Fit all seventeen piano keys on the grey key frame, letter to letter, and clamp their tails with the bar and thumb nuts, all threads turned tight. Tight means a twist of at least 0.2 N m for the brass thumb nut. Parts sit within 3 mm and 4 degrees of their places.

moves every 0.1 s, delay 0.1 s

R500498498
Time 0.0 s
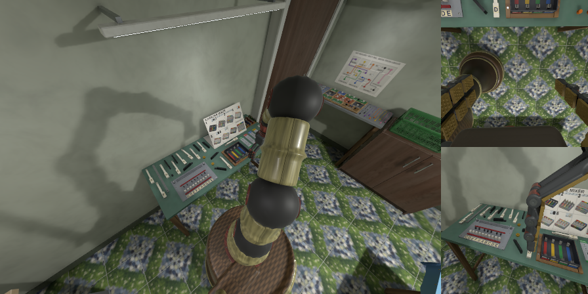C550 R562691396500600501576499565132e541550322

B503498500
B509493500
B518486500
B526479500
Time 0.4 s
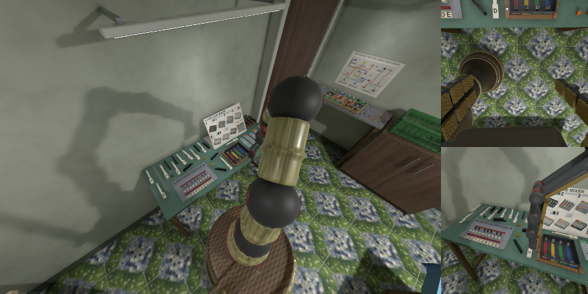C550 R562690397500600501576499565132e541550323

B532474500
B537471500
B539469500
B538470500
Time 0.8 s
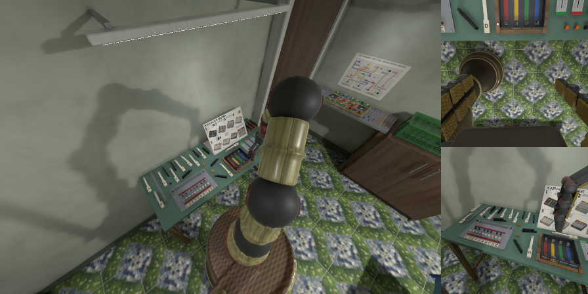C550 R562691397500600500576499565132e541550320

B534473500
R500497495 B529477500
B522483500
B513490500
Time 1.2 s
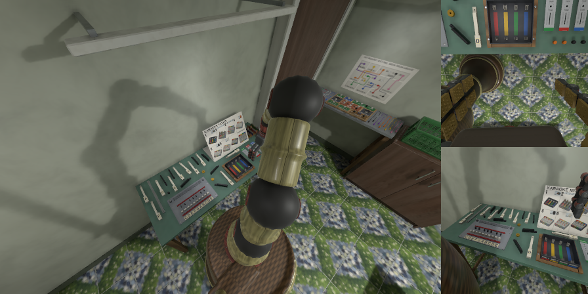C551 R562691394500600500576500565132e541550319

hold
hold
hold
hold
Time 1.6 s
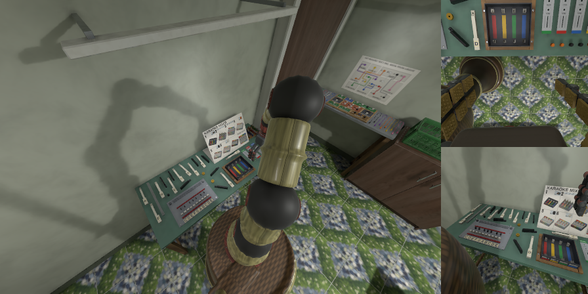C550 R562690395500600501576499565132e541550322

hold
hold
hold
hold
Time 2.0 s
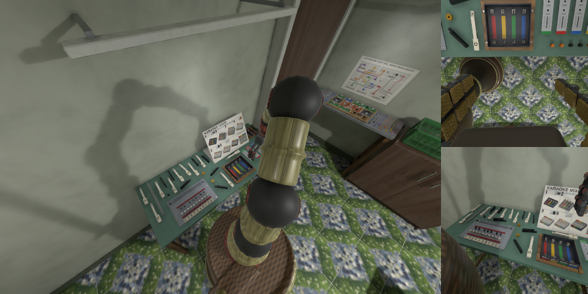C550 R562691396500600500576500565132e541550322

hold
hold
R494505498500500500460
R487513498500500500460
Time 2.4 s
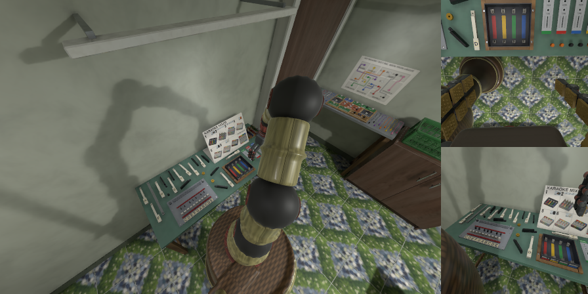C550 R562691396500600501576499565132e541550322

R476525497500500500460
R467534497
R460542496
R458545496501501500460
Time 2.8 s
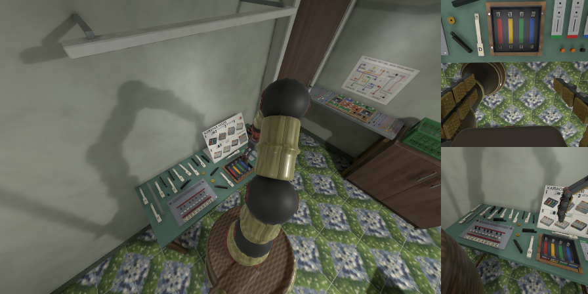C550 R550703395501600500576500565124e538554327

R457546495501501501460
R457545495501501501460
R458545495500501501460
R458546496500501501460
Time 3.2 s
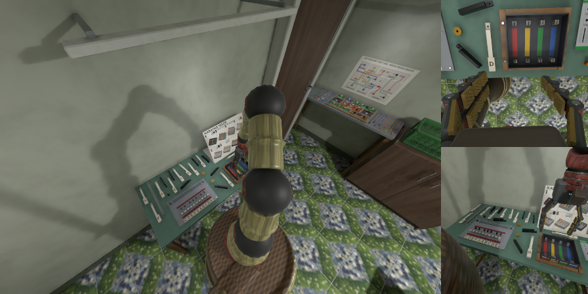C550 R531726394501600500577500563084e529567341

R458546496501501501460
R460546496501501501460
R469543496501500501460
R479539496501500501464
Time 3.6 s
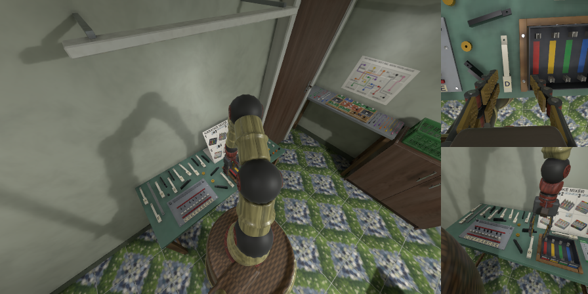C550 R515746393501600499578500562048e520581351

R489530498
R496521498
R500510499
R500502499
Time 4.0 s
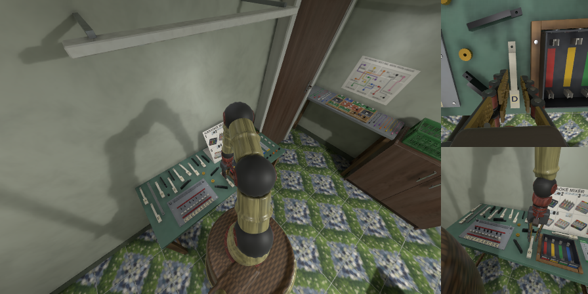C550 R512756392500600500578500562021e517589356

hold
hold
hold
hold
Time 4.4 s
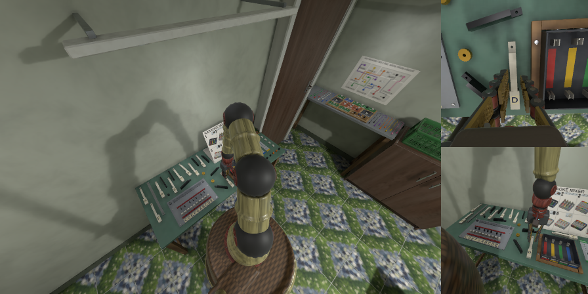C550 R512756393500600500578500562021e517589356

hold
R500497498
hold
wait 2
R499504499
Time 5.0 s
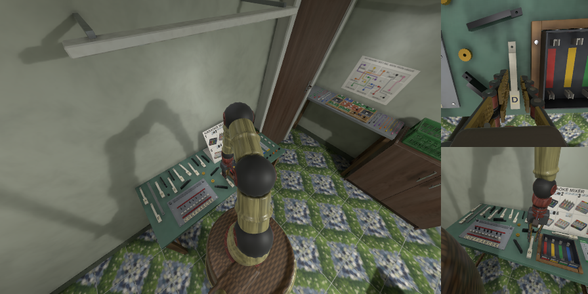C550 R512756393500600500578500562021e517589356

R498510499
R497515499
R498515500
R499514499
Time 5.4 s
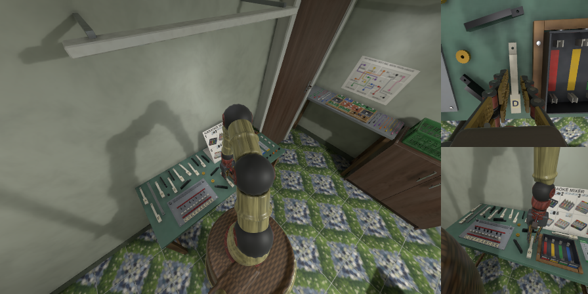C550 R511761393500600500578500562021e516594359

R500510499501500500489
R500505498
hold
hold
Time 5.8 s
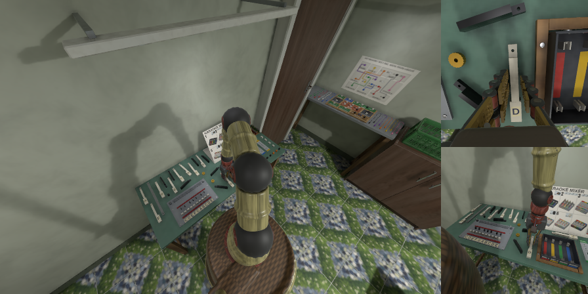C550 R511765393500600500578500562019e516597360

hold
hold
R500497499
R500490499
R499480498
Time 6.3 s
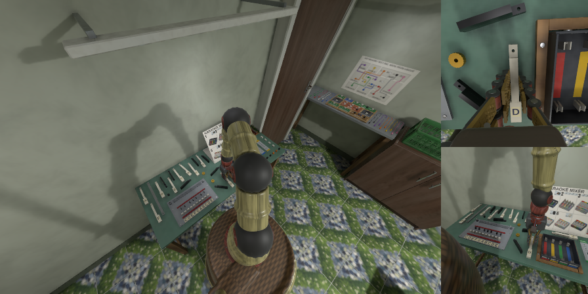C550 R511765393500600500578500562014e516597360

R497464497
R492455494
R478461486
R463476477
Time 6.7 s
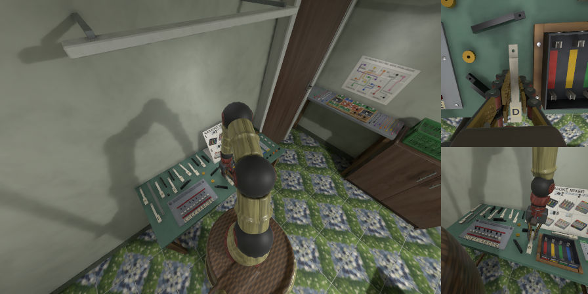C550 R509752392500600501578499562014e516586353

R451489471
R445496468
R443499466
R445499466
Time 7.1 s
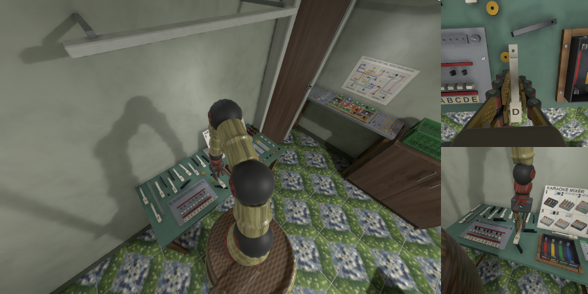C550 R488746380501600501578499562014e499579344

R449500468
R455503471
R468512479499500501500
R482520488
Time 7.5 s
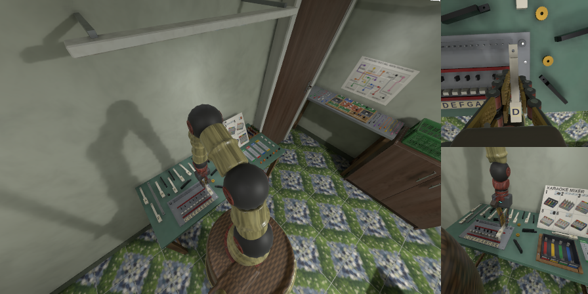C550 R470747369501600501578499562014e488579338

R493523495
R499519499
R501510500
hold
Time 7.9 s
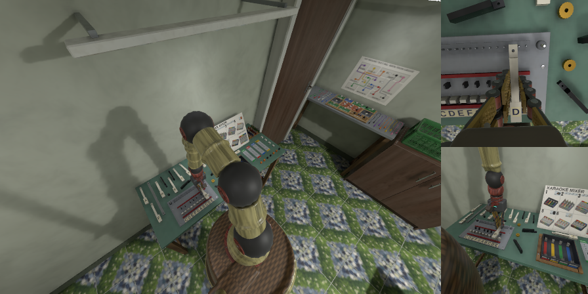C550 R465756365500600500578500562014e483587340

hold
hold
hold
R501499500
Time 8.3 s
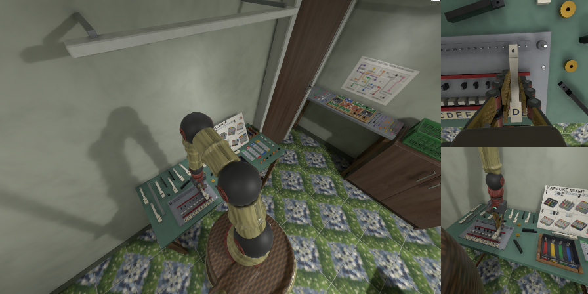C550 R465756366500600500578500562014e482587340

hold
R502499500
hold
hold
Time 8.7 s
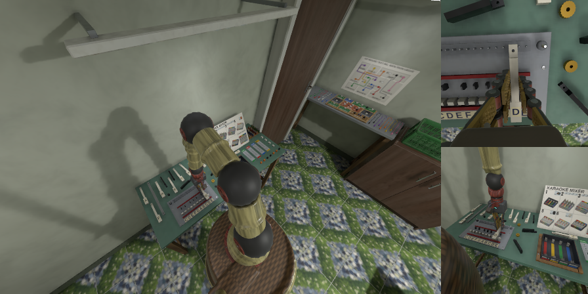C550 R465757366500600500578500562014e483588340

hold
R498499500
R495501500
R496505500
R499508500
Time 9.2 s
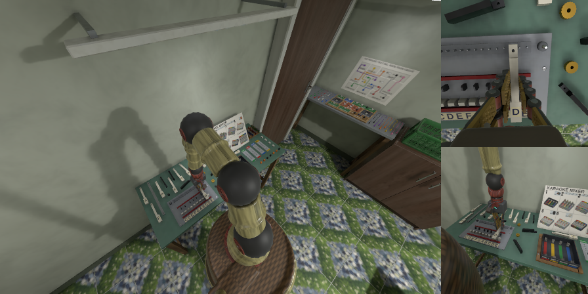C550 R464757366500600500578500562014e482588340

R501509499
R501507499500500500510
R501504499500500500507
hold
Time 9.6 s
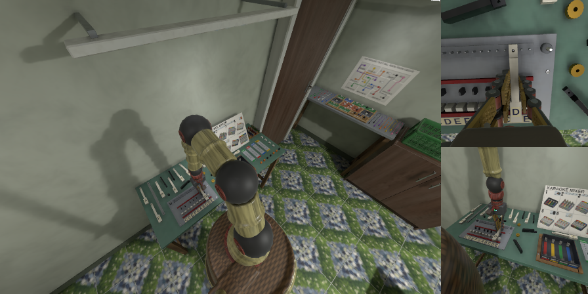C550 R463761366500600500578500562014e480592342

hold
hold
hold
hold
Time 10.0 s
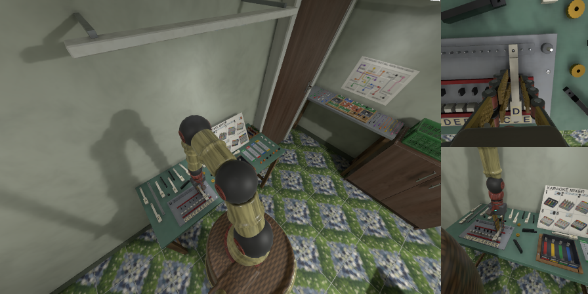C550 R463761366500600500578500562020e480592342

hold
R501491500
R502481501
R506469507
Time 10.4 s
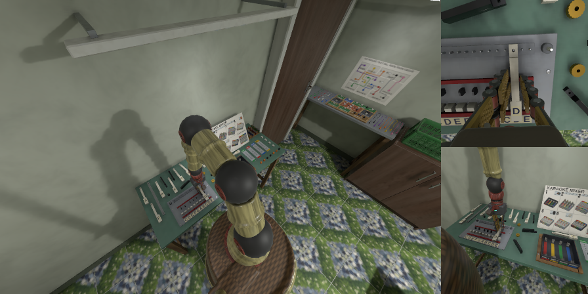C550 R463760366500600500578500562021e481591342

R512464513500498500500
R522471529500494500500
R533485542500488500500
R539495550500482500500
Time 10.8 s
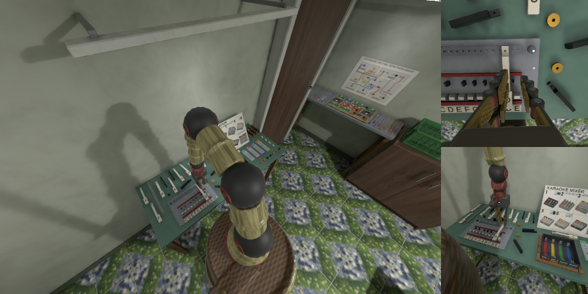C550 R470747375500600500574500567021e491581343

R541498553500476500500
R541499553500468500500
R541499552500462500500
R541499551501457500500
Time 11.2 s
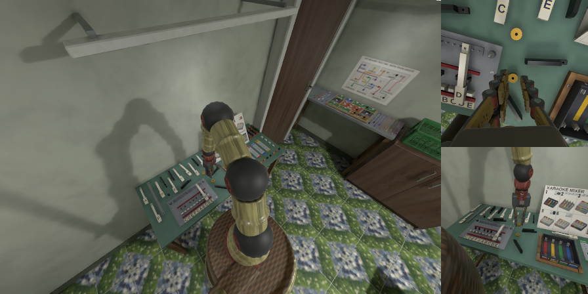C550 R486747396499600499543501590021e504585352

R541498551502454500500
R540499551501455500500
R540499552501458499500
R540499552501464499500
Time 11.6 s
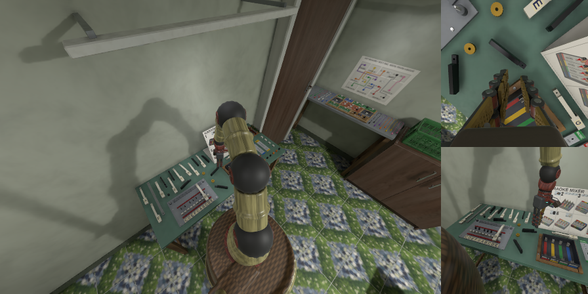C550 R503747418499600499481501598021e515592362

R540498552502471500500
R538499549502478500500
R535501544501485500500
R525507532501491499500
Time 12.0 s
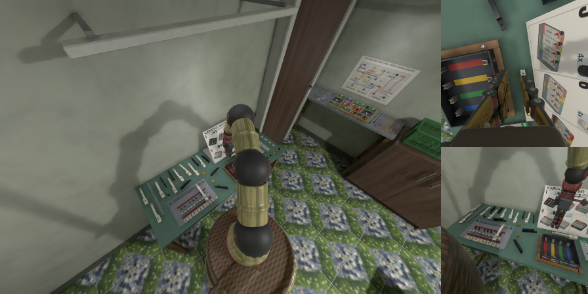C551 R519747439499600499445500583021e524602369

R516513520
R508517509
R504516504
R501510500501500500500
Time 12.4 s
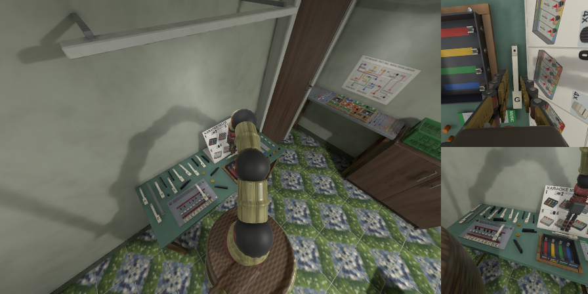C551 R525752447500600499441501580021e526609372

hold
hold
hold
hold
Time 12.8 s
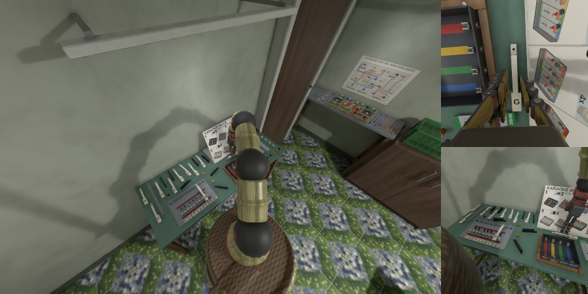C551 R525755447500600500441500580021e527611373

hold
R499498499
R499497498
R499497498
hold
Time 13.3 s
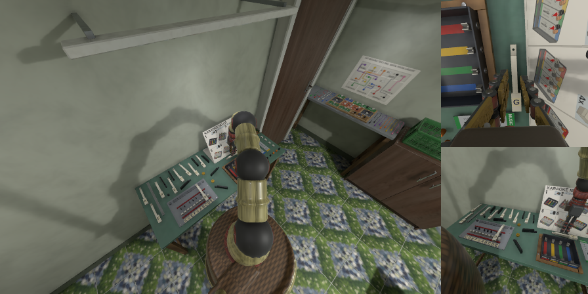C551 R525755447500600500441500580021e526611373

hold
hold
R501504499
R501510499
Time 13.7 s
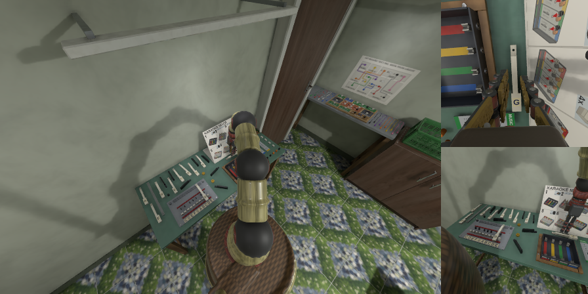C551 R525755447500600500441500580021e526611373

R501515499
R501515500
R501513499
R500510498501500500487
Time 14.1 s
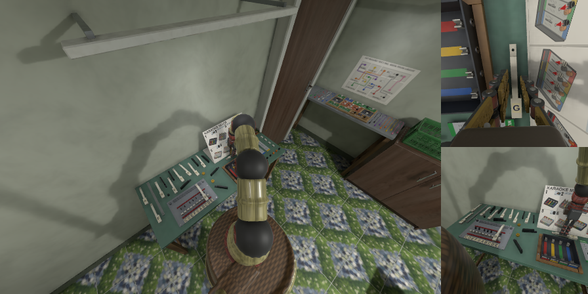C551 R525762448500600500441500580021e527616374

R500505497
hold
hold
hold
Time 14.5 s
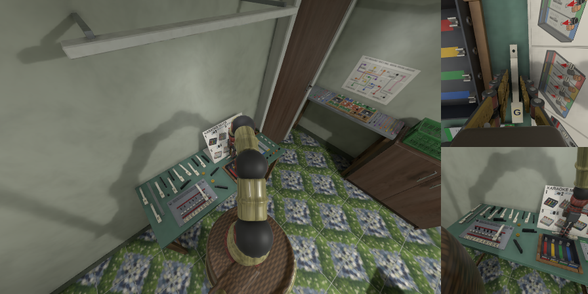C551 R526765447500600500441500580021e527619375

hold
hold
R499498499
R499497499
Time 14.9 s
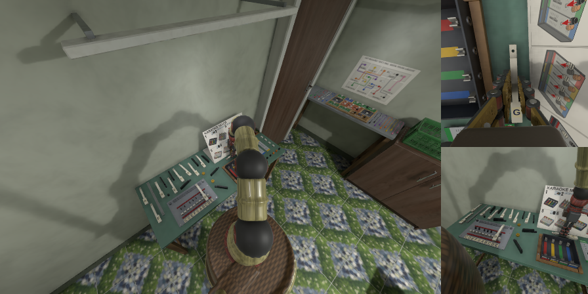C551 R525765447500600500441500580011e527619375

R500490499
R500480498
R498466497
R494457492
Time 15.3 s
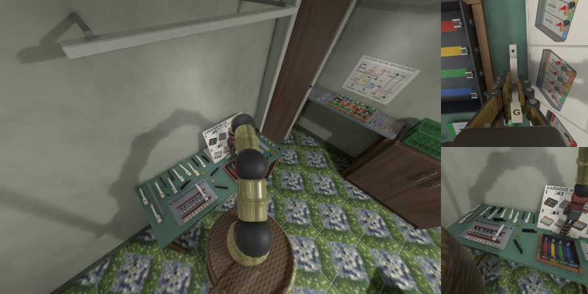C551 R525760447500600501441499580011e527616374

R485461481499502500500
R475474467499505500500
R466489457499509500500
R460494453499512500500
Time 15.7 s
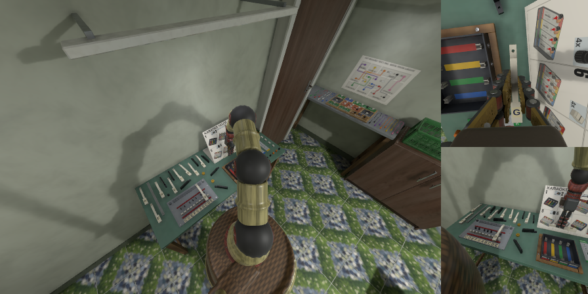C551 R517747438500600501445499583011e523601368

R459498450499516500500
R460498451499520500500
R461498450499525500500
R460498451499529500500
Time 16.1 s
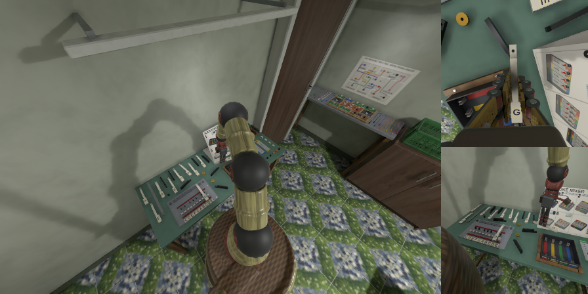C550 R499746416501600501472499596011e511590358

R460498450500533501500
R460498451500535501500
R460498451499536501500
R460499451499536500500
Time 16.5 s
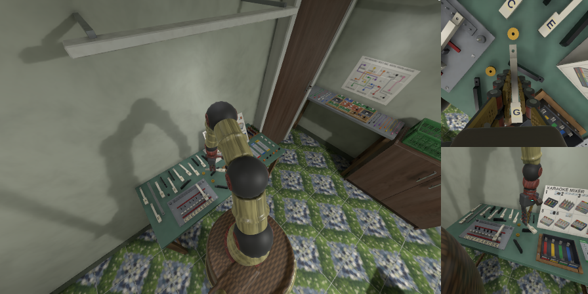C550 R482746396500600501522499598011e499584350

R460499451499533500500
R460498451500530500500
R460498452500526501500
R460499451499522501500
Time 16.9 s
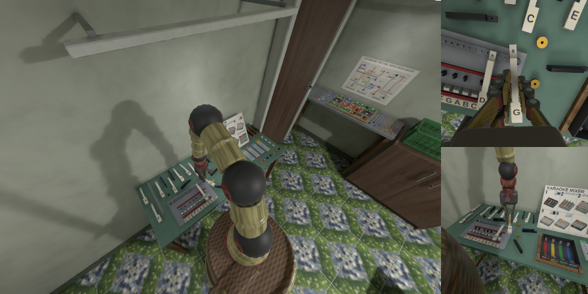C550 R468746378501600501558498581011e490582342

R460499451499518501500
R461499453499514501500
R468501460499509501500
R475505470499505501500
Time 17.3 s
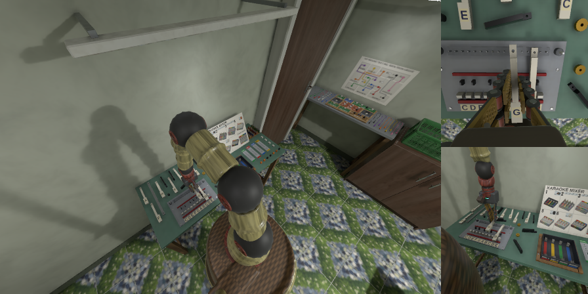C550 R451747358501600501576499565011e478580331

R484512481499503501500
R491519489
R497521496
R500518499
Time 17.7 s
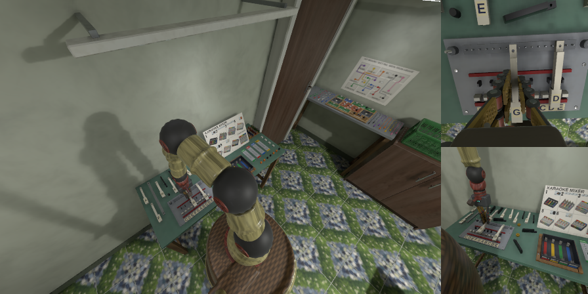C550 R445753351501600500578500562011e471584328

R501509500
hold
hold
hold
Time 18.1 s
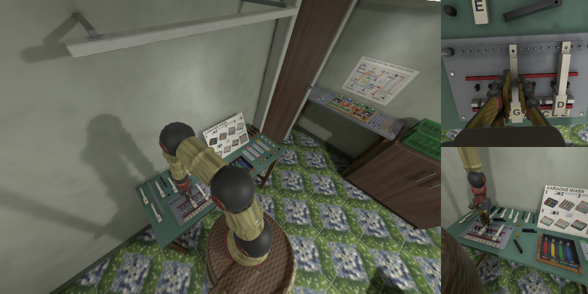C550 R445757351500600500578500562011e469588329

hold
hold
R502499501
R503499501
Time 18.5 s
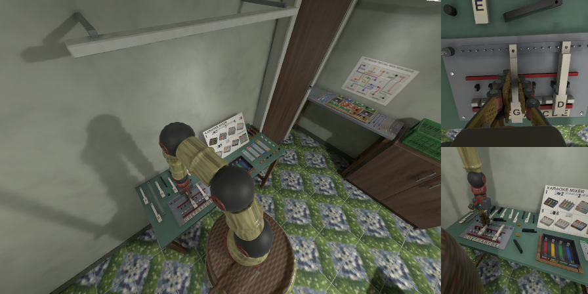C550 R445757351500600500578500562011e469588329

hold
hold
hold
R501501500
R500504500
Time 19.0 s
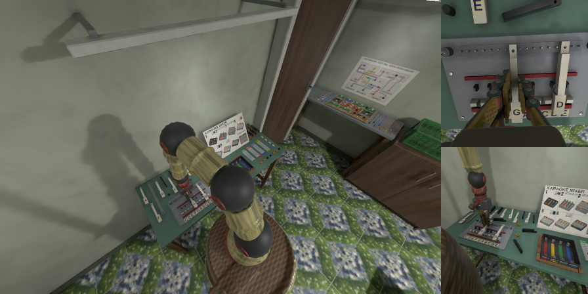C550 R445757351500600500578500562011e469588329

R500506500
R501506500
R502506500
R502505500500500500510
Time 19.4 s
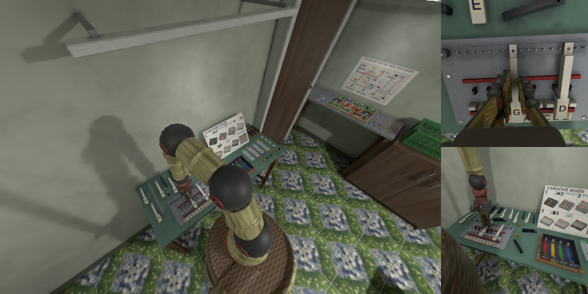C550 R445760351500600500578500562011e468591330

hold
hold
hold
hold
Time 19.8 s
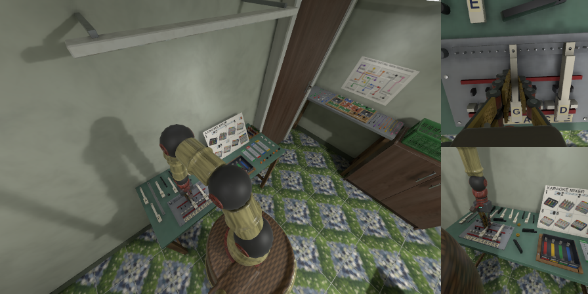C550 R445761351500600500578500562015e467592331

hold
hold
hold
R501491500
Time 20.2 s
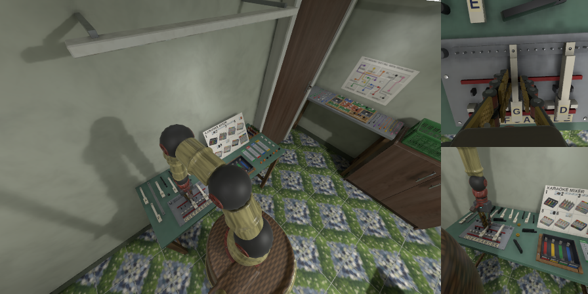C550 R445761351500600500578500562020e467592331

R500481500
R493468503
R483463506
R464472512
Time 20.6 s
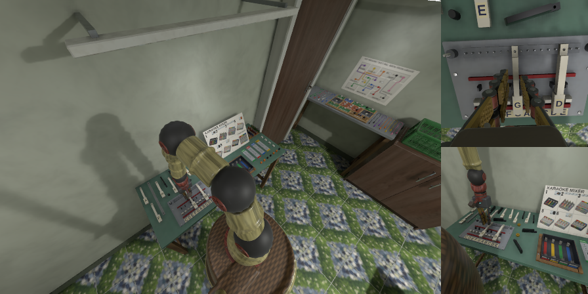C550 R443752352500600500578500562021e469587328

R448486517
R439496521
R436499523
R437499522
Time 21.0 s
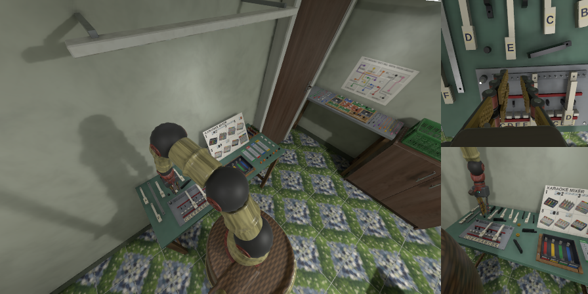C550 R417747360501600500578499562021e461589327

R439497521501501501500
R441497520
R444500519
R457508515500500502500
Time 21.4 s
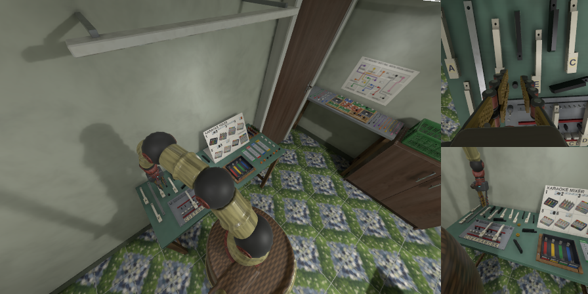C550 R395747368501600500579499562021e453597327

R472515510
R487519505
R495517502
R500510500
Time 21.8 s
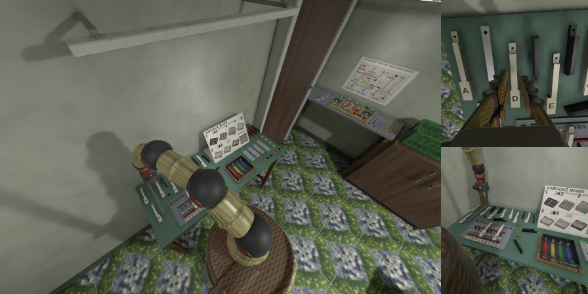C550 R384755371501600500579500562021e446611329

hold
R502498500
hold
hold
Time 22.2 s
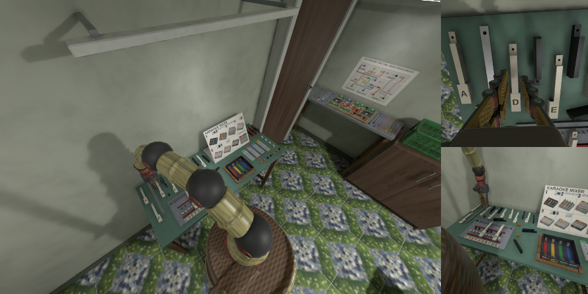C550 R384756372500600500579500562021e446612330

hold
R501503499
R501509499
R501513499
R501514499
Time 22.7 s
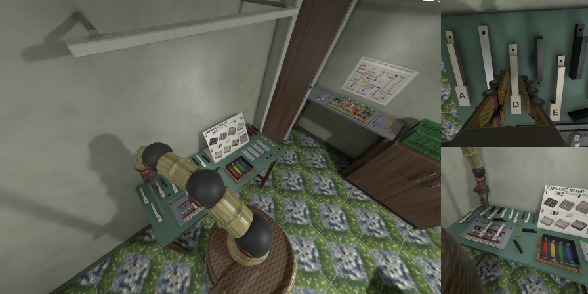C550 R383759372500600500579500562021e445614330

R502512499
R502509499500500500489
R502504500
hold
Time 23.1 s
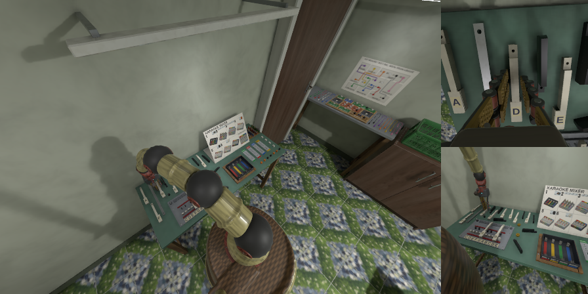C550 R383764371500600500579500562021e444619330

hold
hold
hold
hold
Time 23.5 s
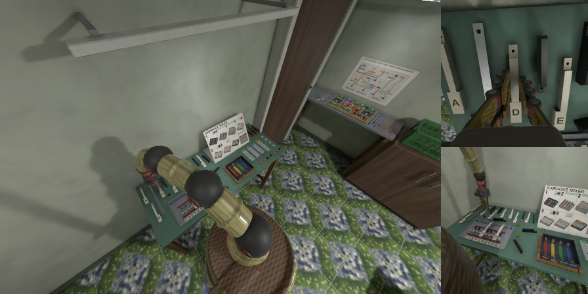C550 R384764371500600500579500562014e444619330

hold
R501496499
R501489499
R502479499
R505463498
R512455494
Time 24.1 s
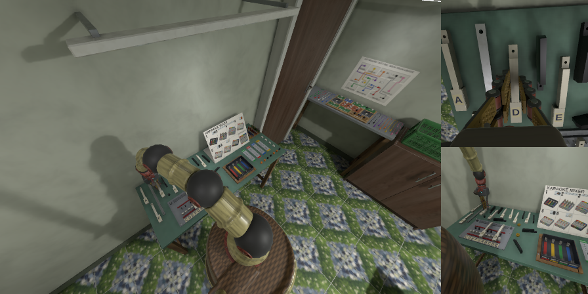C550 R384759371500600500579500562014e446612329

R526462484
R542478473
R552491467
R556495465
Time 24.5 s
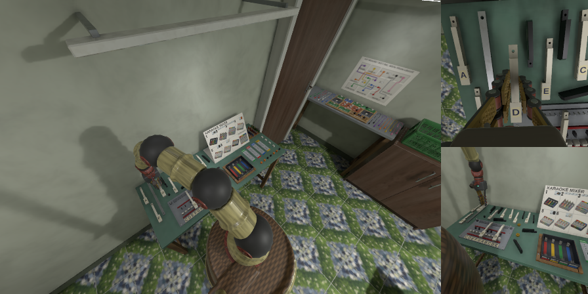C550 R396746363499600501579500562014e454594324

R559498463499499499500
R558499464
R554500466
R548502470
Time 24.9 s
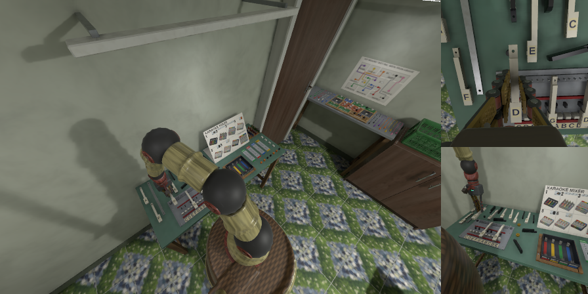C550 R416746350499600501578500562014e460586321

R535511479
R521519487
R509523495
R503520499
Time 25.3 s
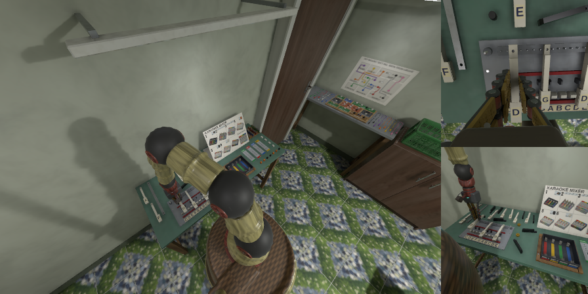C550 R430751341500600500578500562014e462585320

R502510500
hold
R502497499
hold
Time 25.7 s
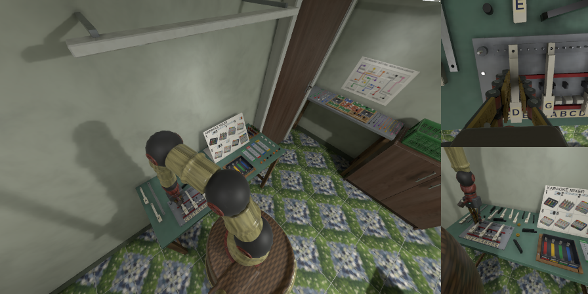C550 R432757340500600500578500562014e461589320

hold
hold
R500502501
R500505501
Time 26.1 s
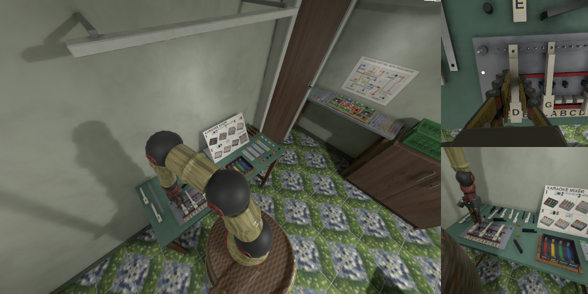C550 R432757341500600500578500562014e461589321

R501507500
R502507500
R502506500
R501506500500500500510
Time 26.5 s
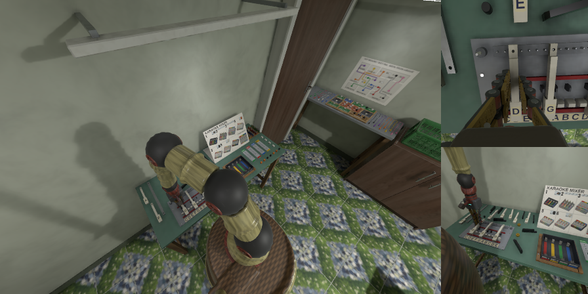C550 R431760341500600500578500562014e460592321

R502505500500500500507
R502504499
R502503499
hold
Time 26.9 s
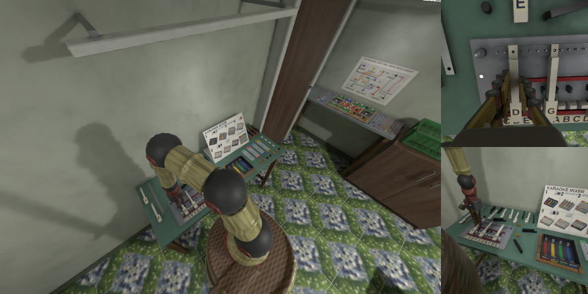C550 R431761341500600500578500562015e459594322

hold
hold
hold
R502494499
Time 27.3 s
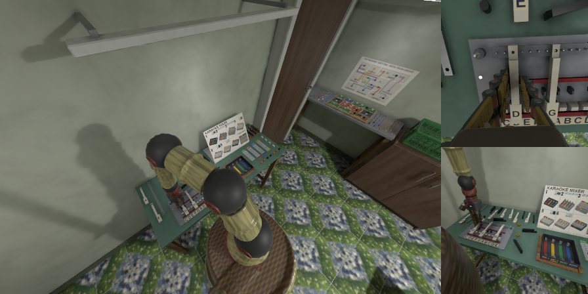C550 R431762341500600500578500562021e459594322

R502492499500500500489
R501493500
hold
hold
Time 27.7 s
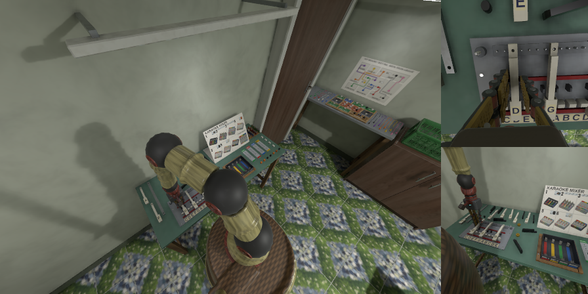C550 R431760341500600500578500562021e460592321

hold
hold
hold
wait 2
R501495499
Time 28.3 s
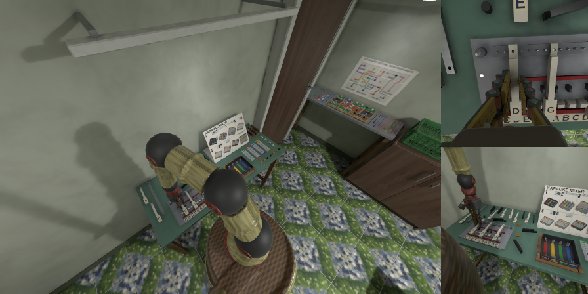C550 R431760341500600500578500562014e460592321

R501491500
R501489500
R502490500
hold
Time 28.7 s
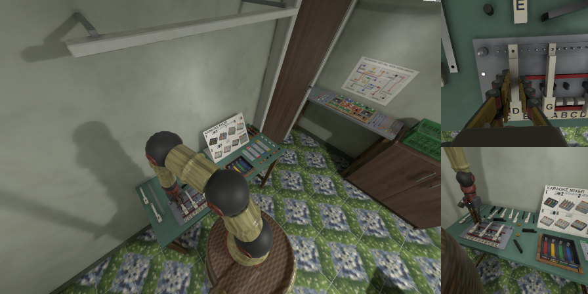C550 R431757341500600500578500562014e461589321

R501497500
hold
hold
R501499500497500498500
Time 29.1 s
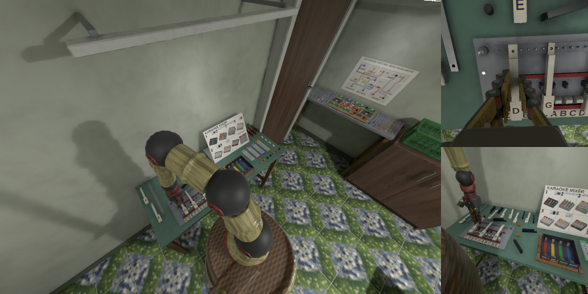C550 R431757341500600500578500562014e461589320

R501500500495500496500
R500500500495500496500
hold
hold
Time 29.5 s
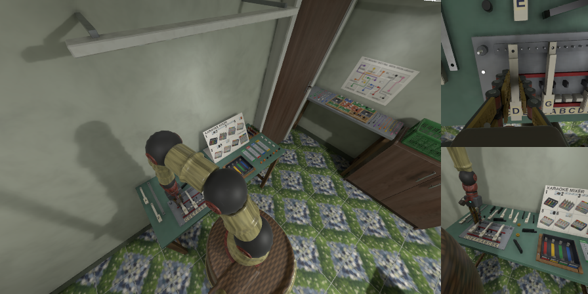C550 R431757341505600494578500562014e460591322

R503498499
hold
hold
hold
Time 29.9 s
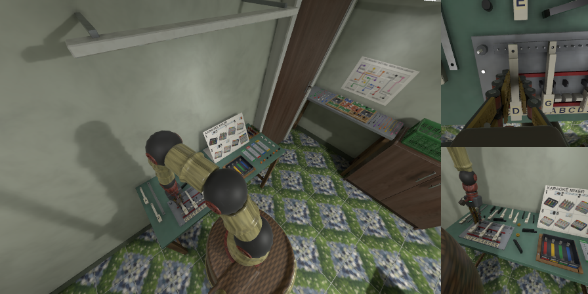C550 R431757341505600494578500562014e460591322

R502498500
hold
hold
hold
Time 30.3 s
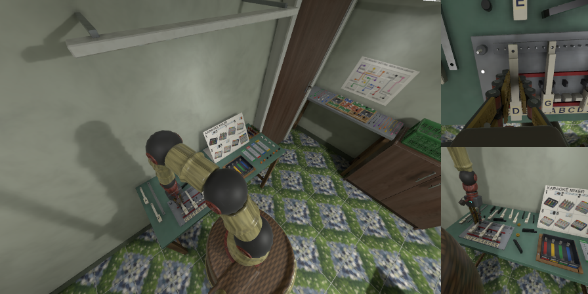C550 R432757341505600494578500562014e460591322

R501503500
R501506500
R502508500
R501507500500500500510
R501503500500500500507
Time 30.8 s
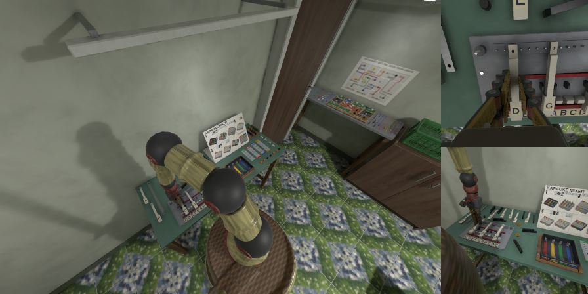C550 R432760341505600494578500562014e459593323

R502500500
hold
hold
hold
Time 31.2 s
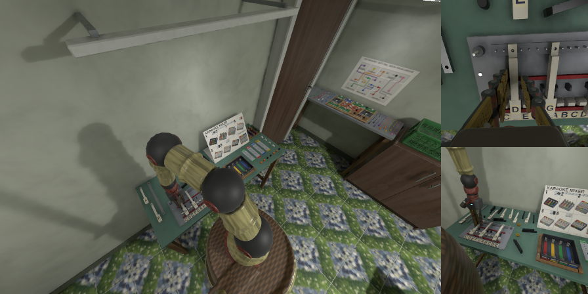C550 R432761341505600494578500562024e459594323

hold
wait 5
R500498499
hold
hold
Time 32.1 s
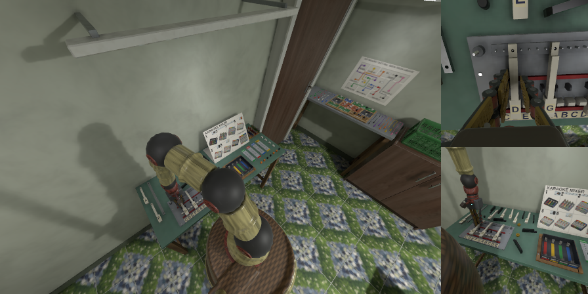C550 R431761341505600494578500562021e458594323

hold
R502491500
R501481500
R494470499501500501500
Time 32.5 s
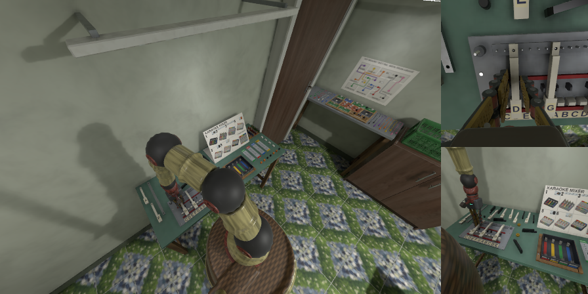C550 R432760340505600494578500562021e459593323

R486465495
R468472492501500501500
R453485489501500501500
R444496487502500501500
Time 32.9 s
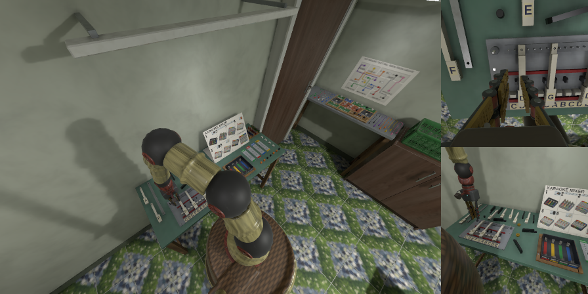C550 R424748339503600496578500562021e459584317

R440498487502500502500
R443499486502500502500
R449501487502499503500
R462510490
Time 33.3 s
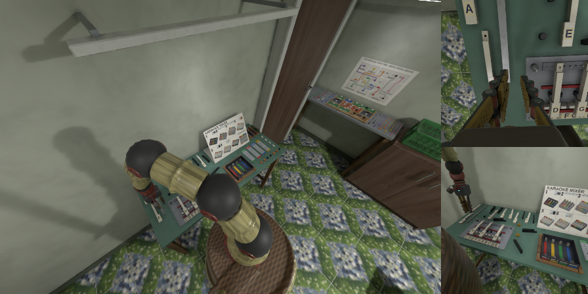C550 R400747333503600499578499562021e451590310

R477518494501500502500
R489521497
R497517499
R502510500
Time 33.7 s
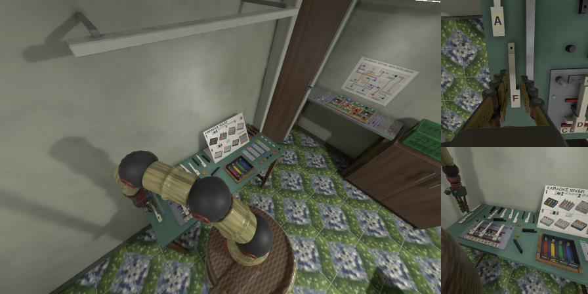C550 R388754330501600501578499563021e444598308

hold
hold
hold
R501503499
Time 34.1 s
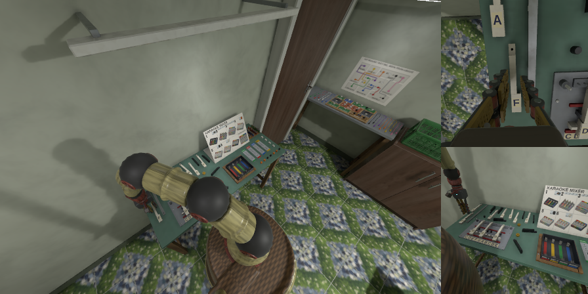C550 R388757330500600501578500563021e443600308

R500508499500501500500
R501512499
R500512500
R502511499
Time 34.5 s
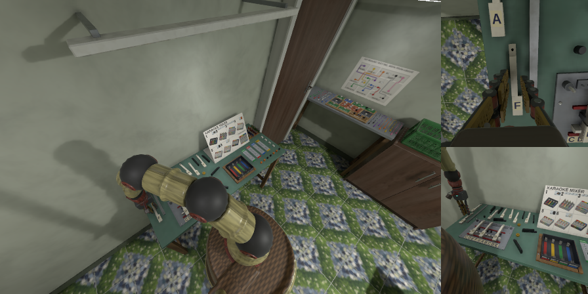C550 R387760330500600501578499562021e441603308

R502508500500500501488
R502503500
hold
hold
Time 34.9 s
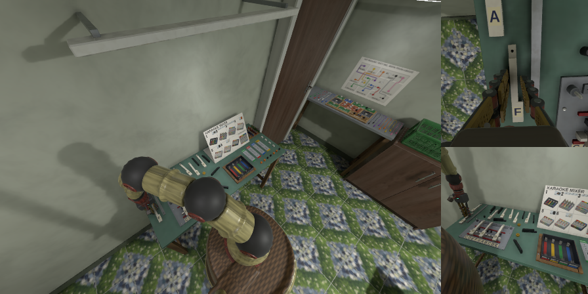C550 R388764330500600500578500562020e441606309

hold
R501499500
R501497500
R501490500
R501480500
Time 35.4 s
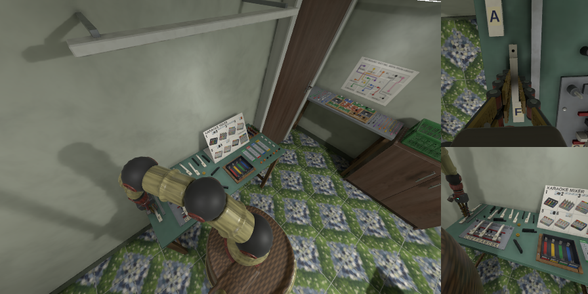C550 R388764330500600500578500562012e440606309

R504464501
R512455503
R528462508
R545477513
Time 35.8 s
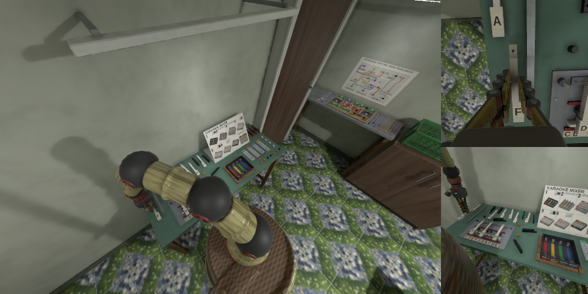C550 R391750331499600501578500562012e448592308

R557490518
R562496520
R564499520
R563499519
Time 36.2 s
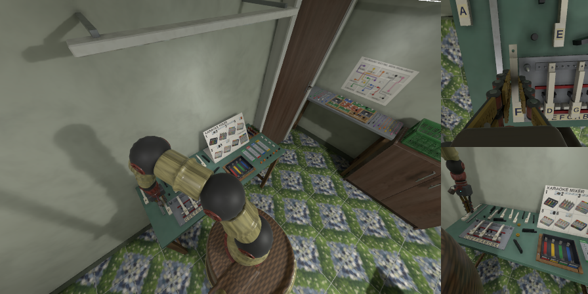C550 R410746338499600500578501562012e456585313

R559499518
R553502515
R538511511
R523520506
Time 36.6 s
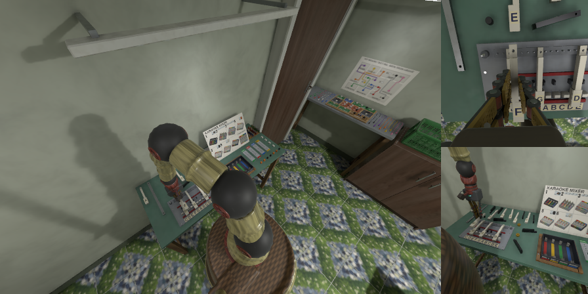C550 R436747346499600500578501562012e468582322

R509523503
R503519501
R502510499
R502502499
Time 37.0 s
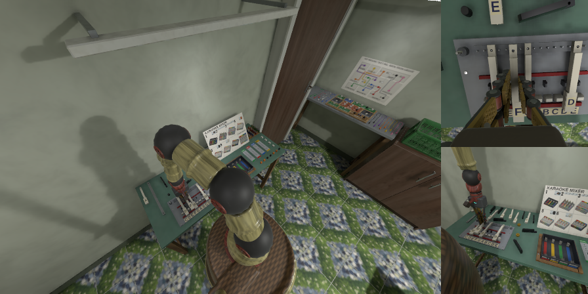C550 R440756347500600500578500562012e466588325

hold
hold
R501501501
R501505501
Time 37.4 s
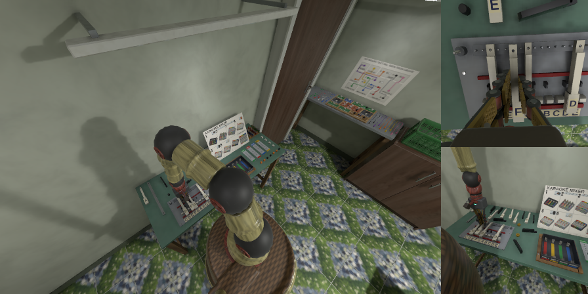C550 R440757347500600501578500562012e465589326

R501507501
R501506500500500500510
R501502500500500500508
hold
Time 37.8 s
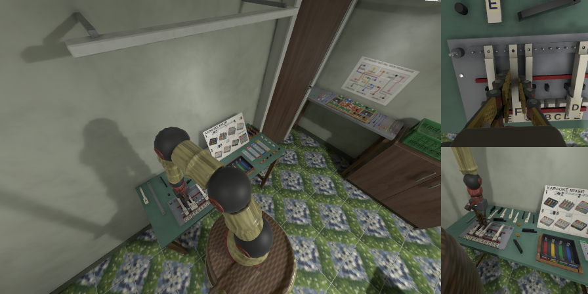C550 R440760347500600500578500562012e465591326

hold
hold
hold
hold
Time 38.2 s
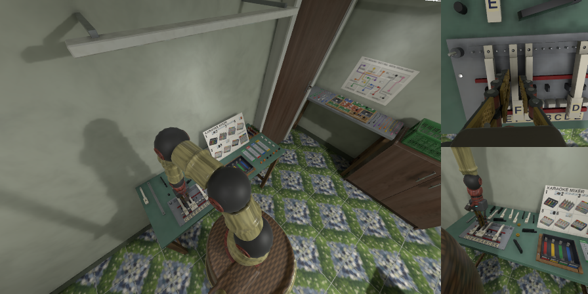C550 R440760347500600500578500562020e464591326

hold
R501491500
R500482501
R495471506
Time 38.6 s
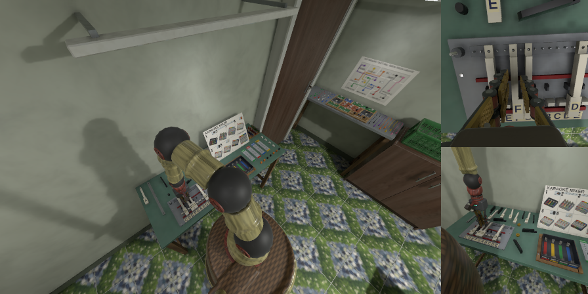C550 R440758347500600500578500562020e465591326

R489466512
R476474525
R464487537
R457497544
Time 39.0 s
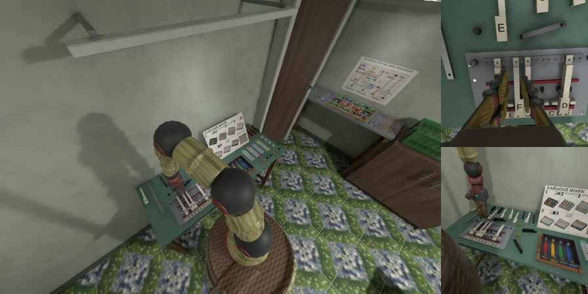C550 R429747357500600501578500562020e465585327

R455498545
R458499543500499501500
R462500539
R471507530
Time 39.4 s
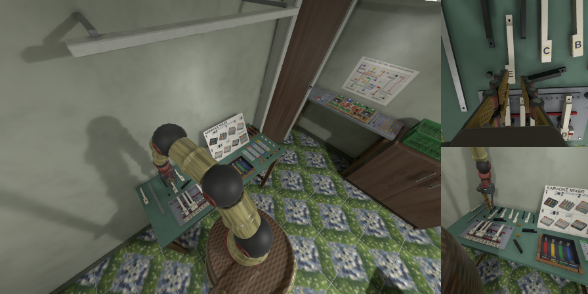C550 R414747373501600500578500563020e462592331

R480514520
R491518510
R497517504
R500510501
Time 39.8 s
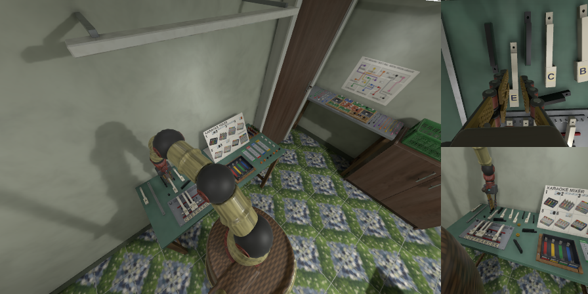C550 R406753380500600500578500563020e457603336

hold
hold
R502498499
R502500499
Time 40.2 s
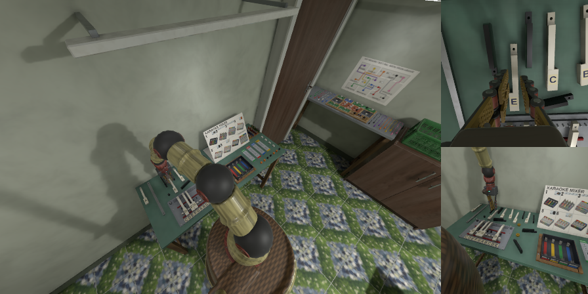C550 R406755381500600500578500563020e456605337

R501504499
R501509499
R501513499
R502515499
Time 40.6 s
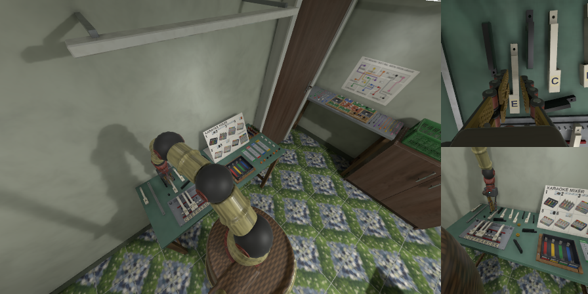C550 R405759380500600500578500563020e455608337

R502513500
R502510500500501500489
R501504500
hold
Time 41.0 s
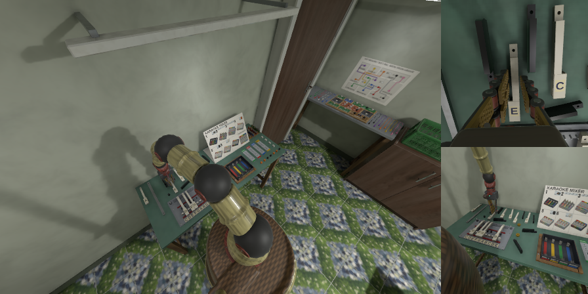C550 R406764380500600500578500562020e455612338

hold
hold
hold
hold
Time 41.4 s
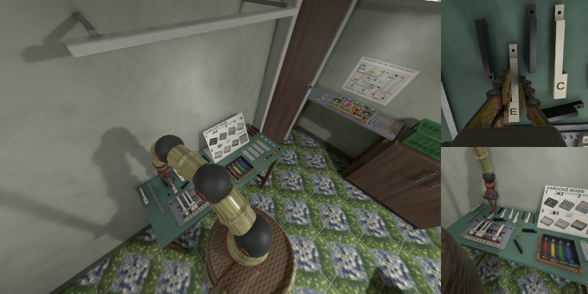C550 R406764380500600500578500562012e454612338

hold
R501497500500500500497
R501491500500500500497
R502482499500500501497
R503467498500500501497
R507457494500500500506
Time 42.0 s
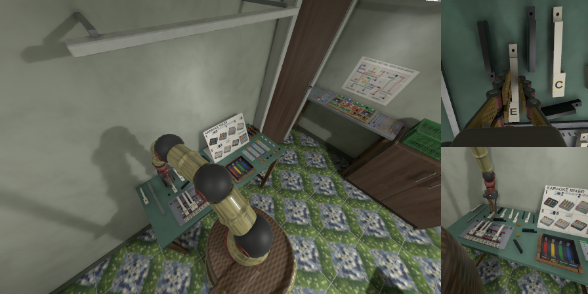C550 R406761380500600500578500562012e456609337

R515461485
R525473472
R534487462
R539494456
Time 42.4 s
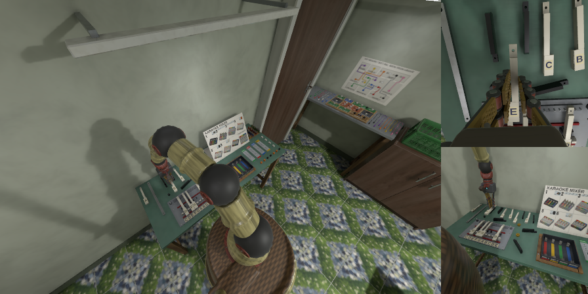C550 R413746372499600501578500562012e462591330

R543499453
R542499455
R538501459
R531504465
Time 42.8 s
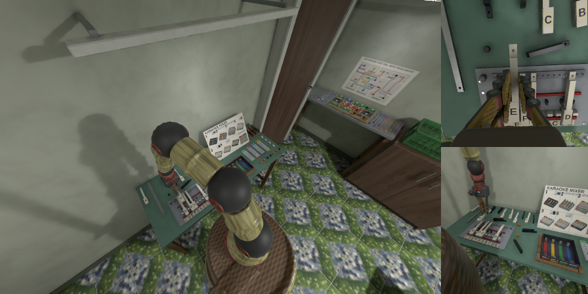C550 R427746356499600501578500562012e466584325

R521512477
R513520487
R506522495
R503517499
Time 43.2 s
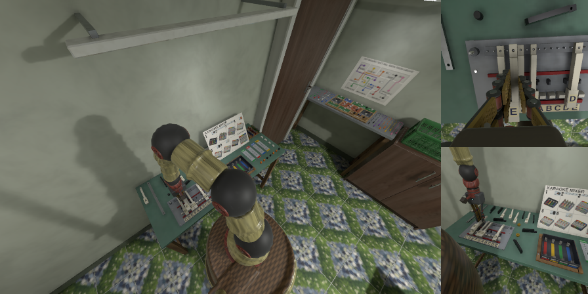C550 R436752346500600500578500562012e465585323

R502508500
hold
R502498499
hold
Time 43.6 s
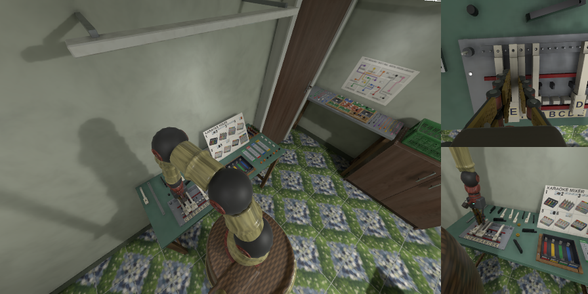C550 R437757345500600500578500562012e465589324

hold
R501502500
R502505499
R502506499
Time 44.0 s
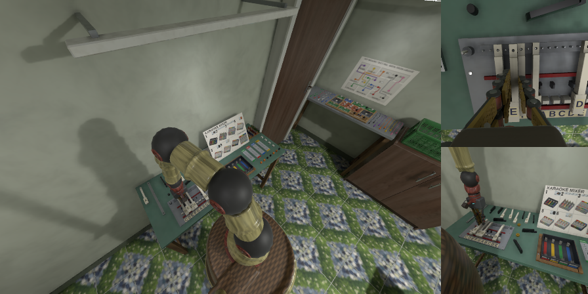C550 R437757345500600500578500562012e464589324

R501505500500499500510
R501502500500499500508
hold
hold
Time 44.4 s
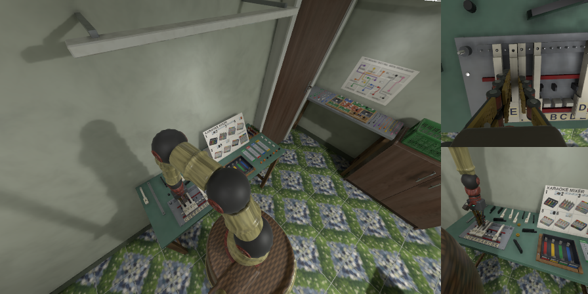C550 R437760345500600500578500563012e463591325

hold
R502500500
hold
hold
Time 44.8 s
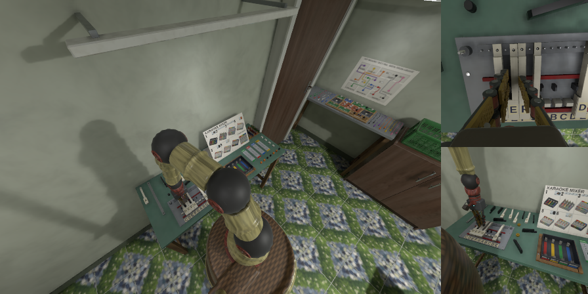C550 R437760345500600500578500563020e463591325

hold
R501492500
R501483501
R499472508
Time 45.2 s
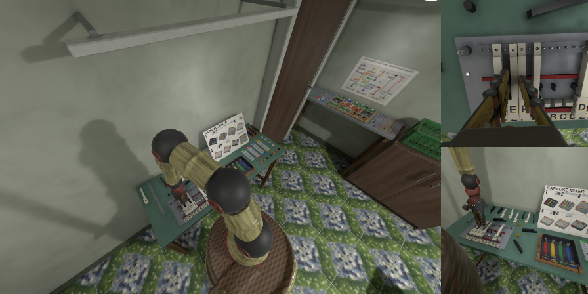C550 R437758345500600500578500563020e464589324

R499467517
R495474534500499500500
R492486549500498500500
R489495559500497500500
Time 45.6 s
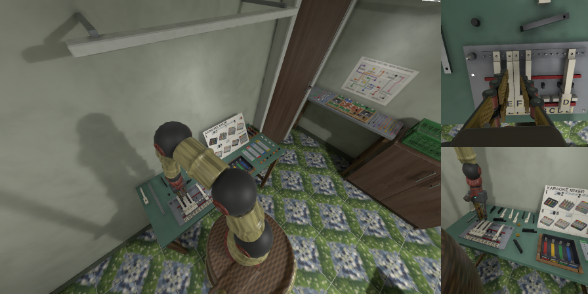C550 R436748353500600500577500563020e468583325

R489498562500495500500
R490499561500493500500
R490498560501493500500
R490498560501494501500
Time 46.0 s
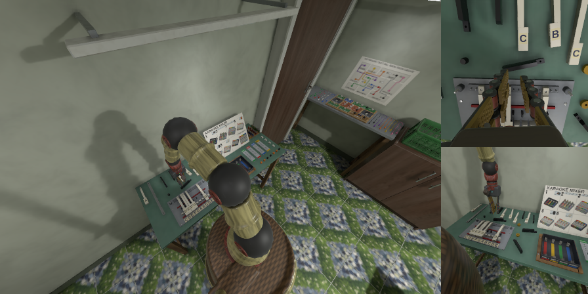C550 R430747380500600499572501569020e470592339

R490498560501494501500
R491500558501496500500
R491502553501497500500
R494508538
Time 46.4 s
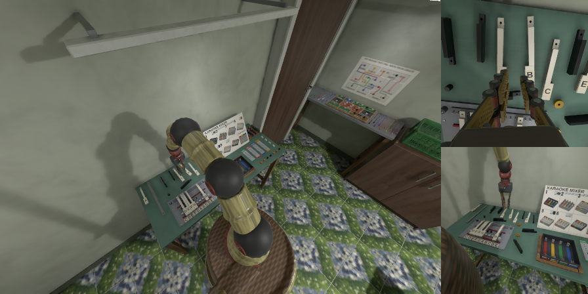C550 R426747402500600499567501574020e470600347

R497514524
R499517511
R499515504
R500509501
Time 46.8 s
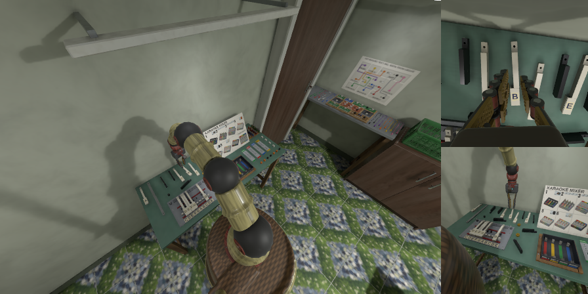C550 R424754414500600499566501575020e469612353

hold
hold
hold
hold
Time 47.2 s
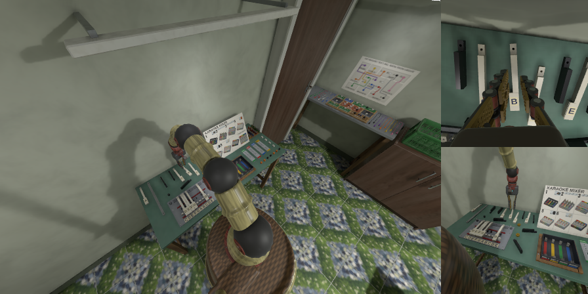C550 R424755415500600500566500575020e469613354

hold
hold
R500498498
hold
hold
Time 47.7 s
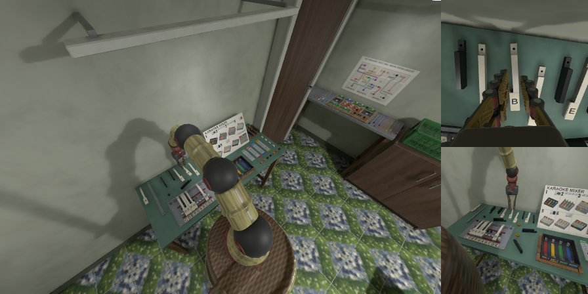C550 R424755414500600500566500575020e469613354

hold
R502504500
R502510500500499500500
R502515499
R501515500
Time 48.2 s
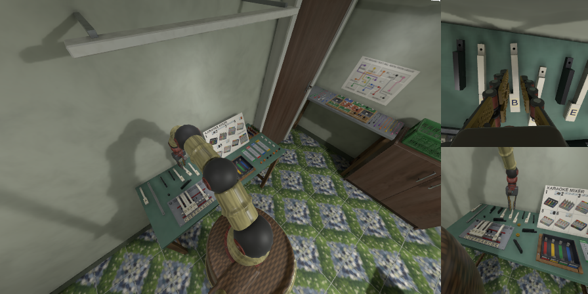C550 R424758415500600500566500575020e469614354

R501512500
R501509499501500501488
R501504499
hold
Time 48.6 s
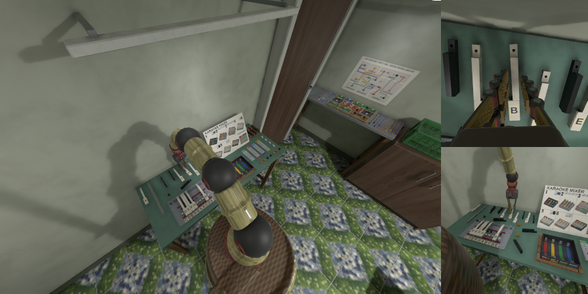C550 R424764414500600500565500576020e468619355

R501498499500500500500
hold
hold
hold
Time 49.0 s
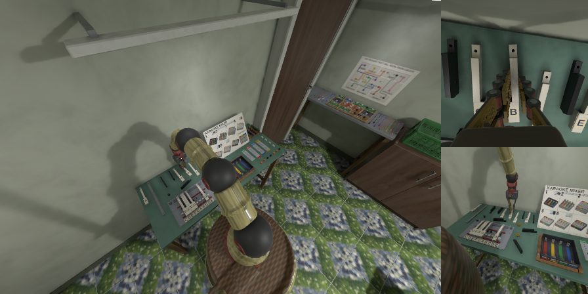C550 R424764414500600500565500576012e468619355

R501491500
R501481499500500500506
R502465497
R506457491
R513461478500501500500
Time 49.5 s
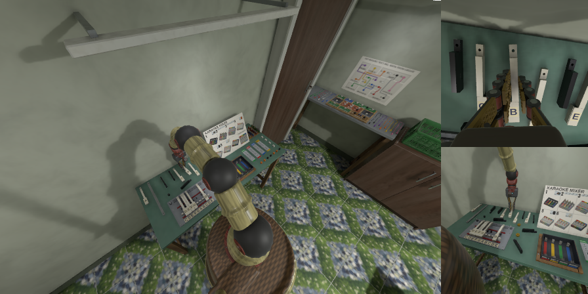C550 R425755413499600501565500576012e470608352

R521475463499502499500
R527489452499504499500
R530495447499505500500
R532499444499507500500
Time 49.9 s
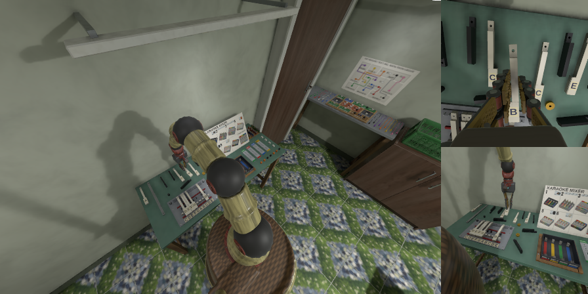C550 R431746401499600501568500574012e473596346

R533498444499508499500
R533498444499508499500
R531499445499506499500
R528501451499505500500
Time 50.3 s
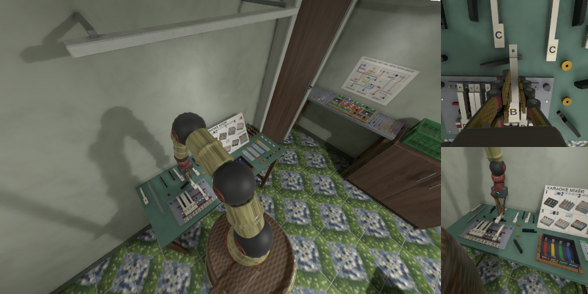C550 R446746375499600501576500565012e478584335

R524504459499503500500
R517512472
R510520484
R505522493
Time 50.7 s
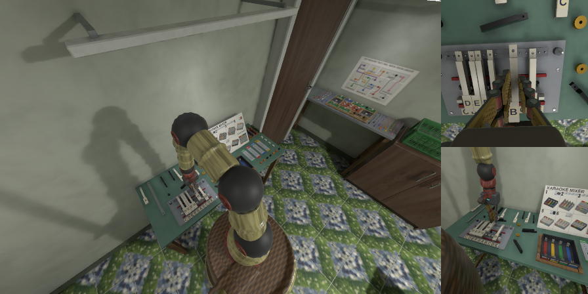C550 R454749361499600501578500562012e478582333

R502518498
R502509499
hold
hold
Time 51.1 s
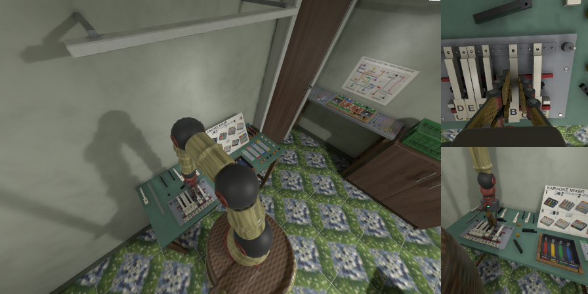C550 R455757359500600500578500562012e476588334

hold
hold
R501499501
R501499501
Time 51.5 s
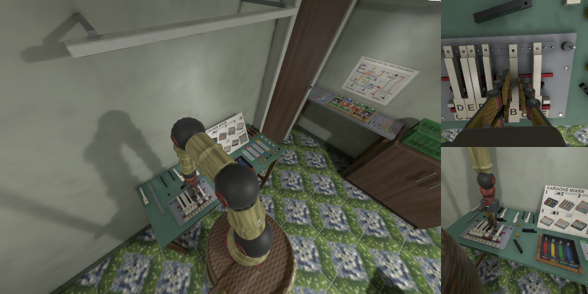C550 R455757359500600500578500562012e476588335

hold
hold
R502501500
R503503500
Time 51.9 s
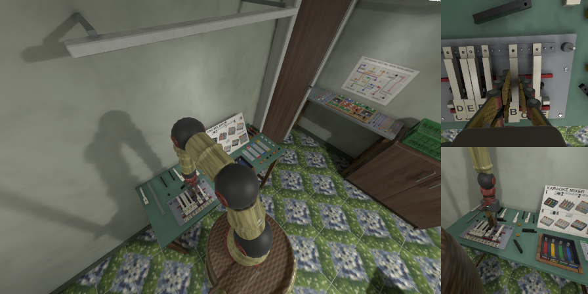C550 R455757359500600500578500562012e476588335

R502506500
R501506500
R501506500
R502504500500500500510
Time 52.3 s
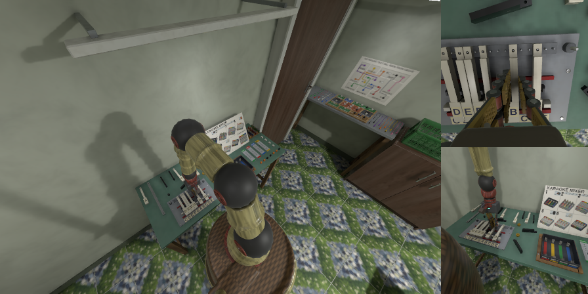C550 R455761359500600500578500562012e475591336

R502502500500500500508
hold
hold
hold
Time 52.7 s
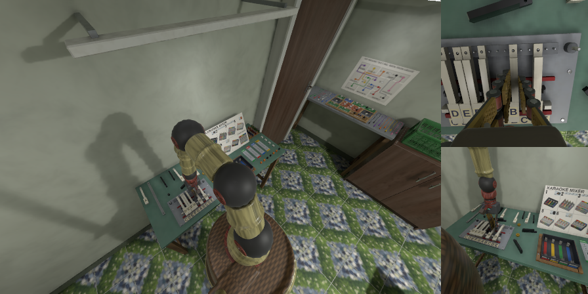C550 R455761360500600500578500562013e475592337

hold
hold
hold
R501492499
R501483500
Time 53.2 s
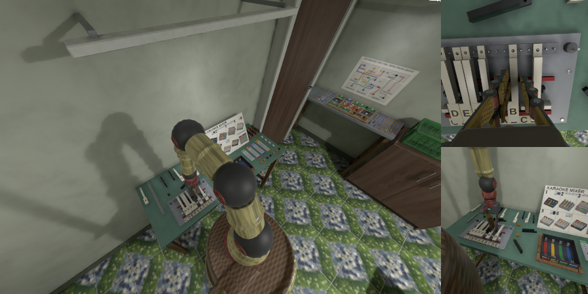C550 R455761360500600500578500562020e475591336

R499470506
R498464514
R493471533
R489484548
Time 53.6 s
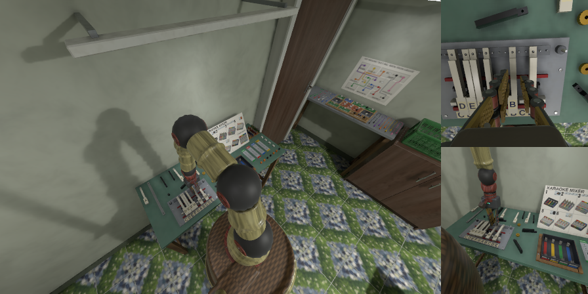C550 R454749364499600501578500563020e480583335

R486495558
R485498562
R486499561
R486498560
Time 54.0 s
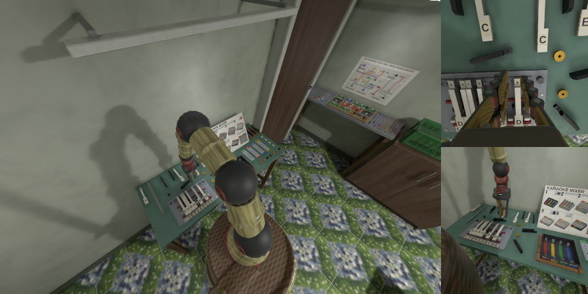C550 R448747388500600499578500563020e480590344

R487498557
R488501553
R491508540
R494515525
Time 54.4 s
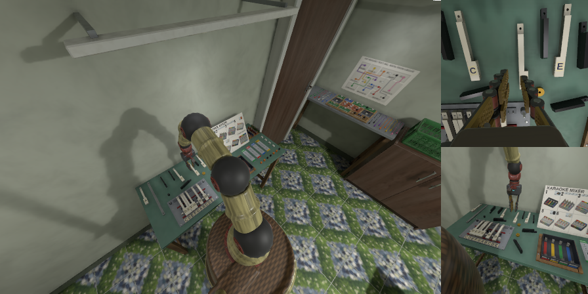C550 R442748411500600499578500562020e479601354

R497518512
R499516504
R500509500
hold
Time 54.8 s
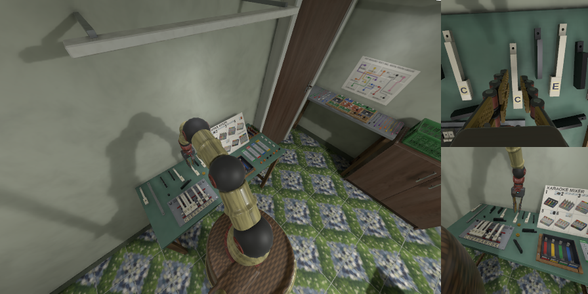C550 R441755416500600499578500562020e478607356

hold
R501499499
hold
hold
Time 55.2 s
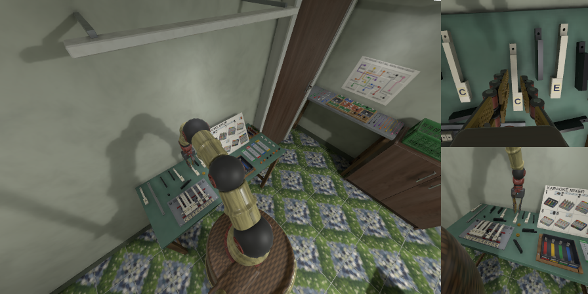C550 R441756416500600500578500562020e478608356

R500499499
hold
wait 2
R501503499
R502509499
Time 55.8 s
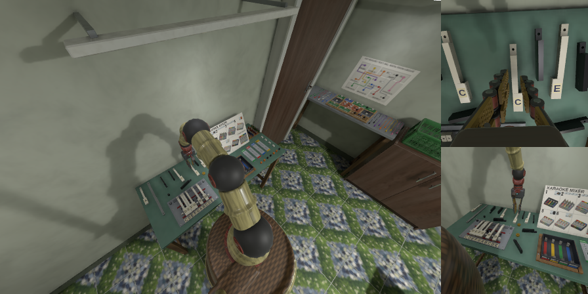C550 R441756416500600500578500562020e478608356

R502514499
R501514499
R501512499
R501510498500500500489
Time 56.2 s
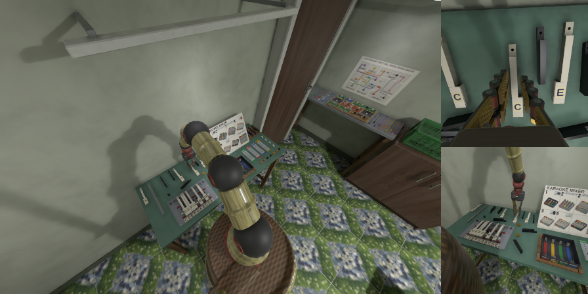C550 R441761416500600500578500562020e477612357

R501504499
hold
hold
hold
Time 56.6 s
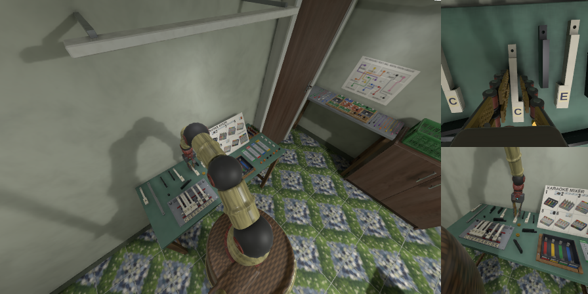C550 R441765416500600500578500562018e477615358

R500499499
R500498499
R500490499500500500497
R501479499500500500497
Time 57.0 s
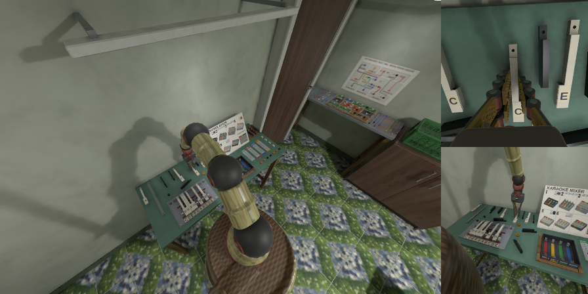C550 R441764416500600500578500562012e477614358

R502463496501500501497
R505455488500500500497
R510462471500500500506
R514478453
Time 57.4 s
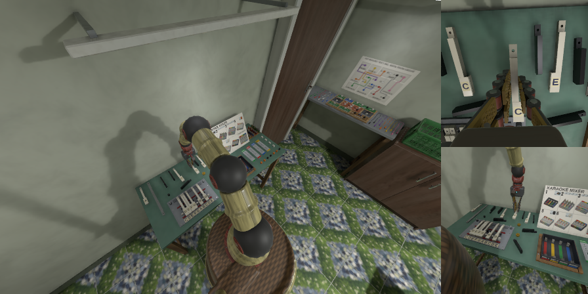C550 R442750412499600501578500562012e479603354

R518491440
R519496437
R520499435
R520499436
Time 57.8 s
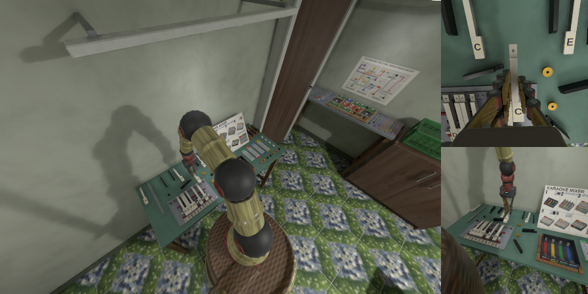C550 R450746389499600501578500562012e481589344

R519500439
R518502446
R513511462
R508519478
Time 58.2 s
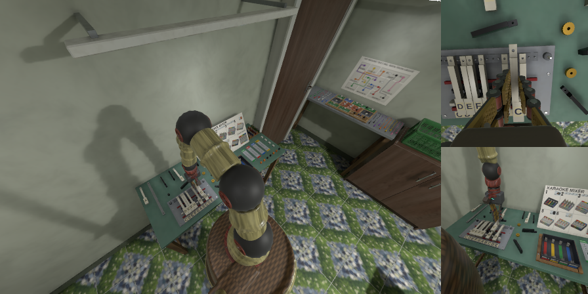C550 R457749364499600501578500562012e481582334

R504523491
R501520498
R502511499
hold
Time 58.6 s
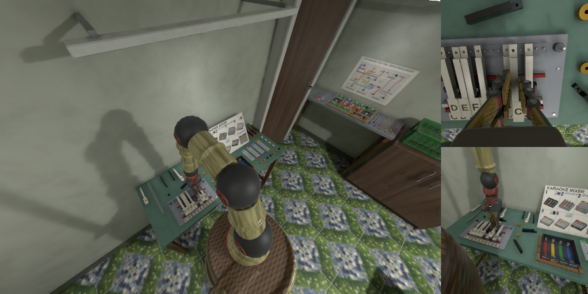C550 R458757361500600500578500562012e479588336

hold
hold
hold
hold
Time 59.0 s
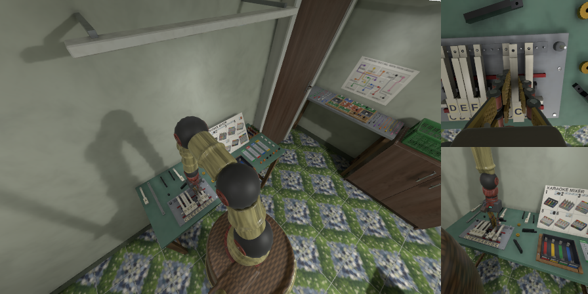C550 R458757361500600500578500562012e478589336

R500499501
R500498501
hold
hold
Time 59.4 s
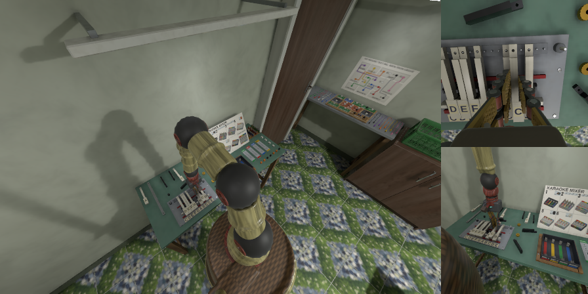C550 R458757362500600500578500562012e478589336

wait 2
R502502500
R503505499
R503506499
R501505499500500500510
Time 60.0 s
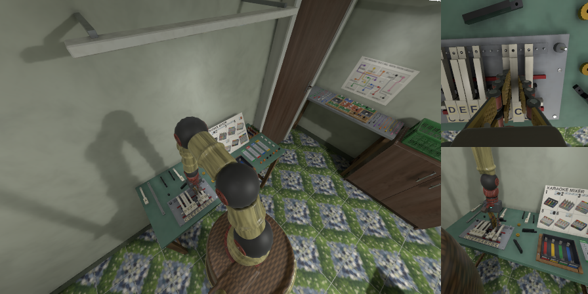C550 R458759362500600500578500562012e478590337

R501503499500500500508
hold
hold
hold
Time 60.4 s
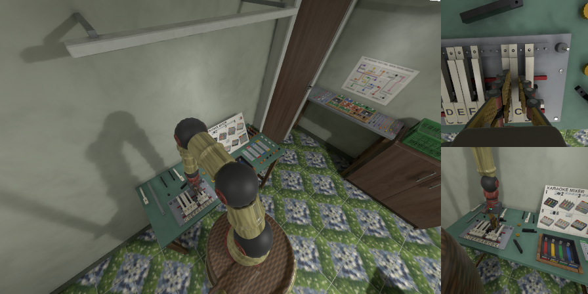C550 R458760362499600500578500562012e477591338

hold
hold
hold
hold
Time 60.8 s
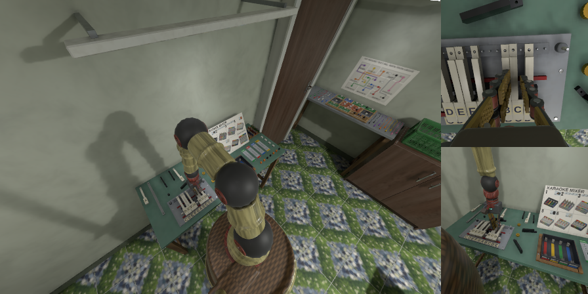C550 R458760362499600500578500562020e477591338

hold
R501493500
R501483501
R501471509
R501466519
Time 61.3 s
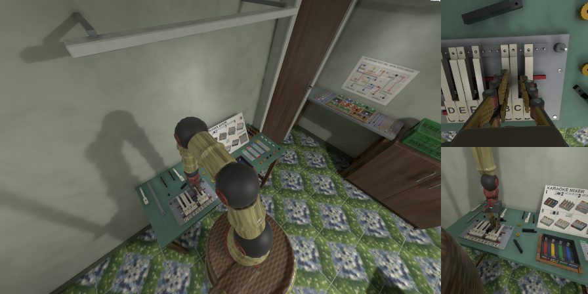C550 R458757362500600500578500562020e479588336

R500474538
R499487554
R498496564
R497499566
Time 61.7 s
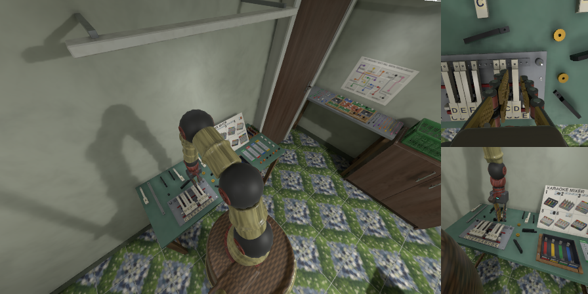C550 R457747380500600500578500562020e484586343

R498499564
R499498563501501500500
R499497563
R498498563
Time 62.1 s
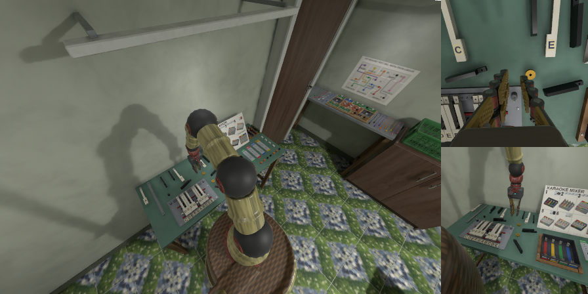C550 R456747403500600499578501562020e486592350

R498499561
R498501556
R499507542
R499514527
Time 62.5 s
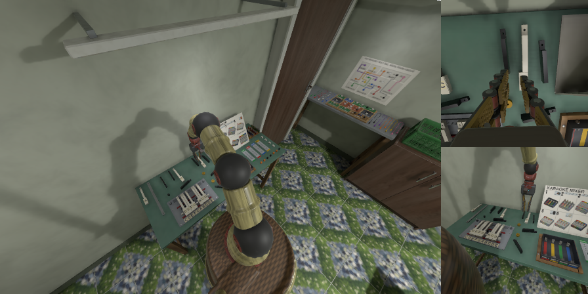C550 R455748431500600499579501562020e488608363

R500517512
R499516504
R499510499
hold
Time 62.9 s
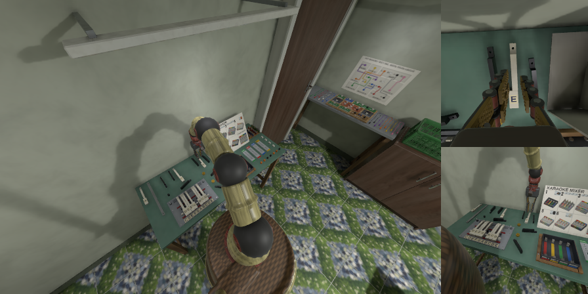C551 R455754437500600499579500562020e487614365

R500498499
hold
hold
hold
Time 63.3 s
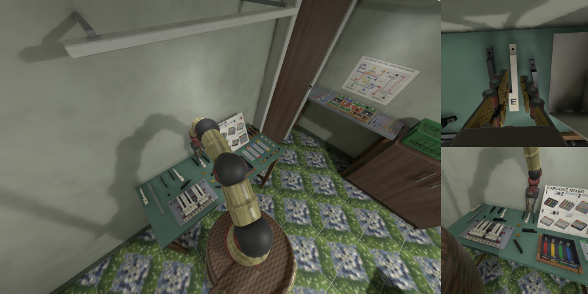C550 R455756437500600500579500562020e487615366

R499497498
R499497497
hold
hold
hold
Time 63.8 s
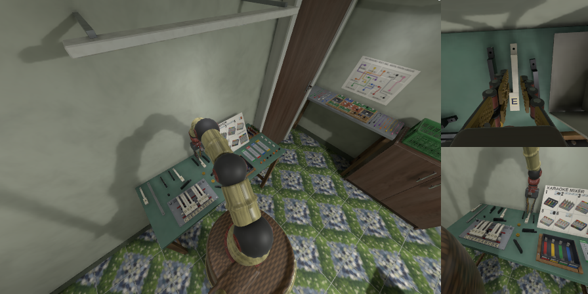C550 R455755437500600500579500562020e487615365

R500504498
R500510498
R500515498
R500514499
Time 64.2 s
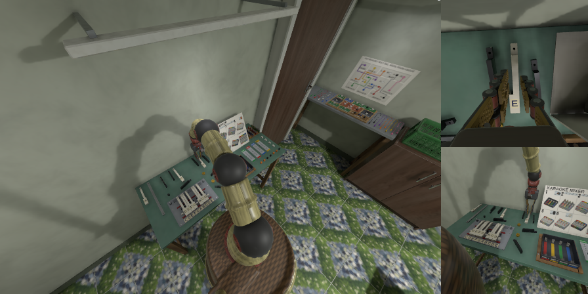C550 R455759437500600500579500562020e487618366

R501513498
R500510498501500500489
R500505498
hold
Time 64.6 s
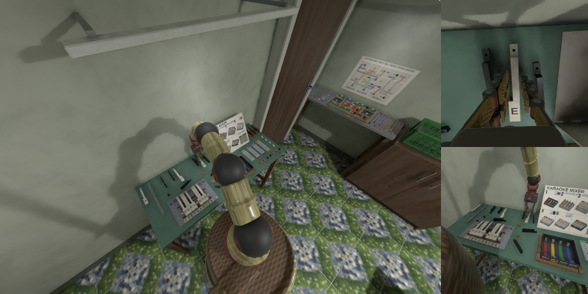C551 R455764436500600500579500562020e486622367

hold
hold
hold
hold
hold
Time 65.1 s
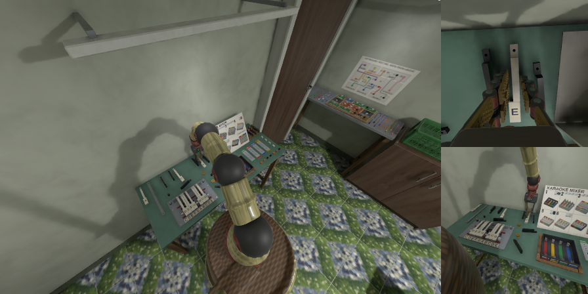C550 R455764436500600501579500562016e486622367

hold
hold
R501497499
R501489499500500500497
R500479498500500500497
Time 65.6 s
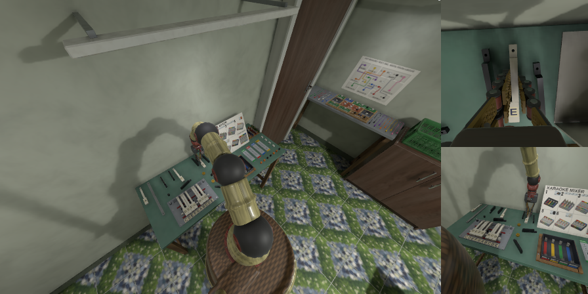C551 R455763436500600500579500562012e487621366

R500464495500500501497
R502456488500500500497
R506461472500500500497
R509476454499499500506
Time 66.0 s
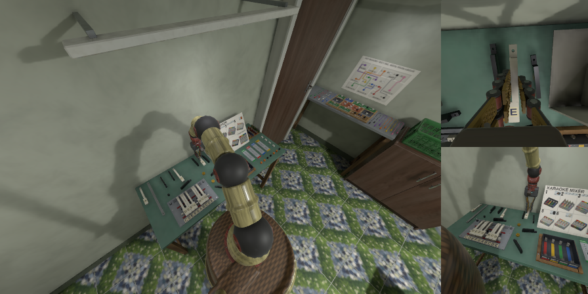C551 R456748431499600501579500562012e488605361

R512490441
R513496437499500499500
R514499434
R513499434
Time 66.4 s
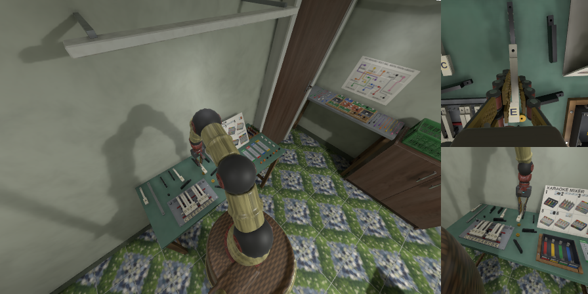C550 R460746410500600501578500562012e489594354

R513498434
R514499435
R513500440
R511503448
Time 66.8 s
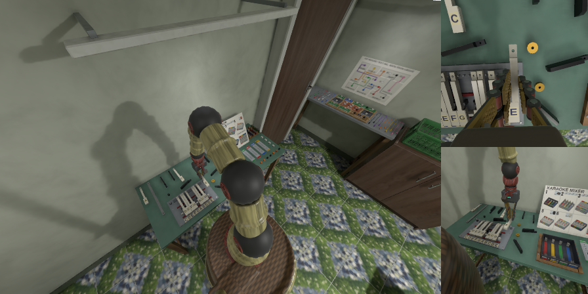C550 R466747380500600501578500562012e489583341

R508511465
R505519480
R503522492
R501519498
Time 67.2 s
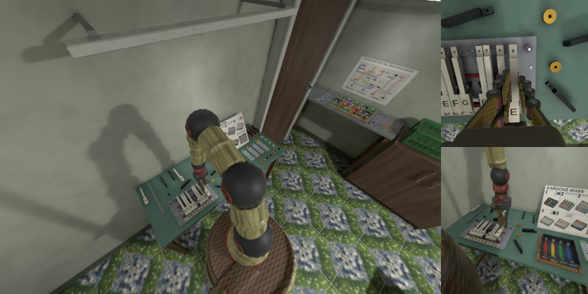C550 R468753371500600500578500562012e487584340

R501511499
hold
hold
hold
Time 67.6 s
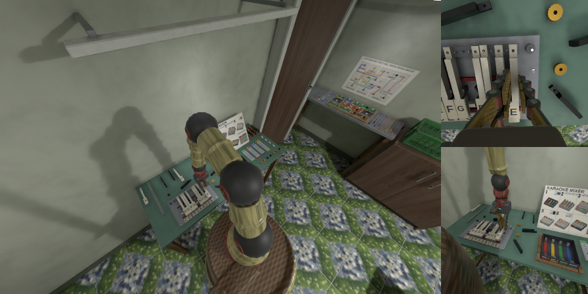C550 R469757370500600500578500562012e486589342

hold
hold
R501499501
R501499501
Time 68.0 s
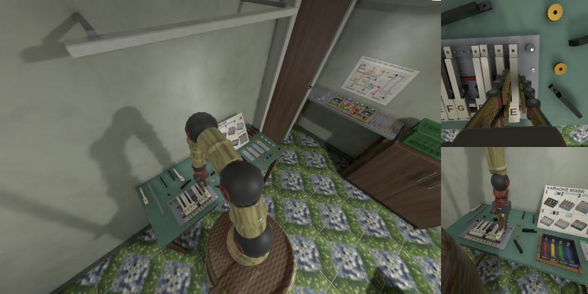C550 R469757370500600500578500562012e486589342

hold
hold
R502501500
R502505500
R502507499
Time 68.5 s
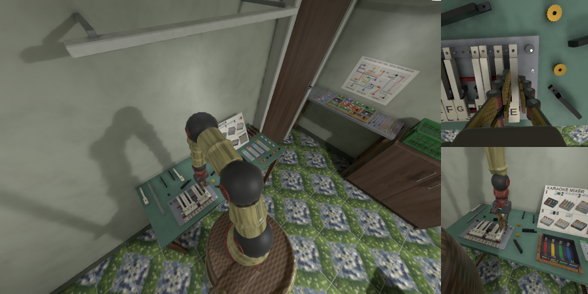C550 R469757370500600500578500562012e486589342

R501506499500500500510
R501503499500500500508
hold
hold
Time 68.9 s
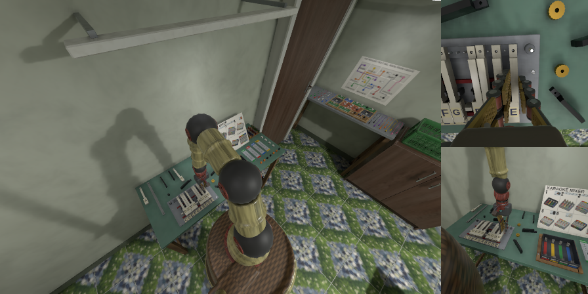C550 R469761370500600500578500562012e486592343

hold
hold
hold
hold
R500490500
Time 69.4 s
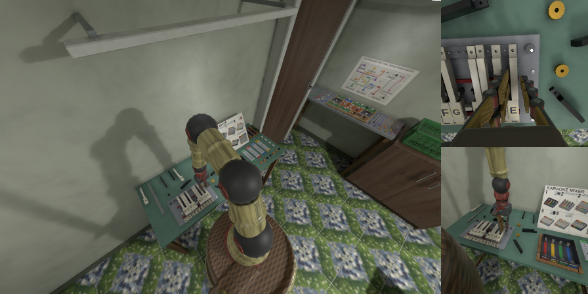C550 R469760370500600500578500562020e486592344

R499480501
R491470505
R482467509
R465475520500499500500
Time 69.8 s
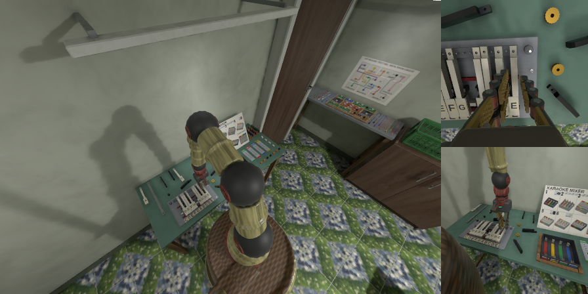C550 R466752371500600500578500562020e486584339

R451488528
R443498532500498500500
R442499533500498500500
R443498532500497501500
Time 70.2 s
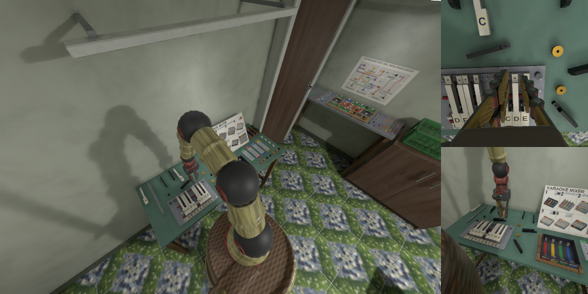C550 R449747382500600500577500563020e479587341

R444497531
R446498530501498501500
R449500529
R460507523501499501500
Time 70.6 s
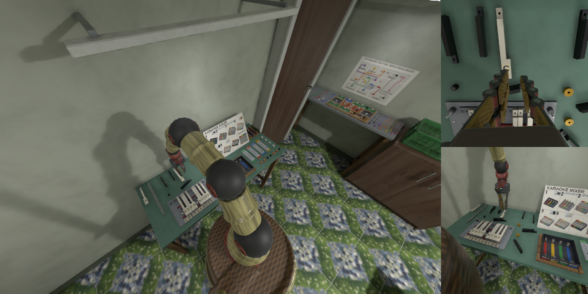C550 R425747395501600500575500566020e469597343

R474514516
R488519507
R496518503
R501510500
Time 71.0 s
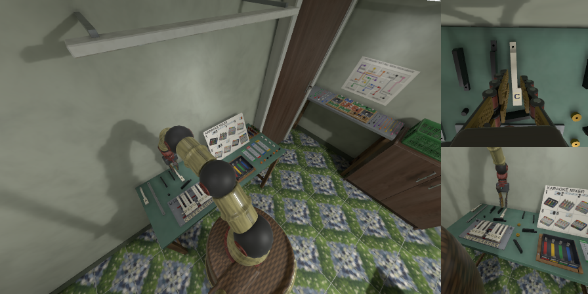C550 R413752402501600500575499567020e463609346

R502502500
hold
hold
hold
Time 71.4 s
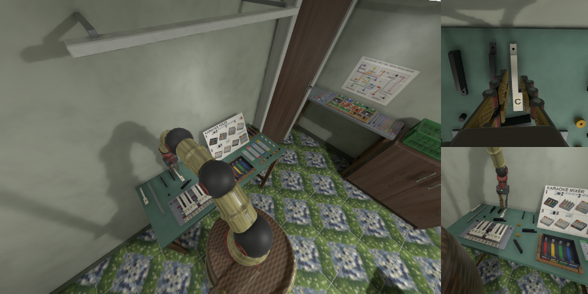C550 R412756402500600501575500567020e462611347

hold
hold
R502498499
hold
hold
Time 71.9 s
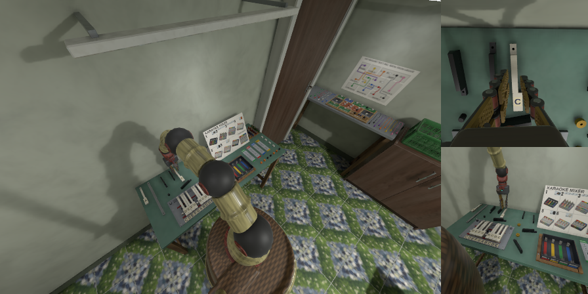C550 R412756402500600501575500567020e462611347

hold
R502504500
R502510500
R503514500
R502514500
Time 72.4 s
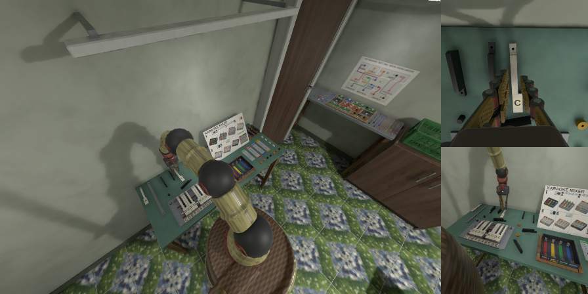C550 R412758402500600501575500567020e462613347

R502512500
R501509499500500501489
R501504500
hold
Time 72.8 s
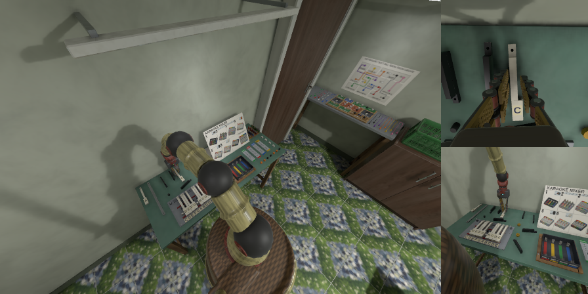C550 R412764402500600500575500566020e461618348

R502498500500500500500
hold
hold
R501497500
R501490500500500500497
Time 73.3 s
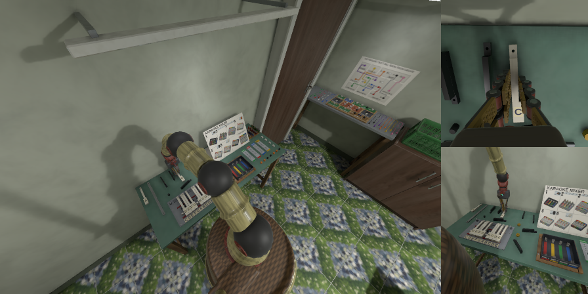C550 R412764402500600500575500566012e461618348

R501480499500500500497
R502465496500500500497
R504456489500500500506
R507462473
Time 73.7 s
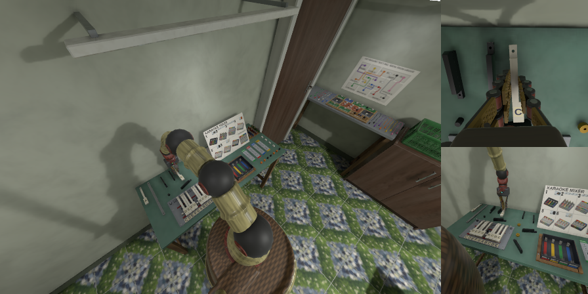C550 R413755401499600501575500566012e463607345

R511476455
R513490443499501499500
R514496438499502499500
R515499436499503500500
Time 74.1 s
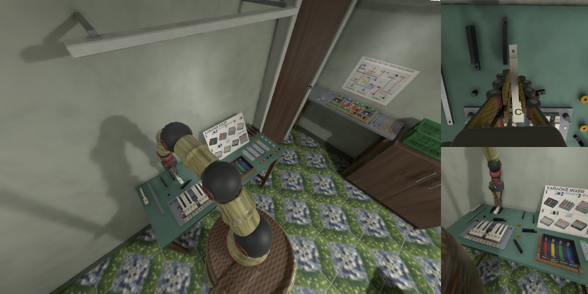C550 R416746386499600501575500566012e464596337

R515499436499502500500
R516498436499502500500
R516499437
R514500442499501500500
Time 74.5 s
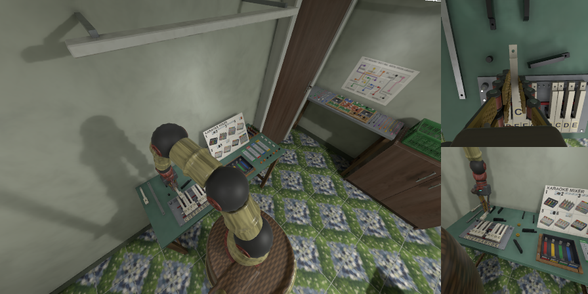C550 R422746356499600501577500563012e464585322

R512503450499501499500
R508511465
R505520480
R503522493
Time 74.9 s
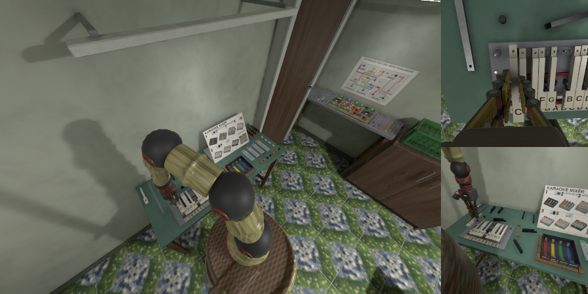C550 R426749339500600501578499563012e461584316

R502519498
R502510500
hold
hold
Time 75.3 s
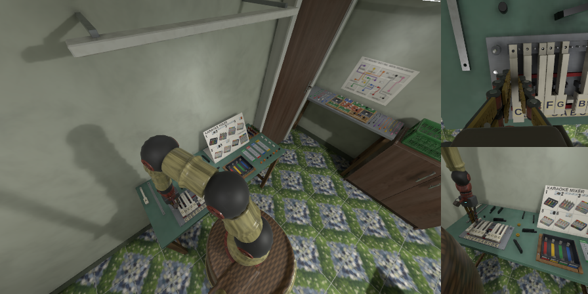C550 R427757336501600500578499562012e459590316

hold
R500501499
R499504499
R500506499
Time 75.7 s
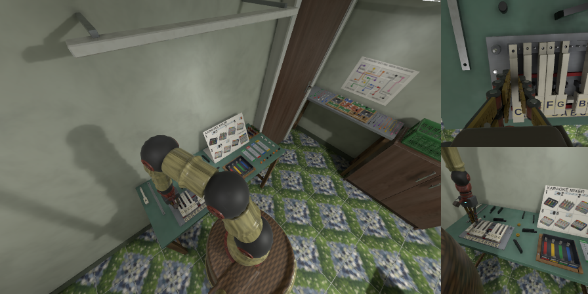C550 R426758336500600500578500562012e458591317

R501506499500500501510
R502505499500500501508
hold
hold
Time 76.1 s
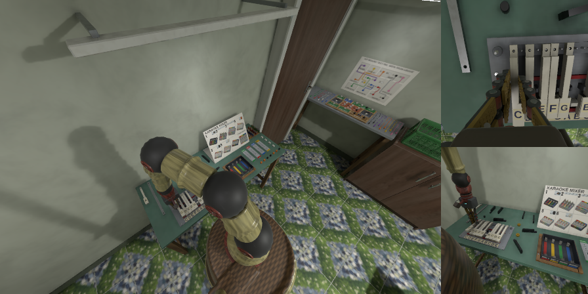C550 R426759336500600500578500563013e457592317

hold
hold
hold
hold
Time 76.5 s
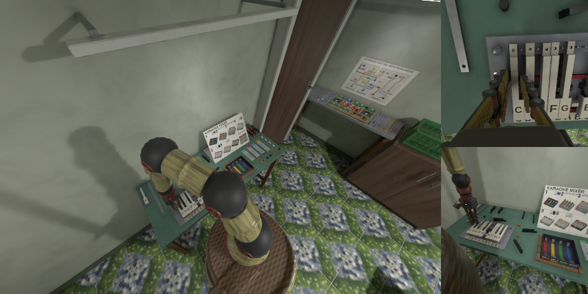C550 R426760336500600500578500562021e457593317

hold
hold
R501491500
R500482501
R494471503
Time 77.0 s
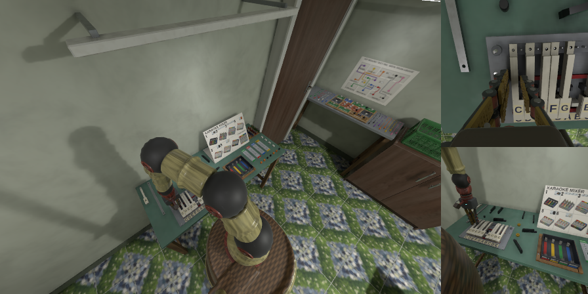C550 R426759336500600500578500562021e458592317

R486467505
R468474512
R453487517
R445496520
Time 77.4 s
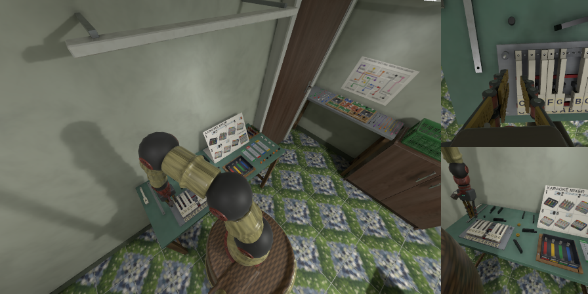C550 R416747340499600501578500562021e456587316

R442498521
R443498521
R444498521
R445498520
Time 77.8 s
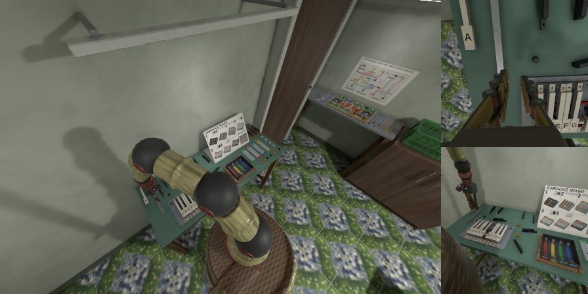C550 R395747347501600500578499562021e451594316

R444498520
R446499519
R451502518
R465508513
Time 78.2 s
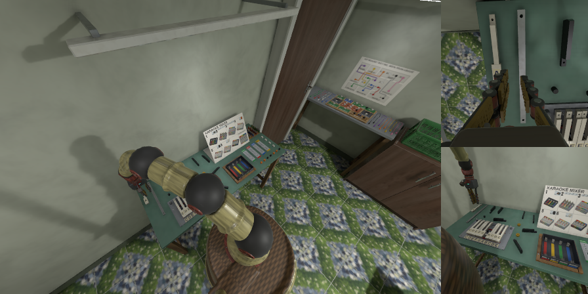C550 R371747355501600500578499562021e441608319

R479514508
R491517504
R497516502
R501509500
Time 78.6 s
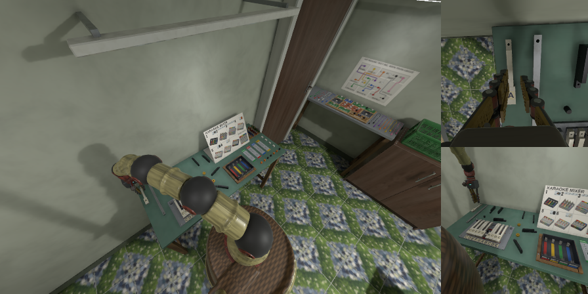C550 R360754359501600500578499562021e436623321

hold
hold
hold
hold
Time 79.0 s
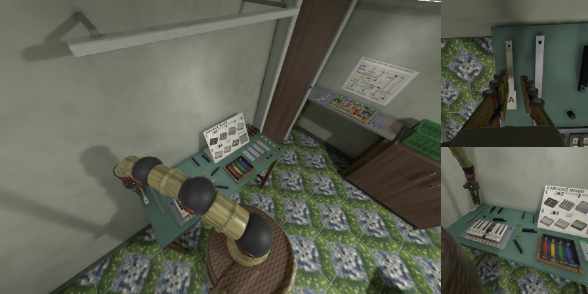C550 R360755359500600500578500562021e436623321

R498503500
R495509500
R495514499
R497514499
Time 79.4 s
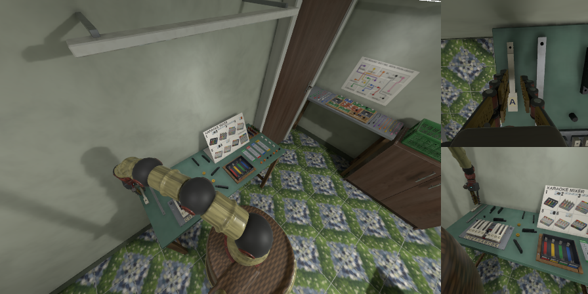C550 R358758360500600500578500562021e435628321

R500512499
R501509499500500501488
R502504499
hold
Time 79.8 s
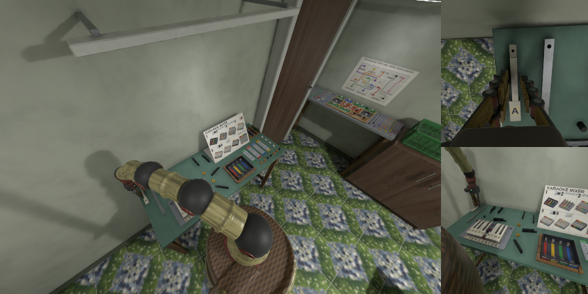C550 R357764359500600500578500562021e434632321

hold
hold
hold
hold
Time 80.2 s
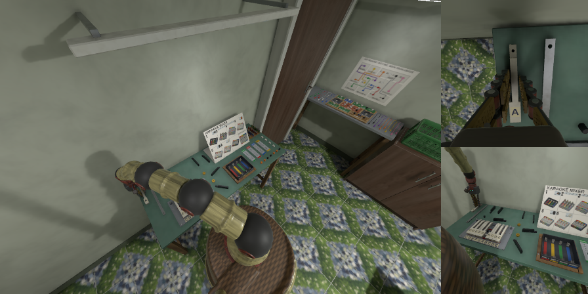C550 R357764359500600500578500562011e434632321

hold
R501497500
R501490500500500500497
R502479500
R506464499
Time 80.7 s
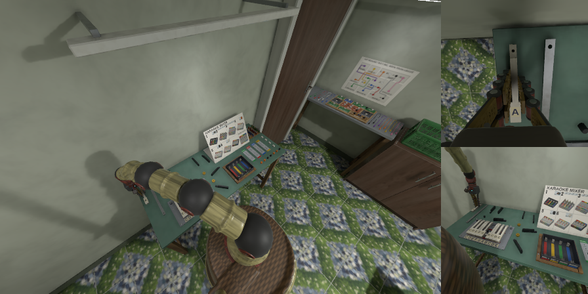C550 R357763359500600500578500562011e434632321

R512455499
R529462498
R546476497
R560490497
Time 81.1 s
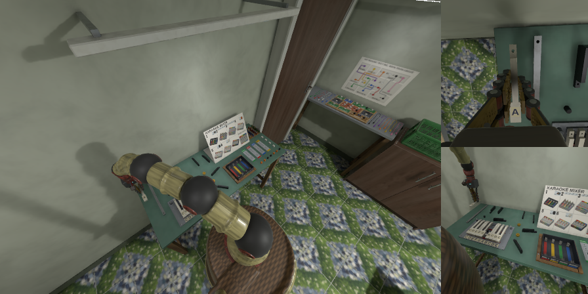C550 R362748359499600501578501562011e439615320

R564495498
R567498496
R567498496
R567498496
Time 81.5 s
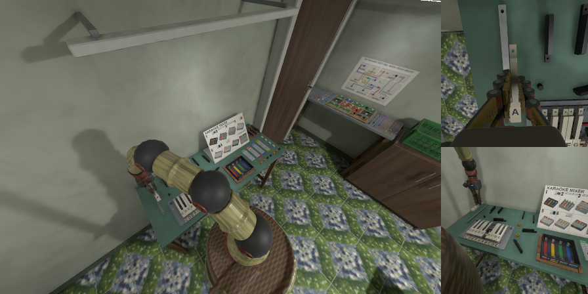C550 R388746358499600500578501562011e449599321

R567498496
R566498497
R566498497
R566499496
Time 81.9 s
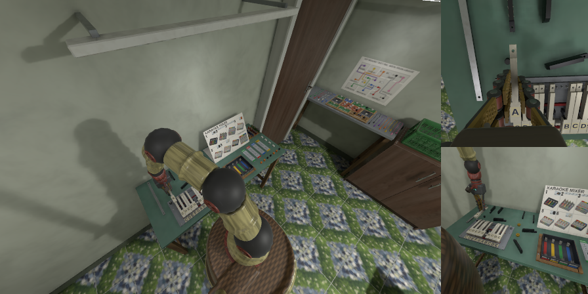C550 R418746357499600500578501562011e464586324

R565499496
R559501496
R549504497
R533512498
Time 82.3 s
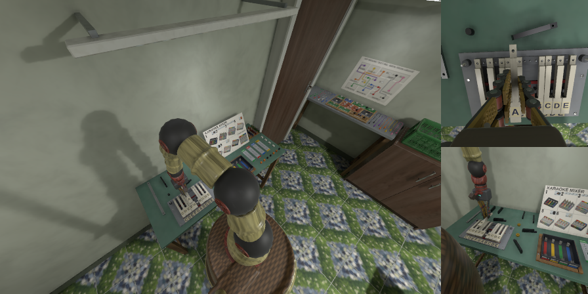C550 R443747355499600500578501562011e474582327

R518518499
R508521500
R503518500
R501510500
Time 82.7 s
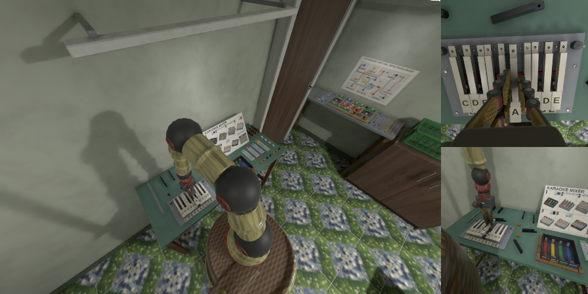C550 R450754355500600500578500562011e474586330

R501502499
hold
hold
R502502500
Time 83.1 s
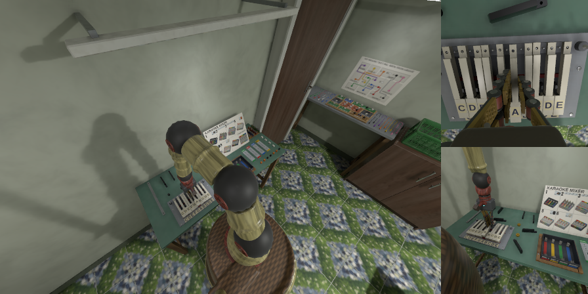C550 R450757355500600500578500562011e473589331

R502505501
R502506501
R502506500500500500510
R502505500500500500509
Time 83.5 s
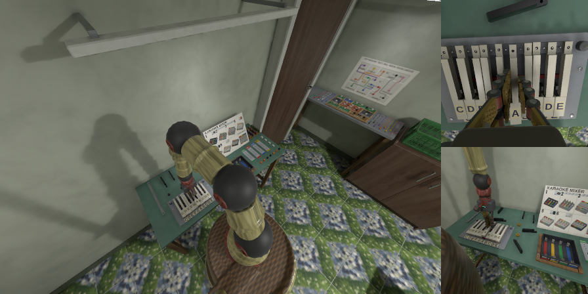C550 R450759355500600500578500562011e473590332

R502503499
hold
hold
hold
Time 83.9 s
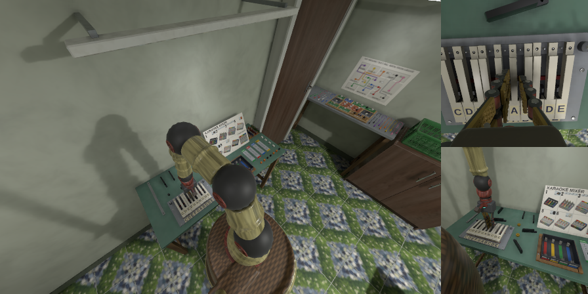C550 R450760355500600500578500562020e472591332

hold
hold
R501492500
R501483501500500500497
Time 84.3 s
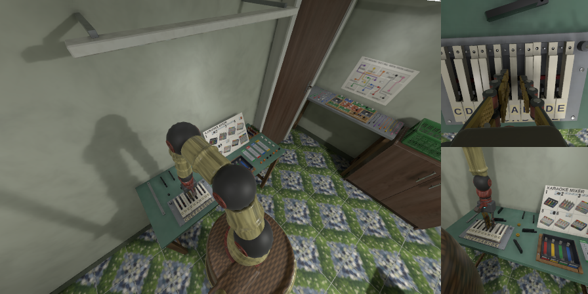C550 R450760355500600500578500562020e472591333

R502472508
R505467516501500500500
R508473533501500499500
R512486548502499497500
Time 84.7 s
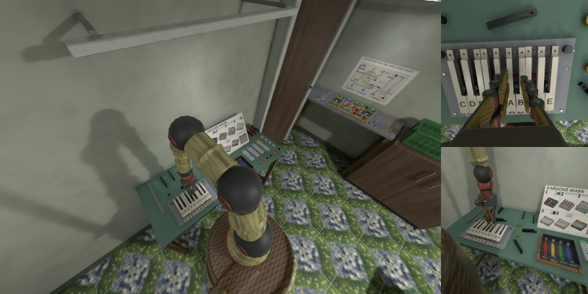C550 R451749360500600501578500563019e477583331

R513495558502499497500
R513499561503498497500
R513499561503497497500
R514498560503496497500
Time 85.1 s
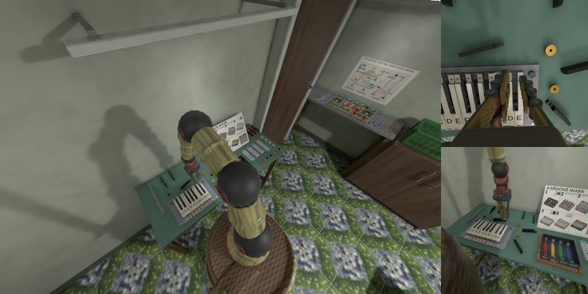C550 R456747384504600504576495564017e482585339

R514497560504496497500
R513498560504497497500
R513499560504497497500
R513499560504497497500
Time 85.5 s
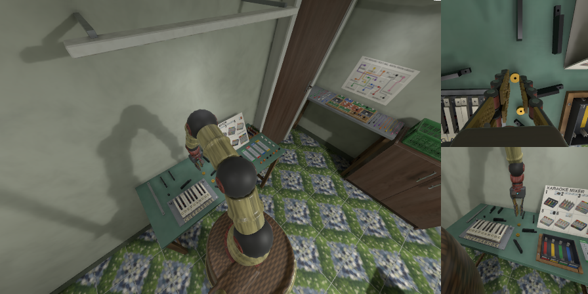C550 R462747412508599508572489568017e486594352

R513500557504498497500
R511502551503499497500
R508507538503499498500
R505512524
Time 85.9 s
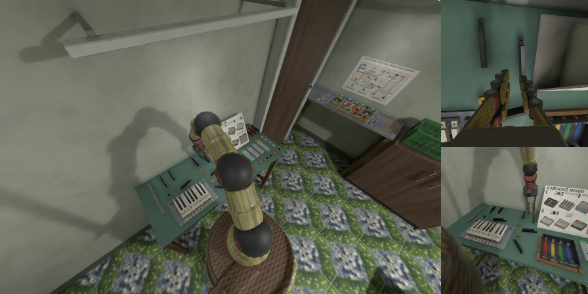C550 R466748432511599510571485569017e488601358

R503515511502500499500
R501515504
R499509500
hold
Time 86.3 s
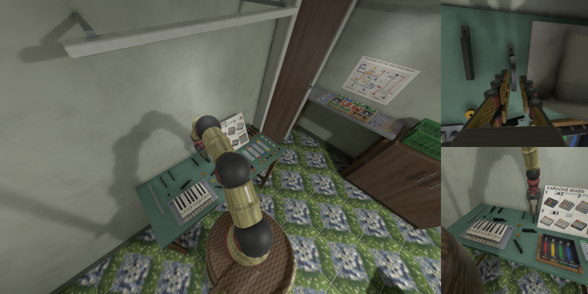C550 R467754437512599512570483569017e489609362

R499498499
hold
hold
hold
R499498498
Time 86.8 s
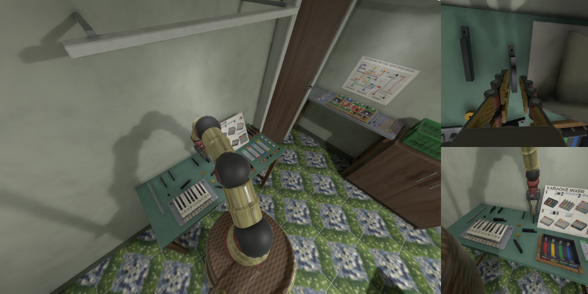C550 R467755437512599512570483569017e488610363

R499498497
R499498497
hold
hold
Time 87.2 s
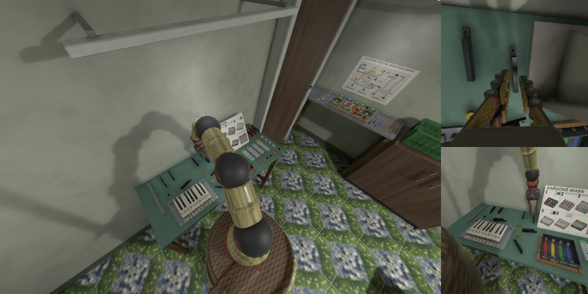C550 R467755436512598512570483569017e488609362

hold
R501506500
R502514502
R503517501
R503514501
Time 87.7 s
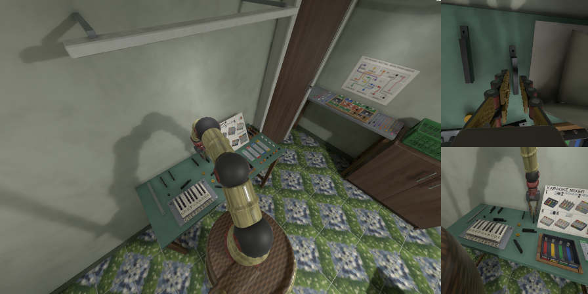C550 R467759437512599512570483569017e488614364

R502507500
hold
hold
R500497498500499500491
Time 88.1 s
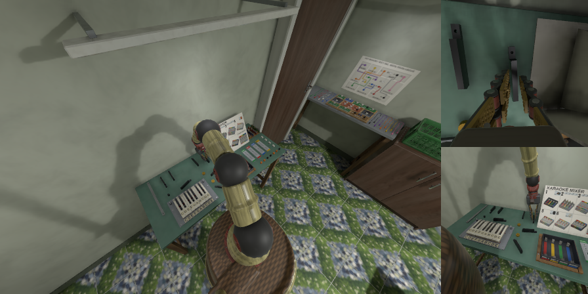C551 R468762437512599512570483569017e488616364

R499498499
hold
hold
hold
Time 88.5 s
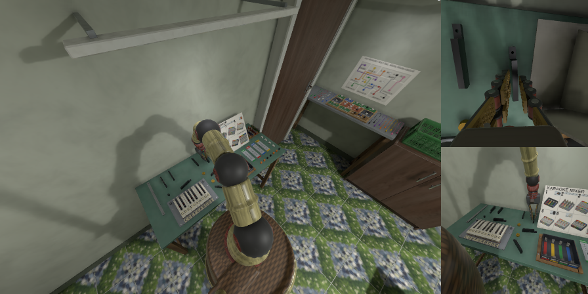C550 R468762438512599512570483570013e488616365

hold
hold
R501498498501500500497
hold
R500498499
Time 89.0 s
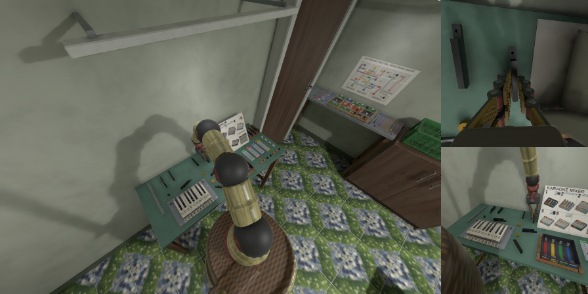C550 R468762437512598513570483569010e488616364

hold
hold
hold
hold
R500490498
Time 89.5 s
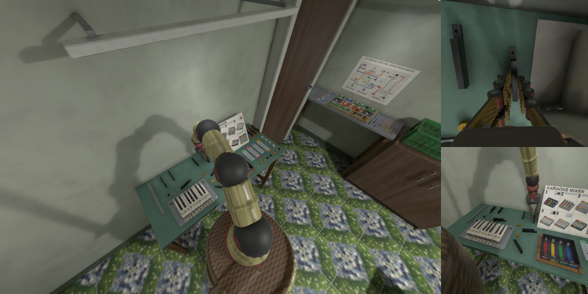C550 R468762438512598513570482569010e488616364

R500481498
R499466496
R499458490
R494461477500501500500
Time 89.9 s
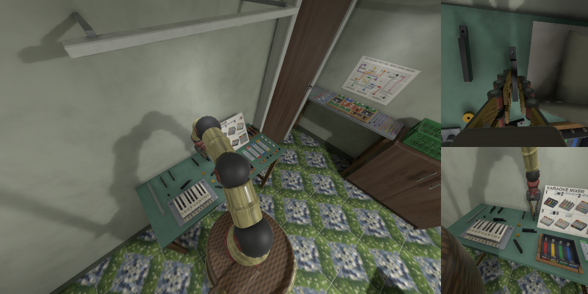C551 R468753436512598513570482569010e489610362

R490474460
R487488447499501499500
R485495441499502499500
R484499438499503500500
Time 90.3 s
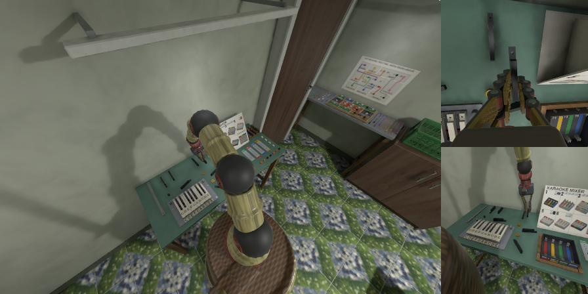C550 R463744420512598513571482569010e487595354

R485499438499503500500
R486499438499503500500
R485498438499504500500
R485498439499504500500
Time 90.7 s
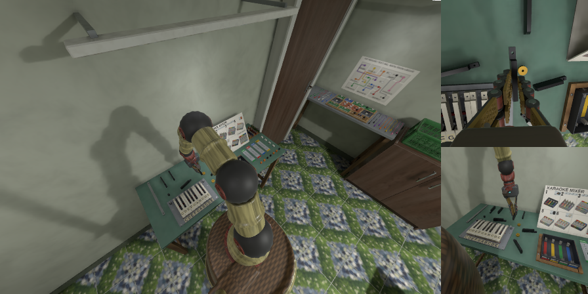C550 R456744392513598512574482565010e480587339

R485499439499503500500
R486499439499502500500
R486499440499502501500
R488501448499502501500
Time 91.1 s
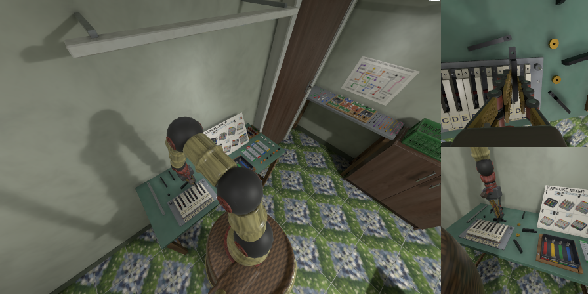C550 R450744370513598512576482563010e476583329

R491505458
R495513472
R497520484
R499522494
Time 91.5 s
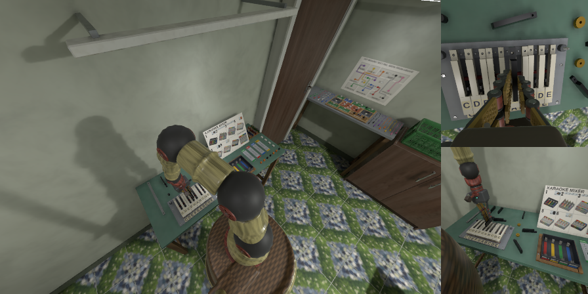C550 R446748355513598512577482562010e471583321

R501518498
R502509500
R502502499
hold
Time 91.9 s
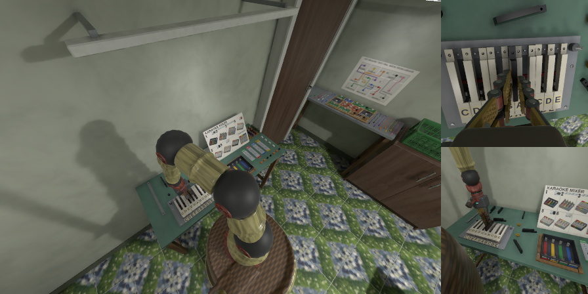C550 R446755353513599511577483562010e468590321

hold
hold
hold
R502499501
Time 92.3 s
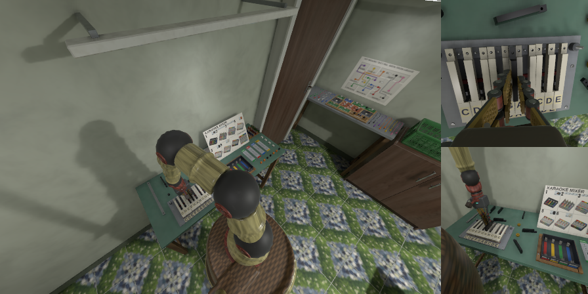C550 R446755353513599511577483562010e468590322

R503498502
hold
hold
R501499499
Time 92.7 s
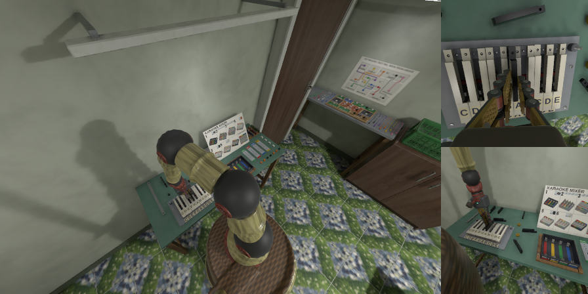C550 R446755354513599511577483562010e468590322

hold
R501500500
R501502500
R502505500
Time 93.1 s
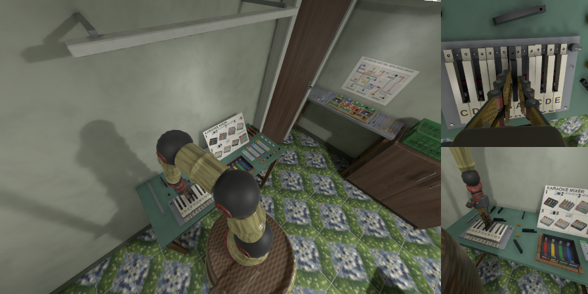C550 R446755354513599511577483562010e468590322

R502507500
R501507500
R502506499
R502505499500500500507
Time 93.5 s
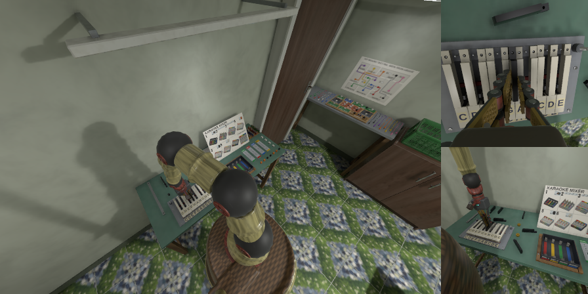C550 R446759354513599511577483561010e467593323

hold
hold
hold
hold
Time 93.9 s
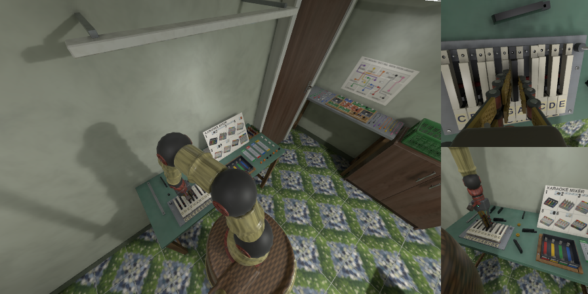C550 R446759354513599511577483561016e467593323

hold
hold
hold
R501491500
R500481501
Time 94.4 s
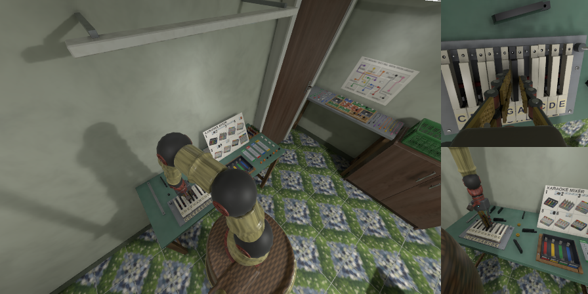C550 R446758354513599511577483561017e467593323

R491471506500500501500
R482468511499500501500
R464476521498499502500
R451490527497499503500
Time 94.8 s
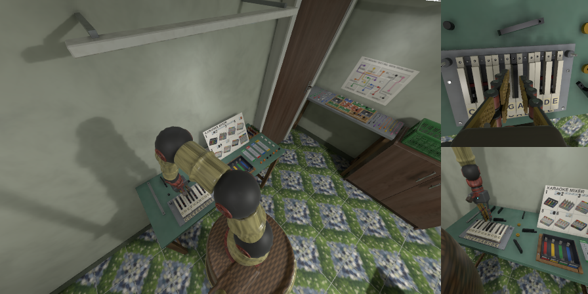C550 R440748357511599510577485562017e468586322

R443498532496499504500
R442499533497499504500
R444498532497499504500
R445497531497499505500
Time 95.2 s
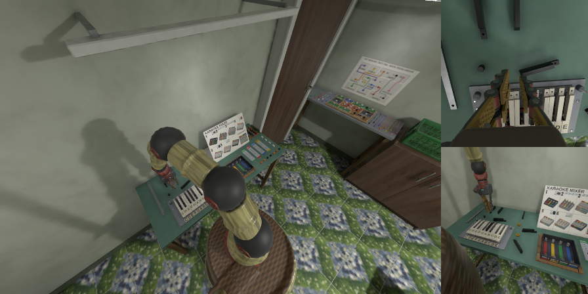C550 R417747370507600505577491564017e462592327

R445497531497499505500
R448500529498499505500
R459506523499499504500
R473511515499500503500
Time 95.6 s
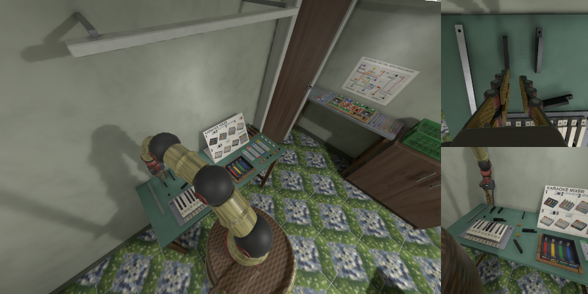C550 R394747382502600501576498565017e454604333

R487515508
R496515504
R500509501
R501502500
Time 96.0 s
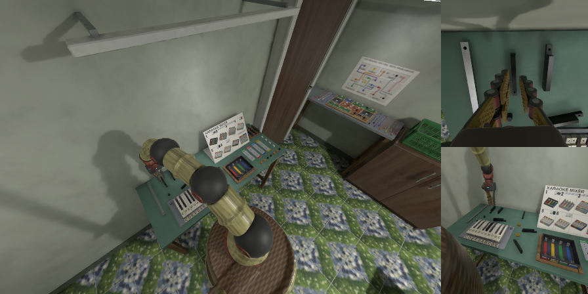C550 R389754385501600500576499565017e450614336

hold
hold
hold
R501506500
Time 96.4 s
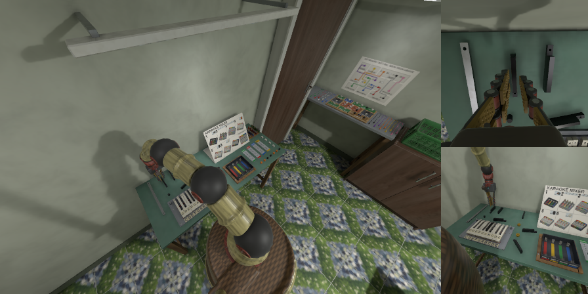C550 R388754385500600500576500565017e450615336

R501514499
R502517498
R501513499
R502507500
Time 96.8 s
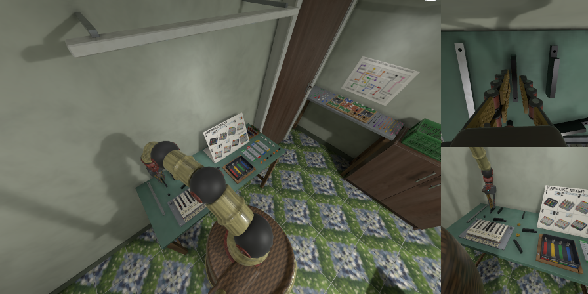C550 R388760385500600500576500565017e449619336

hold
hold
R502498499500500501491
hold
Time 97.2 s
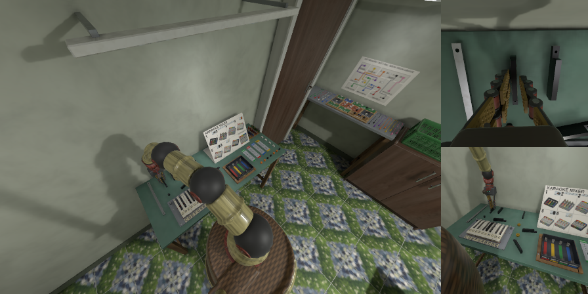C550 R388762385500600500576500565017e449621337

hold
hold
hold
hold
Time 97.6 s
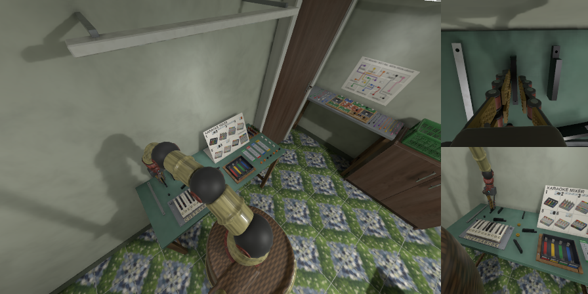C550 R388762385500600500576500565010e449621337

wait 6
R502497499
hold
hold
hold
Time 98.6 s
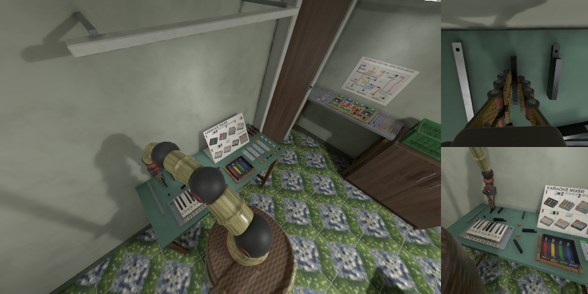C550 R388762385500600500576500565010e449620337

R501489500
R501478499
R504463496
R510456490500497500500
R519463480500483500500
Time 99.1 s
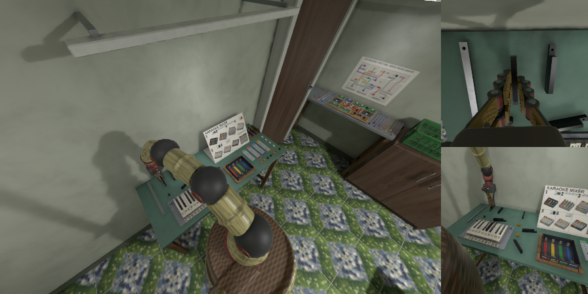C550 R389754384499600500576500565010e451613335

R529478469500466499500
R531492466499453499500
R526496471499446499500
R522499476499443499500
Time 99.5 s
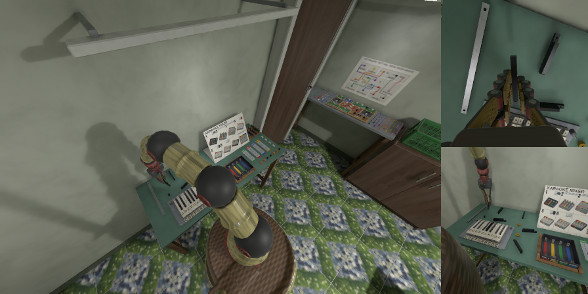C550 R398744374499600501543500590010e456597330

R519499479500443500500
R518498481500443500500
R518498481499443499500
R517498482499444499500
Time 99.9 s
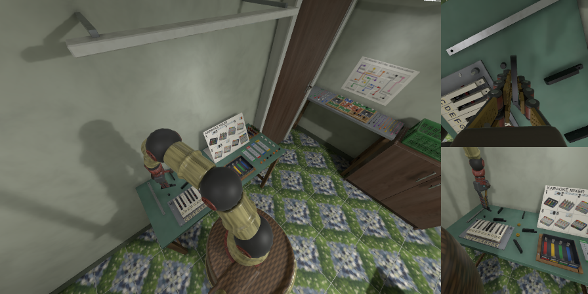C550 R406744364499600501462499593010e459592325

R517499482499444500500
R517498481500443500500
R518498480500443500500
R521498477499444500500
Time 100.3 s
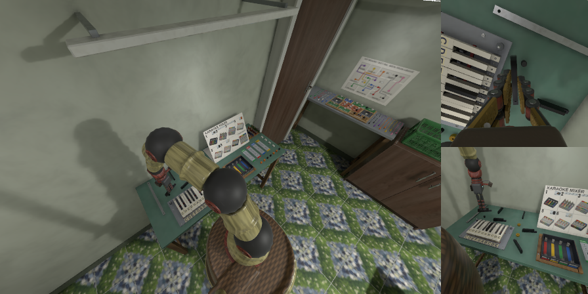C550 R413744356500600501403500525010e461587321

R524498474499445500500
R528500470499450500500
R529503468500457500500
R524511475500474500500
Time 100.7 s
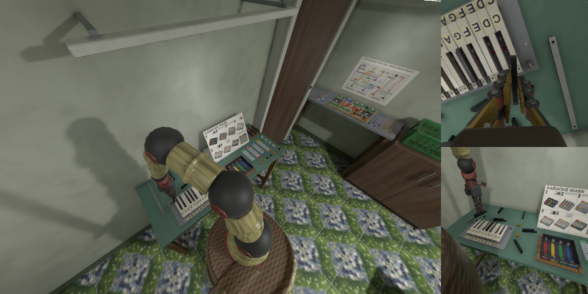C550 R422744346500600500409500459010e464583318

R515518484499489500500
R507522494
R502519499
R502511500
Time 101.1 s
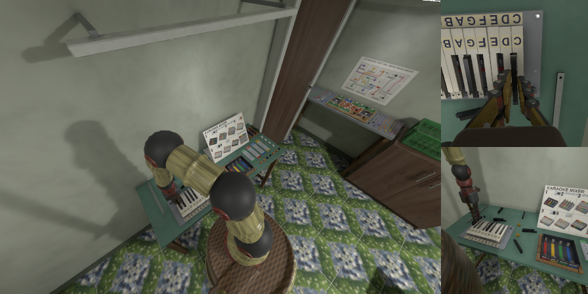C550 R428751339500600500422500438010e462586317

hold
hold
hold
R501501500
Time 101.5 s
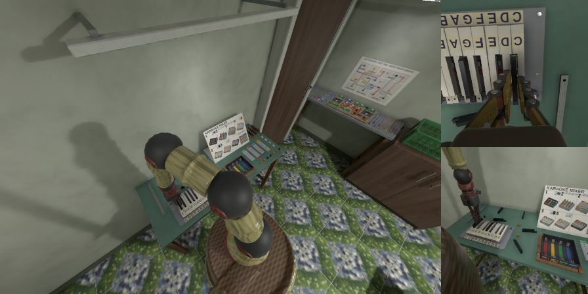C550 R429755339500600500422500438010e462588317

R501504500
R501506500
R501506500
R501506499
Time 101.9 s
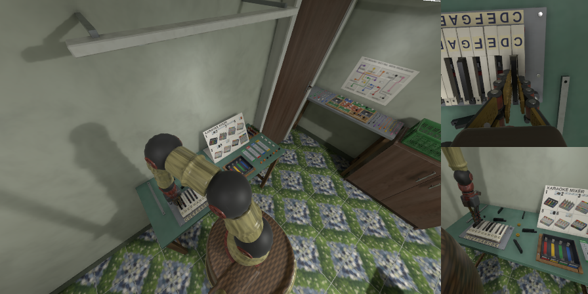C550 R428757339500600500422500438010e460591318

R502505499500500500507
hold
hold
hold
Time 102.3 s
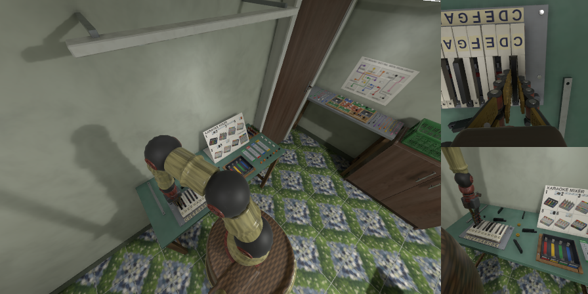C550 R428759339500600500422500438010e460592319

hold
hold
hold
hold
R501490500
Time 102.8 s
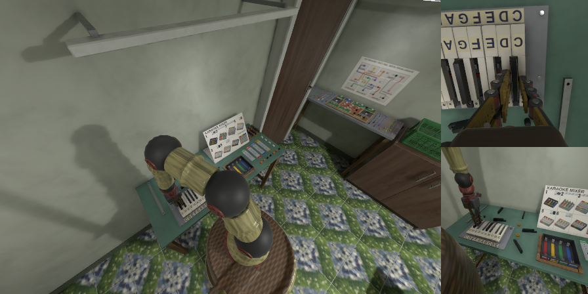C550 R429759339500600500422500438017e460592319

R501480502
R503470512501502501500
R507469524500507500500
R510478542500519500500
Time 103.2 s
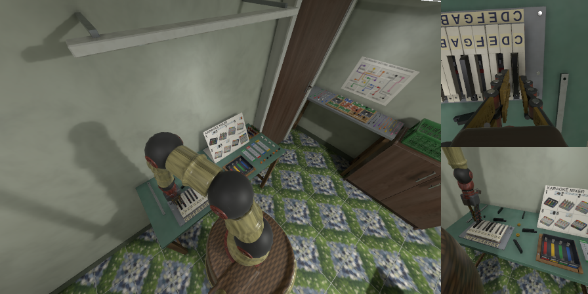C550 R429752341500600500421500439017e463587318

R512491557500533500500
R513498560500545500500
R512499555500552499500
R511498546501556499500
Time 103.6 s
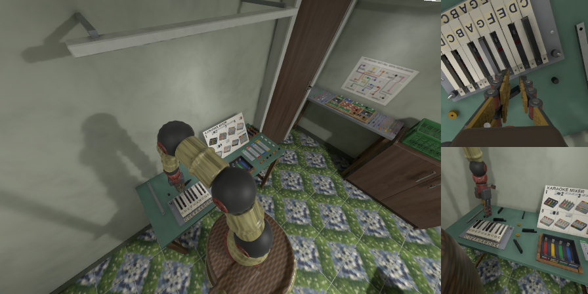C550 R433747362499600500403499477017e470585328

R510498539501557499500
R509498536501557500500
R509499535501557500500
R508499536501557499500
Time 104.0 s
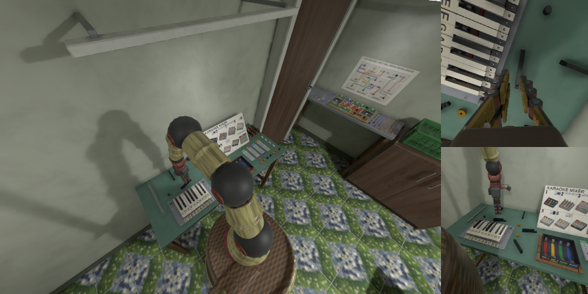C550 R437747379500600499417500556017e474589337

R508499536500557499500
R508499537501557500500
R509498539501557500500
R511498544501556500500
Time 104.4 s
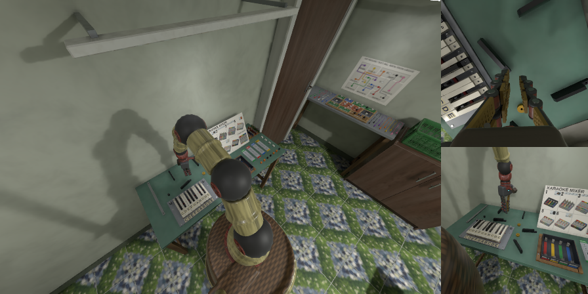C550 R440747396500600500496500600017e478594346

R512498551500555500500
R513499555500547500500
R512501556501537500500
R510506544501524499500
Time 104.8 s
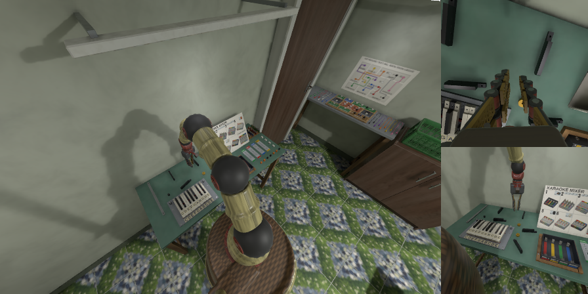C550 R444747415499600499558501581017e481600354

R507510528501512500500
R504514514501504500500
R502515505
R500510500
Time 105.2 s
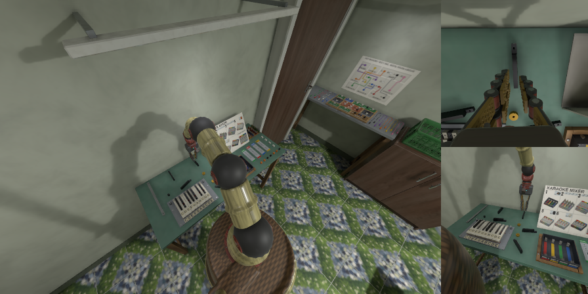C551 R447751429500600499576501565017e483610360

hold
R500498499
hold
hold
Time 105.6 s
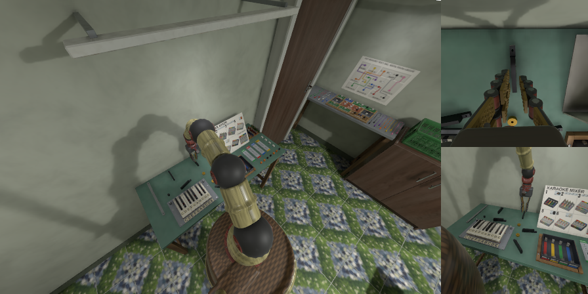C550 R447754430500600500576500565017e483613362

R500499499
R499499498
R499499498
R499499498
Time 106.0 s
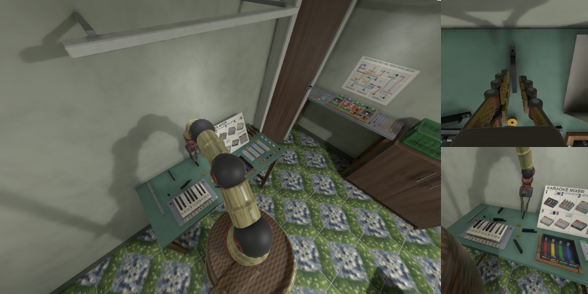C550 R447754430500600500576500565017e482613361

hold
R500498499
hold
R501502499
R501510498
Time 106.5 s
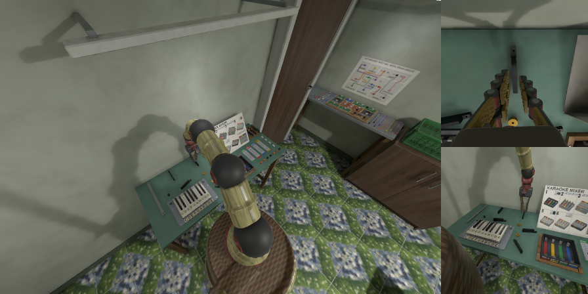C550 R446755430500600500576500565017e482613362

R501516498
R500516499
R500510499
R500503499
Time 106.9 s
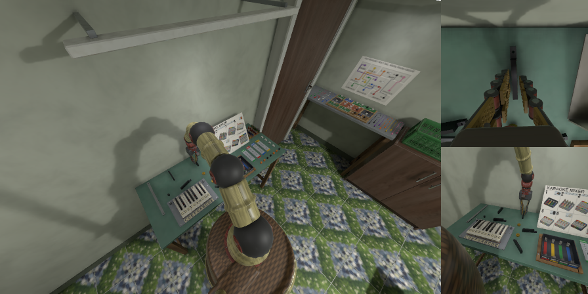C551 R447762429500600500576500565017e482619363

hold
R501498498500500500491
hold
hold
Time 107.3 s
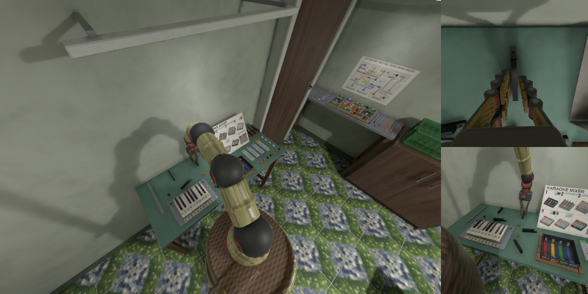C550 R446762430500600500576500565017e482619363

hold
hold
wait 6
R501497499
hold
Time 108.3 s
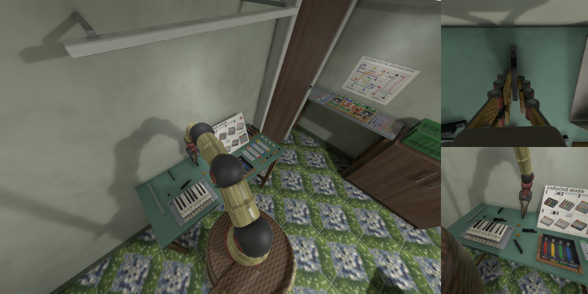C550 R447762429500600500576500565010e482619363

hold
hold
R500490498
R500480498
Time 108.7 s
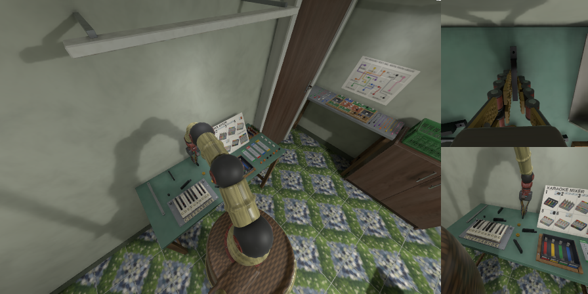C550 R447762429500600500576500565010e482619363

R501464495
R503456489
R506462473
R509477455
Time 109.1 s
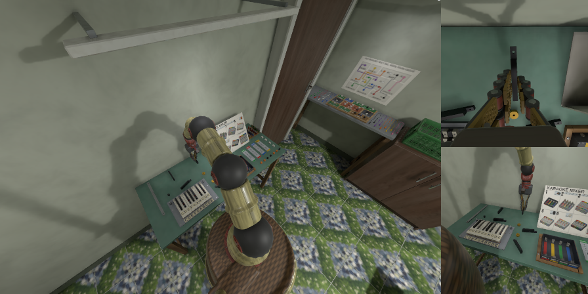C551 R448746424499600501576500565010e484603357

R511490442500501500500
R512495437
R514499434499502499500
R514499435499502499500
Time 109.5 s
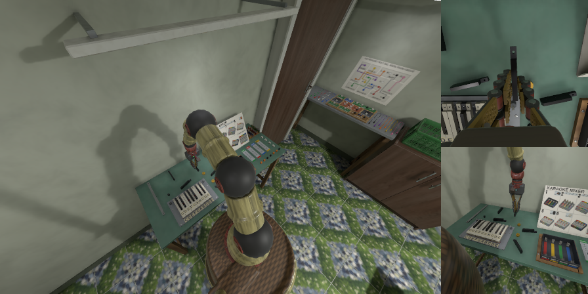C550 R452744403499600501576500565010e485592349

R514499436499502500500
R513498437
R512500442499501500500
R511504450
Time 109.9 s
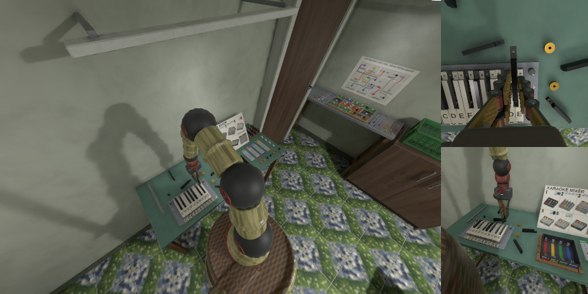C550 R457744377499600502578500563010e485582338

R508512465
R505519480
R503522492
R502519498
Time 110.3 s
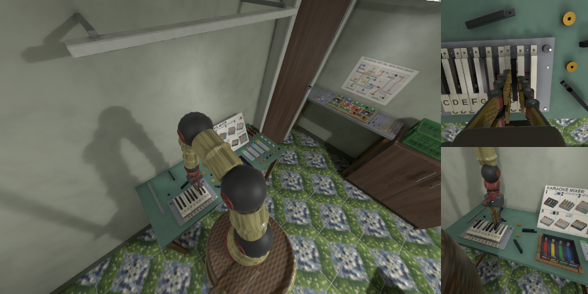C550 R460752364500600501578500563010e482585335

R501510500
hold
hold
hold
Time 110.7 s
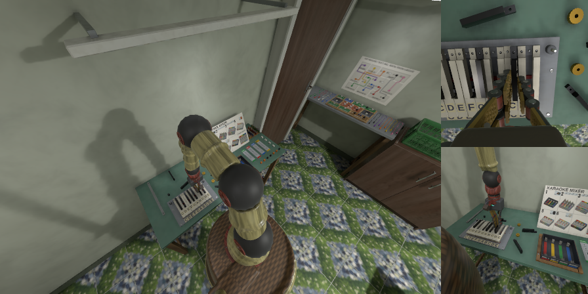C550 R460755364500600501578500562010e481587336

hold
hold
R502499501
R502499501
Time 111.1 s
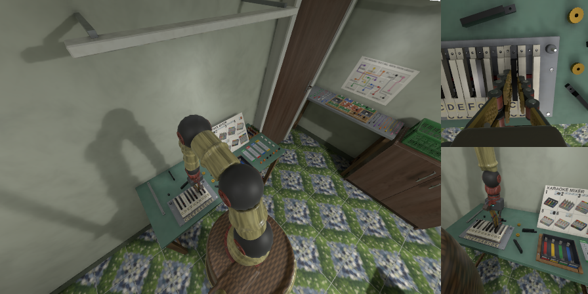C550 R460755364499600501578500563010e481587336

hold
R501499500
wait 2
R501501500
R502504499
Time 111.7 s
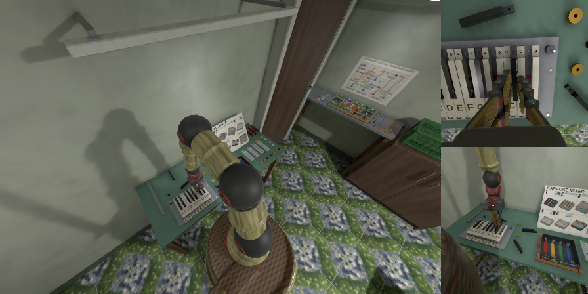C550 R460755364499600501578500562010e481587337

R502506499
R501507500
R501506500
R501505500500500500507
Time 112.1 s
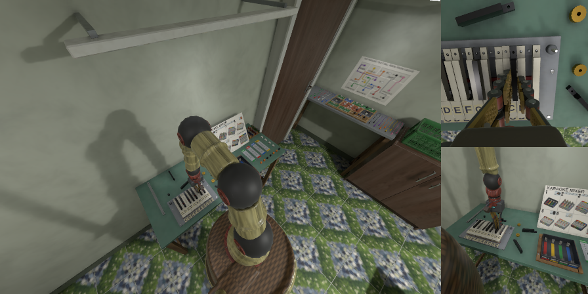C550 R460758364500600500578500562010e481590338

R501502500
hold
hold
hold
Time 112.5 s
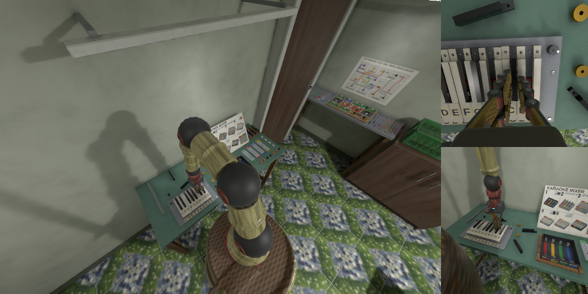C550 R460759365500600500578500562010e480591338

hold
hold
hold
hold
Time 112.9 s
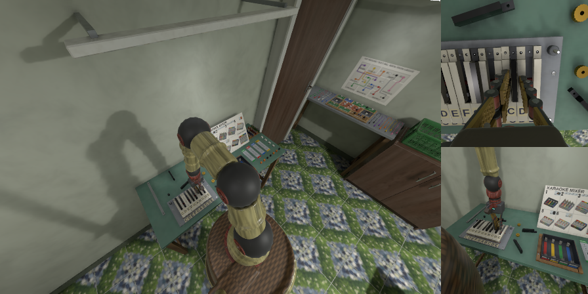C550 R460760364500600500578500562017e480591338

hold
R501498499
hold
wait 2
R501491500
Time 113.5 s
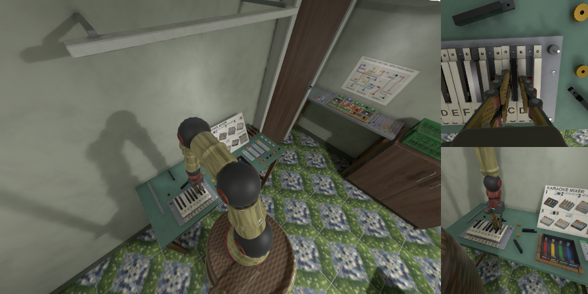C550 R460759364500600500578500562017e480591338

R502483500
R508473501
R518469502500497500500
R535476506500489500500
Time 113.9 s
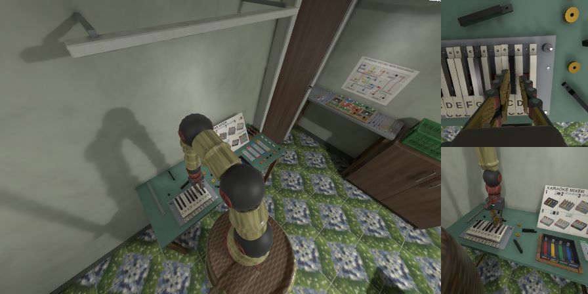C550 R462752364500600501578500563017e483586336

R550487510500479500500
R558496512499468500500
R559499513499460500500
R558501511500463499500
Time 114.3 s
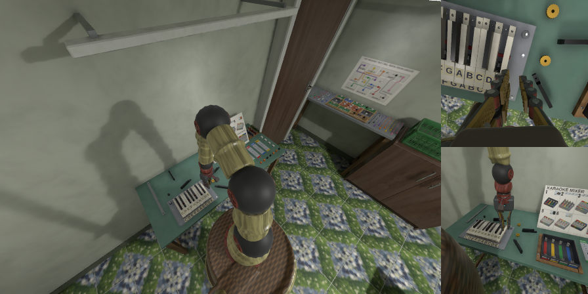C550 R485747370499600500544501590017e500579339

R554501510501471499500
R542507507501482499500
R529514504500491499500
R515518501
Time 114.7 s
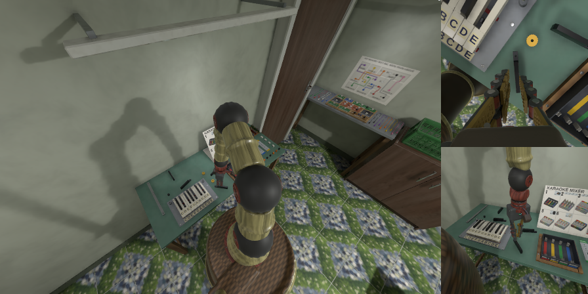C550 R502750373499600500516500599017e510581344

R506517501
R502510499
hold
hold
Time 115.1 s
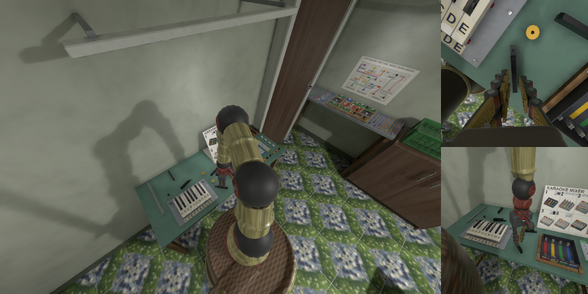C550 R505755374500600500516500599017e512585347

hold
hold
hold
R499499499
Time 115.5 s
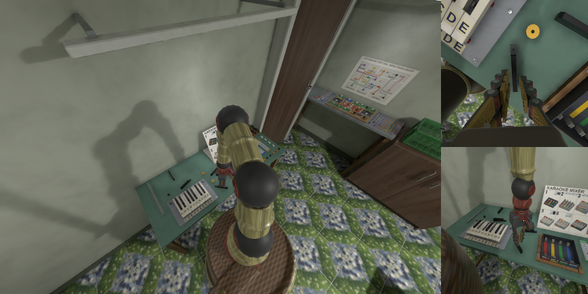C550 R505755374500600500516500599017e511585347

R498499499
hold
hold
hold
R500507498
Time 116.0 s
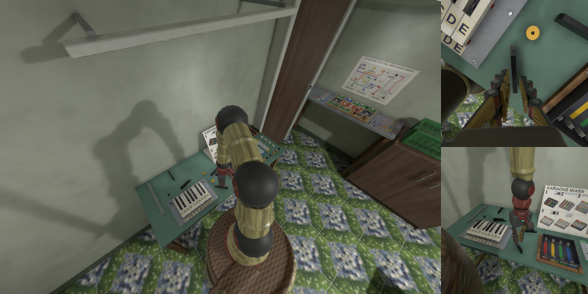C550 R504755374500600500516500599017e511586347

R500515498
R500518498
R500514499
R500508499
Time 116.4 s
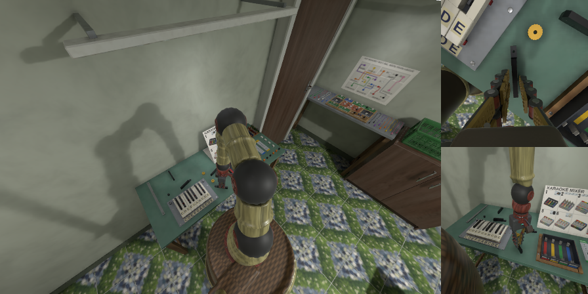C550 R504761374500600500516500599017e510592350

hold
R500498499
R500498498501499500491
R500498499
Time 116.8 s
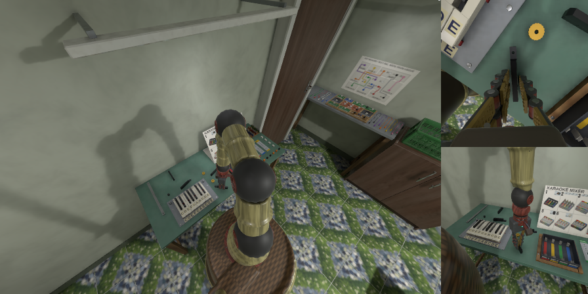C550 R504763373500600500516500599017e510592351

R500498499500500500500
hold
hold
hold
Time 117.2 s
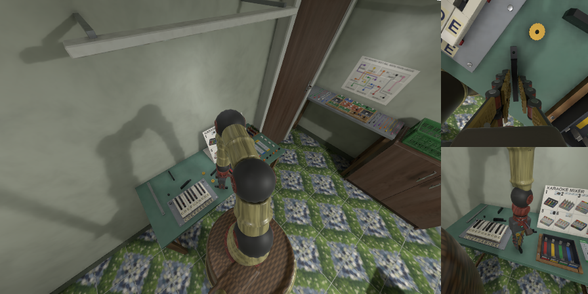C550 R504763373500600500515500599010e510592351

hold
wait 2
R500490499
R499480499
R497465499
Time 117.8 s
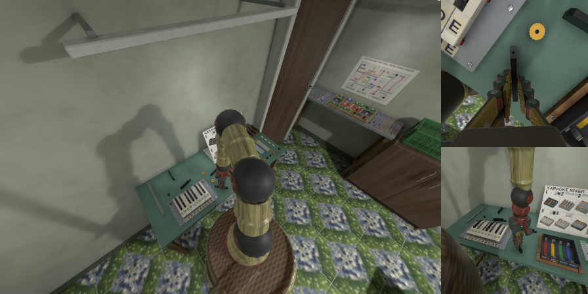C550 R504762373500600500515500599010e510591350

R491457497500501500500
R476462496500508500500
R460476494500518500500
R449489492499531500500
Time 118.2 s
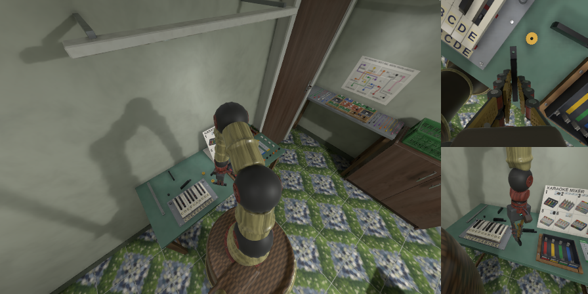C550 R497746373499600501523499597010e505577340

R445496493499542500500
R445500493499541500500
R448503492500533500500
R461510493500520501500
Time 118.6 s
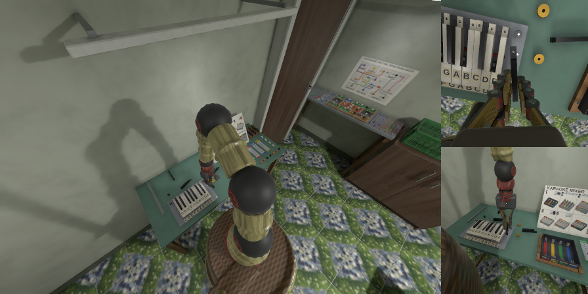C550 R478745370501600500565499576010e495578337

R476519495500509501500
R490522498
R497520500
R501512500
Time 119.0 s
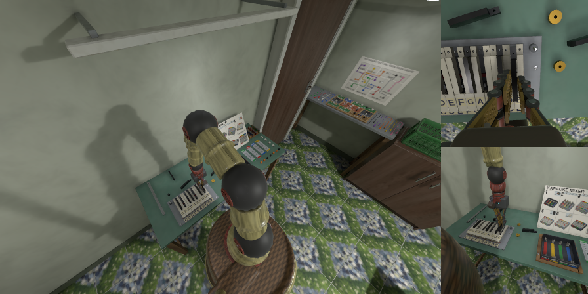C550 R466752369501600500578499562010e485586339

R501504499
hold
hold
hold
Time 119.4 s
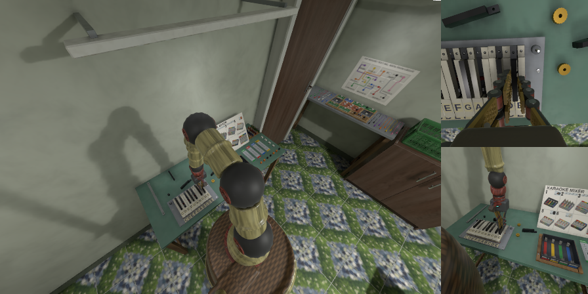C550 R465755368500600500578500562010e485587339

R501499500
hold
R502499501
hold
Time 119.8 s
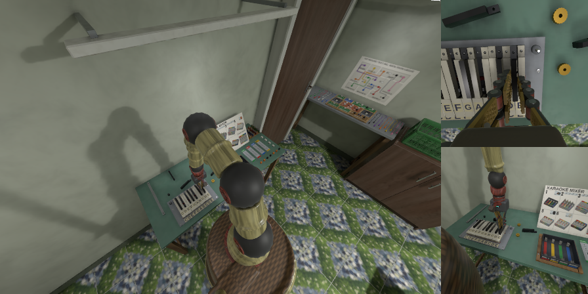C550 R466755369500600500578500562010e485587339

hold
R501498499
hold
R501500499
R501502499
R501505499
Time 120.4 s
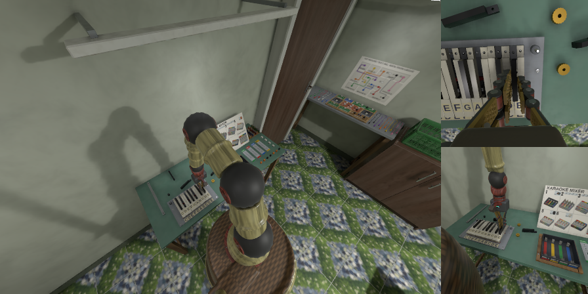C550 R466755369500600500578500562010e485588340

R501506499
R501507499
R501506500
R502504499500500500507
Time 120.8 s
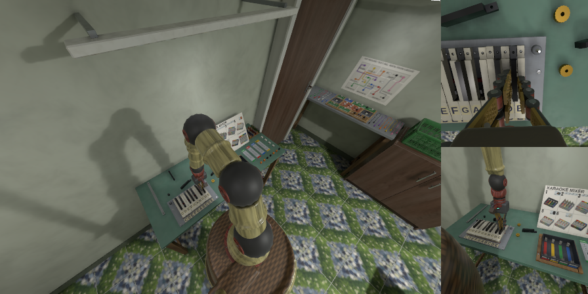C550 R466758369500600500578500562010e484590341

hold
R501499499
hold
hold
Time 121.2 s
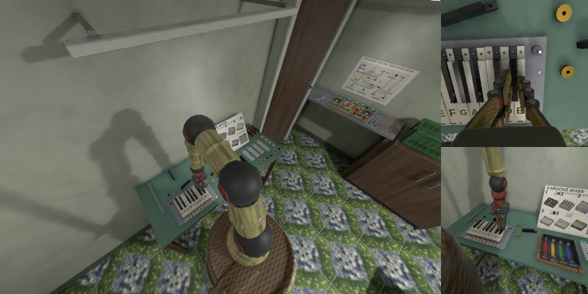C550 R466759369500600501578500562010e484591341

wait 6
R501498499
hold
hold
R501490500
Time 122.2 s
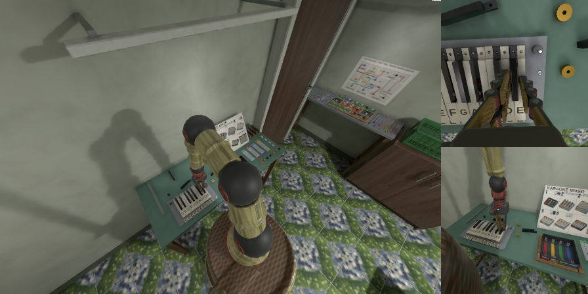C550 R466759368500600500578500562017e484591341

R502480501500501500500
R506470510500504501500
R513468520500510500500
R520477534500526500500
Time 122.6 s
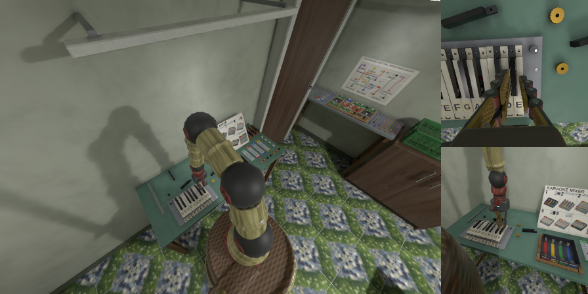C550 R468751371500600501581500559017e489583339

R525490542500542500500
R525498542499552500500
R522499539500556500500
R523499538500555499500
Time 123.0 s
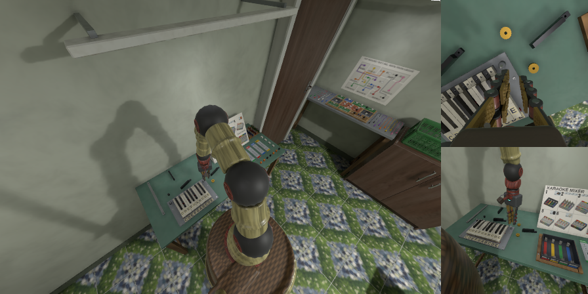C550 R475747386499600500599501512017e495583345

R524499539500551499500
R522504535501536499500
R517511528501521500500
R510517516501509500500
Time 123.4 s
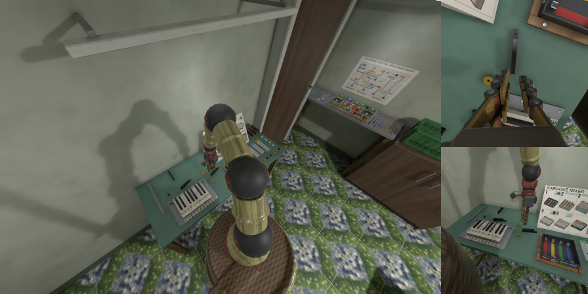C550 R485748402500600500583500445017e502588352

R505517508
R501511501
hold
hold
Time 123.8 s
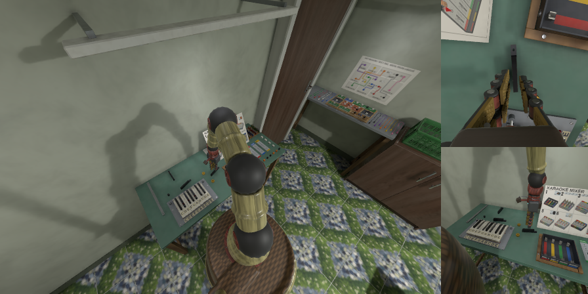C550 R488755406499600500579500438017e503595356

hold
hold
hold
hold
R499498498
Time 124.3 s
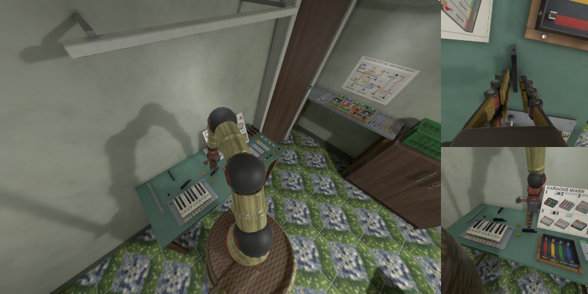C550 R488755407500600500579501439017e503595357

hold
R499498498
hold
hold
R501507500
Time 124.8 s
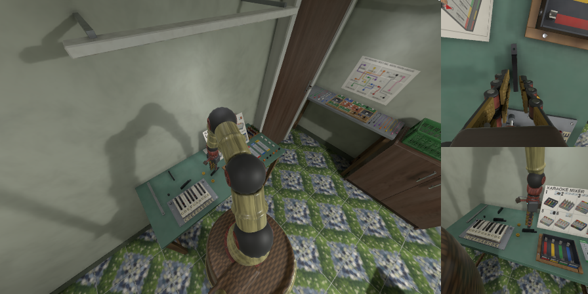C550 R487755406500600500579501439017e503594357

R502514500
R502518499
R500514500
R500508498
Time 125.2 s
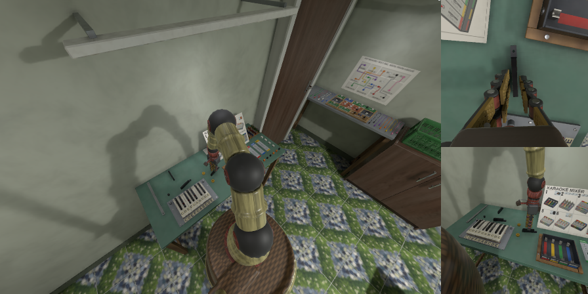C550 R488761407500600500579500439017e503600359

hold
hold
R500498498500500500491
hold
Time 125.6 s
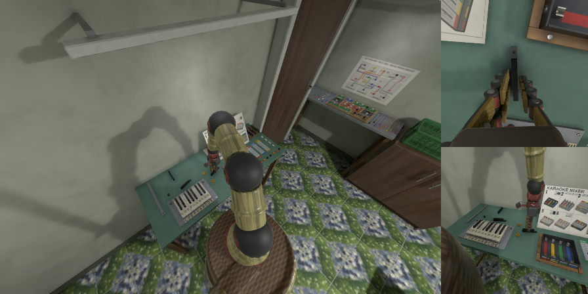C550 R488762407500600500579501439017e503601360

hold
hold
hold
hold
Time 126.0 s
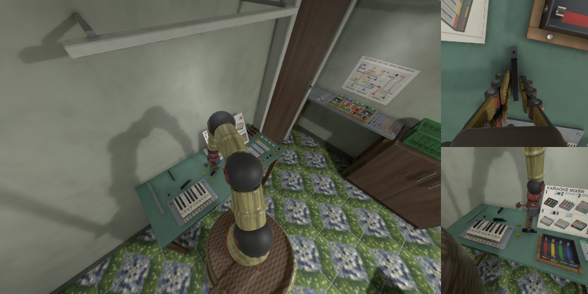C550 R488762407500600500579500439014e503601359

hold
hold
R500498499500500500497
hold
hold
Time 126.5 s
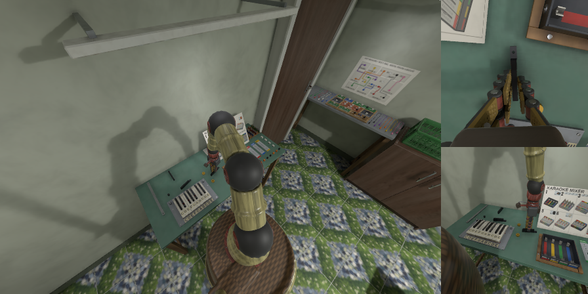C550 R488762407500600500579500439010e503601360

R500489499
R500479498
R497463496
R493456489500499500500
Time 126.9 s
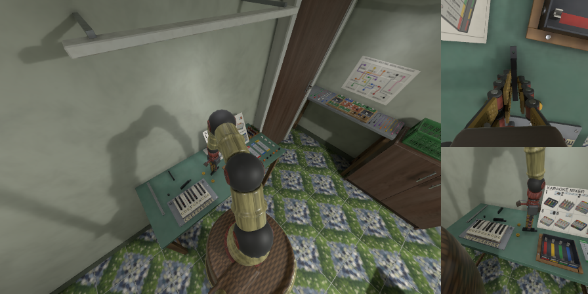C550 R488757406499600500579501439010e503594356

R481462477500495500500
R469478462500489499500
R460491453500480499500
R457497450499472500500
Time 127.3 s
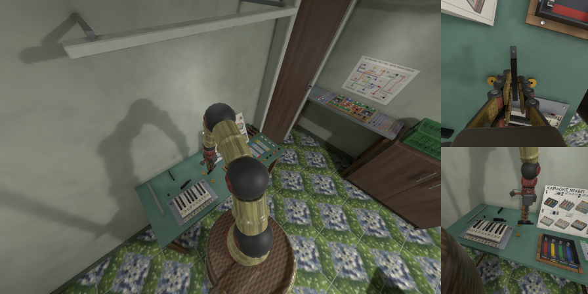C550 R478744396500600501585501448010e496583346

R457498449499462500500
R457498448499455501500
R457499447499452501500
R458499448499453501500
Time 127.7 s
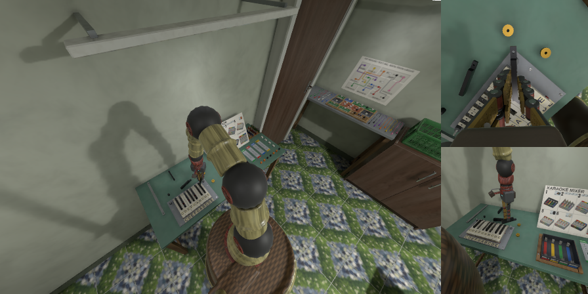C550 R463744377500600501600500493010e487581338

R457499448499459501500
R458499449499466501500
R462500454499476501500
R468503461499484501500
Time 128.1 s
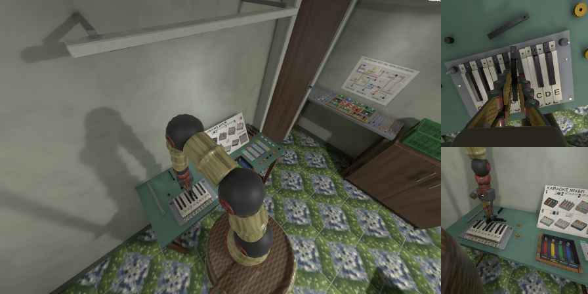C550 R443744354500600501584499554010e472579323

R478511472499492501500
R487519484
R495522494
R500519499
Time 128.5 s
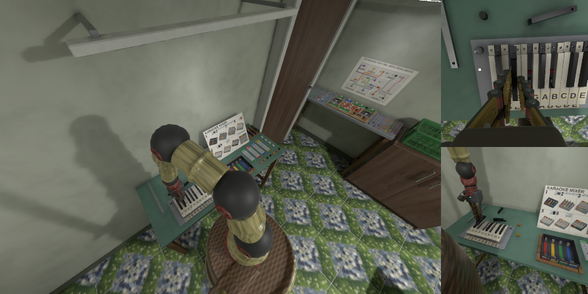C550 R434750344500600501578499562010e465585321

R502511500
hold
hold
hold
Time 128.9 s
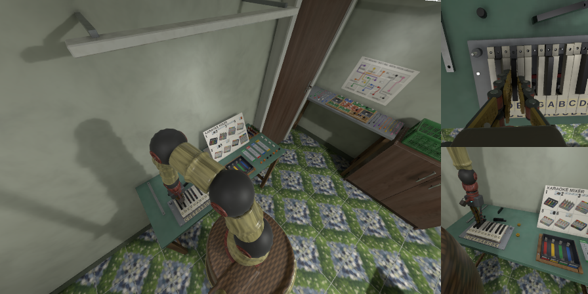C550 R434755343500600500578500562010e464588321

hold
R501499500
R502499501
hold
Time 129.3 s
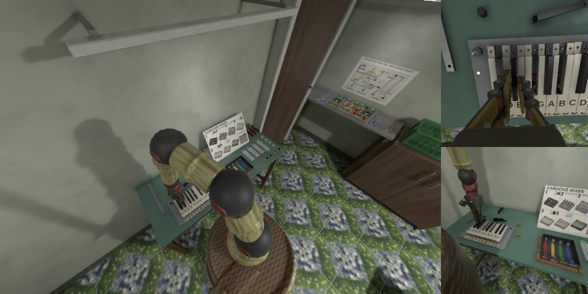C550 R434755343499600500578500562010e464588321

hold
hold
R501501500
R501504499
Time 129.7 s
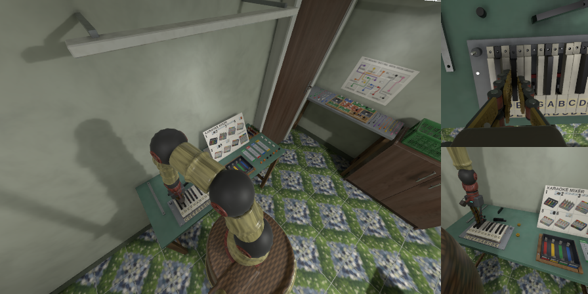C550 R434755344499600500578500562010e464588322

R501506499
R501506500
R501506501
R501505500500500500507
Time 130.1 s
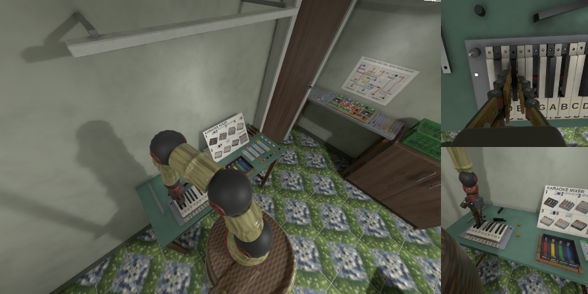C550 R434758344500600500578500562010e463591322

R501502500
hold
hold
hold
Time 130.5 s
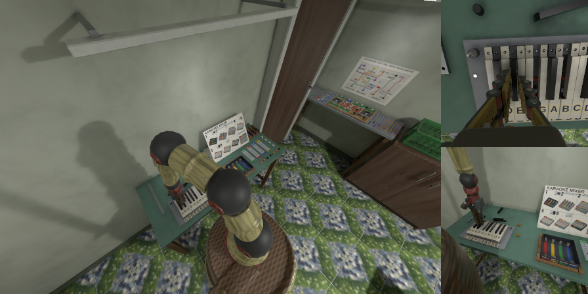C550 R434759344500600500578500562015e462592323

hold
hold
hold
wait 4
R502490499
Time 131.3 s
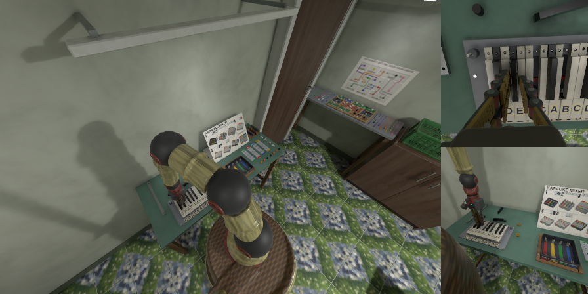C550 R434759343500600500578500562017e463592323

R501481501
R496471508
R491469517
R482477532
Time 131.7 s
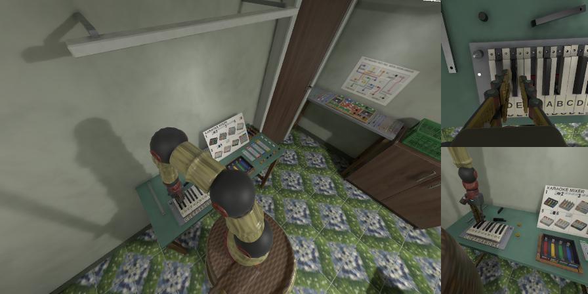C550 R433751346499600500578500562017e465587321

R474488546
R469497553
R468499555
R469498554
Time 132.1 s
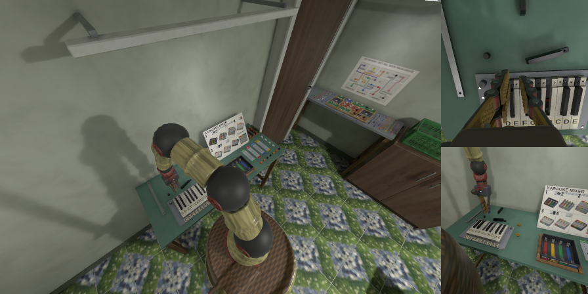C550 R420747367500600499578500562017e464590330

R470497553
R471498551
R473500548
R479505538
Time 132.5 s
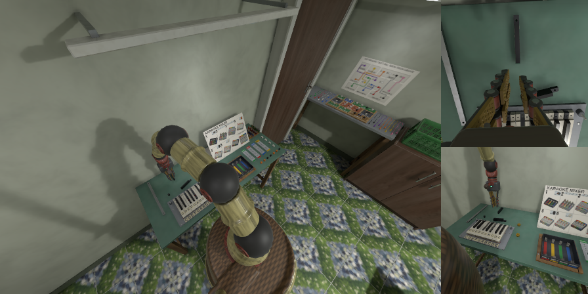C550 R407747389501600499578500562017e460602339

R487511526
R494515513
R498515505
R500509500
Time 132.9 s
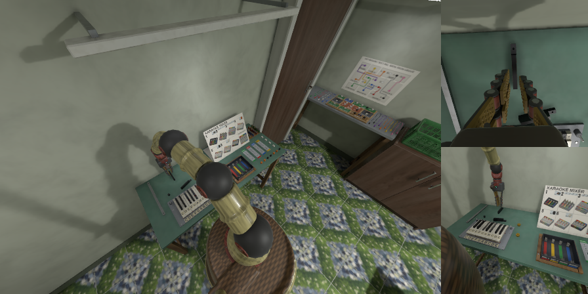C550 R403753396501600500578500562017e458611342

hold
hold
hold
R502507500
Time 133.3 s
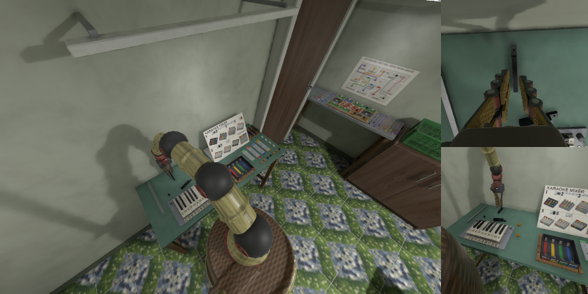C550 R402754396500600500578500562017e457612343

R502516501
R502519500
R501514500
R501507499
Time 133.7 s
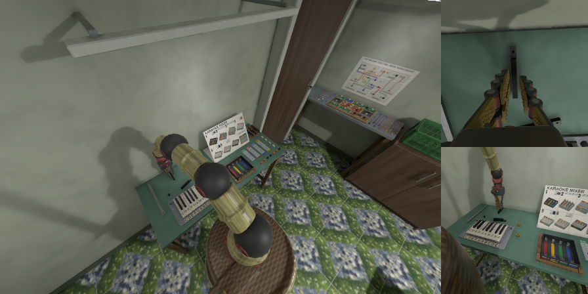C550 R403761396500600500578500562017e457617344

R502501499
hold
R502498500500500500491
hold
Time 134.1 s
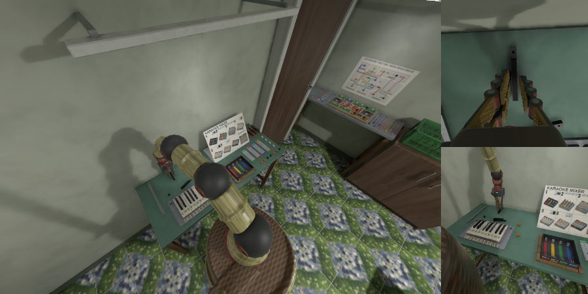C550 R403762396500600500578500562017e456618344

hold
hold
hold
hold
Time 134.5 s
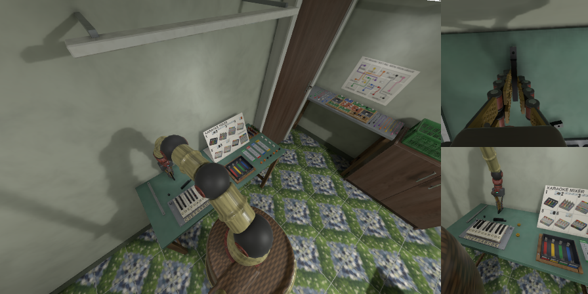C550 R403762396500600500578500562010e456618344

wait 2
R501490499
R502481499
R503466498
R507457494
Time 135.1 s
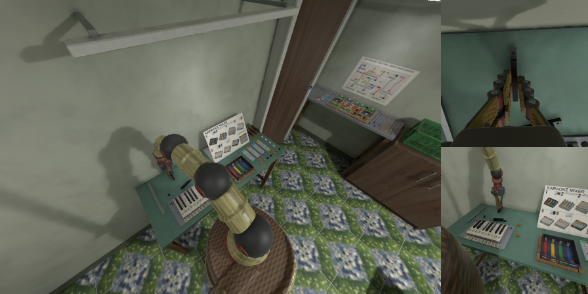C550 R403757396500600500578500562010e458612343

R515461483
R526474470
R535488460
R539494455
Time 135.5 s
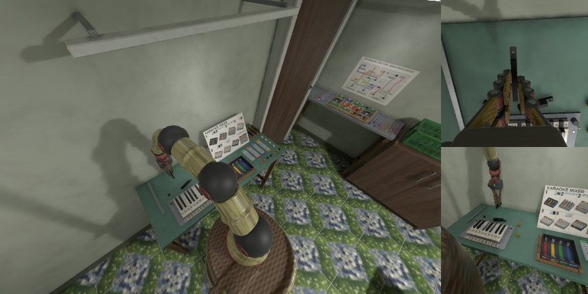C550 R408745389500600501578500562010e461599338

R541498452
R541498452
R541499453
R541499453
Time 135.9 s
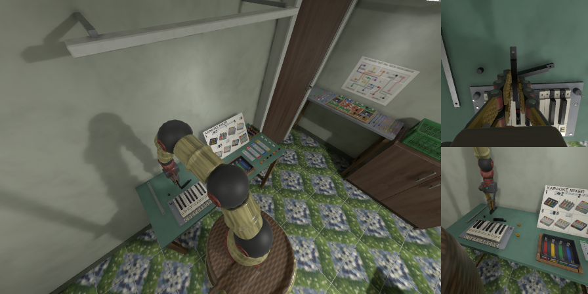C550 R424744371499600501578500562010e467587330

R537501458
R531504465
R521512477
R512519487
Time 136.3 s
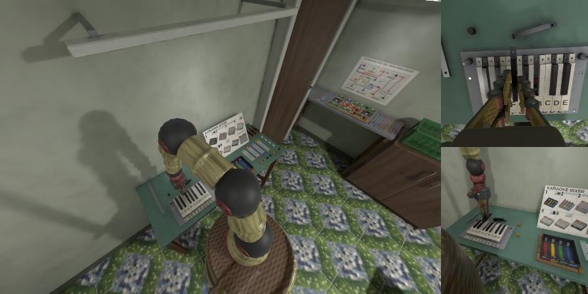C550 R439745354499600501578500562010e472581324

R505522495
R503518498
R502509499
hold
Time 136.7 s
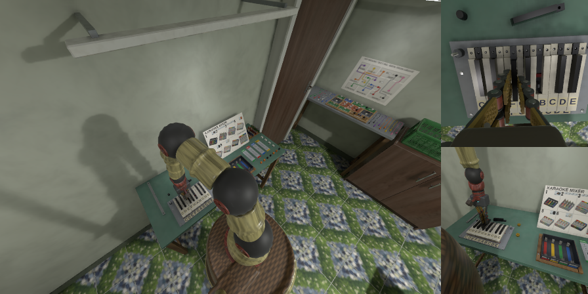C550 R442754350500600500578500562010e469587326

hold
hold
hold
R500501502
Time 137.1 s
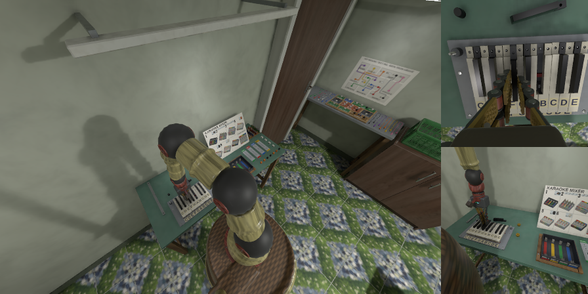C550 R442754350500600500578500562010e469587326

R500504502
R501506501
R502507500
R502506499
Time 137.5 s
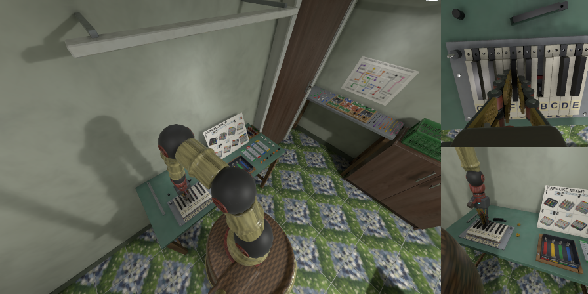C550 R442756350500600500578500562010e468589327

R501505499500500500504
R501502500
hold
hold
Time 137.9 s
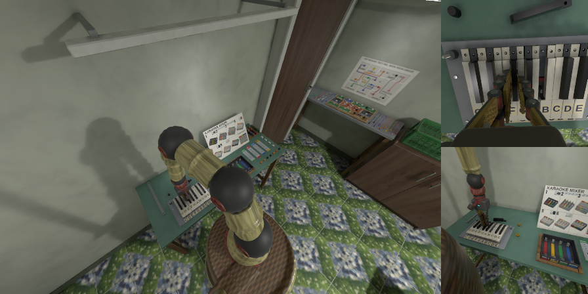C550 R442759350500600500578500562011e467591328

hold
hold
R501491499
R501482501500500501503
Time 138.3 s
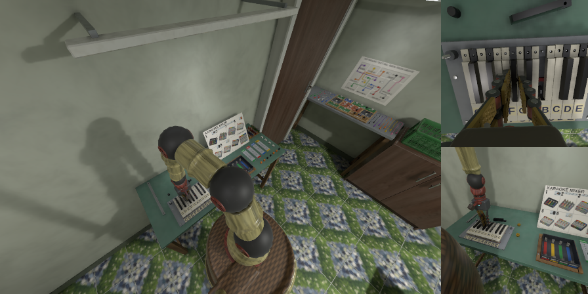C550 R442759350500600500578500562014e468590327

R499472508501503501500
R497469516500509500500
R493477526500526500500
R492489530500542500500
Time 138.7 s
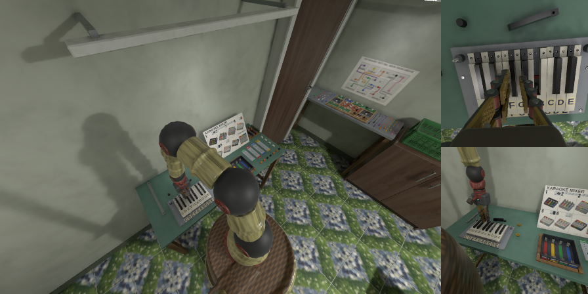C550 R440748355499600500584500554017e472583327

R492496530500551499500
R493498526500553500500
R493498526500553500500
R494500526500550500500
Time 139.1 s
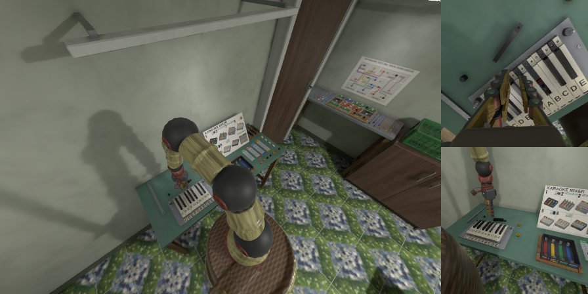C550 R437747365500600500600500494017e472585330

R493506528501538500500
R495514524501525500500
R497517516501512501500
R499515508
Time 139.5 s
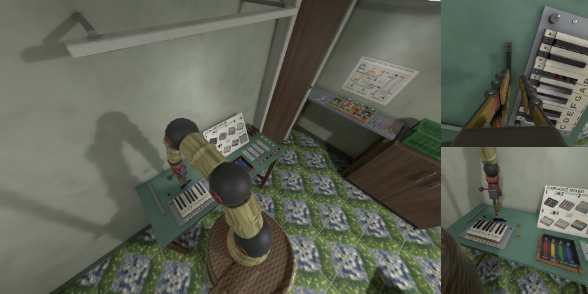C550 R434751377500600500579500439017e470593338

R501509501
hold
R501498499500500500500
hold
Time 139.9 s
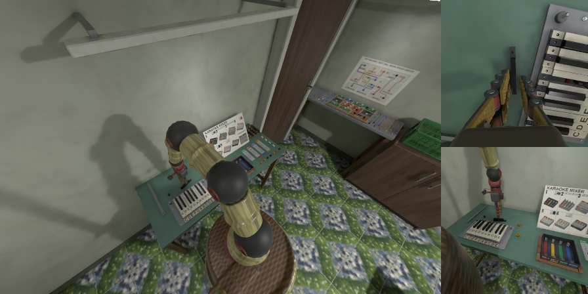C550 R434755378500600500579501438017e470595338

hold
R500507500
R499514500
R499517499
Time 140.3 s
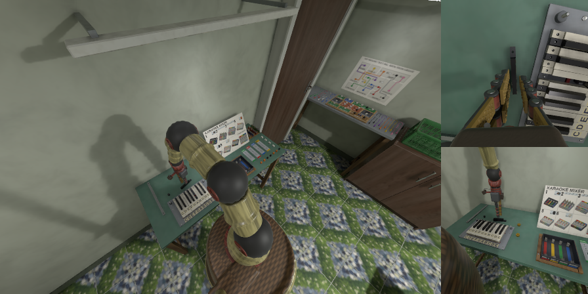C550 R433756378500600500578500438017e469596339

R499514500
R501508499
hold
hold
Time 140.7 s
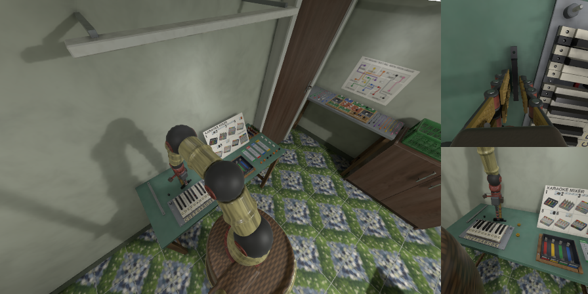C550 R433763378500600500578500438017e467602340

R502497500500500500491
hold
hold
R501499500
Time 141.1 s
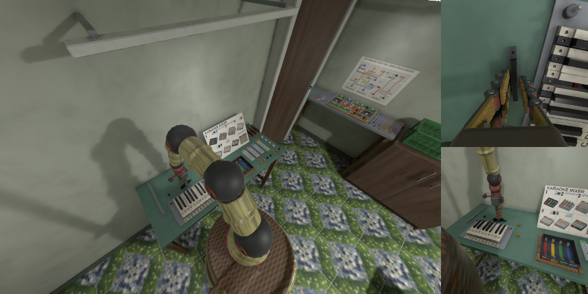C550 R432762378500600500579500438017e467601340

hold
hold
R501498500
hold
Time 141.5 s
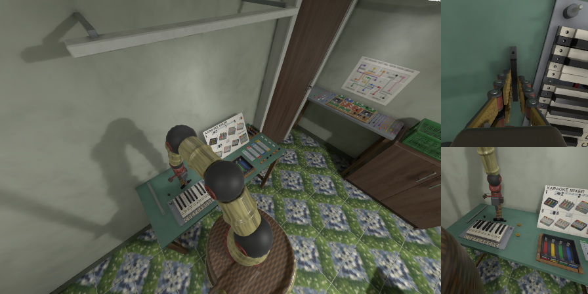C550 R432762378500600500578500438010e467602340

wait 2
R501491500
R502481499
R503467498
R507459494500498500500
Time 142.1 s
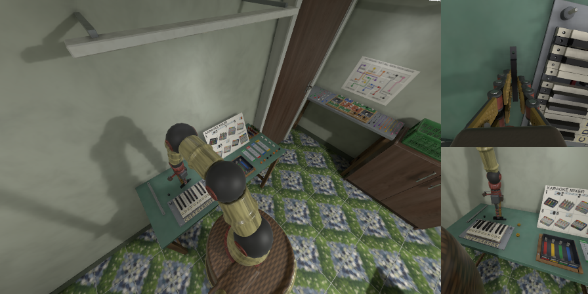C550 R433758378500600500578500438010e468599339

R513462488500487501500
R520474480500474500500
R522487478500461500500
R520495481500452499500
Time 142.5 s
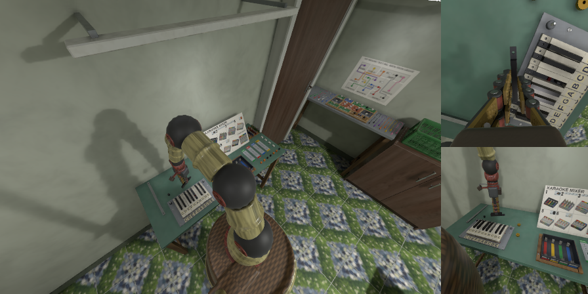C550 R439744371499600501595501468010e474584333

R519499483499448499500
R518500482499448499500
R520501480499451500500
R523504477500457500500
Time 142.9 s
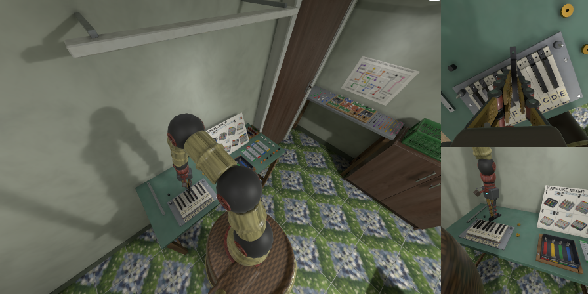C550 R445745365500600501595500532010e477581331

R519511481500472500500
R513520487499488500500
R506522495
R503518499
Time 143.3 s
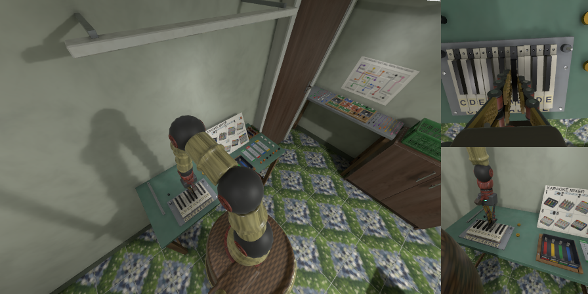C550 R452752358500600500578500562010e476585332

R501509500
hold
R502497499501500500500
hold
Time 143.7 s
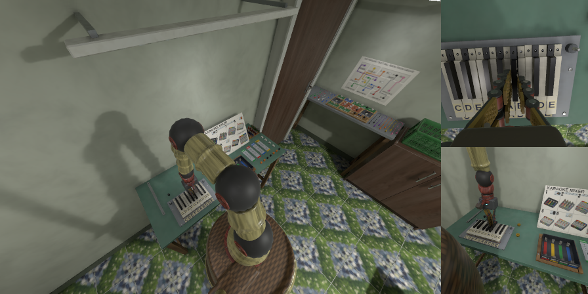C550 R452755358500600500578500562010e476587332

hold
R501502500
R501504501
R501506500
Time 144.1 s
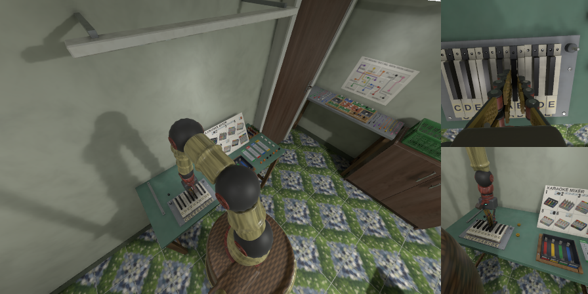C550 R452756358500600500578500562010e475587332

R501506500
R502506499
R502505500500499500504
hold
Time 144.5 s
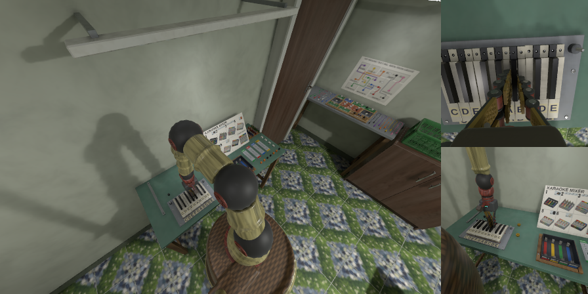C550 R452759358500600500578500562010e474591334

R501500500
hold
hold
hold
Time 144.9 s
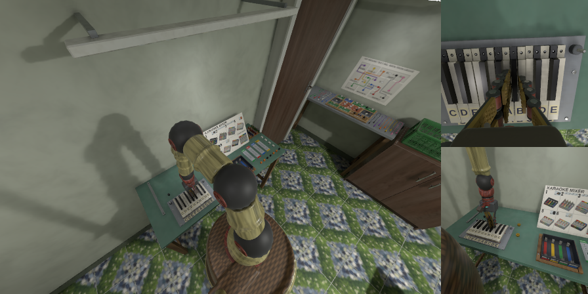C550 R452759358500600500578500563014e474591334

hold
R502490499
R500481499500500501509
R491471498
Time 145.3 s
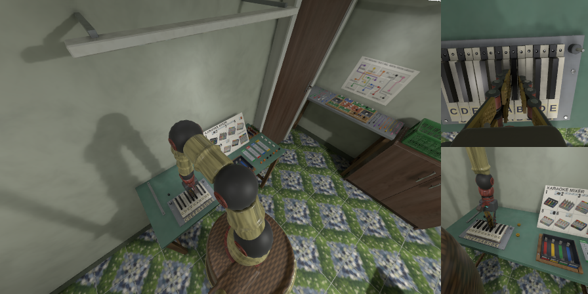C550 R452757358500600500578500563015e475590333

R479469495
R461477492
R446489489
R438497487
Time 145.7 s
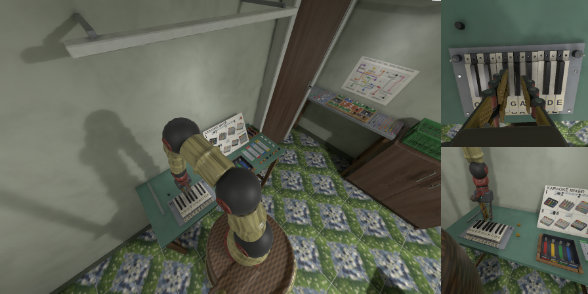C550 R439747356500600501578500563023e472582327

R436499486500501500500
R438498486
R439498486
R441499487
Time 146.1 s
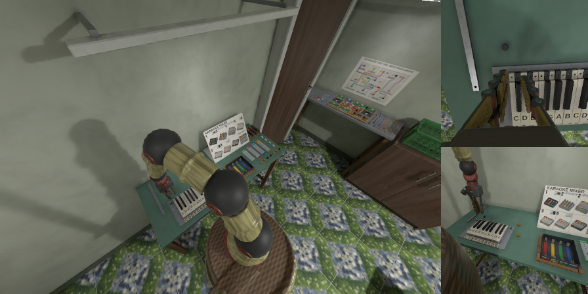C550 R410747349501600501579499562023e457589319

R445501488
R458508491
R473515494
R488519497
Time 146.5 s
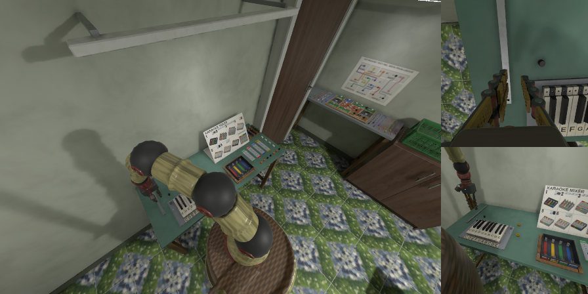C550 R392751345501600501578499562023e448597316

R496517499
R501510500
hold
hold
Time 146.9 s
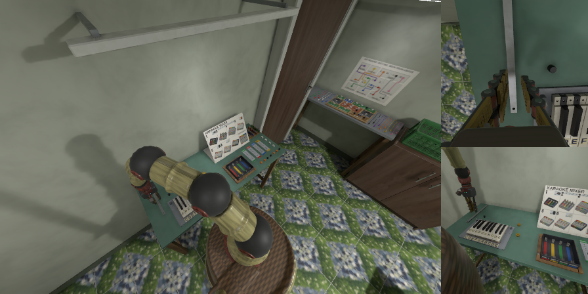C550 R390756344500600500578500562023e446602316

hold
R500505499
R498512498
R498517497
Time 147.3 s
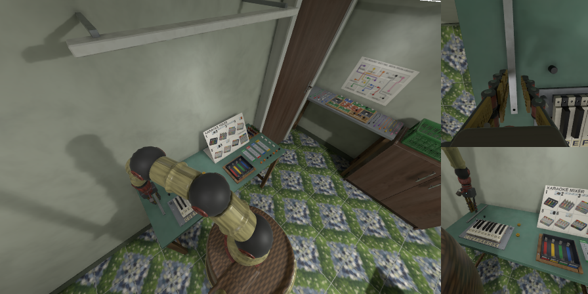C550 R390758344500600500579500562023e445602316

R498517498
R501516498
R502511499
R502505499
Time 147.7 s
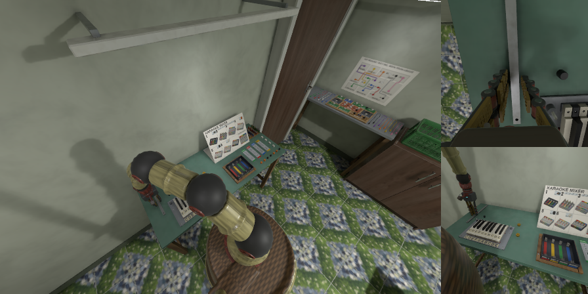C550 R389765343500600500579500562023e443609316

R501500500
hold
R501498500500500500485
hold
hold
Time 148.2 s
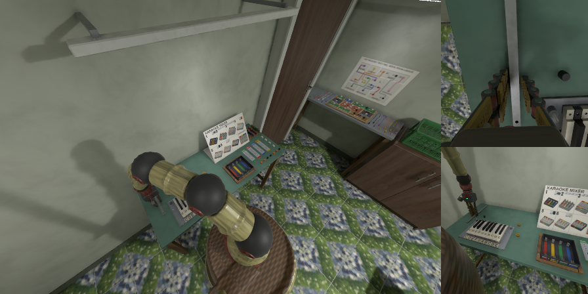C550 R389766344500600500579500562023e443611317

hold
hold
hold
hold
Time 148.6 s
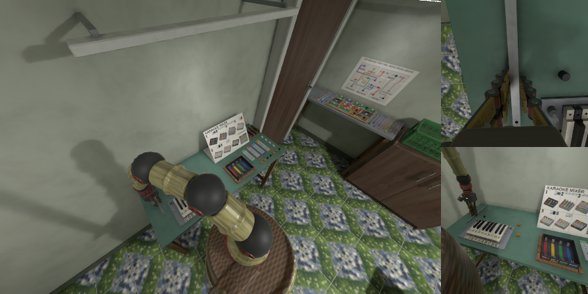C550 R389766344500600500578500562015e443611317

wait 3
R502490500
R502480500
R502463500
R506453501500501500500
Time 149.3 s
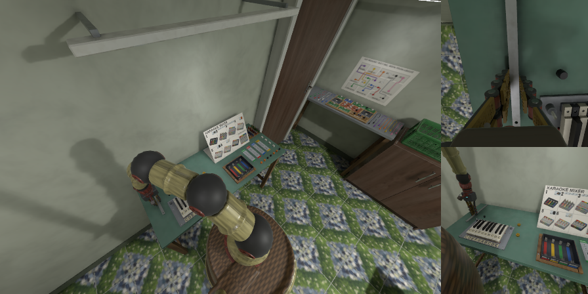C550 R389763343500600500579500562016e444607316

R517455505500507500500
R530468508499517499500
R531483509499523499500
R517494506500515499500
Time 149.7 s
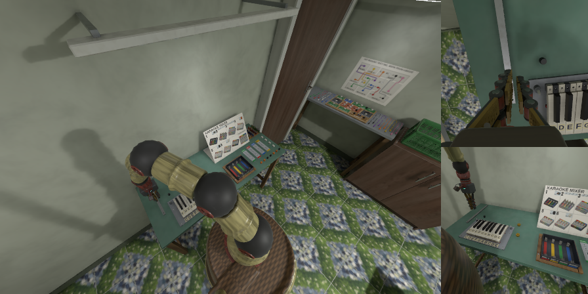C550 R395746346499600501585500553006e451593316

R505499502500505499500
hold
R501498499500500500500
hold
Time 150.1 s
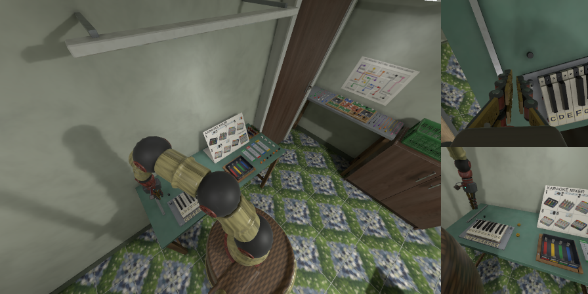C550 R399745347500600500591500541006e453591316

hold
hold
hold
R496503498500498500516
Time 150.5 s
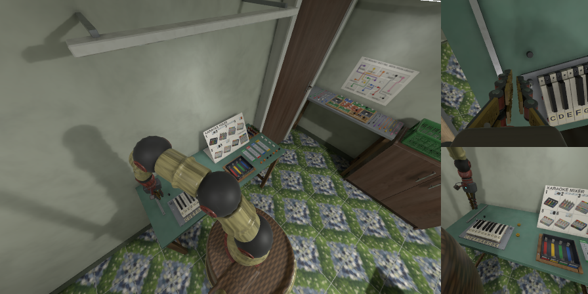C550 R399745347500600500591500541006e453591316

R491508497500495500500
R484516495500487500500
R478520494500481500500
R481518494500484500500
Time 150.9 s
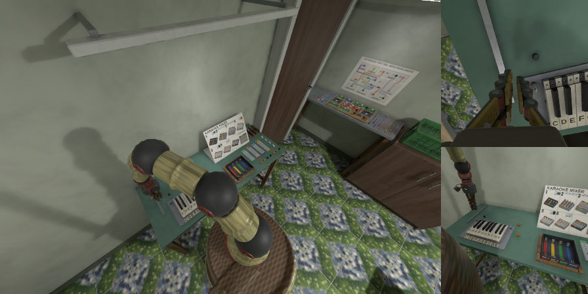C550 R394750345500600500585500552010e448598316

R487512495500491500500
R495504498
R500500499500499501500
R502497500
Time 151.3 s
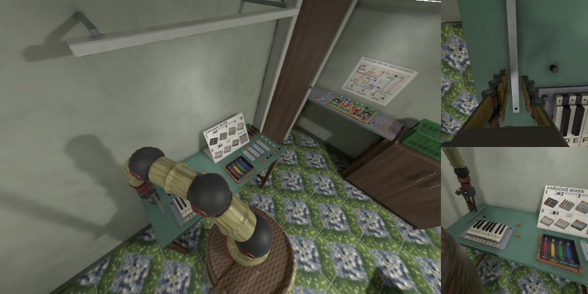C550 R389756344501600500578499562022e446602315

hold
R501499500
R501506500
R501513500
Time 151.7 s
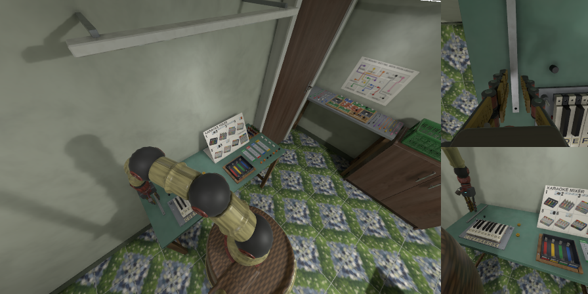C550 R389756344500600500578500562022e445603316

R502518499
R502519499500501501500
R501516500
R502512500
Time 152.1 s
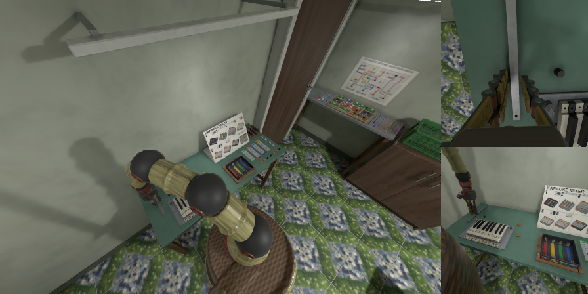C550 R389764344500600500579500562022e443609317

R502505500
hold
hold
R501498499500500500485
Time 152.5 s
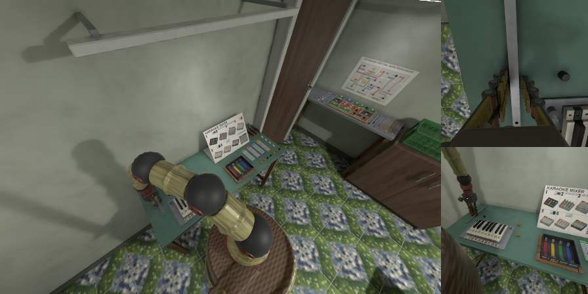C550 R389767344500600500579500562022e443611317

hold
R501498500
hold
hold
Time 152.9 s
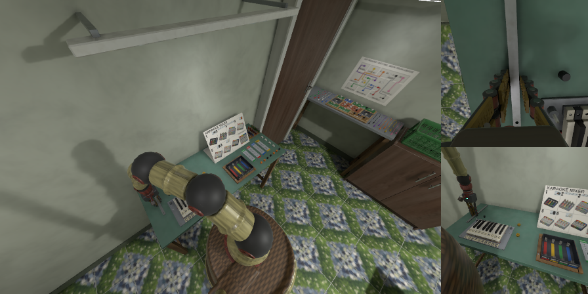C550 R389767344500600500579500562017e443611317

hold
hold
hold
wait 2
R501495500
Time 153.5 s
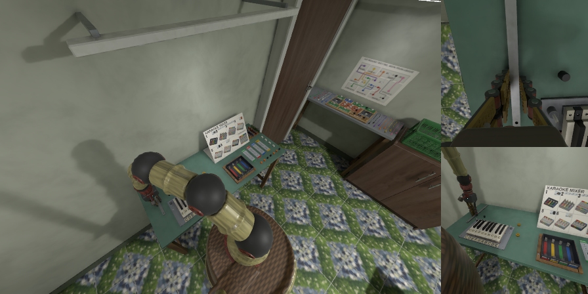C550 R389767344500600500579500562015e443611317

R501492500
R501490500
R502491499
hold
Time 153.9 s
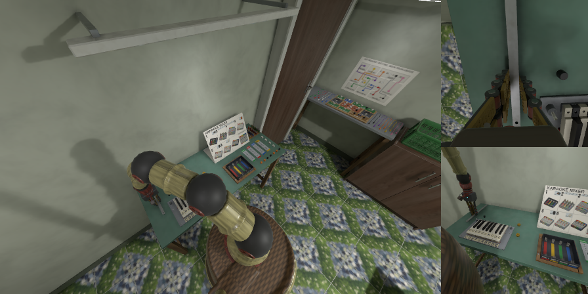C550 R389764344500600500579500562015e443609316

hold
hold
R501497500
hold
hold
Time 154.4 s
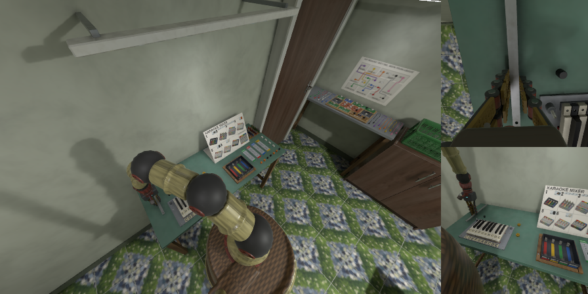C550 R389764344500600500579500562015e444608316

hold
R502497500
hold
hold
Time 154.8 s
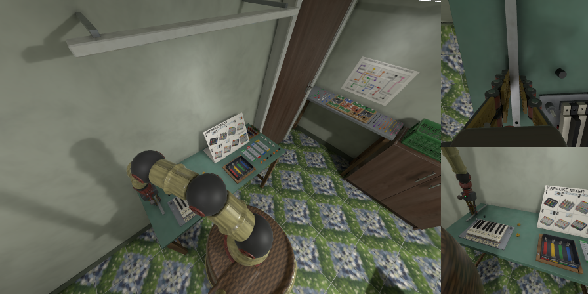C550 R389763344500600500579500562015e444608316

hold
R501490500
R501481500
R503466501
R509458502500501500500
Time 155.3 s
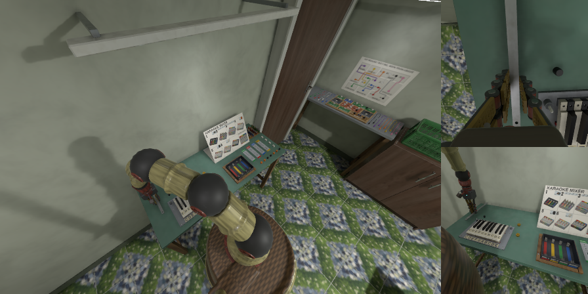C550 R390759344500600500579500562015e445605316

R521461506500510500500
R534474509500522500500
R540487511500536500500
R538494512500546499500
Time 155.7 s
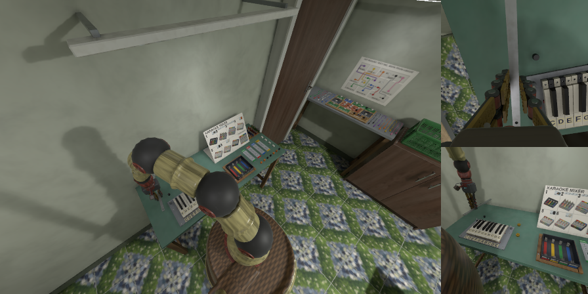C550 R399746347499600500590501543015e452592316

R534498510499551499500
R531499509500552499500
R532498509501551499500
R535498509501550500500
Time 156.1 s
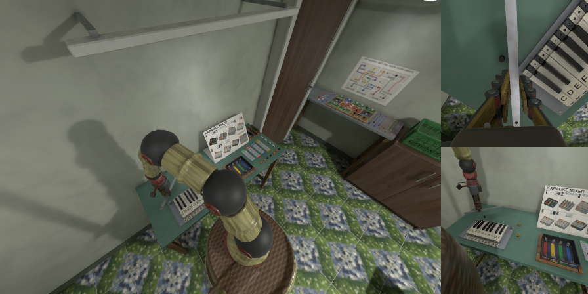C550 R414745351500600500593500462015e460587320

R539500510500544500500
R539503511500534500500
R530512508500519499500
R518520505501507499500
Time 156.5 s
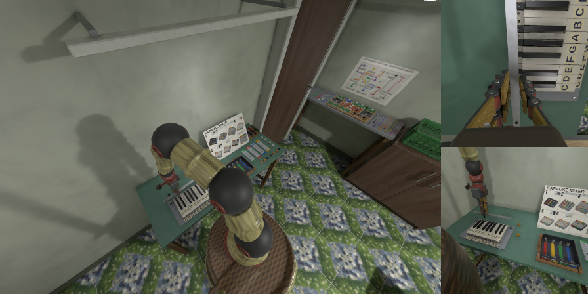C550 R428748356499600499563500422015e466586325

R508522502
R502517500
R501508499
R502501499
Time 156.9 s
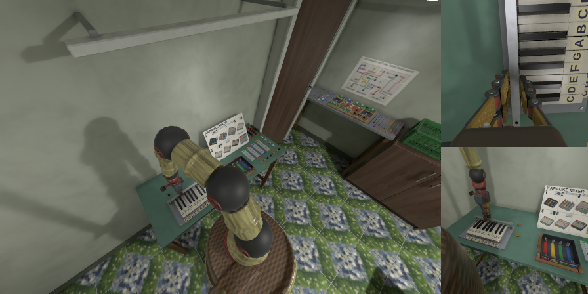C550 R430756356500600500562500422015e465591327

hold
hold
R502500501
R501503501
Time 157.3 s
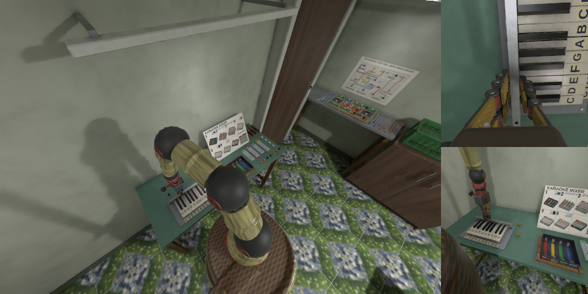C550 R430756356500600500562500422015e464592328

R501505500500501500500
R502505499
R502504500
R502503500500500500510
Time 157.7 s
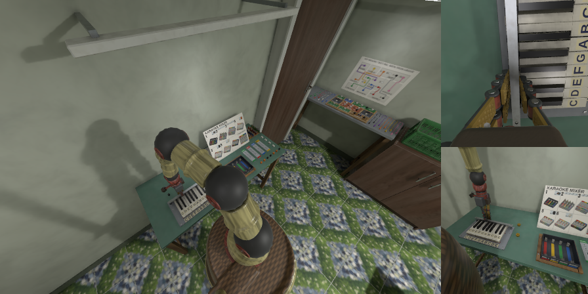C550 R431759356500600500562500422015e464594328

R501501500
hold
hold
hold
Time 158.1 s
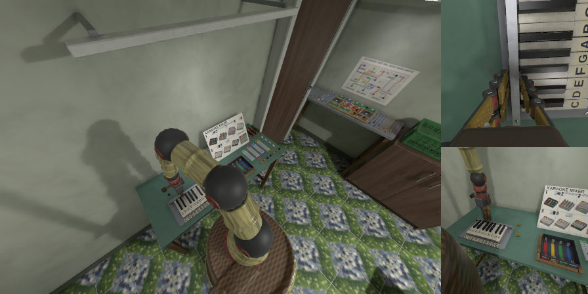C550 R430759356500600500562500422024e463595329

hold
hold
hold
R502491500
R503481500500500500511
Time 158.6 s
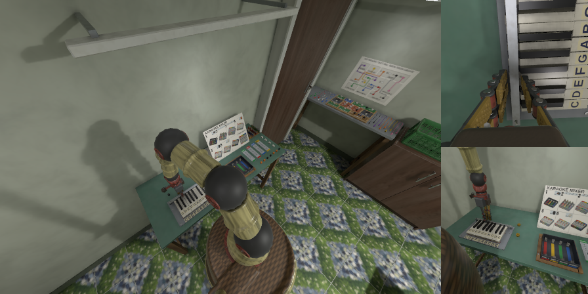C550 R431759356500600500562500422025e463594328

R510470505500498501500
R520467510500492501500
R534475519500477500500
R545488524499461500500
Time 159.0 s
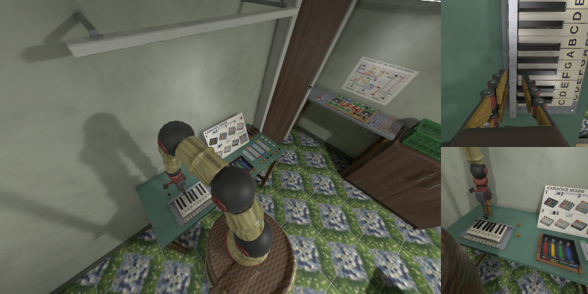C550 R436748359499600501569501427027e469586328

R545498523499451500500
R537499521500446500500
R531499517501444499500
R529498514501444499500
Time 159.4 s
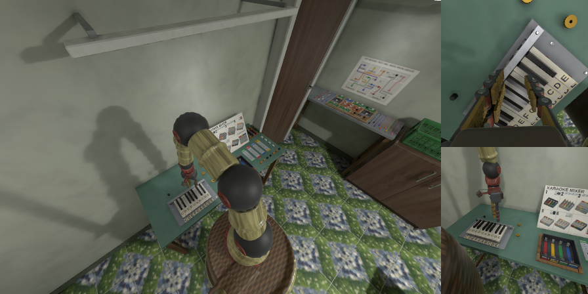C550 R452747369499600500600501490036e479583334

R528499513500444500500
R529499514500444500500
R531499516500445500500
R533498518501446500500
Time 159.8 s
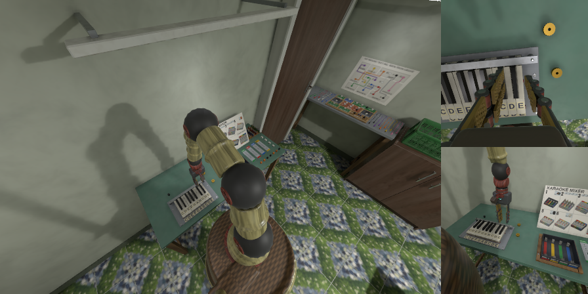C550 R464747375499600500576501565036e487582339

R539499521501451500500
R543502522500457500500
R536509519500472500500
R525517513501486500500
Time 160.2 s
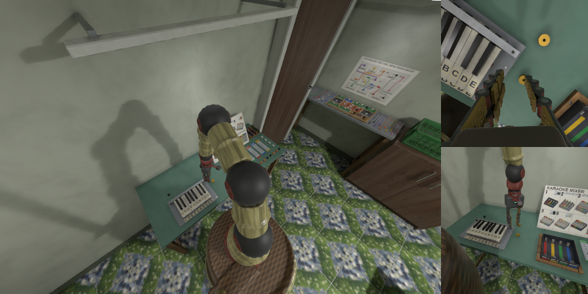C550 R480748384499600499519501598036e496583344

R513521505501495499500
R505520501
R500512499
hold
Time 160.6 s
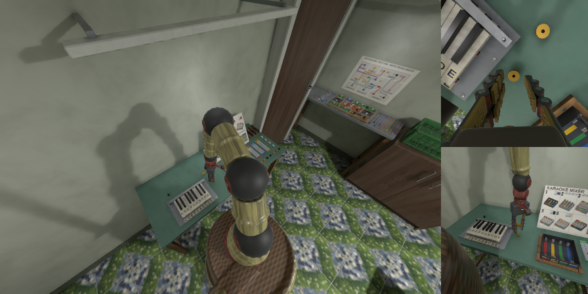C550 R485757386500600499512501599036e499590350

hold
hold
hold
hold
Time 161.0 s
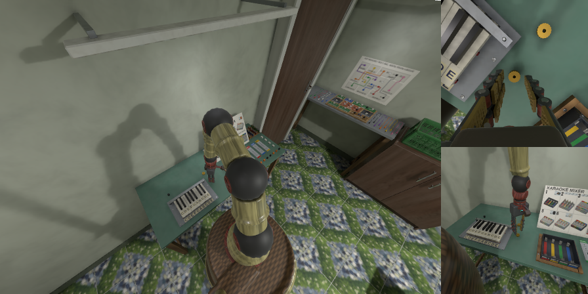C550 R485757387500600500512500599036e499591350

hold
R499499499
R499499499
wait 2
R502505499
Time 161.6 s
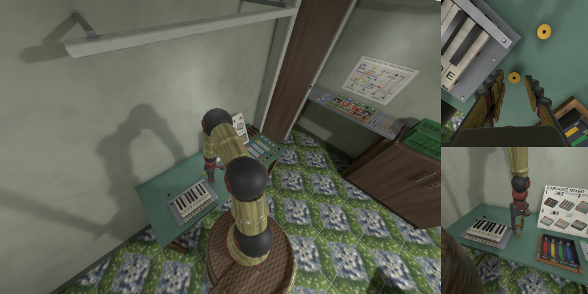C550 R484757387500600500512500599036e499591350

R503511498
R503515497
R502515498
R502513498
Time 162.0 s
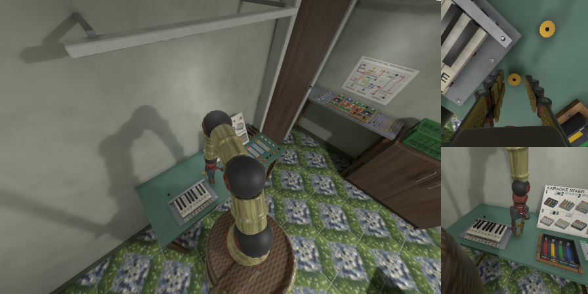C550 R485762386500600500512500599036e498595352

R501511498
hold
hold
R500498499
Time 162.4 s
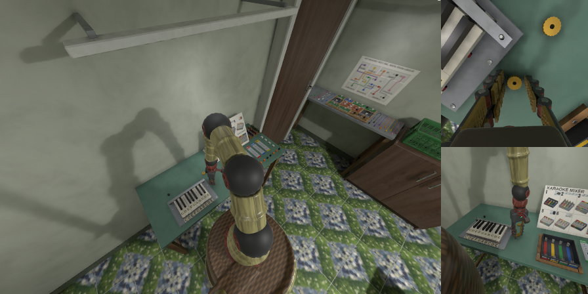C550 R486766386500600500512500599036e498599354

R500499499500500500483
R500499499
hold
hold
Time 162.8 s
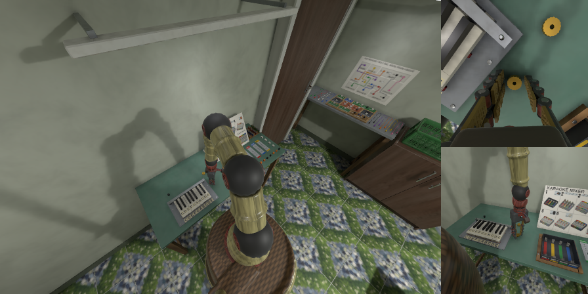C550 R485767386500600500512500599036e498599354

hold
hold
hold
hold
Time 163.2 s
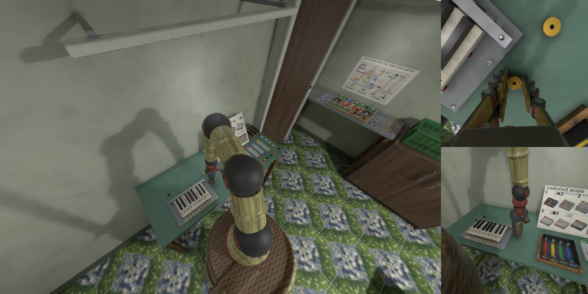C550 R485767386500600500512500599023e498599354

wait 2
R500490499
R500480499
R499464499
R497453499500498500500
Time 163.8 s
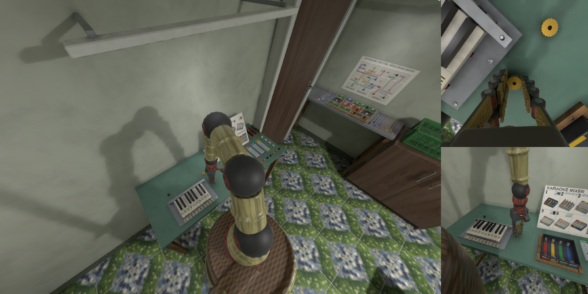C550 R486763386500600500512500599023e499596352

R489457499500487500500
R483470498499473500500
R482484498499459500500
R485493499499450500500
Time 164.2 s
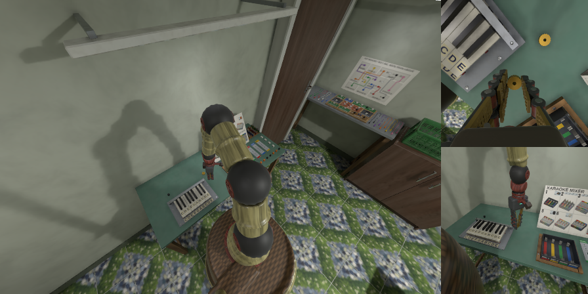C550 R480746386500600500485500599023e497582345

R488497498500447501500
R489497498500446501500
R490497498501446501500
R489498498500446501500
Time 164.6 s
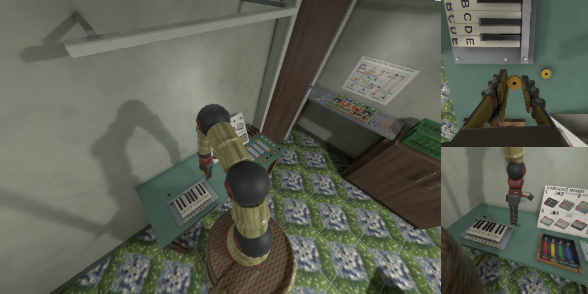C550 R476746385500600500427500568023e496582344

R486500498500446501500
R484502498500449501500
R484510498500463501500
R486518498500479501500
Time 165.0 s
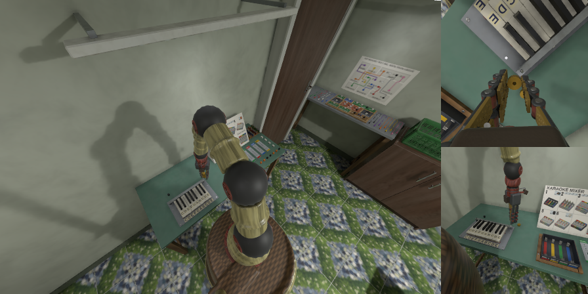C550 R470746385500600500400500497023e492584343

R492521499501491500500
R498518499
R501509499
R502502498500500501500
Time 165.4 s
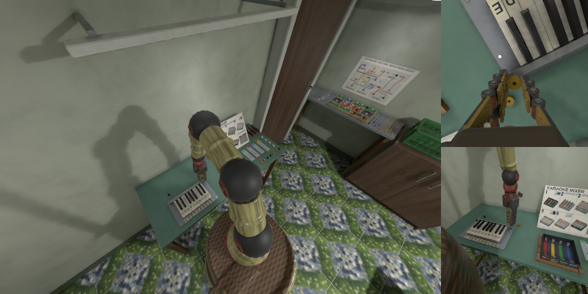C550 R466755385500600500403500478023e488591346

hold
hold
R501500500
R502502500
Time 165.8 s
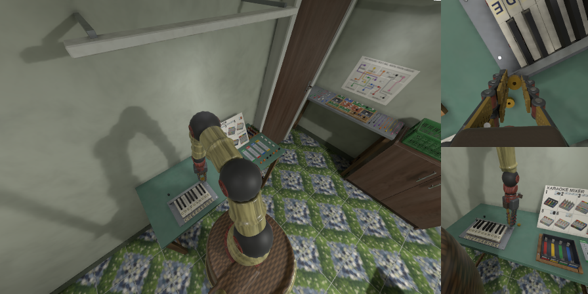C550 R466755385499600500403499478023e488591346

R502503500
R501502499
hold
hold
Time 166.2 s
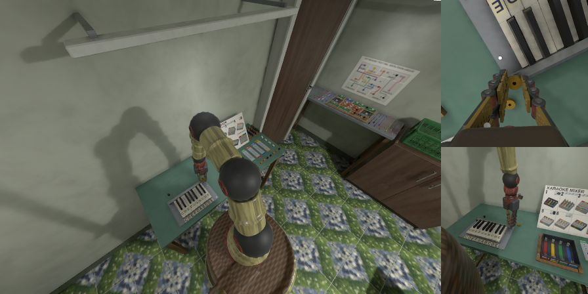C550 R467757385499600500403499478023e488593347

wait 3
R501498499
hold
hold
R501499499500515500500
R501500499500532499500
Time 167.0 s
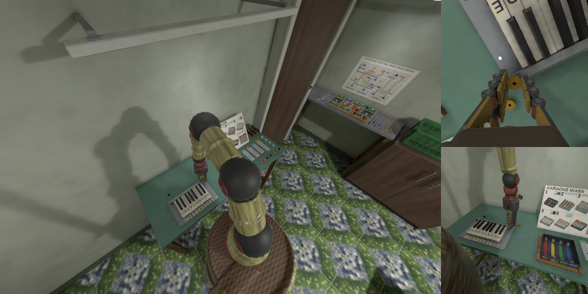C550 R467757385499600500401499485023e488593347

R501500499500546499500
R501500499500554499500
R502499499500559500500
R502499499500560500500
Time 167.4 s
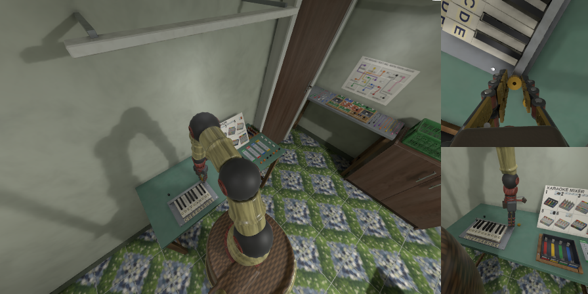C550 R467758385500600500412500547023e488593347

R502499499499560499500
R503499499499560499500
R503499499500560499500
R503499499500560499500
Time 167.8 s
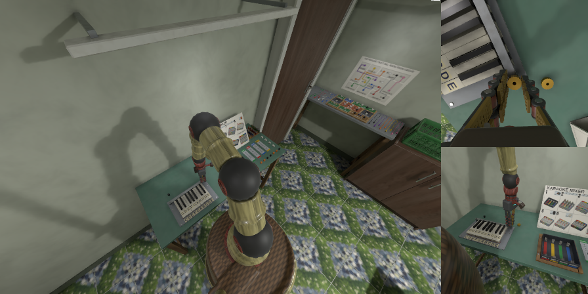C550 R467758385499600500479500598023e488593347

R503499498500560499500
R503498498500561500500
R503498498499561500500
R503498498499560499500
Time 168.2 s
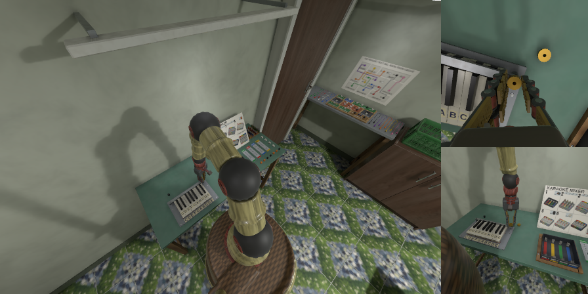C550 R467758385499600501562500578023e488593347

R503498497499560499500
R503498497500560499500
R503498497500560499500
R502498497499560499500
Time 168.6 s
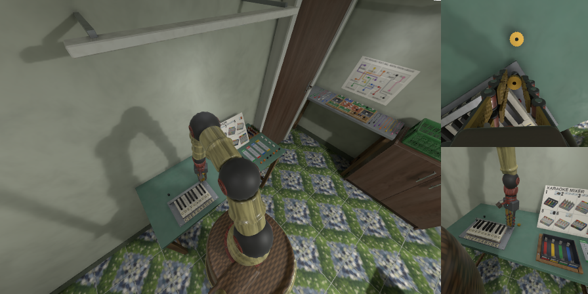C550 R467758385499600501600501503023e488593347

R502498497499560500500
R502498497500560500500
R502498497500560499500
R502498497499560499500
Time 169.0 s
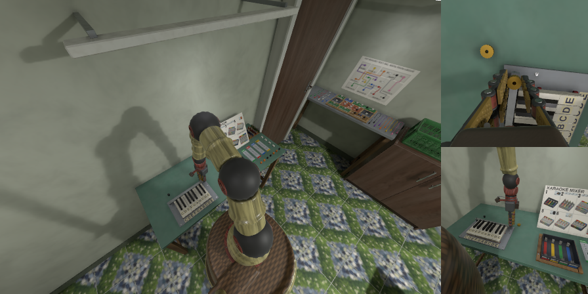C550 R467758385499600501566501425023e488593347

R501498497499560500500
R501498497499561500500
R501498498500561499500
R501498498499559499500
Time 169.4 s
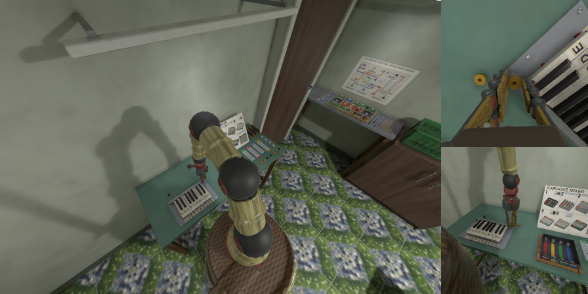C550 R467758385499600500484500401023e488593347

R501498498499551499500
R501498498500540499500
R501498498500523500500
hold
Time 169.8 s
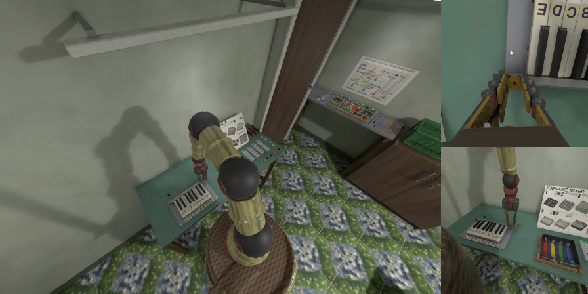C550 R467758385499600500425500434023e488593348

R501498498500501500500
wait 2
R501498498500500500510
R501498498500500500508
hold
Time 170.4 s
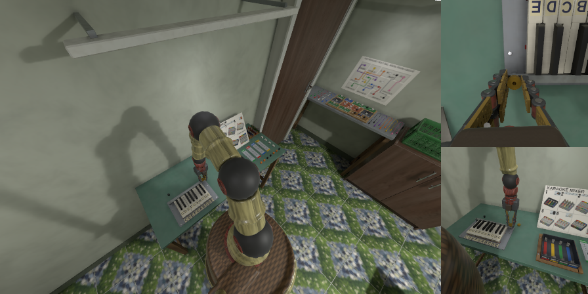C550 R467758385499600501424500435023e488592348

hold
hold
R501498499
R500499500500497500500
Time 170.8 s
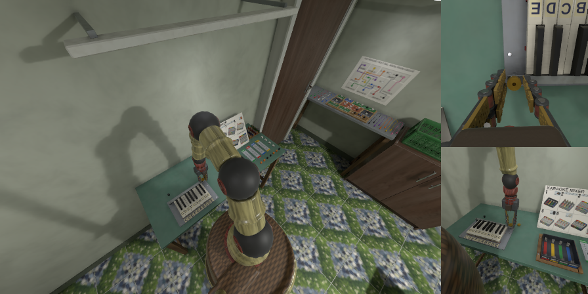C550 R467758385499600500424500435031e487592348

R500499500500484500500
R500499500500469500500
R501498499500454500500
R501498499500444500500
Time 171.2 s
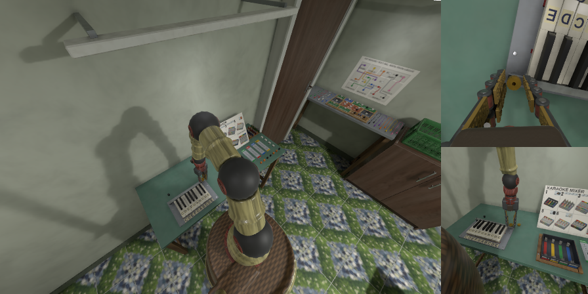C550 R467758385500600500447500415031e487593348

R501498499500440501500
R501498499500439501500
R501499499500439500500
R501499500500440500500
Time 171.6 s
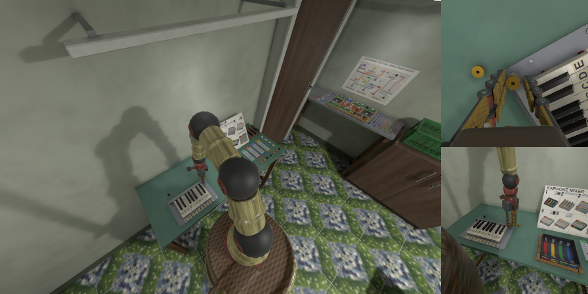C550 R467758385500600500531500405031e488593348

R501499500500440501500
R501498500500439501500
R501498499500439500500
R501498499500439500500
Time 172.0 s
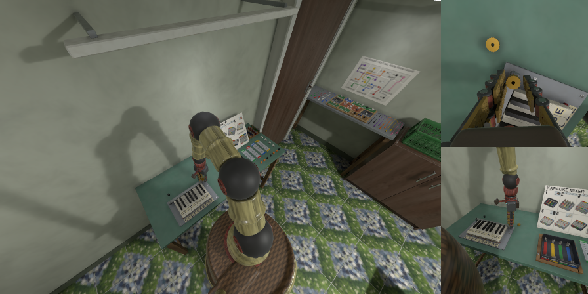C550 R467758385500600500597500474031e488593348

R501498499500439500500
R501499500500439501500
R500499500500439501500
R501499500500440500500
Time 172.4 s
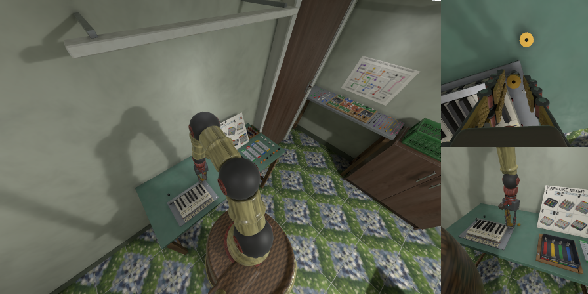C550 R467758385499600500581501559031e488593348

R501498499500440500500
R500498499500439501500
R500498499500439501500
R500498499500439501500
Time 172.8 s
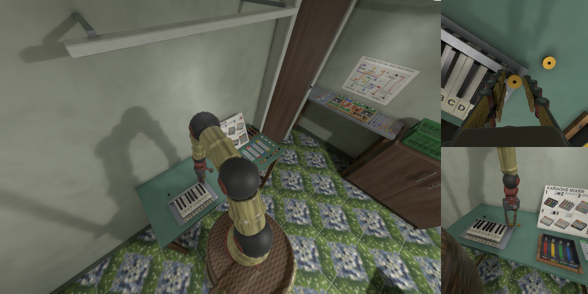C550 R467758385499600500506500600031e488593348

R500498499500439500500
R500499499501439500500
R500499499501439501500
R501498499500440501500
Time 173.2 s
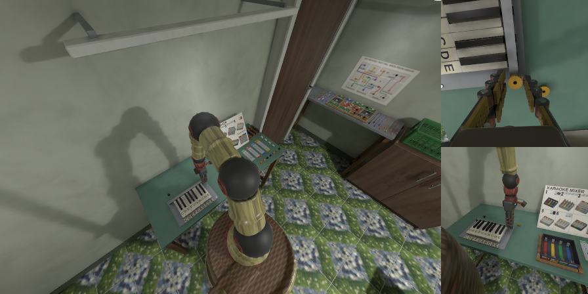C550 R467758385500600500434500575031e488593348

R501498499500440501500
R501499499500441500500
R501499499500448500500
R500498499500459500487
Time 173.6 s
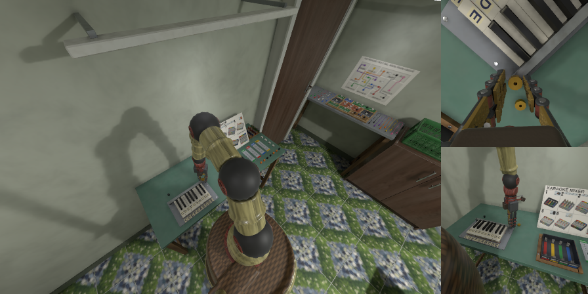C550 R467758385500600500400500500031e488593348

R500498499500477501500
R501498499500492501500
R501499499500499500500
hold
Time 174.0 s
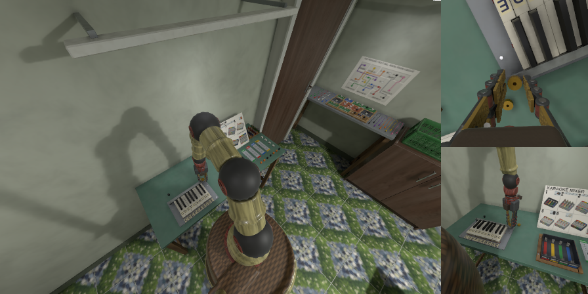C550 R467758385500600500404499471028e488593348

hold
hold
hold
R501498499500502500500
R501498499500515500500
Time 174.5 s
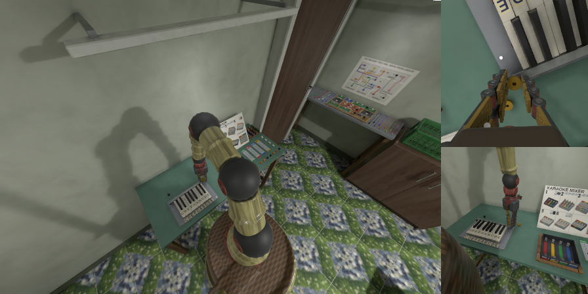C550 R467758385500600500404500471024e488593347

R501498500500531500500
R501498500500546500500
R502498500500556499500
R502498500500560499500
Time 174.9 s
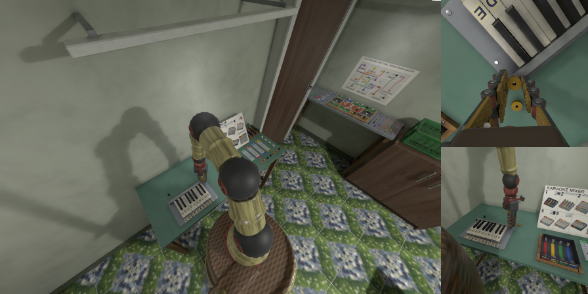C550 R467758385499600500401499510024e488593348

R502498500500561499500
R503498499500561499500
R503498499500562499500
R503498498500562499500
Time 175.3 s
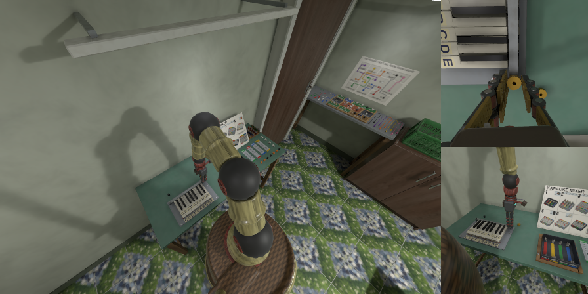C550 R467758385499600500454499589023e488593347

R502498498500561499500
R502498498499561500500
R502498498499561500500
R502498498499561499500
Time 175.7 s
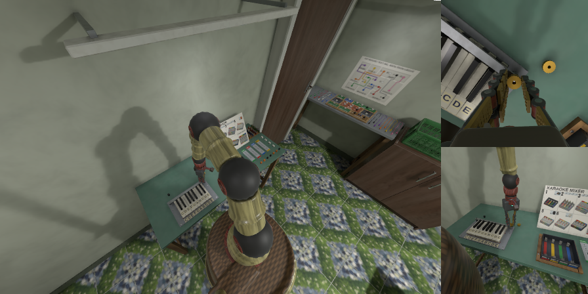C550 R467758385499600500529500596023e488593348

R502498498500561499500
R502498498500561499500
R502498499500562500500
R502498499500562500500
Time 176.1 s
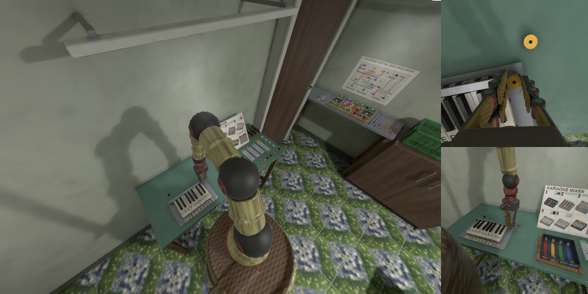C550 R467758385500600500592500538023e488593348

R502498499500561500500
R502498499500561499500
R502498499500561499500
R502498499500561499500
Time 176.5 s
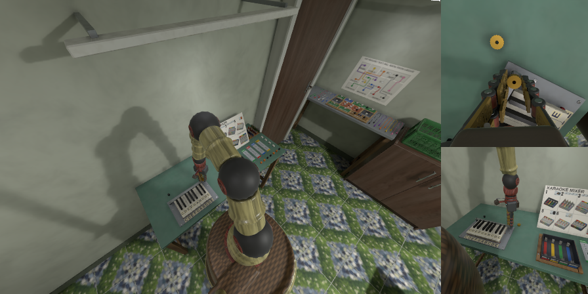C550 R467758385499600500588501453023e488593348

R503498498500562500500
R503498498500562500500
R503498498499561499500
R503498498499561499500
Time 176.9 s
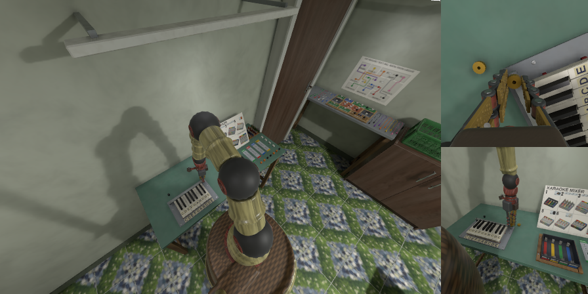C550 R467758385499600501519501402023e488593348

R503498498499560499500
R503498497500552499500
R503498497499541499500
R502498497499524499500
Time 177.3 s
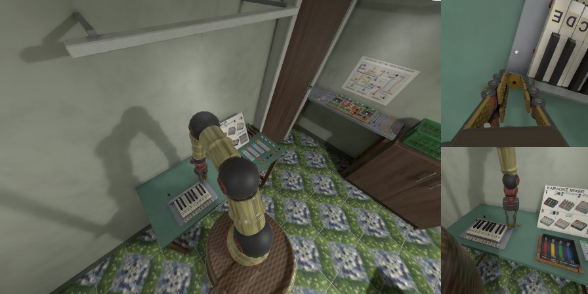C550 R467758385499600501435500424023e488593348

hold
hold
hold
R502498497500500500510
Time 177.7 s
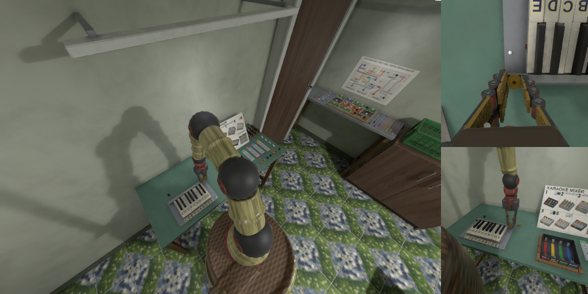C550 R467758385499600500425500434023e488593348

R502498497500500500509
hold
R502498497499500499500
hold
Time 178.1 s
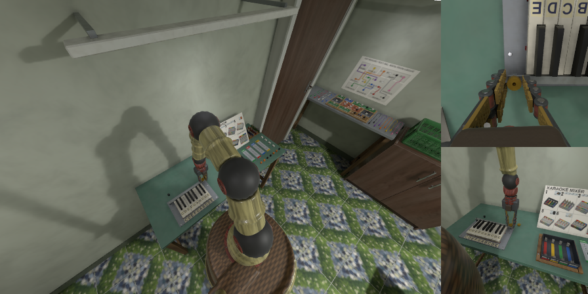C550 R467758384499600500425500434032e487593348

hold
R500499501500492500500
R500499500500477501500
R501498499500461501500
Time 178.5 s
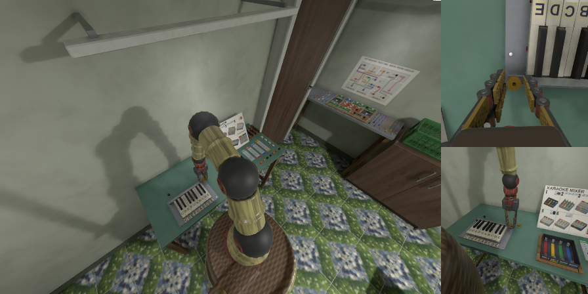C550 R467758385500600500430500428032e487593348

R501498499500449500500
R501498499500442500500
R501499499500440501500
R501498499500439501500
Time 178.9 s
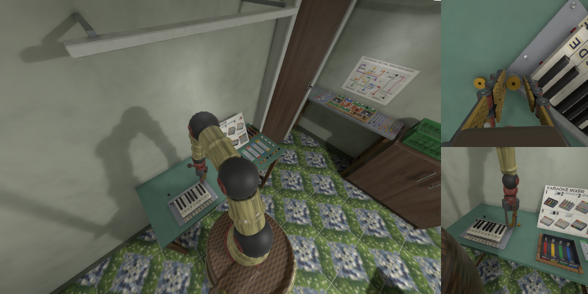C550 R467758385500600500498500400032e487593348

R501498500500439501500
R501498500500439500500
R501499499500439500500
R501499499500439501500
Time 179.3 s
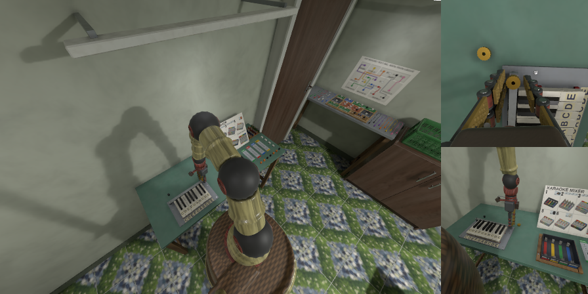C550 R467758385500600500583500444032e487593348

R501498499500440501500
R501498500500440501500
R501498500500439500500
R501499500500439500500
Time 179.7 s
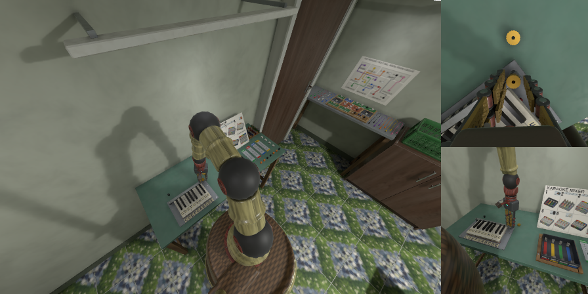C550 R467758385499600500598501518032e488593348

R500499499500439500500
R500499499500439501500
R500498499500439501500
R501498499500440501500
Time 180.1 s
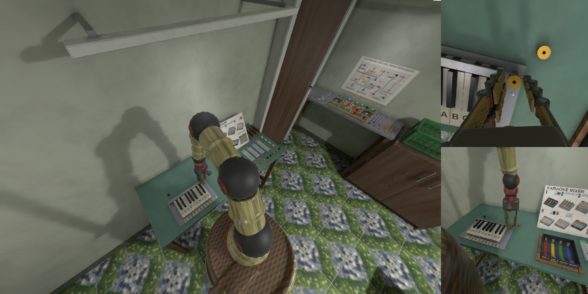C550 R467758385500600500548500588032e488593348

R501498499500440500500
R501499499501439500500
R500499499500439501500
R500498499500439501500
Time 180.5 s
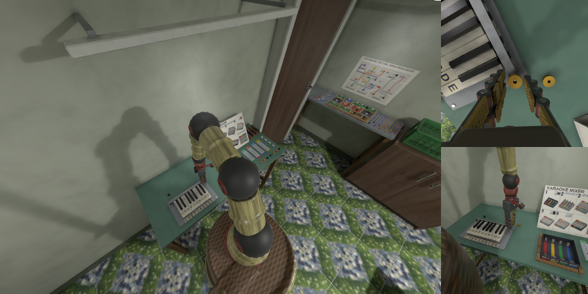C550 R467758385500600500453500588032e488593348

R500498500500439501500
R500498499500439501500
R501499499500439500500
R501498499501444500500
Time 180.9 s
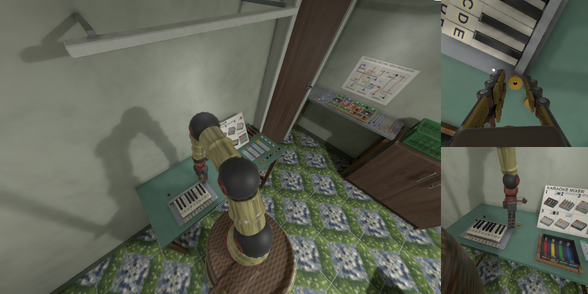C550 R467758385500600499405500530032e488593348

R500498499500453501500
R500498499500468501487
R501499499500485500500
hold
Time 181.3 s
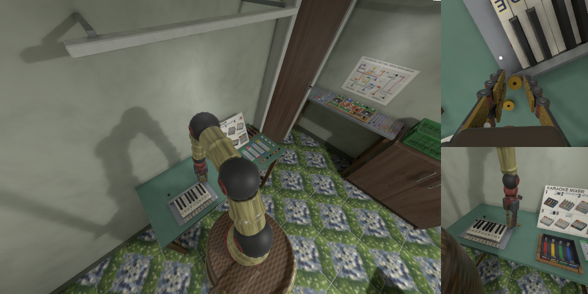C550 R467758385500600500404500471032e488593348

hold
hold
hold
hold
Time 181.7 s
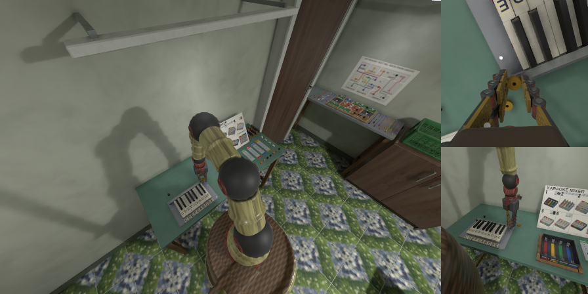C550 R467758385500600500404500471024e488593348

hold
R501498500500508500500
R501498500500523500500
R501498500500539500500
R502498500500552500500
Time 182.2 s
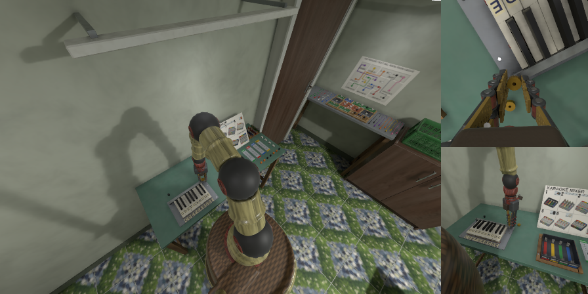C550 R467758385500600500401500485023e488593348

R502498500500559499500
R502498500500561499500
R503498500500562499500
R503498499500562499500
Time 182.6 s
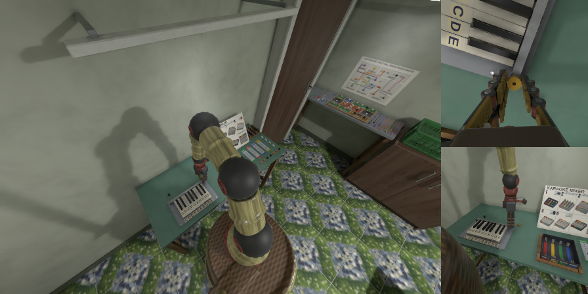C550 R467758385499600500427499568023e488593348

R503498499500562499500
R503498498500561499500
R503498498500561499500
R503498498499562500500
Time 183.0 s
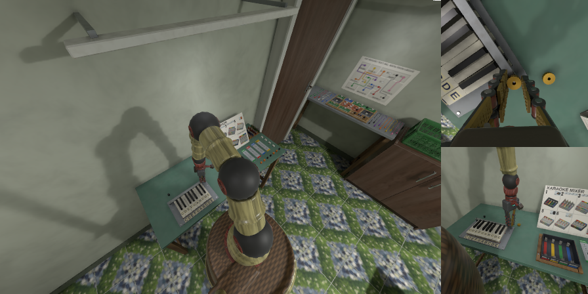C550 R467758385500600501507499600023e488593348

R503498498499562500500
R503498498499562499500
R502498497499561499500
R502498497500561499500
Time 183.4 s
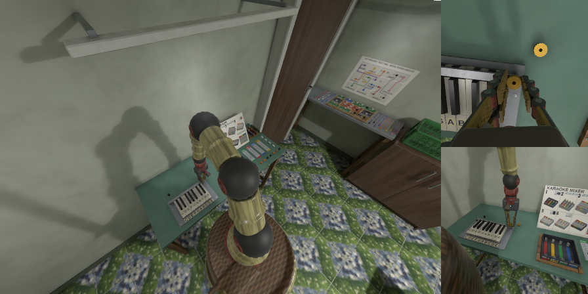C550 R467758385500600500582500557023e488593348

R502498497500562499500
R502498498500562500500
R502498498500562500500
R502498498499561500500
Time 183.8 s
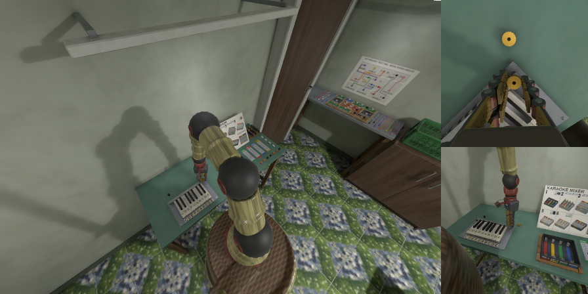C550 R467758385499600500596501473023e488593348

R502498498499561499500
R502498498500562499500
R502498498500562499500
R502498498500562500500
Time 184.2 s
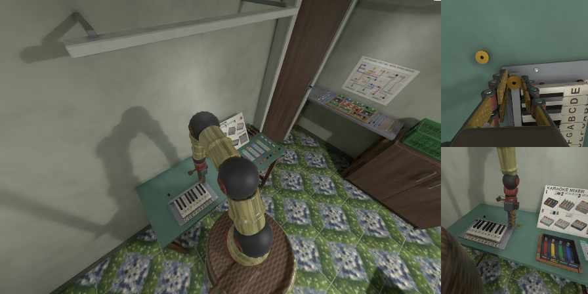C550 R467758385500600500550500413023e488593348

R502498498500561500500
R502498498499561499500
R502498498499557499500
R502498498500548499500
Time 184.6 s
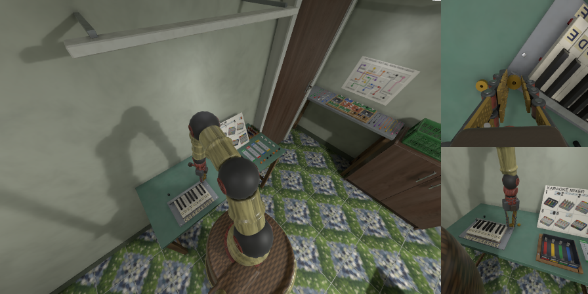C550 R467758385499600500465500406023e488593348

R502498498500533499500
R502498498500516500500
hold
hold
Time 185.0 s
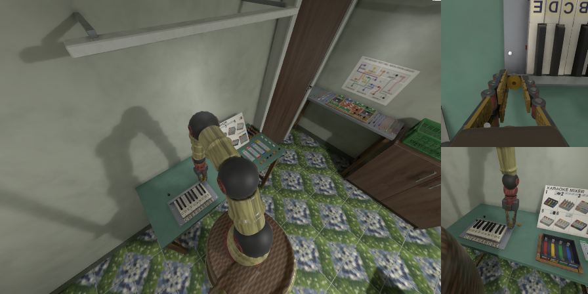C550 R467758385499600501425500434023e488593348

R502498498499501499510
R502498498499501499508
hold
hold
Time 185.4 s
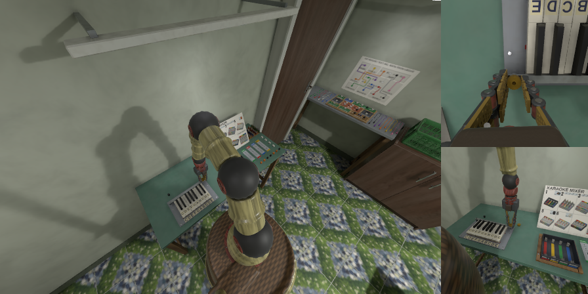C550 R467758385500600500424500435023e487593348

hold
hold
R500499500500497500500
R500499500500484500500
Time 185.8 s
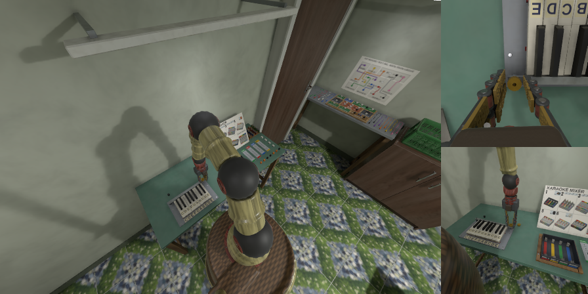C550 R467758385500600500424500435031e487593349

R500499500500469501500
R501498499500455501500
R501498499500445501500
R501498499500440500500
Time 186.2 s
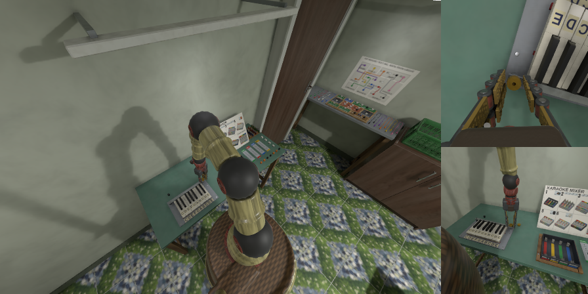C550 R467758385500600500456500410031e487593348

R501498500500439500500
R501498500500439501500
R501498499500439501500
R501499499500439501500
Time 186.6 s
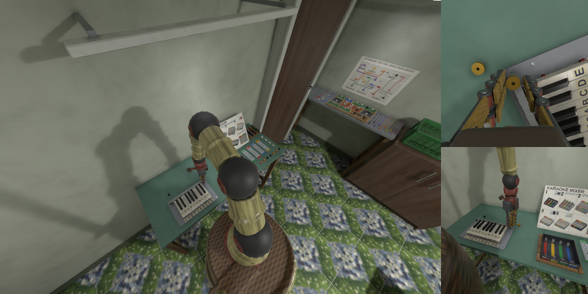C550 R467758385500600500551500414031e488593348

R501499499500439501500
R501498500500440501500
R501498500500440500500
R500498500500439500500
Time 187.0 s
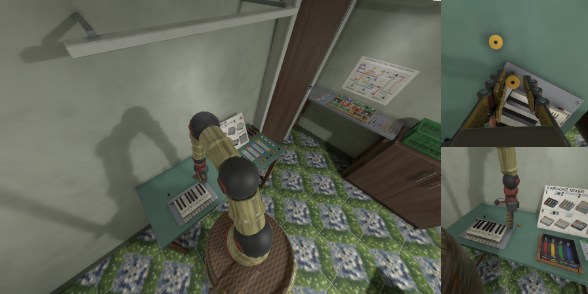C550 R467758385499600500599501485031e488593348

R500499499500439501500
R501499499500439501500
R501499499500439501500
R500498499501439501500
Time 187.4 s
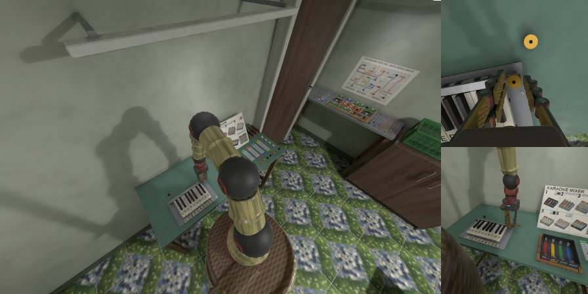C550 R467758385500600500581501558031e488593348

R500498499501440500500
R501498499500440500500
R500499500500439500500
R500499500500439501500
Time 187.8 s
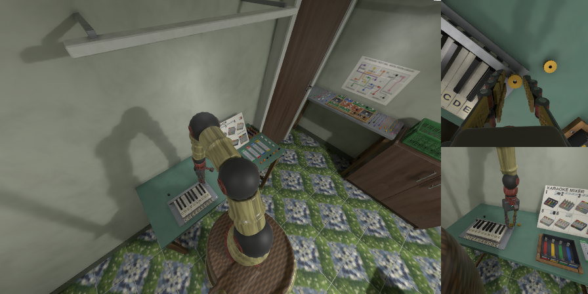C550 R467758385500600500507500600031e487593348

R500498499500439501500
R501498499500439501500
R501498499500439501500
R501499499500440500500
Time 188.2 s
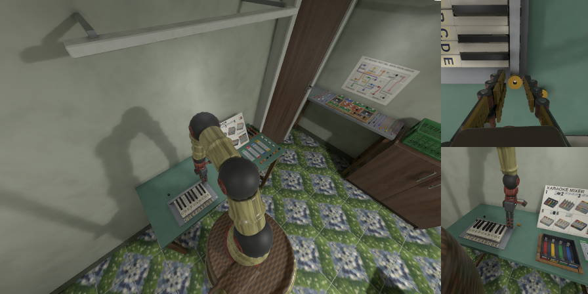C550 R467758385500600500419500559031e488593348

R500498499501441500500
R500498498501448501500
R500498499500459501487
R501499499500477500500
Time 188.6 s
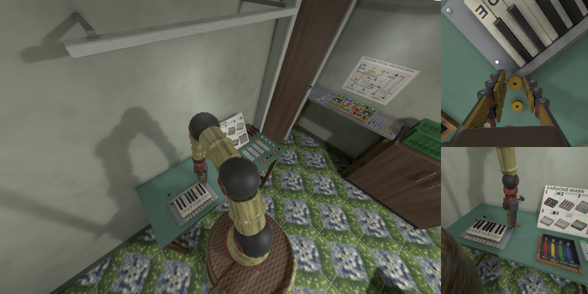C550 R467758385500600500400500491031e488593347

R501499499500492500500
hold
hold
hold
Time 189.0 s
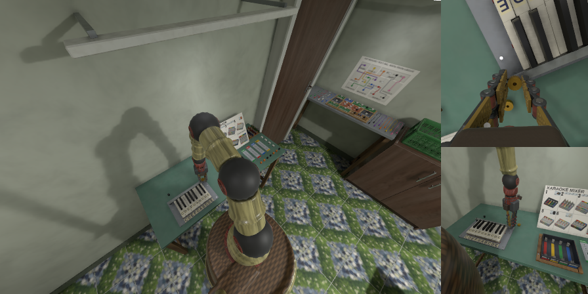C550 R467758385500600500404500471024e488593348

R501498500500502500500
R501498500500515500500
R501498500500531500500
R501498500500546500500
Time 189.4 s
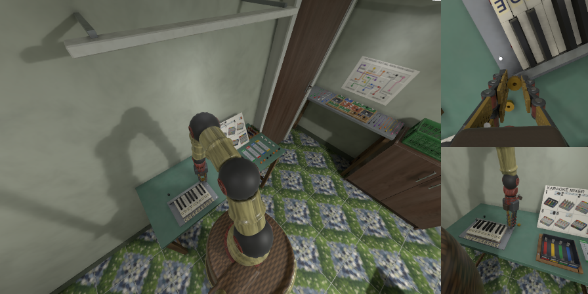C550 R467758385500600500402500479023e488593348

R501498500500556499500
R502498500500561499500
R502498500500562499500
R503498500500562499500
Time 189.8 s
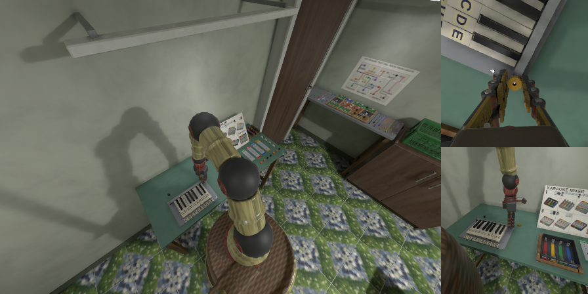C550 R467758385500600500414500551023e488593348

R503498500500562499500
R504498500500562499500
R504498499500561499500
R504498498500561499500
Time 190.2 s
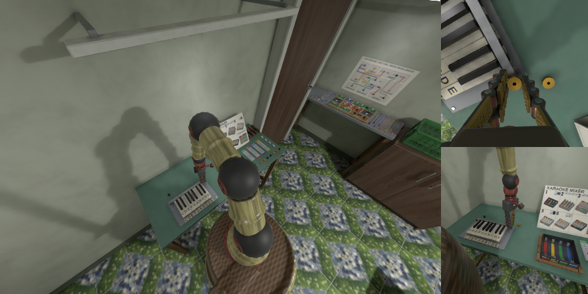C550 R467758385499600500485500599023e488593348

R503498498499562499500
R503498498499562500500
R503498498500562500500
R503498497500562499500
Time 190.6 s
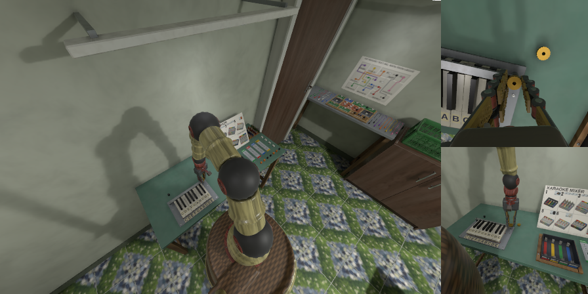C550 R467758385499600500567500574023e488593348

R503498497499561499500
R503498497499561499500
R503498497499562499500
R502498497499562499500
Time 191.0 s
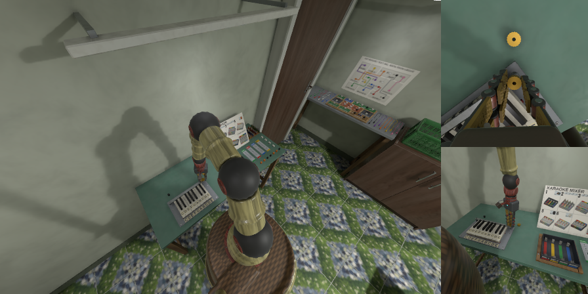C550 R467758385500600501599501484023e488593348

R502499497499562500500
R502498497500561500500
R502498497500561499500
R501498497499562499500
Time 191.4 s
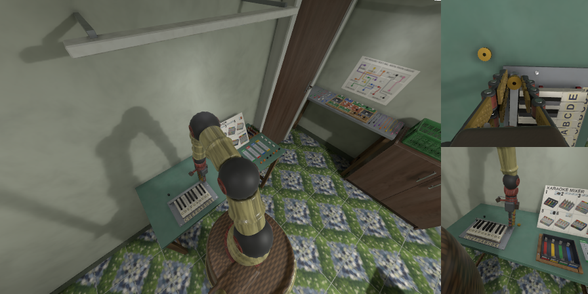C550 R467758385499600500559501420023e488593348

R501498497499562499500
R501498497499562500500
R501499498500560500500
R501498498500552499500
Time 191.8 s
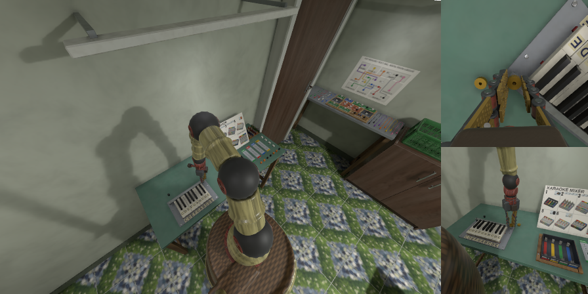C550 R467758385499600500465500406023e488593348

R501498498499542499500
R501498498499524500500
R501498498500509500500
hold
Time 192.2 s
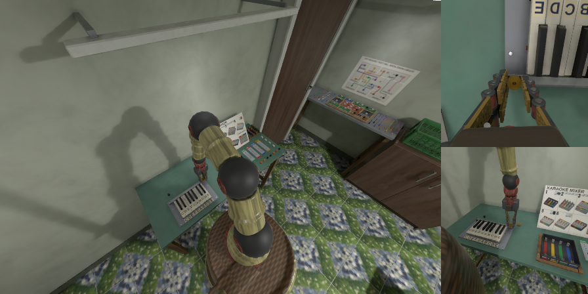C550 R467758385499600500426500433023e488593348

hold
R501498498500500500513
hold
hold
R501498499
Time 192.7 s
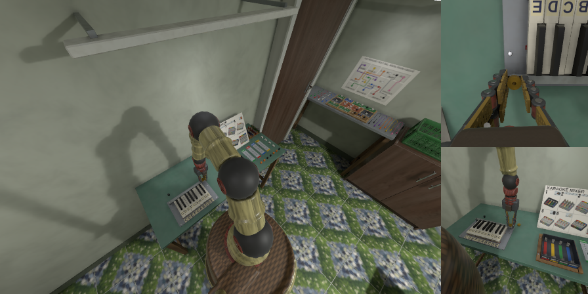C550 R467759384499600500425500434026e487593348

hold
hold
R500497500
R500490499
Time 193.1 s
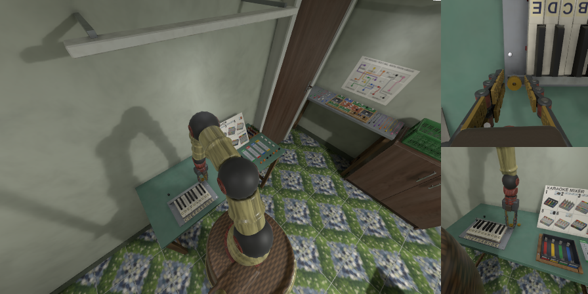C550 R467758385499600500425500434036e487593349

R501482500500499500500
R500475508500492500500
R499473515500483500500
R498479519500467500500
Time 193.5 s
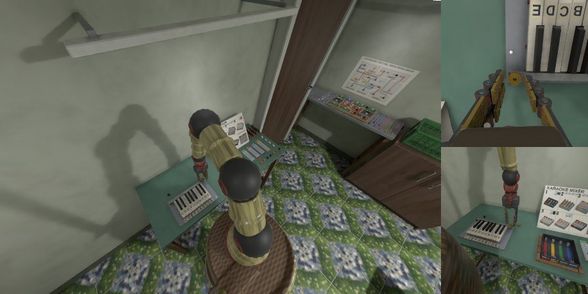C550 R467751387499600501430500429036e489587346

R499490517499453500500
R499497515499446500500
R499498514500445500500
R499499514500445501500
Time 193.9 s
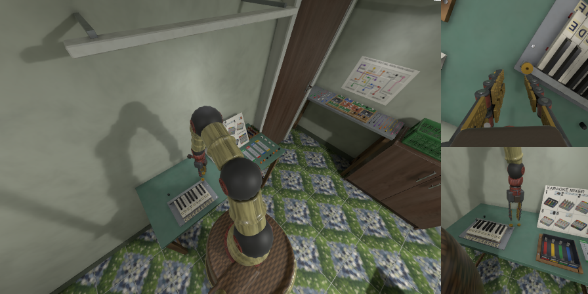C550 R466747393500600500480500402036e490587348

R499502515500447501500
R500510517501457500500
R499518518501470500500
R499521512500485500500
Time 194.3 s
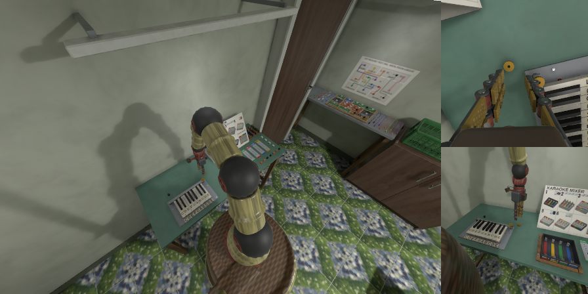C550 R465749400500600500551500414036e490591351

R500518505500495501500
R501510500
R501502498
R500498498501500500500
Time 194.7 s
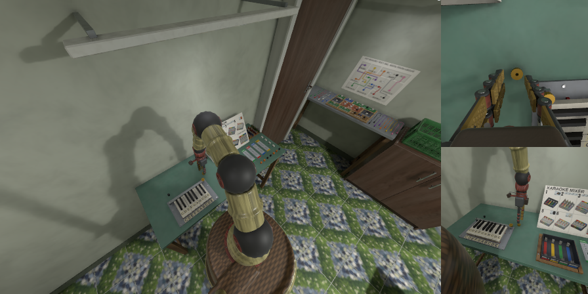C550 R465757403500600499562500422036e489598355

hold
hold
hold
hold
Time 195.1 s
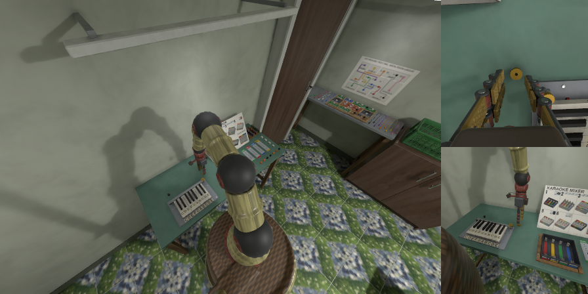C550 R465757404500600500562500422036e489598355

R502503499
R503509498
R504514497
R503515498
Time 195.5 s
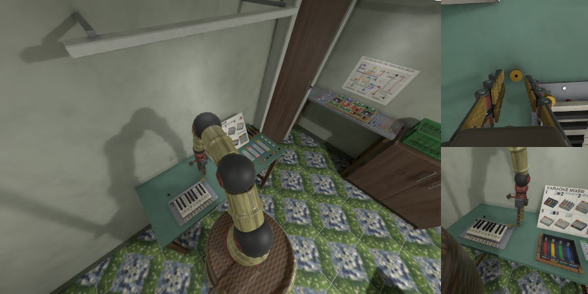C550 R466760403500600500562500422036e489601356

R502514498
R501510499
R500505499
hold
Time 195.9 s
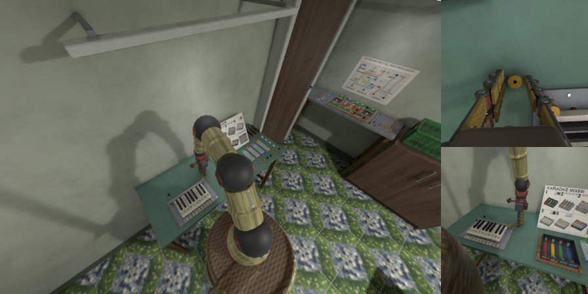C550 R466766403500600500562500422036e488605357

hold
R500498499500500500483
hold
hold
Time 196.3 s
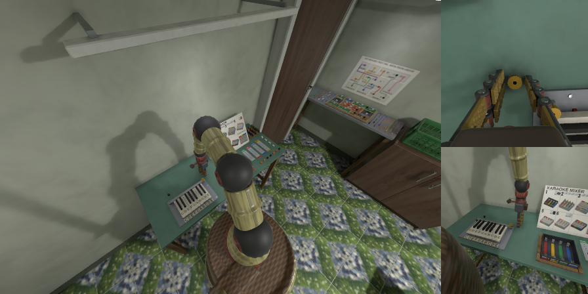C550 R466766403500600500562500422036e488605358

R501498499
hold
hold
hold
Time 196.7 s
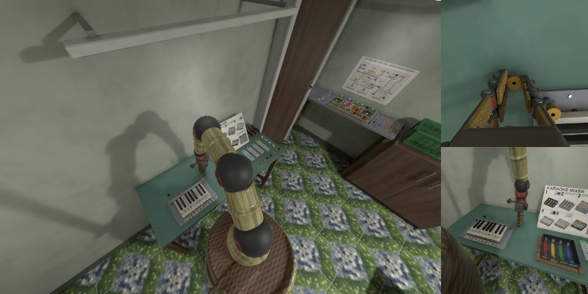C550 R466766403500600500562500422024e488605358

hold
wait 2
R500490499
R500479499
R499463498
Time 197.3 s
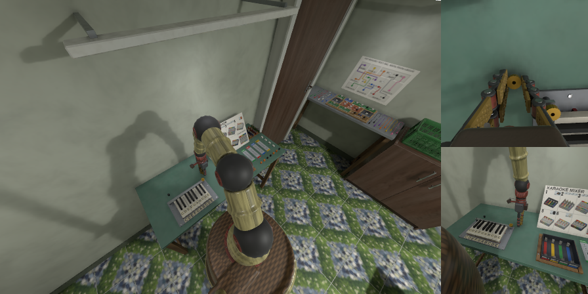C550 R466765403500600500562500422023e489604357

R497453494500499500500
R488456485500490500500
R478469474500478499500
R472485467499464499500
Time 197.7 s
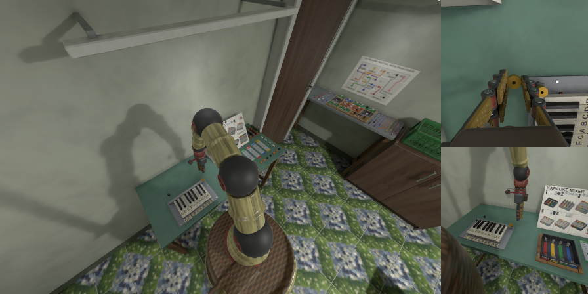C550 R464749401499600501566501425023e489591350

R470495466499453500500
R474499470499447501500
R479499475499446501500
R483497480499446501500
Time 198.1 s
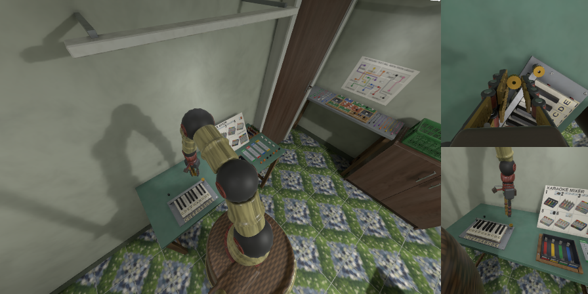C550 R453746388500600500598500478023e483586343

R485498481500446501500
R486498482500445501500
R487499483500445500500
R488499485499445500500
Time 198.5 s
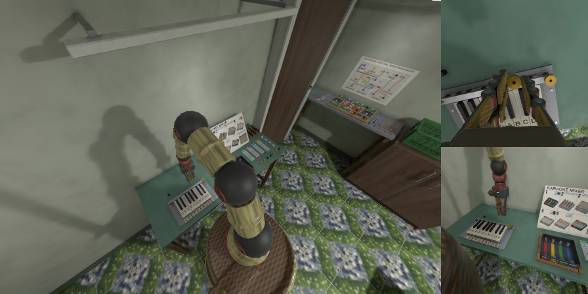C550 R444745379500600500578500563023e477585337

R488499485499446501500
R488498486500445501500
R489498485500445501500
R489498485500445501500
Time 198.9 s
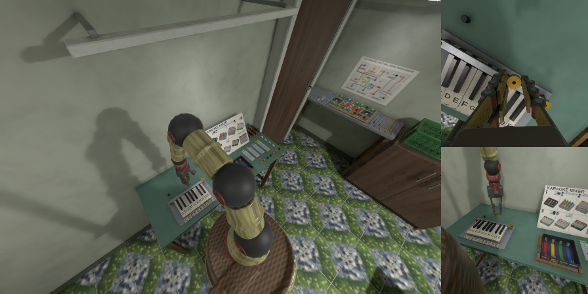C550 R440745373500600500519500598023e474585335

R488498485500445501500
R488498486500445500500
R488498485500446500500
R487498484499446501500
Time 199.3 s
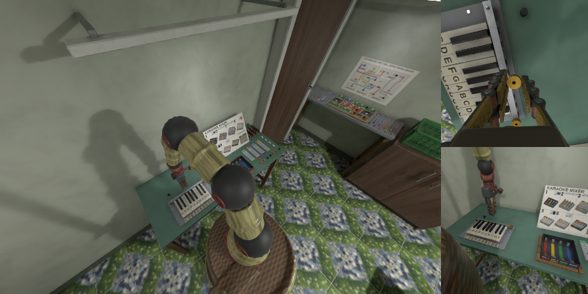C550 R434745367500600500443500582023e471585331

R486498483499445501500
R485498481500445501500
R483498479500446501500
R479498474500446501500
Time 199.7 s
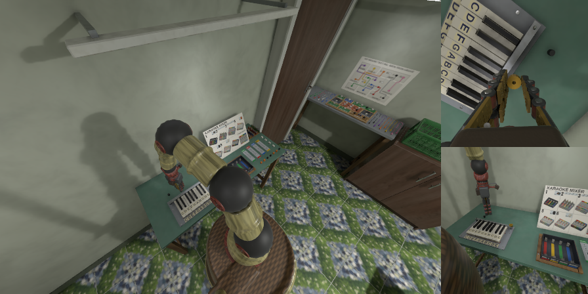C550 R428745360500600500401500516023e467585326

R475498471499448501500
R474500469499455500500
R475503471500465500500
R483510479500480501500
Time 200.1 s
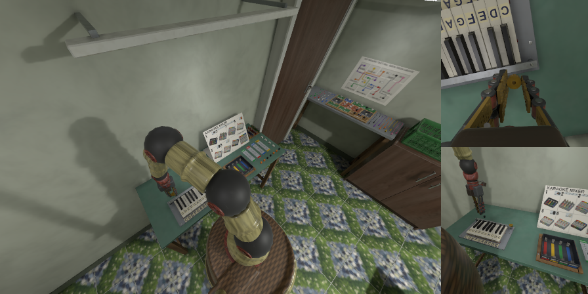C550 R418745348500600500416500446023e461585319

R491517487499492501500
R498520495499499501500
R500518499
R502510500
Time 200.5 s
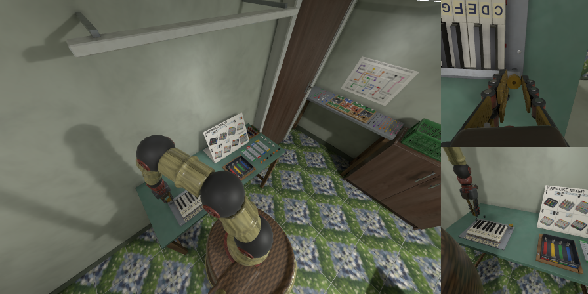C550 R412753342500600500427500431023e455592318

hold
hold
hold
hold
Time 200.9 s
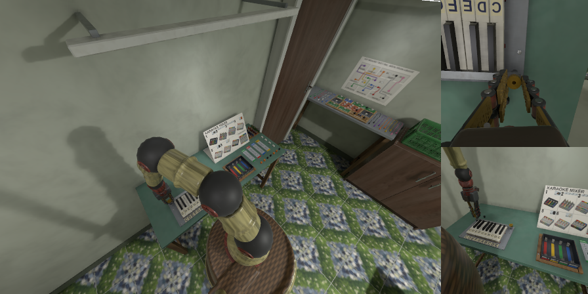C550 R412755342500600500427500431023e455593317

hold
R501499501
hold
R502498501
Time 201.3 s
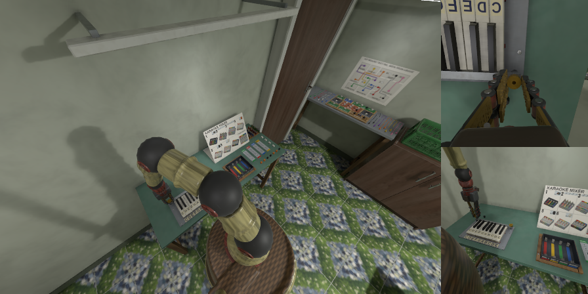C550 R412755342500600500427500431023e454593318

hold
hold
hold
R501499499
R500501498
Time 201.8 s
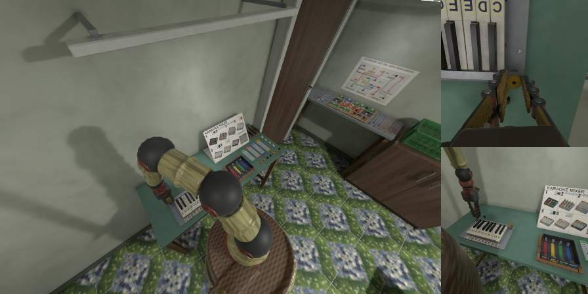C550 R412755343500600500427500431023e454593318

R500502498
R501502499
hold
hold
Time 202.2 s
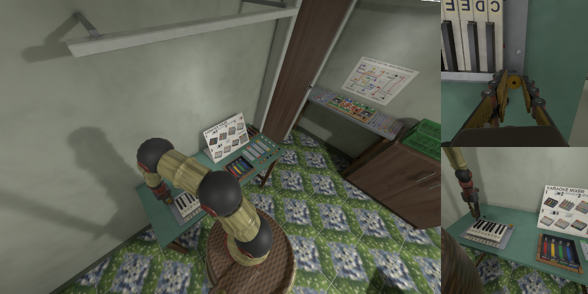C550 R412757342500600500427500431023e454594318

hold
hold
R501499500500515500500
R501499500500531500500
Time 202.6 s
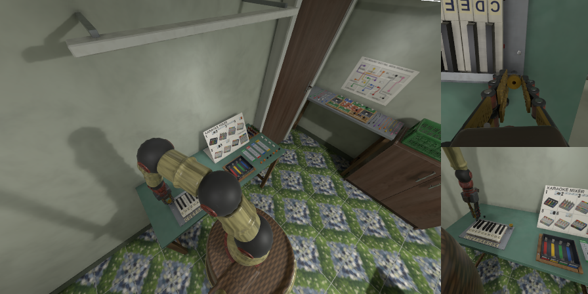C550 R412757342500600500426500433023e454594318

R502500500500546500500
R502499500501555500500
R502498500501559499500
R502498500500560499500
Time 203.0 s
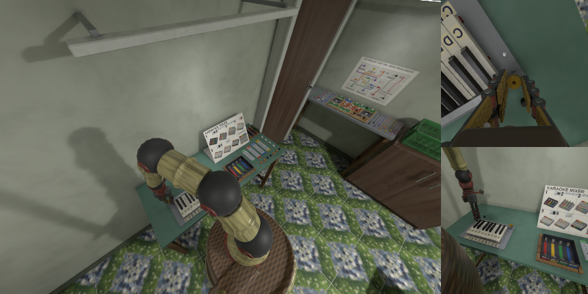C550 R412757342499600501400499496023e454595318

R502498500500560500500
R502498500500560500500
R502498500500560500500
R502498500500560500500
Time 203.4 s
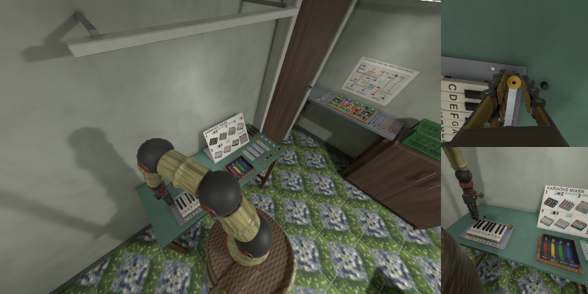C550 R412757342500600500433500574023e454595318

R502498500500560500500
R502498500500560500500
R501498500500560500500
R501498500500560499500
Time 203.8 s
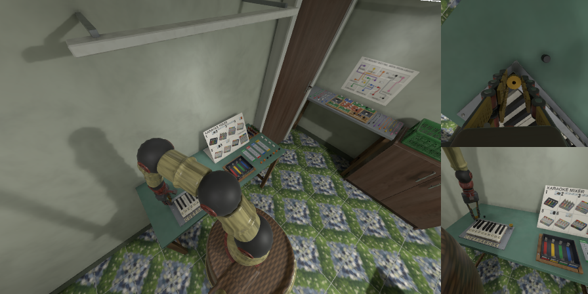C550 R412757342499600500514500599023e454595318

R501498500500560500500
R501498500500560500500
R501498500501561500500
R501498500501561500500
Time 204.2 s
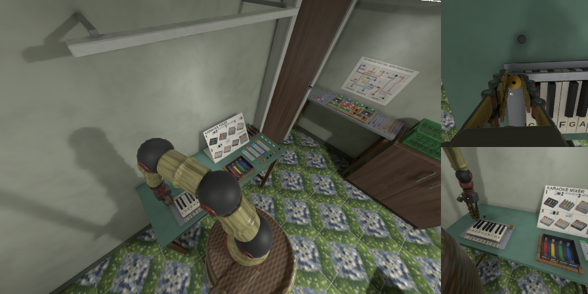C550 R412757342500600500590500543023e453595318

R501498500501560500500
R501498500500560500500
R501498500500560500500
R501498500501560500500
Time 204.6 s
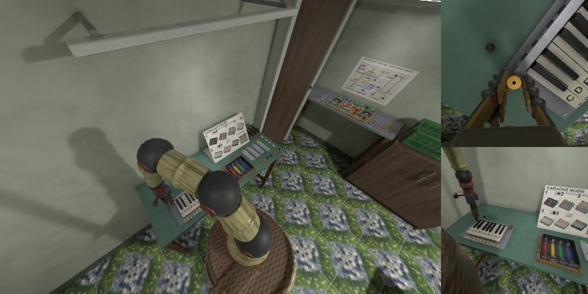C550 R412757342500600500591500458023e453595318

R501498500501560500500
R501498500501560500500
R501498500500560500500
R501498500500559500500
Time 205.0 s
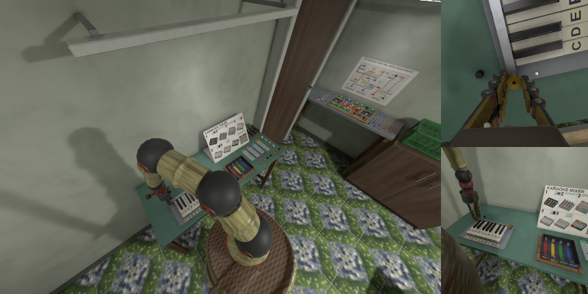C550 R412758342500600500537500407023e453595318

R501498500501551500500
R501498500501540500500
R502498500500523500500
R502498500500509500500
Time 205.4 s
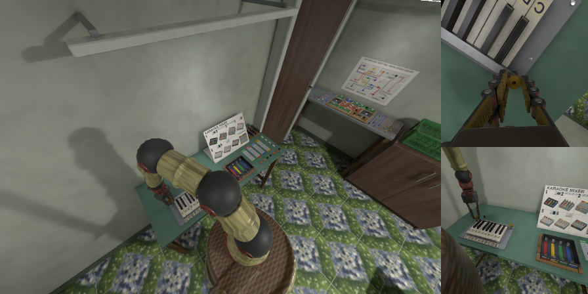C550 R412758342500600500469500405023e453595318

hold
hold
R502498500500500500510
R502498500500500500508
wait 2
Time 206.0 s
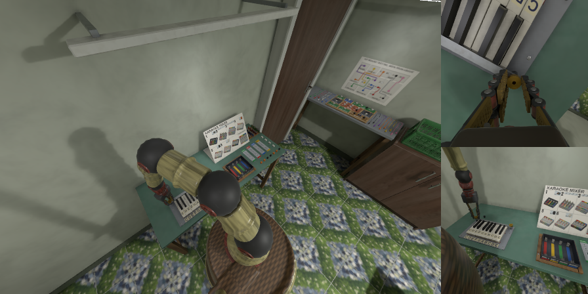C550 R412758342500600500468500405023e454595318

hold
R501498500
R501498500500497500500
R501498500500484500500
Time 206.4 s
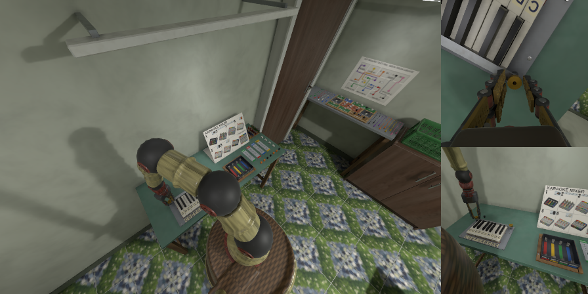C550 R412757342500600500468500405031e453595318

R501498500500469500500
R501498499500455500500
R502498499500445501500
R502499500499440501500
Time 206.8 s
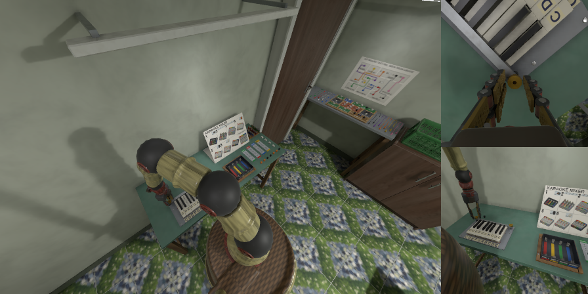C550 R412757342500600500508500400031e453595318

R502499500499439500500
R502498501500439500500
R501498500500439501500
R501498500500440501500
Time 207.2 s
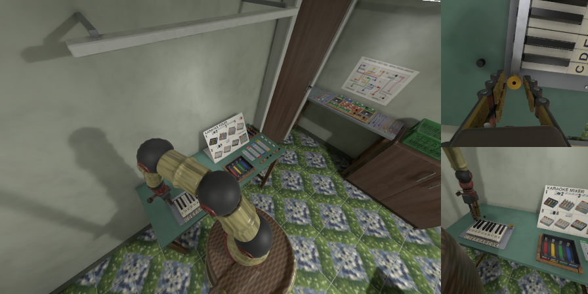C550 R412757342500600500582500442031e453595318

R502498500500440500500
R502498500500439500500
R501498500499439500500
R501499500499439500500
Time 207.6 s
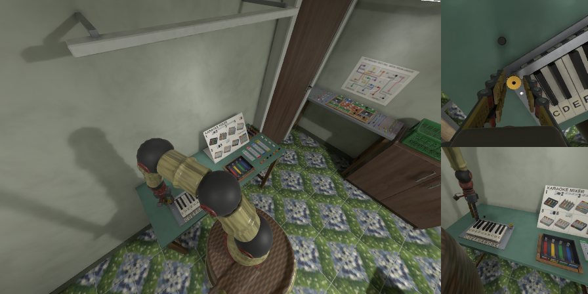C550 R412757342500600500593500537031e454595318

R501499501500439500500
R502498500500439501500
R501498500500440501500
R501498500500440500500
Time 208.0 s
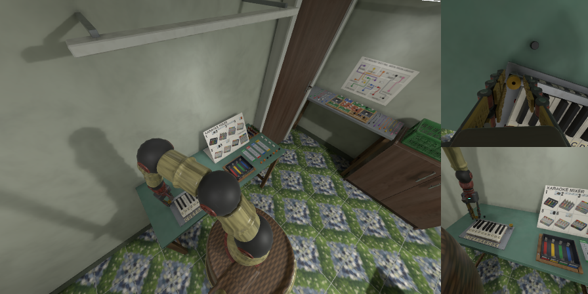C550 R412757342500600500540500592031e454595318

R501498500500439500500
R501498500500439500500
R501499499500439501500
R501498499499439501500
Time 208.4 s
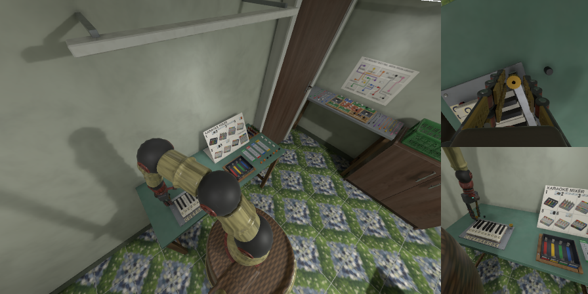C550 R412757342500600500455500589031e453595318

R501498499499439500500
R501498500500439500500
R502499500500439501500
R502498499500440501500
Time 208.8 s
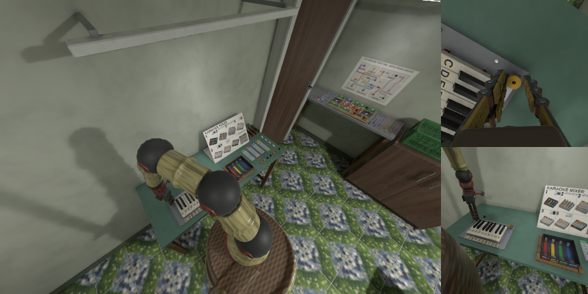C550 R412757342500600500401500510031e453595318

R502498499500441500500
R501498500500448500500
R501498500500459500487
R501498500500477501500
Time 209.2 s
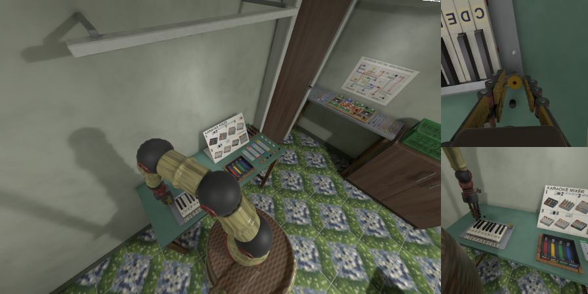C550 R412757342500600500419500442031e453595318

hold
R502499500500499500500
hold
hold
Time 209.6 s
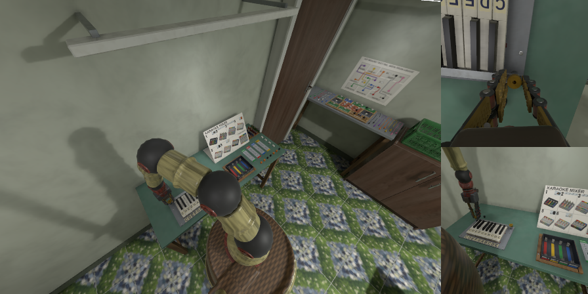C550 R412757342500600500432500426024e453595318

R501498500500503500500
R501498500500516500500
R501498500500531500500
R501498500500546500500
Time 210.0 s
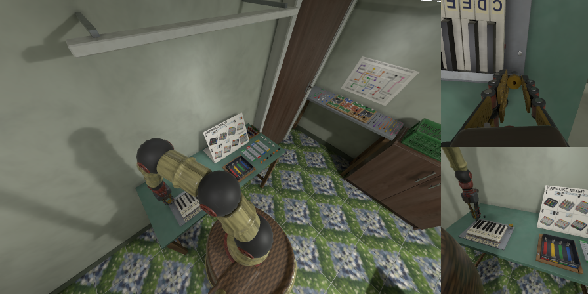C550 R412757342500600500426500433023e453595318

R501498500500555500500
R501498501501559500500
R501498501501561500500
R501498501500561500500
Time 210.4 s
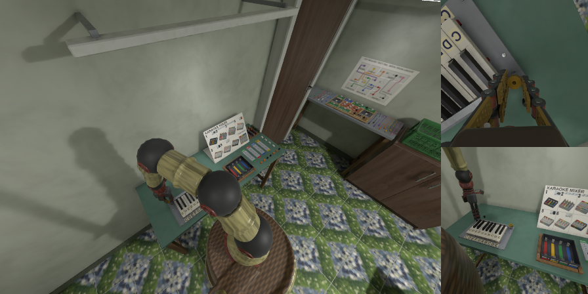C550 R412758342500600500400500501023e453595318

R502498501500561500500
R502498501500561500500
R502498501500561499500
R502498500500561499500
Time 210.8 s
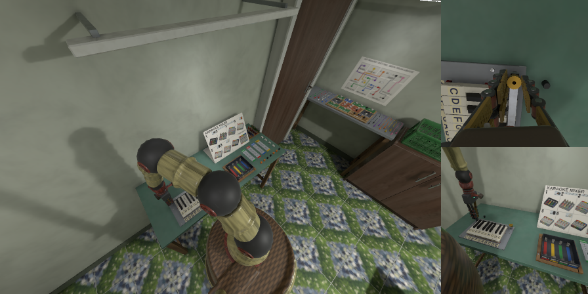C550 R412758342499600500438500578023e454595318

R502498500501561500500
R502498500501561500500
R502498500500560500500
R502498500500560500500
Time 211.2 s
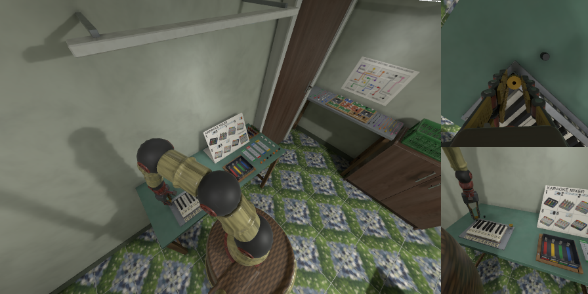C550 R412758342500600500521500598023e454595318

R502498500500561500500
R502498500500561500500
R502498500500561499500
R502498500500561499500
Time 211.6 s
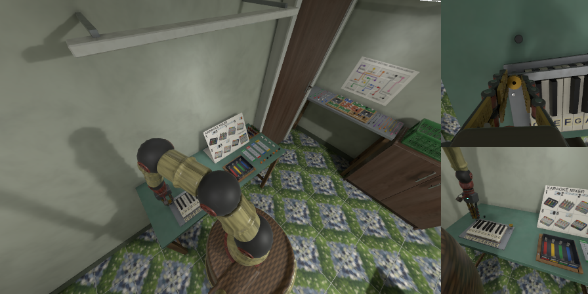C550 R412758342499600500593501536023e454595318

R502498500501561500500
R502498500501561500500
R501498500500561500500
R501498500500561500500
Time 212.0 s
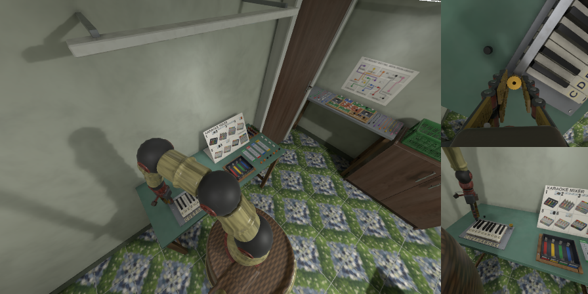C550 R413758342500600500587500450023e454595318

R501498500500561499500
R501498500501561499500
R501498500501559500500
R501498500501551500500
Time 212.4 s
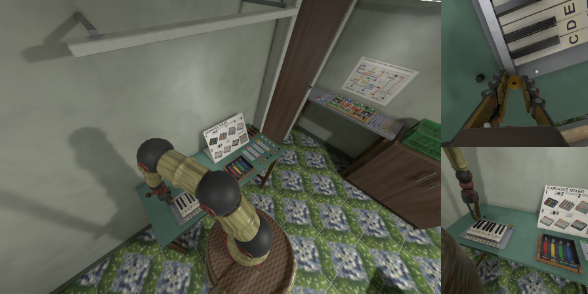C550 R412758342500600500516500401023e453595318

R501498500500541500500
R501498500500524500500
hold
hold
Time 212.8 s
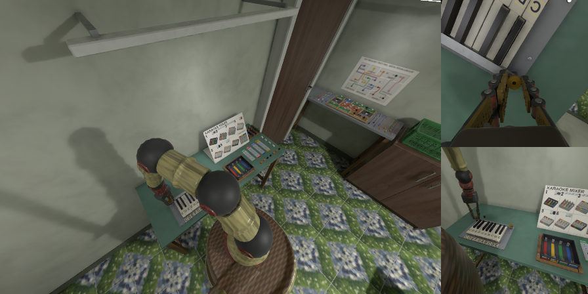C550 R412758342500600500468500405023e453595318

hold
R501498500500500500510
R501498500500500500509
hold
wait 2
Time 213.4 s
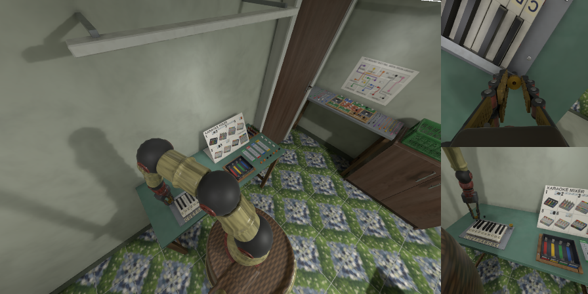C550 R412758342500600500467500405023e453595318

hold
hold
hold
R502498500500491500500
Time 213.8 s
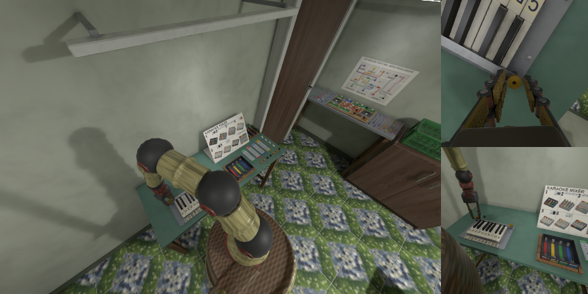C550 R412758342500600500468500405032e453595318

R502498500500477500500
R501498500500461501500
R501498500500449501500
R502498500500442500500
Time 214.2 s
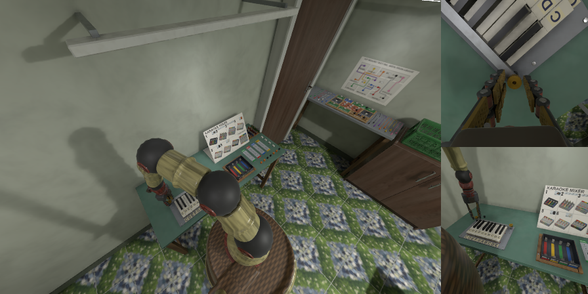C550 R412758342500600500518500402032e453595318

R502498500500440500500
R502499500499439500500
R502499500499439500500
R501498500500439501500
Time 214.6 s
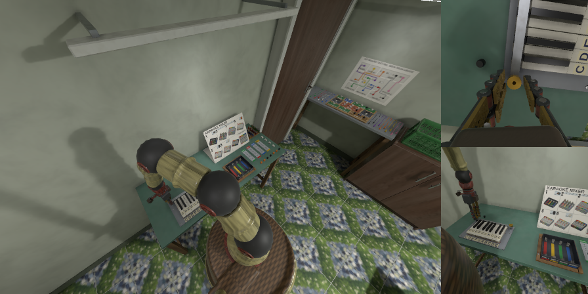C550 R412758342500600500582500442032e453595318

R501498500500439501500
R502498500500440500500
R502498500499440500500
R501498500499439500500
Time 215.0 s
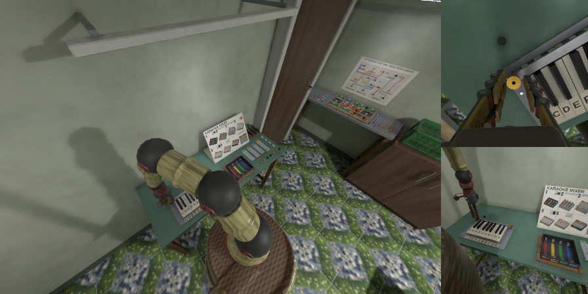C550 R412758342500600500593500537032e453595318

R501498500500439500500
R501499500500439501500
R501498500500439501500
R501498500500439500500
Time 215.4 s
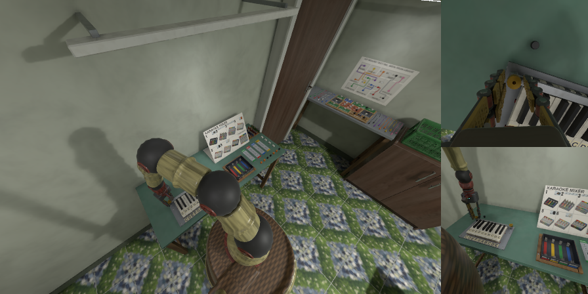C550 R412758342500600500541500591032e453595318

R501498500500439500500
R501499500499440500500
R501499500499440500500
R501498500500439501500
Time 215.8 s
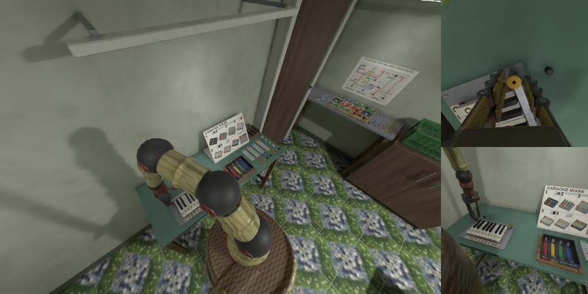C550 R412758342500600500446500584032e453595318

R501498499500439501500
R501498499500439501500
R501498499500439500500
R502498500500439500500
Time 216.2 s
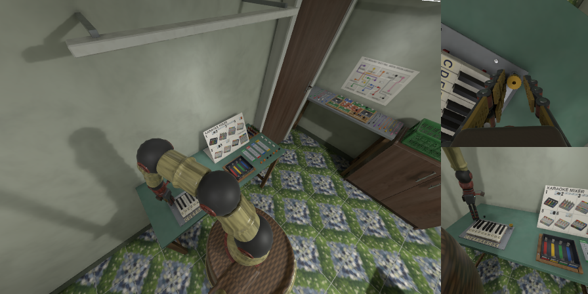C550 R412758342500600500401500511032e453595318

R501498500500439501500
R501498500499445501500
R502498499500453500500
R502498500500468500487
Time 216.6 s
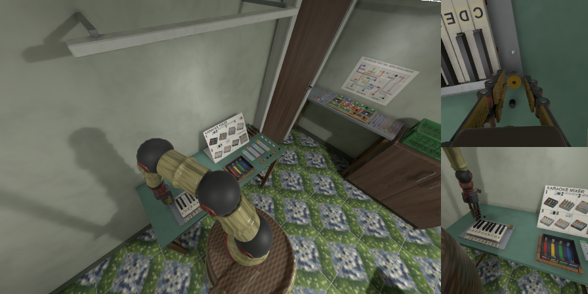C550 R412758342500600500423500436032e453595318

R502499499500485500500
R501498500
hold
R501498500
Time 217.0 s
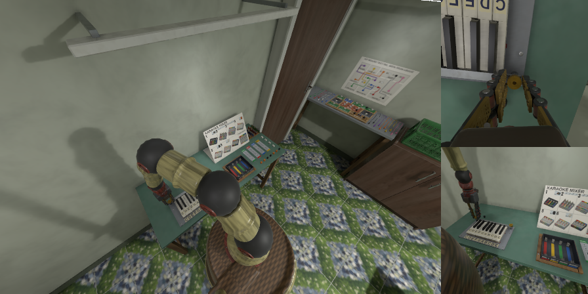C550 R412758342500600500432500427024e453595318

hold
R502498500500508500500
R501498500500523500500
R501498500500539500500
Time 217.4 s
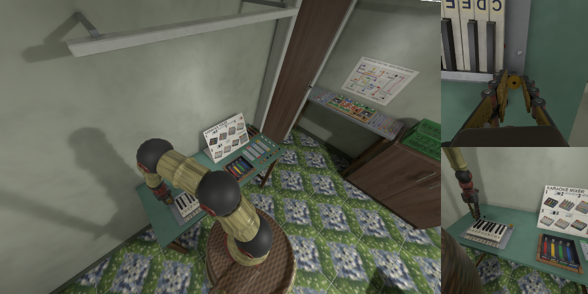C550 R412758342500600500426500433023e453595318

R501498500500551500500
R502498500500558500500
R502498500501561500500
R502498500501561500500
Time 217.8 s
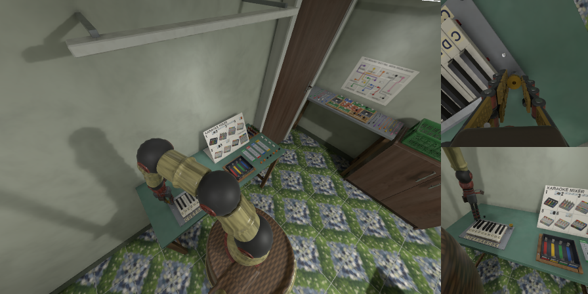C550 R412758342500600500401500513023e453595318

R502498500500561500500
R502498500500561500500
R502498500500561500500
R502498500500560500500
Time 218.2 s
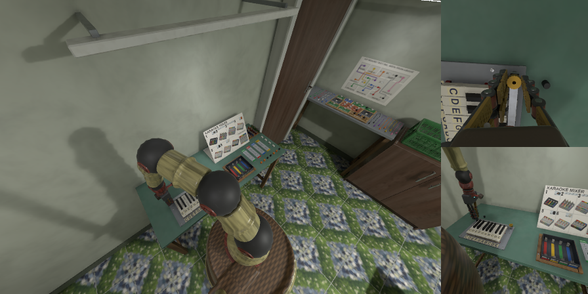C550 R412758342500600500438499578023e453595318

R502498500500561500500
R502498500500561500500
R501498500500561500500
R501498500500561500500
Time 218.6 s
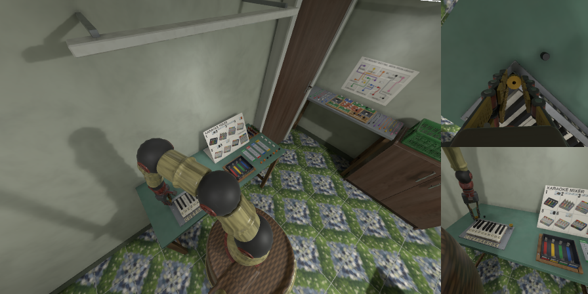C550 R412758342500600500521500598023e453595318

R501498500500561500500
R501498500500561500500
R501498500500561500500
R501498500500561500500
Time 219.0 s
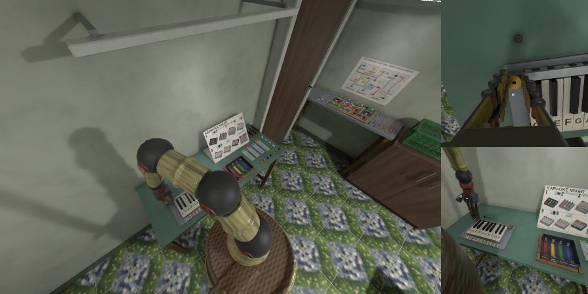C550 R412758342500600500594500535023e453595318

R501498500500560500500
R501498500501560499500
R501498500501561499500
R501498500500561500500
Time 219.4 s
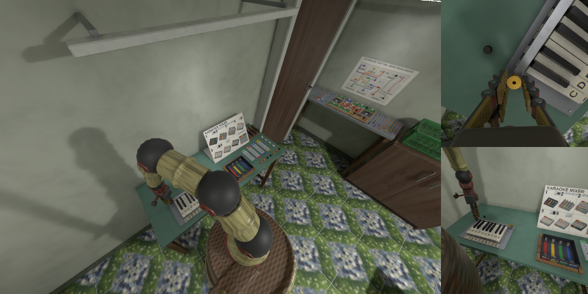C550 R412758342500600500592500460023e453595318

R501498500500561500500
R501498500501561500500
R501498500501561500500
R502498500501556500500
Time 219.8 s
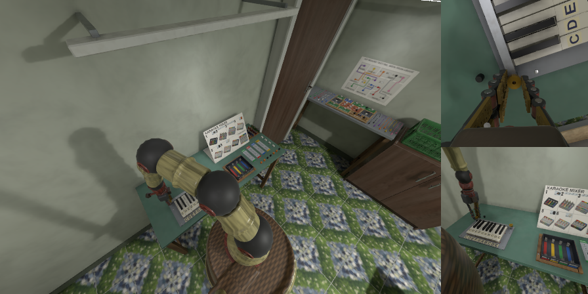C550 R412758342500600500527500404023e453595318

R502498500500547500500
R502498500500532500500
R502498500500515500500
hold
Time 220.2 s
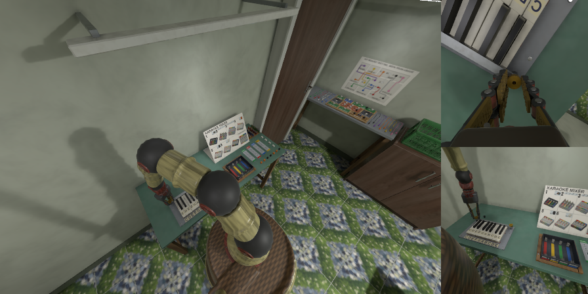C550 R412758342499600500468500405023e453595318

hold
R502498500500500500510
R502498500500500500508
hold
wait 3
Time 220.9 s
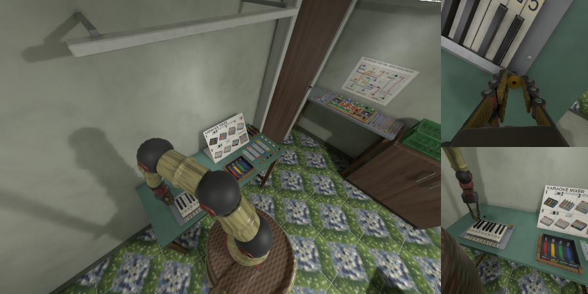C550 R412758342499600500468500405024e453595318

hold
hold
R501498500500497500500
R501498500500485500500
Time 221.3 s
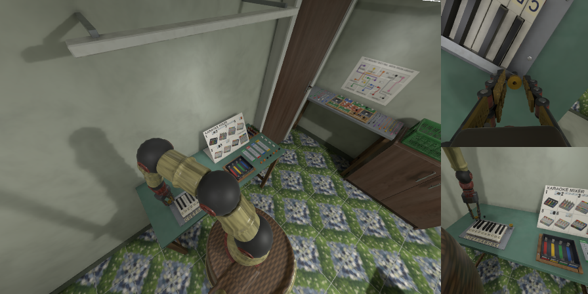C550 R412758342500600500468500405031e453595318

R501498500500469500500
R502498499500454500500
R502498500500445501500
R502498500500441501500
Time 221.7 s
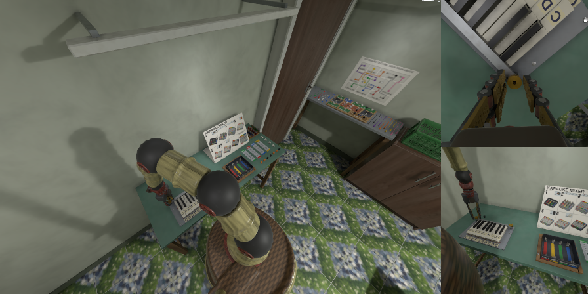C550 R412758342500600500508500400031e453595318

R502498500500439500500
R501498500500439500500
R501499500499439500500
R501499500499439500500
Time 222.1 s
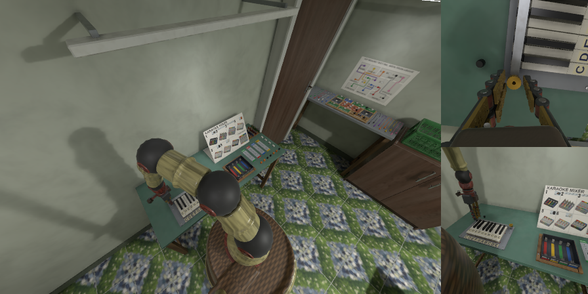C550 R412758342500600500587500451031e453595318

R502498500500439501500
R501498500500440501500
R502498500500440500500
R501498500500439500500
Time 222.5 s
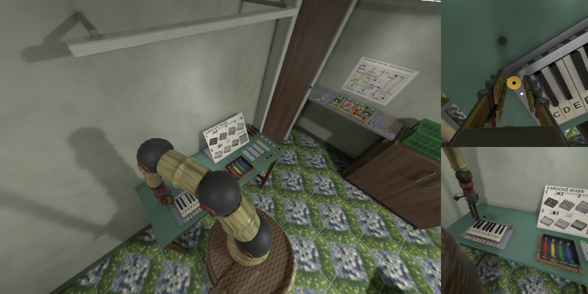C550 R412758342500600500593500537031e453595318

R501498500499439500500
R501498500499439500500
R501499501500439501500
R501498500500439501500
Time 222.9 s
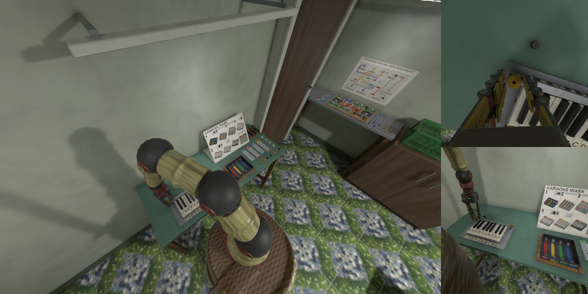C550 R412758342500600500541500591031e453595318

R501498500500439500500
R501498500500439500500
R501499500500440501500
R501498499500440501500
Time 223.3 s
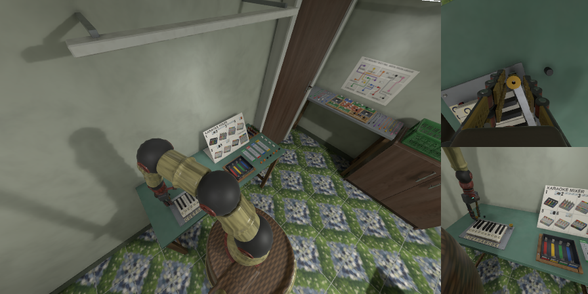C550 R412758342500600500455500589031e453595318

R501498499500439500500
R502498499500439500500
R502499499499439500500
R501498500499439501500
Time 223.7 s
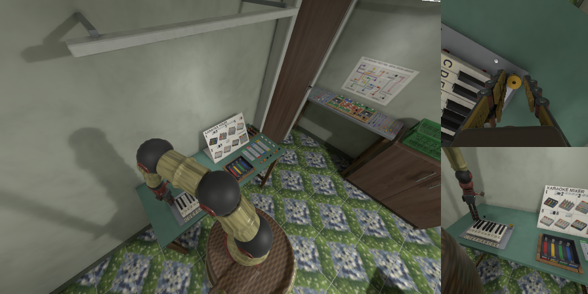C550 R412758342500600500402500522031e453595318

R501498500500441501500
R502498500500449501500
R502498499500459500487
R501498500500477500500
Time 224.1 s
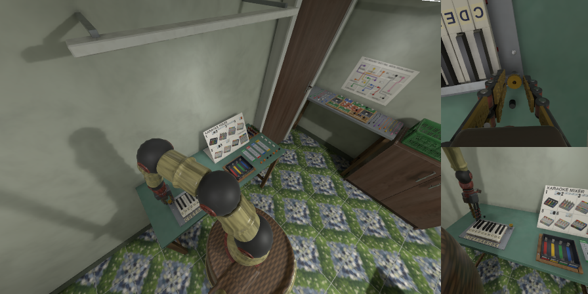C550 R412758342500600500423500437031e453595318

R501498500500492500500
hold
hold
hold
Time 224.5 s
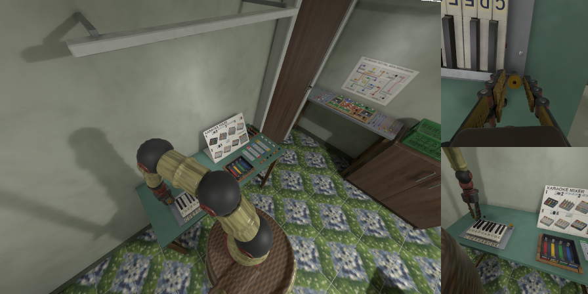C550 R412758342500600500432500427031e453595318

hold
hold
hold
hold
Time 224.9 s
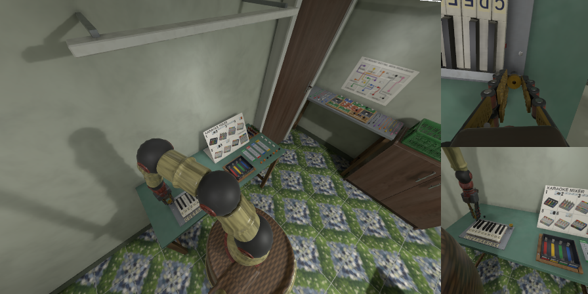C550 R412758342500600500432500427023e453595318

R502499500500502500500
R502499500500515500500
R502499500500531500500
R502499500500546500500
R502499500501555500500
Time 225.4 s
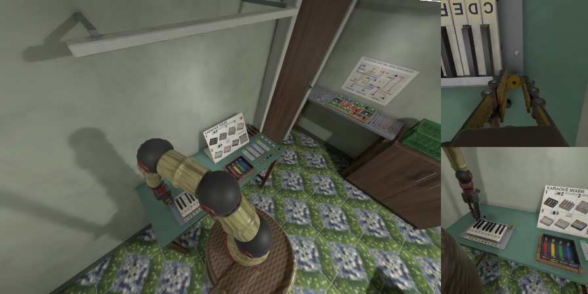C550 R412758342500600500413500451023e453595318

R502499500501559499500
R502499500500561499500
R502499500500561500500
R502499500500561500500
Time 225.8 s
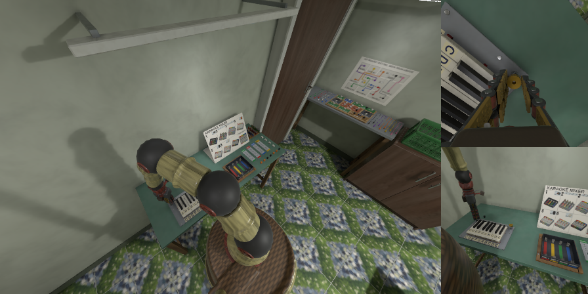C550 R412758342500600500406500534023e453595318

R502499500500561500500
R502499500500561500500
R502499500500561499500
R502499500500561499500
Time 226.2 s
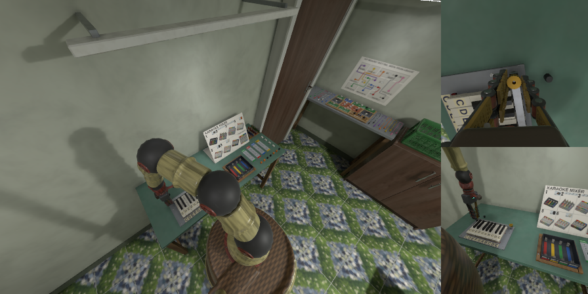C550 R412758342499600500467500594023e453595318

R502499500500561500500
R502499500500561500500
R502499500500561500500
R502499500500561500500
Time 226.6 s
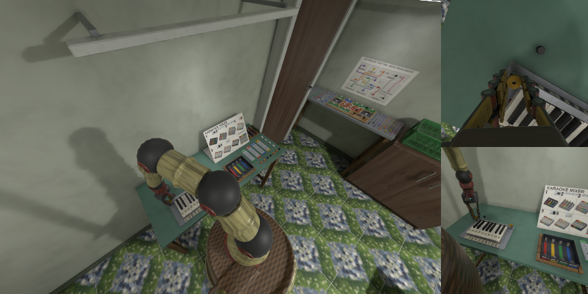C550 R412758342500600500542500591023e453595318

R502499500501561500500
R501499500501560499500
R501499500500560499500
R501498500500561500500
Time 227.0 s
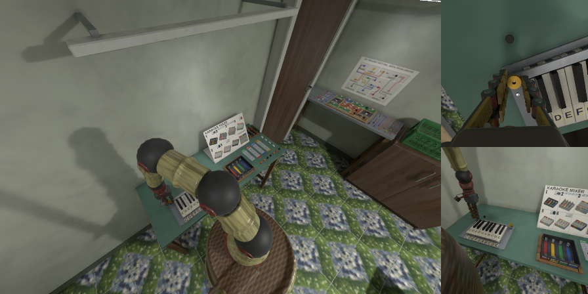C550 R412758342500600500599500514023e453595319

R501498500501561500500
R501498500501561500500
R501498500501561500500
R501498500501561500500
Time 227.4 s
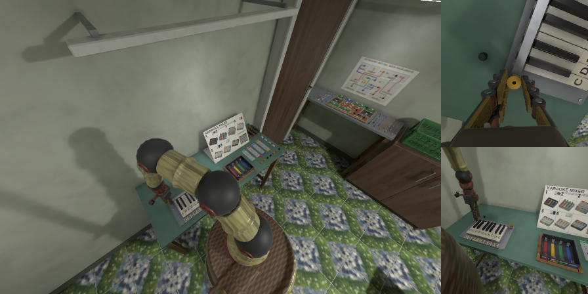C550 R412758342500600500581500441023e453595318

R501498500501561500500
R501498500500559500500
R501498500500552500500
R501498500501541500500
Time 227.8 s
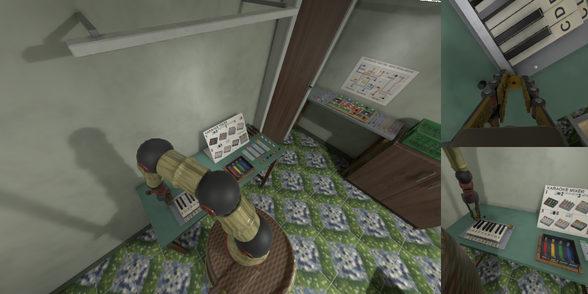C550 R412758342500600500506500400023e453595318

R501498500501524500500
hold
hold
hold
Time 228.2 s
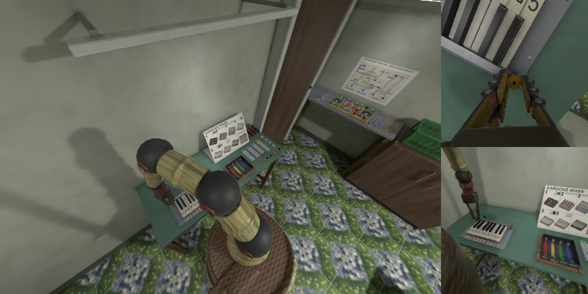C550 R412758342500600500468500405023e453595318

R501498500500500500510
R501498500500500500508
hold
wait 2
R502498500
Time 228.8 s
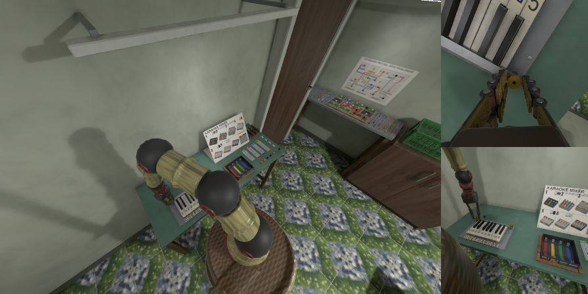C550 R412758342500600500468500405031e453595318

R502498500500492500500
R502499500500477500500
R502499500500461500500
R502498499500448501500
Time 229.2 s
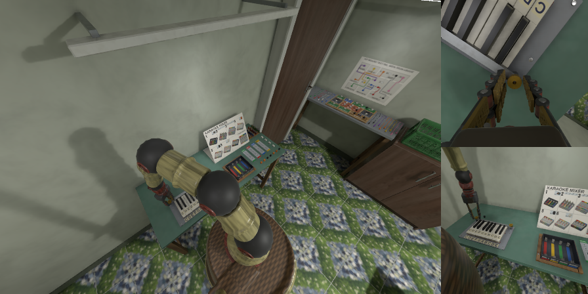C550 R412758342500600500489500401031e453595318

R501498500499442501500
R502498500499440500500
R502498500500439500500
R501498500500439500500
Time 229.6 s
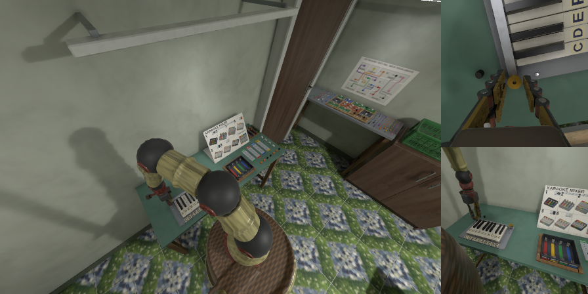C550 R412758342500600500567500425031e453595318

R501498500500439500500
R501499500499439500500
R502499500499439501500
R502498501499440501500
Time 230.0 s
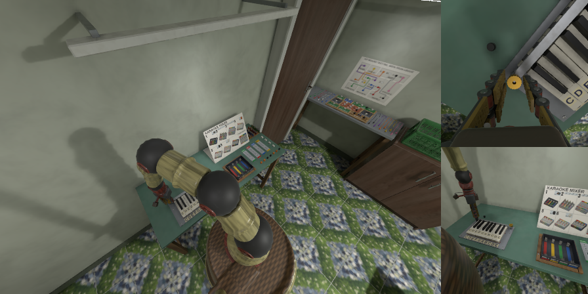C550 R412758342500600500600500505031e453595318

R502498501500440501500
R501498500500439500500
R501498499500439500500
R500498500500439500500
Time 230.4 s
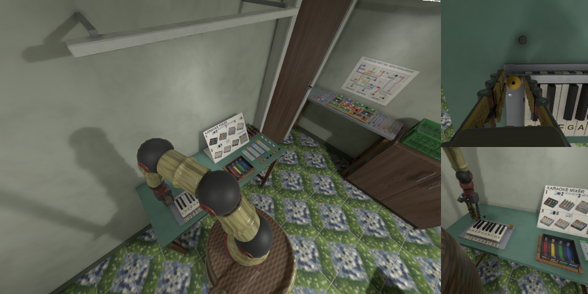C550 R412758342500600500568500573031e453595318

R501498500500439501500
R501499500500439501500
R502498500500439500500
R501498500500439500500
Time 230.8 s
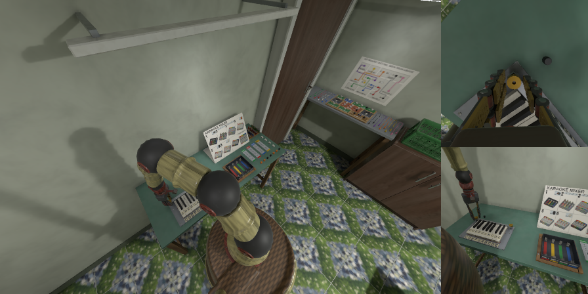C550 R412758342500600500486500599031e453595318

R501498500499440500500
R501499499499440500500
R501499499500439501500
R501498499500439501500
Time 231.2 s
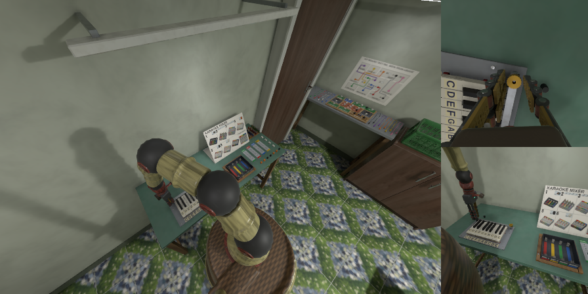C550 R412758342500600500410500543031e453596318

R502498500500439501500
R501498500500439501500
R502498499500444500500
R501498499500453500500
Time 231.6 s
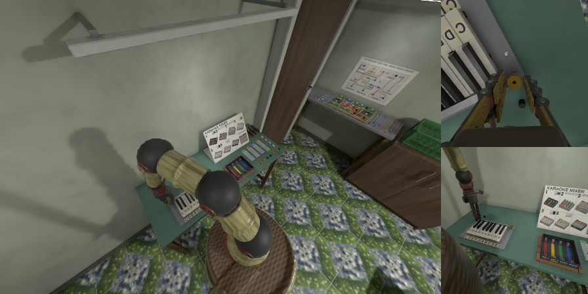C550 R412758342500600500410500457031e453595318

R501498500500468500478
R502498500500485500500
R502498500
hold
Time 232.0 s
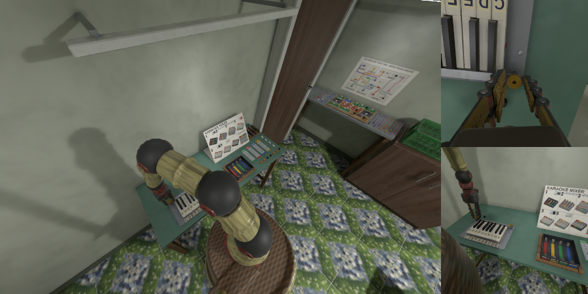C550 R412758342500600500432500426031e453595318

hold
hold
hold
hold
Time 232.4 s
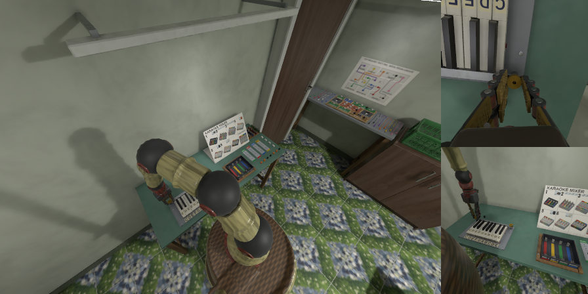C550 R412758342500600500432500427023e453595318

hold
hold
R502499500500508500500
R502499500500523500500
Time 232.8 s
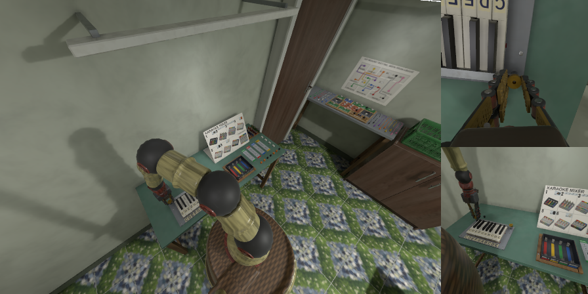C550 R412758342500600500432500427023e453595318

R502499500500539500500
R502499500500551500500
R501499500500558500500
R501499500500561500500
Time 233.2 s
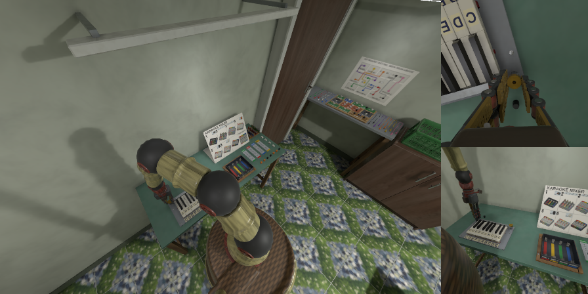C550 R412758342500600500405500469023e453595318

R501499500500561500500
R501499500500561500500
R501499500500561499500
R501498500500561499500
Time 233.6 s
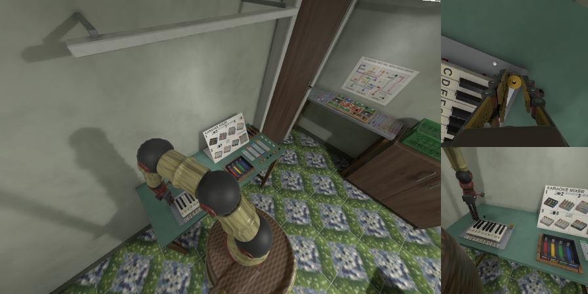C550 R412758342499600500416500554023e453595318

R501498500501560500500
R501498500501560500500
R501498500500561500500
R501498500500561500500
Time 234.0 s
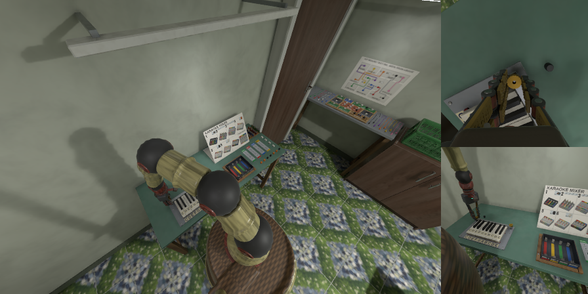C550 R412758342500600500499500600023e453595318

R501498500500561500500
R501498500500561500500
R501498500501561500500
R501498501501561500500
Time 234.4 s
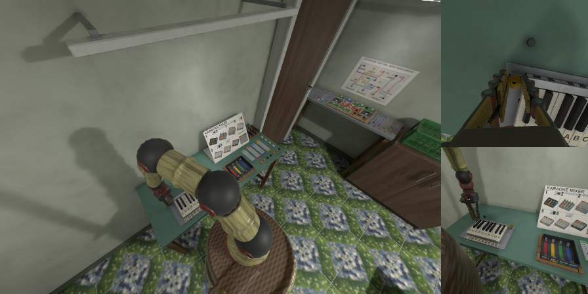C550 R412758342500600500577500564023e453595318

R501498501500561500500
R501498501500562500500
R502498501501562500500
R502498501501561500500
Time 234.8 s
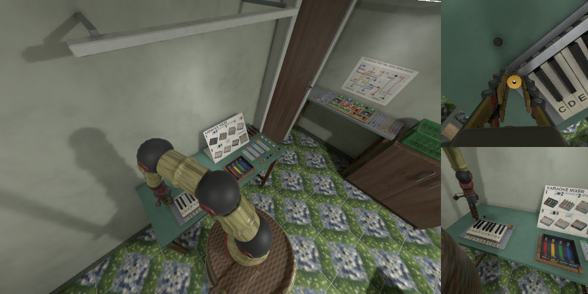C550 R412758342500600499600500492023e453595319

R502498501501561500500
R502498500500562500500
R502498500500562499500
R502499500500562499500
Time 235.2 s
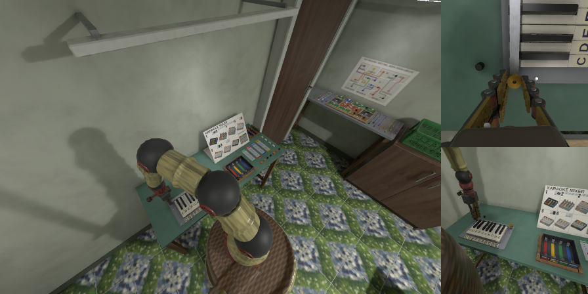C550 R412758342499600500558500418023e453595319

R503499500501557499500
R501498500501548500500
R502498500500533500500
R502498500500516500500
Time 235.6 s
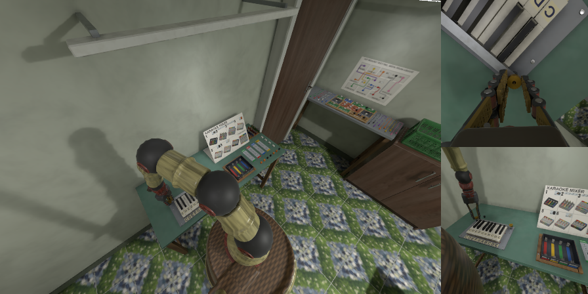C550 R412758342500600500481500402023e453595318

hold
hold
hold
R502497499500500500511
hold
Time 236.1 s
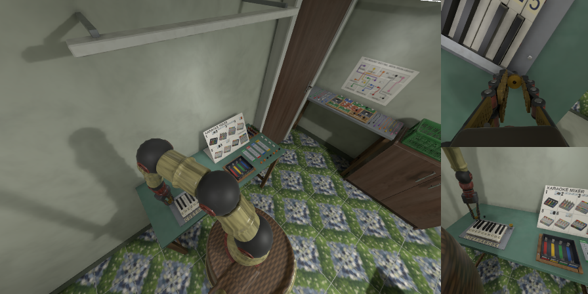C550 R412758342499600500468500405023e453595318

hold
hold
hold
hold
hold
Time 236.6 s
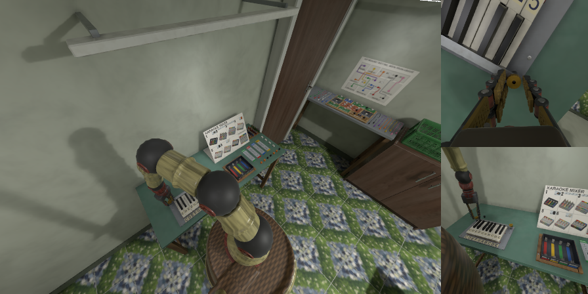C550 R412758342499600500468500405033e453595318

hold
R501495500
R501487500
R505479504500497500500
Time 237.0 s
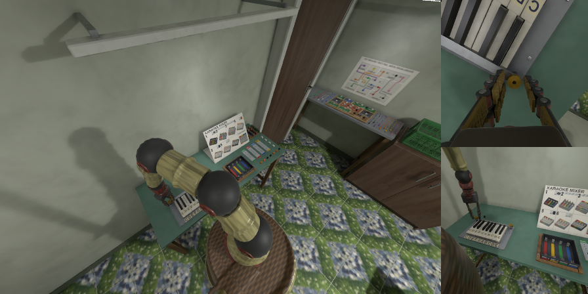C550 R412756342500600500468500405034e454593317

R514475509500490500500
R523478516499477500500
R530487522499461500500
R531495523500451500500
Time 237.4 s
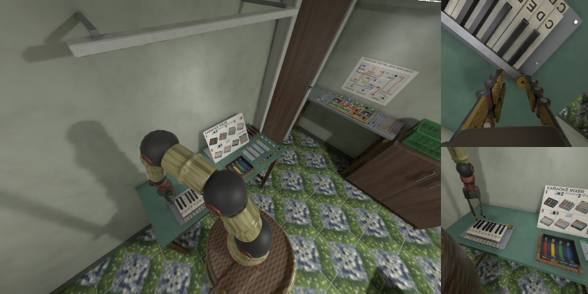C550 R420748349499600500500500400034e461586321

R527499519500447500500
R521499515500446500500
R517498513500445500500
R516498512500445500500
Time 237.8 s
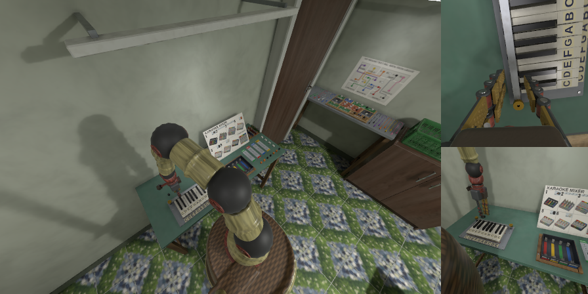C550 R429748355499600500570500429034e466586326

R516498511500445500500
R516498510500445500500
R514498510500445500500
R514499509500446500500
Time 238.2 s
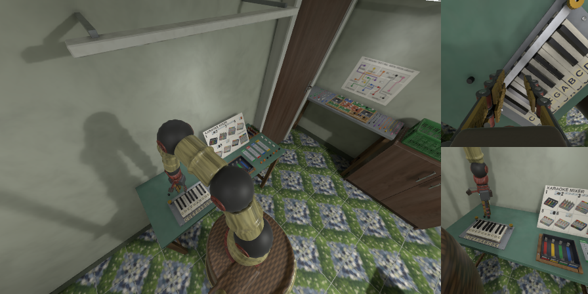C550 R435748360500600500600500501034e469585329

R513499508500445501500
R513499508500445501500
R513498509500445500500
R513498509501445500500
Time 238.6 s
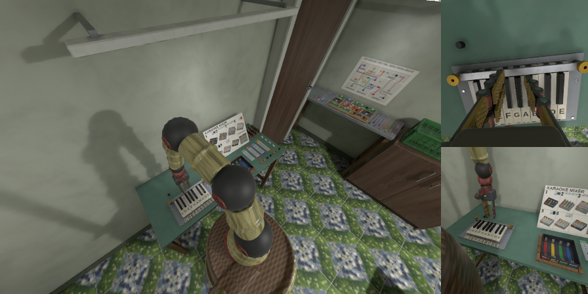C550 R439748363500600499576501565034e471585331

R513498510501445501500
R513499509500445500500
R513498510500446500500
R514498510500446500500
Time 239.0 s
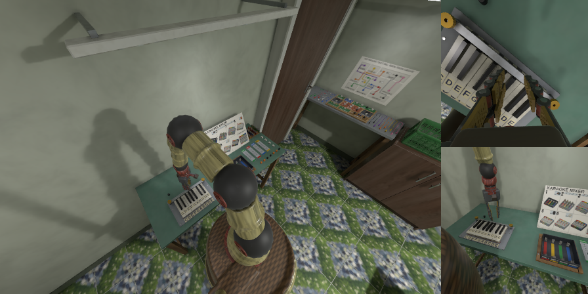C550 R445748368500600500497500600034e475585334

R515498510500445500500
R515499511500445501500
R516499511500446501500
R519498513500446500500
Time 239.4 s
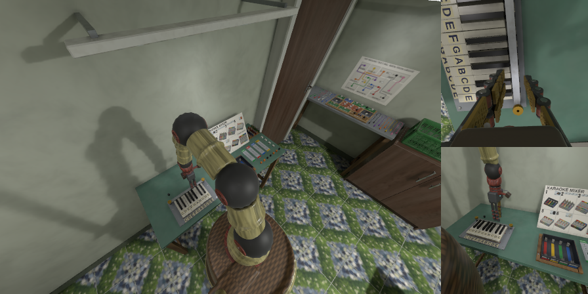C550 R450748372500600500433500574034e478585336

R521498515501446500500
R524498518500446501500
R529499521500448500500
R528501521500458500500
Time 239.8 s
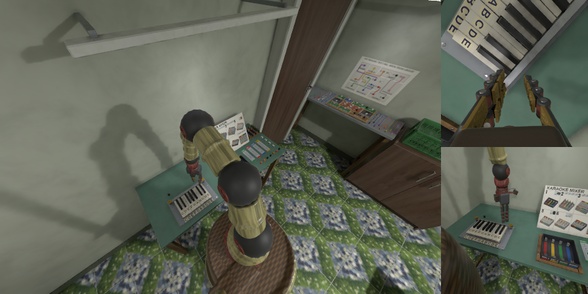C550 R460748380500600500400500497034e485585342

R523506516500474500500
R515511509500487500500
R507516504
R502517501
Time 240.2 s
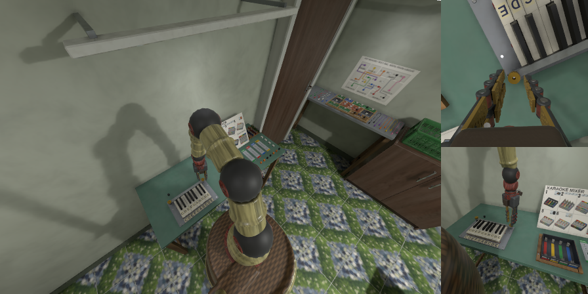C550 R466753385500600499404499471034e488589346

R501516499
R501510499
R501504498501500500500
R501499499
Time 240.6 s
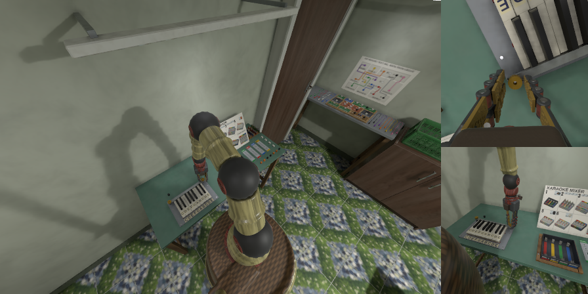C550 R467759385500600499404500472034e488593348

hold
hold
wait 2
R500499499
R500498498
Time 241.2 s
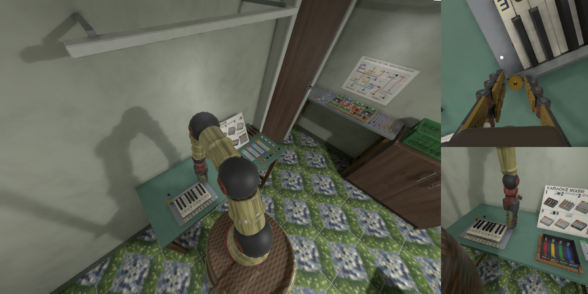C550 R467759385500600500404500472034e487593348

R500498498
hold
hold
R500499500500500500476
hold
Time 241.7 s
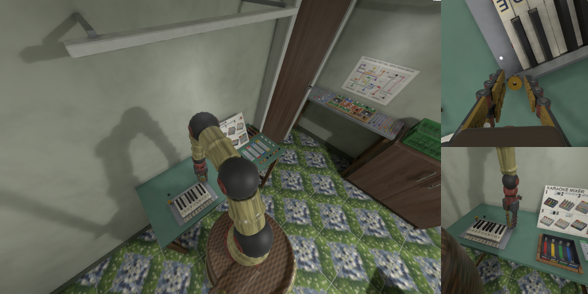C550 R467758385500600500404500472034e487593348

hold
R501498499
hold
hold
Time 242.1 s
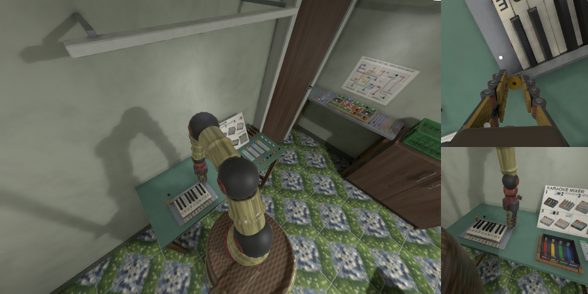C550 R467759385500600500404500472024e487593348

hold
hold
R502498499500503500500
R502498499500515500500
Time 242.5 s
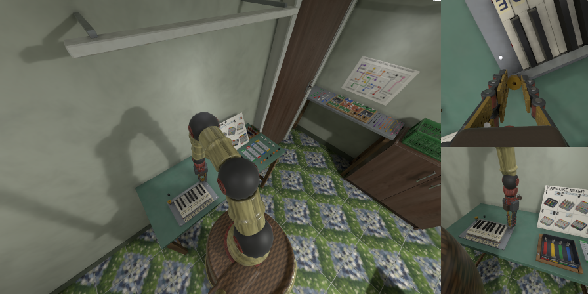C550 R467759385500600500404500472023e487593348

R502498499500531500500
R502498499500546500500
R502498499500556500500
R502498498500561500500
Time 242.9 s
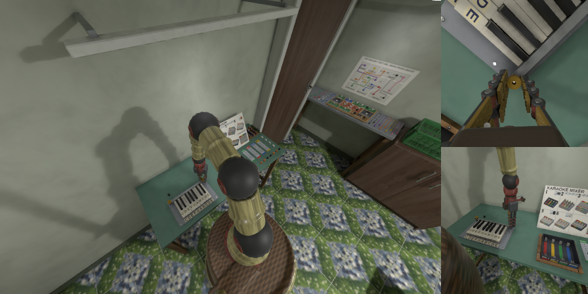C550 R467759385500600500405500531023e488593348

R502498498500562500500
R502498498500562499500
R502498498499562499500
R501498498499562500500
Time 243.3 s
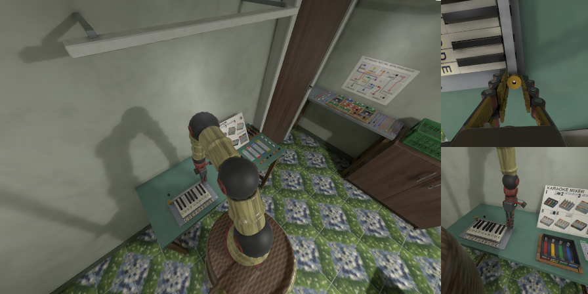C550 R467759385500600500464500593023e487593348

R501498498500562500500
R501498498500562500500
R501498499500561500500
R501498499500561500500
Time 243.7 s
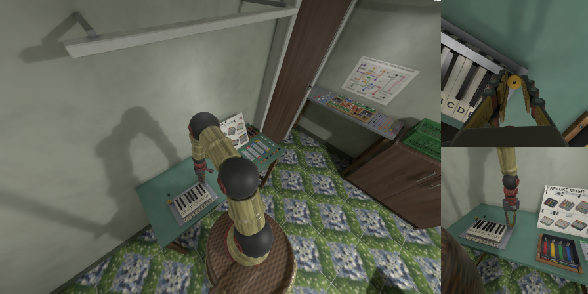C550 R467759385500600500540500592022e487593348

R501498499500562499500
R501498499500562499500
R501498499500562500500
R502498499500562500500
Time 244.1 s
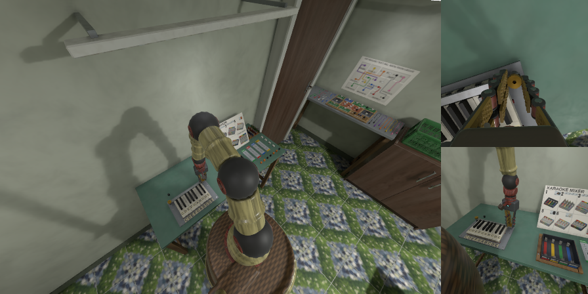C550 R467759385500600500599500517023e487593348

R502498499500562500500
R502498499500562500500
R502498499500562500500
R502498498500561499500
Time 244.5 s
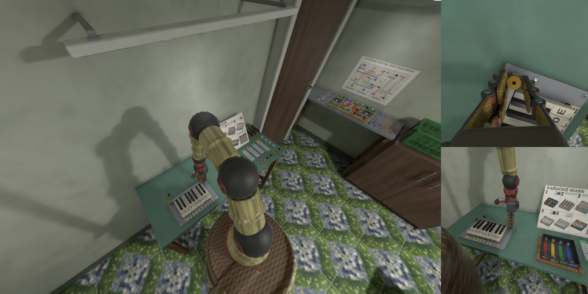C550 R467759385499600500582501443023e488593348

R502498499500561499500
R503498498500562499500
R501498498500562500500
R502498498500561500500
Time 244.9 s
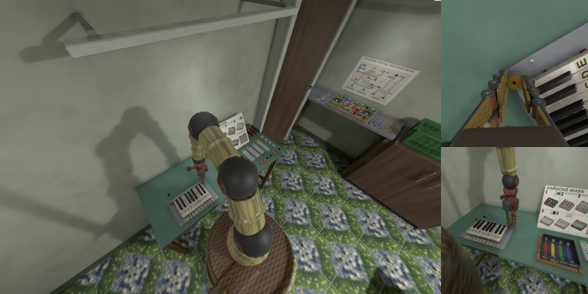C550 R467759385500600501496501400023e488593348

R503498498499560500500
R501498498499552500500
R502498498499541499500
R502498498500524499500
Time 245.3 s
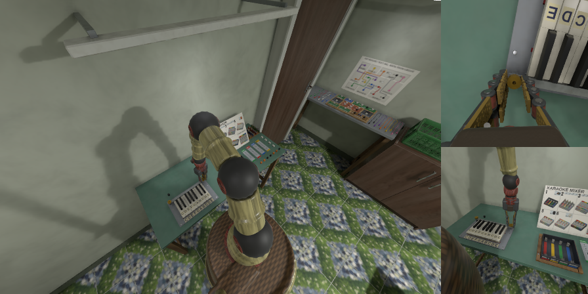C550 R467759385499600500430500429023e488593348

hold
hold
hold
R502498497499501500517
hold
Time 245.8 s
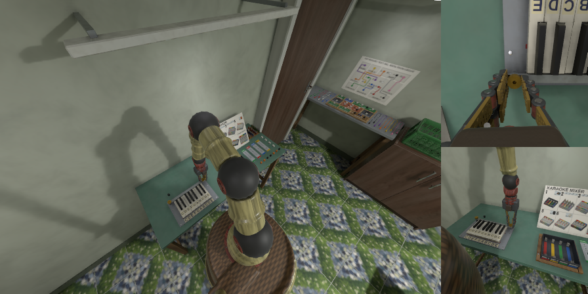C550 R467759385499600501425500434023e487593348

hold
hold
hold
hold
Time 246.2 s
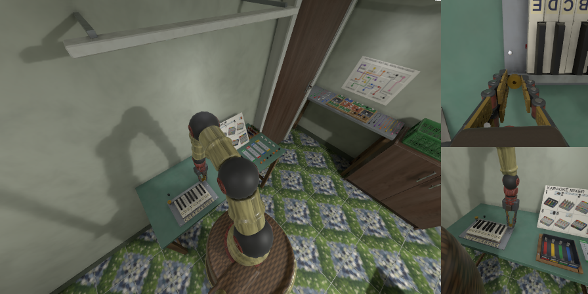C550 R467759384500600500424500435027e488593348

hold
hold
R500494500
R500486500
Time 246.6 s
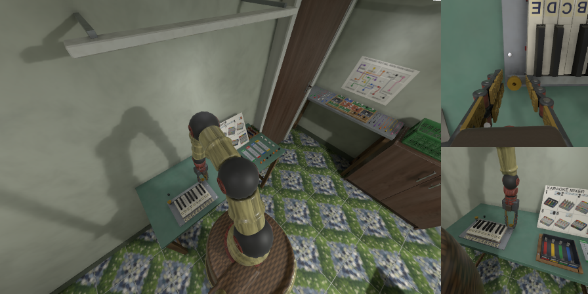C550 R467758385500600500424500435040e487593349

R500472498
R500459495
R497452486500498500530
R493451473500494499500
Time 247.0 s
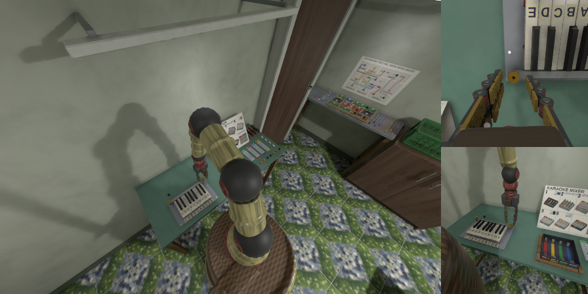C550 R467746383499600500424500435040e490580341

R489455461500489499500
R487460455499486500500
R489469459499487500500
R492478471499492500500
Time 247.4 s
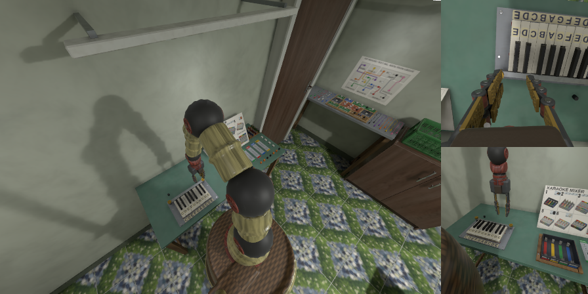C550 R462730370500600501433501425046e491568329

R496488483
hold
hold
hold
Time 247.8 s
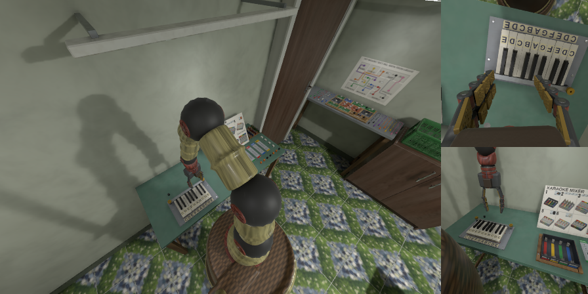C550 R460724363500600501439501421070e491563323

hold
hold
hold
R502497499
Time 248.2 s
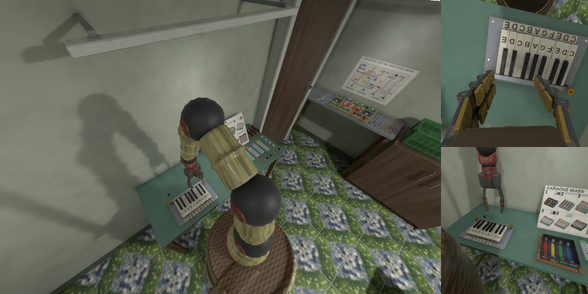C550 R460724362500600500439500421070e491563322

hold
hold
hold
hold
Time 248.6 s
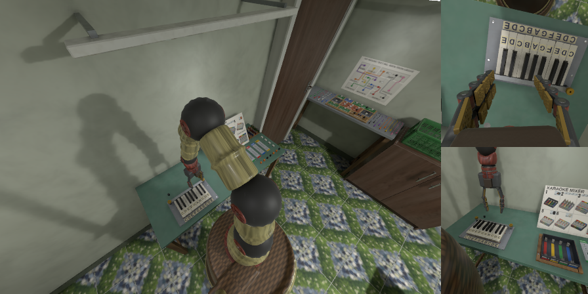C550 R460724362500600500439500421070e491563322

hold
hold
hold
hold
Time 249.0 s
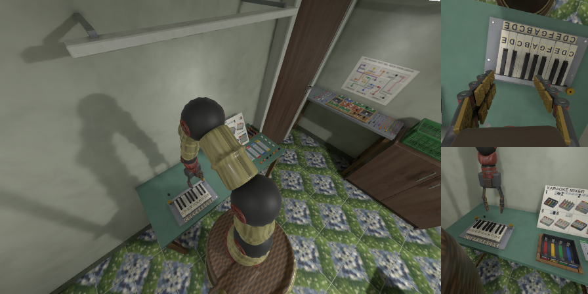C550 R460724362500600500439500421070e491563322

hold
hold
hold
hold
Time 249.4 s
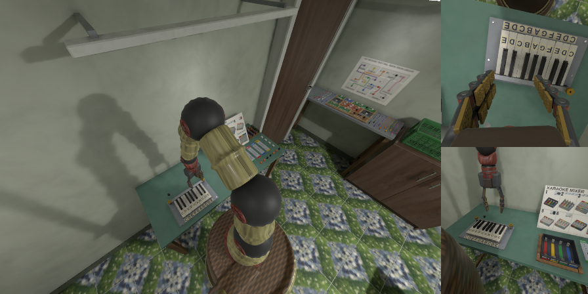C550 R460724362500600500439500421070e491563322

done
